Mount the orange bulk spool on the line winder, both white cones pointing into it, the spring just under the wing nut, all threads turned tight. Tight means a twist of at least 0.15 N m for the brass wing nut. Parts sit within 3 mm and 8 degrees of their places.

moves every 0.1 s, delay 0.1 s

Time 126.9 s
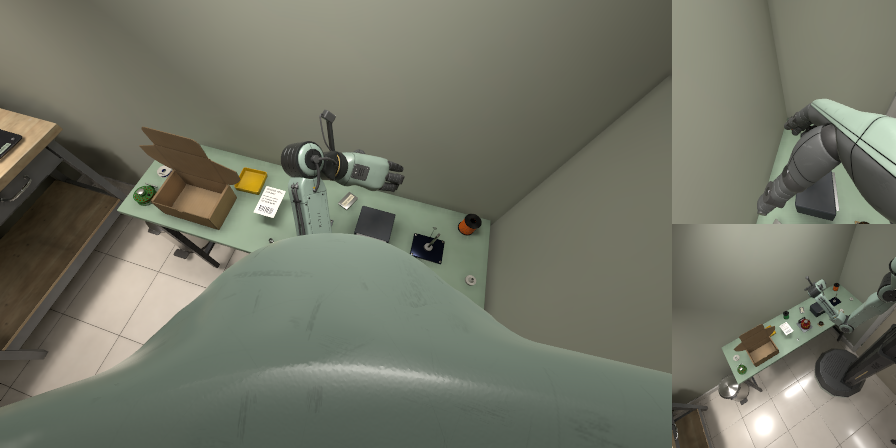C564 R526650368524573564593502462115t519487648i527625649m505626650r484626645e493660271

hold
Rm500498500
Ri497500500m500477498r500488501
Ri495500500m501448482r500451492
Ri493500499m502437455r502430465
Rm502456450r503443438
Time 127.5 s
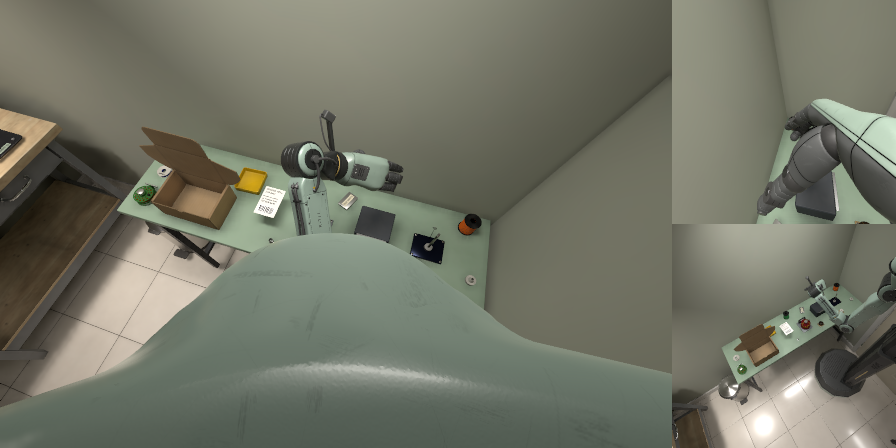C564 R526650368524573564593502462105t519487648i524625649m505597645r484605646e493660271

Rm502482466r503475446
hold
Rm500498492r500500492
Ri500501500m500499495
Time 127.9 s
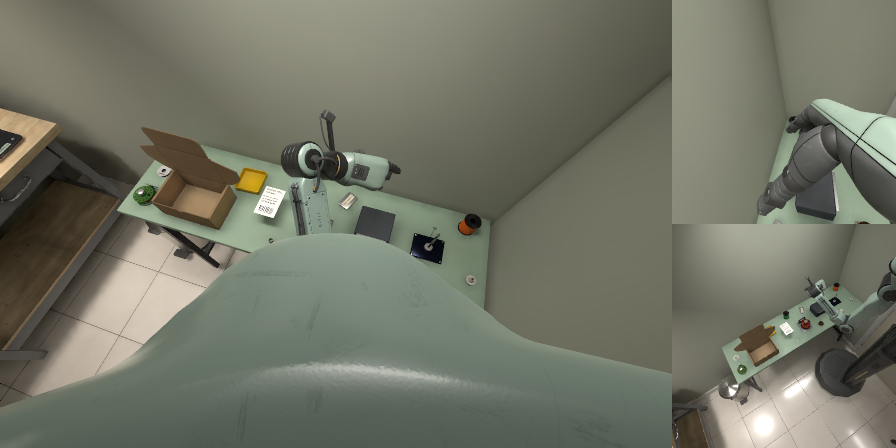C564 R526650368524573564593502462081t520487647i520621650m508553595r486549582e493660271

R504503496500501500500t500503501i500497500m500500496
R510508490499503501500t500507501i500493500
R518515483499506501500t500510501i500491500
R526522475499509501500t500511500i500491500
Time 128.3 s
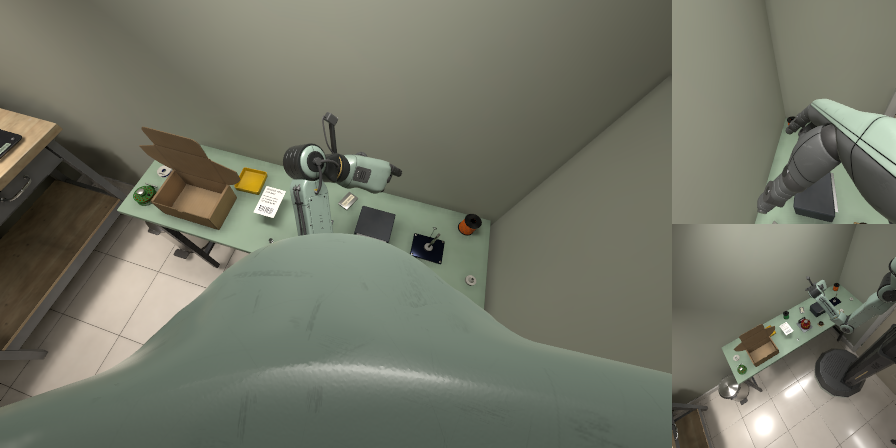C564 R528652366525574563592502460075t520490648i520616650m508553590r486549580e494661269

R531526470498511501500t500510500i500491500
R532527469498511502500t500510500i500490498
R532528469498511502500t500510500i500495500
R532528469498511501500t500506499i500496497
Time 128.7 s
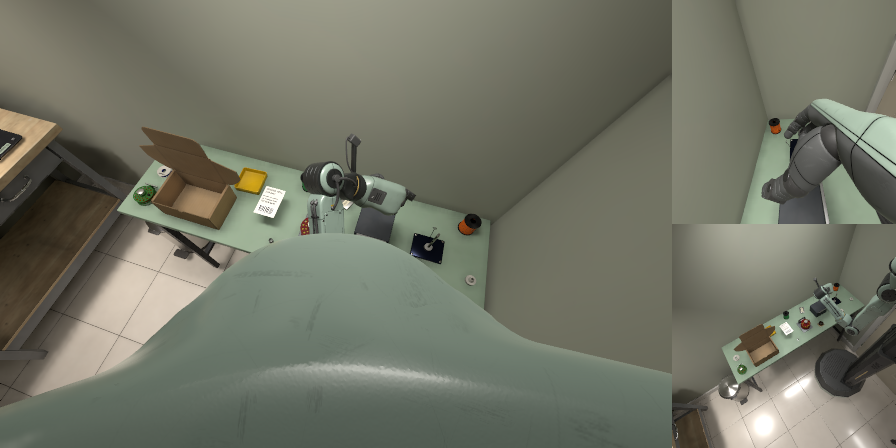C564 R541663353532575557585504447055t520504649i520604650m508553589r486549580e497662259

R533527469497512501500t500503500
R533527469497512502500t500502497
R533527470498512502500t500504500i500497500r500500499
R533528470498511501500t499500500i499500500r500500499
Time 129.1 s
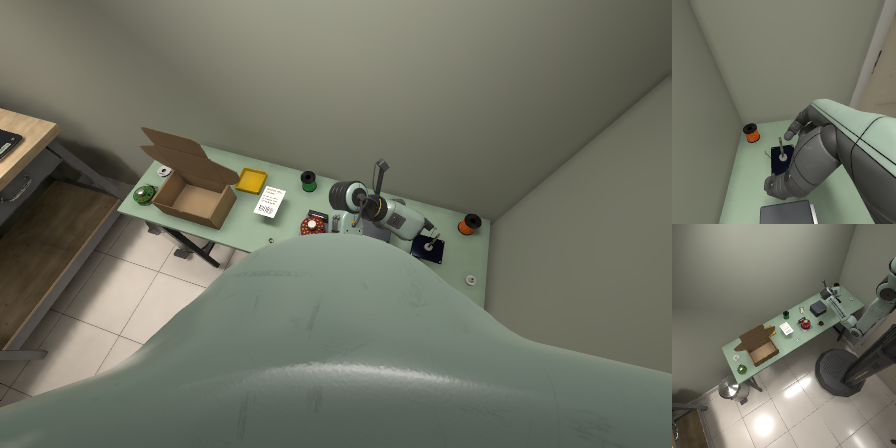C564 R556675339539578549575504434046t520511648i520599647m508553589r486549580e498663250

R533528470498511501500t499500499r500499500
R534528470497512501500i500502500r500500501
R535528471497512501500
R535528473498512501500t497500499
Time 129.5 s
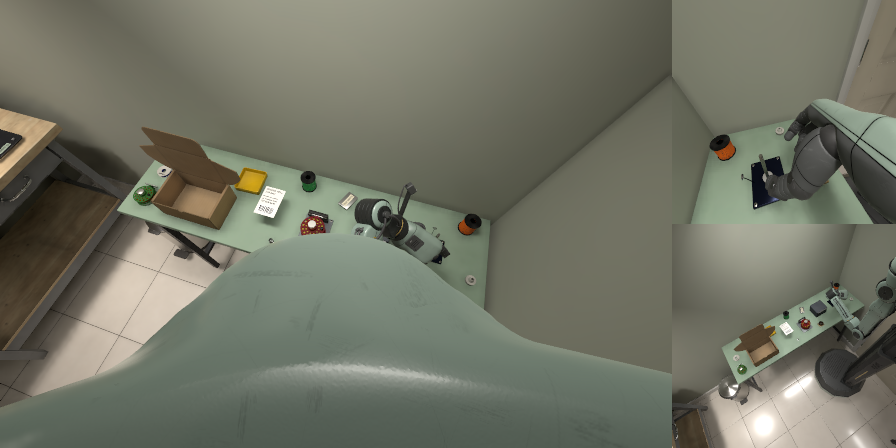C564 R571688325545581539562503422045t519512647i519599647m508553589r486548580e497663246

R535529474498512501500
R536529475497512501500
R537529477497512502500
R538530479497512502500
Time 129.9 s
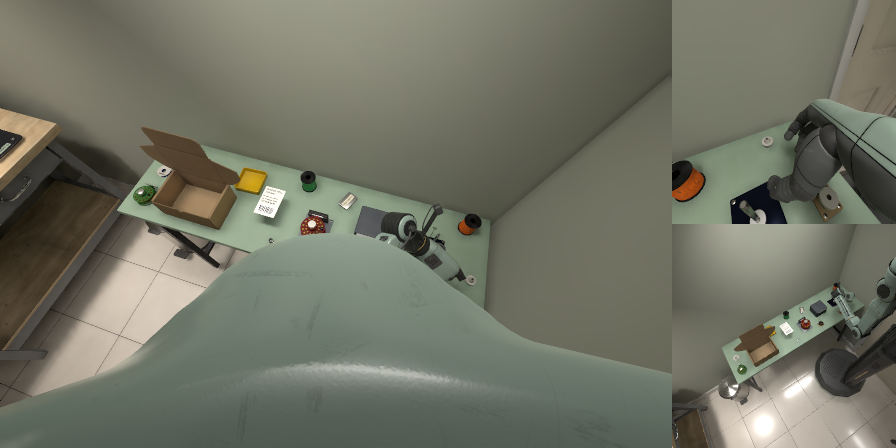C564 R586701313549583528547502412045t516513646i520600647m508553589r486548580e498663248

R535531483498510501500
R530531488498508500500
R521525493499505500500
R512517498499503500500
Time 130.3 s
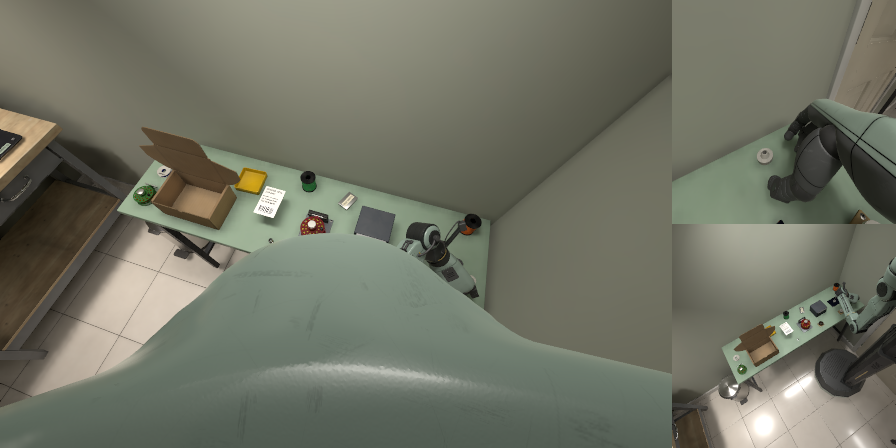C564 R601715304550585518533500406045t516513646i520600647m508553589r486548580e504663255

R505509501
R502503501
hold
hold
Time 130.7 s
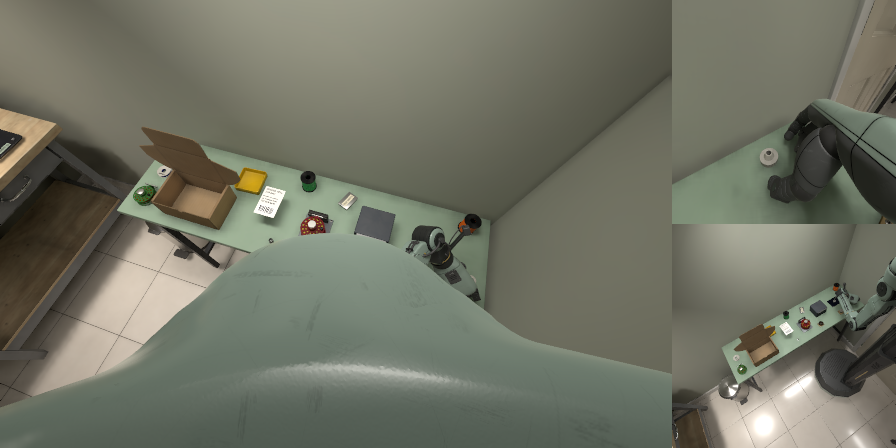C564 R605720303551585516531500405045t516513646i520600647m508553589r486548580e507662258

hold
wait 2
R505504503t503501499i500498497
R511509505t503504493i500495492
R514512505i501495492
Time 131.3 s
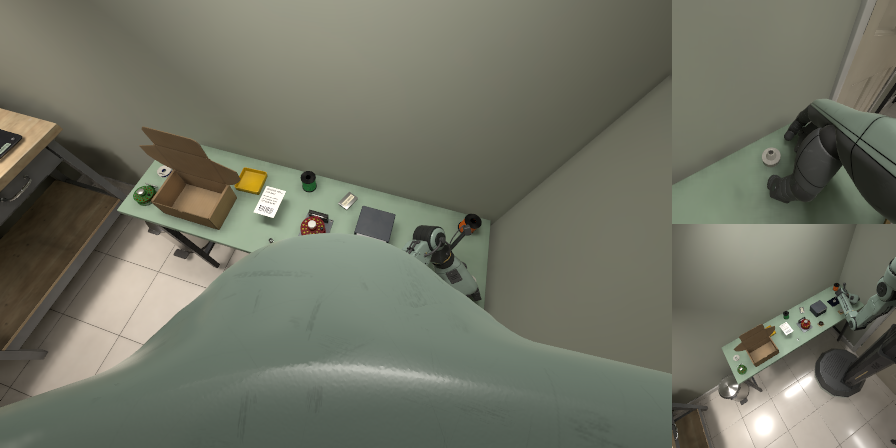C564 R606721304551585516531500405043t518513645i520598645m508553589r486548580e508662259

R514513505t502505491i501496492
R510512503t502505491i501496492
R505509502t502505491i501496493
R502506500t500505495i501496496
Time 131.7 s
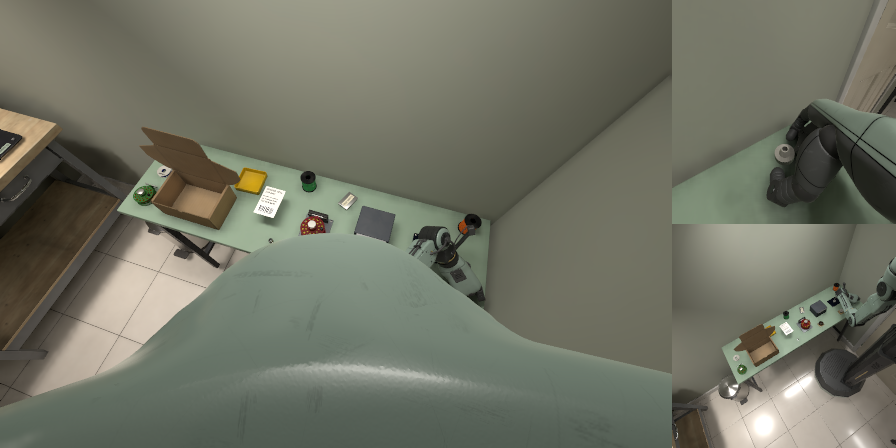C564 R611726306551585516531500405032t522520633i521591633m508553589r486548580e512661263

Rt500504498i501496499
Rt500503499i501496499
Ri501495500
Rt500502500i500495500
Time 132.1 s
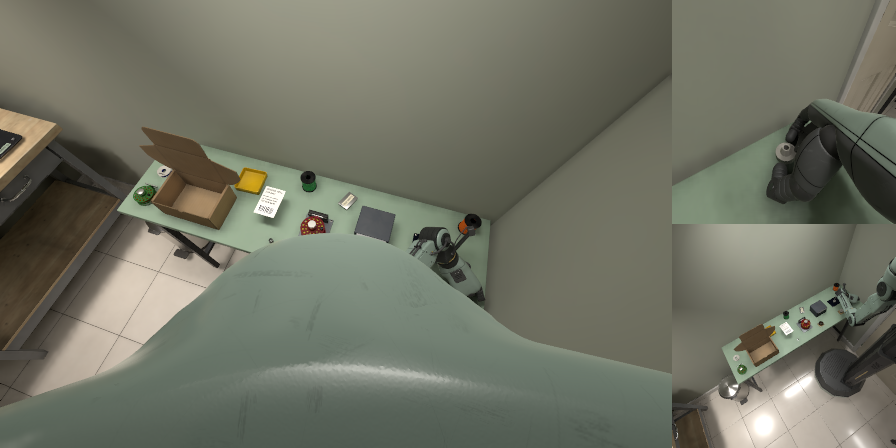C564 R612727306550585516531500405025t522525629i523586630m508553589r486548580e513661264

Rt500504500i500495500
Rt500505500i500495500
Ri501495500
Rt500503500i501495500
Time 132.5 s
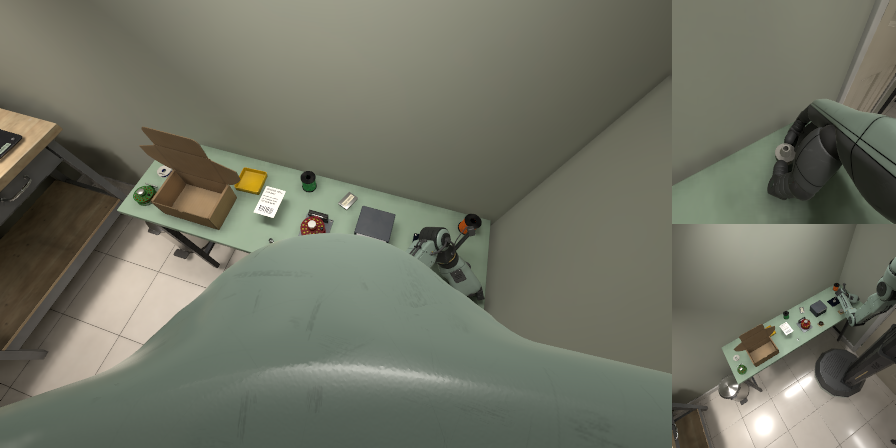C564 R612727306550585516531500405018t522529629i523580631m508553589r486548580e513661264

Rt500500499i500499499r500500499
Rt500502499i500497498m500500497r500500497
Rt500504499i500496498m500500496r500500496
Rm500500496r500500496
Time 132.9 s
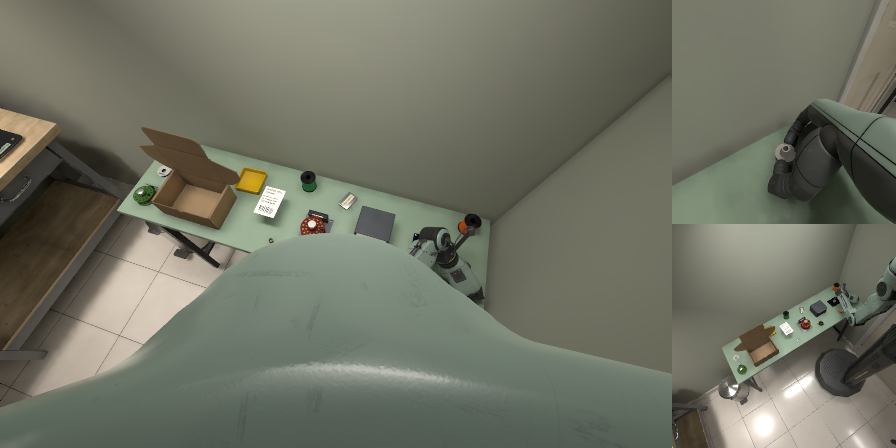C564 R612727306550585516531500405017t522530629i523578630m508553588r486549578e513661264

Rt500505498i501494498m500500496r500500497
R500499500m500500496r500500497
R500492500m500500496r500500497
R499485501500499500500t500503499m500500496r500501497
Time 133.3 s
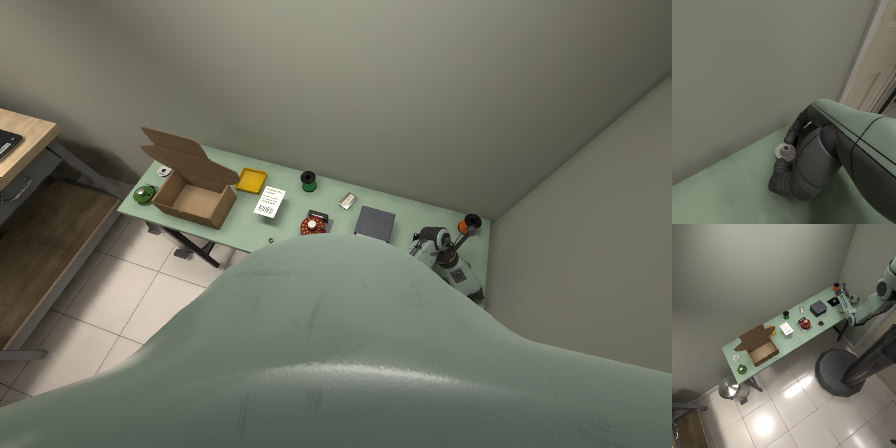C564 R612727306550585516531500405015t523532629i523579631m508553582r486549574e513661264

R493482503500496500500m500500496r500501497
R485482505500493500500
R474479511500488500500m500501497r500501497
R464477515500483499500
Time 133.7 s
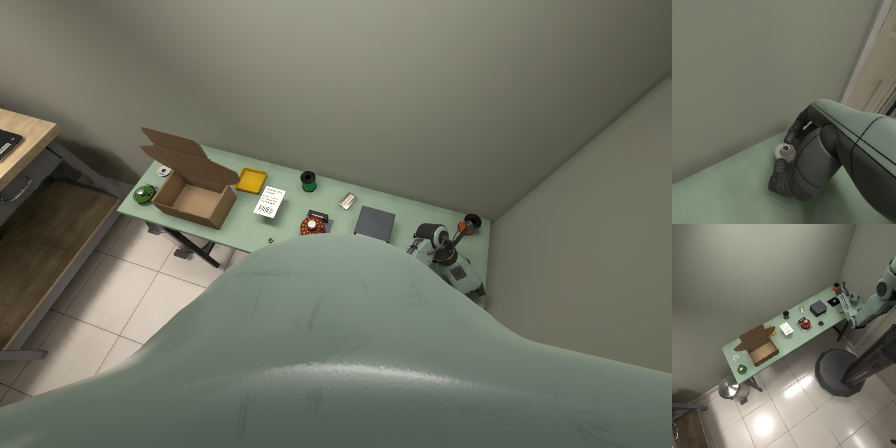C564 R607719308549585520538500408015t523532629i523579631m508553578r486550570e509662260

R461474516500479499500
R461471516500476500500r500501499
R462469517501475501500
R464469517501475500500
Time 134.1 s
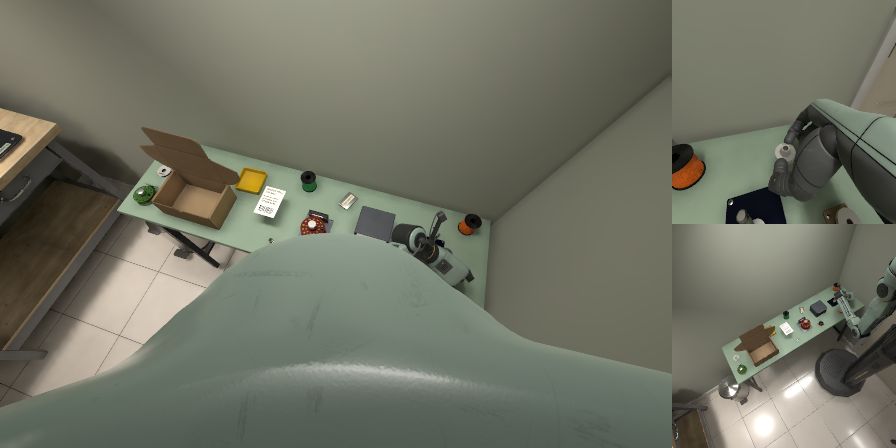C564 R590706316540585534566499425016t523532629i523579631m508554576r486551568e498663247

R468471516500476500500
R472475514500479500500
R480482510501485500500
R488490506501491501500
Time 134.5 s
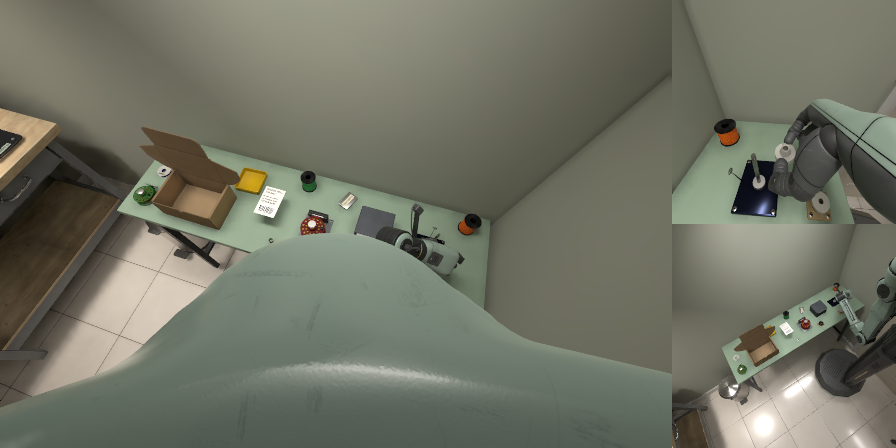C564 R576694323527585545586499450016t523532629i523579631m508554576r486551568e491662236

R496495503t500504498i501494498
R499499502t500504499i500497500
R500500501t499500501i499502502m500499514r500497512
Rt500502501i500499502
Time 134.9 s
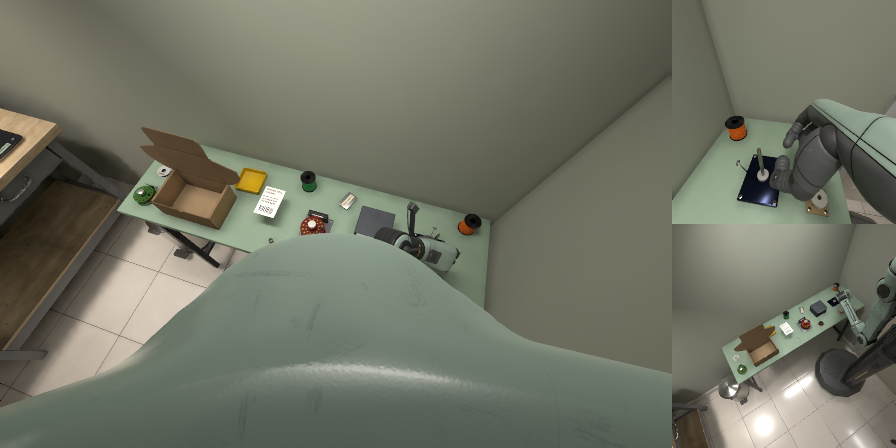C564 R574693324524585547589500454007t523537627i524571629m508554577r486551568e490662234

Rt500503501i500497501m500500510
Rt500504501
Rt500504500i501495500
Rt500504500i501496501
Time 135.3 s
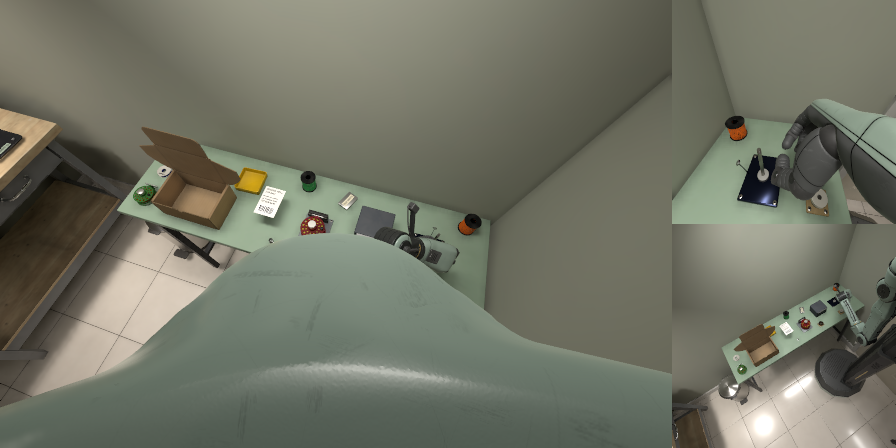C564 R574693324524585547589500454002t523539629i524569630m508553589r486548580e490662234

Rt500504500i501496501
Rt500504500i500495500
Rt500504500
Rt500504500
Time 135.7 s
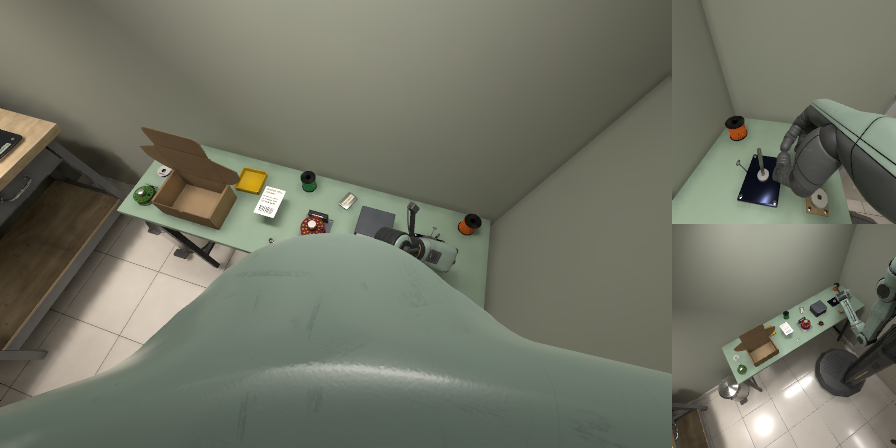C564 R574693324524585547589500454000t523544629i525564631m508553589r486548580e490662234

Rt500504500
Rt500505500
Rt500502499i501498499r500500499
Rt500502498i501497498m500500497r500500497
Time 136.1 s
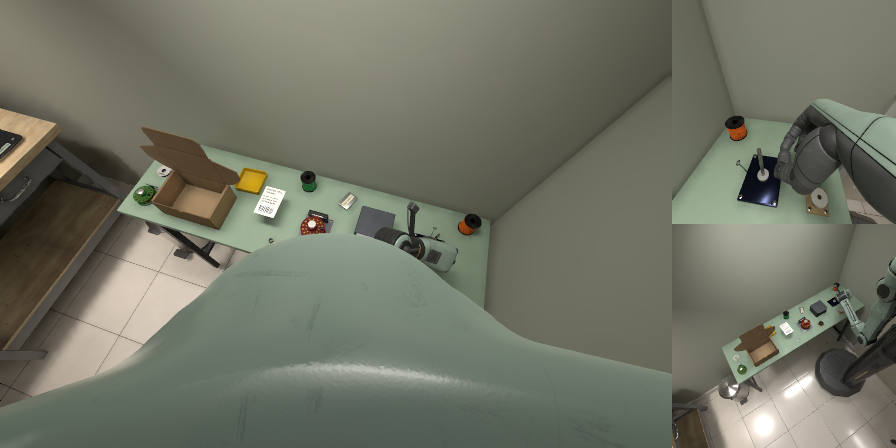C564 R574693324524585547589500454000t522548630i525563631m508553589r486548580e490662234

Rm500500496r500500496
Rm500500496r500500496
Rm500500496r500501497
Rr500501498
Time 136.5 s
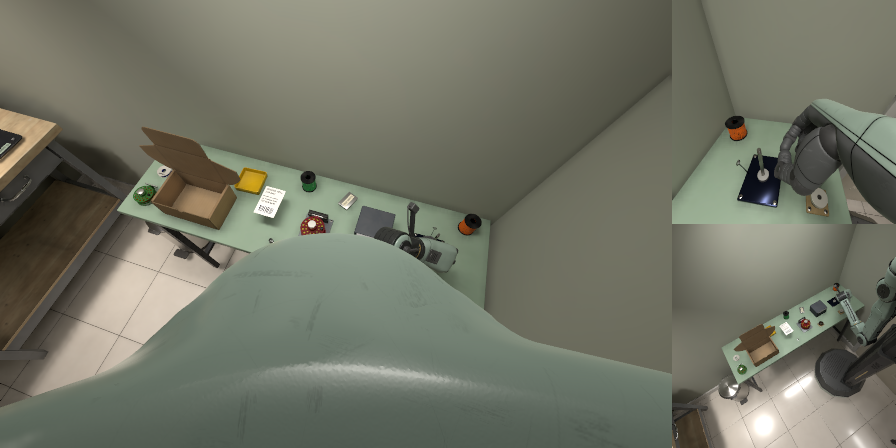C564 R574693324524585547589500454000t522547629i526563631m508553586r486548576e490662234

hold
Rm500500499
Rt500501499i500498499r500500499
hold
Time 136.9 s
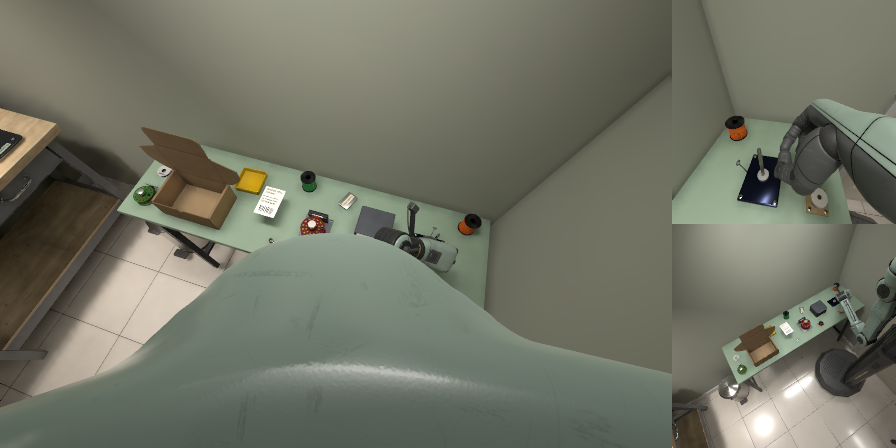C564 R574693324524585547589500454000t522547629i526563631m508553583r486549574e490662234

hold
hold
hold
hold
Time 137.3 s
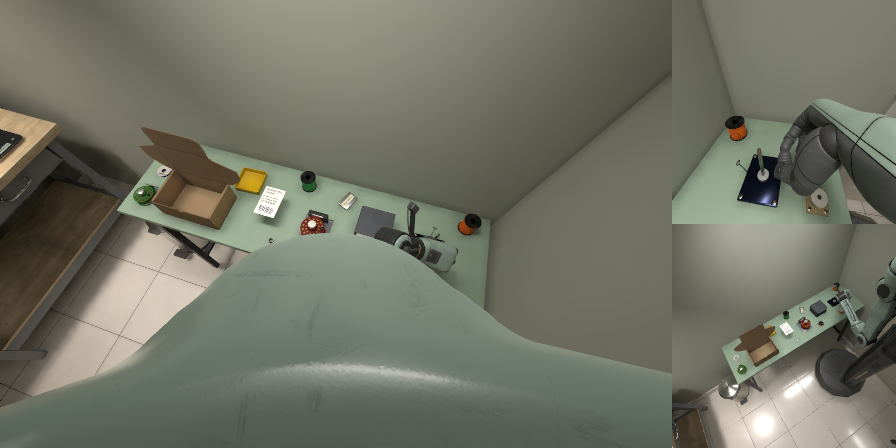C564 R574693324524585547589500454000t522547628i525562631m508553582r486549573e490662234

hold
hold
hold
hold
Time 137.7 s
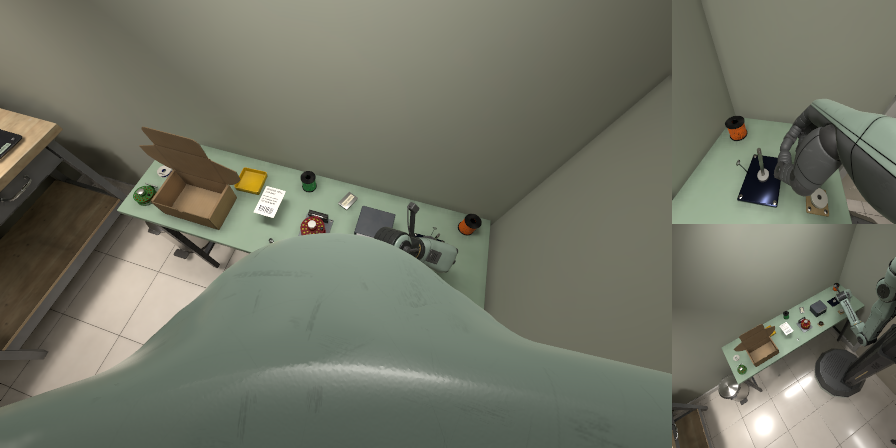C564 R574693324524585547589500454000t522547628i525562631m508553582r486549573e490662234

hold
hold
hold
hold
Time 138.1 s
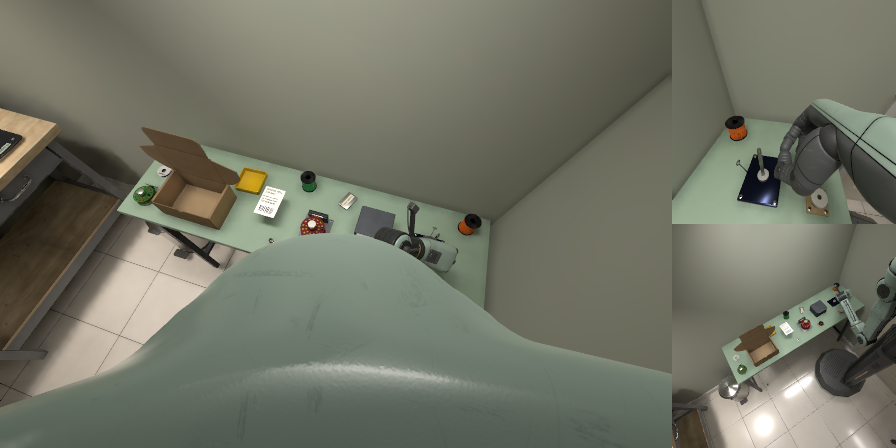C564 R574693324524585547589500454000t522547628i525562631m508553582r486549573e490662234

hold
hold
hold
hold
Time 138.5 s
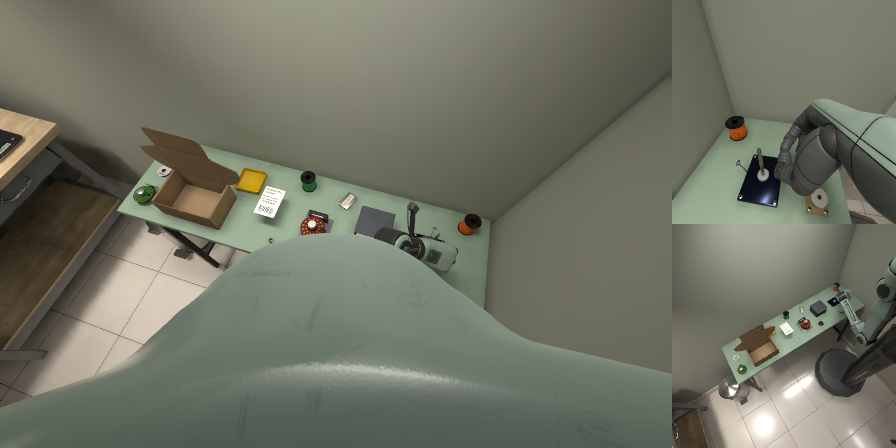C564 R574693324524585547589500454000t522547628i525562631m508553582r486549573e490662234

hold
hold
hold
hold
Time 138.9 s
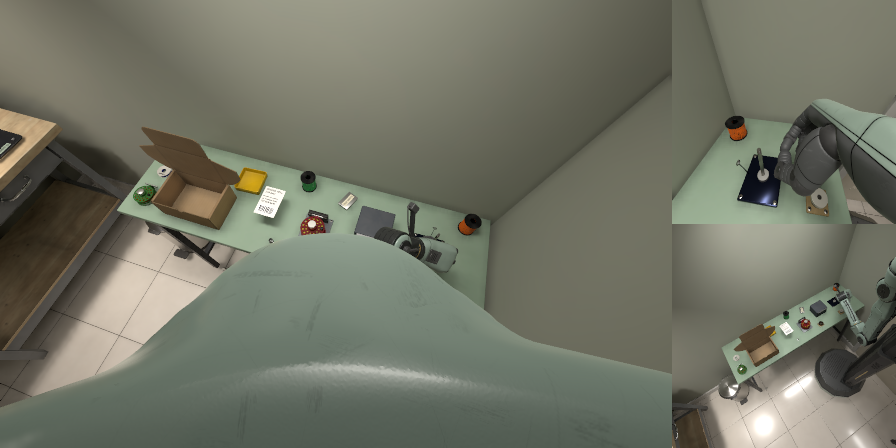C564 R574693324524585547589500454000t522547628i525562631m508553582r486549573e490662234

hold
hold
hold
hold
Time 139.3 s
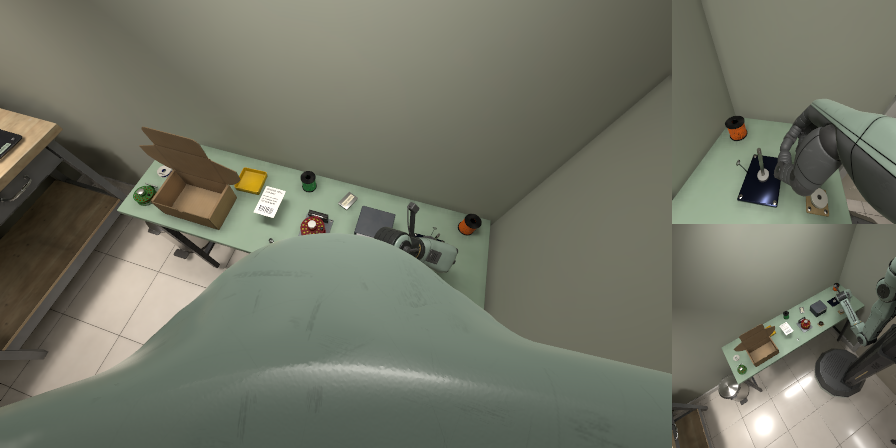C564 R574693324524585547589500454000t522547628i525562631m508553582r486549573e490662234

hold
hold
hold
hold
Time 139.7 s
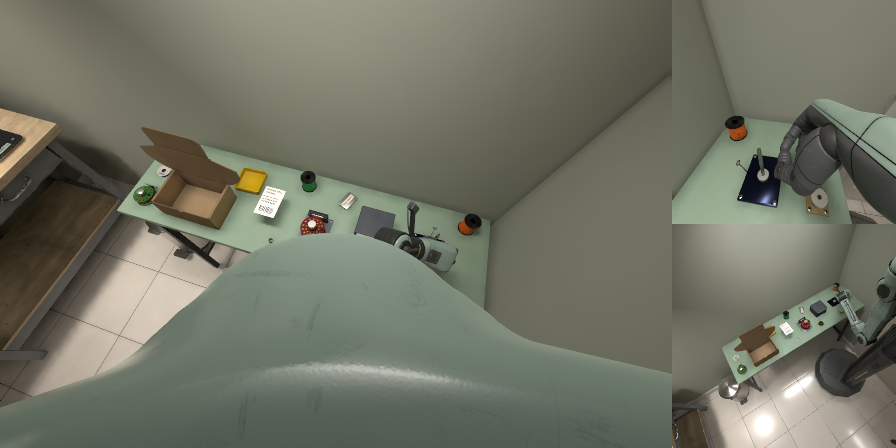C564 R574693324524585547589500454000t522547628i525562631m508553582r486549573e490662234

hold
B500500504
B500500509
B500500515
Ri500499499 B500500520
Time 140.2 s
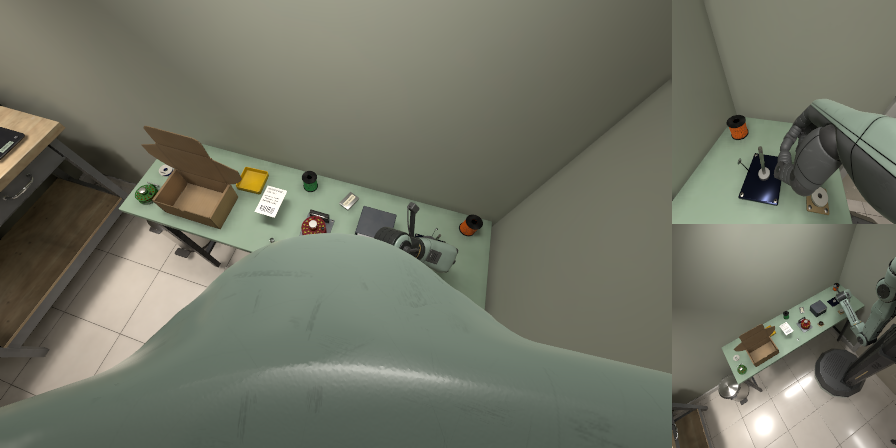C564 R574693324524585547589500454000t522547628i525562631m508553582r486549573e490662234

B500500524
R499500500 B500500529
B500500534
B500500539
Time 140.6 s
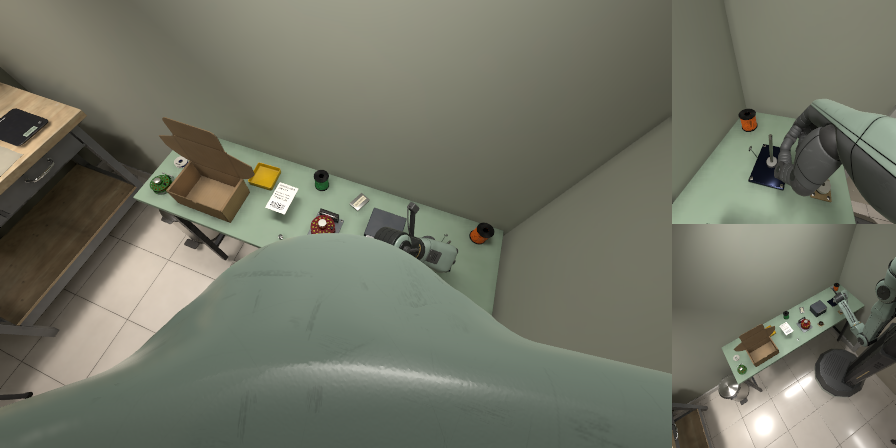C564 R574693324524585547589500454000t522547628i525563630m508553582r486549573e490662234

B500500542
R500500501 B500500546
B500500550
B500500554
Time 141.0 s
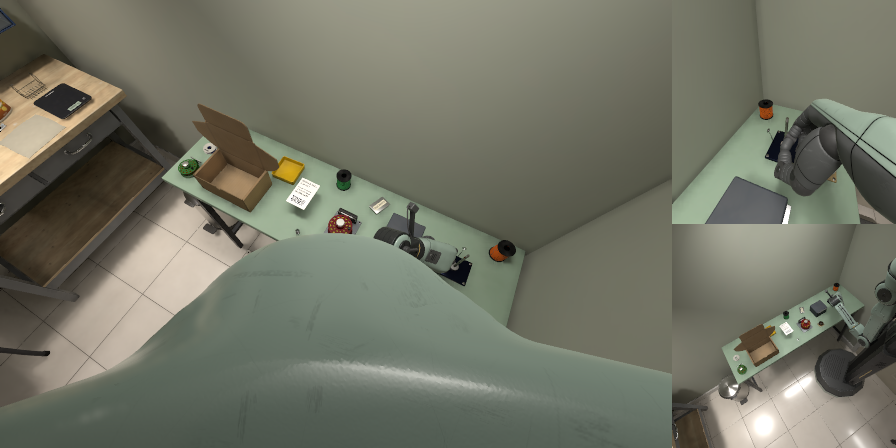C564 R574693324524585547589500454000t522547628i525563630m508553582r486549573e490662234

B500500557
B500500560
B500500562
R499500500 B500500564
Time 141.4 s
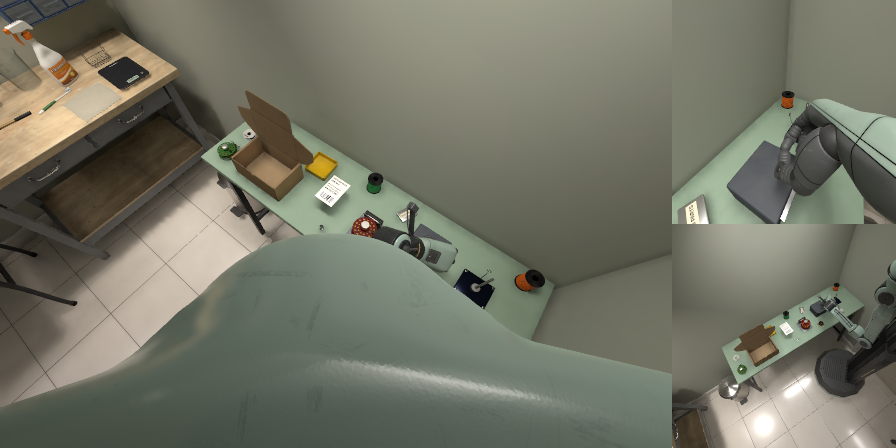C564 R574693324524585547589500454000t522547628i525563630m508553582r486549573e490662234

B500500566
B500500568
B500500569
B500500570
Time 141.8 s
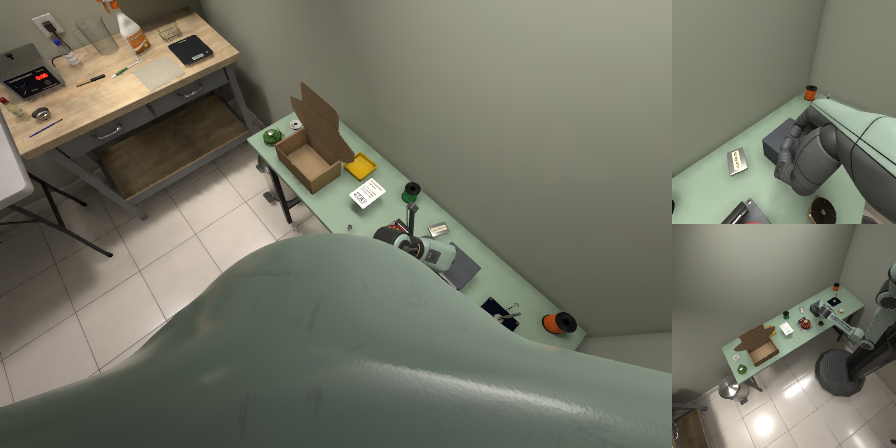C564 R573693324524585547589500454000t522547628i525563630m508553582r486549573e490662234

B500500569
B500500569
B500500569
B500500569
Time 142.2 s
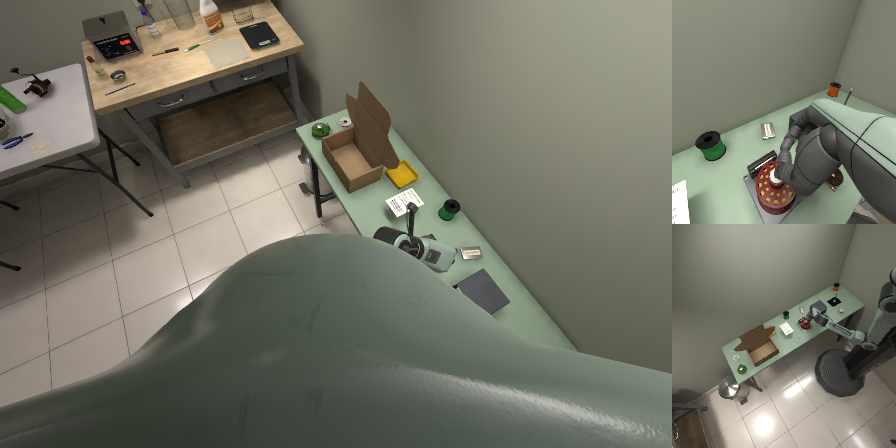C564 R573693324524585547589500454000t522547628i525563630m508553582r486549573e490662234

B500500567
Ri500498499 B500500565
B500500564
B500500561
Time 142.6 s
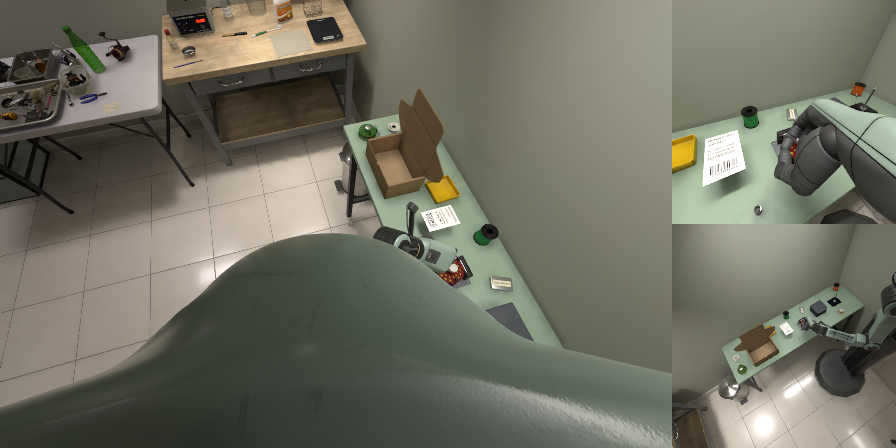C564 R573693324524585547589500454000t522547628i525563630m508553582r486549573e490662234

B500500559
B500500556
B500500552
B500500549
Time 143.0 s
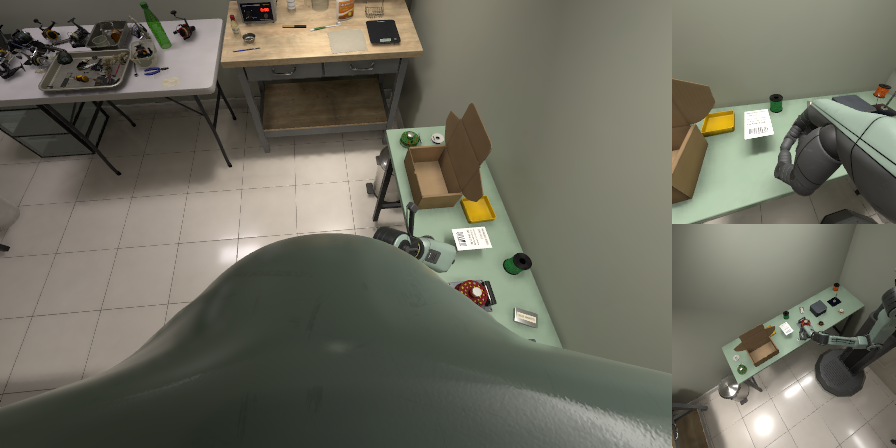C564 R573693324524585547589500454000t522547628i525563630m508553582r486549573e490662234

B500500545
B500500541
B500500536
R501500500 B500500532
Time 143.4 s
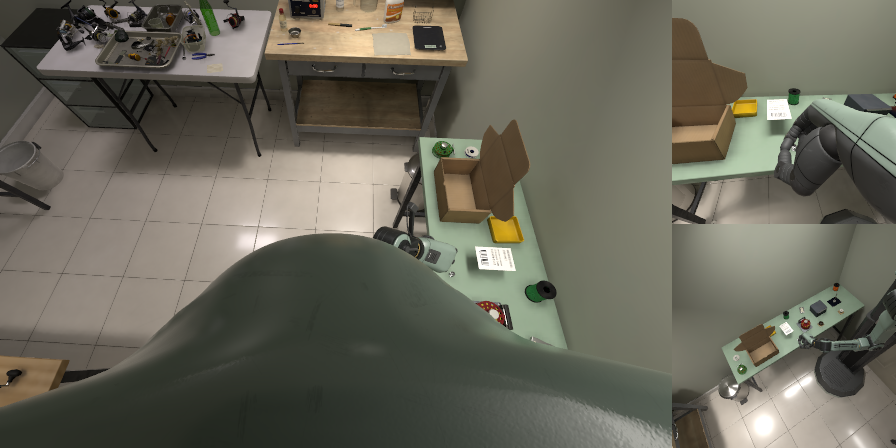C564 R573693324524585547589500454000t522547628i525563630m508553582r486549573e490662234

B500500527
B500500523
R500500499 B500500518
R501499499 B500500512
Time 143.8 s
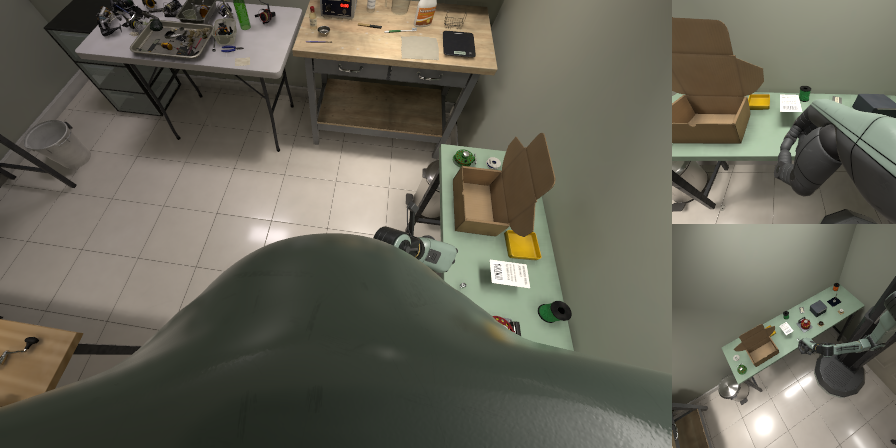C564 R574693324524585547589500454000t522547628i525563630m508553582r486549573e490662234

B500500507
R500500500
B505500500
B511500499
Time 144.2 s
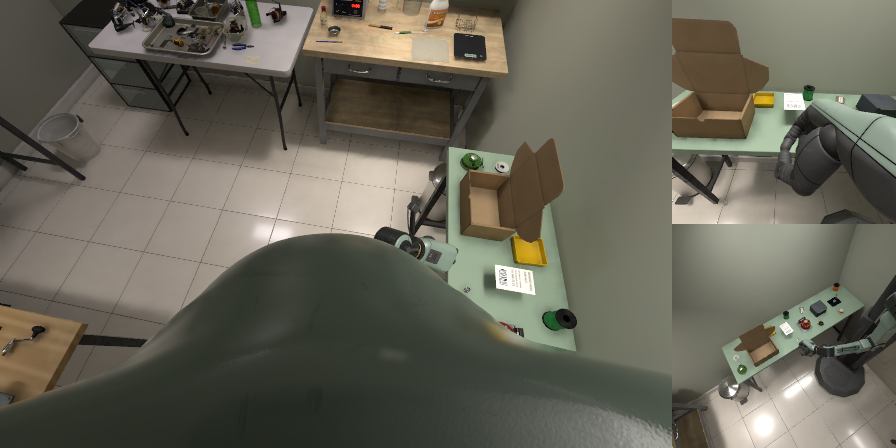C564 R574693324524585547589500454000t522547628i525563630m508553582r486549573e490662234

B518500499
B525500500
B532500500
B537500500
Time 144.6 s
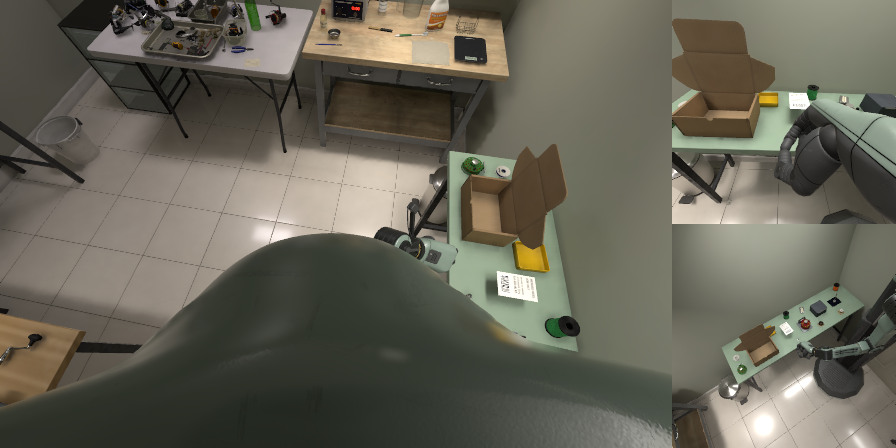C564 R574693324524585547589500454000t522547628i525563630m508553582r486549573e490662234

B543500499
B548500499
B552500500
B555500500
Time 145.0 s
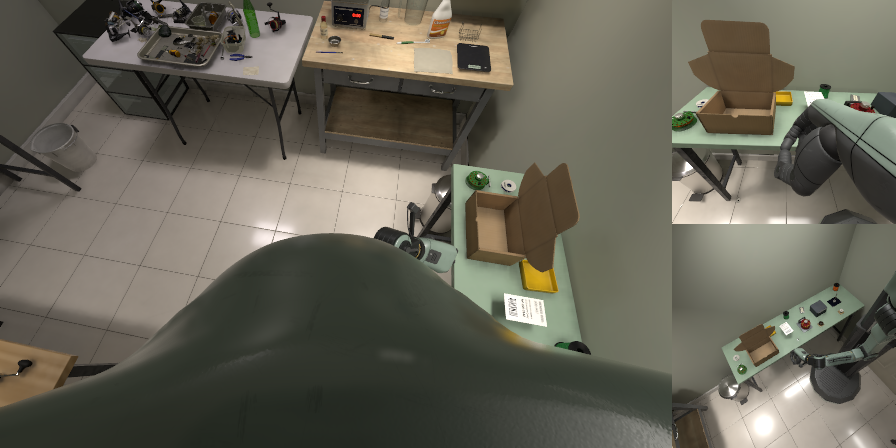C564 R574693324524585547589500454000t522547628i525563630m508553582r486549573e490662234

B558500500
B561500500
B563500500
B563500499
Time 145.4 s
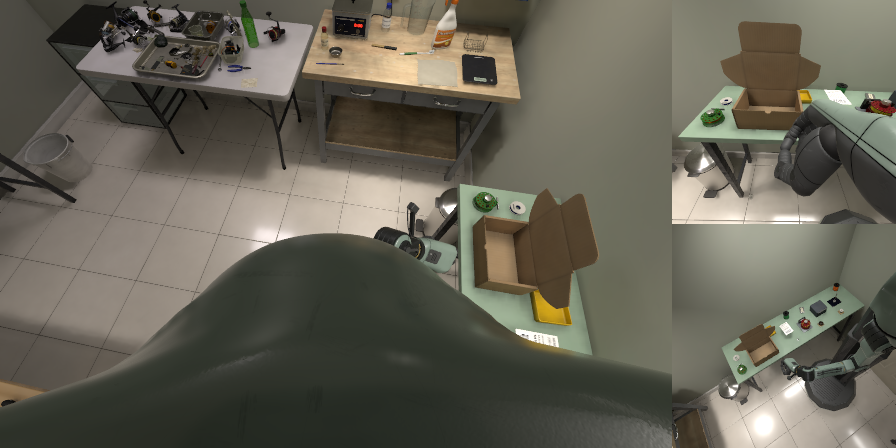C564 R574693324524585547589500454000t522547628i525563630m508553582r486549573e490662234

B563500499
B563500499
B561500500
B558500500
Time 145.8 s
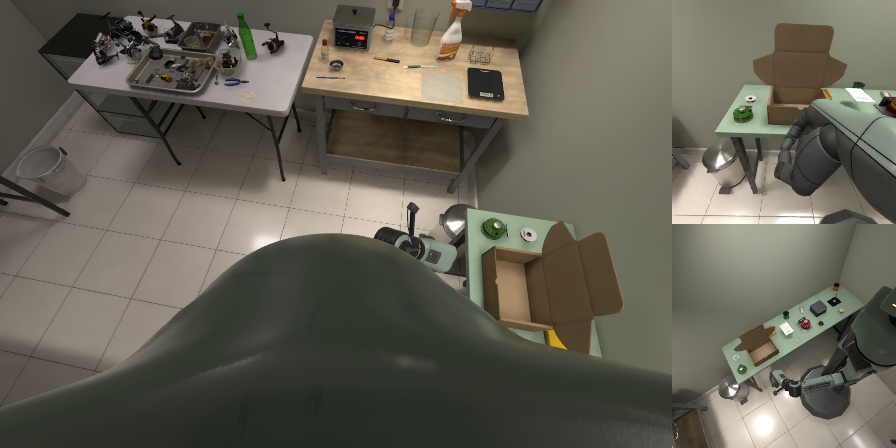C564 R574693324524585547589500454000t522547628i525563630m508553582r486549573e490662234

B555500500
B552500500
B548500500
B542500500
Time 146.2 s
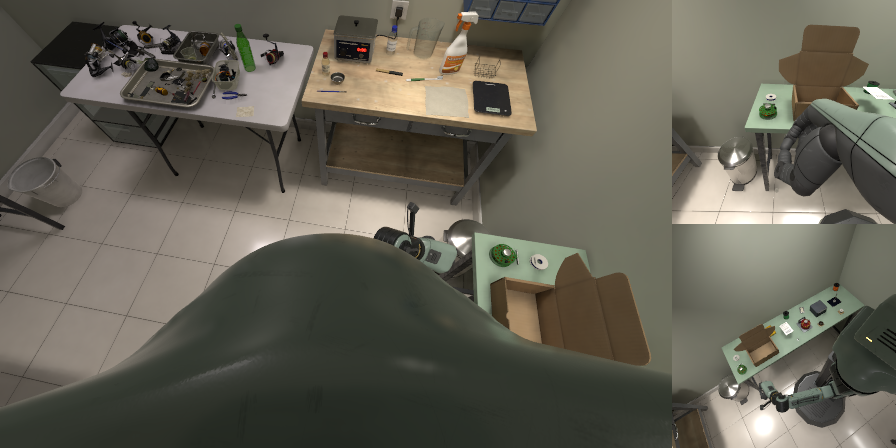C564 R574693324524585547589500454000t522547628i525563630m508553582r486549573e490662233

B537500499
B531500499
B525500500
B518500500
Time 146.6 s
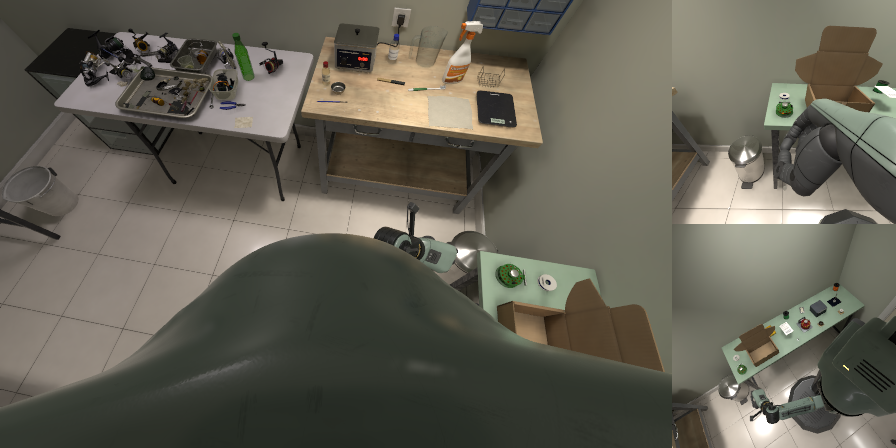C564 R574693324524585547589500454000t522547628i525563630m508553582r486549573e490662233

B511500500
hold
hold
hold
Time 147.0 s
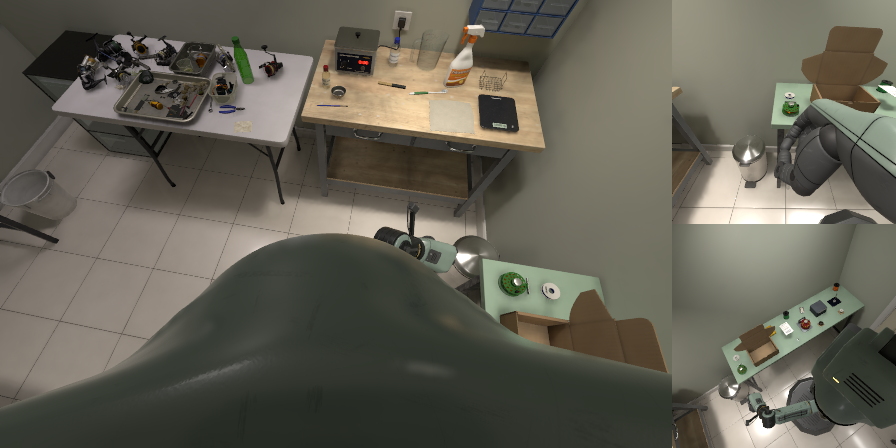C564 R574693324524585547589500454000t522547628i525563630m508553582r486549573e490662233

hold
hold
Ri500499500
Rt501497503i499505507
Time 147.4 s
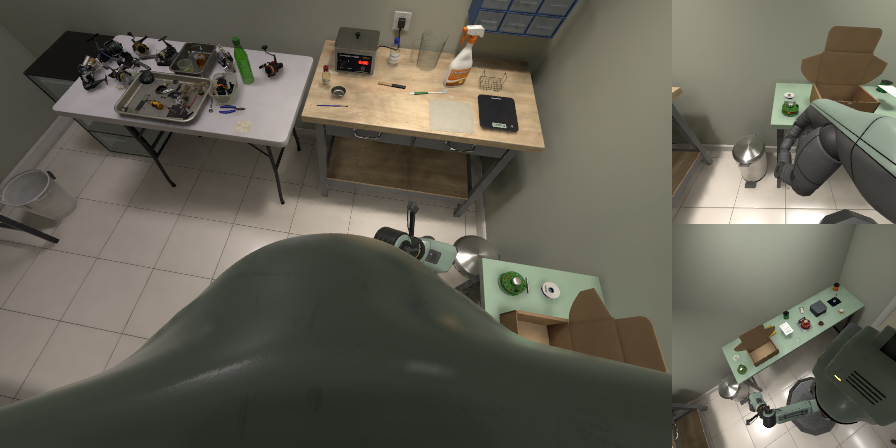C564 R574693324524585547589500454000t522547628i525563630m508553582r486549573e490662234

Rt500484514i496525518m500500502r500500501
Rt500457521i494548519m500499504r500500503
Rt495452515i496552508m500500506r500499506
Rt498460504i499532499m500500505r500499506
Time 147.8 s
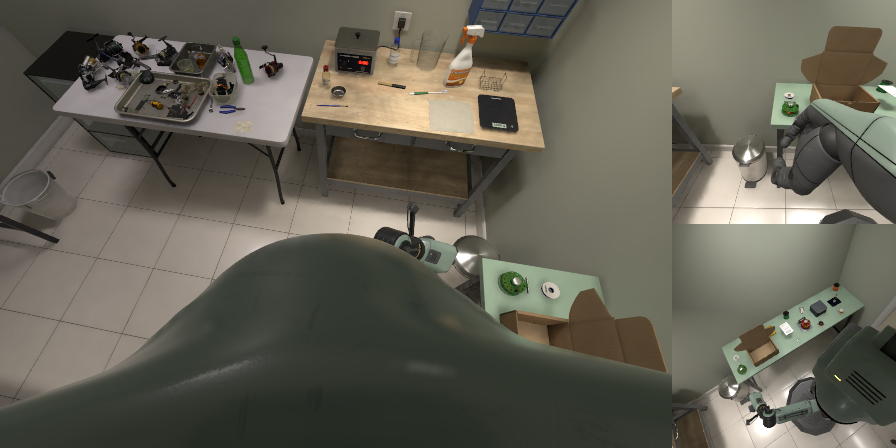C564 R574693324524585547589500454025t522528644i521591650m508552584r486549574e490662234

Rt499480498i501513497
Rt500492498i500505499r500500501
Rt500497499
hold
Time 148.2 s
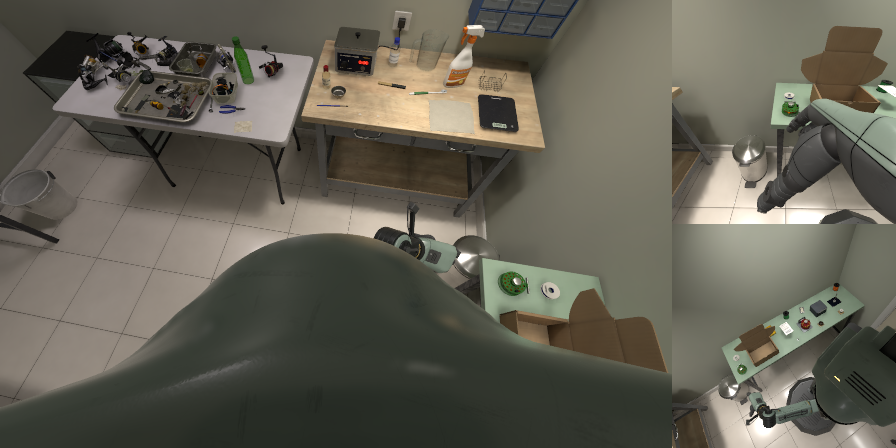C564 R574693324524585547589500454080t520488648i520624649m508552589r486548580e490662234

R500501500
R500503500
R500506500e500507500
R500509500e500512500
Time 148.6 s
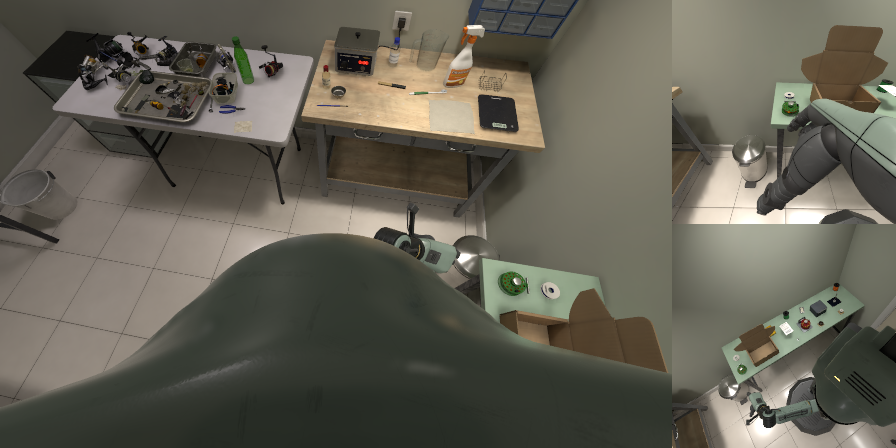C564 R574693324524585547589500454083t520487647i519625648m508552589r486548580e490662234

R500512500e500514500
R500515500e500516500
R500519500e500519500
R500522500e500520500
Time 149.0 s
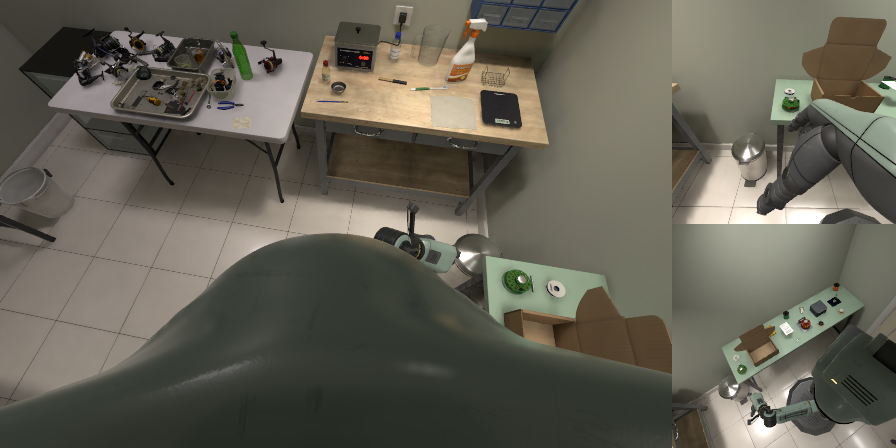C564 R574693324524585547589500454083t520487647i519625648m508552589r486548580e490661234

R500524500e500520499
R500525500e500520499
R500522500e500520500
R500520500e500520500
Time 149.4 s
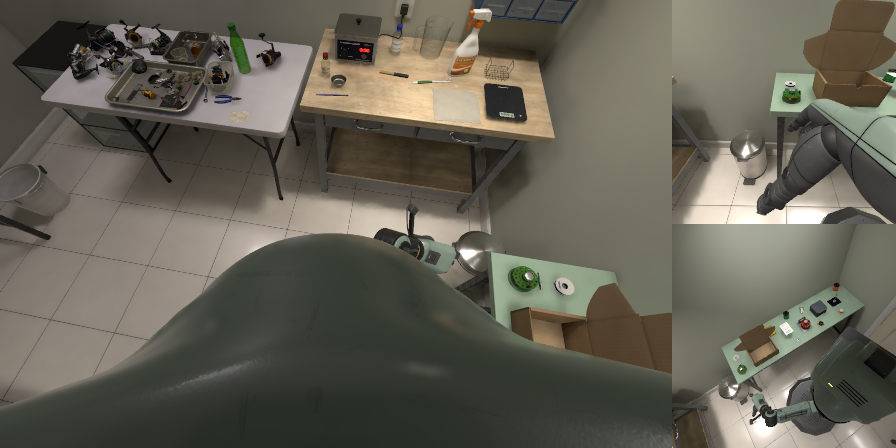C564 R574695324524585547589500454083t520487647i519625648m508552589r486548580e490661233

R500520500e500520500
R500520500e500520500
R500518500e500520500
R500519500e500520500
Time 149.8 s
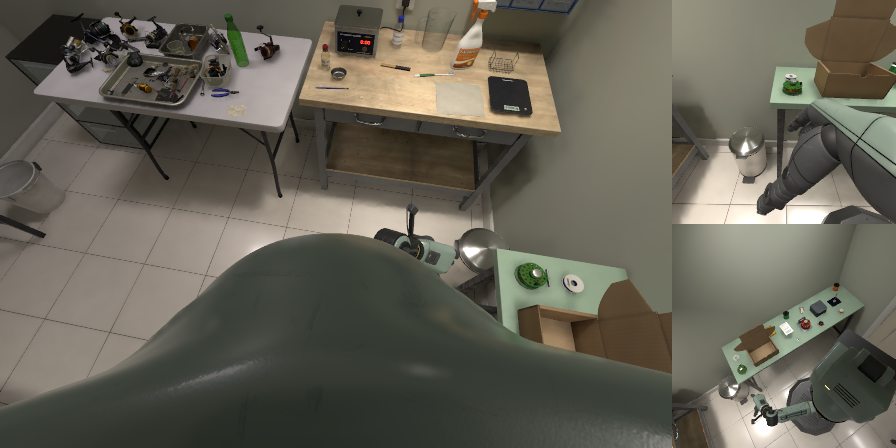C564 R574695324524585547589500454083t520487647i519625648m508552589r486548580e490662233

R500521500e500520500
R500520500e500520500
R500518500e500520500
R500520500e500520500
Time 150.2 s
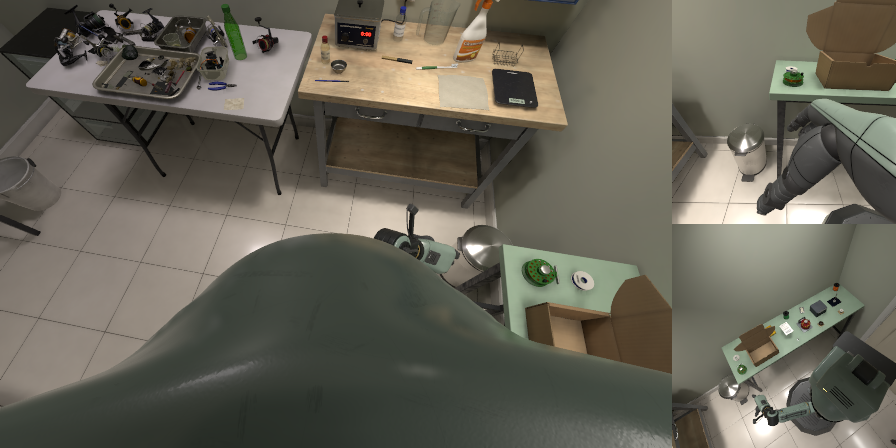C564 R574695324524585547589500454083t520487647i519625648m508552589r486548580e490661233

R500521500e500520500
R500520500e500520500
R500518500e500520500
R500519500e500520500
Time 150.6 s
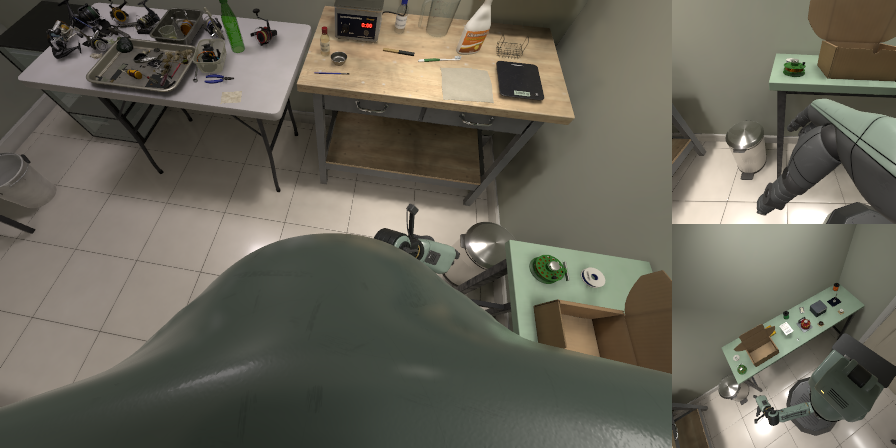C564 R574695324524585547589500454083t520487647i519625648m508552589r486548580e490661233

R500519500e500520500
R500519500e500520500
R500521500e500520500
R500521500e500520500
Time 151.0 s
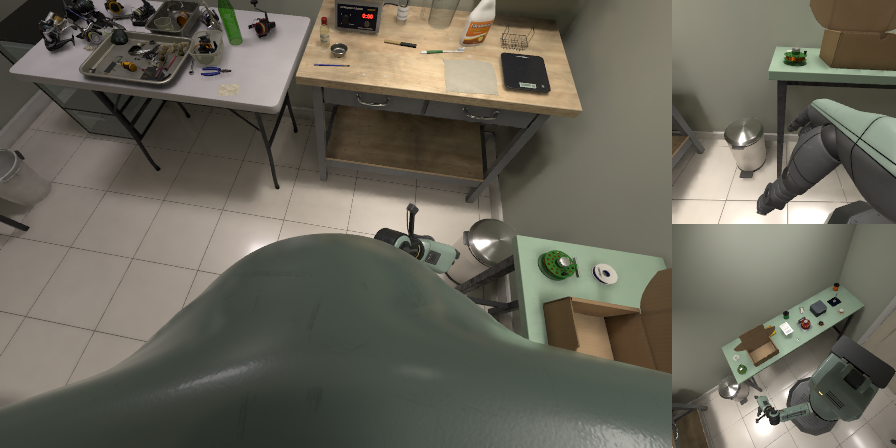C564 R574694324524585547589500454083t520487647i519625648m508552589r486548580e490661233

R499520500e500520500
R499519500e500520500
R500521500e500520500
R500520500e500520500
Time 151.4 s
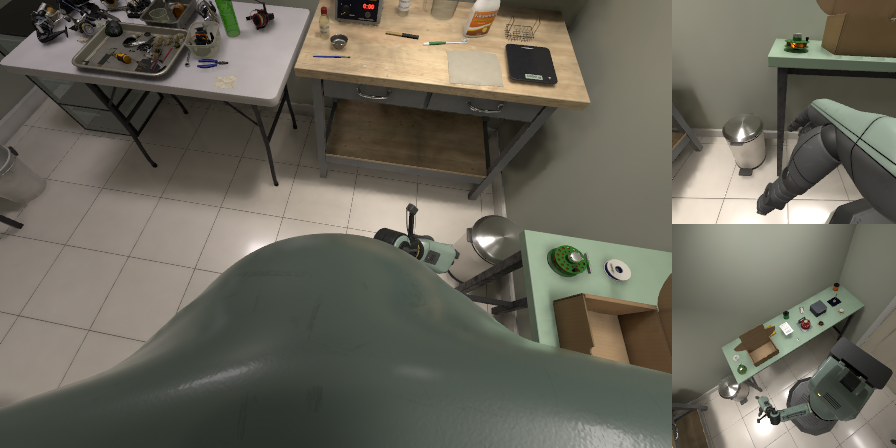C564 R574694324524585547589500454083t520487647i519625648m508552589r486548580e490662233

R500519500e500520500
R500519500e500520500
R500519500e500520500
R500520500e500520500
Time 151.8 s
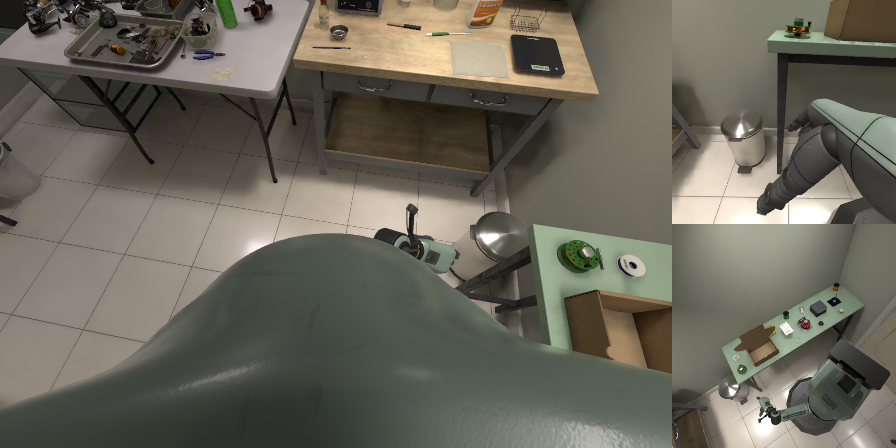C564 R574694324524585547589500454083t520487647i519625648m508552589r486548580e490662233

R500520500e500520500
R500519500e500520500
R500520500e500520500
R500521500e500520500
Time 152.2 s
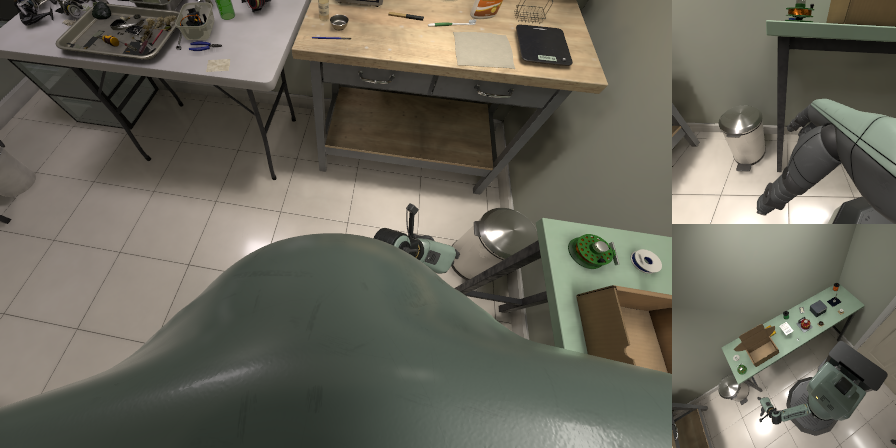C564 R574694324524585547589500454083t520487647i519625648m508552589r486548580e490661233

R500521500e500520500
R500519500e500520500
R500519500e500520500
R500519500e500520500
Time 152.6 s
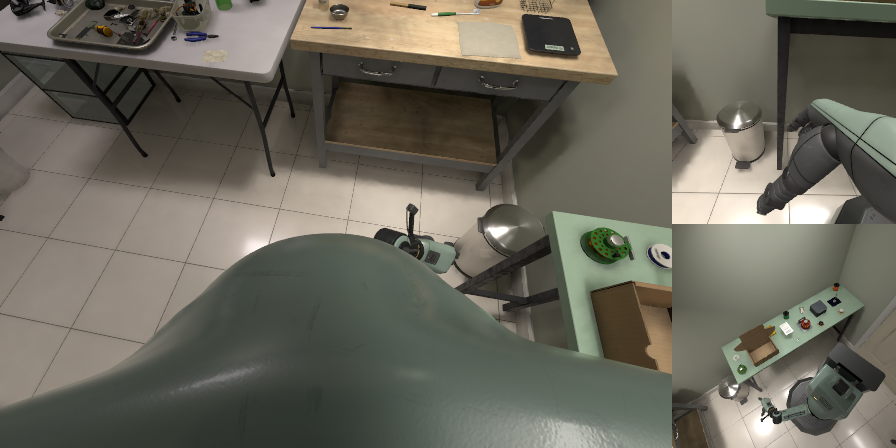C564 R574694324524585547589500454083t520487647i519625648m508552589r486548580e490661233

R500519500e500520500
R500518500e500520500
R500516500e500520501
R500512500e500517501
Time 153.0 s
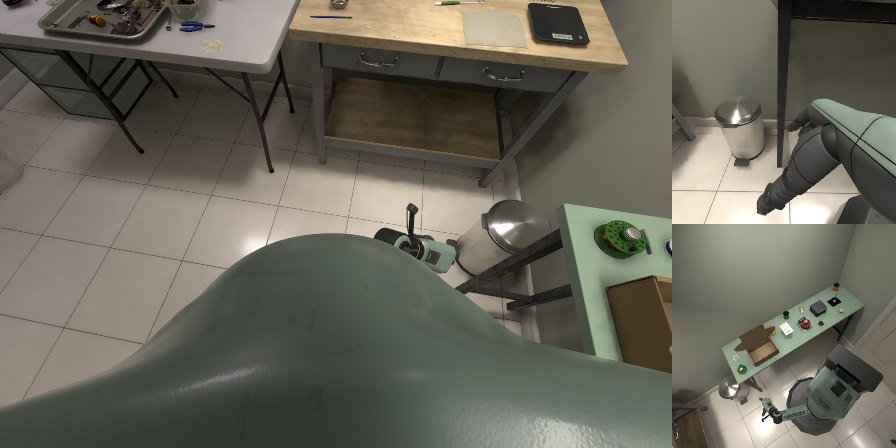C564 R574694324524585547589500454083t520487647i519625648m508552589r486548580e490661233

R500508500e500511500
R500505500e500506500
hold
hold
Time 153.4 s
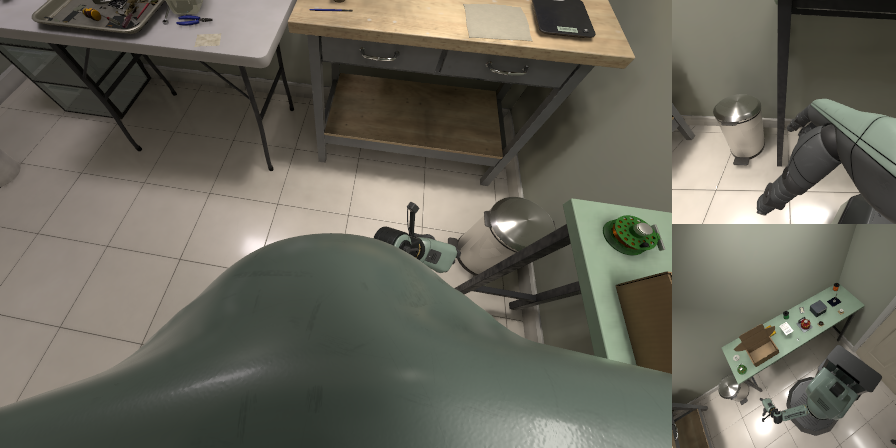C564 R574692324524585547589500454083t520487647i519625648m508552589r486548580e490662234

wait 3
R500502500
R500506500e500505500
R500510500e500510500
R500513500e500514500
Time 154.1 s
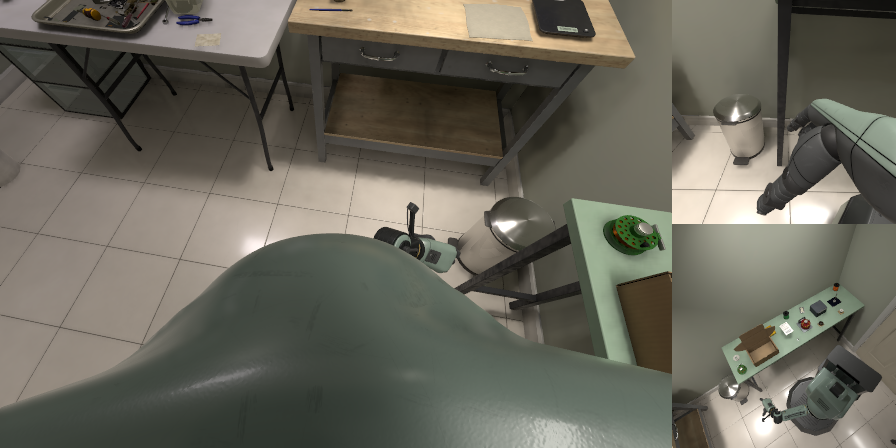C564 R574693324524585547589500454083t520487647i519625648m508552589r486548580e490662234

R500516500e500517500
R500520500e500520500
R500524500e500521499
R500526500e499520499
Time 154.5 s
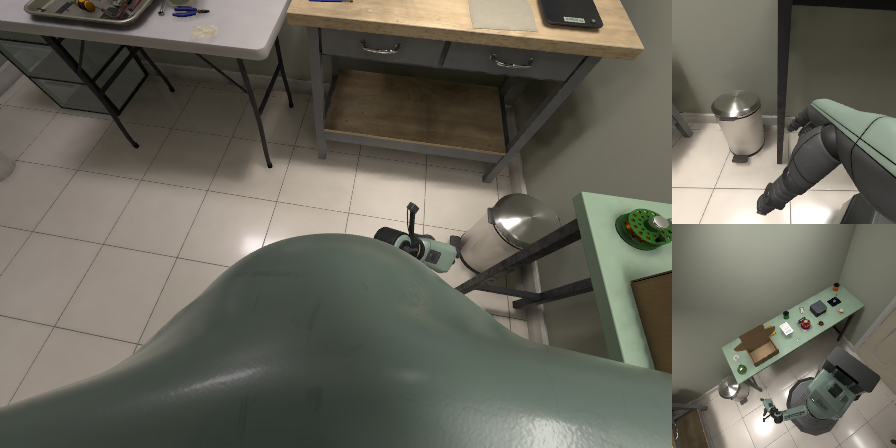C564 R574693324524585547589500454083t520487647i519625648m508552589r486548580e490662234

R500523499e500520499
R500521499e500520500
R500520500e500520500
R500521500e500520500
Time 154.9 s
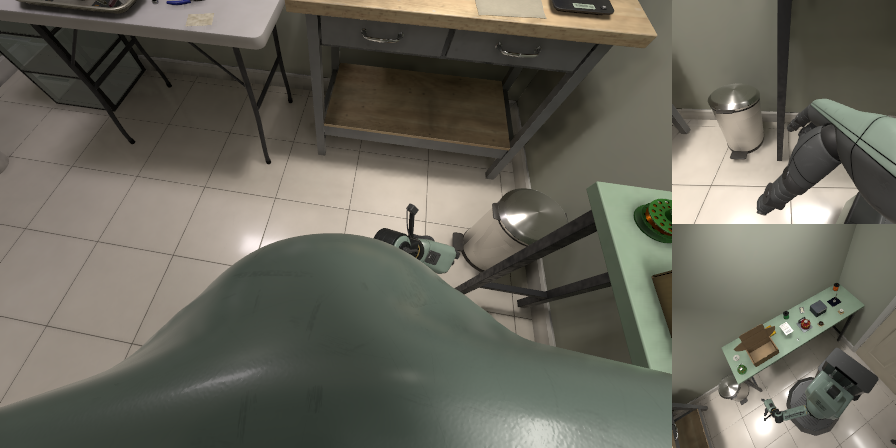C564 R574694324524585547589500454083t520487647i519625648m508552589r486548580e490662233

R500519500e500520500
R500520500e500520500
R500520500e500520500
R500519500e500520500
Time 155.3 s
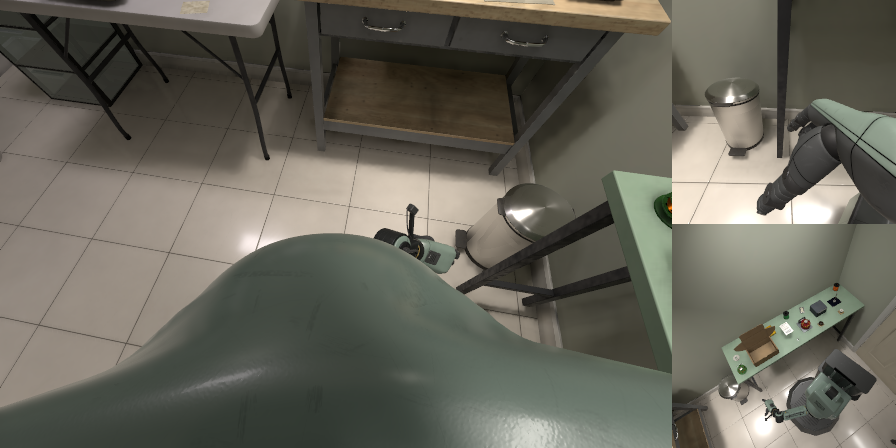C564 R574695324524585547589500454083t520487647i519625648m508552589r486548580e490662233

R500520500e500520500
R500520500e500520500
R500519500e500520500
R500520500e500520500
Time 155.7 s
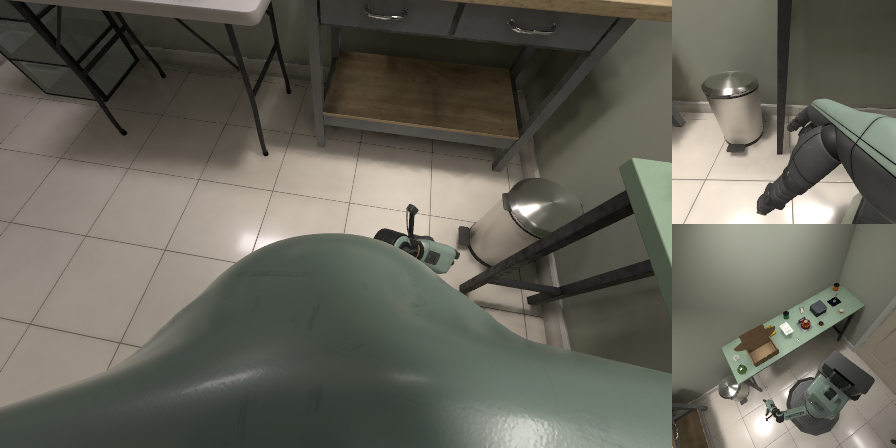C564 R574695324524585547589500454083t520487647i519625648m508552589r486548580e490662233

R500520500e500520500
R500519500e500520500
R500520500e500520500
R500520500e500520500
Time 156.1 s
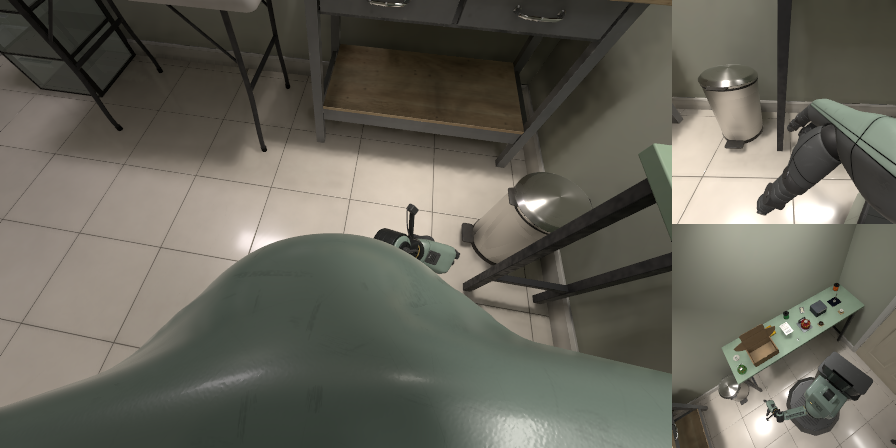C564 R574694324524585547589500454083t520487647i519625648m508552589r486548580e490662233

R500520500e500520500
R500520500e500520500
R500520500e500520500
R500519500e500520500
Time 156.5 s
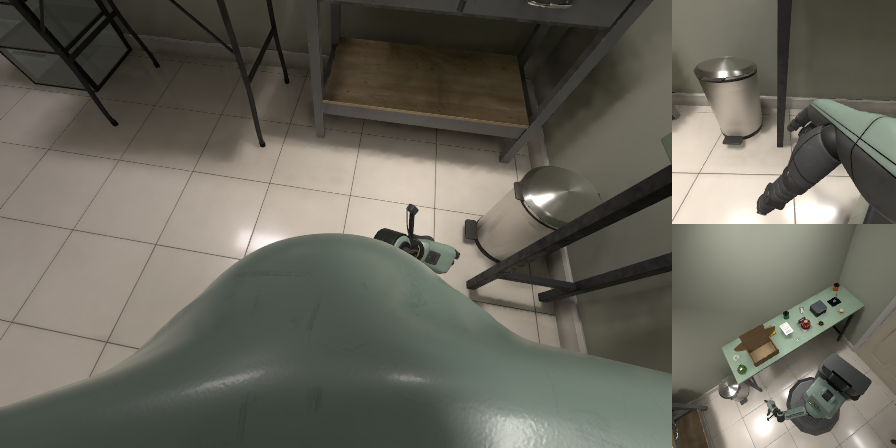C564 R574695324524585547589500454083t520487647i519625648m508552589r486548580e490662233

R500520500e500520500
R500520500e500520500
R500519500e500520500
R500520500e500520500
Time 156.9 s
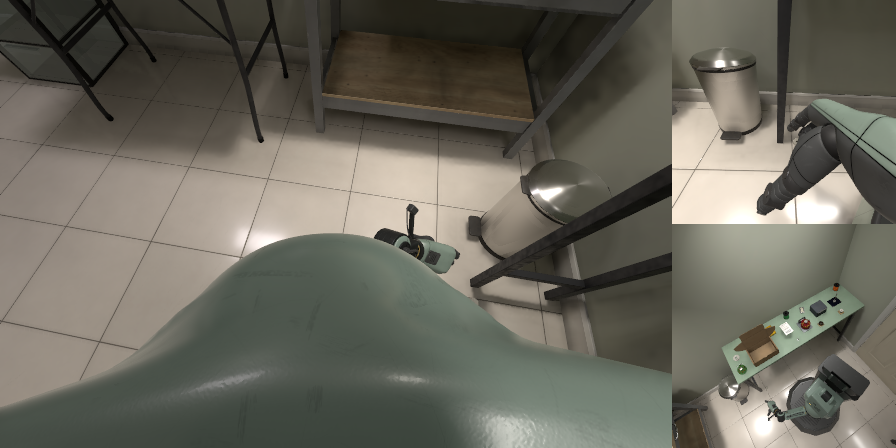C564 R574695324524585547589500454083t520487647i519625648m508552589r486548580e490662233

R500520500e500520500
R500518500e500520500
R500515500e501520501
R500511500e501517501
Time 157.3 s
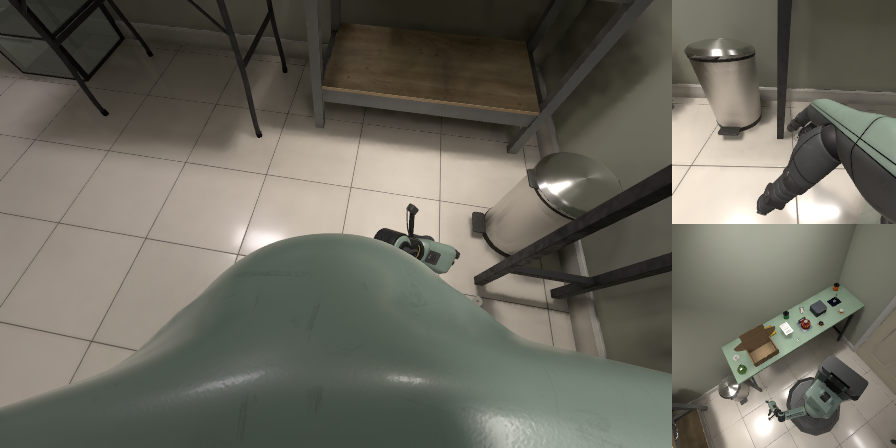C564 R574694324524585547589500454083t520487647i519625648m508552589r486548580e490662233

R500507500e500510501
hold
hold
hold
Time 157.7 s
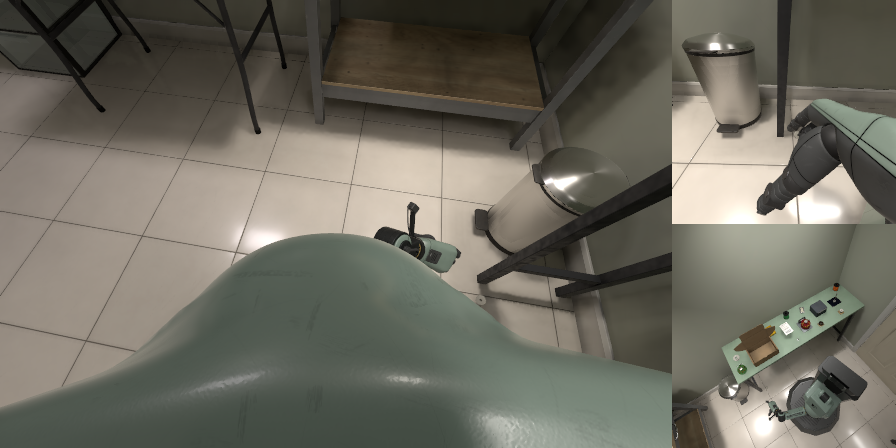C564 R574692324524585547589500454083t520487647i519625648m508552589r486548580e490662234

hold
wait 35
R507506495499503501500t499508501i500492502
R515513490499506501500t499512501i500488502
R524520485498509502500t500513501i500487501
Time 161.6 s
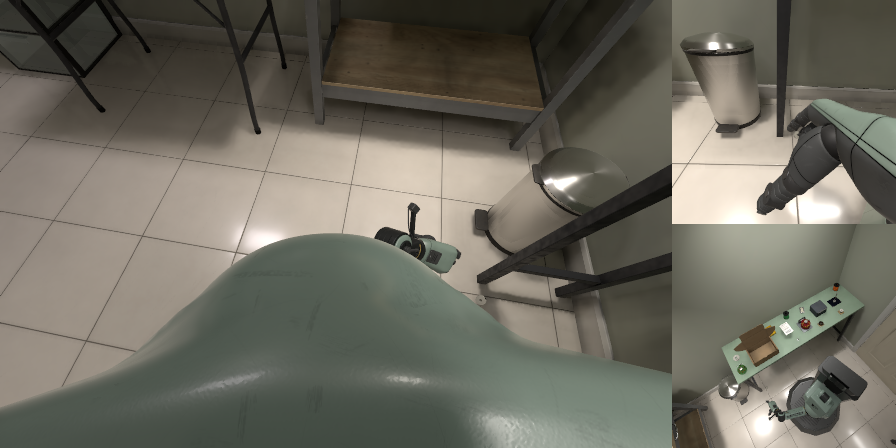C564 R574693324524585547589500454082t520487648i519625648m508552589r486548580e490662234

R531526479497512502500t500511500i500489500
R535529476497514503500t500510500i500490500
R536530476497515503500t500511500i500490500
R537530476496515503500t500506500i500496500
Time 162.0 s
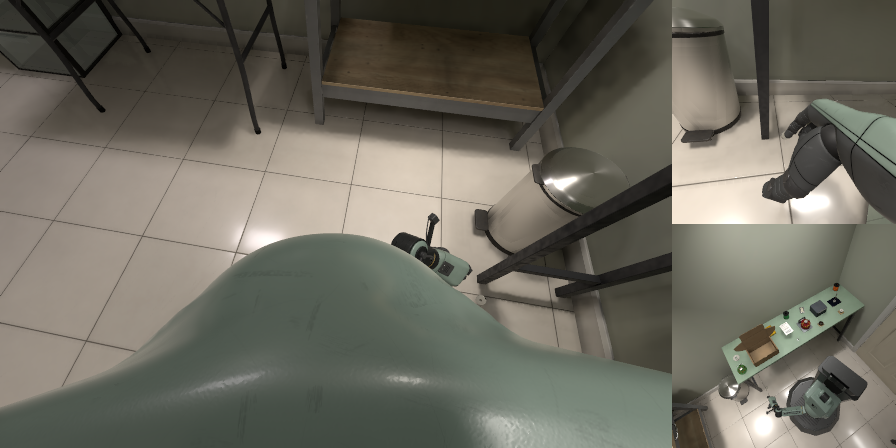C564 R588705314528588539579502439055t519505649i519606650m508552589r486548580e492663240

R537531475496515502500t500504500i500496500
R537531475496515502500t500499500i500499500
R537530476496515503500t500504500i500495500m500500499r500500498
R538530476496515503500t500502500i500499500m500500501r501500500
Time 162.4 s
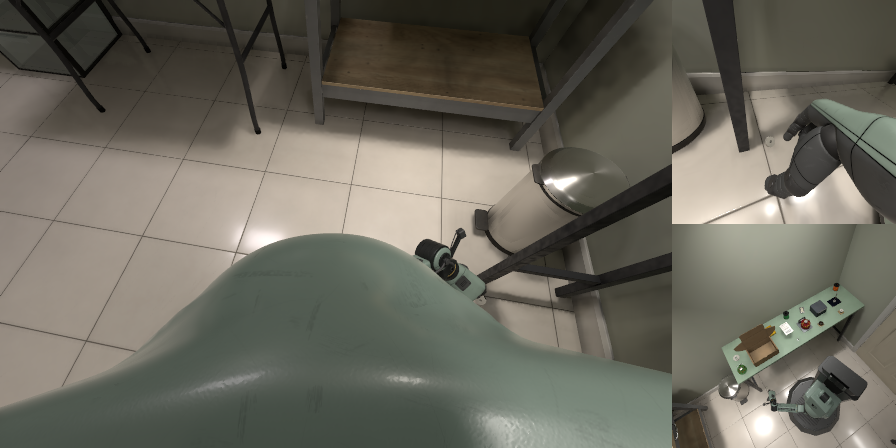C564 R604719303532591528564502423046t519511649i519600650m508552589r486548580e501663250

R536531477497515502500t500504500i500497500m499500500r501500500
R531532482497512502500t500501500i500501500m500500501r500500501
R524532488497508501500t500499500
R515525494498505501500t500499500
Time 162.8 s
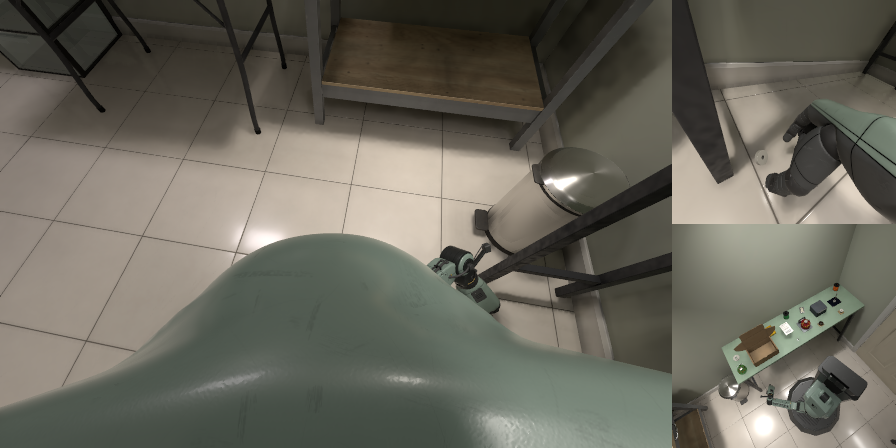C564 R618731294532593519548501412041t519514649i519597650m508552590r487548579e515661259

R507516499
hold
R500502500
hold
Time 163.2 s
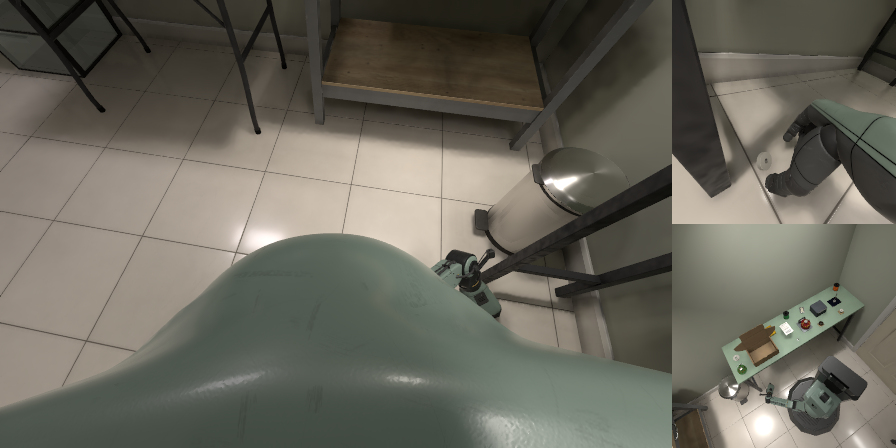C564 R624740291532594515543500410043t519514649i519598650m508552590r487548580e522659263

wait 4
R504507502t500504500i500497500
R508514505500501500500t500505500i500495500
R511518506t500505500
R511519505500501500500t500504500i500495500
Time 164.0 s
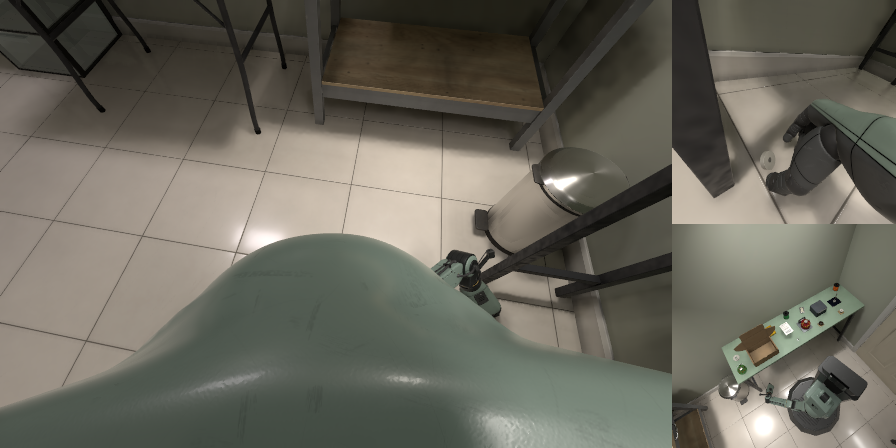C564 R626744292532594515542500409038t519517649i519596650m508552590r487548580e525657266

R507516503t500504500i500495500
R504511502t500504500i500494500
R502506501t500504500i500494500
Rt500504500i500494500
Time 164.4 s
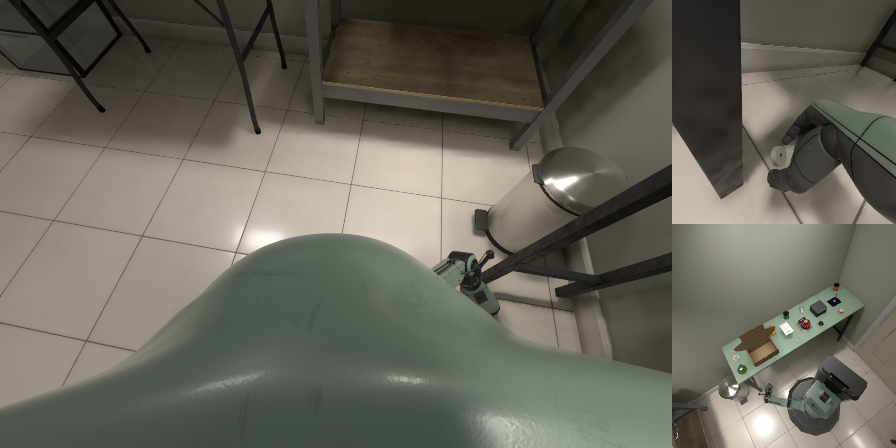C564 R629751294532594514541500409030t519522649i520590650m508552590r487548580e534653271

Rt500504500i500494500
Rt500504500i500494500
Rt500505500i501494500
Rt500505500i501493500
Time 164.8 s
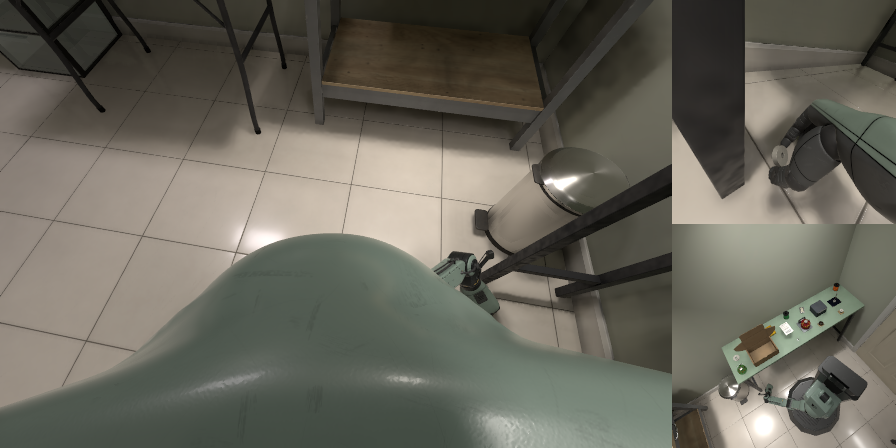C564 R629751294532594514541500409022t519526649i520582650m508552590r487548580e534653272

Rt500505500i501494500
Rt500502499i500497499m500500499
Rt501506499i501493498m500500497r500500498
Rt501508498i501492497m500499496r500500496
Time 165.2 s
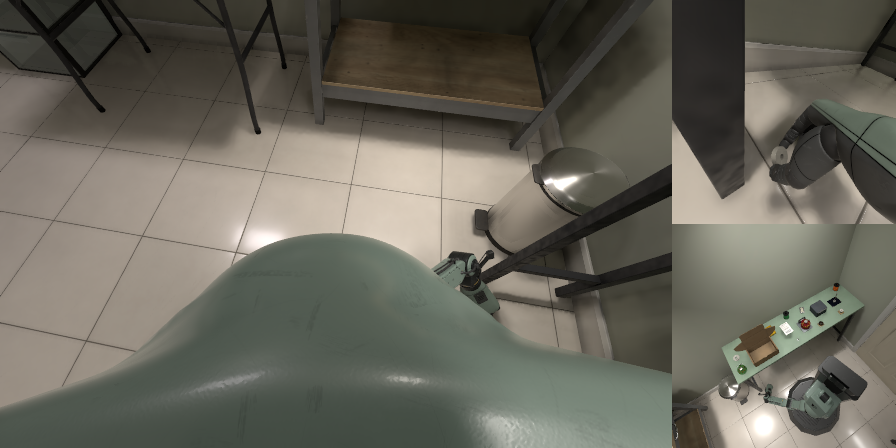C564 R629751294532594514541500409017t519529649i521578651m508552590r487548580e534653272

Rm500500496
Rt501509498i501492498m500500496r500500496
R499499500m500500496r500500497
R497493499m500500496r500500497
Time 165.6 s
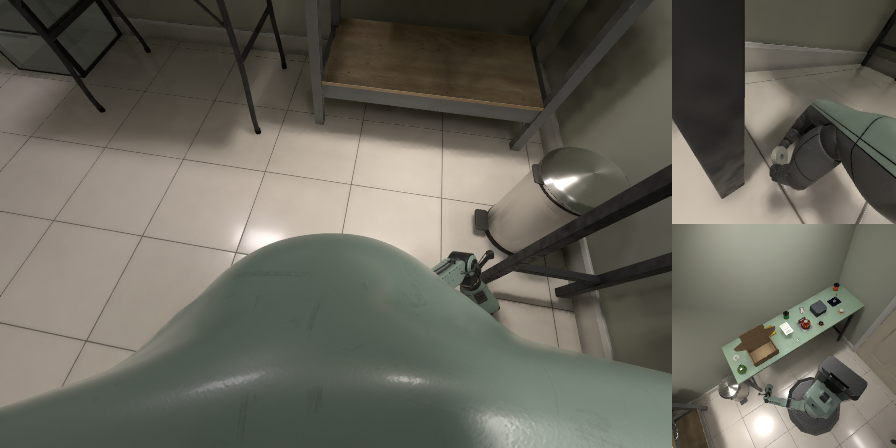C564 R629751294532594514541500409016t520530649i521578650m508552585r487548575e534653272

R493485498m500500496r500501497
R491480499502498499500
R490477502503495498500i501491498m500500496r500501497
R489474506503492498500
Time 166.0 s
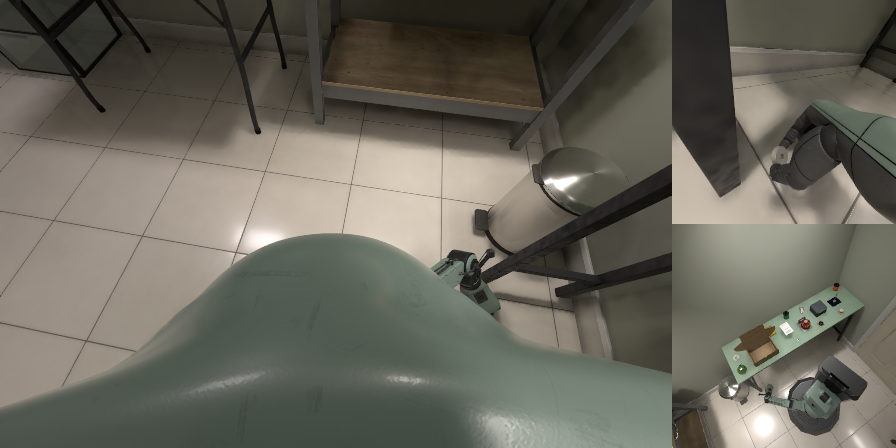C564 R627747294532593515542500409016t520530648i521578650m508552580r487549572e527657267

R488472509504490498500m500501497r500501497
R487470510505488498500
R485465512506486498500
R484461514507485497500m500501499r499501499
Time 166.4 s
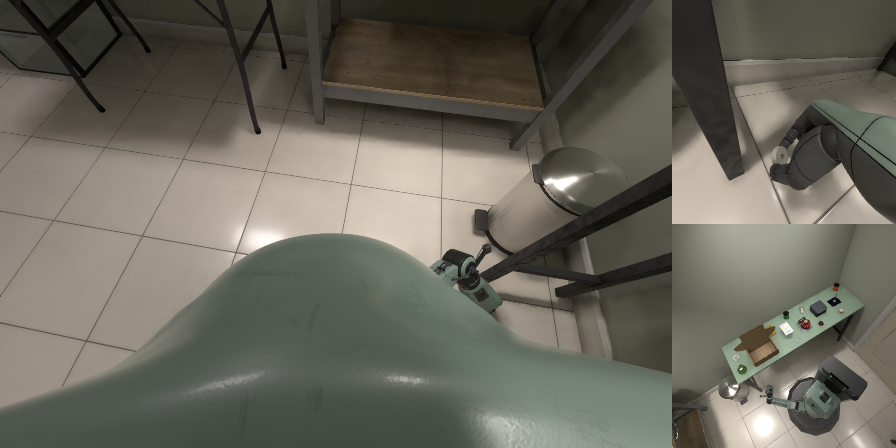C564 R621733298532591526555504417017t520530648i520578650m508553576r487550568e514661259

R483458515507484496500
R482456516508483496500
R481454518508482497500
R481454518508481497500
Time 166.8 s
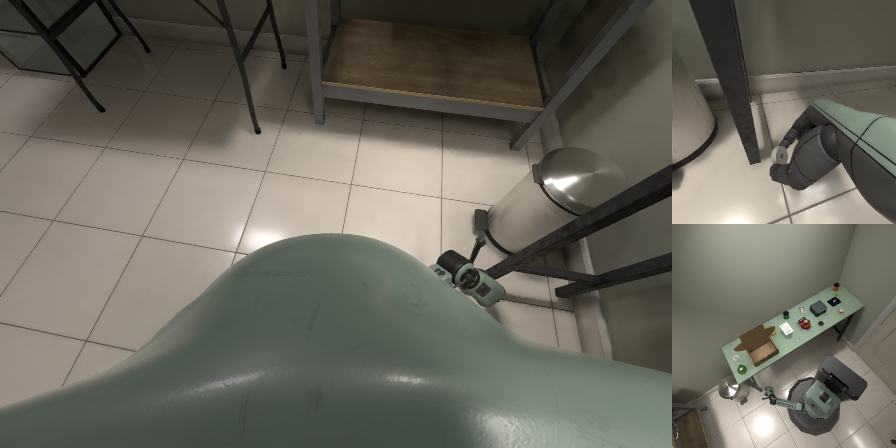C564 R614714305528586542573509432017t520530648i520578650m508554575r486551567e502663250

R481454517509481497500
R482453517509482496500
R482453518509482496500
R482454518508481497500
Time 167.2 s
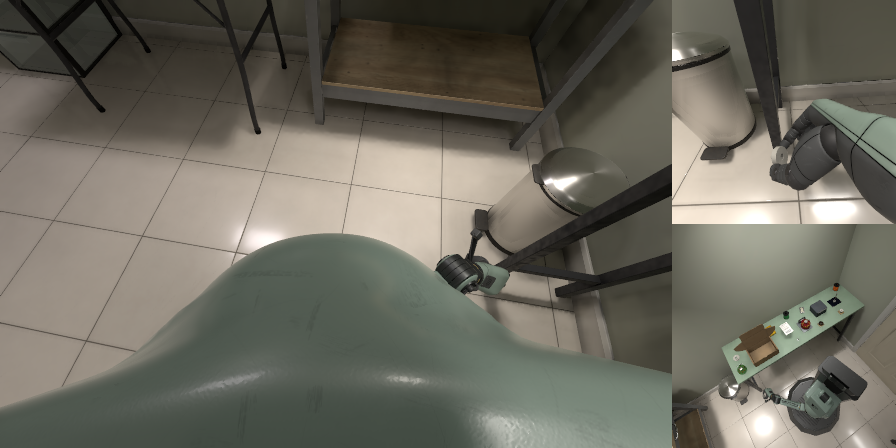C564 R605694313519579558589511456017t520530648i520578650m508554575r486551567e494663245

R482453518508481497500
R482453518509481497500
R483454518509481497500
R483454518508482497500
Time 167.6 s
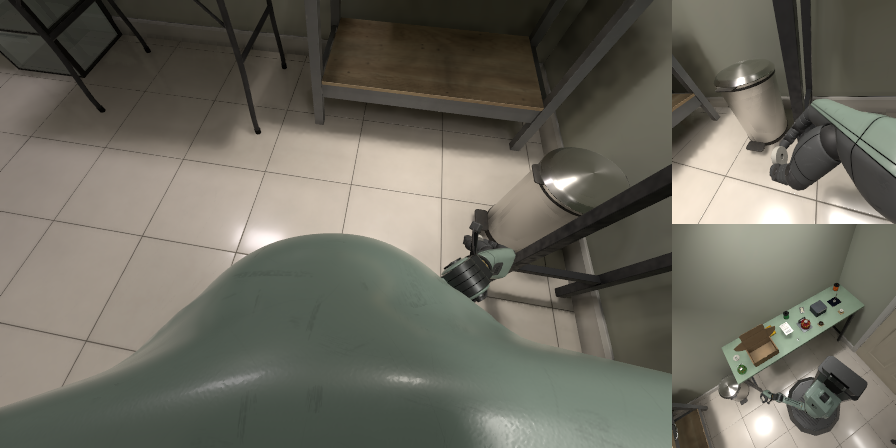C564 R597675320507572569597510480017t520530648i520578650m508554575r486551567e493663244

R482453519508482497500
R482454519509481497500
R485457518508482497500
R486461516507484498500
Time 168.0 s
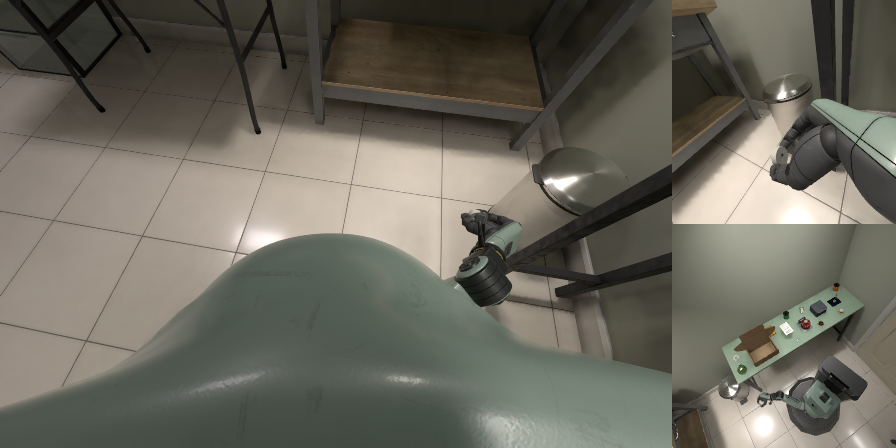C564 R588652330488562577599505511017t520530648i520578650m508554575r486551567e498663247

R489470512506488498500
R494481508504492499500
R498490504502496500500
hold
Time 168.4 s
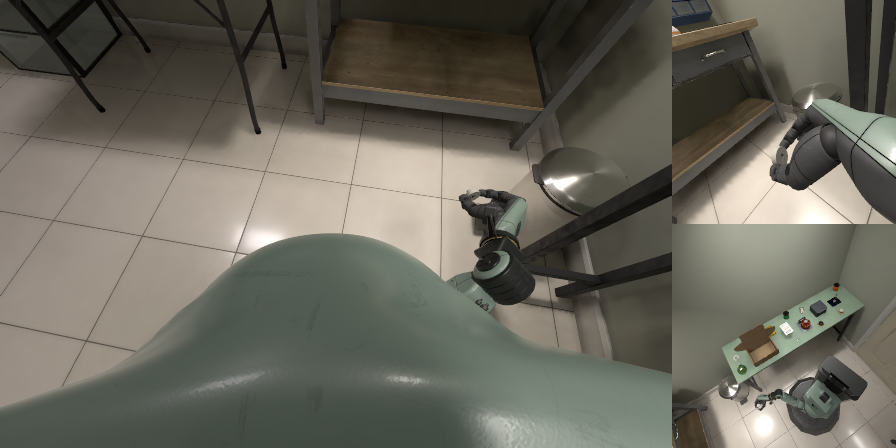C564 R582639335476557579596500529017t520530648i520578650m508554575r486551567e506663251

hold
hold
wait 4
R499498500
R499494500e500495500
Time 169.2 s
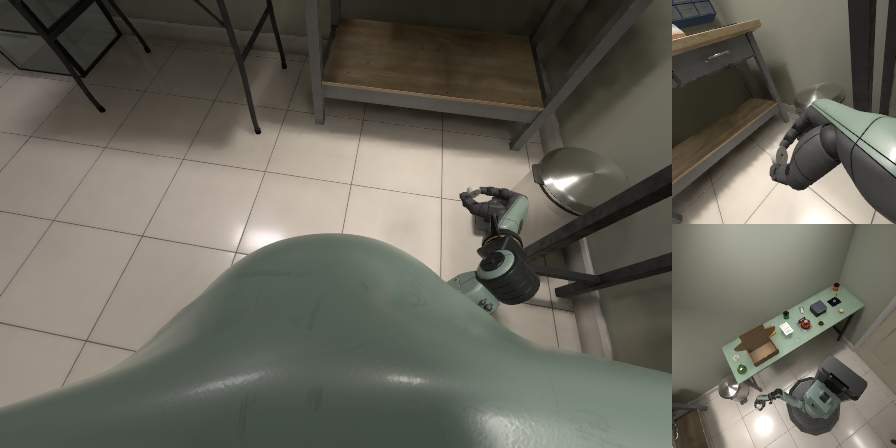C564 R582638336475556579595500530017t520530648i520578650m508554575r486551567e507663251

R500491501e500490500
R500488500e499487500
R500486500e499485500
R500482500e499482500
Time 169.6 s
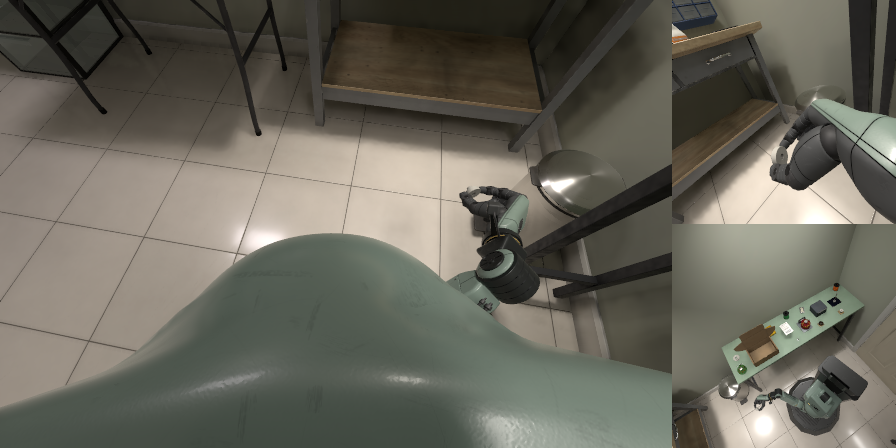C564 R582638336475556579595500530017t520530648i520578650m508554575r486551567e507663251

R500479500e500480500
R500477500e502479501
R500474500e504479502
R500476500e503479501
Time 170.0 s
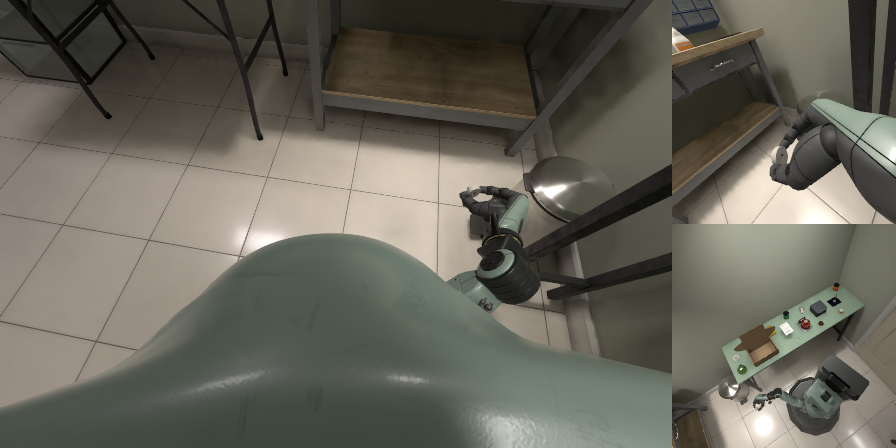C564 R582637336475556579595500530017t520530648i520578650m508554575r486551567e507663251

R500478500e501479500
R500480500e499479500
R500480500e499479500
R500480500e499479500
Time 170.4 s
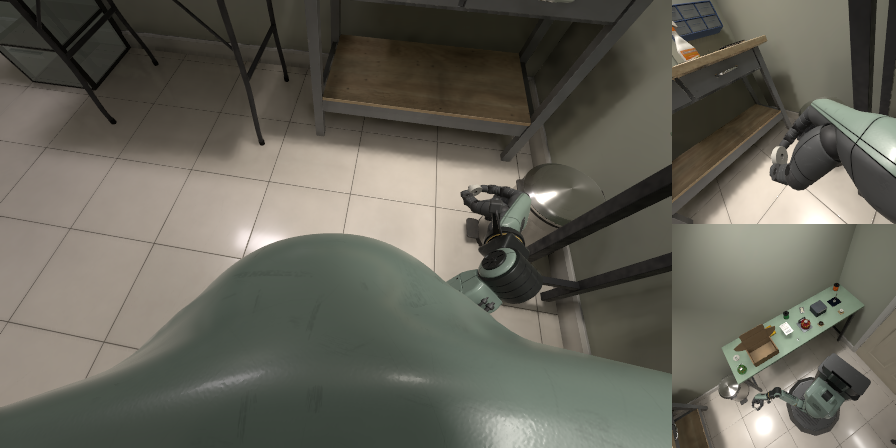C564 R582636336475556579595500530017t520530648i520578650m508554575r486551567e508663252

R500479500e500479500
R500479500e500479500
R500478500e500479500
R500478500e500479500
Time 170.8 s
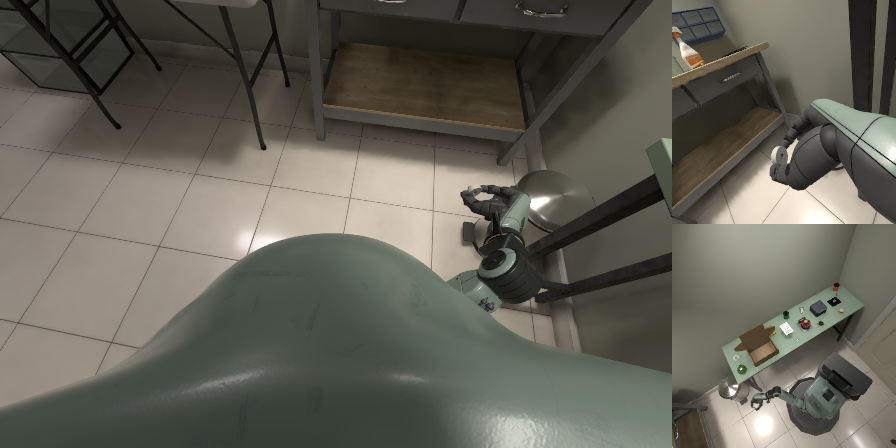C564 R582636336475556579595500530017t520530648i520578650m508554575r486551567e508661251

R500479500e500479500
R500480500e499479499
R500479500e499479500
R500479500e499479500
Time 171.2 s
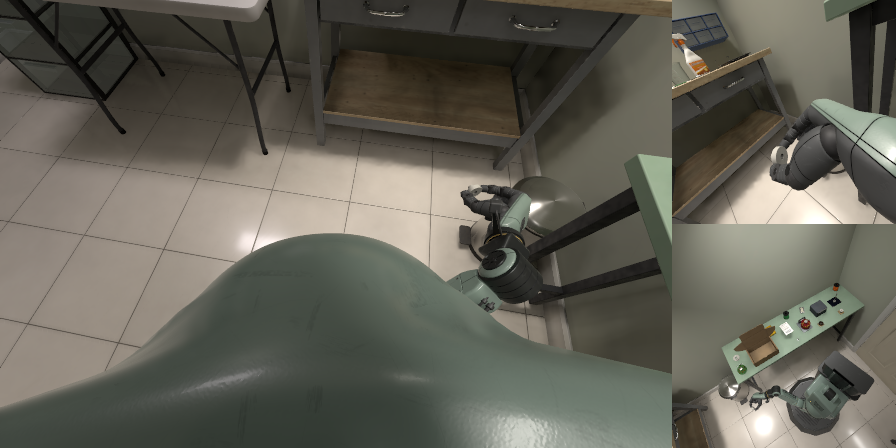C564 R582636336475556579595500530017t520530648i520578650m508554575r486551567e508663251

R500478500e500479500
R500479500e499479500
R500478500e500479500
R500479500e499479500
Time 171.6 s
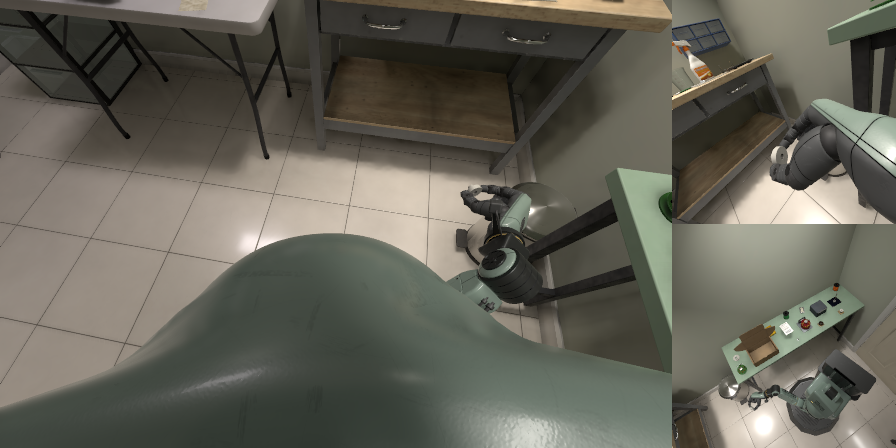C564 R582636336475556579595500530017t520530648i520578650m508554575r486551567e508663251

R500479500e500479500
R500480500e499480500
R500479500e500480500
R500479500e500480500
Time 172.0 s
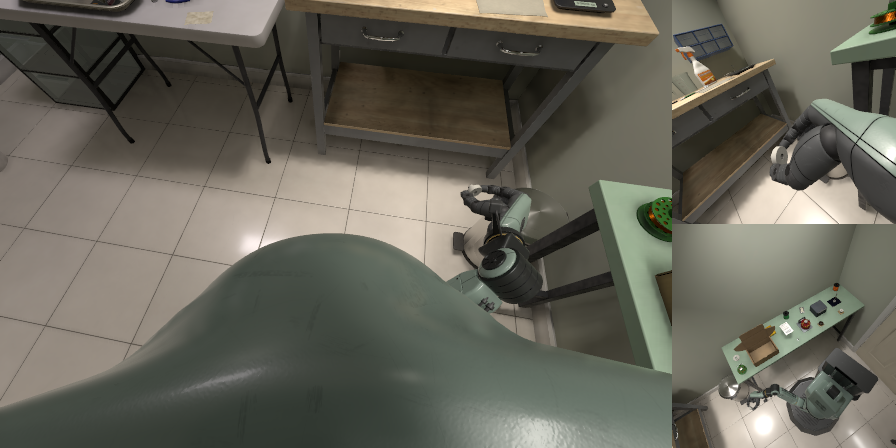C564 R582636336475556579595500530017t520530648i520578650m508554575r486551567e508661251

R500479500e500480500
R500480500e499480500
R500480500e499480500
R499480500e499480500
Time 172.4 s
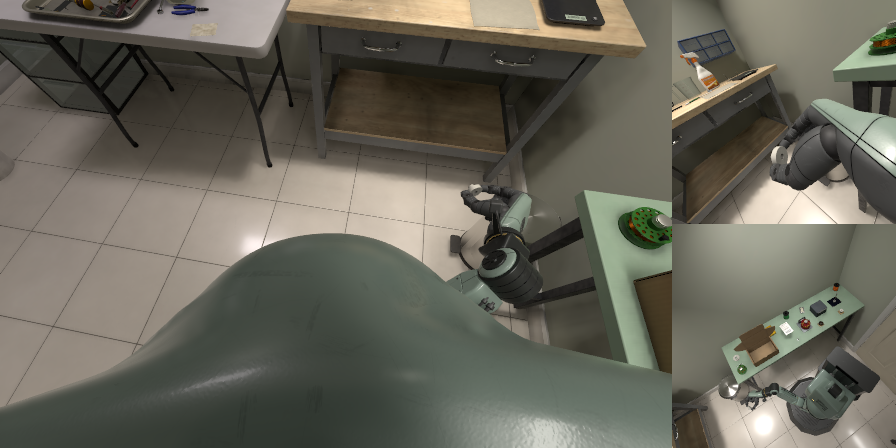C564 R582636336475556579595500530017t520530648i520578650m508554575r486551567e508661252

R500479500e500480500
R500480500e500480500
R500481500e499480500
R500480500e499480500
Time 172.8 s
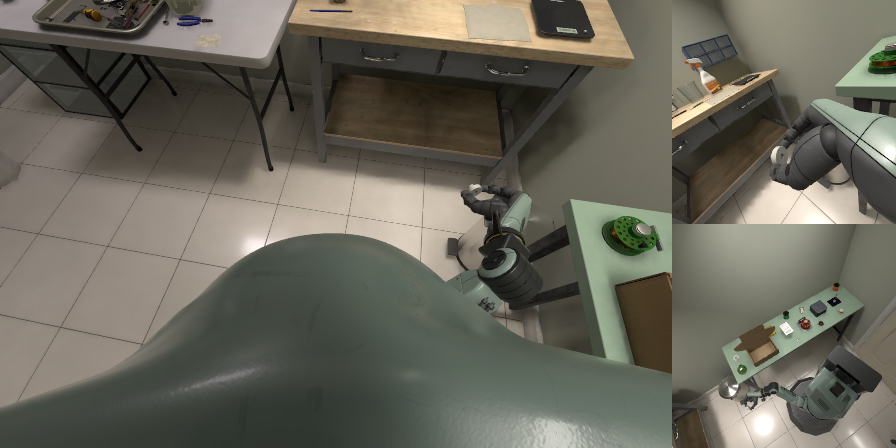C564 R582636336475556579595500530017t520530648i520578650m508554575r486551567e508663252

R500478500e500479500
R500478500e500479500
R500480500e499479500
R500480500e499479500
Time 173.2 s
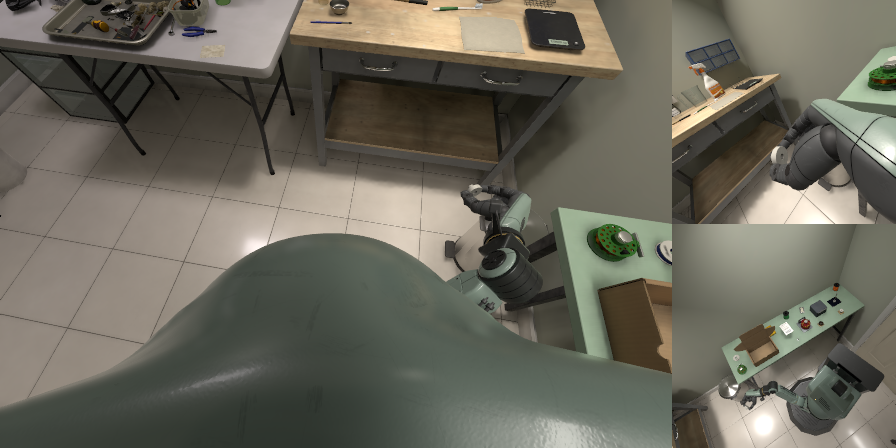C564 R582636336475556579595500530017t520530648i520578650m508554575r486551567e508663252

R500480500e499479499
R500482500e498479499
R500485500e496481498
R500488500e497486499
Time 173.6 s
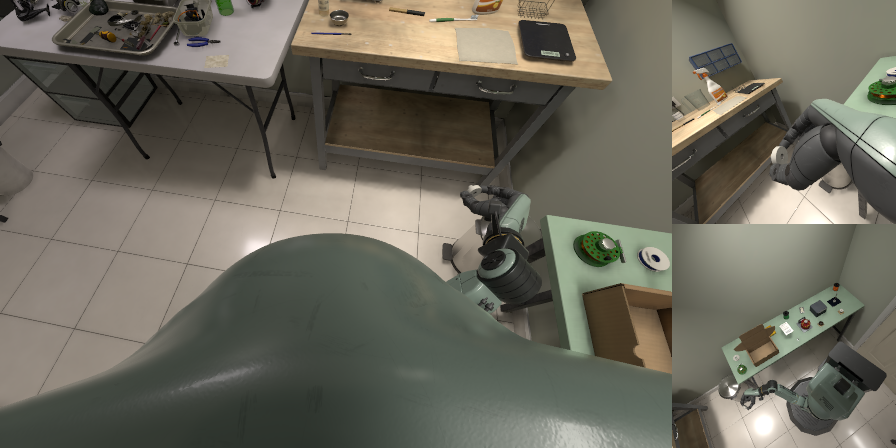C564 R582637336475556579595500530017t520530648i520578650m508554575r486551567e507663251

R500492500e499491499
R500495500e500496500
hold
hold
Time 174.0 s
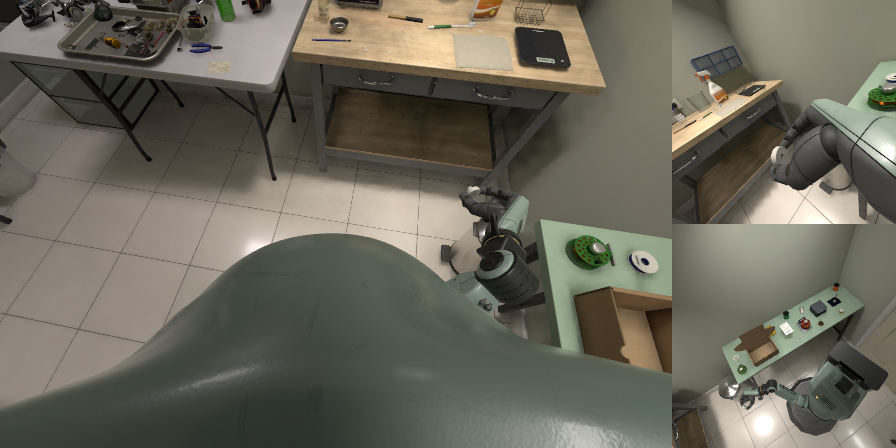C564 R582638336475556579595500530017t520530648i520578650m508554575r486551567e507663251

hold
R500497500
R500491500e500491500
R500483500e499483499
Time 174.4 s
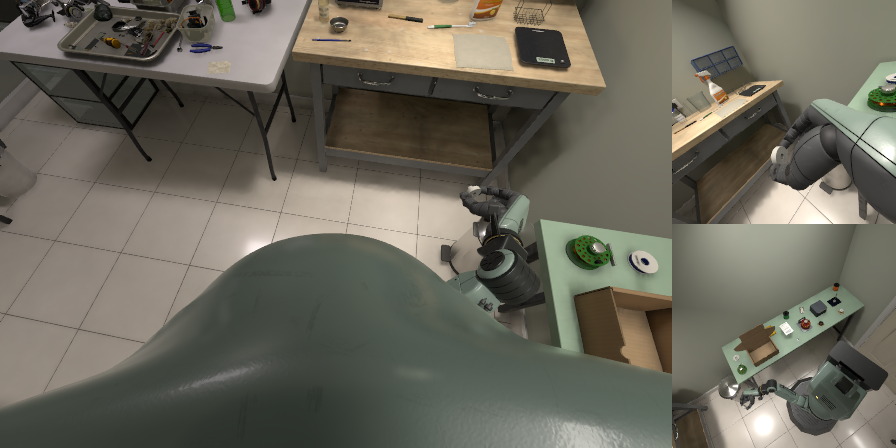C564 R582638336475556579595500530017t520530648i520578650m508554575r486551567e507663251

R500477500e500479500
R499474500e503479502
R500476500e502479501
R500478500e501479500
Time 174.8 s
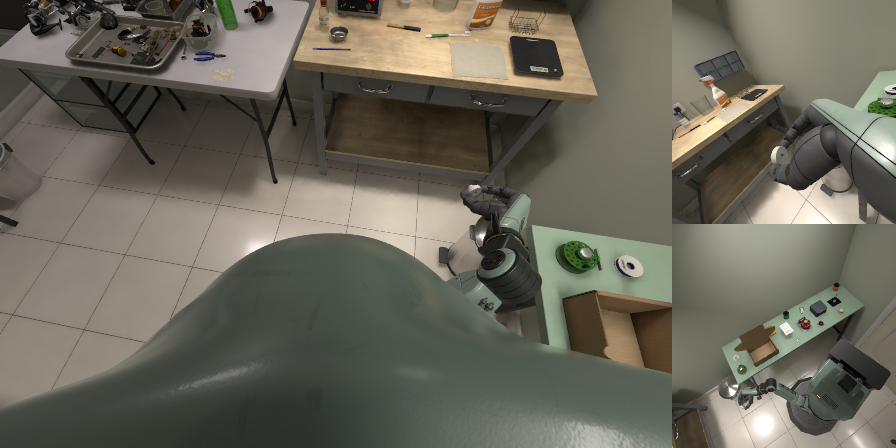C564 R582636336475556579595500530017t520530648i520578650m508554575r486551567e508664251

R500478500e500479500
R500478500e500479500
R500479500e500479500
R500480500e500480500
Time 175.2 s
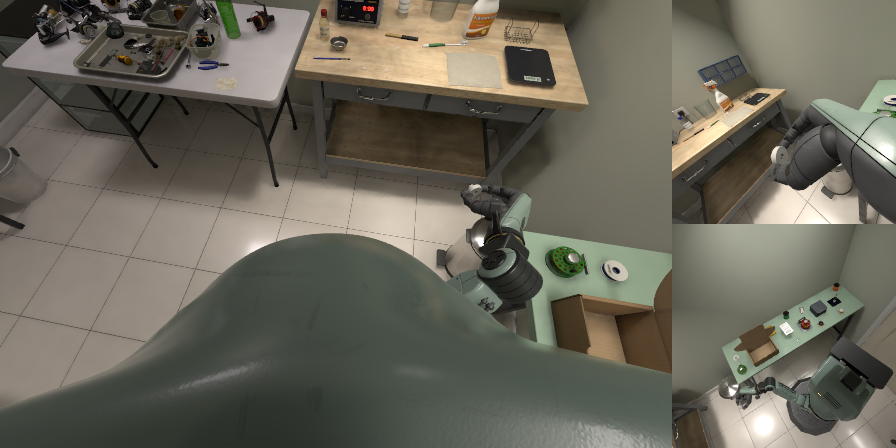C564 R582636336475556579595500530017t520530648i520578650m508554575r486551567e508664252

R500481500e499480499
R500486500e495480498
R500494500
hold
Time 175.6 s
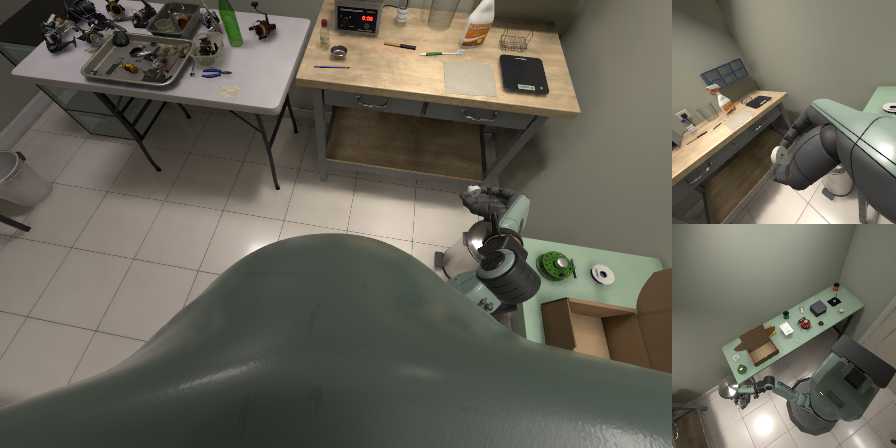C564 R582638336475556579595500531017t520530648i520578650m508554575r486551567e507663251

hold
hold
hold
B498500500
B493500499
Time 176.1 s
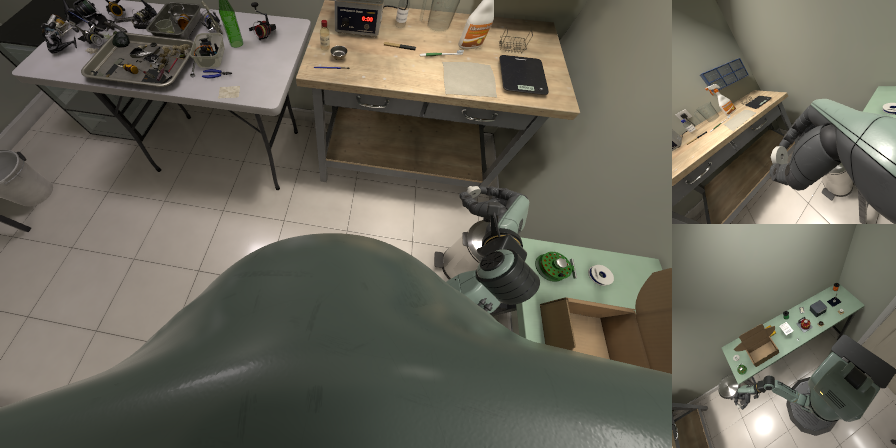C564 R582638336475556579595500530017t520530648i520578650m508554575r486551567e507663251

B485500498
B476500496
B468500495
B461500494
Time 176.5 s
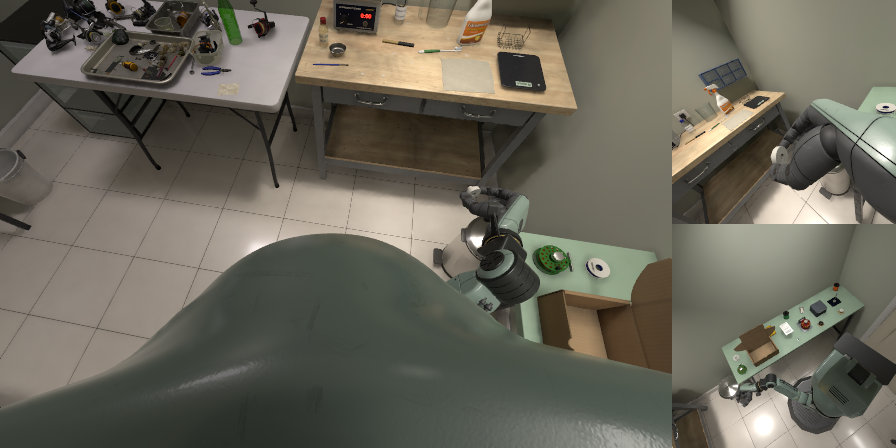C564 R582638335475556579595500530017t520530648i520578650m508554575r486551567e507663250

B454500493
B449500492
B445501491
B442501491
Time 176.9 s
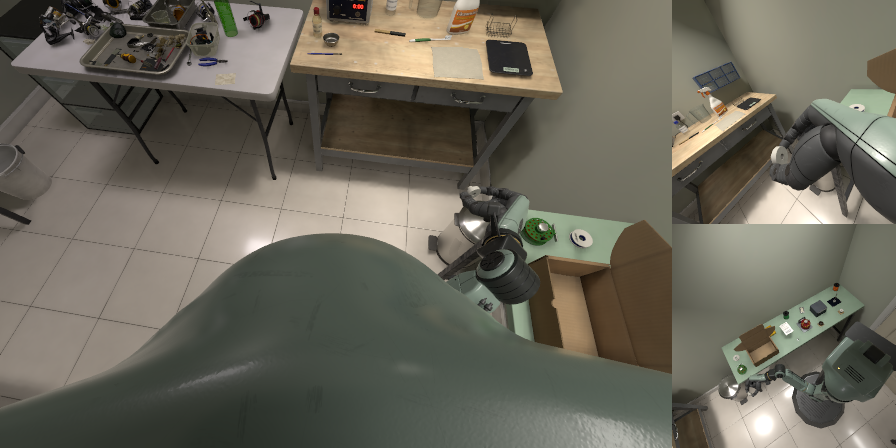C564 R582638336475556579595500530017t520530648i520578650m508554575r486551567e507663251

B439500493
B438500493
B439501490
B441501490
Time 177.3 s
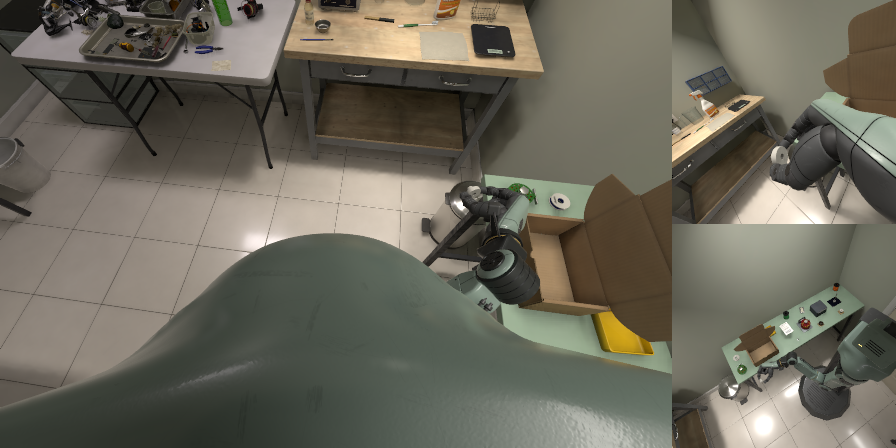C564 R582638336475556579595500530017t520530648i520578650m508554575r486551567e507663251

B443500493
B447500494
B453500492
B459500493
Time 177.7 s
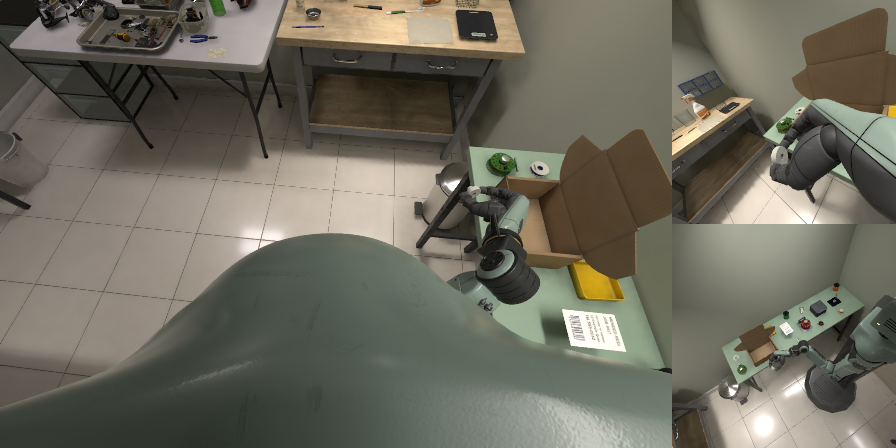C564 R582638336475556579595500530017t520530648i520578650m508554575r486551567e507663251

B466500495
B473500496
R499500501 B481500497
B490500498
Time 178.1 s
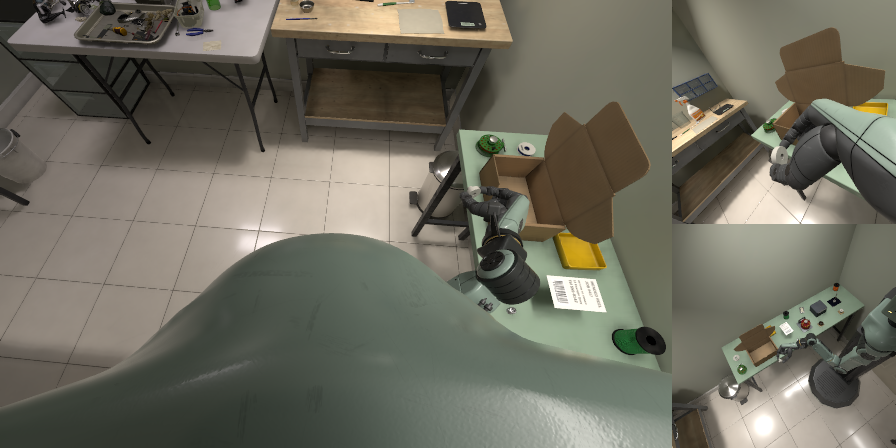C564 R582638336475556579595500530017t520530648i520578650m508554575r486551567e507663252

hold
B500500497
B500500492
B500500486
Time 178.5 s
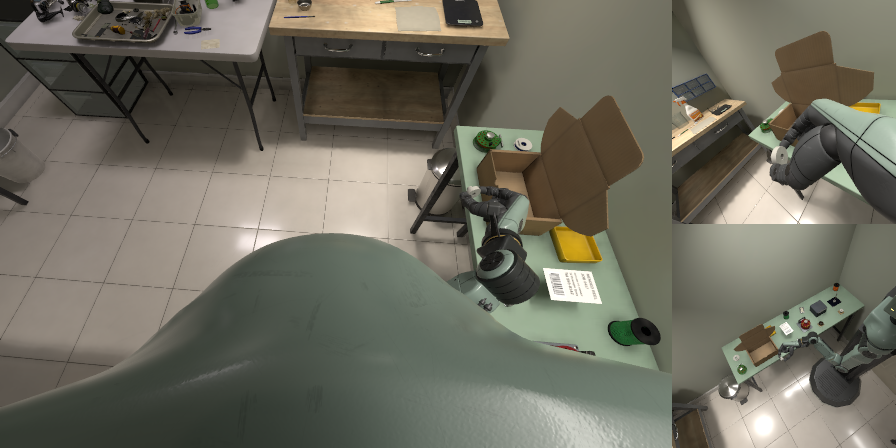C564 R582638336475556579595500530017t520530648i520578650m508554575r486551567e507663251

B500500481
B500500477
B500500472
R501500500 B500500468
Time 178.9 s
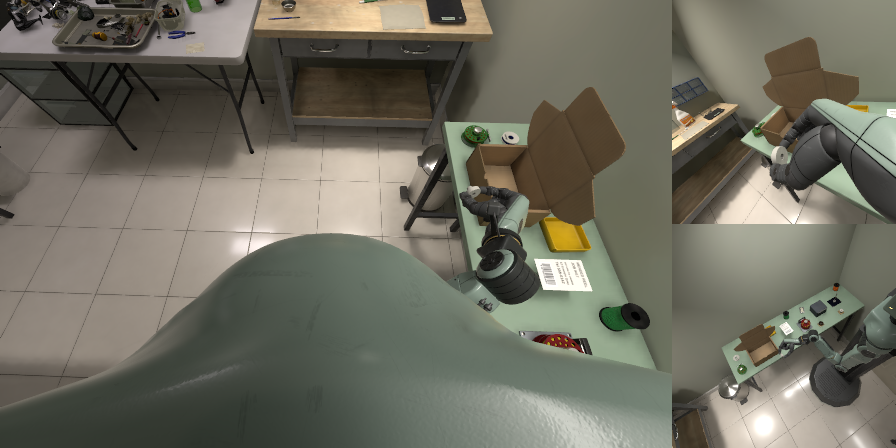C564 R582638336475556579595500530017t520530648i520578650m508554575r486551567e507663251

B500500463
B500500459
B500500456
B500500452
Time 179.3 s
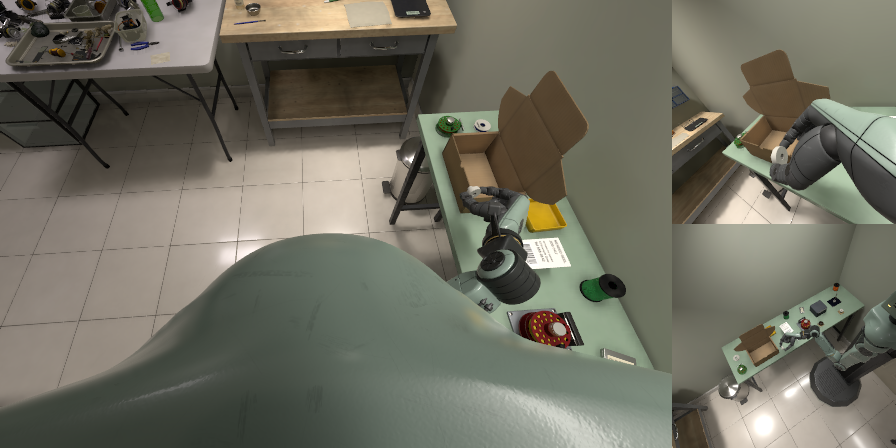C564 R582638336475556579595500530017t520530648i520578650m508554575r486551567e507663251

B500500448
R500500499 B500500445
B500500443
B500500440
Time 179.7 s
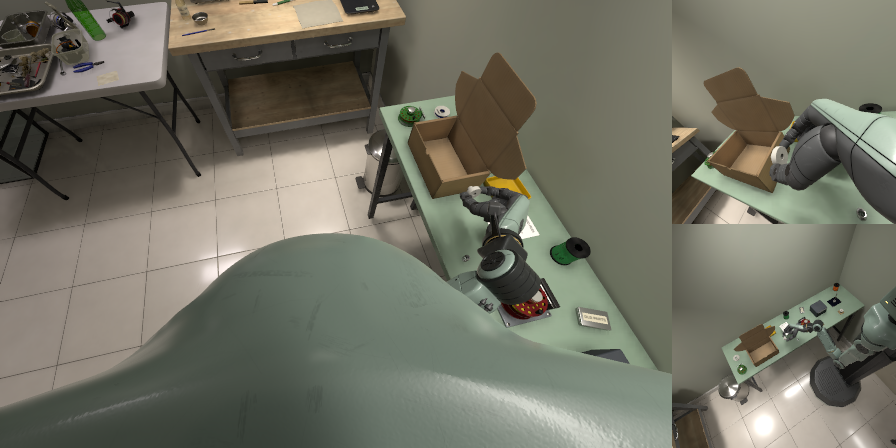C564 R582638335475556579595500530017t520530648i520578650m508554575r486551567e507663251

B500500437
B500500435
B500500434
B500500432
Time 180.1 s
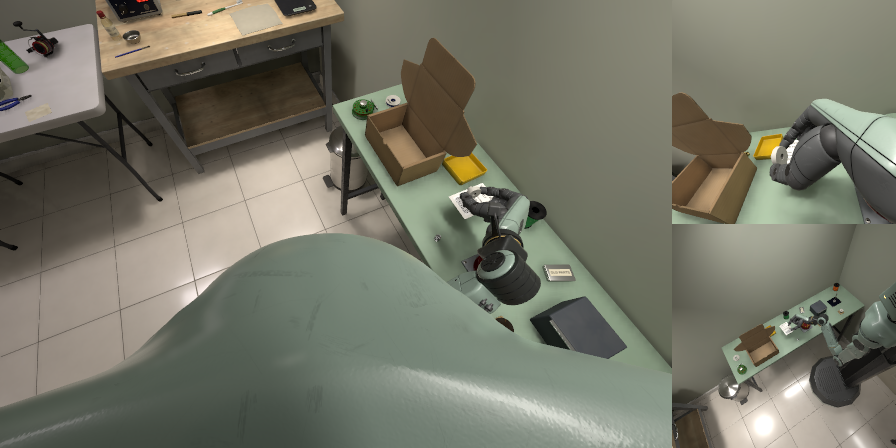C564 R582638335475556579595500530017t520530648i520578650m508554575r486551567e508663251

B500500431
B500500431
B500500430
B500500429
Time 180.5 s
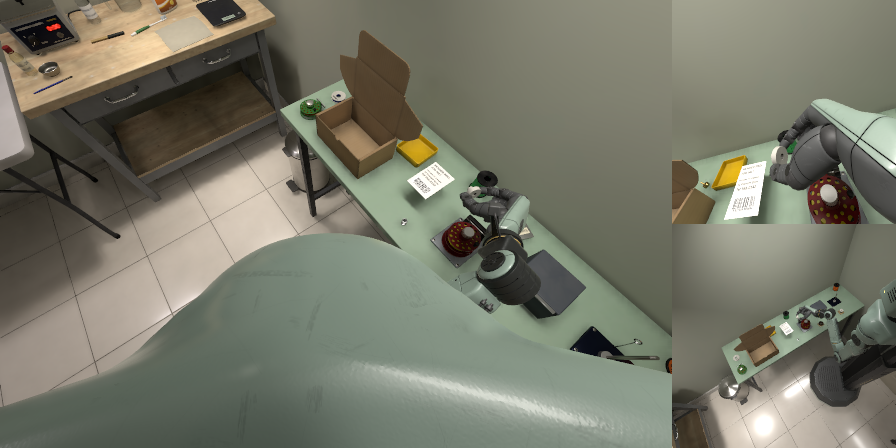C564 R582638335475556579595500531017t520530648i520578650m508554575r486551567e507663251

B500500430
B500500431
B500500432
B500500433
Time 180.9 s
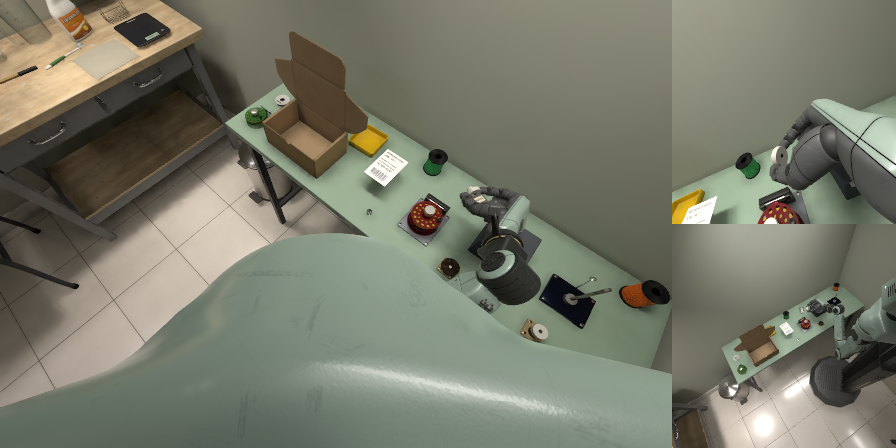C564 R582638335475556579595500531017t520530648i520578650m508554575r486551567e508663251

B500500435
B500500437
B500500439
B500500441
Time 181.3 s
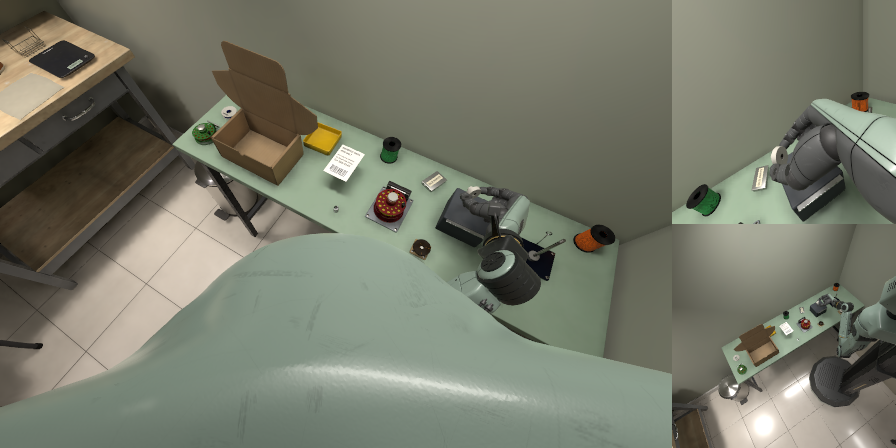C564 R582638335475556579595500531017t520530648i520578650m508554575r486551567e507663251

B500500444
B500500447
B499500451
B499500454
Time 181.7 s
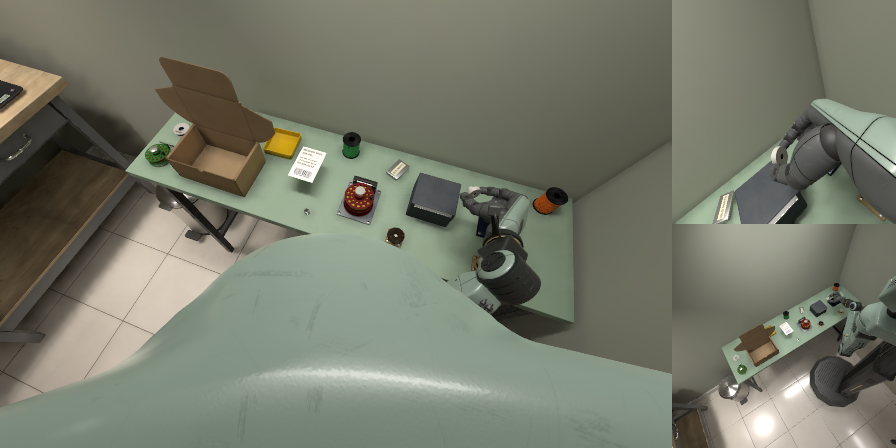C564 R582638335475556579595500531017t520530648i520578650m508554575r486551567e507663251

B500500458
B501500462
B500500467
B500500471
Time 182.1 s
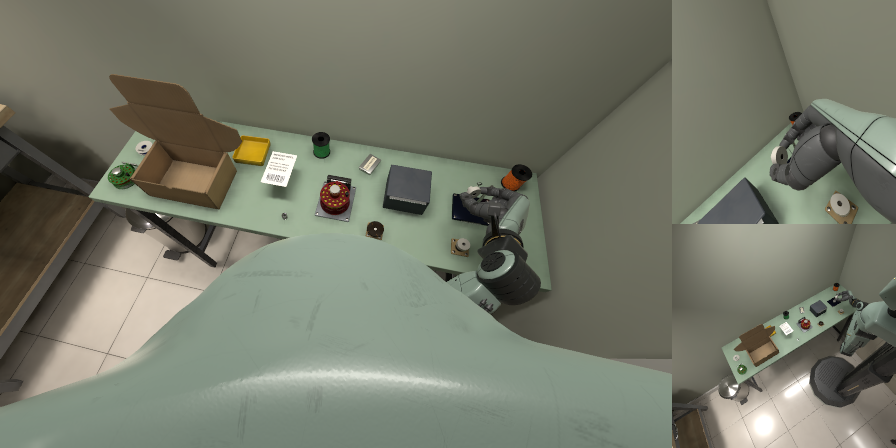C564 R582638335475556579595500531017t520530648i520578650m508554575r486551567e507663251

B500500475
B500500480
R499500501 B500500485
B500500489
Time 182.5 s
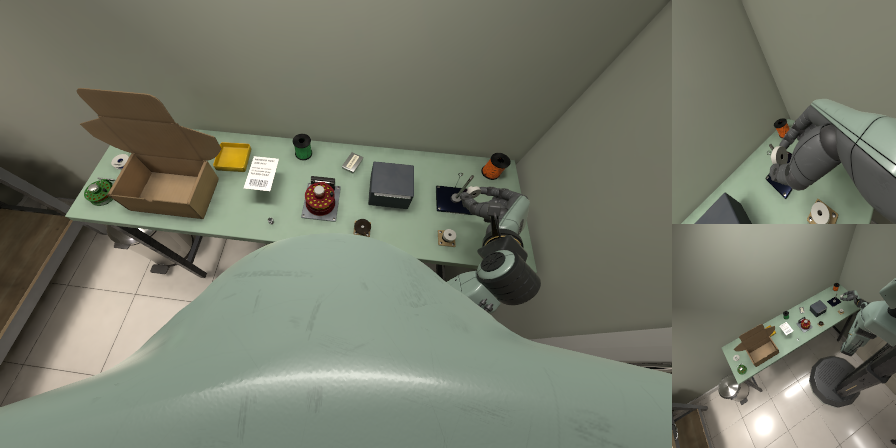C564 R582638335475556579595500530017t520530648i520578650m508554575r486551567e507663251

B500500494
hold
hold
R505506498497497498500
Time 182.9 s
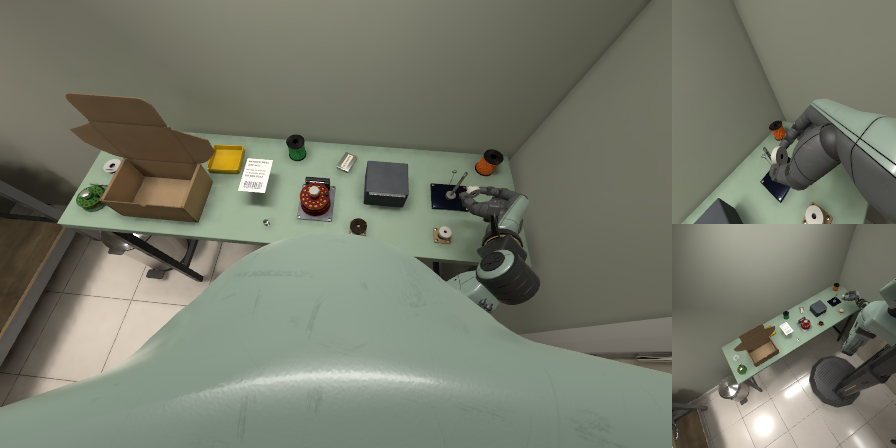C564 R582638336475556579595500530017t520530648i520578650m508554575r486551567e507663251

R511514495493494496500
R519522492488491493500
R525529491484488490500
R528533490482486489500
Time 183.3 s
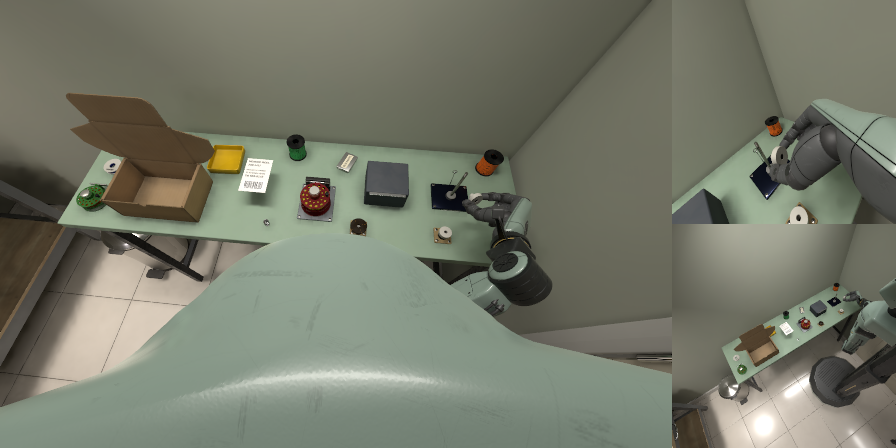C564 R586644333472565570592498538017t520530648i520578650m508554575r486551567e512662253

R529535489481485489500
R529533489482486490500
R529531490484487491500
R523529492487490492500
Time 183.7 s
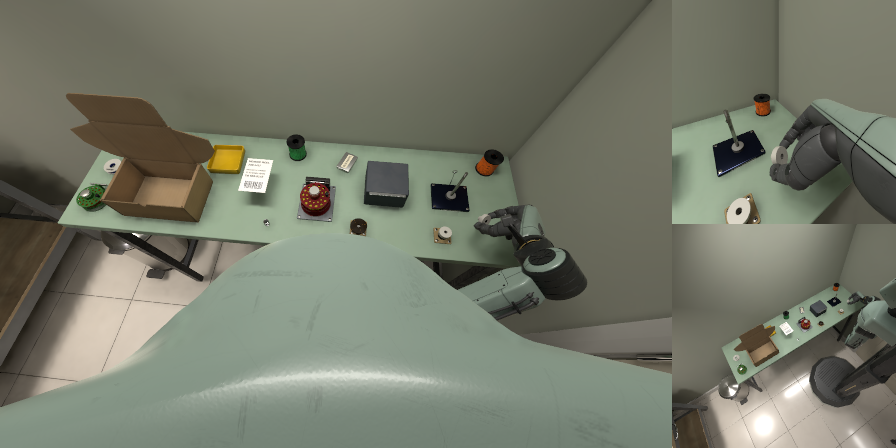C564 R599660327471585543581498559017t520530648i520578650m508554575r486551567e524659256

R516527494491494494500
R508521497496497497500
R502513499
R500506500
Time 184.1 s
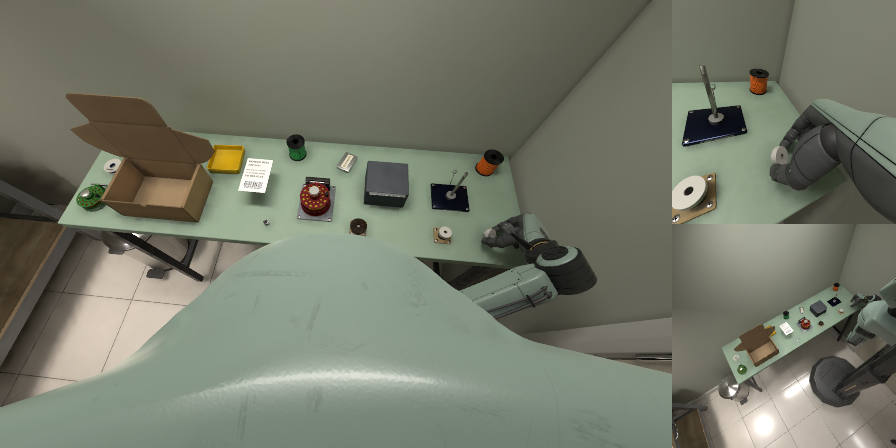C564 R607672324474592528574500568017t520530648i520578650m508554575r486551567e529657258

R500502500
hold
hold
Rt500504499i501495499
Rt499500500i500499500
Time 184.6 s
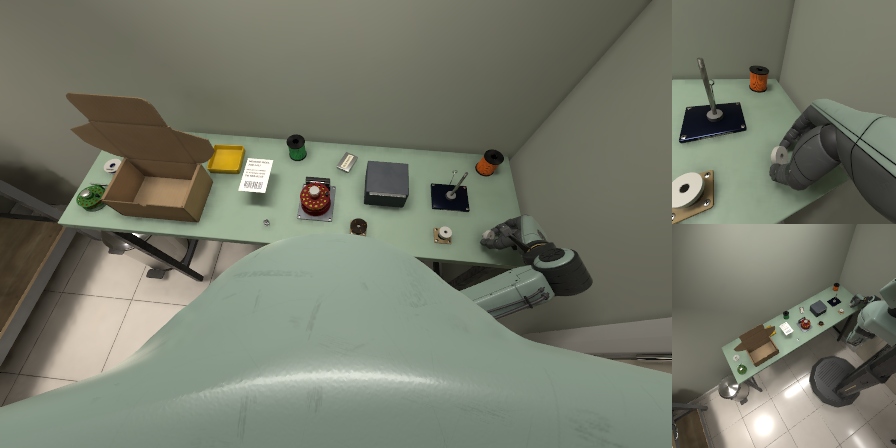C564 R607674324474593528574500568017t520530648i520578650m508554575r486551567e529658258

Rt500499500i500501500
hold
Rt500499500i500501500
Rt500499500i500501500
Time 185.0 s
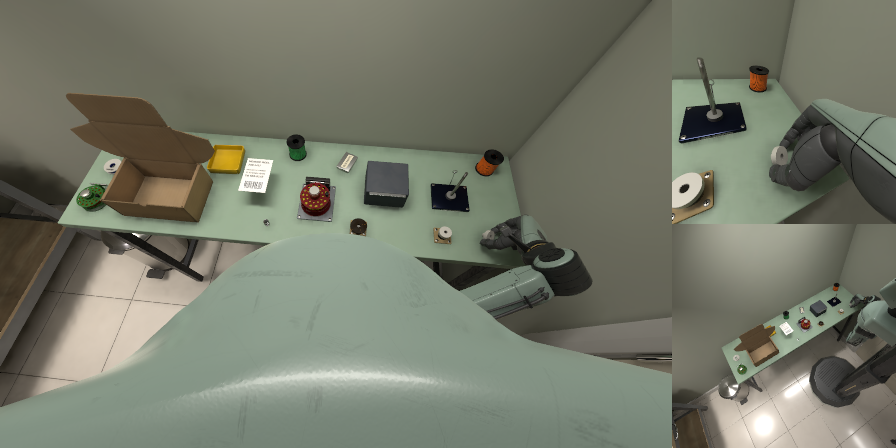C564 R607674324474593528574500567020t520528649i520579650m508554575r486551567e528658258

Rt500495500i499505500m500500501r500500501
Rt500492500i499510499m500499506r500498506
Rt500492500i499511499m500499507r501497508
Rt500496500i500507500m500500507r501497508
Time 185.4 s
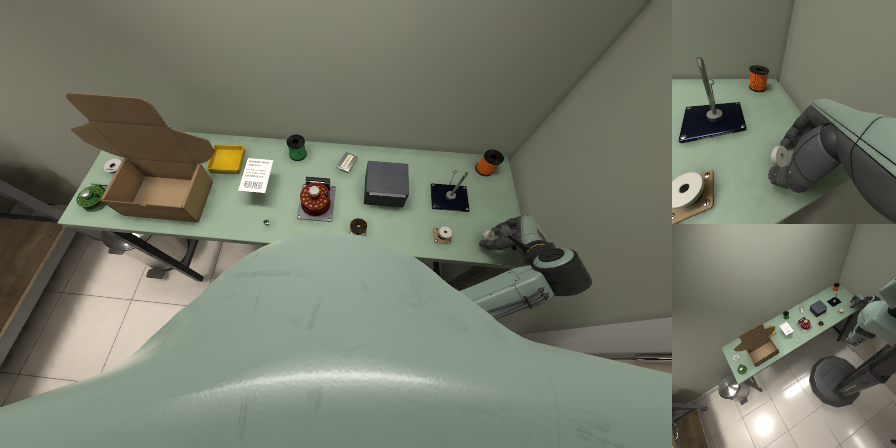C564 R607674324474593528574500567024t520525649i520583650m508554576r486551568e528658258

Rt500499500m499500507r500499506
Rt500501500m499499506r500500504
R499500500499500499500m500499505
R499499501497500497500m500500502
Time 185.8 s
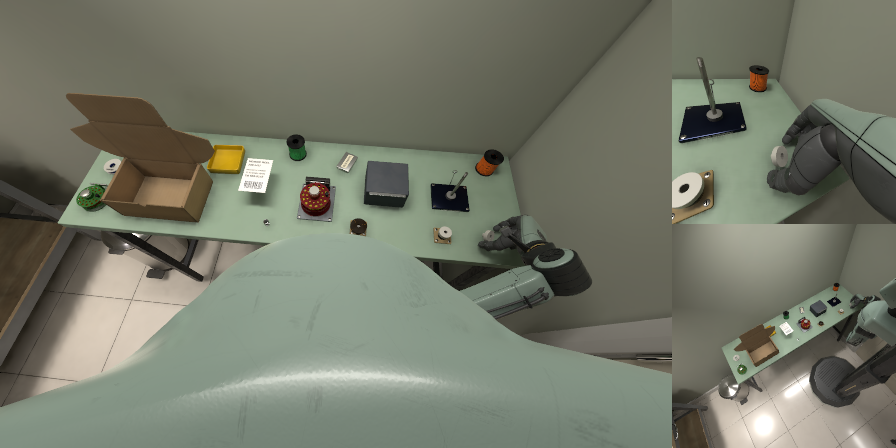C564 R607674324474593528574500567034t519520648i520592650m508553586r486548578e528658258

R499499501494500495500m500500501r500500501
R498499502492500493500
R497499503489500490500
R497499503486500487500
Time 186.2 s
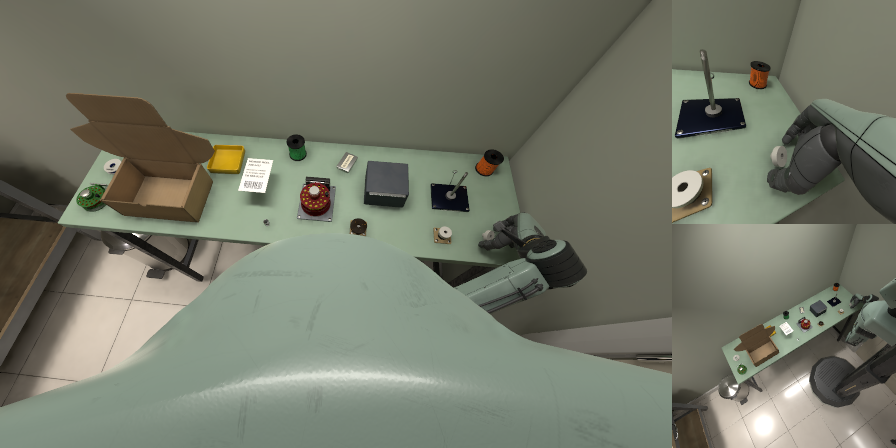C564 R607674324481596520574500567032t520521649i520592650m508552589r487548579e527658259

R496500504483500484500
R495500505480500481500
R495500506478500480500
R495501506477500479500
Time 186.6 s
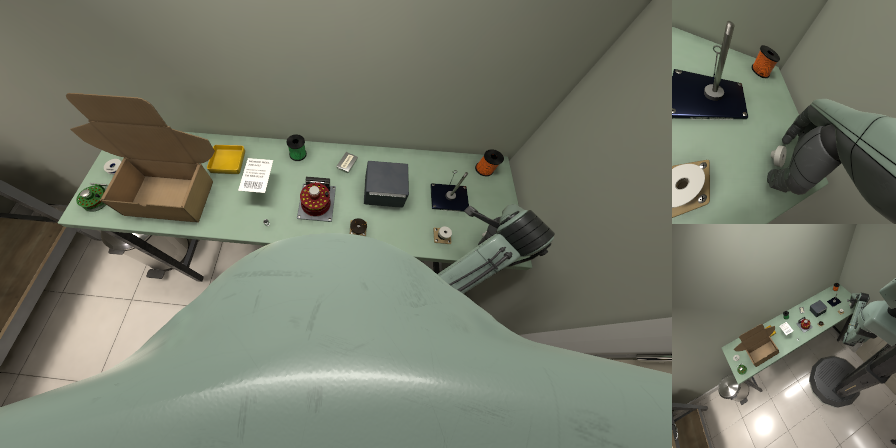C564 R606674324501600499574500567032t520521649i520592650m508552589r487548580e522659263

R495502505477500479500
R495503504477500479500
R496503504478500480500
R496504504480500482500
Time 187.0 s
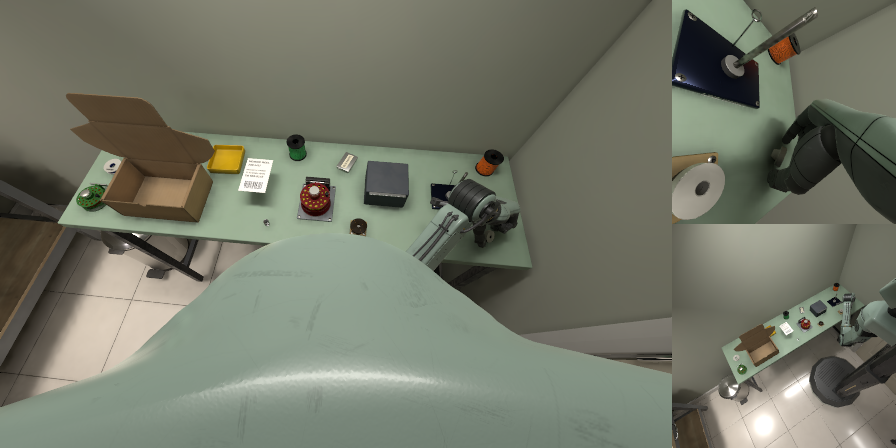C564 R605674325531589466574500567032t520521649i520592650m508552589r487548580e515660266

R497504503483500484500
R498503502486499487500
R499502502489499490500
R499502501493500493500
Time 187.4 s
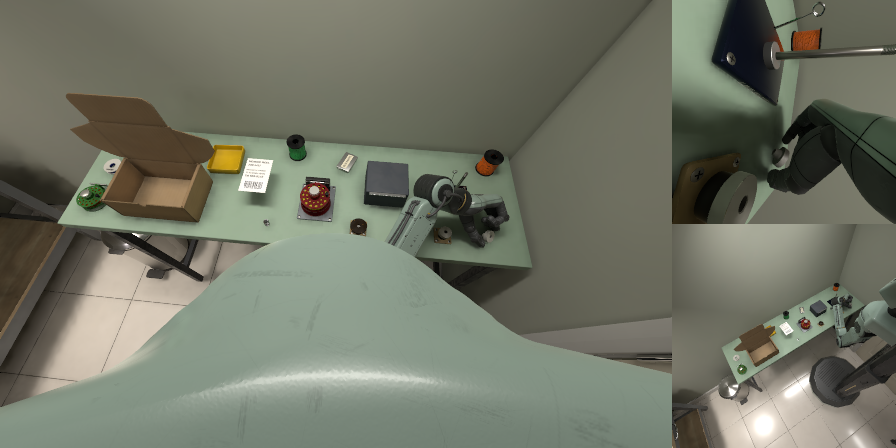C564 R605674326552563442574500567032t520521649i520592650m508552589r487548580e510660267

R499501501495500495500
hold
hold
R500500499500500500500
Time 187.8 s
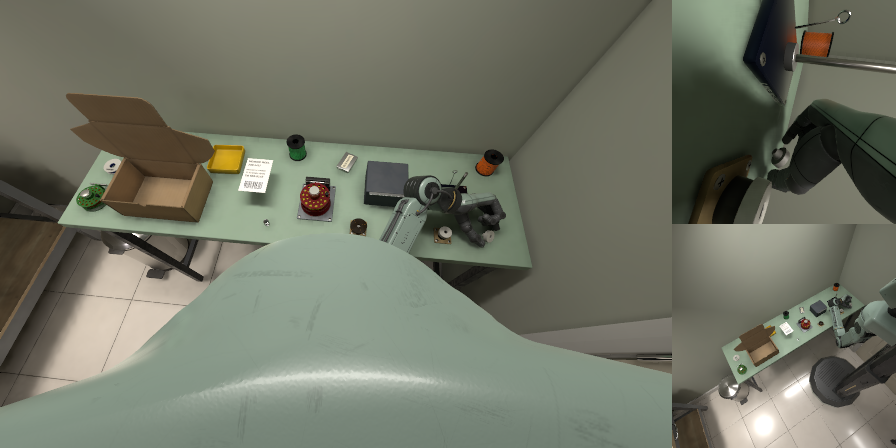C564 R605674326557553437574500567032t520521649i520592650m508552589r487548580e509660267

hold
hold
hold
hold
R501500500500503500500t500503500i500496500
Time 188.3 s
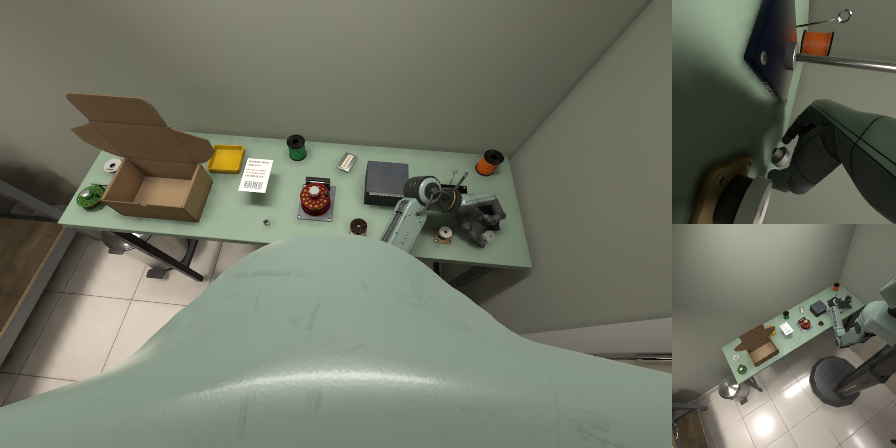C564 R605674326557553437574500568032t520521649i520592650m508552589r487548580e509660267

R502500500500505500500t500505500i500495500
Ri500495500
Rt500504500i500495500
Rt500503500i500495500
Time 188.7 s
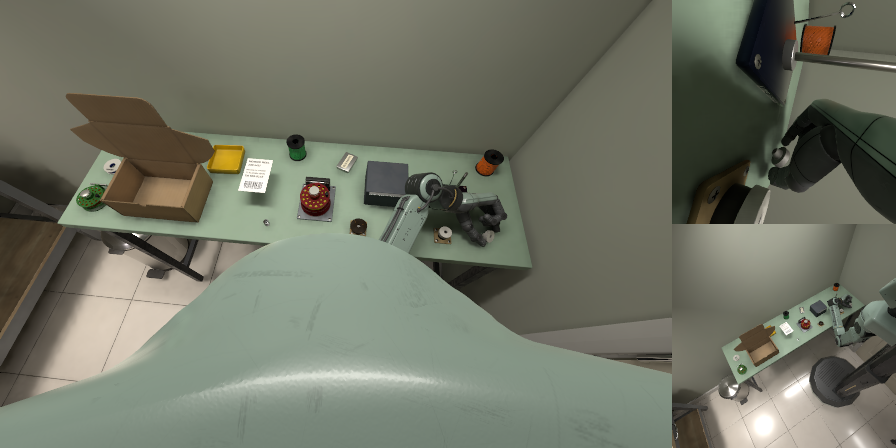C564 R605674326554553435577500564026t520525649i520587650m508552589r487548580e510660269

Rt500503500i500495500
Rt499504500i500494500
Ri500494500
Rt500504500i501494500
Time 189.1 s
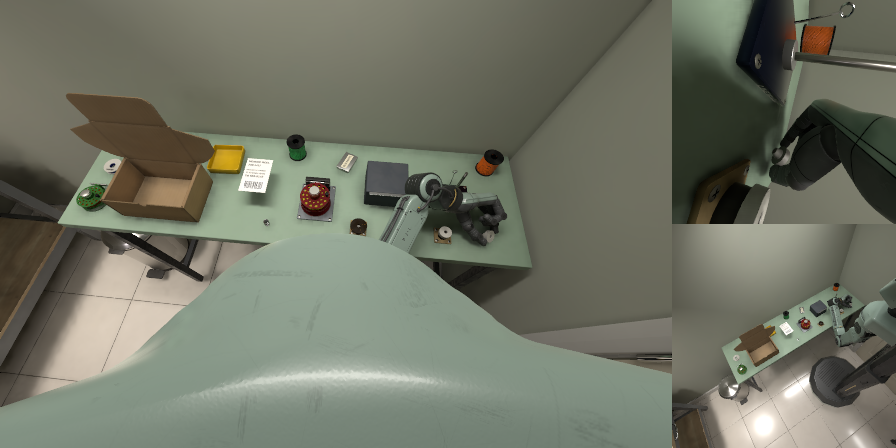C564 R605674326554553435577500564018t519529649i520581650m508552589r487548580e510660269

Rt501500500i500498500
Rt501504499i501495498m500500499r500500499
Rt501508498i501492497m500500496r500500496
Ri501493498
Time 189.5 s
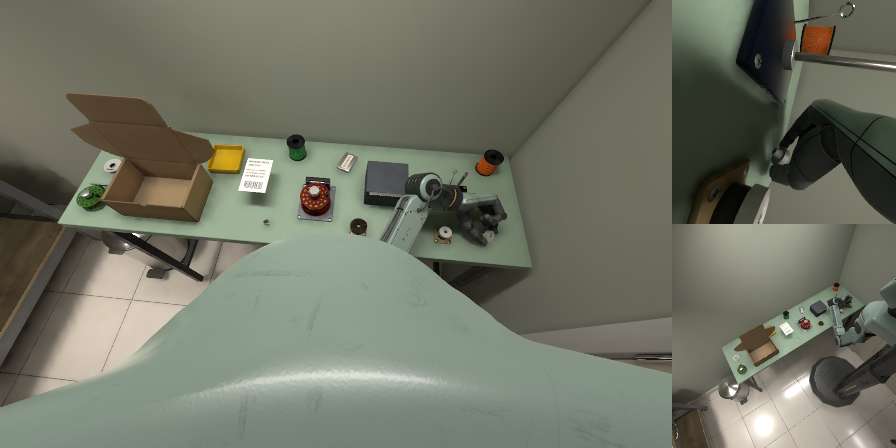C564 R605674326554553435577500564017t520529649i521578650m508552589r487548579e510660269

Rm500500496r500500496
R500499500m500500496r500500497
R500493500m500500496r500500497
R500486500m500500496r500501497
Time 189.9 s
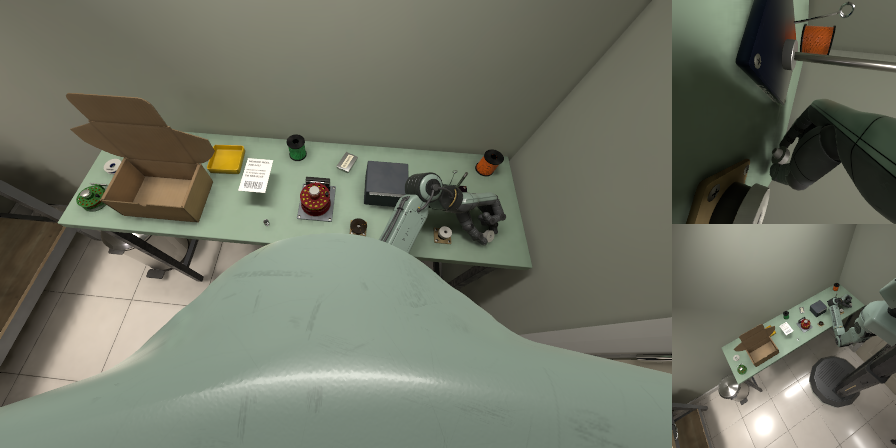C564 R605674326554553435577500564016t520530648i521578650m508552583r487548574e510660269

R500484500504501501500
R499486501508501503500t500507499m500500496r500501497
R499486501514502505500
R499486500520504506500m500501497r500501497
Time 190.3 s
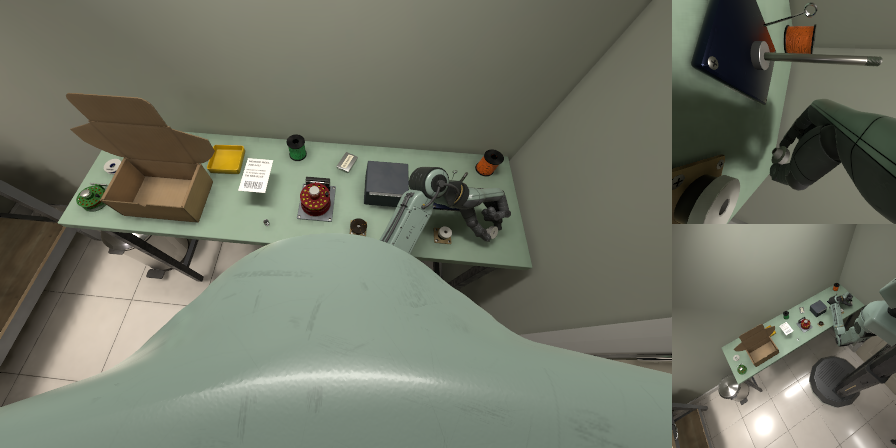C564 R605668326552560439577497563016t520530648i521578650m508552578r487549570e511659270

R499486500524504508500
R498487500525504509500
R497487501526505508500m500501499r500502499
R496487502526505508500
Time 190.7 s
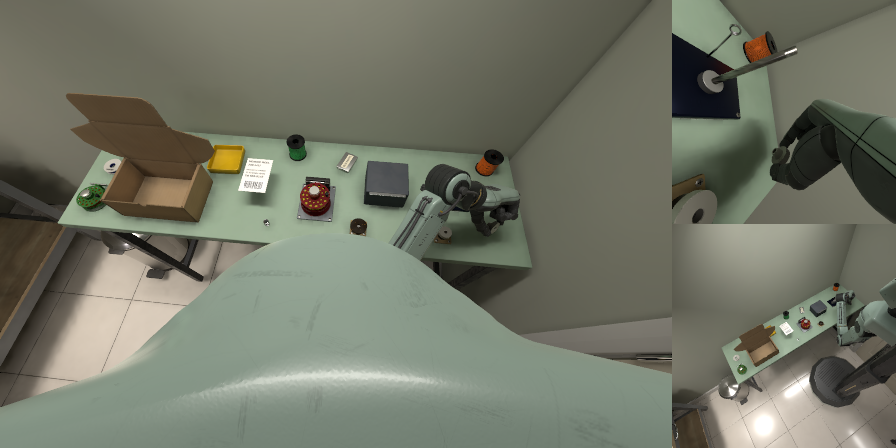C564 R604663327542581459581486556017t519530648i521578650m508553576r486550568e513660269

R495488502526504508500
R494489502526504508500
R493489502526505509500
R492489503526505509500
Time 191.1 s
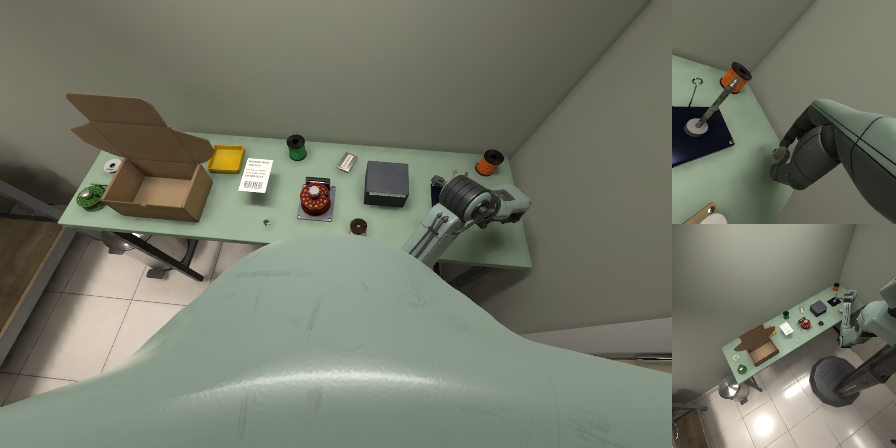C564 R600658330528596498588476541017t519530648i521578650m508554575r486552567e513660264

R492491503526505508500
R492492504527505508500
R491492504527505508500
R491491504526504508500
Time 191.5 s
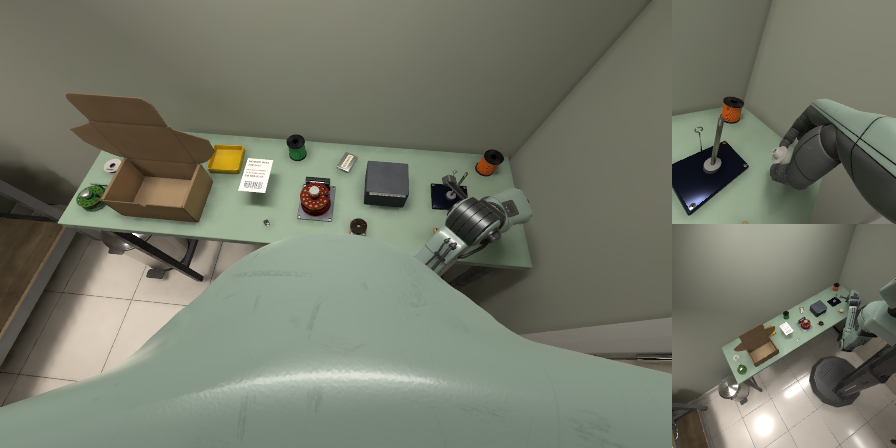C564 R596654334517592535594474523017t519530648i521578650m508554575r486552567e509662258

R491492504526504508500
R490493504526505508500
R490494505526505509500
R490494505527505508500
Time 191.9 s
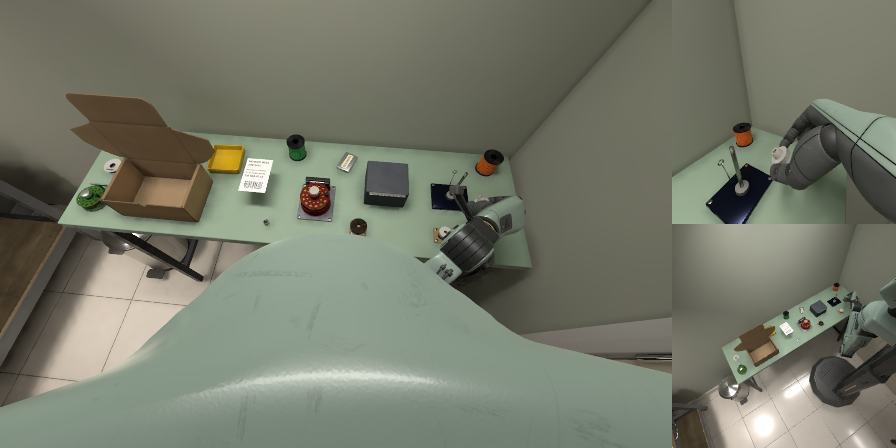C564 R592650337510573567598480507017t519530648i521578650m508554575r486552567e501663250

R490494506527505508500
R489495506526504508500
R490495506524504507500
R492496505521504506500
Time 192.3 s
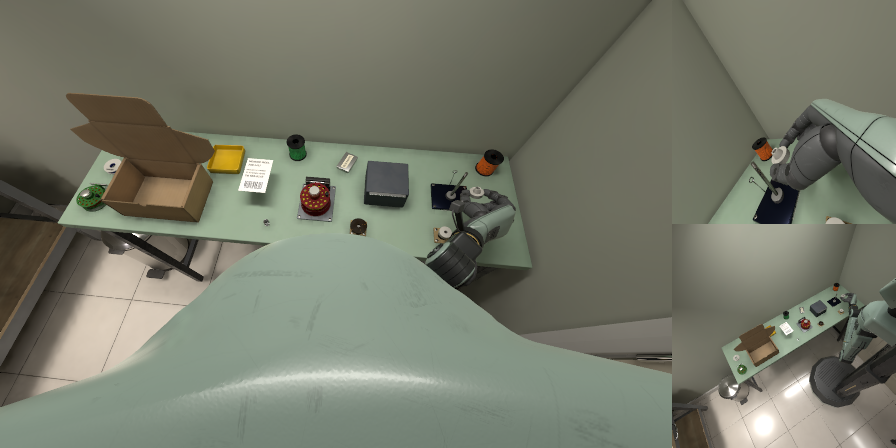C564 R587646341508542590600492494017t519530648i521578650m508554575r486552567e491663242

R494498504515502505500
R496499502508501503500
R498499501504501501500
hold
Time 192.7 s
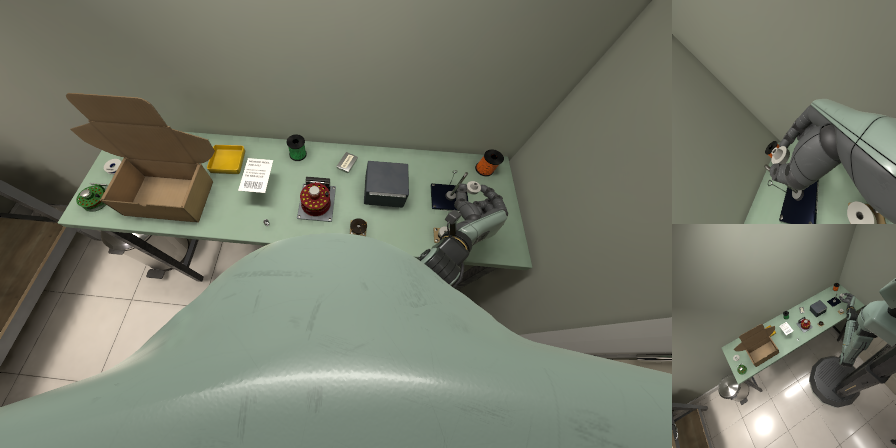C564 R585644342509525596600500490017t519530648i521578650m508554575r486552567e486662238

hold
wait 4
R501500509
R501501519499500501500
R501501524499500502500
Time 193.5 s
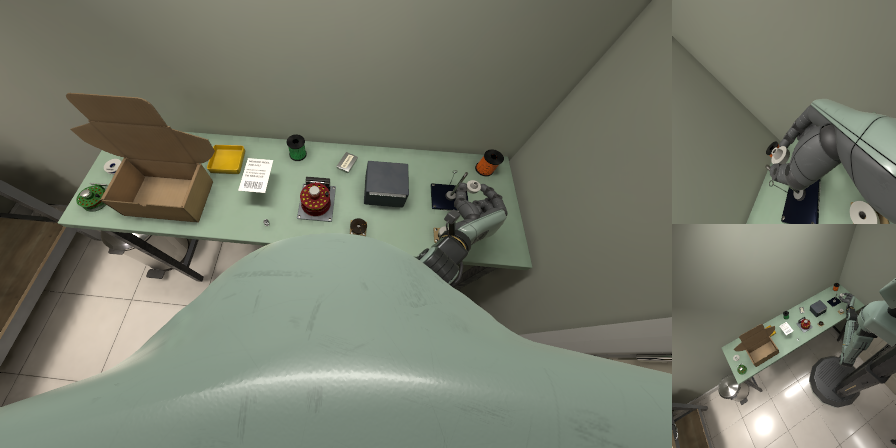C564 R585644343510524597599500490017t519530648i521578650m508554575r486552567e487662238

R501500524
R501500520500500501500t502507499
R500501514
R500504507
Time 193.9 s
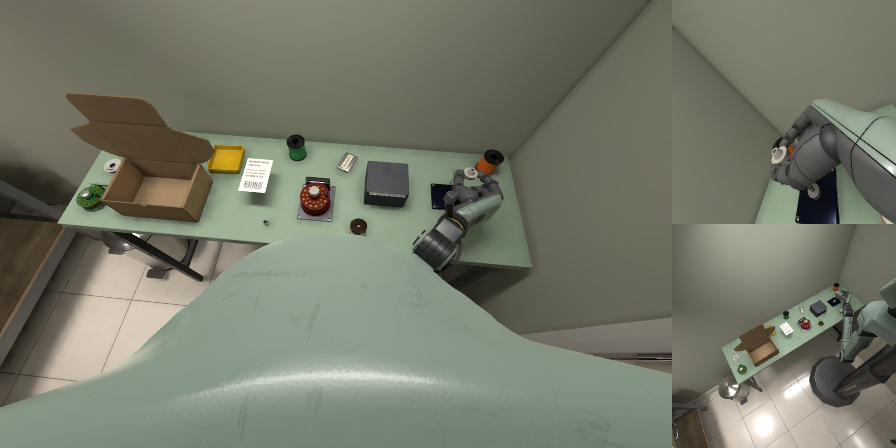C564 R586644354509525596599502490017t519530649i521578650m508554575r486552567e494663243

R500505504
R500505501
R500506500
R500509500
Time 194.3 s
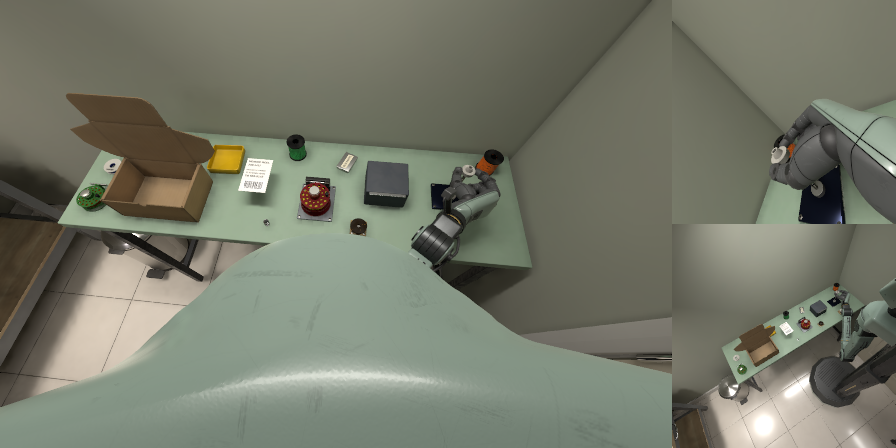C564 R586646356509525596599502490017t520530649i521578650m508554575r486552567e494663244

R500510500499500500500
R500509500494500501500
R501509501488500502500
R501507502484499502500
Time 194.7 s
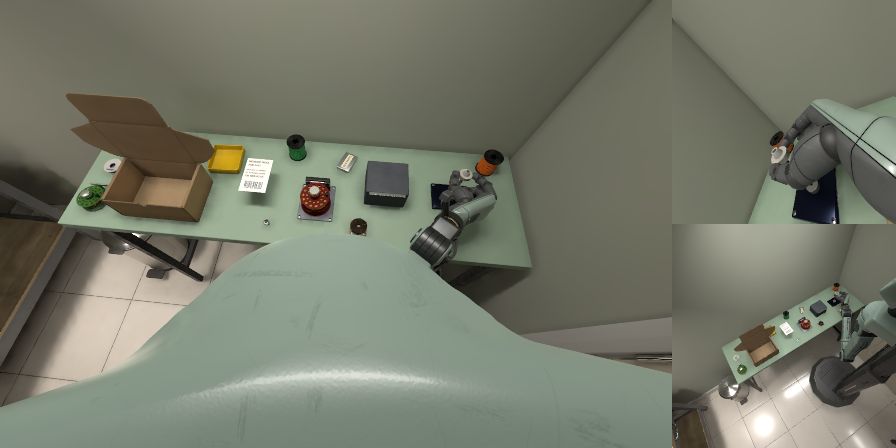C564 R586650356509529595599502490017t520530649i521578650m508554575r486552567e494663243

R500507502483499501500
R500509503483499501500t500508498
R500512502484500502500
R500519501490500501500
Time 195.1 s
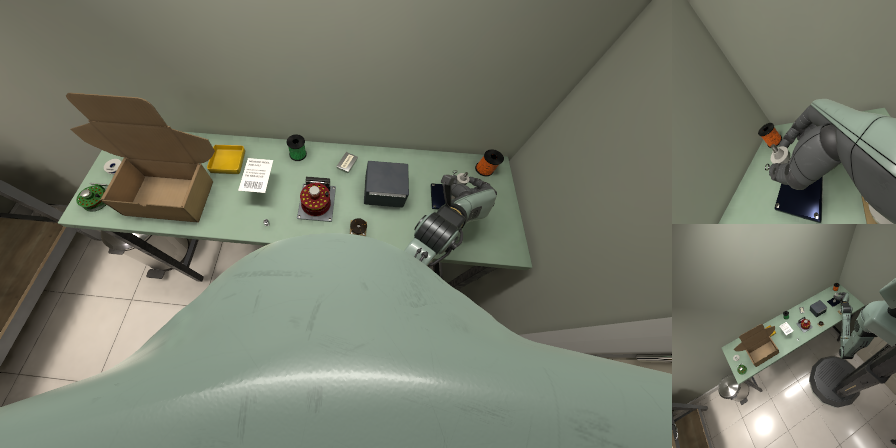C564 R586655356507551586600502490017t520530649i521578650m508554575r486552567e499663249

R500527501
R500530501
R500528500
R500522500
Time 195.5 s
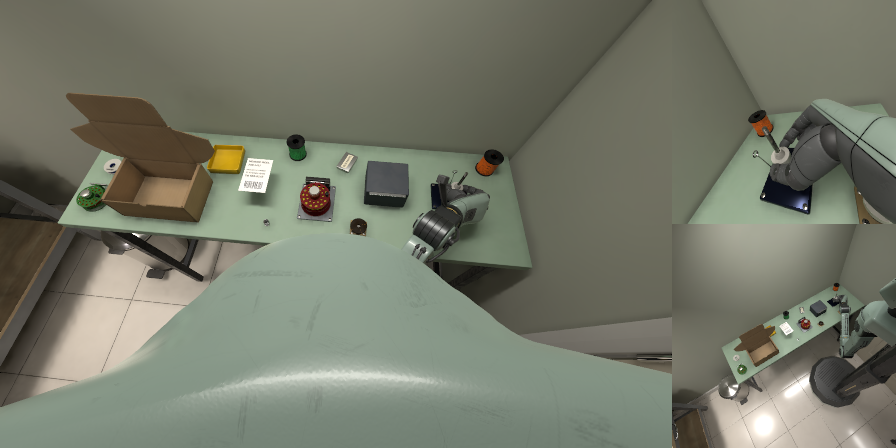C564 R586664356507558581599502490017t520530648i521578650m508554575r486552567e499663248

R500514500
R500507500
hold
hold
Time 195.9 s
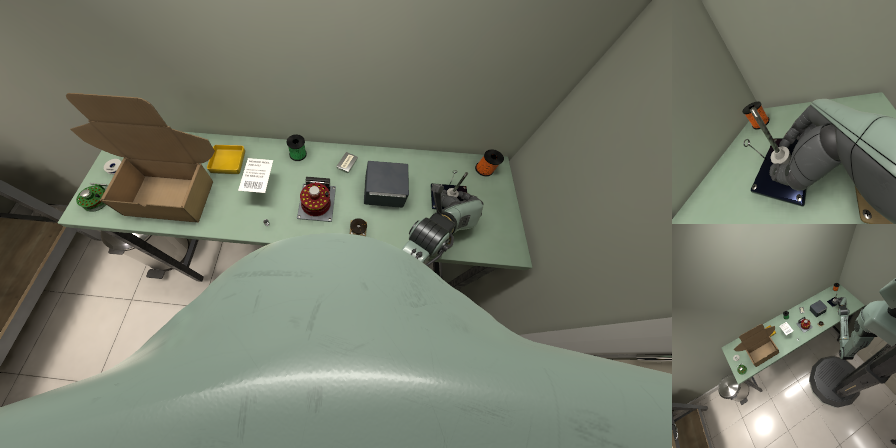C564 R586672356507558581599502490017t520530648i521578650m508554575r486552567e497663247

R500500499t500506499i500495499
R500499498t500502500i500498500
R499496494t500499500i500501500
R500493490
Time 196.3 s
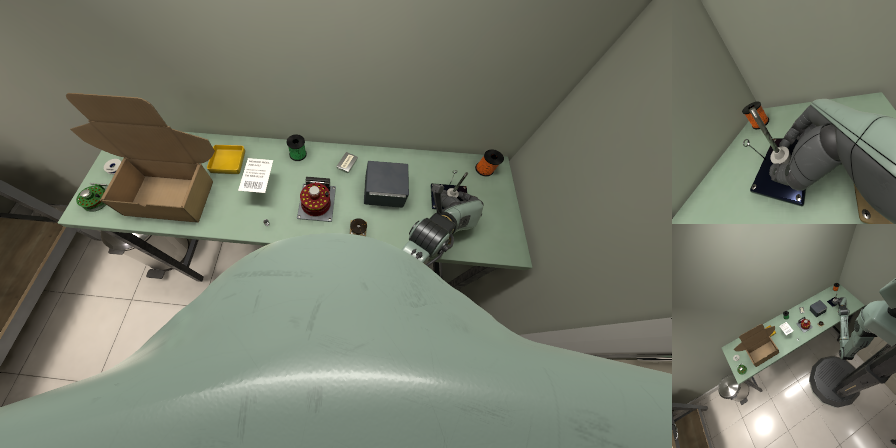C564 R586672356507558581599502490018t520530649i520579650m508554575r486552567e497663247

R502488485t500499500
R507484482t500498500i500502500m500500501r500500501
R521482484501499500500t500495500i499507500m500499506r500498505
R536480489501498499500t500492500i499510500m500499507r500499506
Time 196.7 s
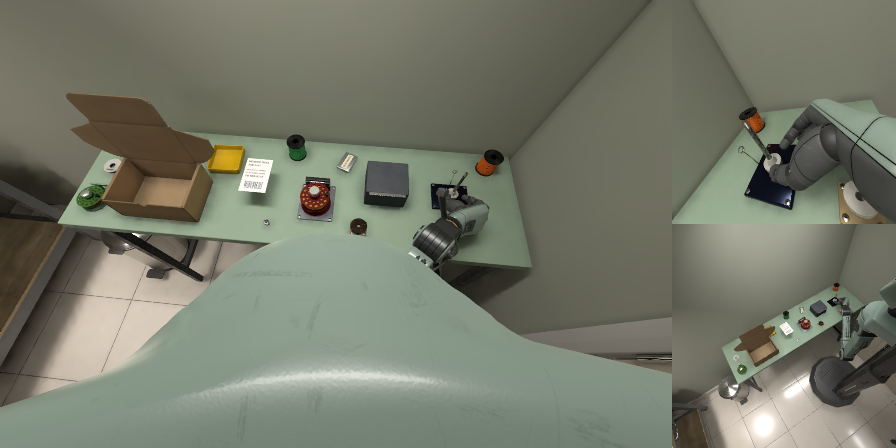C564 R587667350507558581599502490019t519529648i521580650m508554576r486552567e496663245

R543479501t500490500i499512500m500500507r500499506
R544478512501500499500t500489500i500511500m500500507r500499506
R541479521t500489500i500511500m500499506r500498505
R536482525500500499500t500491500i500509500m500499505r500498504
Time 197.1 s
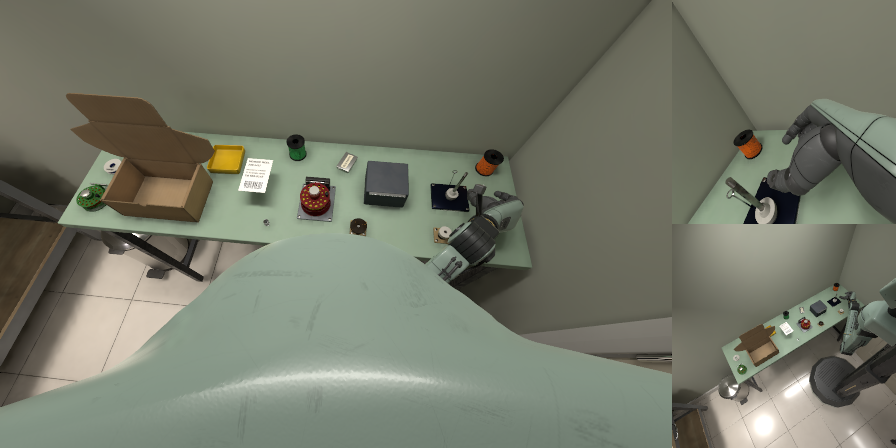C564 R604658350506556582600501492037t519518649i519593650m508553585r487550575e507662254

R528491525t500495500
R519501522501501499500
R509507517i500501500r500500501
R502509511
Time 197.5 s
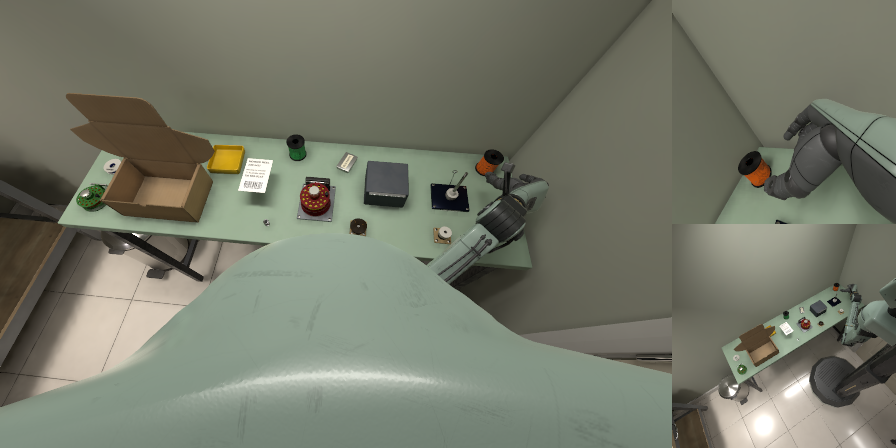C564 R617654360506556583600501493049t519509649i519602650m508552590r487548579e520659264

R500506505
hold
hold
hold
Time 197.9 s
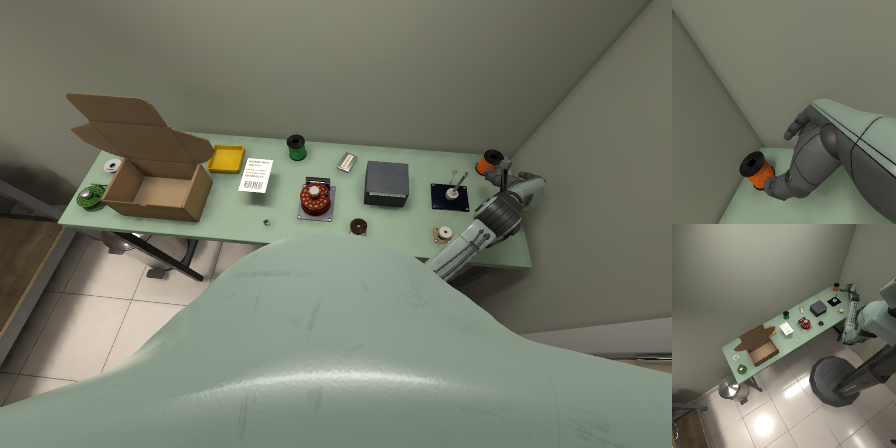C564 R618656363507556583600500492049t519509649i519602650m508552590r487548580e521659265

hold
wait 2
R500504507t500505500i500496500
R500508515t500504500i500497500m500500499r500500499
R501511520t501508500i501493500m500500497r500500497
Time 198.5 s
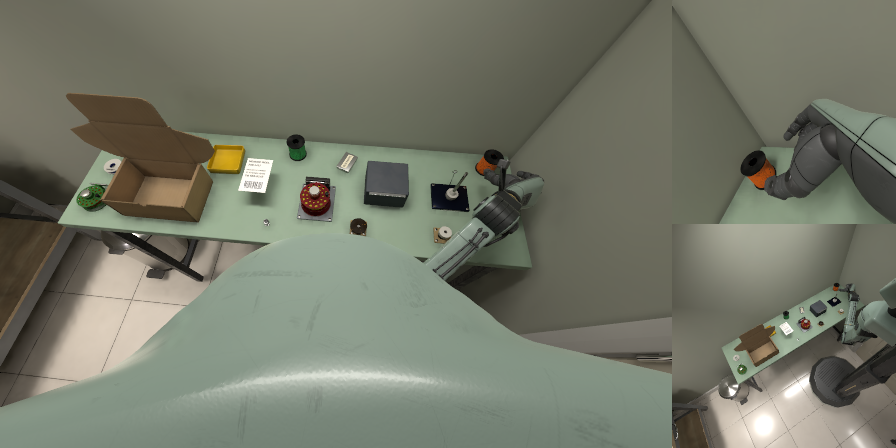C564 R618658365507556583600500492046t519511649i519600650m508552590r487548580e521659266

R501512521t500501500i500499500m500500501r500501500
R501512522m500500501r500500501
R501512522
R501512522
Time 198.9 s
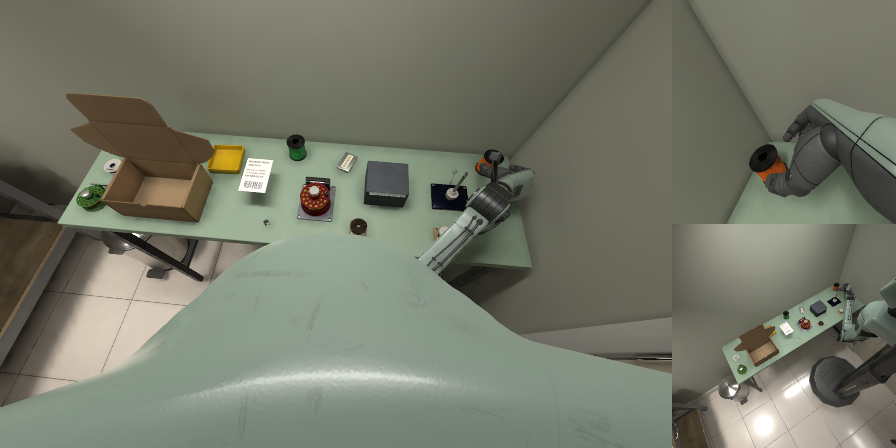C564 R619663375507556583600500492042t519514649i520598650m508552589r487548579e523657270

R501512520
R501510515
R500508510
R500503505
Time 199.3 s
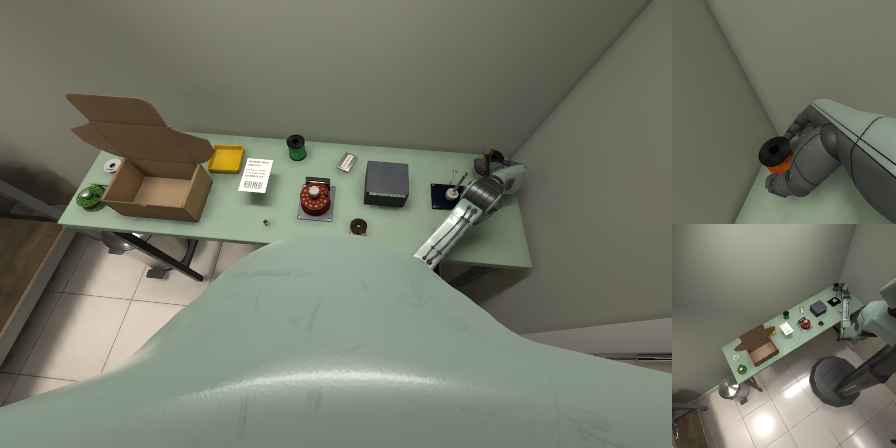C564 R619668382506556583600500492043t519514649i520598650m508552589r487548580e525655275

R500501501
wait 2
Rt500504500i500497500
Rt500505500i500495500
Rt500505500i500495500
Rt500504500i500495500
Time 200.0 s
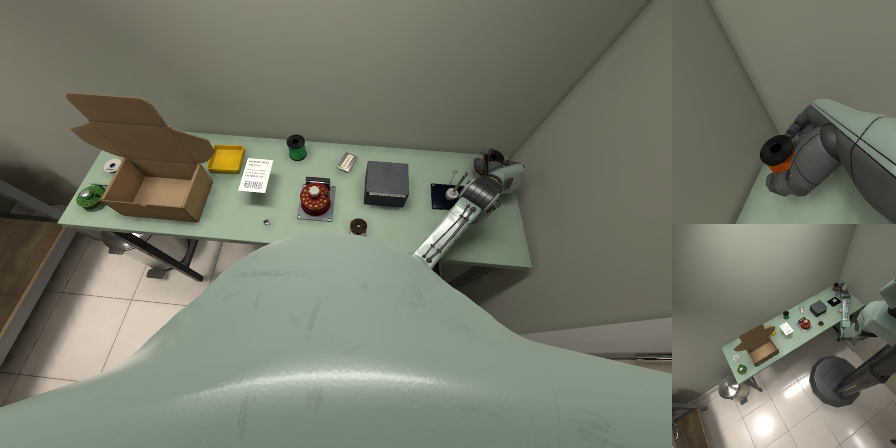C564 R619668383507556583600500492039t519516649i520596650m508552589r487548580e525655275

Rt500504500i500495500
Rt500504500i500495500
Rt500504500i500495500
Rt500499500i500499500
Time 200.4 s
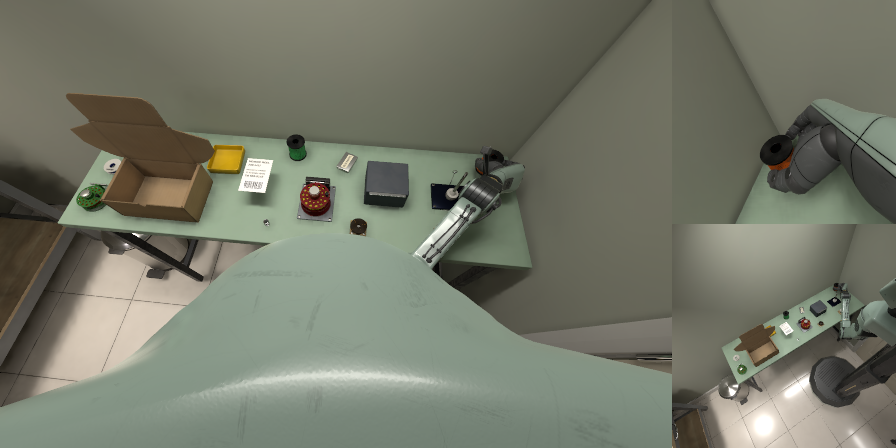C564 R619668383507556583600500492032t519521649i520590650m508552589r487548580e525655275

Rt501504499i501495499m500500499r500500499
Rt501509499i501491499m500500496r500500497
Rt501513498i501488498r500500496
Rm500500496r500500496
Rt501513498i502487498m500500496r500500497
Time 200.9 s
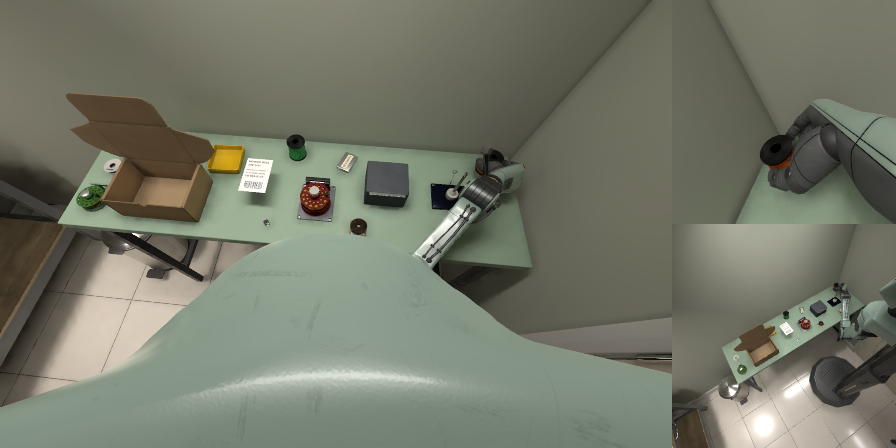C564 R619668383507556583600500492029t519522648i520588650m508552586r487548576e525655275

Ri502487498m500500496r500500497
Rm500500496r500501497
Rm500500496r500501497
Rm500500496r500501497
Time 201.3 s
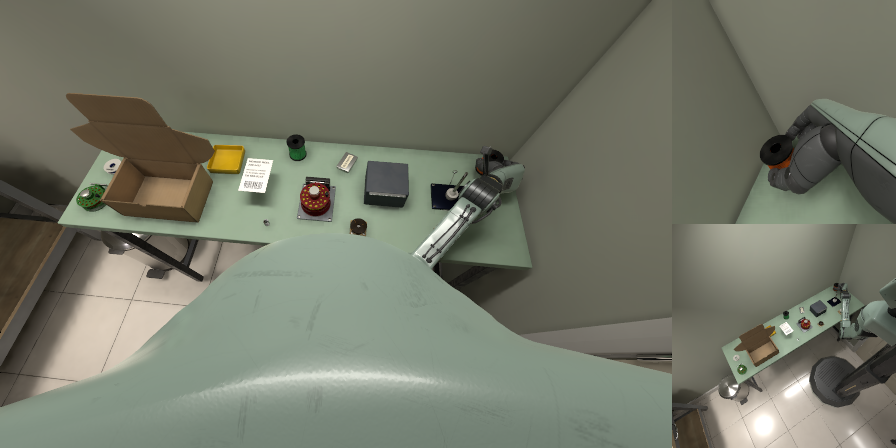C564 R619668383507556583600500492028t519523648i520588650m508552580r487549572e525655275

R500495500
R500488500m500501498r500501497
R498482497
R493480492500501501500
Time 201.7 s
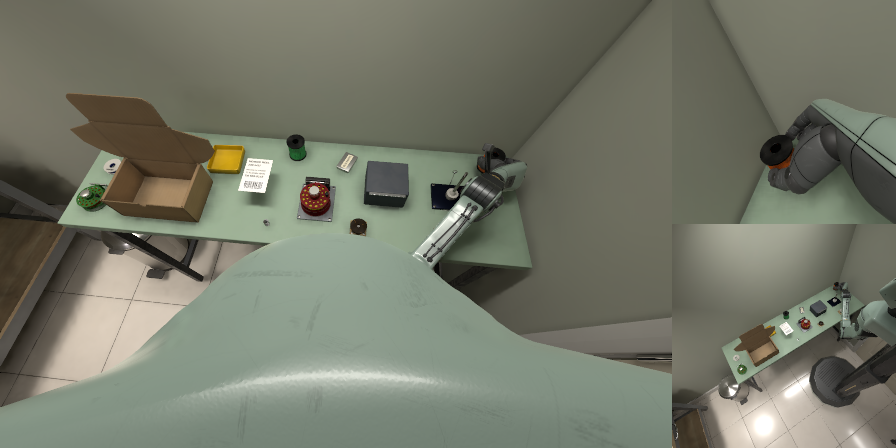C564 R619665383507556583600500492029t519523648i520588650m508553577r487550569e526655276

R487477484500502501500m500501499r500501499
R480473476500502501500
R474469472500503502500
R472466473500505502500
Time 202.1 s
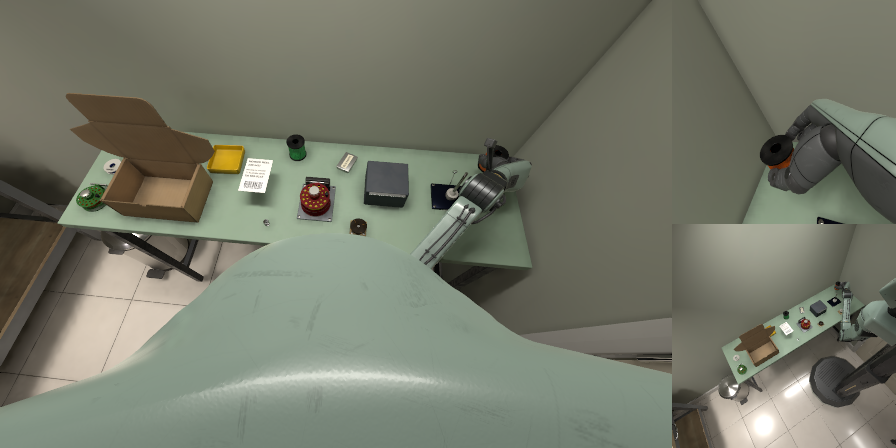C564 R612654375508556583599502489029t519523648i520588650m508554576r487551567e522657272

R470464477500507501500
R469462481499510501500
R468464484499511500500
R468470485499511500500
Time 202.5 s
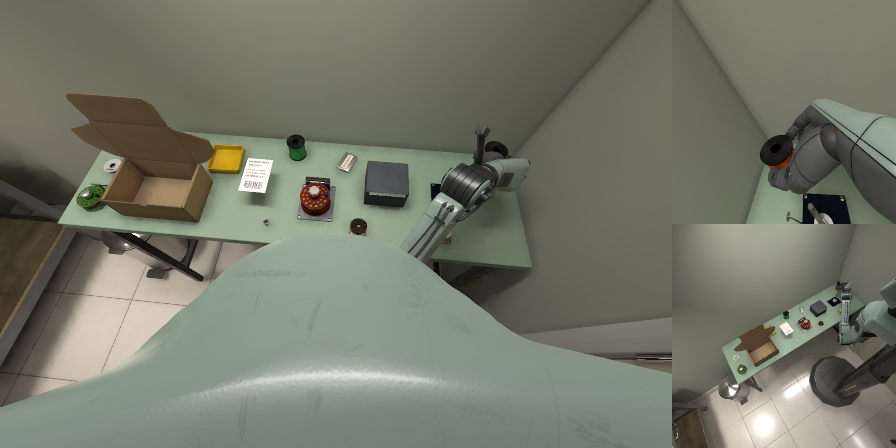C564 R600638365518556581597503475029t519523648i520588650m508554576r487551567e516659269

R470481485500512499500
R471494485500514498500
R476504487499513498500
R484507492499510499500
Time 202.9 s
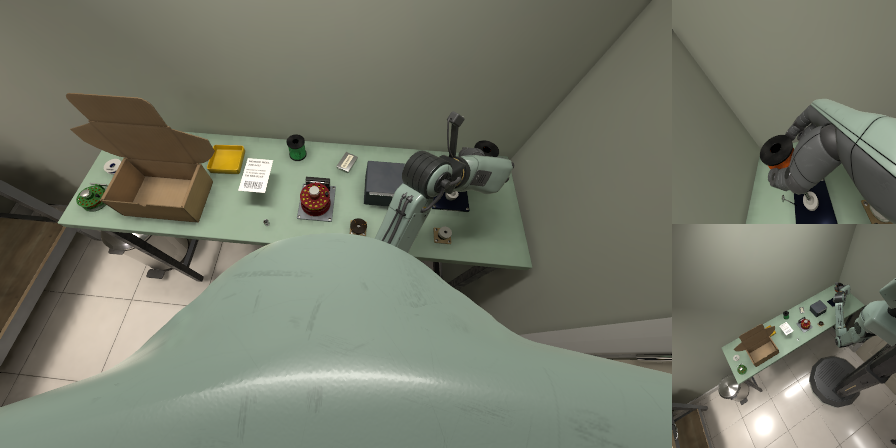C564 R587632358535556575590501457029t519523648i520588650m508554576r487551567e510660269

R492505496500506499500
R497503499
hold
hold
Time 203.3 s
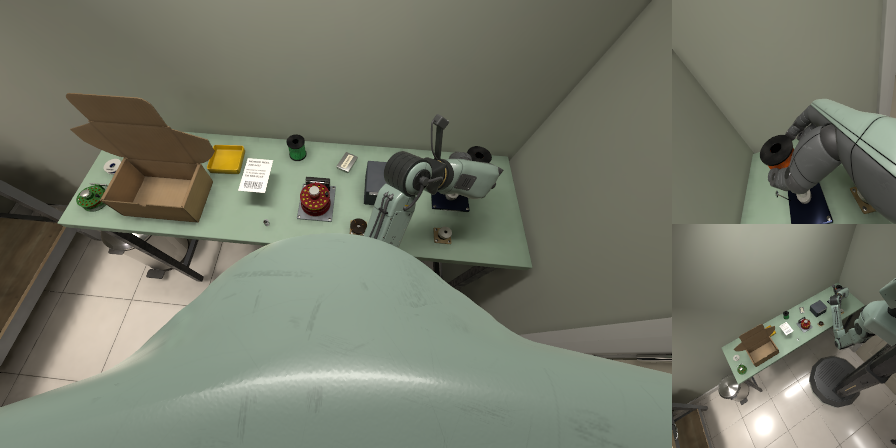C564 R584634356541556572587500450029t519523648i520588650m508554576r487551567e506661267

hold
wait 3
R500506499
R501512499
R501517499
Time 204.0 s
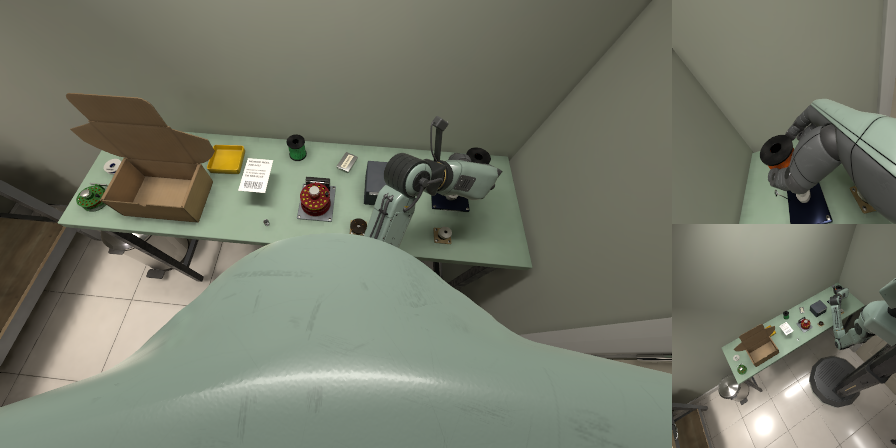C564 R585636356541556572587500451029t519523648i520588650m508554576r487551567e506661266

R500519500
R499526500
R499531500
R500532500
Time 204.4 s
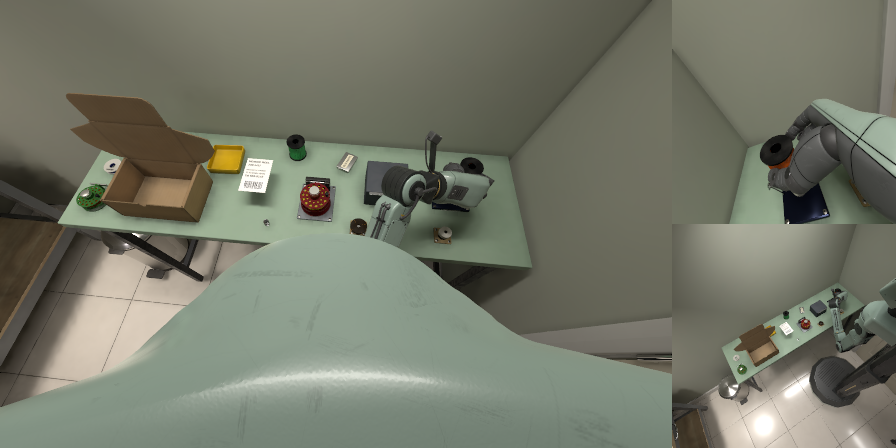C564 R585646356541556572587500450029t519523648i520588650m508554576r487551567e504662261

R500528500
R500522499
R499515500
R499512500
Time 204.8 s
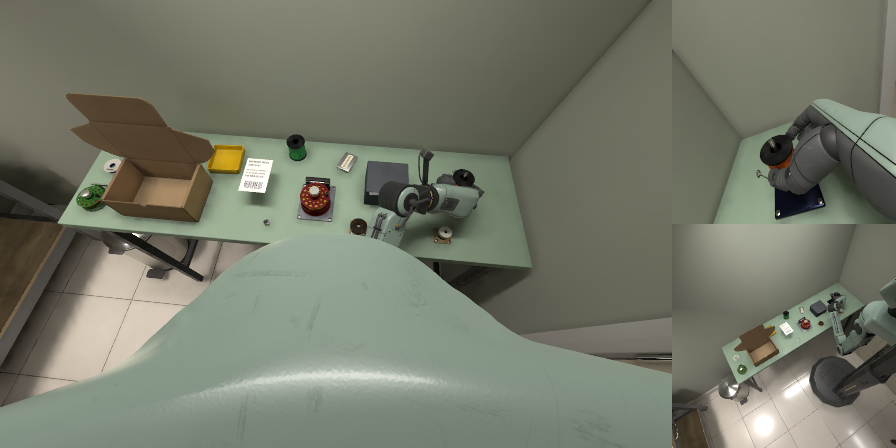C564 R585658356541556572587500450029t519523648i520588650m508554576r487551567e501663255

R500510500500500501500
hold
Rt503513498
hold
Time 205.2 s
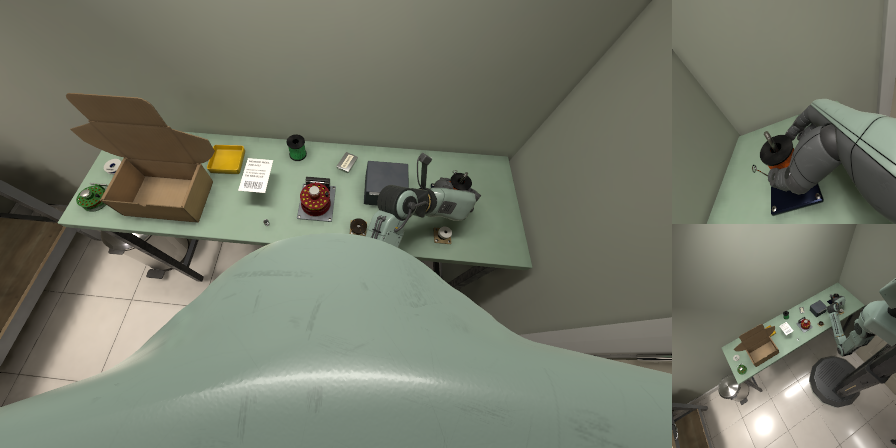C564 R585661356541556572587501451029t519523648i520588650m508554576r487551567e501663254

hold
R499499499t500507499i500493499
R499498498t499500500i500499500
R497496495t499499500i500501500
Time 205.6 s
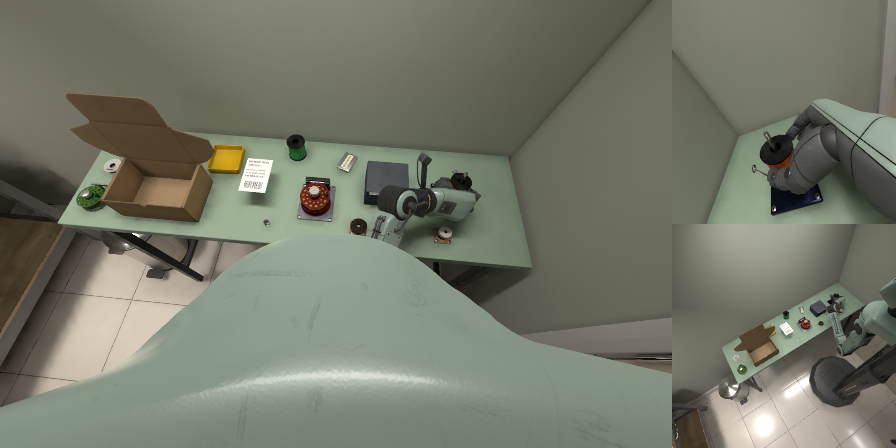C564 R584661356541556572587501451030t520522648i520588650m508554576r487551567e501663254

R495494491
R491491484500501500500t500499500i500501500
R486490476499504500500
R480494468498509501500t500495500i500506500m500499506r500498505
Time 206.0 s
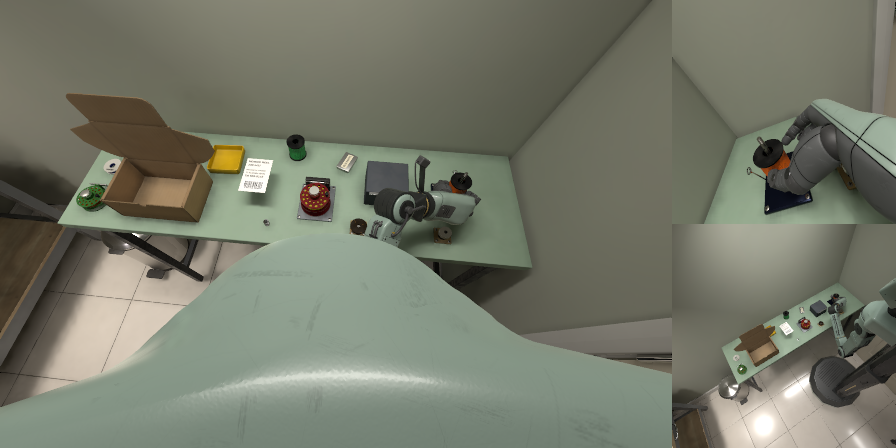C564 R581658350542556571586500449032t519521648i520589650m508554576r487551567e499663251

R475499461497514503500t500492500i500509500m500499507r500499506
R473502457496517504500t500490500i500511500m500500507r500499506
R473504457496517504500t500494500i500507500m500500507r500499507
R475504460496516503500m500499506r500499506
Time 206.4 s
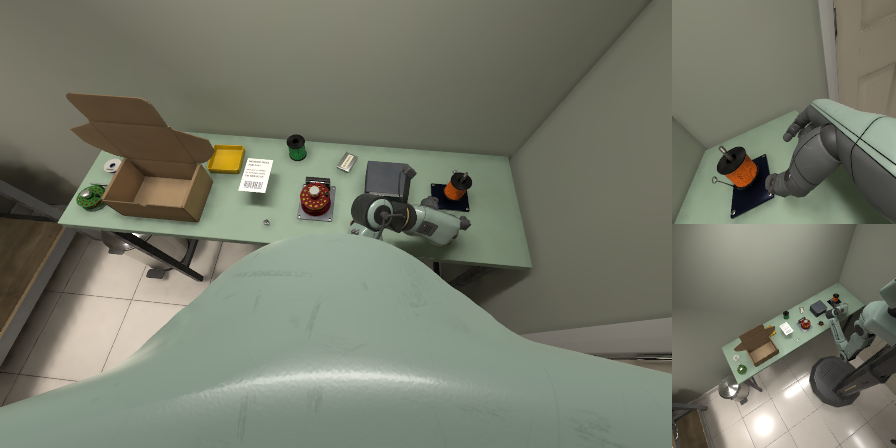C564 R571657332553561559574501432046t519512649i520600650m508553583r487550574e497663244

R479504466496514503500m500499505
R488509477497511502500r500500502
R496514489498508502500
R502514497
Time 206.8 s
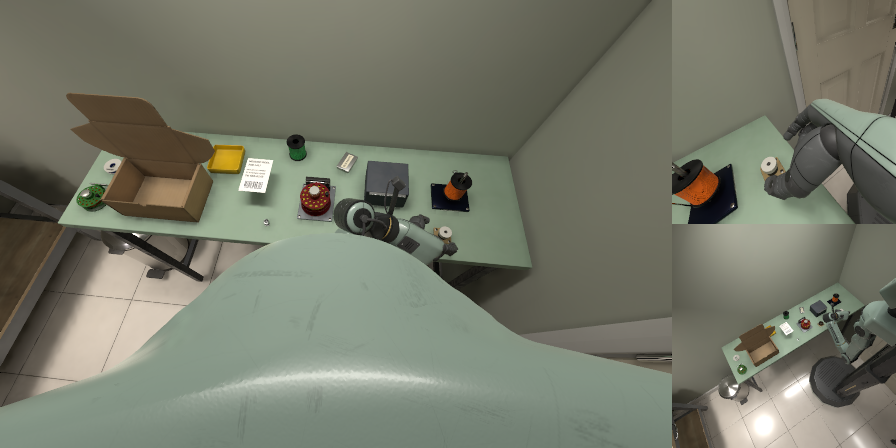C564 R564660319561565546560500420047t519510648i520602650m508552589r487549579e496663239

R504512501
R503507501
hold
hold
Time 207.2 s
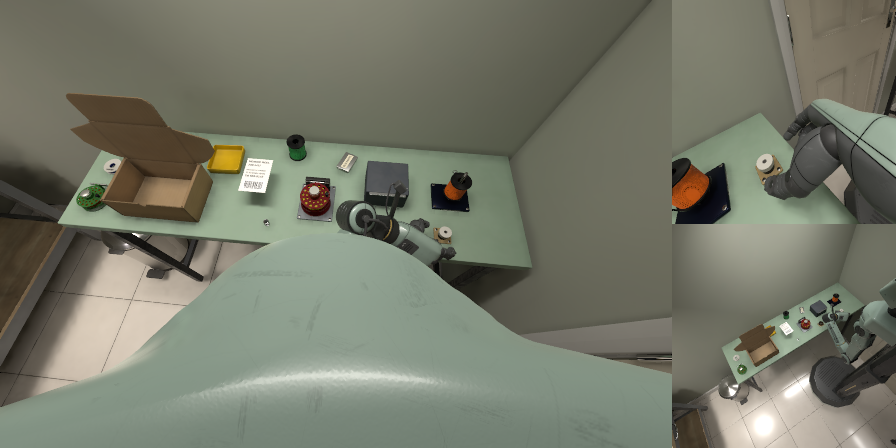C564 R565664319561566544558500419047t519510648i520602650m508552590r487549580e496663239

hold
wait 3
R504503504t500505500i500497500
R509506507t500506500i500496500
R511508508t500506500i500496500
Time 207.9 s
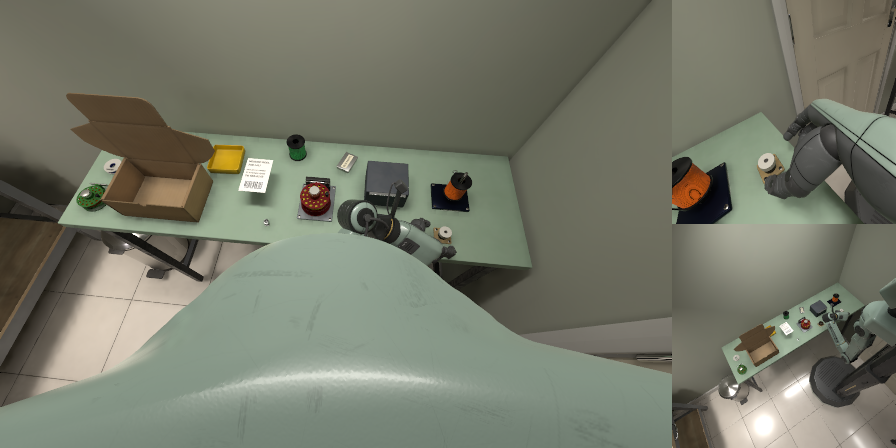C564 R566665320561566544558500419044t519513649i520600650m508552590r487549580e496663240

R512508508t500505500i500495500
R511508508t500504500i500495500
R510508508t500504500i500495500
R507507506t500503500i500495500
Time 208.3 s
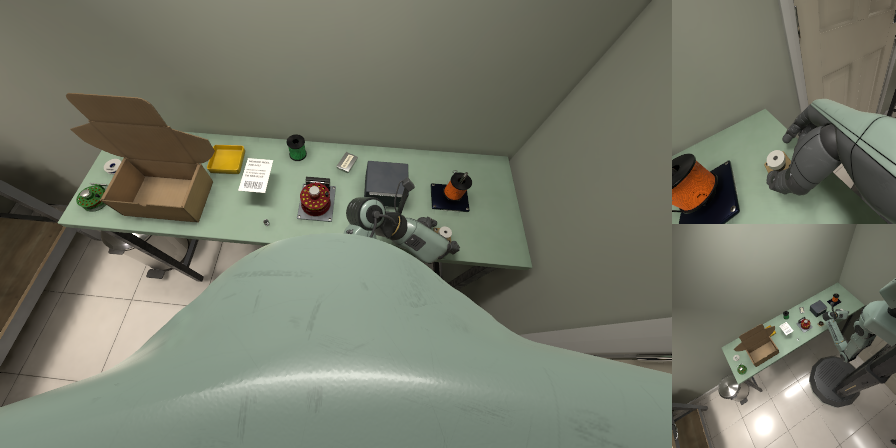C564 R571668323561566544558500419036t520518649i520595650m508552590r487549580e497663243

R505507504t500503500i500495500
R503504502t500503500i500494500
Rt500504500i500494500
Ri500494500
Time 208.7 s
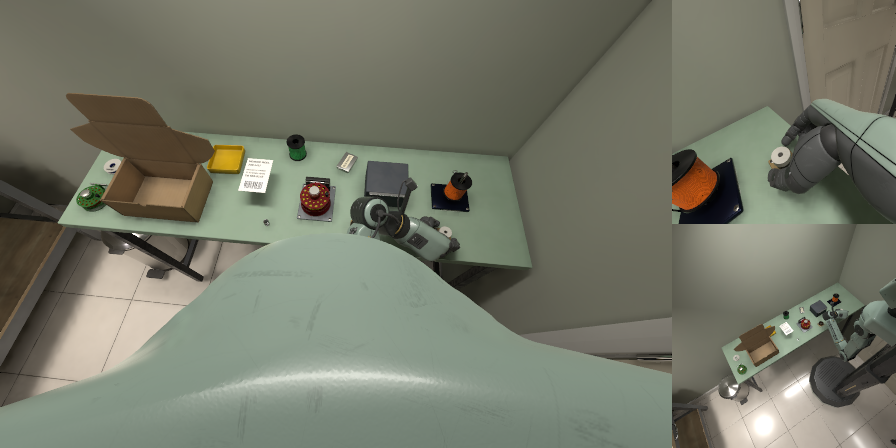C564 R573671325561566544558500419029t519522649i520588650m508552590r487549580e497663245

Rt500504500i500494500
Rt500504500i500494500
Rt500504500i501494500
Rt500504500i501494500
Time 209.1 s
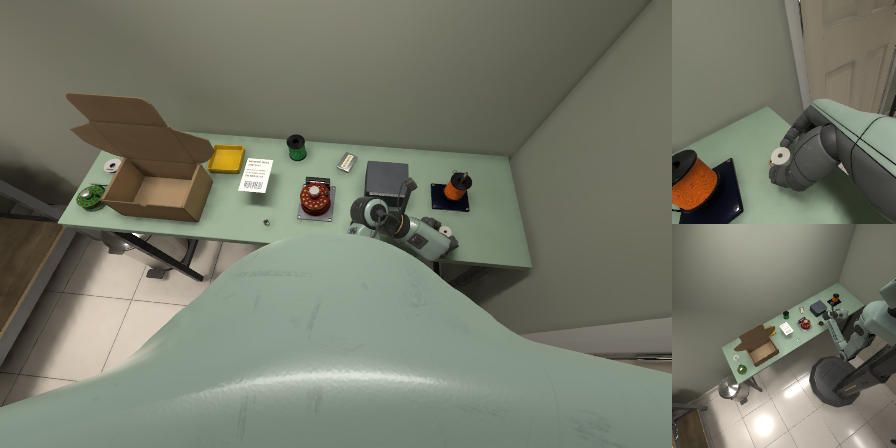C564 R573671325561566544558500419021t519527649i520581650m508552590r487549580e497663245

Rt500504500i500499499
Rt500501500i500496499
Rt500504499i501493498m500500499r500500499
Rt500507499i501489498m500499496r500500496
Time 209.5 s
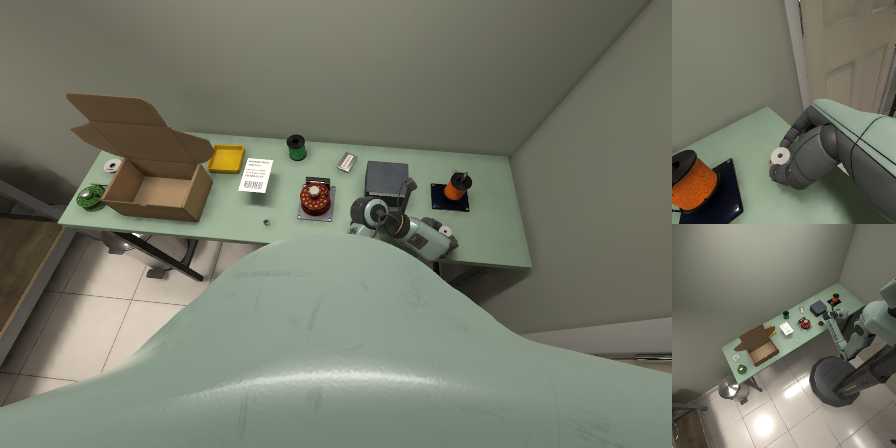C564 R573671325561566544558500419018t519529649i520579650m508552590r487549580e497663244

Ri501490498
Rt501507499m500500496r500500496
Rm500500496r500500497
R499499501m500500496r500500497
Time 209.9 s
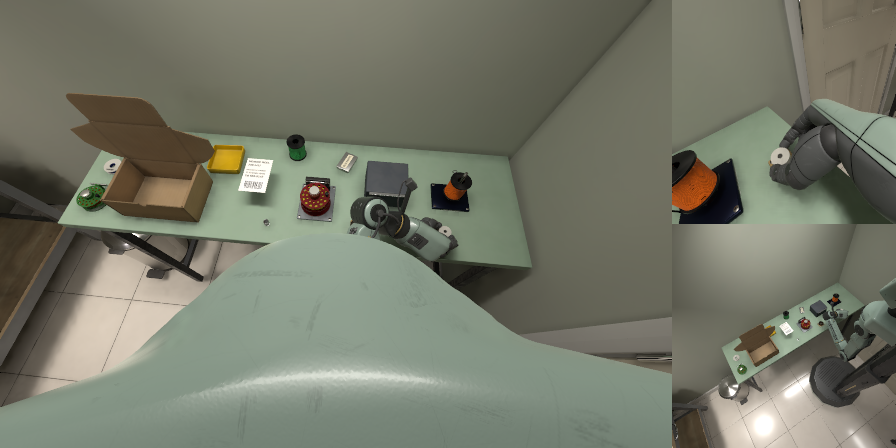C564 R573671325561566544558500419017t519529649i520578650m508552585r487549575e497663245

R499493501m500500496r500501497
R500485501
R501479502500499500500m500500496r500501497
R503476505500497500500
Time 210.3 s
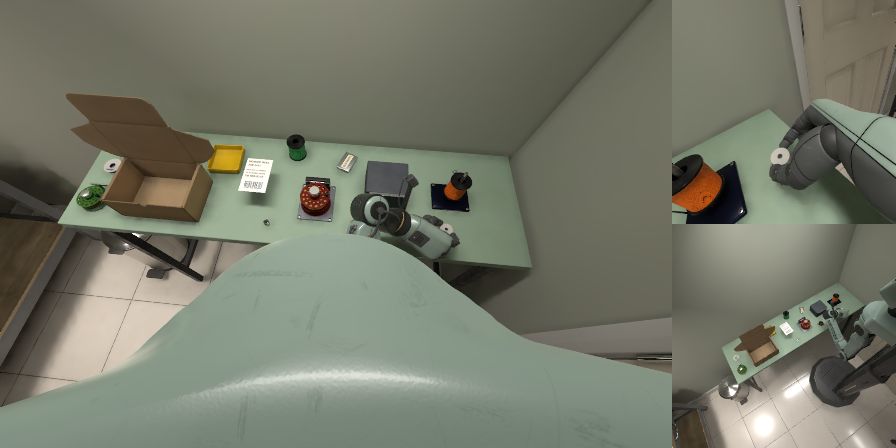C564 R573667326561566544558500419017t519529649i520578650m508552580r487550571e497663246

R506472513500490500500m500501497r500501497
R510469522500484500500
R513466527500480499500
R513465529500478499500m500501499r500501499
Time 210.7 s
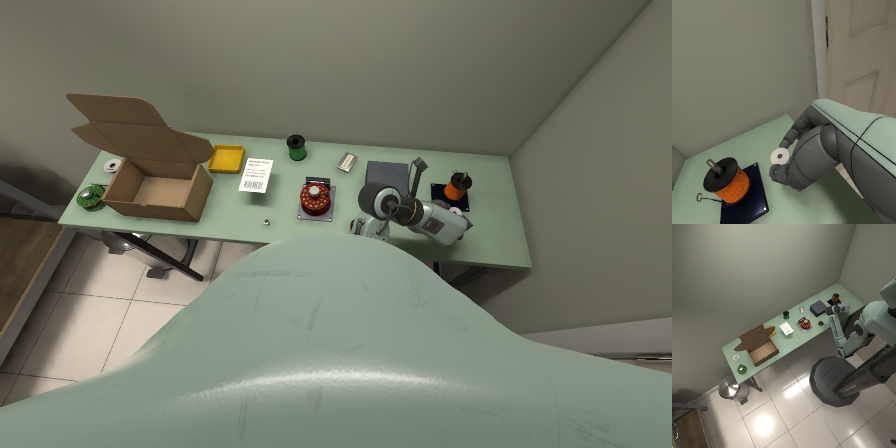C564 R576654333552566554572500430017t519529649i520577650m508553577r487551568e499663251

R512467528501479499500
R510472524501482500500
R507480516500487500500
R504488509500492499500
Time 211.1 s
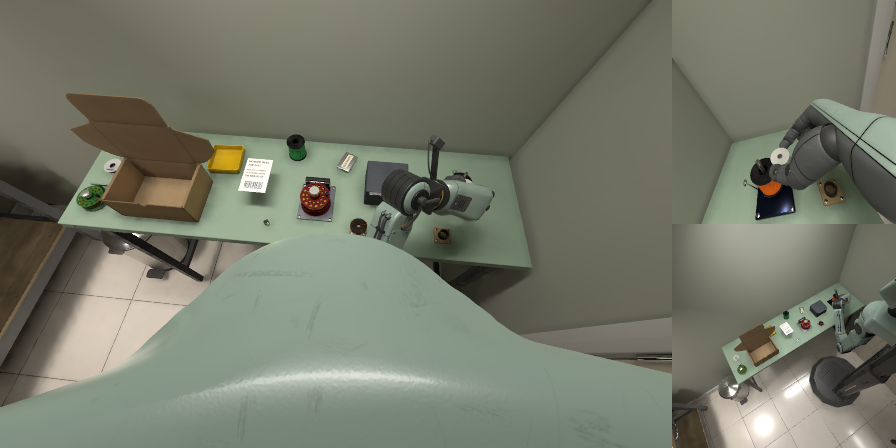C564 R580641345534566567589500454018t520529649i520577650m508554576r487552567e503662259

R502495504
hold
R500500500501500500500
hold
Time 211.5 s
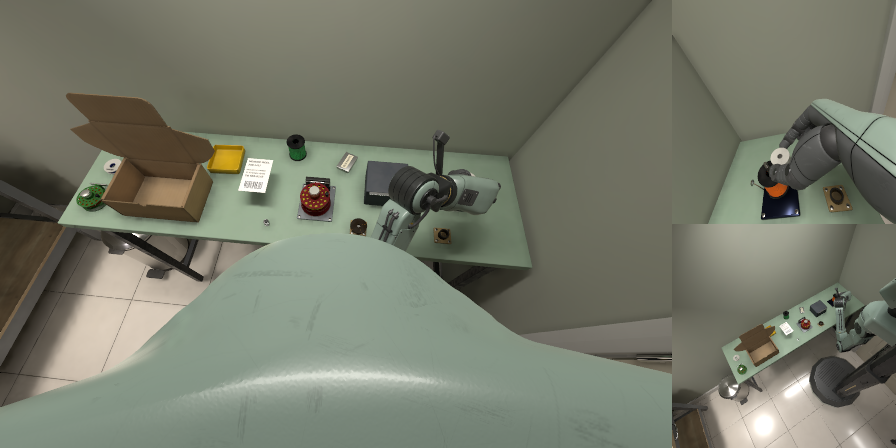C564 R581639347532566568591500458018t519529649i520577650m508554576r487552567e505662261

hold
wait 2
R503501509500500501500
R507502517
R509502520500500501500
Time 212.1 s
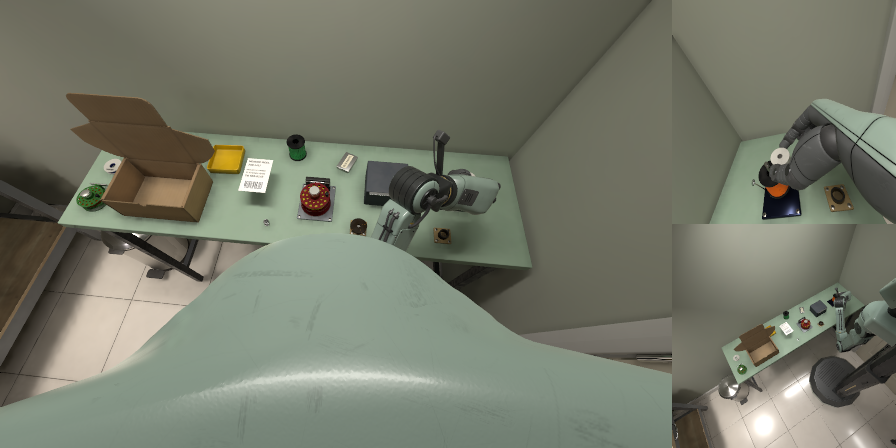C564 R582639348531565569591501458018t520529649i520577650m508554576r487552567e505662262

R509502518500500501500
R506502512
R502504507
R500505503
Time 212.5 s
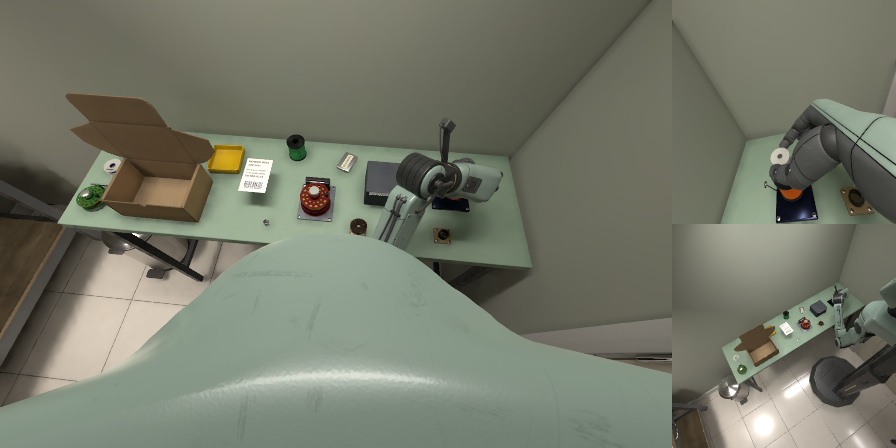C564 R585640355530566569591502458018t520529649i520577650m508554576r487552567e508660268

R500506500
R500507500
R500510500
R500517500
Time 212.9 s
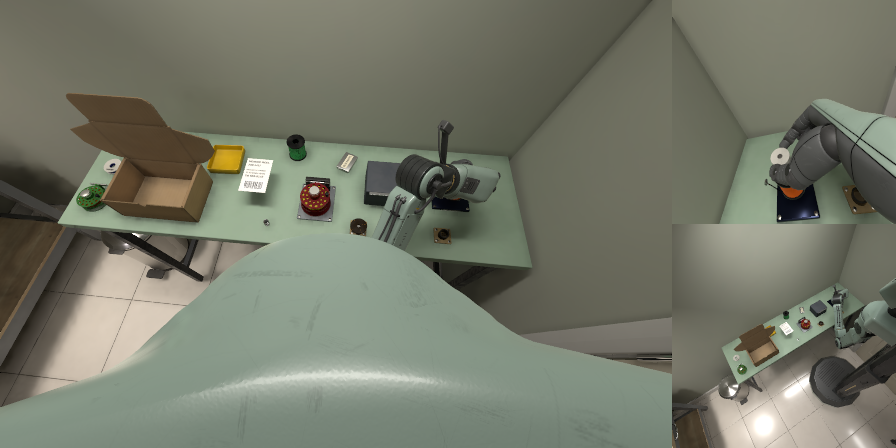C564 R585643356530566569591502458018t519529649i520577650m508554576r487552567e508661267

R500522500
R500519500
R500514500
R500507500
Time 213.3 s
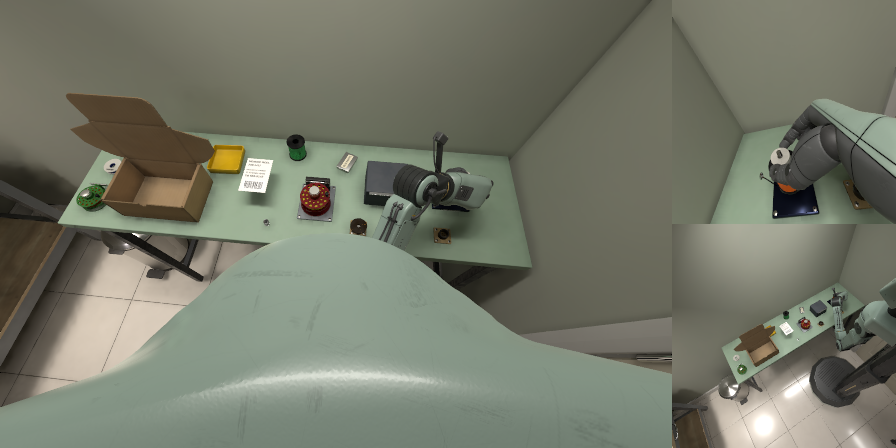C564 R585651356530566569591502458018t519529649i520578650m508554576r487552567e506662263

hold
hold
R499501500t500506499i501494499
R499499498500500501500t500502500i500498500
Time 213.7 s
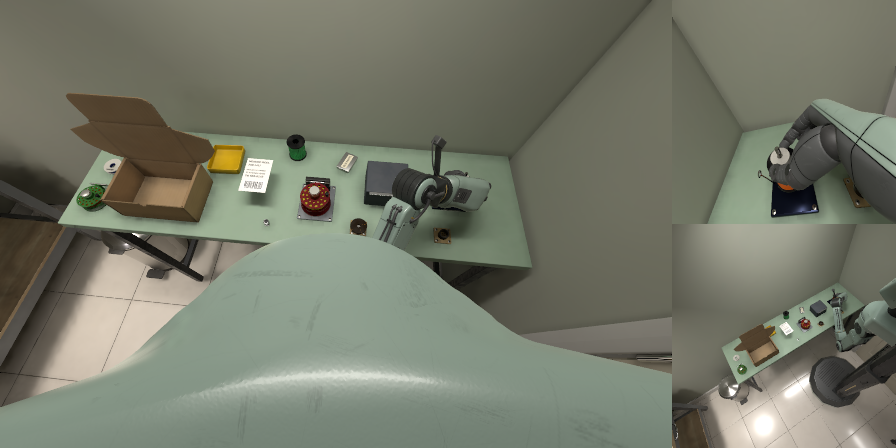C564 R585652356530566569591502458018t520529649i520578650m508554576r487552567e505662262

R498496495t500499500i500500499
R496493492i500500499
R492490489t500499500i500501500
R487490488500499499500t500498500i500502501m500500501r500500501
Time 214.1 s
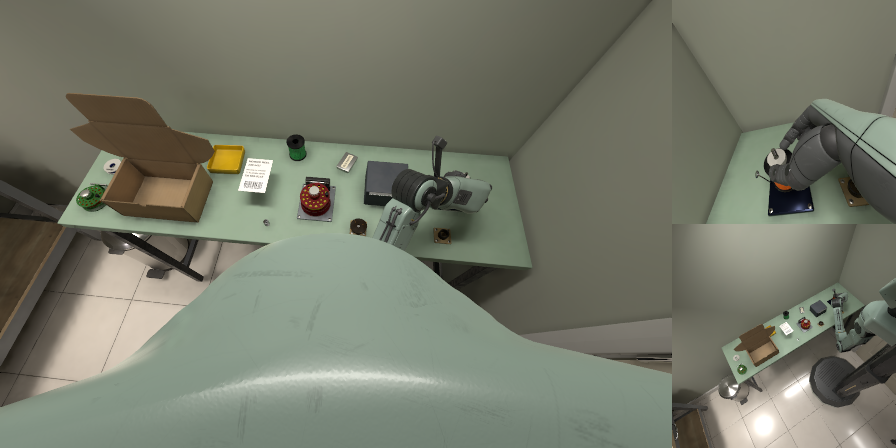C564 R584650353530566569591502458019t520528649i520578650m508554576r487552567e505662261

R476492490500498498500t500496500i499507500m500500502r500498505
R464495492500497497500t500493500i499509500m500499508r500497508
R453498494501495497500t500491500i499511500m500500507r500497508
R448500494501494497500i500508500m499500507r500499506
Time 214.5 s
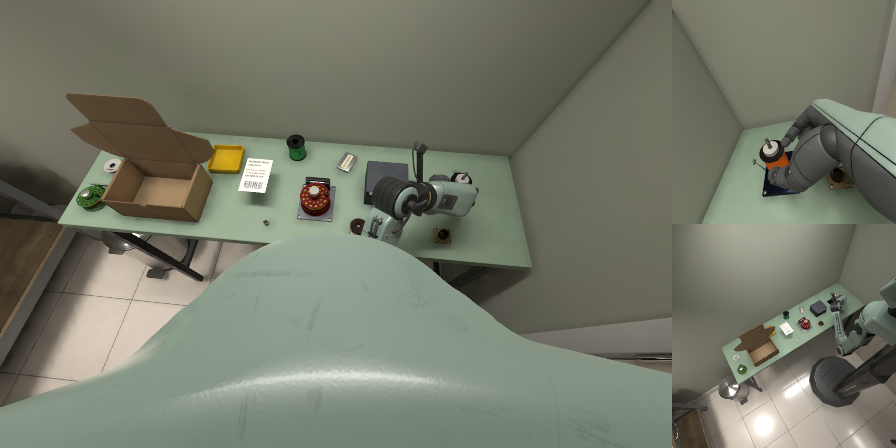C564 R571647349530565570592499462028t520523649i520587650m508553581r487549574e500663254

R447501495501494497500t500497500m499499506r500500504
R447501496501494497500t500501500m500499505
R449500496500494497500r500500502
R450500495500494498500r500500501
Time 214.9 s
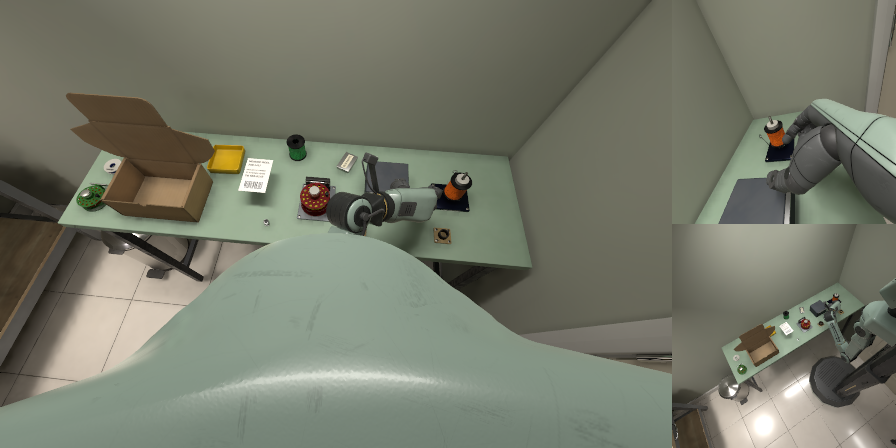C564 R548647347527562573595495469035t520519649i520593650m508552589r487549579e497663241

R452500495501494498500
R453500495501493498500
R453500495500493498500
R452500494500493498500
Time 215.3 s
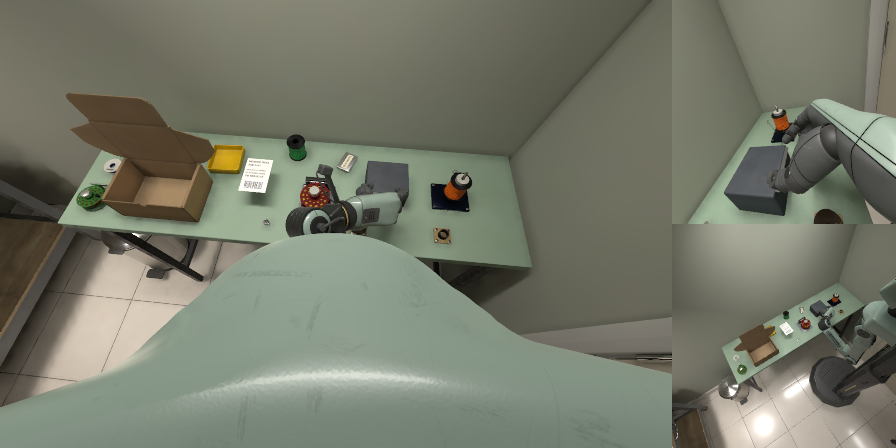C564 R527647345524561576597491477034t520520649i520593650m508552589r487548580e500662234

R451500493500492498500
R451500492500491499500
R451500491500489500500
R450499489500488500500
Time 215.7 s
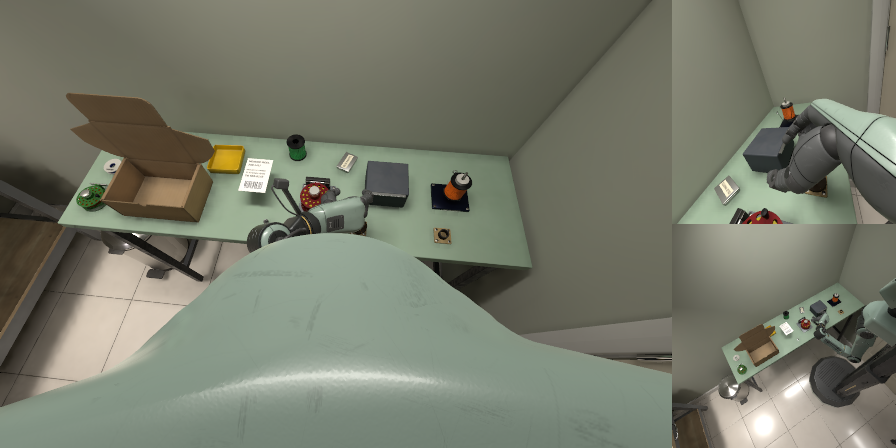C564 R505646341517560578599488489034t520520649i520593650m508552589r487548580e505662234

R449500488500487500500
R449502486499486501500
R450506485498485502500
R453512484496486503500
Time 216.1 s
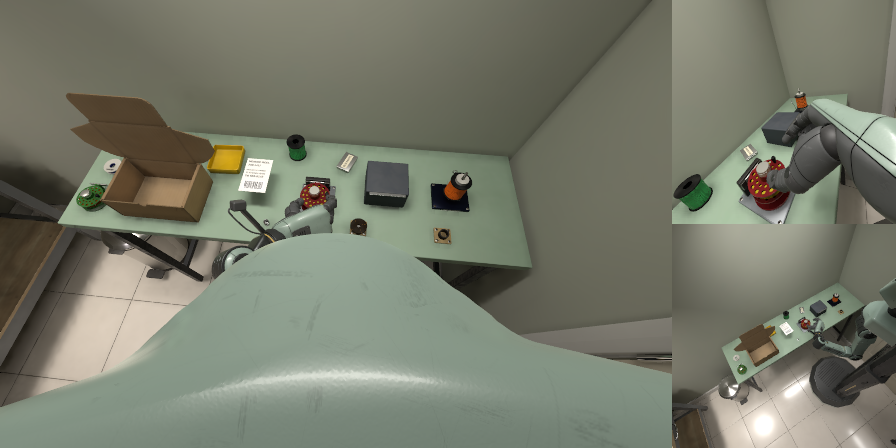C564 R483647336502560580599488507034t520520649i520593650m508552589r487548580e509662237

R455518482494487504500
R457524482492487505500
R461528484491488505500
R467531490492491504500
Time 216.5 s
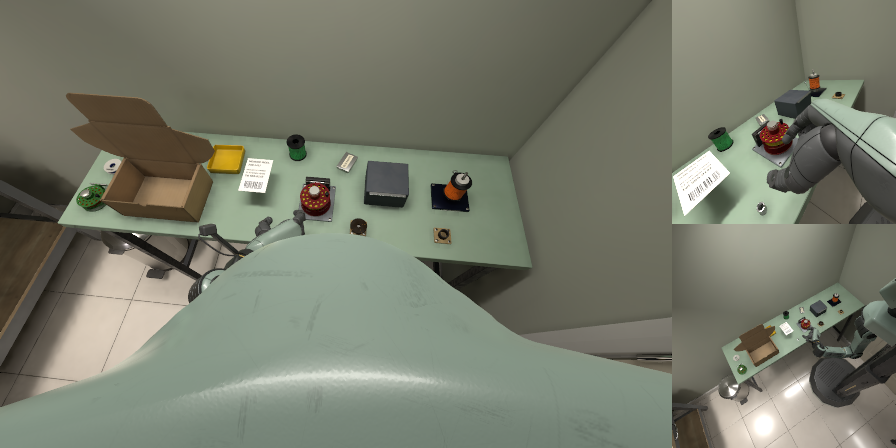C564 R463655328484566573596495526034t520520649i520593650m508552589r487548580e511662239

R474530496494493503500
R484522501
R493513503498498501500
hold
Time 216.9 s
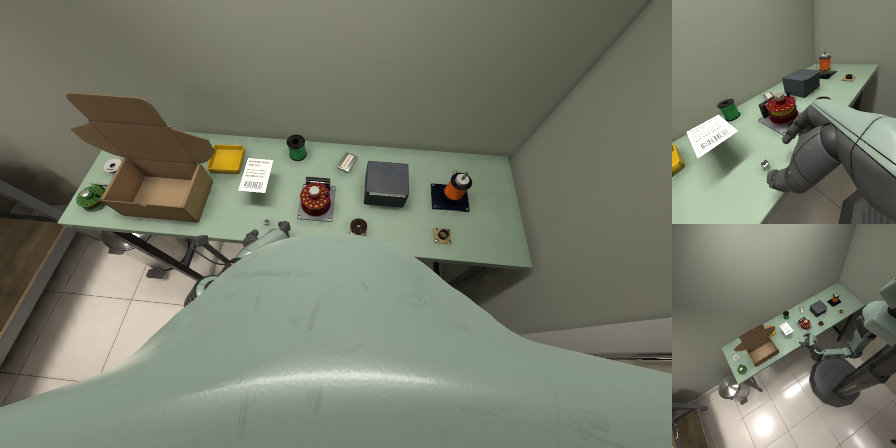C564 R453667326476570567594500534034t520520649i520593650m508552589r487548580e511662240

R500501500
hold
hold
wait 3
R498503505t500503500i500497500
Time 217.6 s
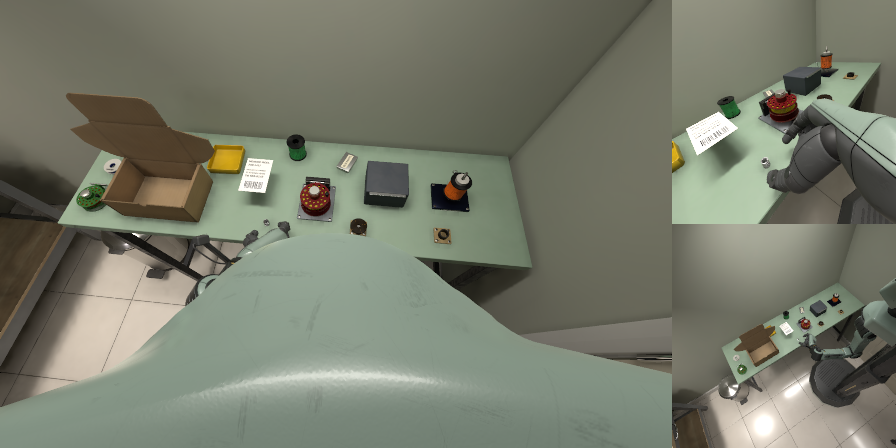C564 R453667326475571566594500535034t520520649i520593650m508552589r487548580e511662240

R496507510t500505500i500494500
R495509513t500505500i500494500
R496509513t500505500i500494500
R496508511t500505500i500494500
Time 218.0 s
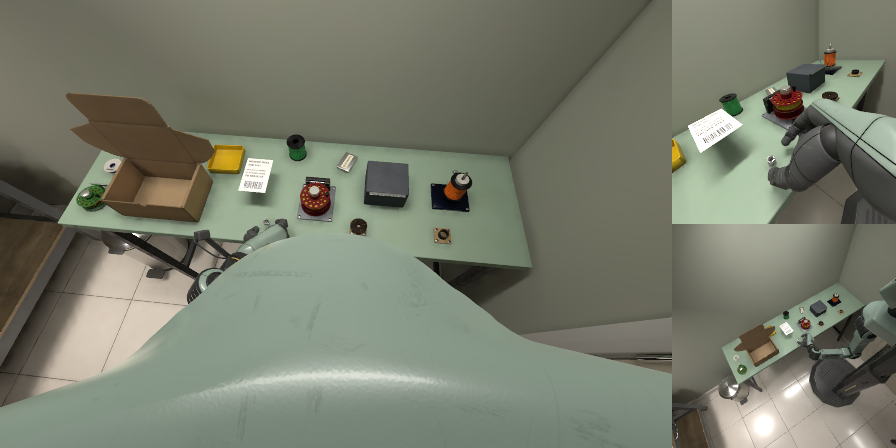C564 R451670331475571566594500535026t520524649i520587650m508552589r487548580e509662241

R496508510t499505500i500493500
R497508508t500505500i501493500
R498507506t500505500i501493500
R499504503t500505500i501493500
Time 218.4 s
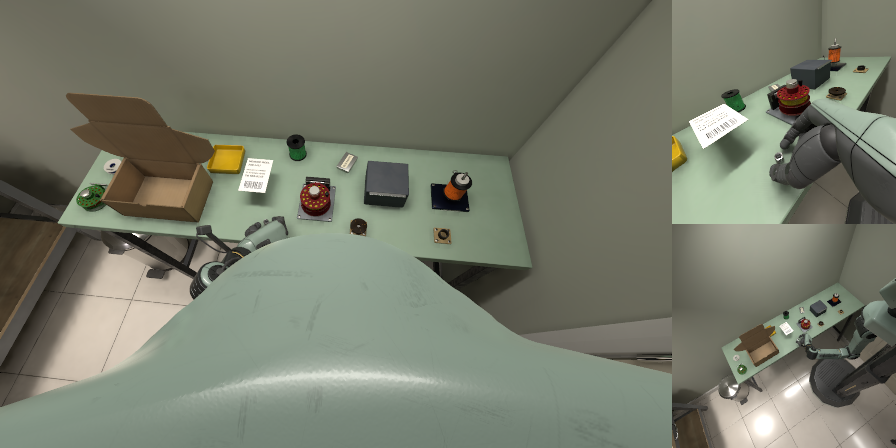C564 R450674335475571566594500535016t520530649i521579650m508552589r487548580e506663241

Rt500506500i501494500
R500500500t500506500i501494500
Rt500506500i501494500
Rt500506500i500494500
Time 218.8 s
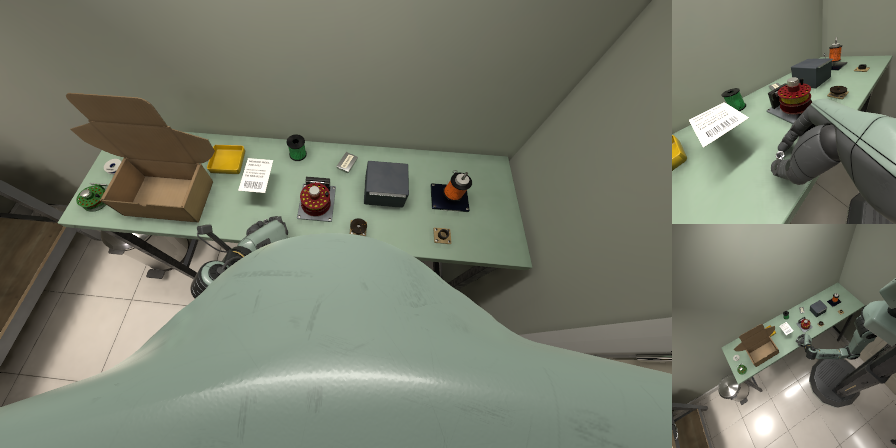C564 R450675336475571566594500535005t520537649i522571651m508552589r487548580e506663242

Rt500503499i500497499
Rt500506498i501494498m500500498r500500498
Rt500507497i501493497m500500496r500500496
Rt500509498i501491498
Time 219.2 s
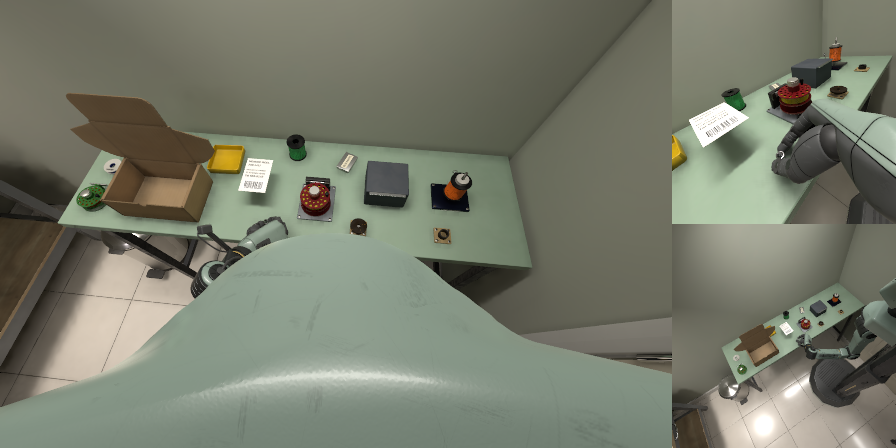C564 R450675335475571566594500535003t520539649i522569651m508552588r487549578e506663242

Rt501508498m500500496r500500496
Rm500500496r500500497
Rm500500496r500500497
Rm500500496r500501497
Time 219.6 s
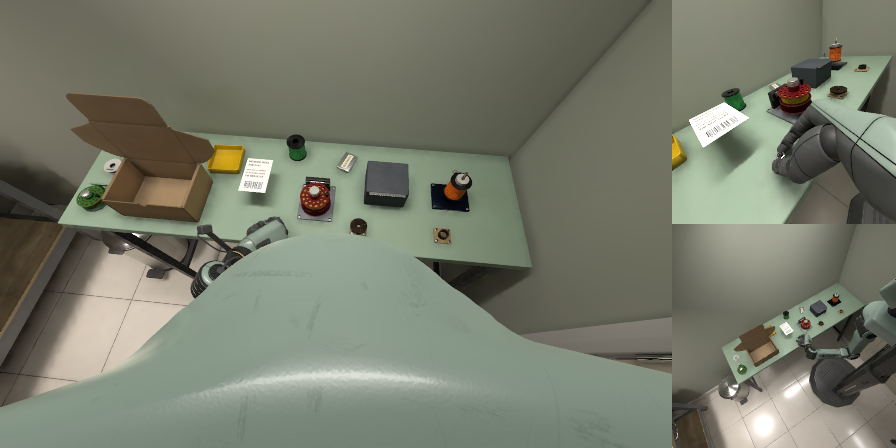C564 R450675335475571566594500535003t519539649i521569651m508553582r487549574e506663242

hold
R500499500m500501497r500501498
R500492500
R501485500r500501498
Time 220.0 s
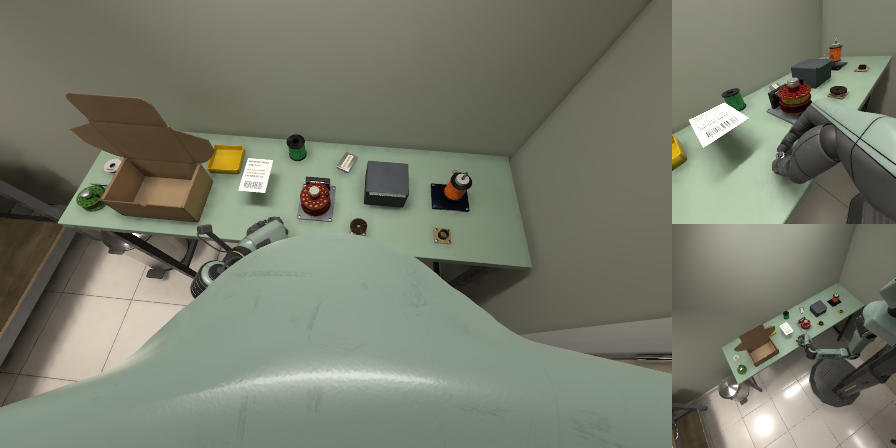C564 R450674335475571566594500535003t519539649i521569651m508553578r487550571e506663242

R505480501501501499500
R511477502502503499500
R519471503502506498500
R526464505503508498500
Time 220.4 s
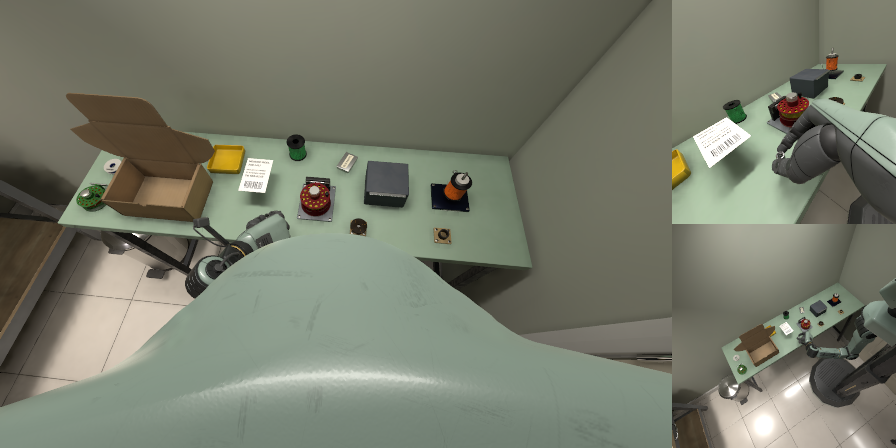C564 R453665336478570568595499532003t519539649i521569651m508554578r487551569e505663242

R532463506504509498500
R536466507504510497500
R540471509503511497500
R544478511502512497500
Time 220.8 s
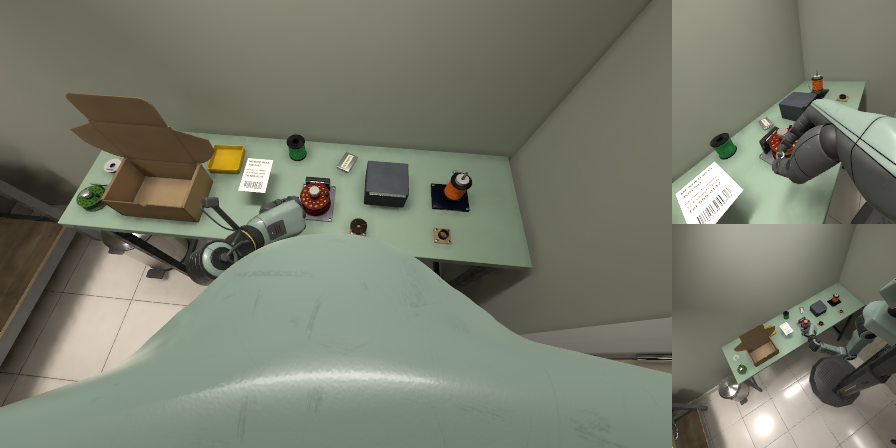C564 R468649339490567573598494519003t519539649i521569651m508554578r487551569e501663244

R547486513502513497500
R549493513502512498500
R550497513501511498500
R550499512501511499500
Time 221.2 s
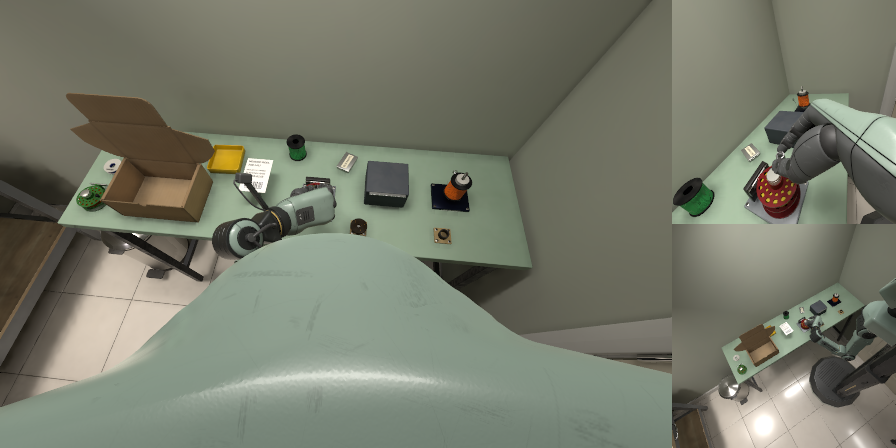C564 R490644344504566575600491502003t519539649i521569651m508554578r487551569e500663244

R551500510501511499500
R552500508500511499500
R552500507500510500500
R552500506500509501500
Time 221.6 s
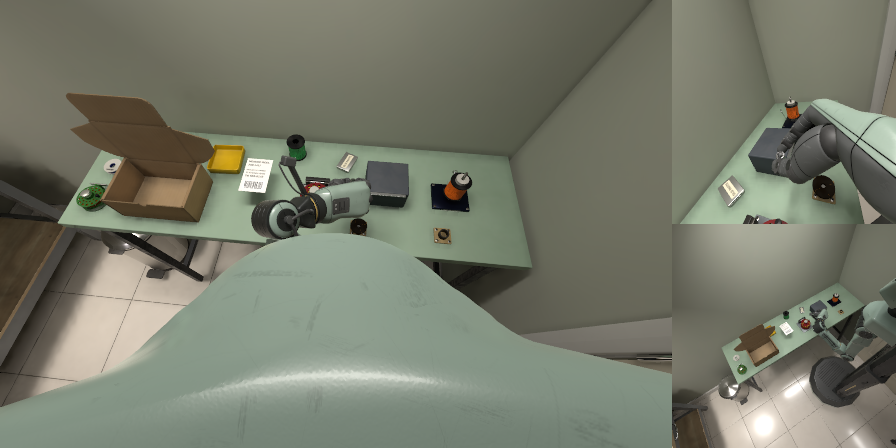C564 R513643348516566573599491486003t519539649i521569651m508554578r487551569e499663244

R552500504500508501500
R552499503500508501500
R552499502499507502500
R553498501499507502500
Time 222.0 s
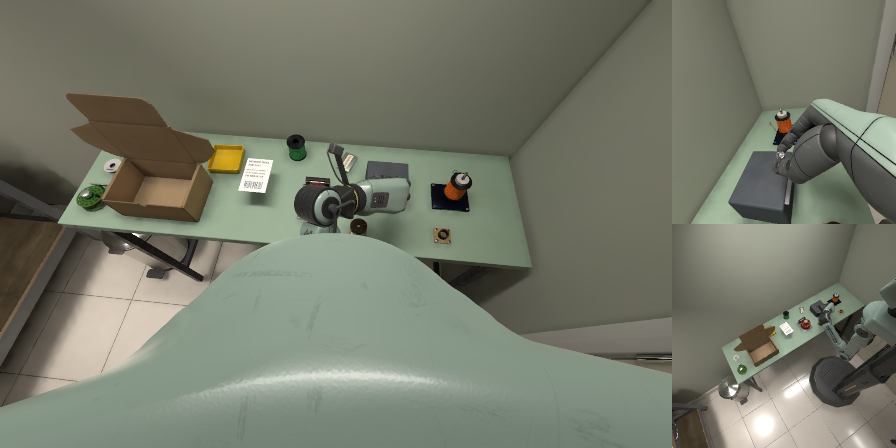C564 R536643350522567571597494475003t519539649i521569651m508554578r487551569e498663246

R553497500499507502500
R552497500499507502500
R553497500500507502500
R552497499500507502500
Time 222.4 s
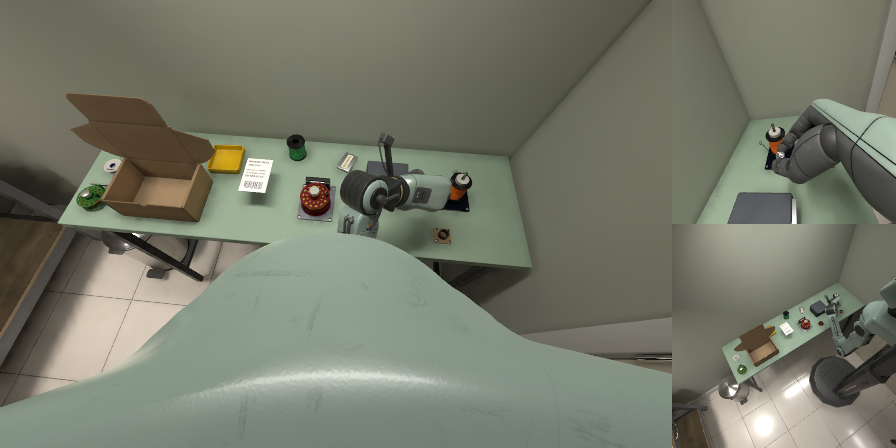C564 R559642350526569567594497467003t519539649i521569651m508554578r487551569e499663254

R548497498499506502500
R541497498499505501500
R529498499500503501500
R517499500500502501500
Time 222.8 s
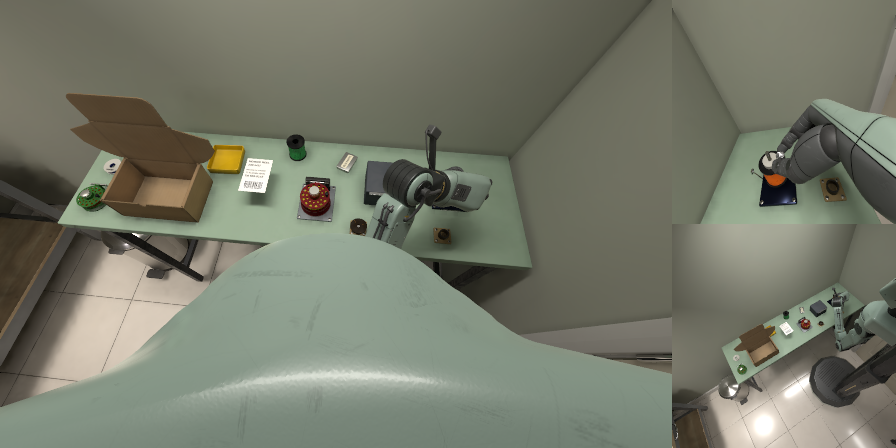C564 R579640348529571565592500460003t519539649i521569651m508554578r487551569e505662263

R507500500
hold
hold
hold
hold
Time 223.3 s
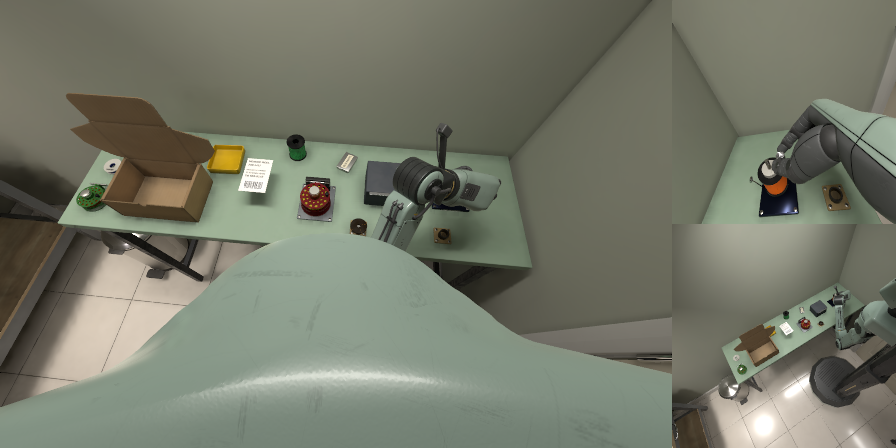C564 R582640348529571564591500459003t519539649i521569651m508554578r487551569e507661265

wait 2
R504500508
R508500516499500500500
R508501518
R506502516499500500500
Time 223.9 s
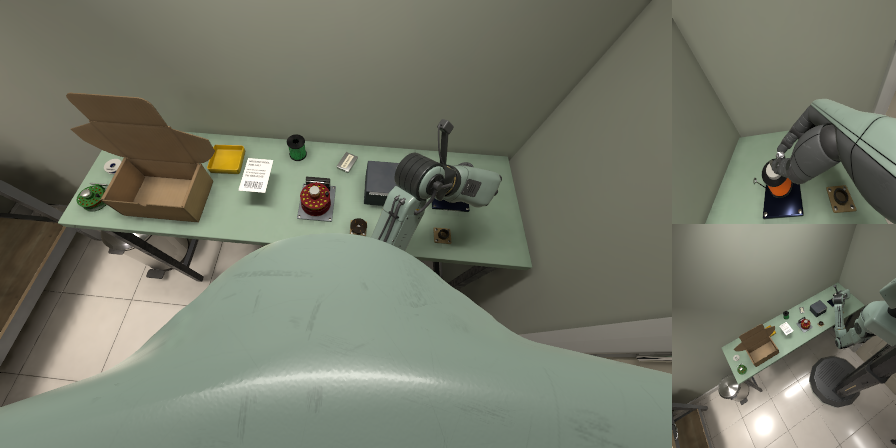C564 R584640352529571564591500459003t519539649i521569651m508554578r487551569e509660269

R504503509
R502504503
R501506501
R500507500
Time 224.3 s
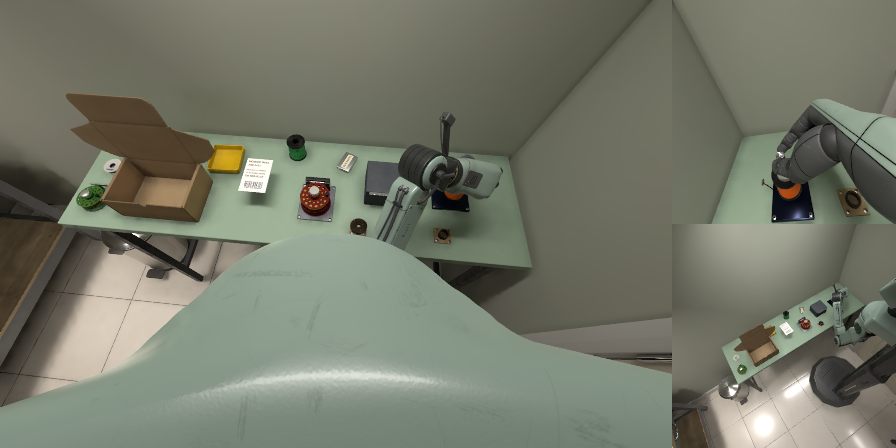C564 R585642356529572563591500459003t519539649i521569651m508554578r487551569e510659271

R500509500
R500512500
R499513500
R499511500
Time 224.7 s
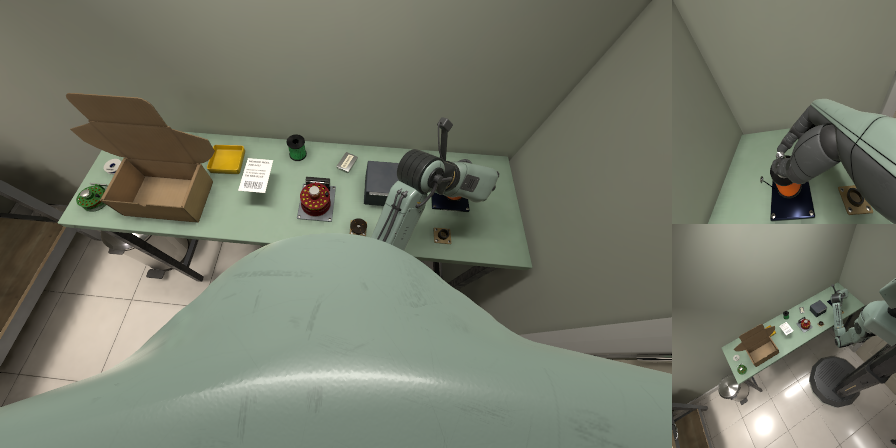C564 R586646356529572563591500459003t519539649i521569651m508554578r487551569e509660269

R500506500
hold
hold
hold
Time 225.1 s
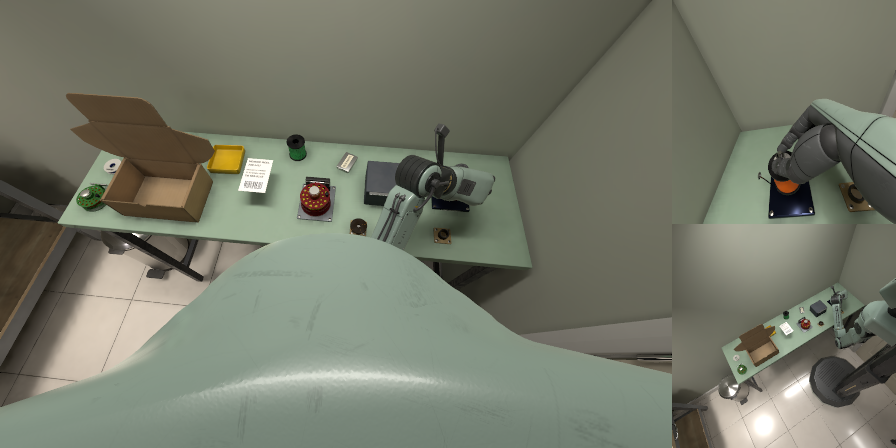C564 R585649356529572563591500459003t519539649i521569651m508554578r487551569e508661267

R500499499t501504499i501496498
R499498498t500499500i500499500
R497494495i500501500
R495490492
R493489491500499500500t500499500i500501500
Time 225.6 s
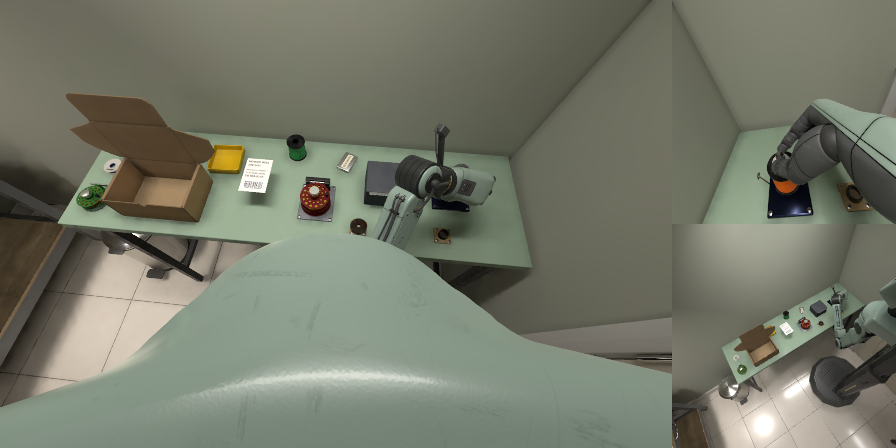C564 R585648355529572563591500459006t519537649i521570651m508554578r487551569e508661267

R488490493499497500500t500498500i499503500m500500502r500499502
R477493498497492500500t500495500i499507500m500499506r500498506
R466496505496487501500t500493500i499509499m500500505r500499507
R456498511495484501500m500502505r500499507
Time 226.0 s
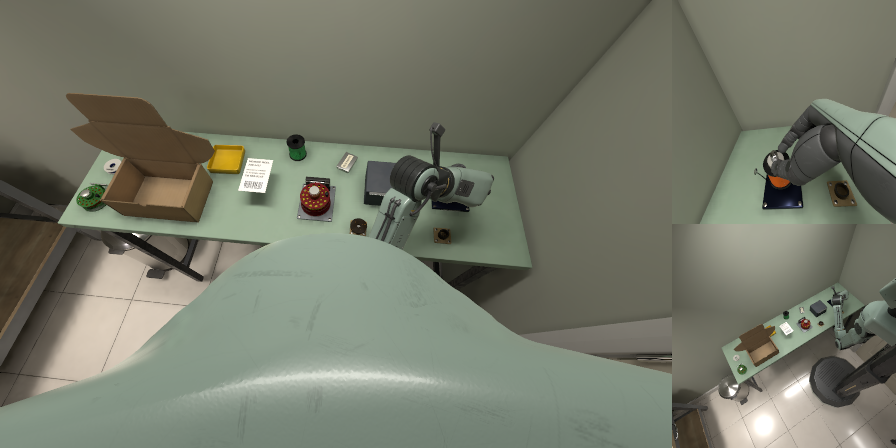C564 R579644353525573564593499464009t519535649i521573651m508553580r487549572e506661265

R451500514495481501500t500498500m500501504
R450501515494480502500t501501500r500500503
R450502515494480502500t501502500
R450501516495479502500m499499502r500500501
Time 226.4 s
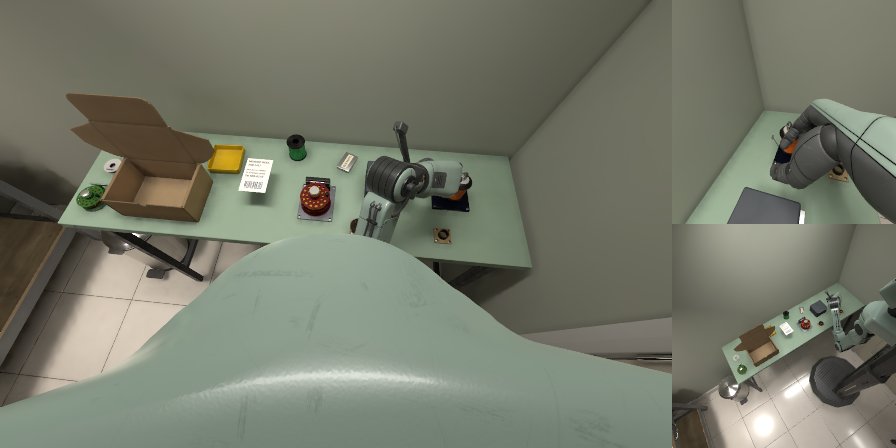C564 R558644358508578562599498490017t519531649i520580650m508554586r487548579e503662264

R449501516495479502500t500501500
R449501516494480502500
R449502517494480502500m500499502
R449502517494479502500
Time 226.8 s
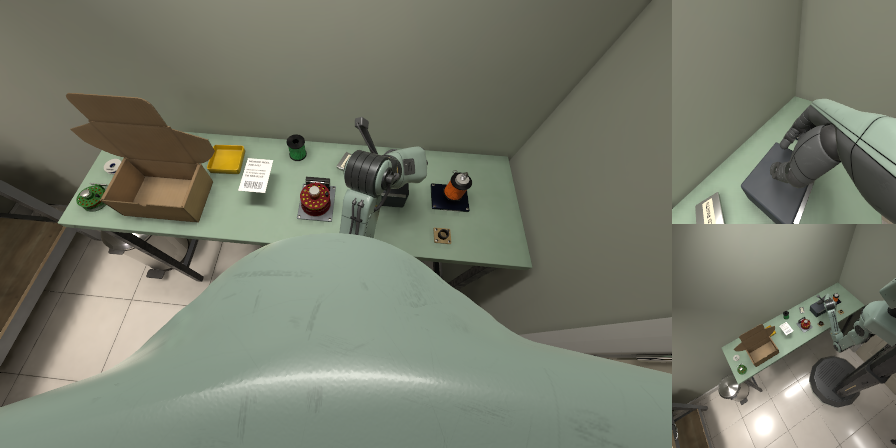C564 R537644364491583556599500516015t520532649i520580650m508553588r487548580e501661266

R449501517494479502500
R449501517494480502500
R449502517494480502500
R449502517494479502500
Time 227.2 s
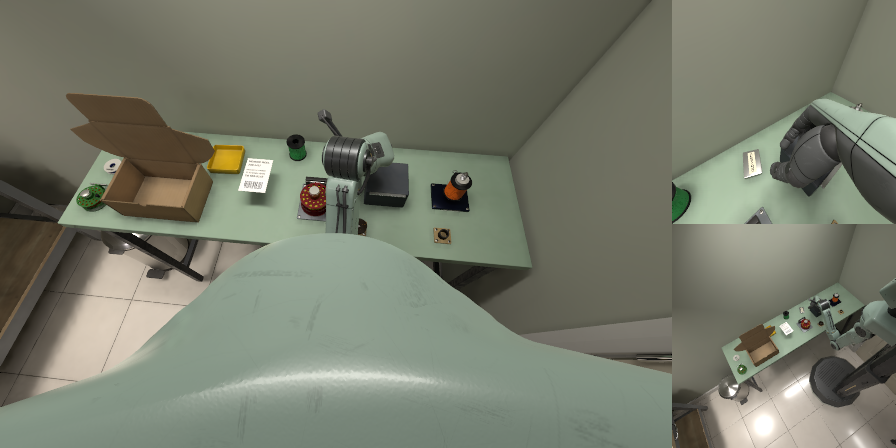C564 R511645371473587540588506548015t520532649i520580650m508552590r487548580e499660273

R449501517494479502500
R448501517494480502500
R447502518494480502500
R447502517494479502500
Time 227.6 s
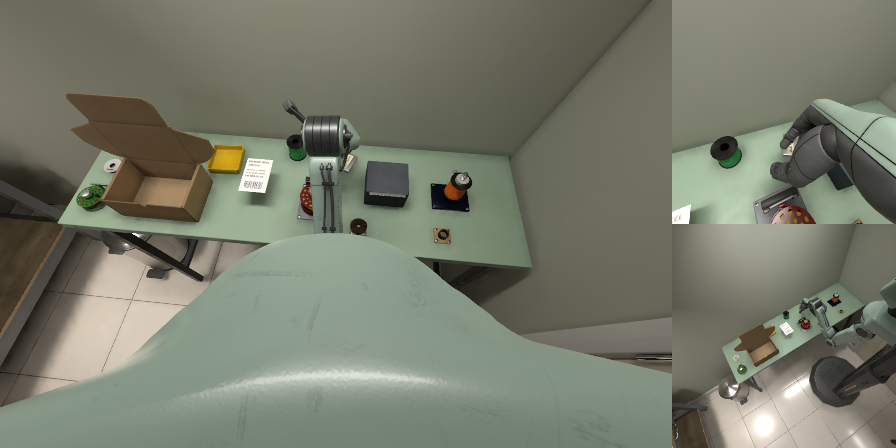C564 R488646378461590522569513571015t520532649i520580650m508552590r487548580e495656283

R448502516494479502500
R448502516494480502500
R447503516494480503500
R446504516494480503500
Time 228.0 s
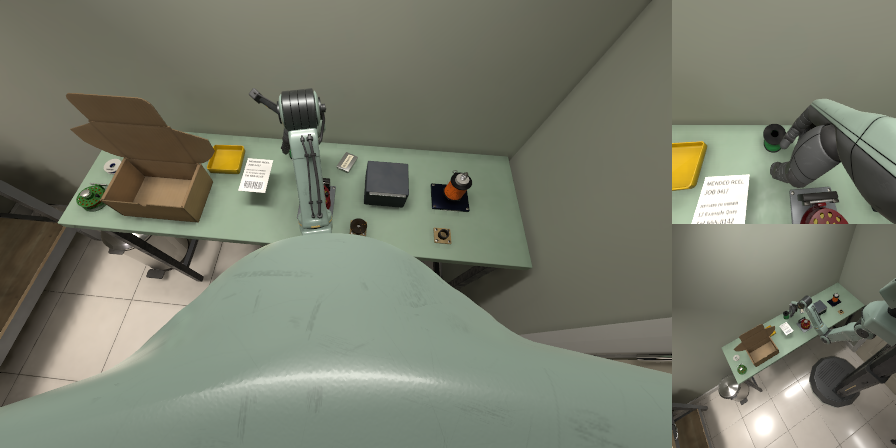C564 R465648384456590500544522587015t520532649i520580650m508552590r487548580e490651294

R446505515494479502500
R447506513495479502500
R447507511495480502500
R450508508494481502500
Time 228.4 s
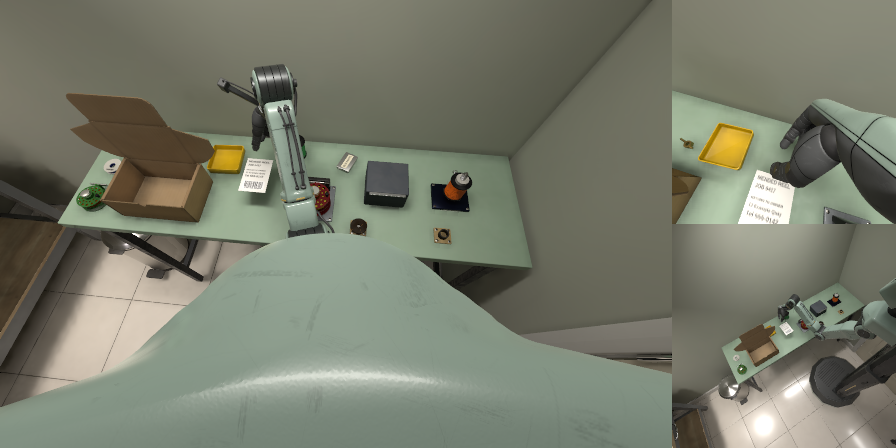C564 R442650389458588477514531594015t520532649i520580650m508552590r487548580e483643306

R454509506495482502500
R459509505496483501500
R462509504496485501500
R466509503497488501500
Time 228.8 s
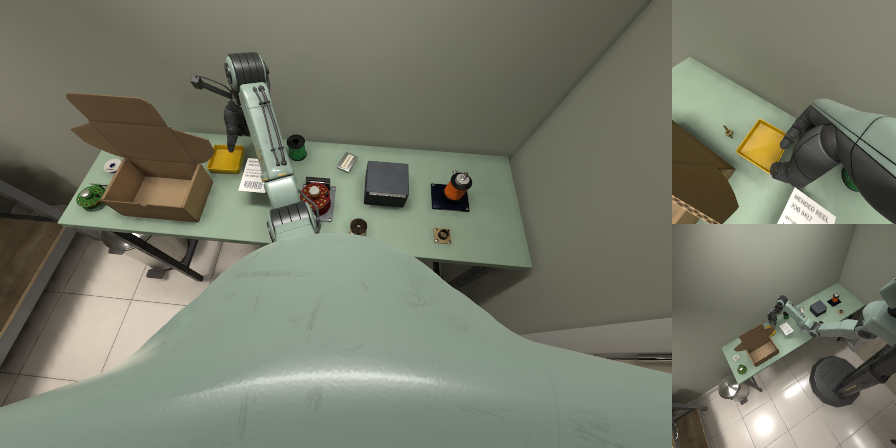C564 R422654391466584459487539591015t520532649i520580650m508552590r487548580e474634314

R469509503498490501500
R472509502498492501500
R474508502498493501500
R475509503499494501500
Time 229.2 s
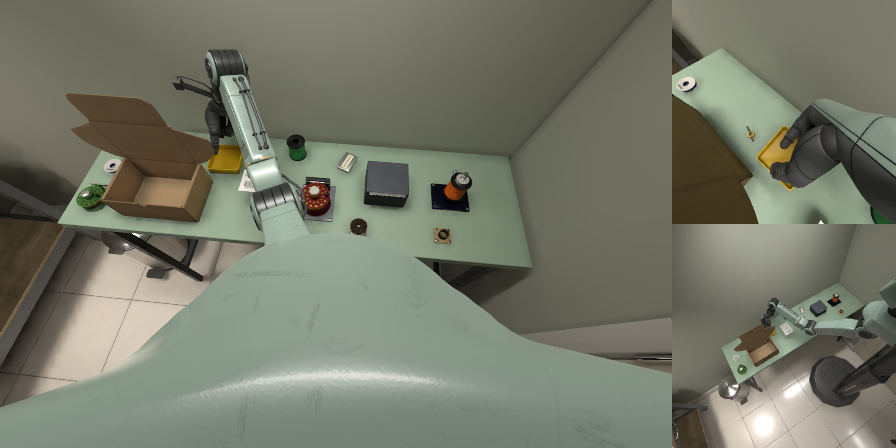C564 R408658392473582449472544585015t520532649i520580650m508552590r487548580e468626320

R475509503499495501500
R475510502499497501500
R476510502500498501500
R481508501
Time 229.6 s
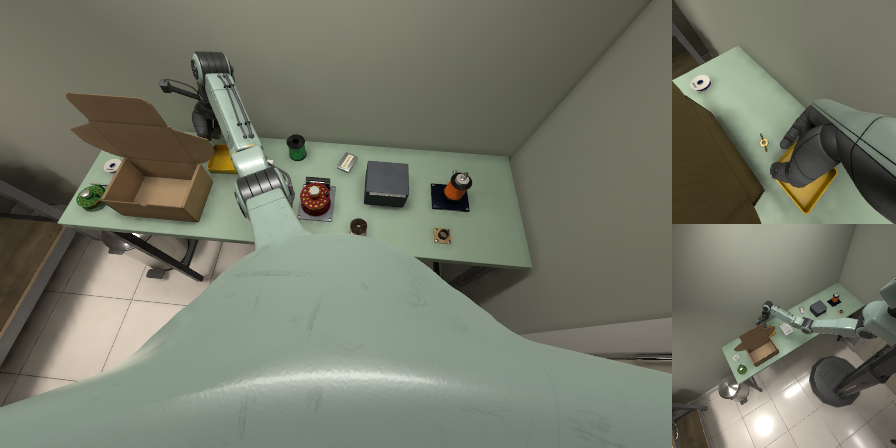C564 R397662392476580445464546581015t520532649i520580650m508552590r487548580e462618323

R487506501
R494504500500500500500
R498501501
R500499501
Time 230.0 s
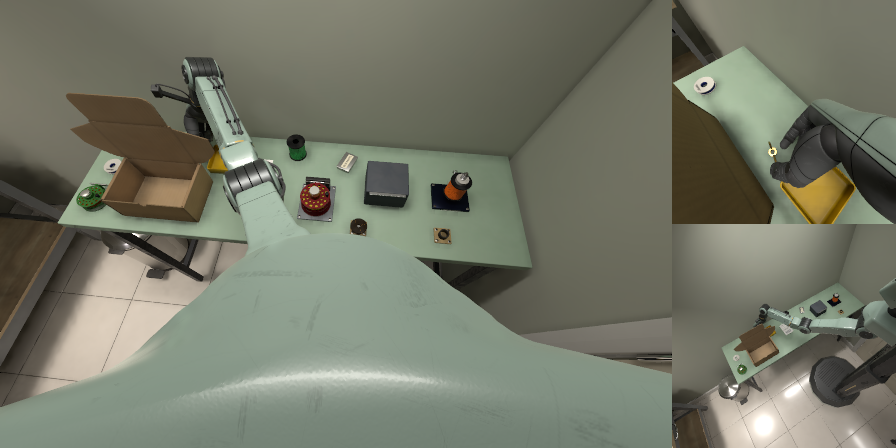C564 R391665393477580444463546581015t520532649i520580650m508552590r487548580e458614325

hold
hold
hold
hold
R497503500t500504500i500496500
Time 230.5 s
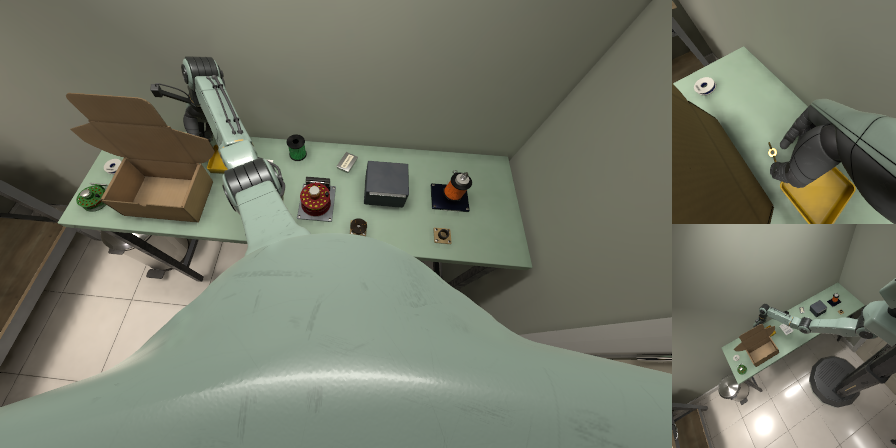C564 R391665393477580445463546581015t520532649i520580650m508552590r487548580e458614325

R494507500t500506500i501495500
R491510500i501494500
R490512500t500503499i500497499
R492511500t500506498i500494498m500500497r500500497
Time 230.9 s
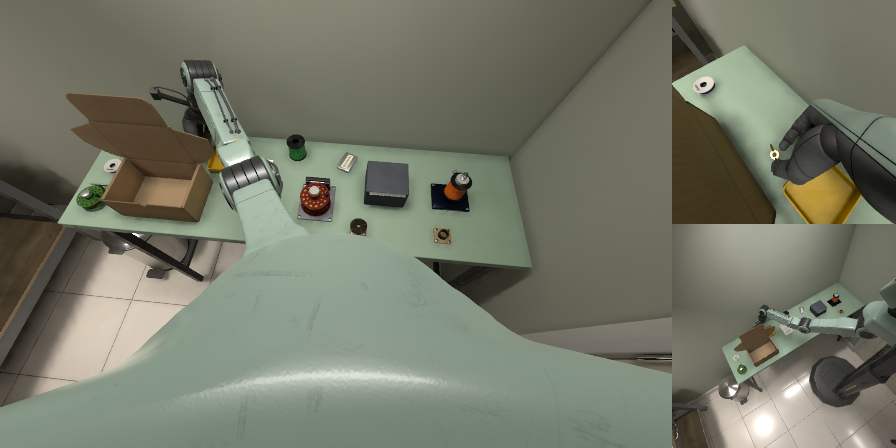C564 R388668393477580444463546581007t520537649i521575650m508552590r487548580e457612325

R494508500t499500500i499500500m500501500r500500501
R496506500t500502500i500498500m500500499r500500499
R497505500t500503499i500496499m500500496r500500497
R497503498t501505499i501495499m500500496
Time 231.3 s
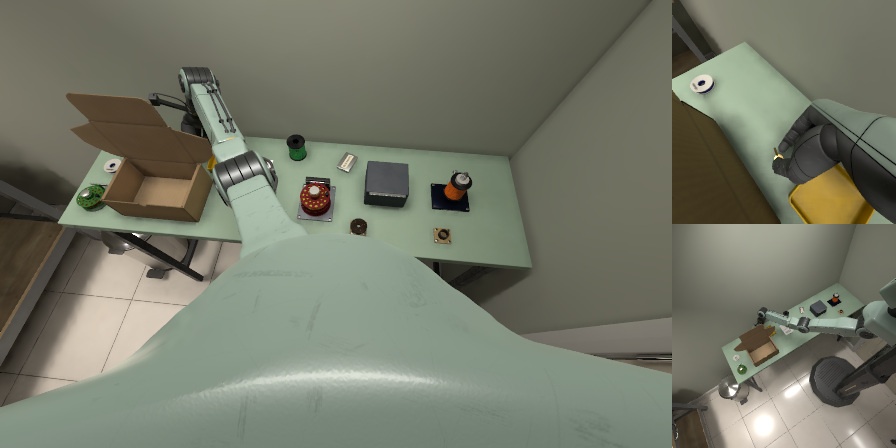C564 R385672393477580444463546581004t519540648i521573650m508553589r487548579e455610326

R496501496t500498501i500503501m500500502r500500502
R496500494500498500500t500501500i500501500m500500503r500500502
R496500494500496501500t499497501i499504501m500500503r500500503
R496500495500496502500m500500502
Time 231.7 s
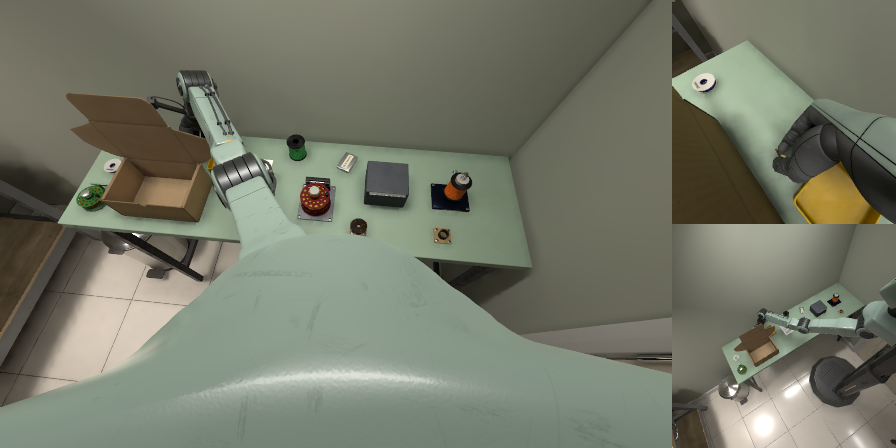C564 R384672391477580444462546581001t520542648i522571649m508552588r487548578e454610325

R497500495500495502500t500497501
R498500494500494502500
R499500493499493502500
R501500493499492502500
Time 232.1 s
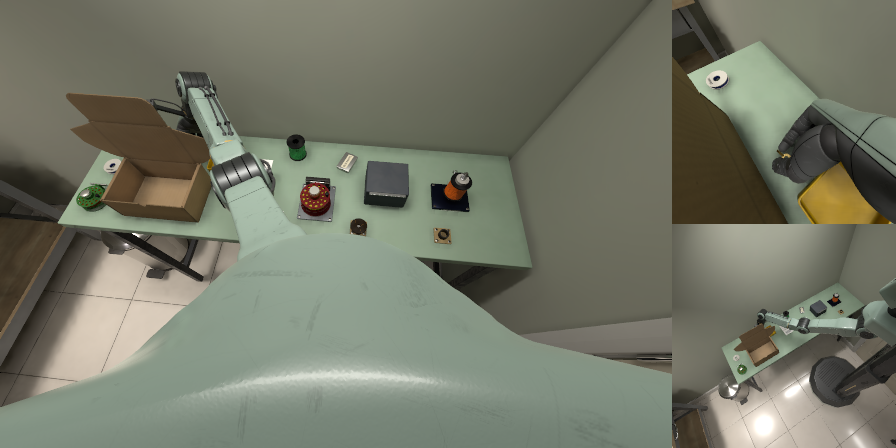C564 R382672389480579443455544577004t520540649i521573650m508552590r487548579e454610325

R501500494500492503500
R501501497501492505500
R501501500501492508500
R501501502502492510500
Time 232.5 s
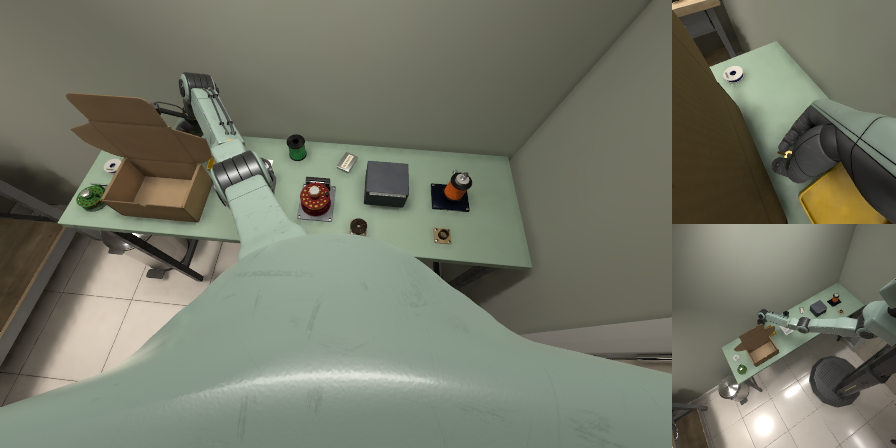C564 R383673386483578440443542571004t520540649i521573650m508552590r487548579e455610326

R501501501503493511500
R501502501503494511500
R501502501504495512500
R501502500503498512500
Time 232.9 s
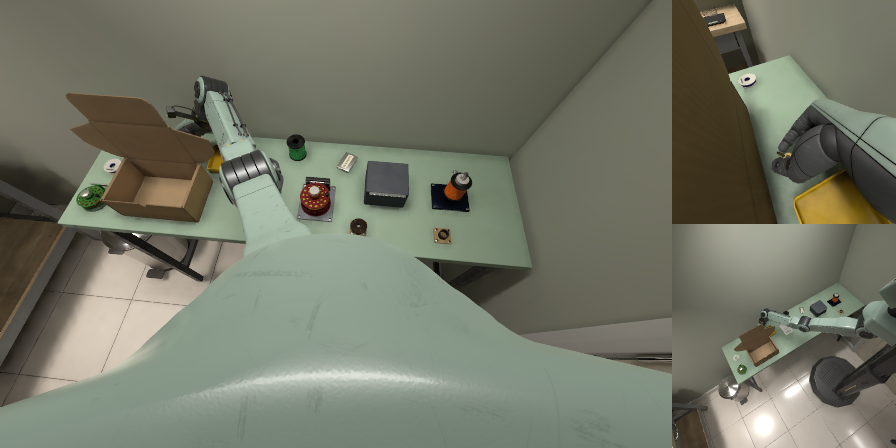C564 R383673387477578441430529565004t520540649i521573650m508552590r487548579e458611327

R502503499502500511500
R502502500502500510500
R502501499502500508500
hold
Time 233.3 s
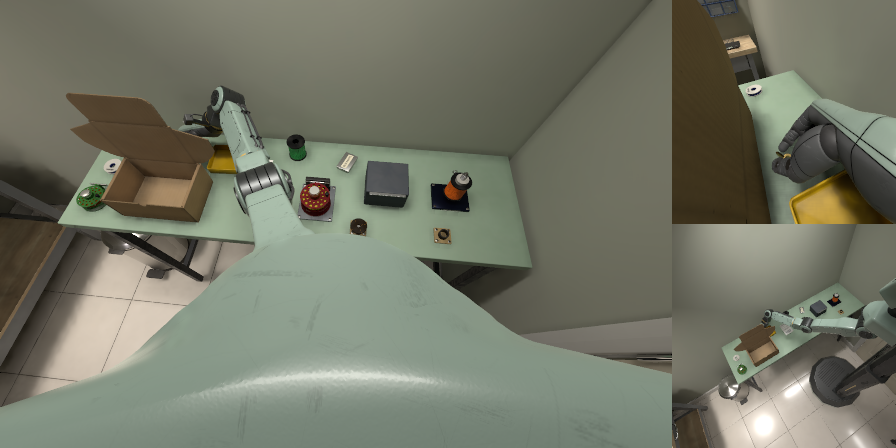C564 R383674387466576444425514565004t520540649i521573650m508552590r487548579e463618324

hold
hold
hold
hold
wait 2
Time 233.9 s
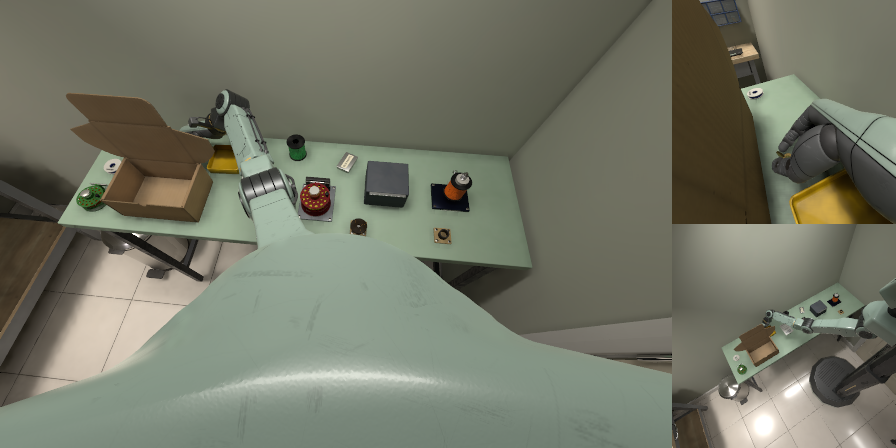C564 R383674387463575445425511565004t520540649i521573650m508552590r487548579e464620323

R499501500500502501500t500505500i500497500
R497502500500504502500t500506500i501496500
R498502499500504502500t500506500i501495500
R499501499t500505500i501495500
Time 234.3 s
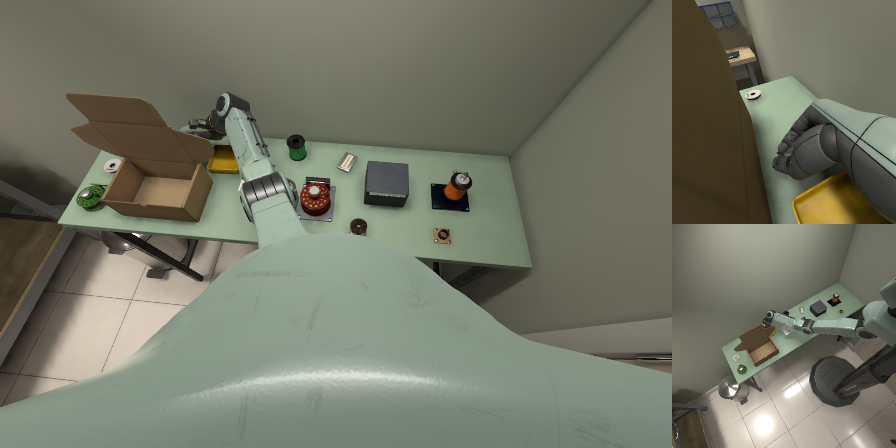C564 R382675387460574447427509568000t520544649i522570650m508552590r487548579e464622322

R500501500500501501500t499505500i500496500
Rt499501499i500495500
Rt500504498i500496498m500500499
R500500500t501508497i501493497m500500497r500500497
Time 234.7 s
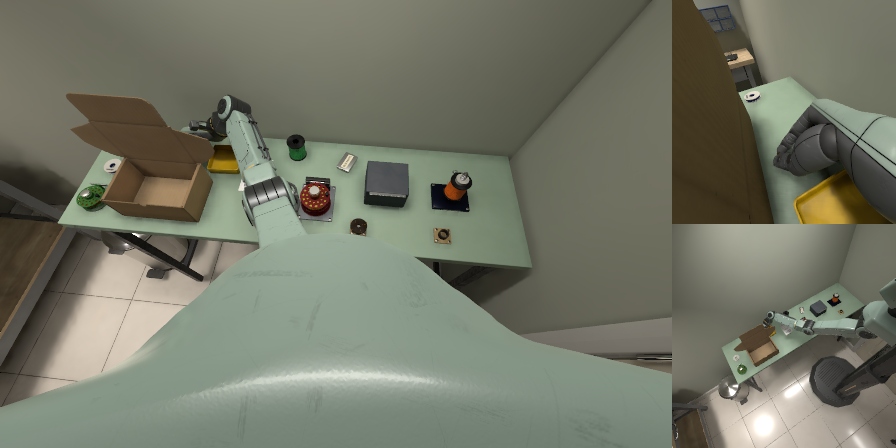C564 R382675387458574447428508569000t520547649i522567651m508552590r487548579e465623321

Rt502513496i502491496m500499496r500500496
Rm500500496
Ri502490496m500500496r500500497
Rm500500496r500500497
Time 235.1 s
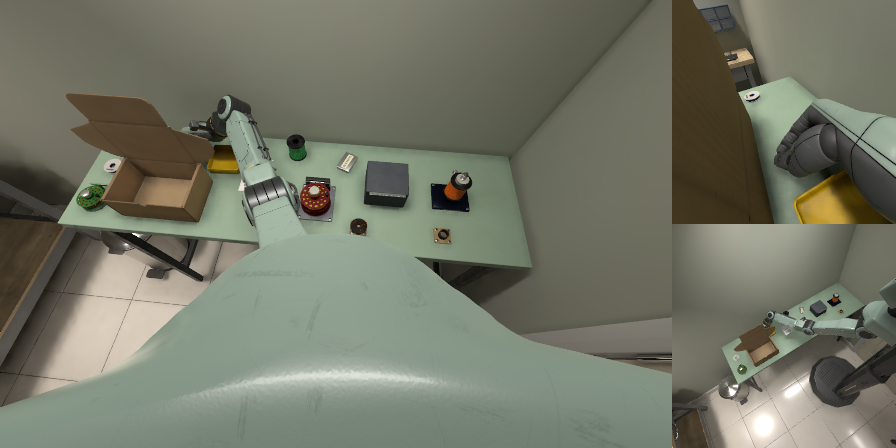C564 R382675387458574447428508569000t520548648i522566650m508552585r487548576e465623321

Rt501510497m500500496r500500497
Rm500500496r500501497
Rm500500496r500501497
R500498500
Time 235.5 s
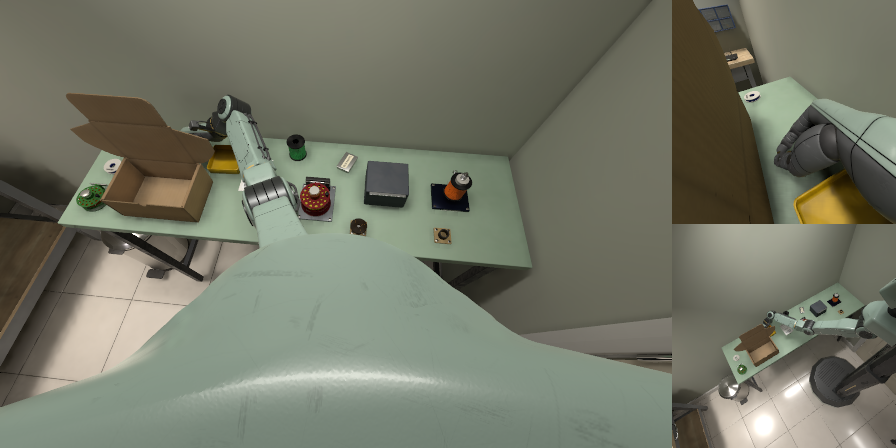C564 R382675387458574447428508569000t519549648i522566650m508552580r487549571e465623321

R501495501m500501497r500501497
R502492501500501500500
R504489501
R507486501499501501500t502510497m500501499r500502499
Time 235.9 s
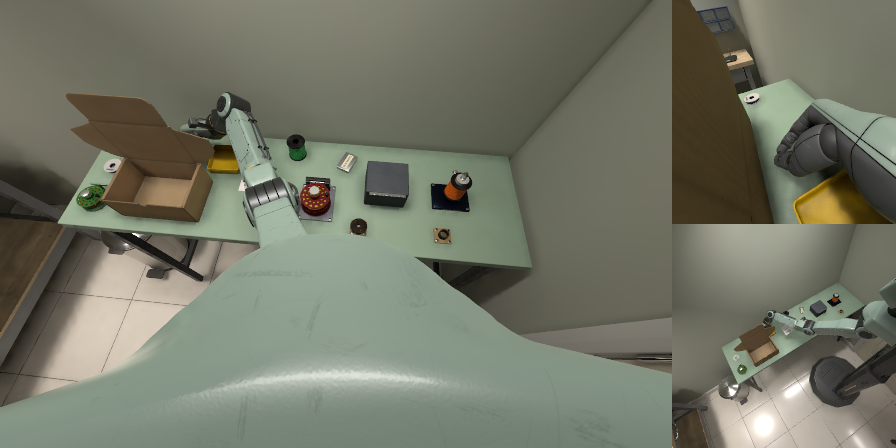C564 R382672387458574448428508569000t519549648i522566650m508553577r487550568e465624320

R509484502499501501500
R512484502499501501500
R514485501499502501500
R516487501
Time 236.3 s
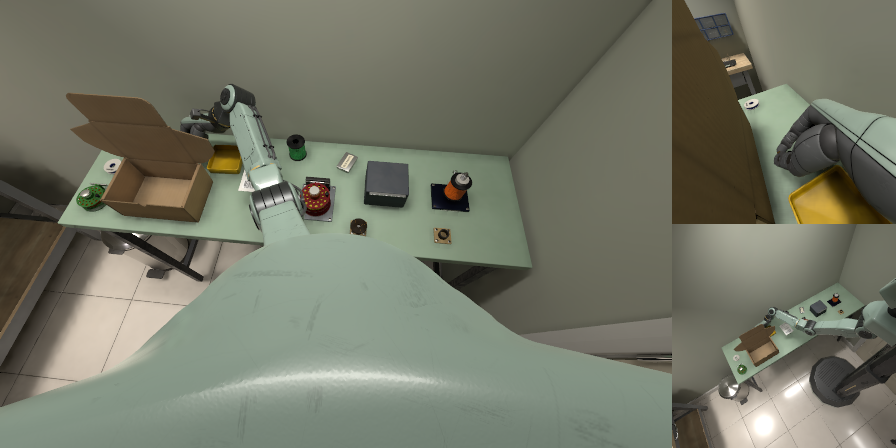C564 R387666388456573448430508571000t520549648i522566650m508554576r487552567e468626320

R518488501499501500500
R517490501499501500500
R516494500499501501500
R512496500
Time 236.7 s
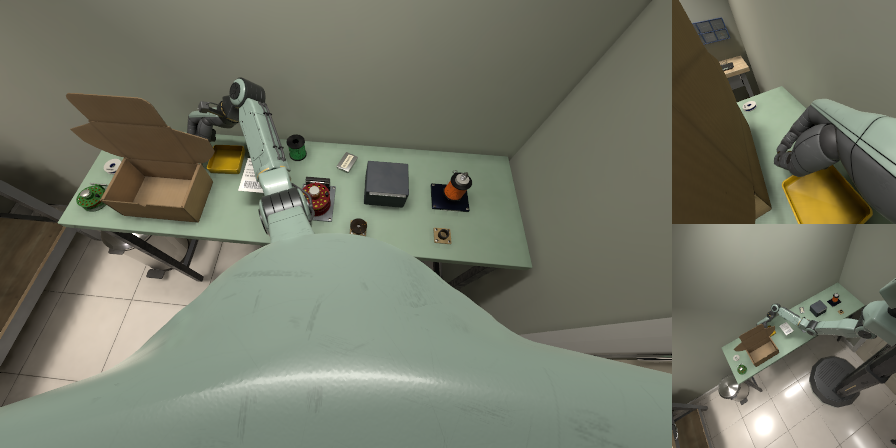C564 R394661388454572448431508572000t520549648i522566650m508554576r487552567e472629318

R508497500499500500500
hold
hold
hold
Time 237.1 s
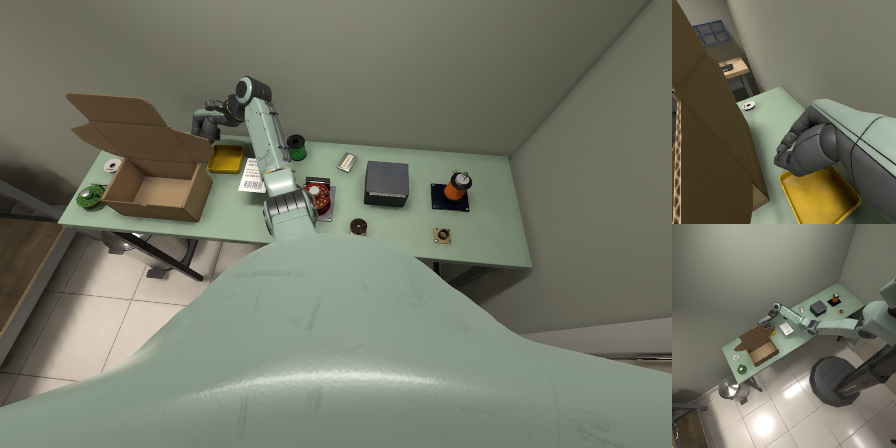C564 R397660388454572448432509572000t520549648i522566650m508554576r487552567e474631318

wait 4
R500498500
R500492500e500493500
R501485500e500484500
R501478500e500479500
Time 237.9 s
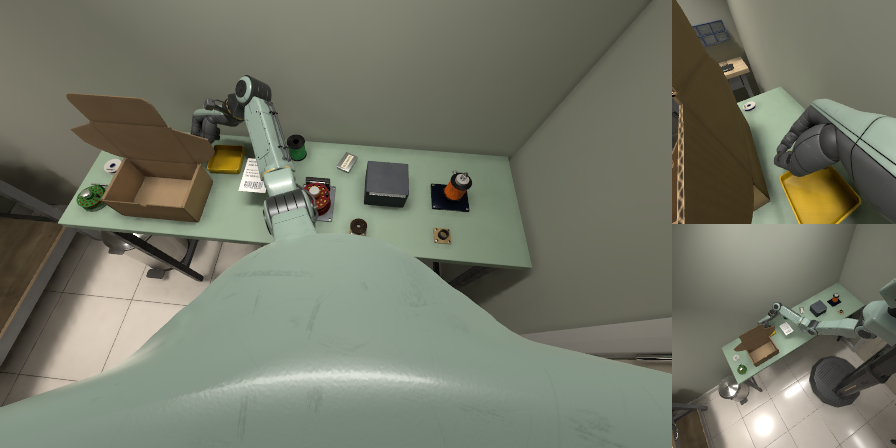C564 R397659388454572448432509572000t520549648i522566650m508554576r487552567e474630318

R500474500e500479500
R500476500e500480500
R500480500e500480500
R500481500e500480500
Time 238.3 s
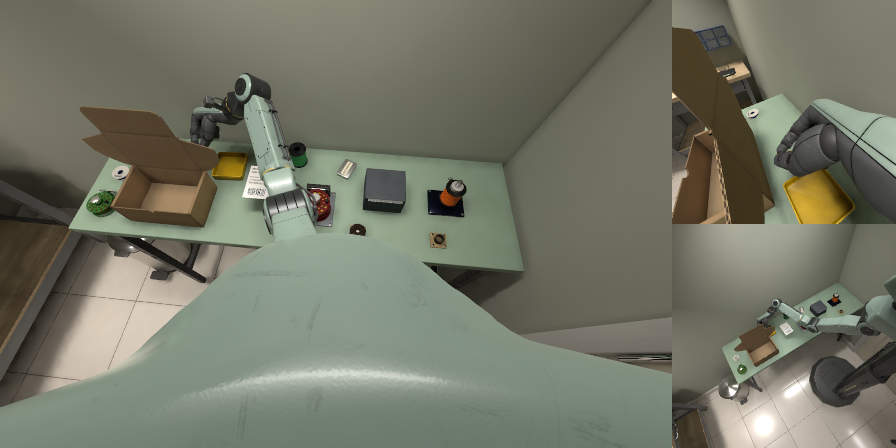C564 R397658388454572448432509572000t520549648i522566650m508554576r487552567e474630318

R500480500e500480500
R500480500e500480500
R500480500e500480500
R500484500e500481499
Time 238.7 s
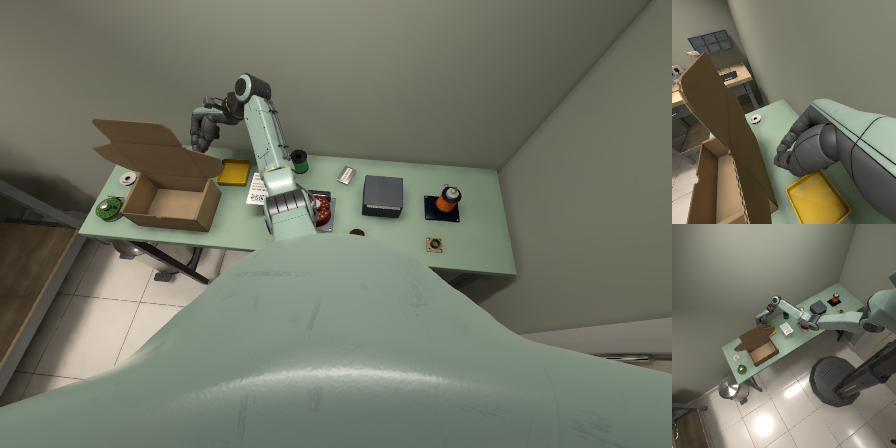C564 R397658388454572448432509572000t520549648i522566650m508554576r487552567e474630318

R500491500e500485499
hold
Rt503510497
hold
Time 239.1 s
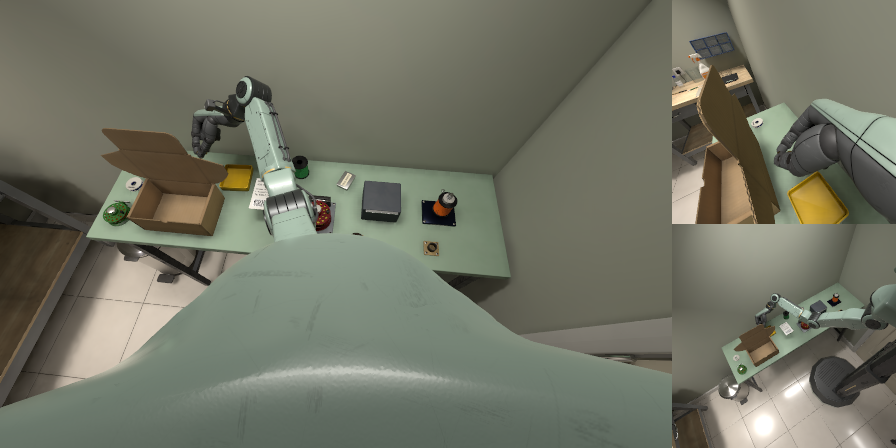C564 R397660389454572448432509572000t520549648i522566650m508554576r487552567e474630318

hold
R502499500
R510500499500502500500
R521501498500504500500
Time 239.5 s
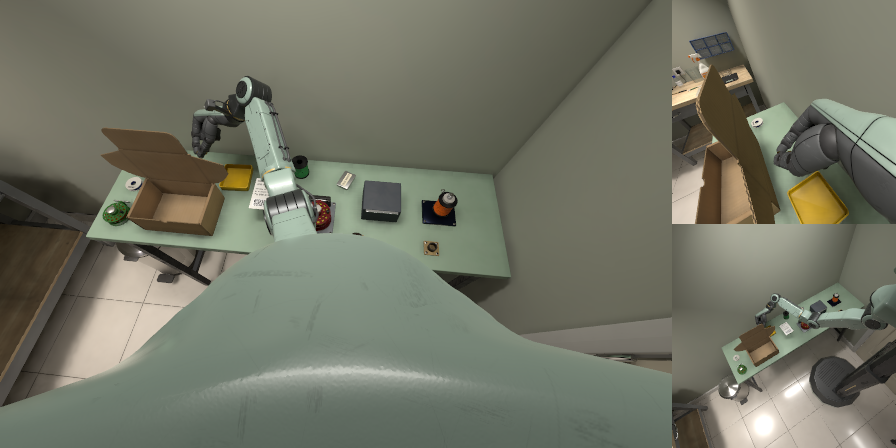C564 R397660388454572448432509572000t520549649i522566650m508554576r487552567e474631318

R535502497500506500500
R546502496501507500500
R552503494500508500500
R553503493500509500500
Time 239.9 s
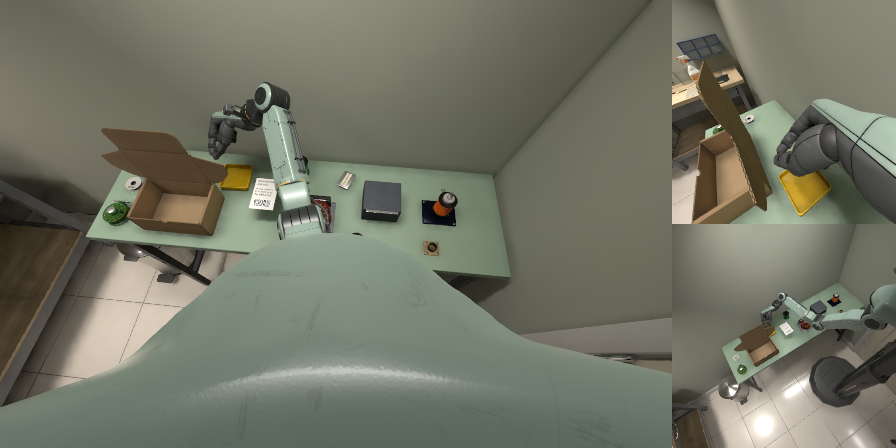C564 R409661388450572452437509577000t520549649i522566650m508554576r487552567e482639311

R552503491500509500500
R552503489500509500500
R552504487500509500500
R552504485500509500500
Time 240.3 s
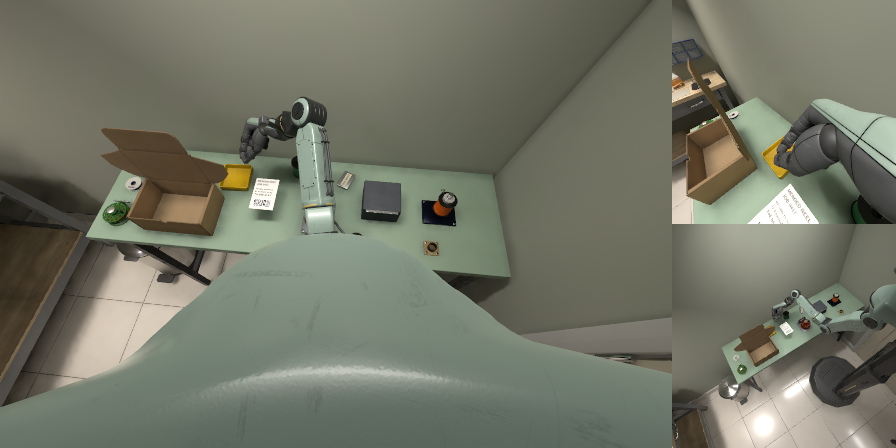C564 R434662384443573461451508587000t520549649i522566650m508554576r487552567e493648300

R551504482500509500500
R550504479500509500500
R548504477500508500500
R548505475500508499500
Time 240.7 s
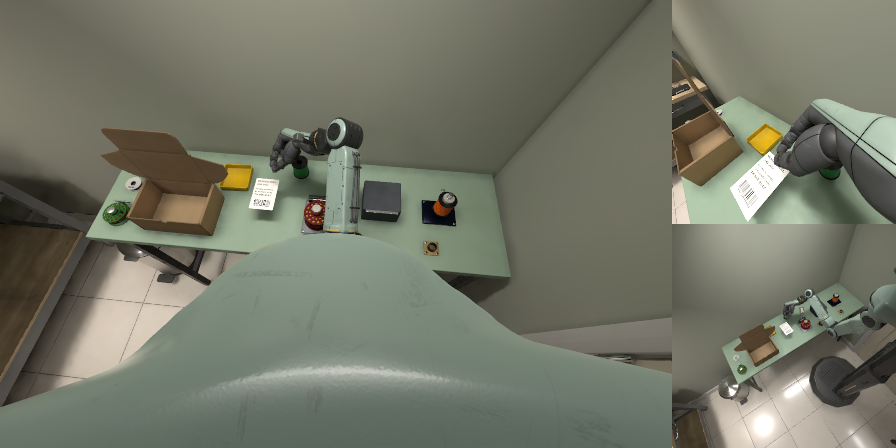C564 R457664376438573471464507593000t520549649i522566650m508554576r487552567e500655286

R548507475500509499500
R547508474500509500500
R546508474501509500500
R546509474501509499500
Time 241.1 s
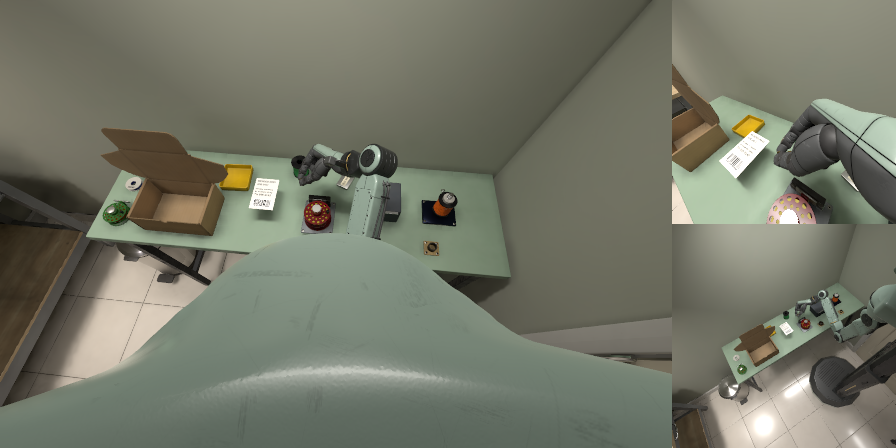C564 R477667366435573481478506597000t520549649i522566650m508554576r487552567e504660272

R546511473500509499500
R545512473500509499500
R545514473500509500500
R544516473500509500500
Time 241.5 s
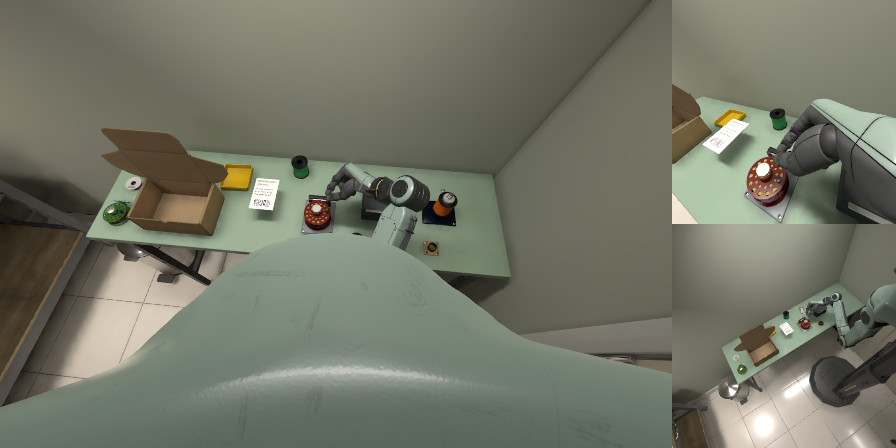C564 R497671354433574492493504600000t520549649i522566650m508554576r487552567e504662259

R544518473500508499500
R543519473500508499500
R542521474501509499500
R541524474501509499500
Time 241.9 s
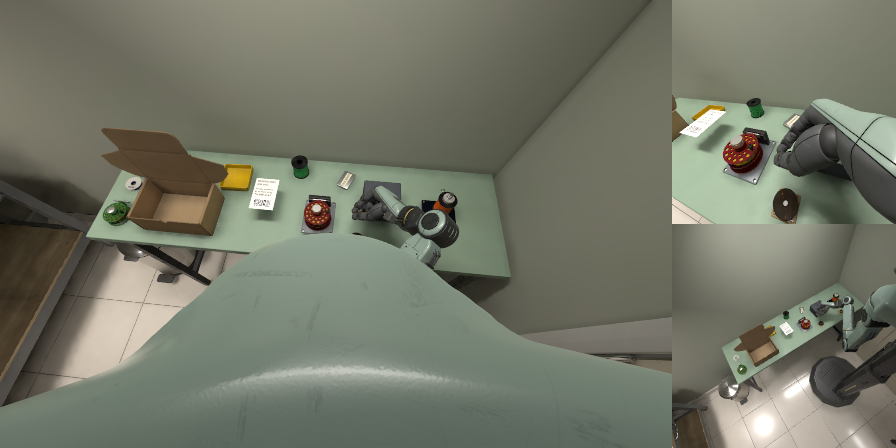C564 R517678343432574502507503600000t520549649i522566650m508554576r487552567e501663251

R540526475500509499500
R538529476500508499500
R531530481500507499500
R523528486500505499500
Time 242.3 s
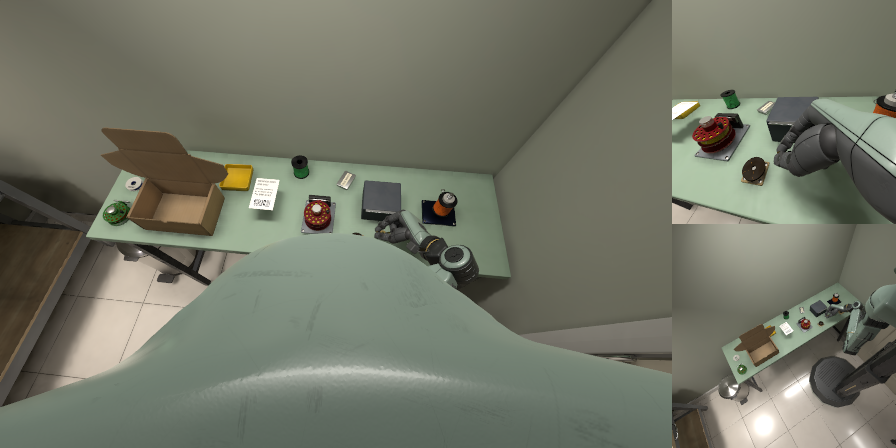C564 R534689332434574513520502598000t520549649i522566650m508554576r487552567e498663247

R513522492
R506516497499501499500
R502510499
R500505500
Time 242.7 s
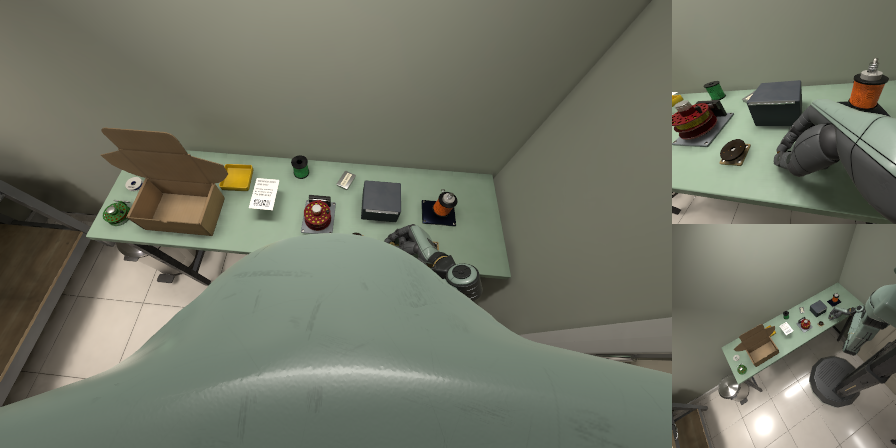C564 R540699328435574516525501597000t520549649i522566650m508554576r487552567e498663247

R500502500
hold
hold
R500500500
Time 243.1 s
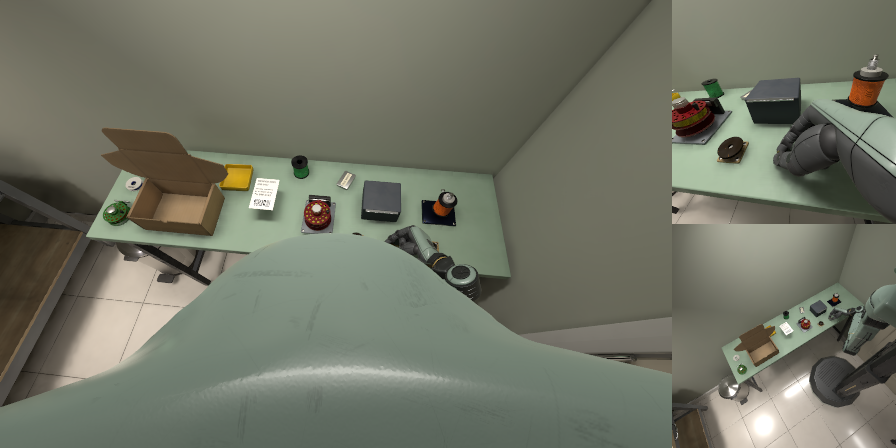C564 R541700328435574516525502597000t521549649i523567650m508554576r487552567e499663247

hold
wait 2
Rt501506498i501494498
R499501501t500501500i500499500
Rt500499500i500501500
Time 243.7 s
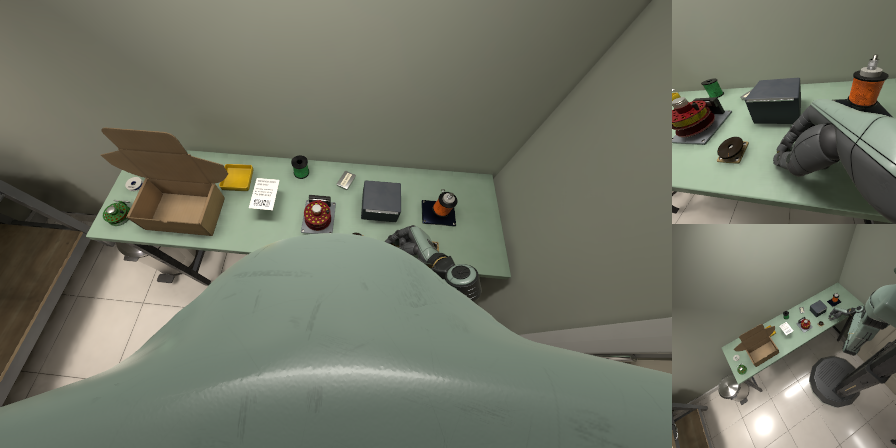C564 R541700328435574516525502597000t521549649i523567650m508554576r487552567e499663247

hold
Rt500499500
Rt500498500i500501500
Rt500495500i500504500
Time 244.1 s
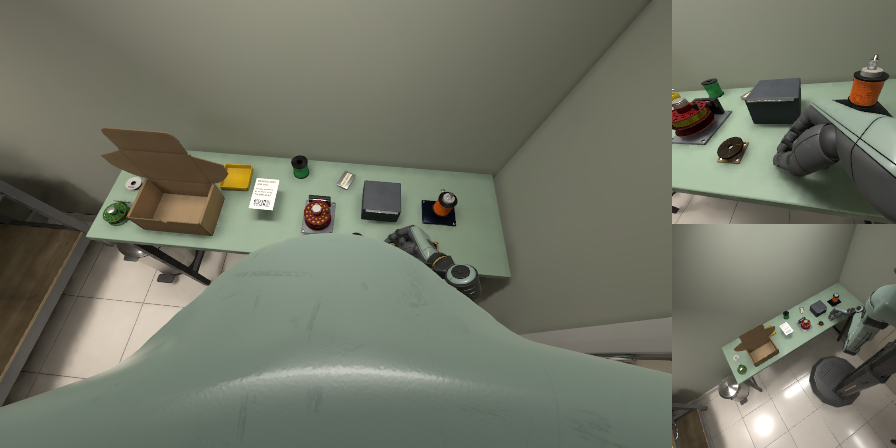C564 R541700328435574516525502597000t521548649i522569650m508554576r487552567e499663247

Rt499487500i498509500m500501504r500498505
Rt498482500i498511500m500498508r500499506
Rt497479499i497513500m500499505r500499506
Rt497480499i497516500m500499507r500499506
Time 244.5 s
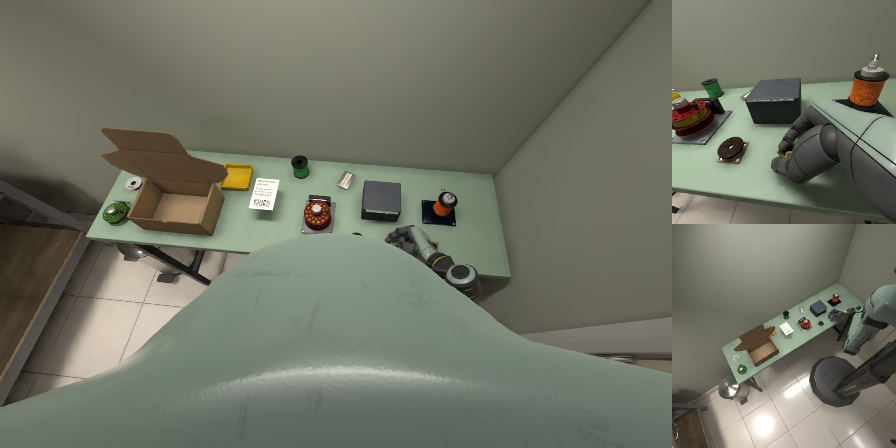C564 R540700328435574516525502597009t521537648i521576650m508554580r487551572e498663247

Rt498481498i498518499m500500506r500498505
Rt500490500i498521499m500499505r500498504
Rt501499501i499518499m500500502
Rt501504502i499513500m500500502
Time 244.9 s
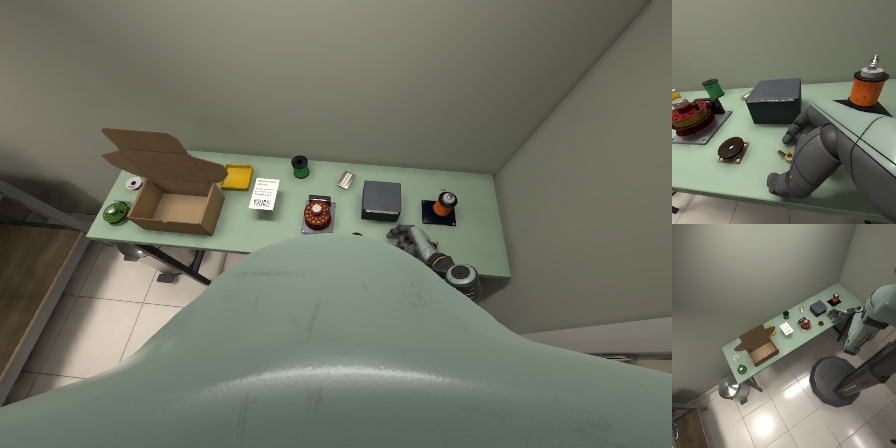C564 R540700328435574516525502597040t519514647i520594649m508552588r487549578e498663247

R500501500i499507500r500500501
R500499500t500501500i500498501
R500496500t499501500i500493501
R500493501500500499500
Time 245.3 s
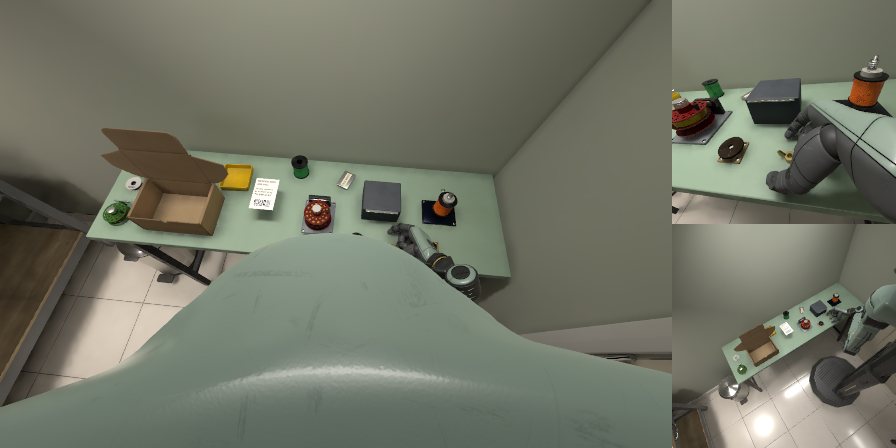C564 R541700328435574516525502597042t520518649i519605649m508552590r487548580e498663247

R501491501500499496500t500501500i500494500
R502490500499497491500i500495500
R504489500498495485500t500503500m500500499
R505488501497494480500t500499500i500499500m499500500
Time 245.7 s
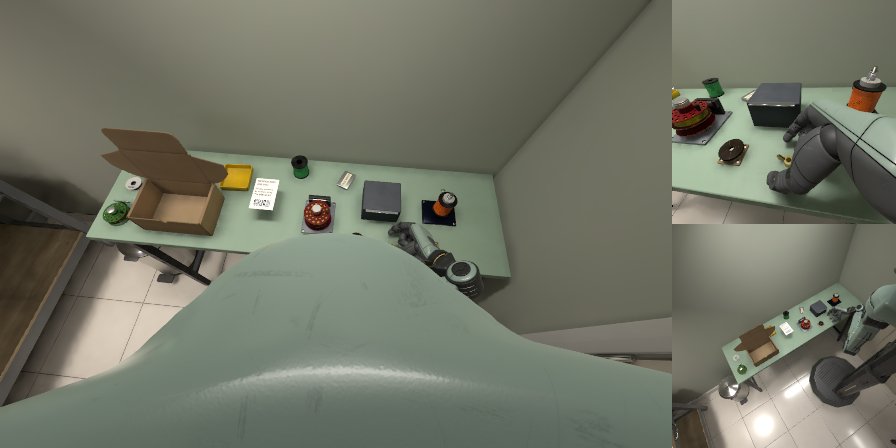C564 R541696328440579514524501597037t519518649i519596650m508552590r487548580e498663247

R505486501497493478500t500501500i500498500m499500500
R505487501497493477500t500499500i500499500m500500501
R504489501497494479500m501500500
R503491501498495484500
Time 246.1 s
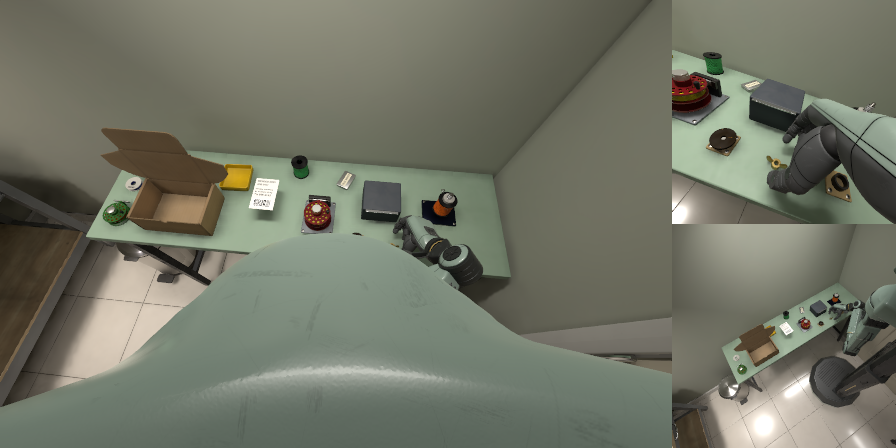C564 R545692328468595505514499599035t519519649i519594650m507552590r487548580e497663246

R503493501499497489500
R502496500499498494500
hold
hold
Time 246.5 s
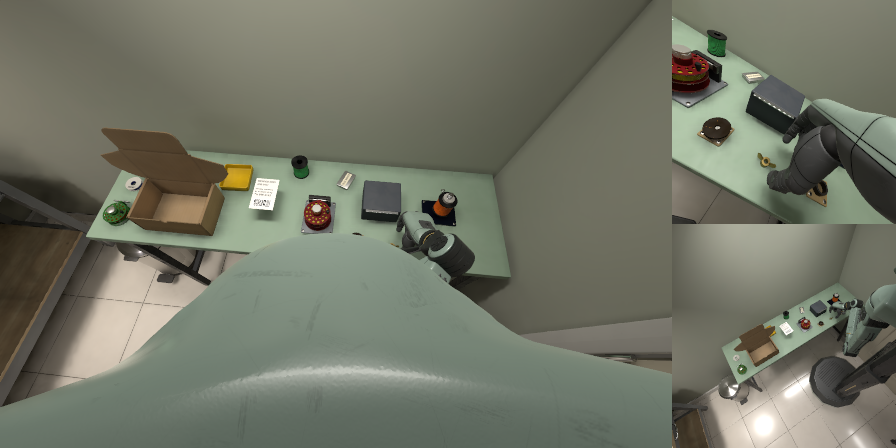C564 R547689328486599501508500600035t519519649i519594650m508552590r487548580e496663245

hold
hold
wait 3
R498506500t500502500i500497500
R496512500t500505500i500495500
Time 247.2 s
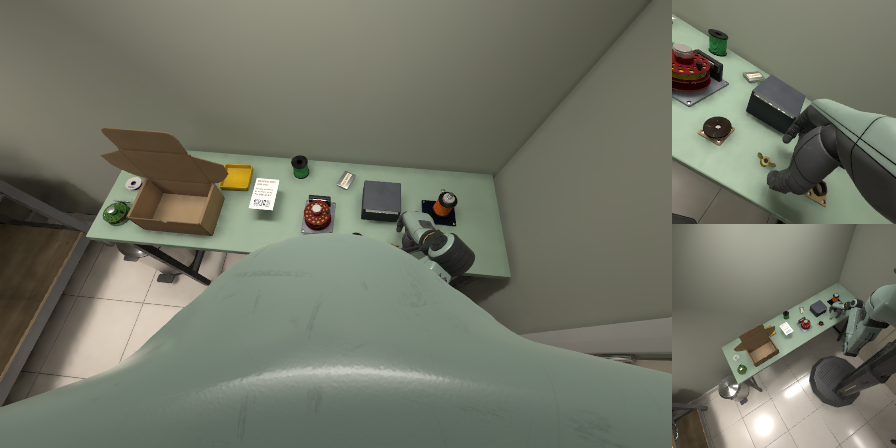C564 R547689328486599501508500600035t519519649i519594650m508552590r487548580e496663245

R494514500i500495500
R494514501t500504500i500495500
R495514501t500504500i500495500
R496514500t500504500i500495500
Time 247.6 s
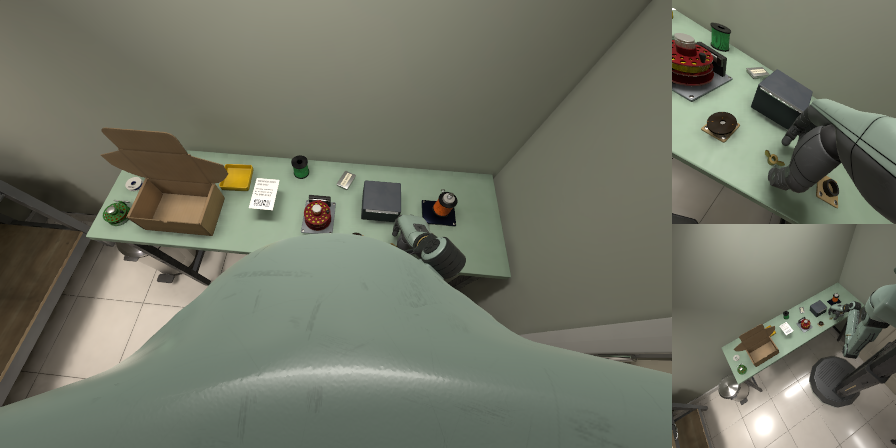C564 R545695328486599501508500600027t519524649i519587650m508552590r487548580e493663243

R497512500t500504500i500495500
R498509500t500504500i501495500
R499505500t500504500i501495500
Rt500504500i501495500
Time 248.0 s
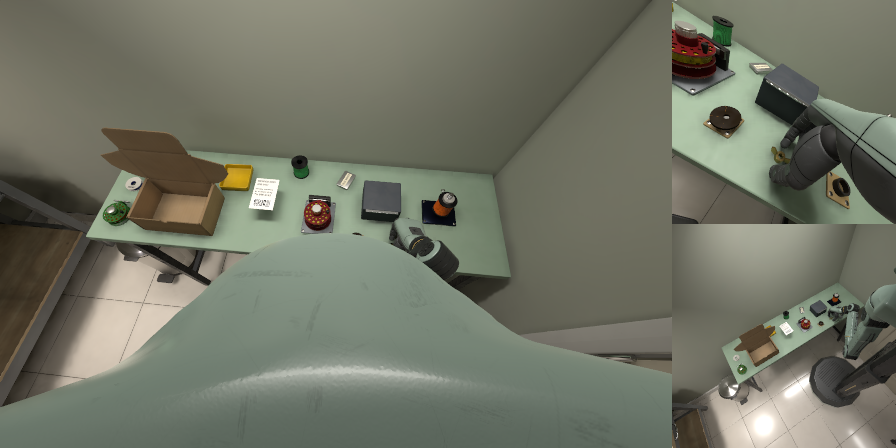C564 R543700328486599501508500600020t519528649i520581650m508552589r487548580e491663242

Rt500505500i500496500
Rt500506500i500496500
Rt500506500i500496500
Rt500507499i500495500
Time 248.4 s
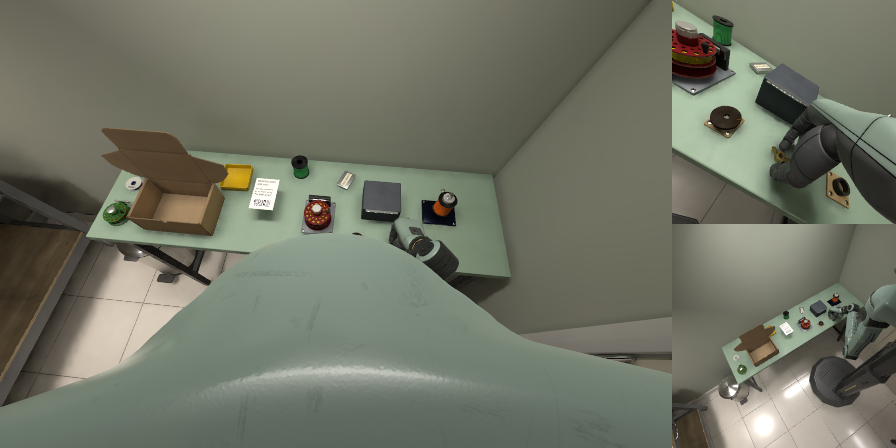C564 R543700328486599501508500600014t519531649i521576650m508552590r487548580e491663242

Rt500507499i500495500
Rt500506499i501495500
Rt500505500i501495500
Rt500501500i500499500
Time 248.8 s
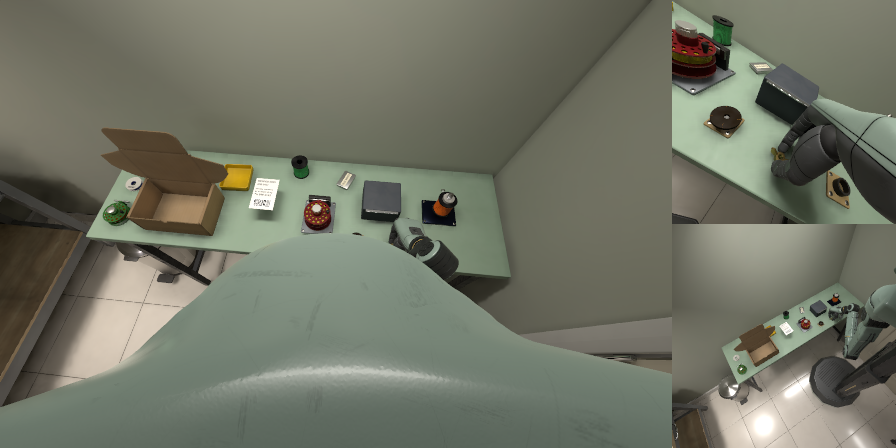C564 R543700328486599501508500600006t520536649i521571650m508552590r487548580e491663242

Rt500504499i500496499m500500499r500500499
Rt501508498i501493497m500499496r500500496
R500500500
R500494500t500509498i501492498m500500496r500500496
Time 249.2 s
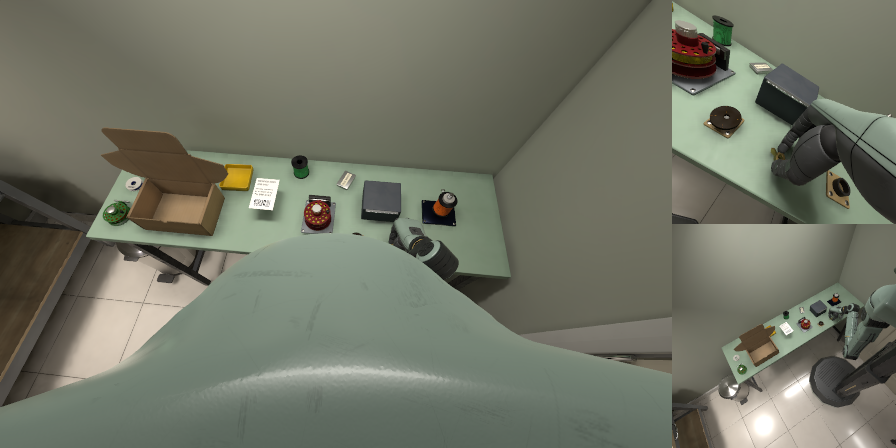C564 R543700328486599501508500600005t520537649i522569650m508552587r487548577e491663241

R501485501t501509498m500500496r500500497
R507477505500501500500m500500496r500500497
R514473509500502500500m500500496r500501497
R523469515500503500500
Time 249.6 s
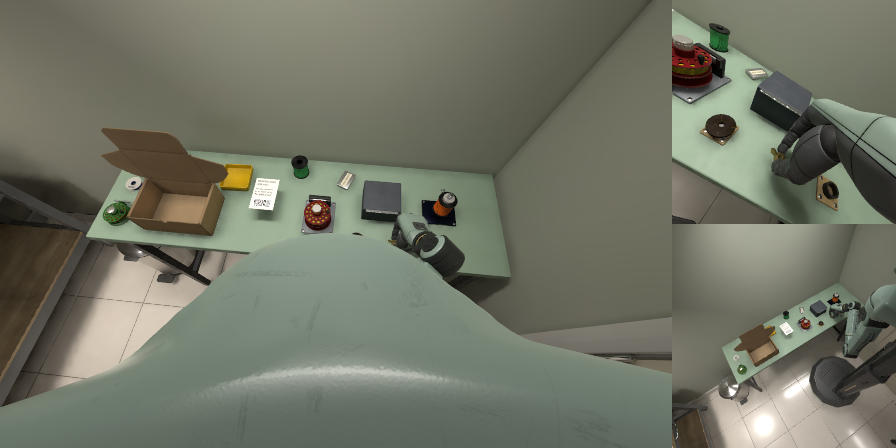C564 R544694329486599501509500600004t519537649i521569651m508552583r487548573e494663243

R530466520500503500500m500500496r500501497
R533464522500503500500
R533464523500504500500m500501497r500501497
R534464523500504500500
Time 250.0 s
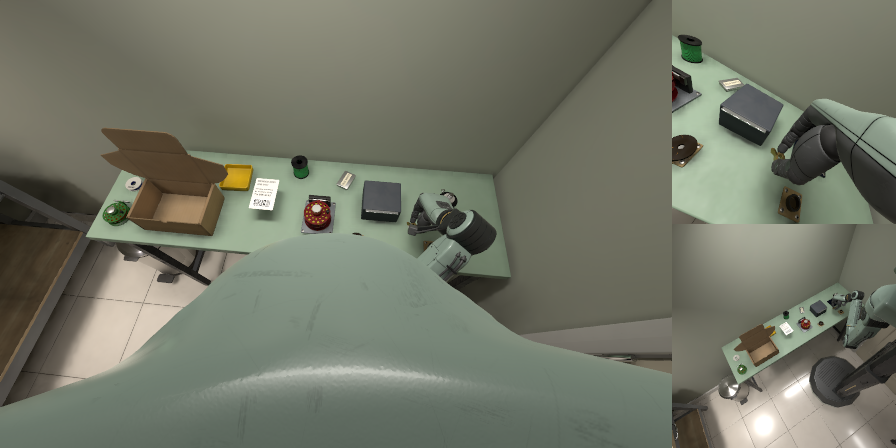C564 R556679337486599502513500599004t519537649i521569651m508552578r487550570e507662255

R535466524500504500500
R538473525500504500500m500501499r500502499
R540480526500504499500
R539490524500504499500
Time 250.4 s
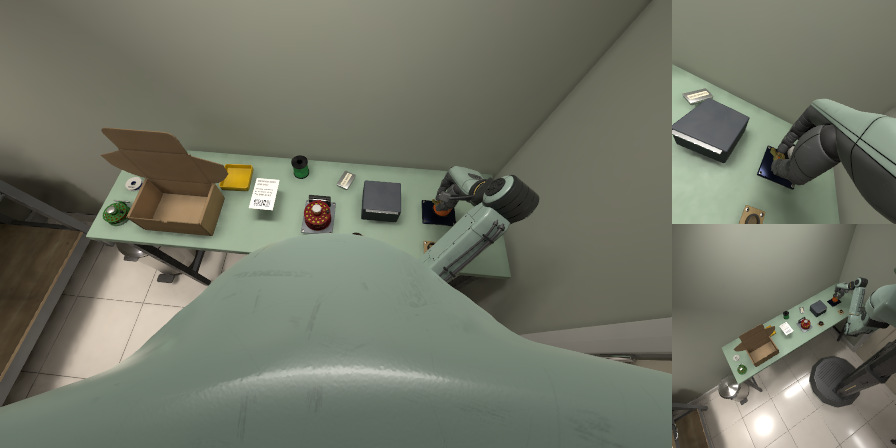C564 R575664349486599503520500598005t519537649i521569651m508554576r487552568e525657269

R535498522500504499500
R525502516501503499500
R514503509501502499500
R506502503
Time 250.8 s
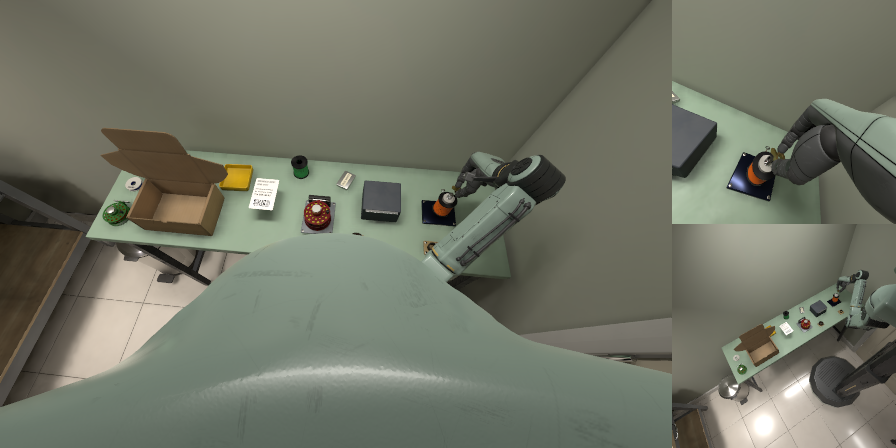C564 R588663357486599503525500597005t519537649i521569651m508554576r487552567e535651278

hold
hold
hold
hold
hold
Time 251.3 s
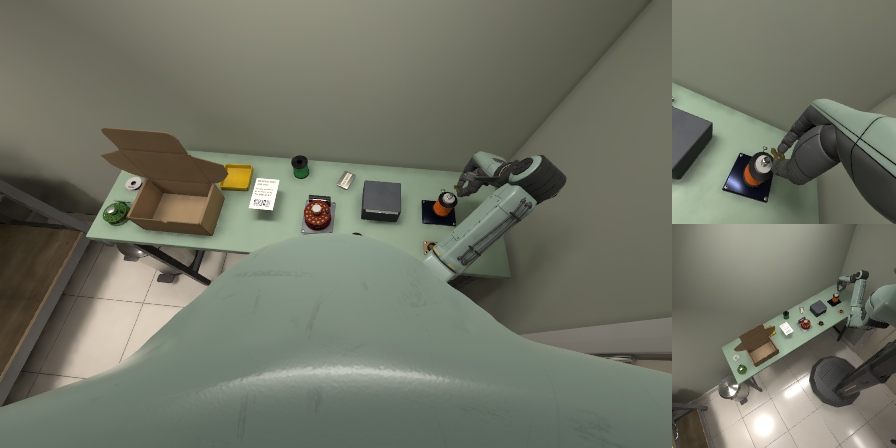C564 R589663358487599504525500597005t519537649i521569651m508554576r487552567e536650278

hold
R495504502
R491508503
R492508502
R496506501
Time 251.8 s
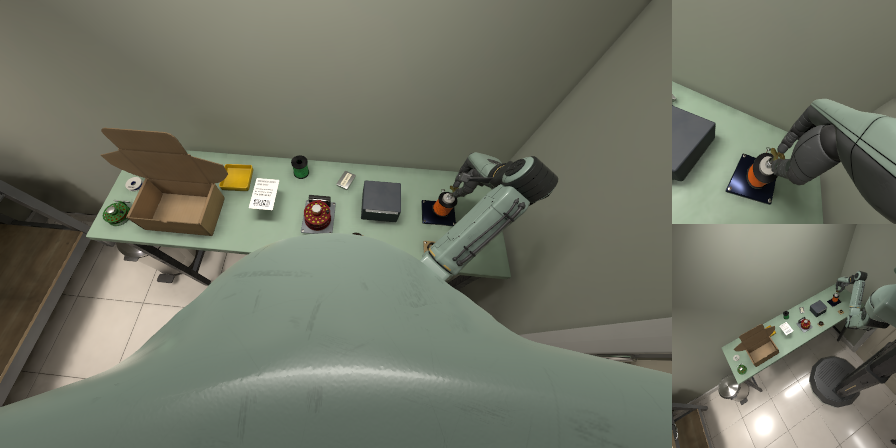C564 R586666358487599504525500597005t519537649i521569651m508554576r487552567e534651278

R498505500
R499506500
R500506500
R500505500
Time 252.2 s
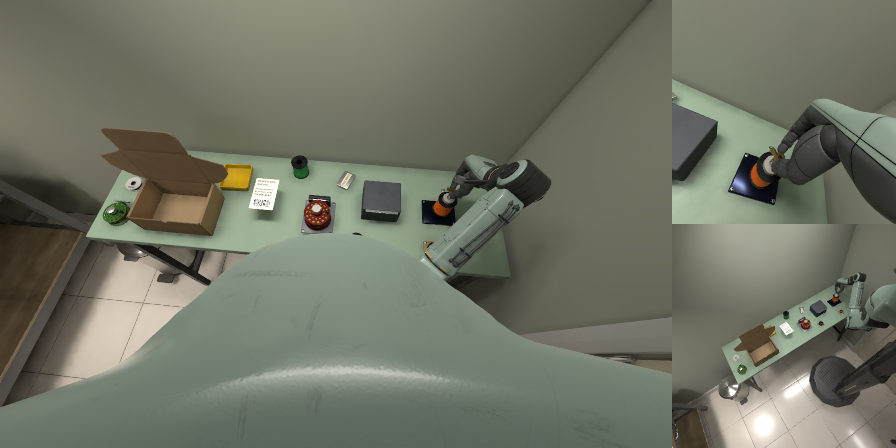C564 R586668359487599504525500597005t519537649i521569650m508554576r487552567e533652277

Rt501508498i501493498r500499500
R500502500500501501500t500509498
R500502500500507501500
R500502500500513500500t501509498
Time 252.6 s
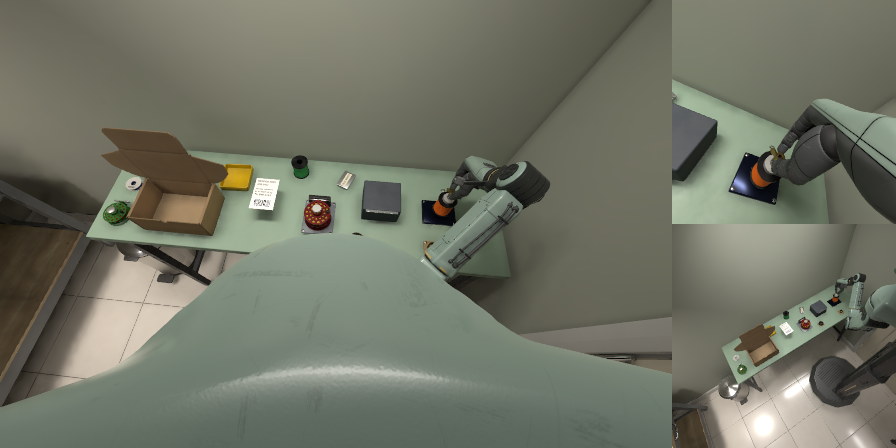C564 R586669359486599504526500597005t519537649i522569650m508554576r487551567e533652277

R500501500500516500500
R500501500500517500500
R500502500500517500500
R501502500499517500500
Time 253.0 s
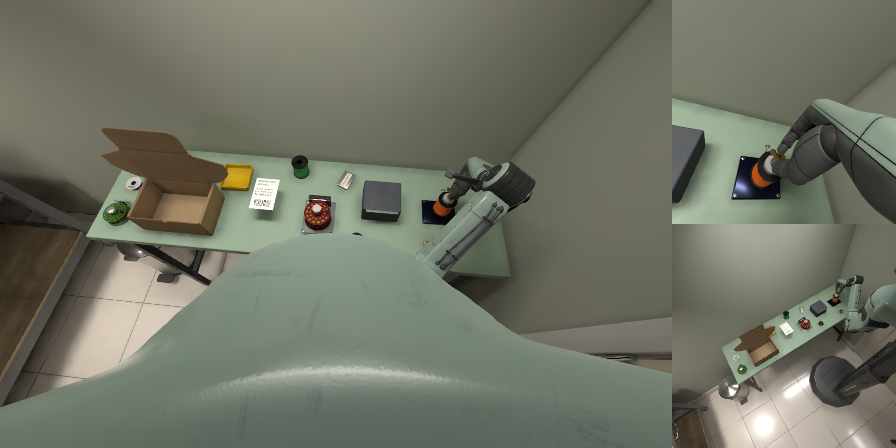C564 R586669359487599508549500587005t518537649i522569650m508554576r487551567e528654275

R500501499499517500500
R500501499500517500500
R500502500500516500500
R500502500500516500500
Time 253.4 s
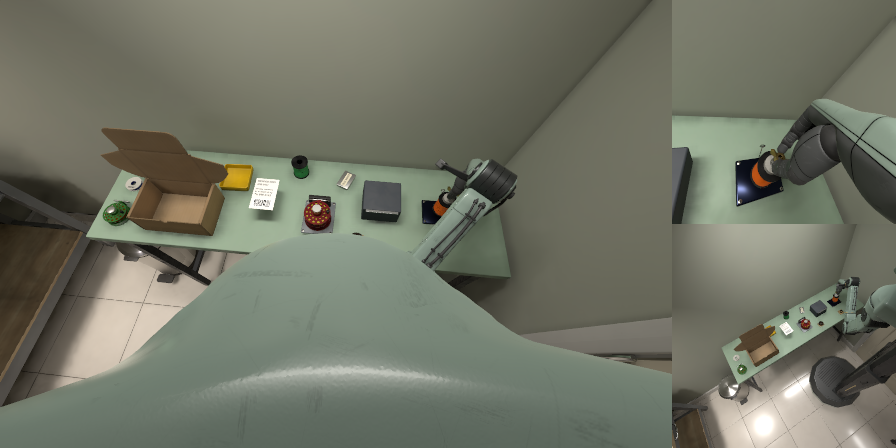C564 R586669358489599510569500572005t519537649i522569650m508554576r487551567e524656274

R500501499500517500500
R500501499499517500500
R500501500499517499500
R500501500500515499500
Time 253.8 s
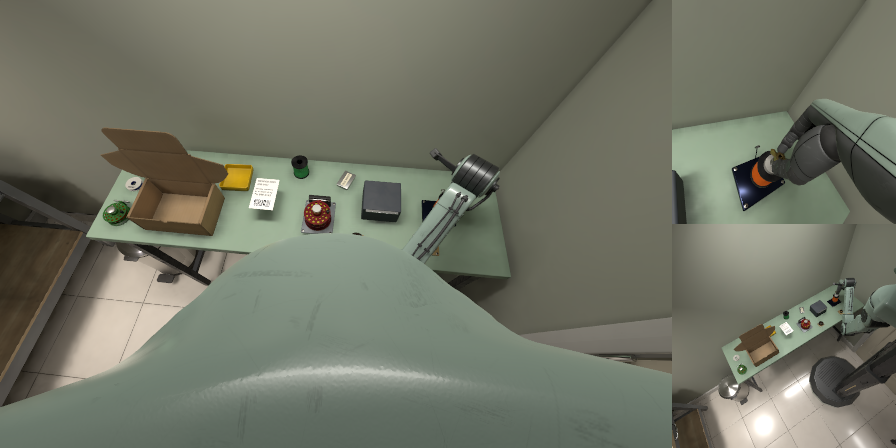C564 R586669358492599512583500556005t518537649i522569650m508554576r487551567e521657274

R500501499500510500500
hold
hold
R502501497t503507498i501495498
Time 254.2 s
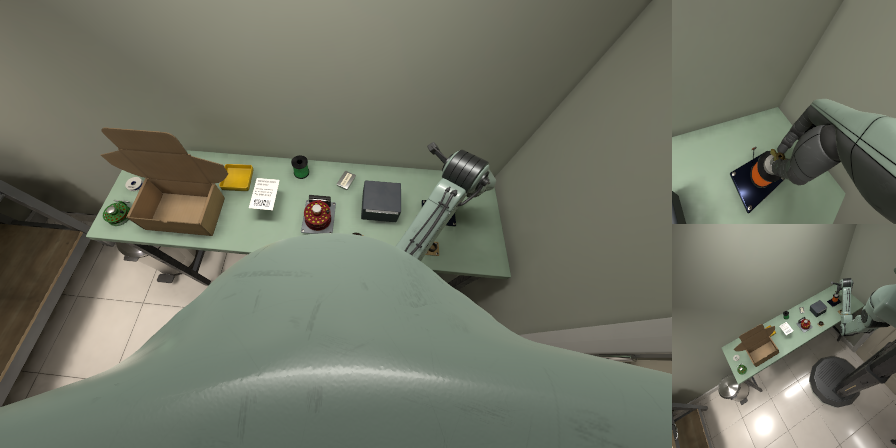C564 R586669358494599513590500543005t518537649i522569650m508554576r487551567e519657275

R503501493t501502499i500498499
R502501490t499500500i500501500
R500500488t498499500
R496499489t499498500i500501500
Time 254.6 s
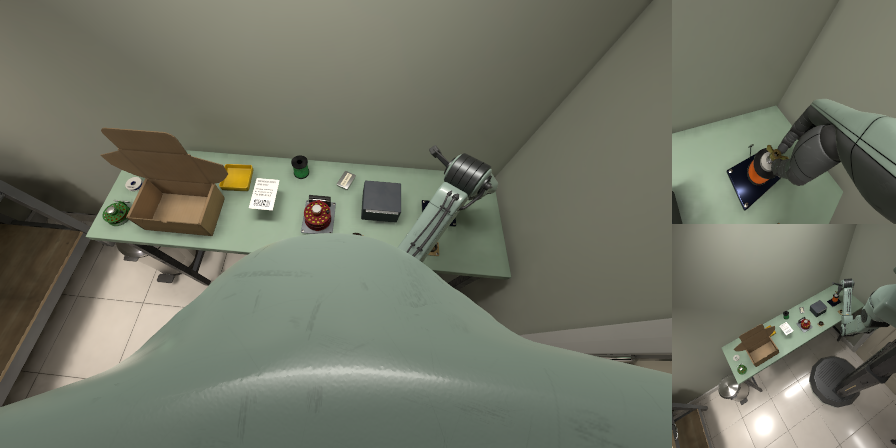C564 R587669355494599513591500542006t519537649i521570650m508554576r487551567e519657274

R493499490
R491499491t499496500i499503500
R489499492t500494500i499507499m500499503r500499503
R486499493t500492500i498511499m500497505r500497507
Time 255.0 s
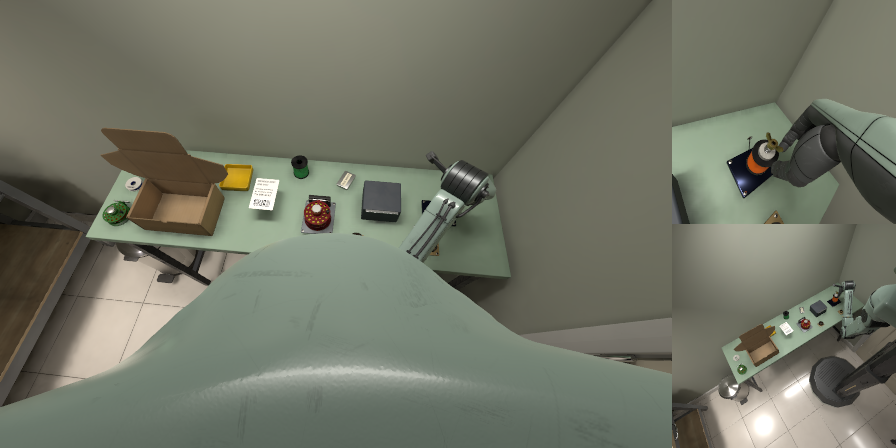C564 R584668351494599513591500542010t519535649i521574651m508554576r487551567e517659270

R484499495t501491500i499514498m500499508r500497508
R483500499t501492500i499512498r500499507
R482500505t501496500i500508498m499501507r500500505
R485499514t500499500i500503499m499500505
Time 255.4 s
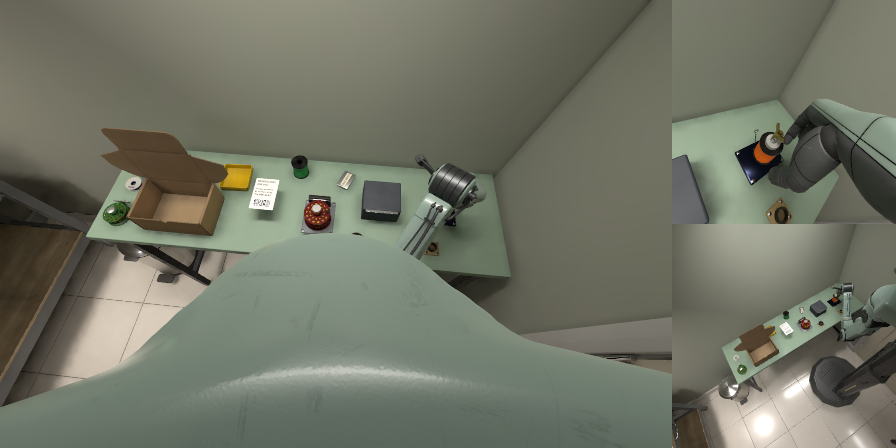C564 R577668349494599513591500542030t519524649i519593649m508552584r487548577e513660268

R491499522t500501500i501500500m500500504r500500502
R501499528i500501501
R513501523i500501502
R522501510i500501502
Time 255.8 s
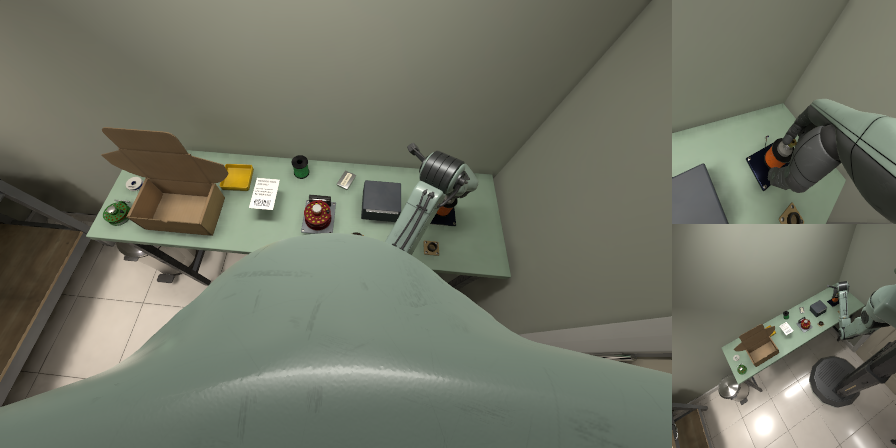C564 R575668358494599512591500542028t520524649i519590648m508552589r487548579e514659272

R525500497i500500501
R519499485i500499501
R509500477
R495501477i500499500
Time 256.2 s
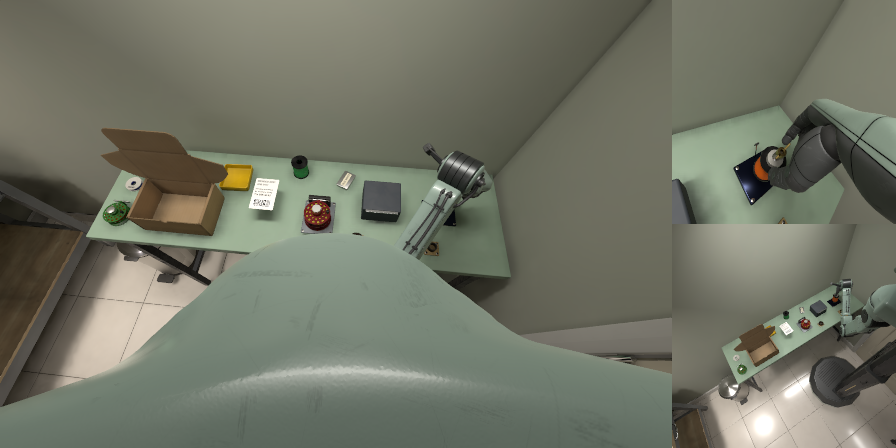C564 R583668355494599513590500543028t520524649i520590650m508552589r487548579e517657274

R485500481i500498500
R479500492
R477501504i500496499
R482501515i500495499
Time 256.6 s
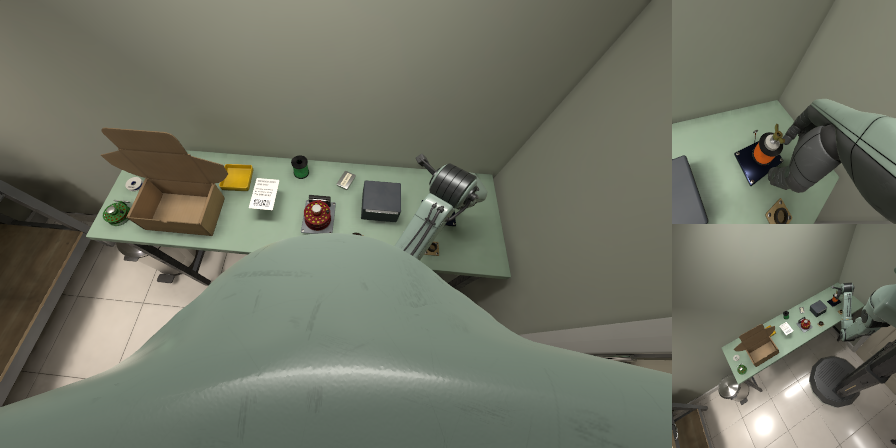C564 R578668349494599513590500543029t520524649i519591651m508552589r487548579e513660268

R491500523
R504500524i500497500
R515500519
R523501507
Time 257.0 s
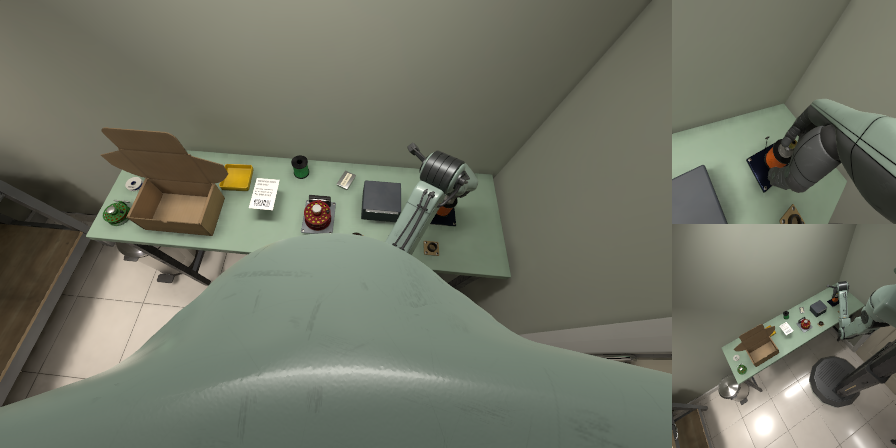C564 R575668357494599513591500542026t520524649i520585650m508552589r487548579e514659272

R524501495i500502500
R517500484i500503500
R507499477i499503500
R494500477i499503500
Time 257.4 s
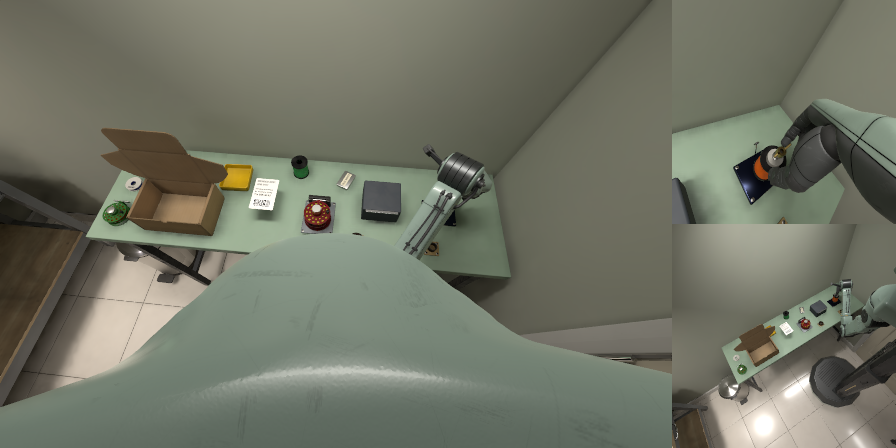C564 R583669355494599513590500543026t520524649i520586650m508552589r487548579e517658273

R484500482
R478500494
R477501505i500498500
R483501516i500497500
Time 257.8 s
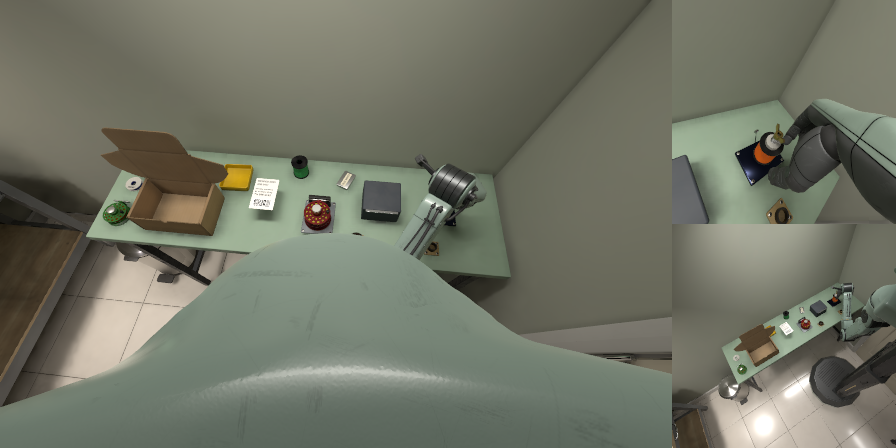C564 R577669350494599513591500542028t520524649i519591650m508552589r487548579e513660268

R492500524i500496500
R506500524i500497500
R517500518
R523501506i500501500
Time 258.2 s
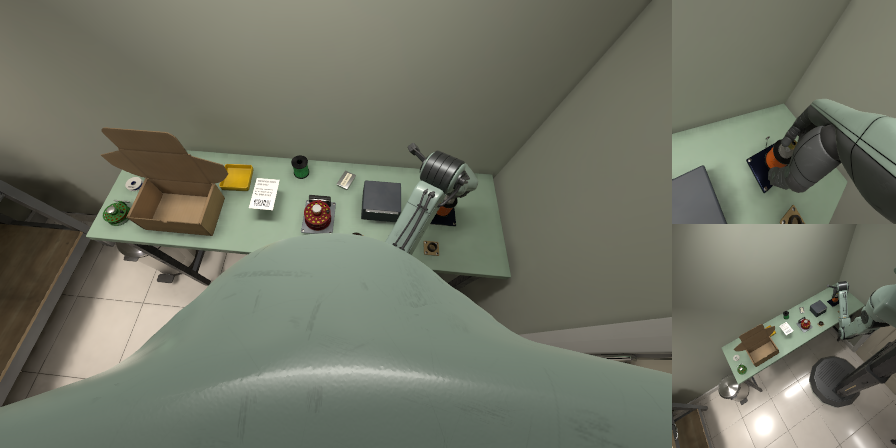C564 R576669358494599512591500542025t520524649i520585650m508552589r487548579e514659272

R523501493
R516500482i500502500
R506499477i499503500
R493500478
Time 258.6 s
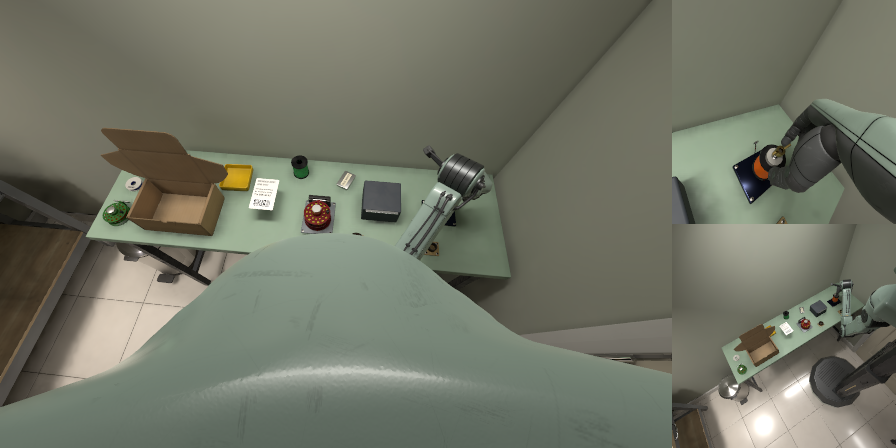C564 R583669356494599513590500543026t520524649i520586650m508552589r487548579e517658273

R483500483
R477500495
R477501507i500498500
R484501518i500497500
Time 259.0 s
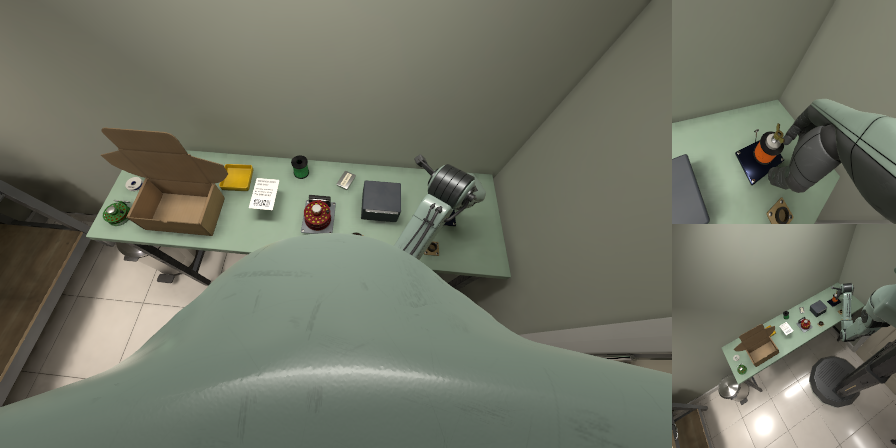C564 R576669350494599513591500542028t520524649i519591650m508552589r487548579e513660267

R494500525i500497500
R508500523
R518500517i500499500
R523501504
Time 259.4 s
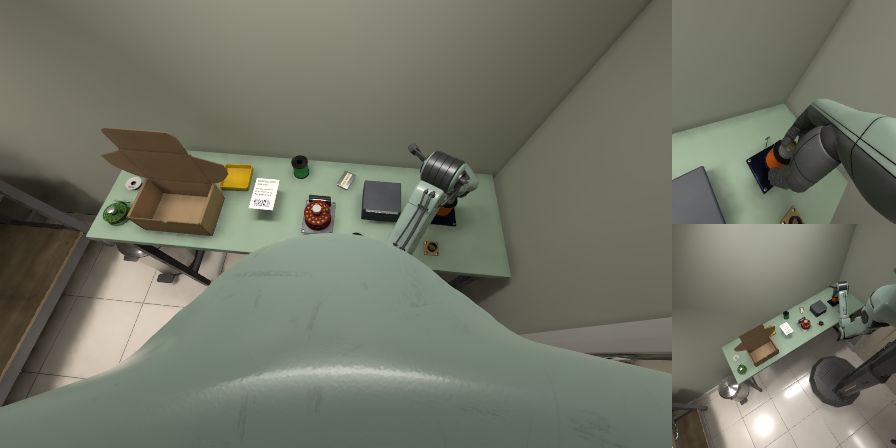C564 R576669358494599512591500542026t520524649i519586650m508552589r487548579e514659272

R522501493i500501500
R515500488i500502500
R505499487
R499499488i499502500
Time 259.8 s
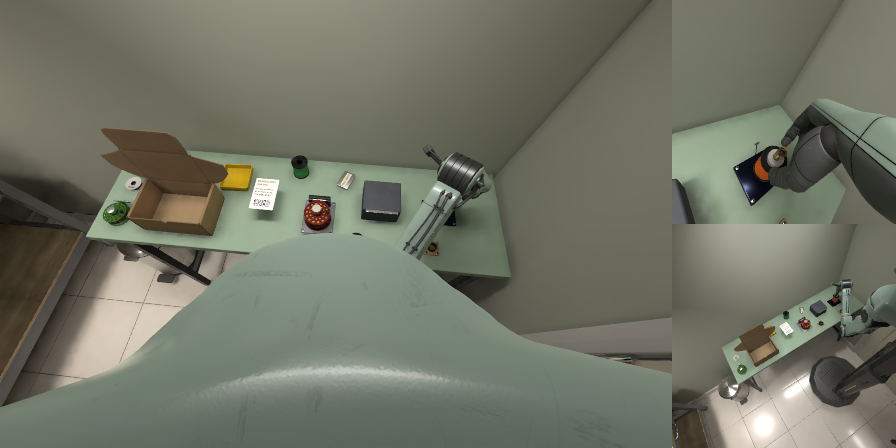C564 R583669357494599513590500543026t520524649i520586650m508552589r487548579e517658274

R496500489
R494500489
R492500489
R490500491i499496500
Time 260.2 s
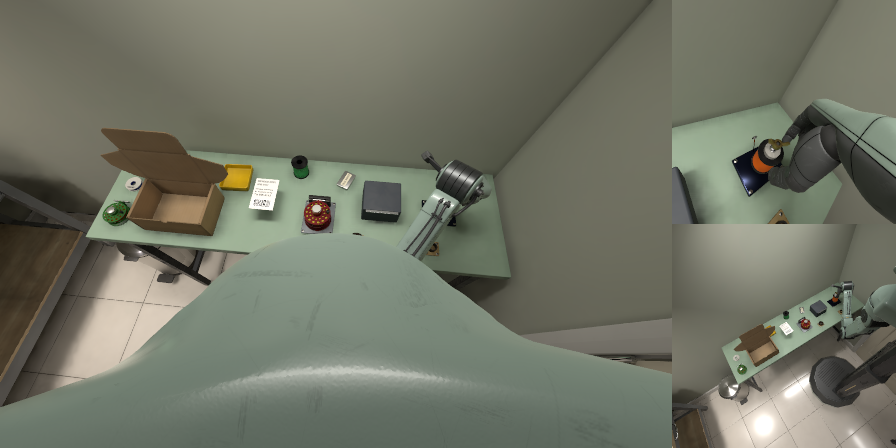C564 R582669352494599513590500543029t520524649i520593650m508552589r487548579e515659270

R490501493i499492499
R491501495i500488499
R492501496i500484499
Ri501480498
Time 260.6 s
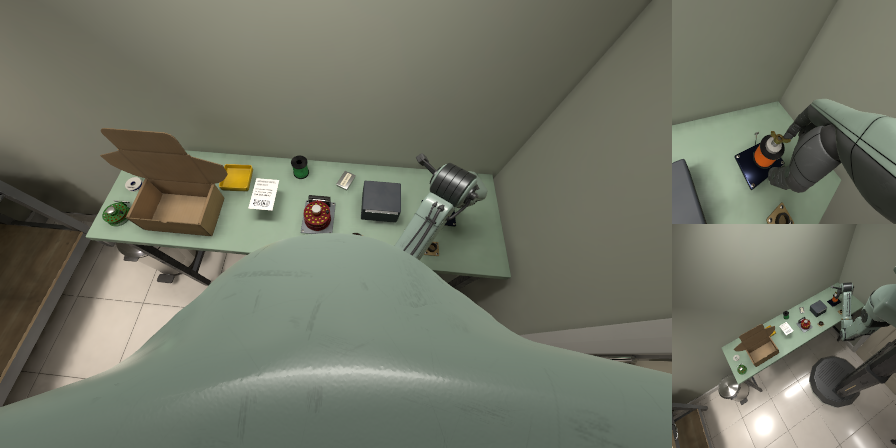C564 R579669350495599513590499543033t520524649i519600651m508552589r487548579e513660268

Ri501478498
R495501496i502475497
Ri502473497
Ri502471496
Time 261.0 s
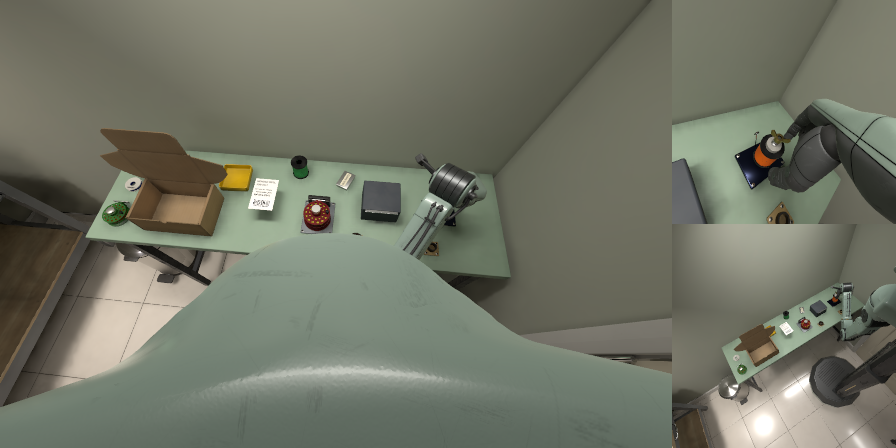C564 R578669350495599513590499543033t519524649i519599650m508552589r487548579e513660267

Ri503470495
Ri504469495
Ri504468494
Ri504467494
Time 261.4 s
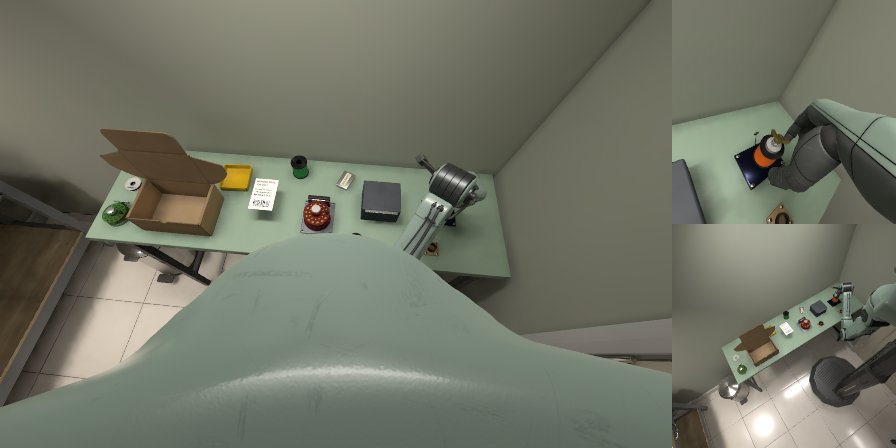C564 R578669350495599513590499543031t519524649i519596650m508552589r487548579e512660267

Ri504467493
Ri505466492
Ri505465492
Ri505464491
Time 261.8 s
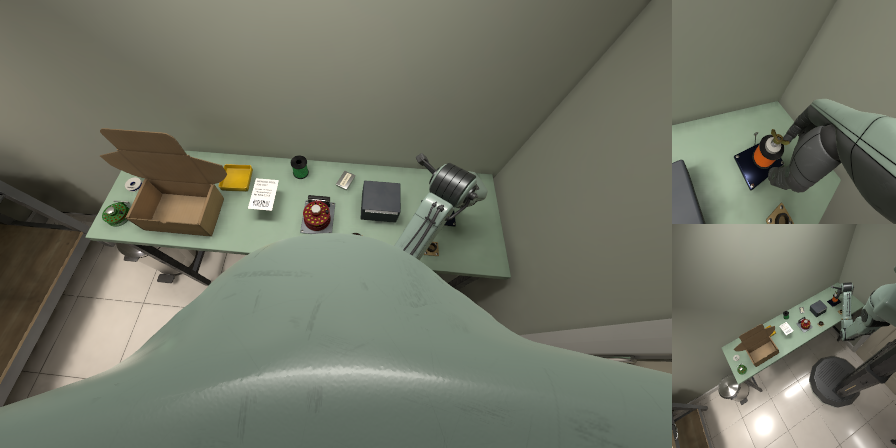C564 R579669350495599513590499543030t519524649i519594650m508552589r487548579e512660267

Ri505464491
Rt500497500i505466492
R498499499t500494500i505469493
R509498502t500491500i504473494
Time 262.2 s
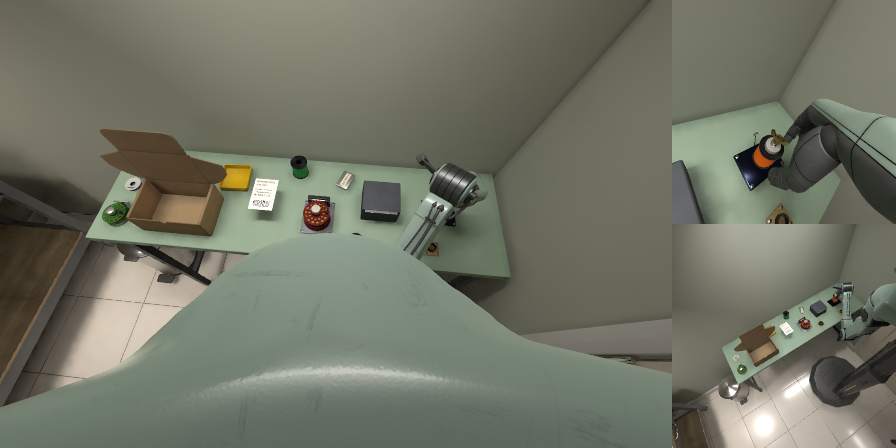C564 R579669350495599513591499542030t519523649i519592650m508552589r487548579e512660267

R511492503t500490500i503480495
R505484501i502489497
R498480499501500500500i501498499
R495482496502501500500i499508502
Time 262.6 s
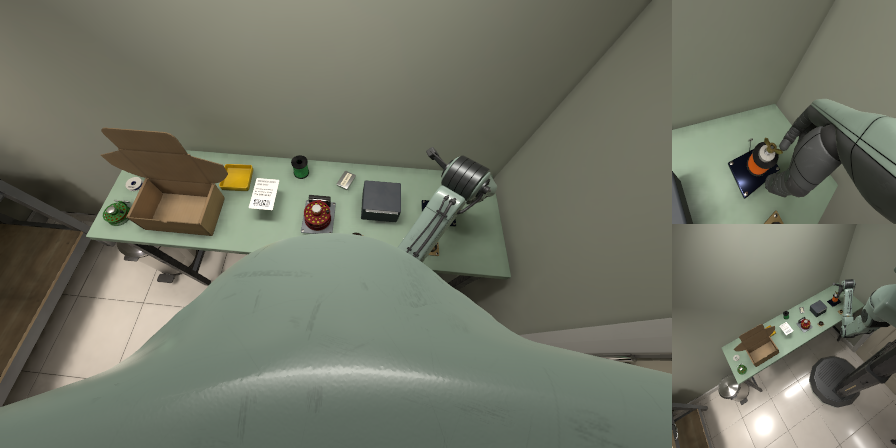C564 R583665352494599513591500542031t519513649i522574646m508552589r487548579e517658272

R492485490505505501500i498522503
R487489481509509503500i498522503
R481490473513512504500i499516501
R476489468516514505500
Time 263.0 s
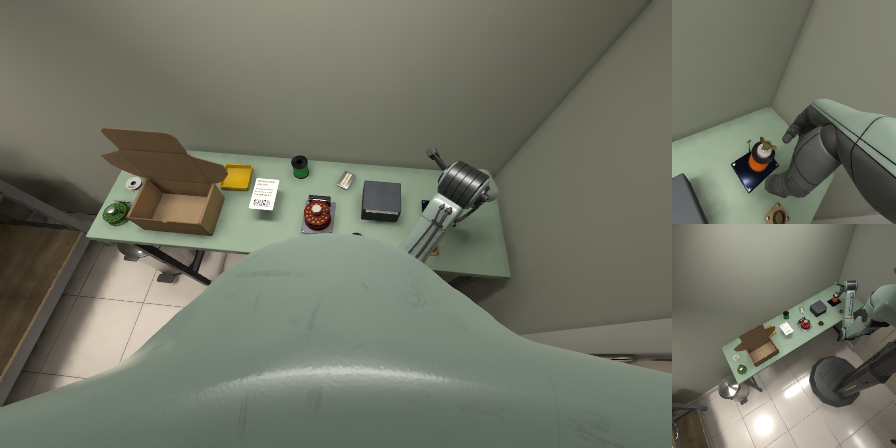C564 R579659346493597524594498533044t519512649i520597650m508552589r487548579e515659268

R476490468516514505500
R480492472513512504500
R485495481509508503500
R491497489506505503500
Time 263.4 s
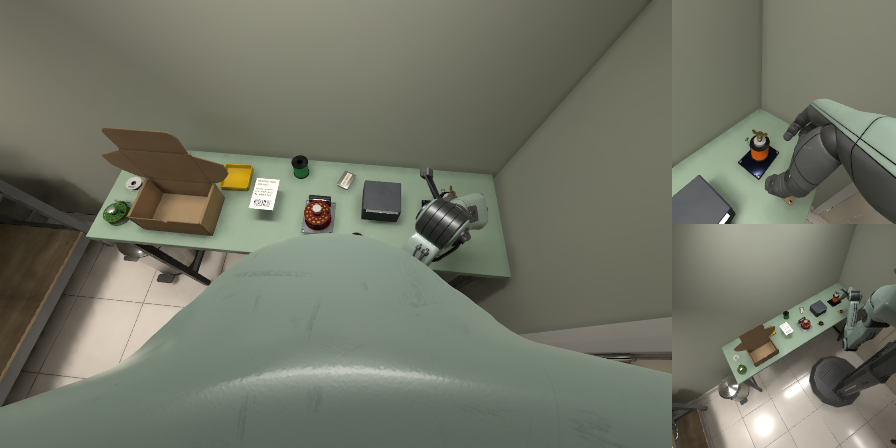C564 R570654335494589544599499516046t519512649i520600650m508552589r487548579e503663253

R496499494503503502500
R499500498
hold
hold
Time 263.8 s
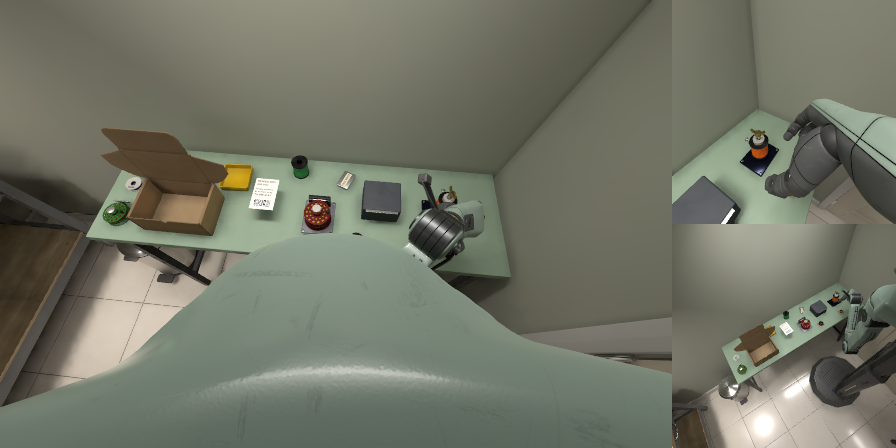C564 R568654332495586550599500510046t519512649i520601650m508552589r487548579e499663248

hold
hold
hold
hold
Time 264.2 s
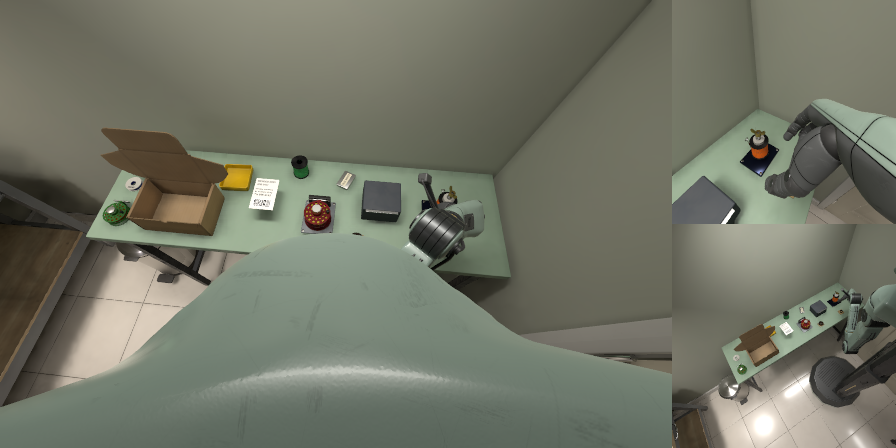C564 R568654332494587550599500510046t519512649i520601650m508552589r487548579e499663248

hold
hold
hold
hold
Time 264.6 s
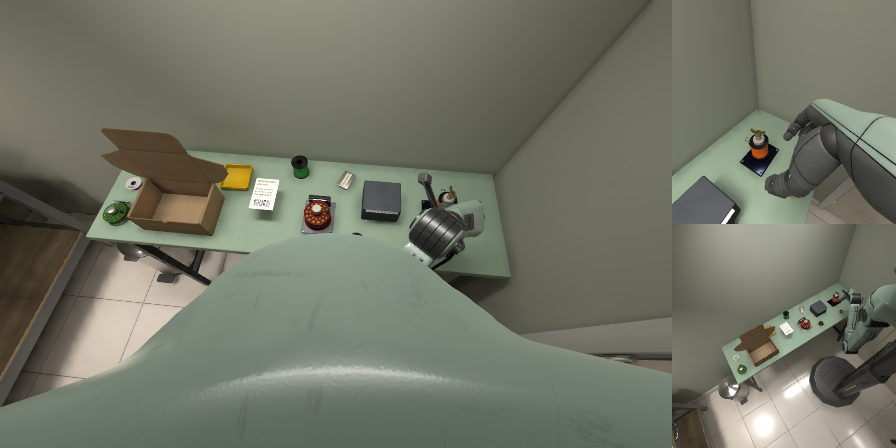C564 R568654332494587550599500510046t519512649i520601650m508552589r487548579e499663248

done
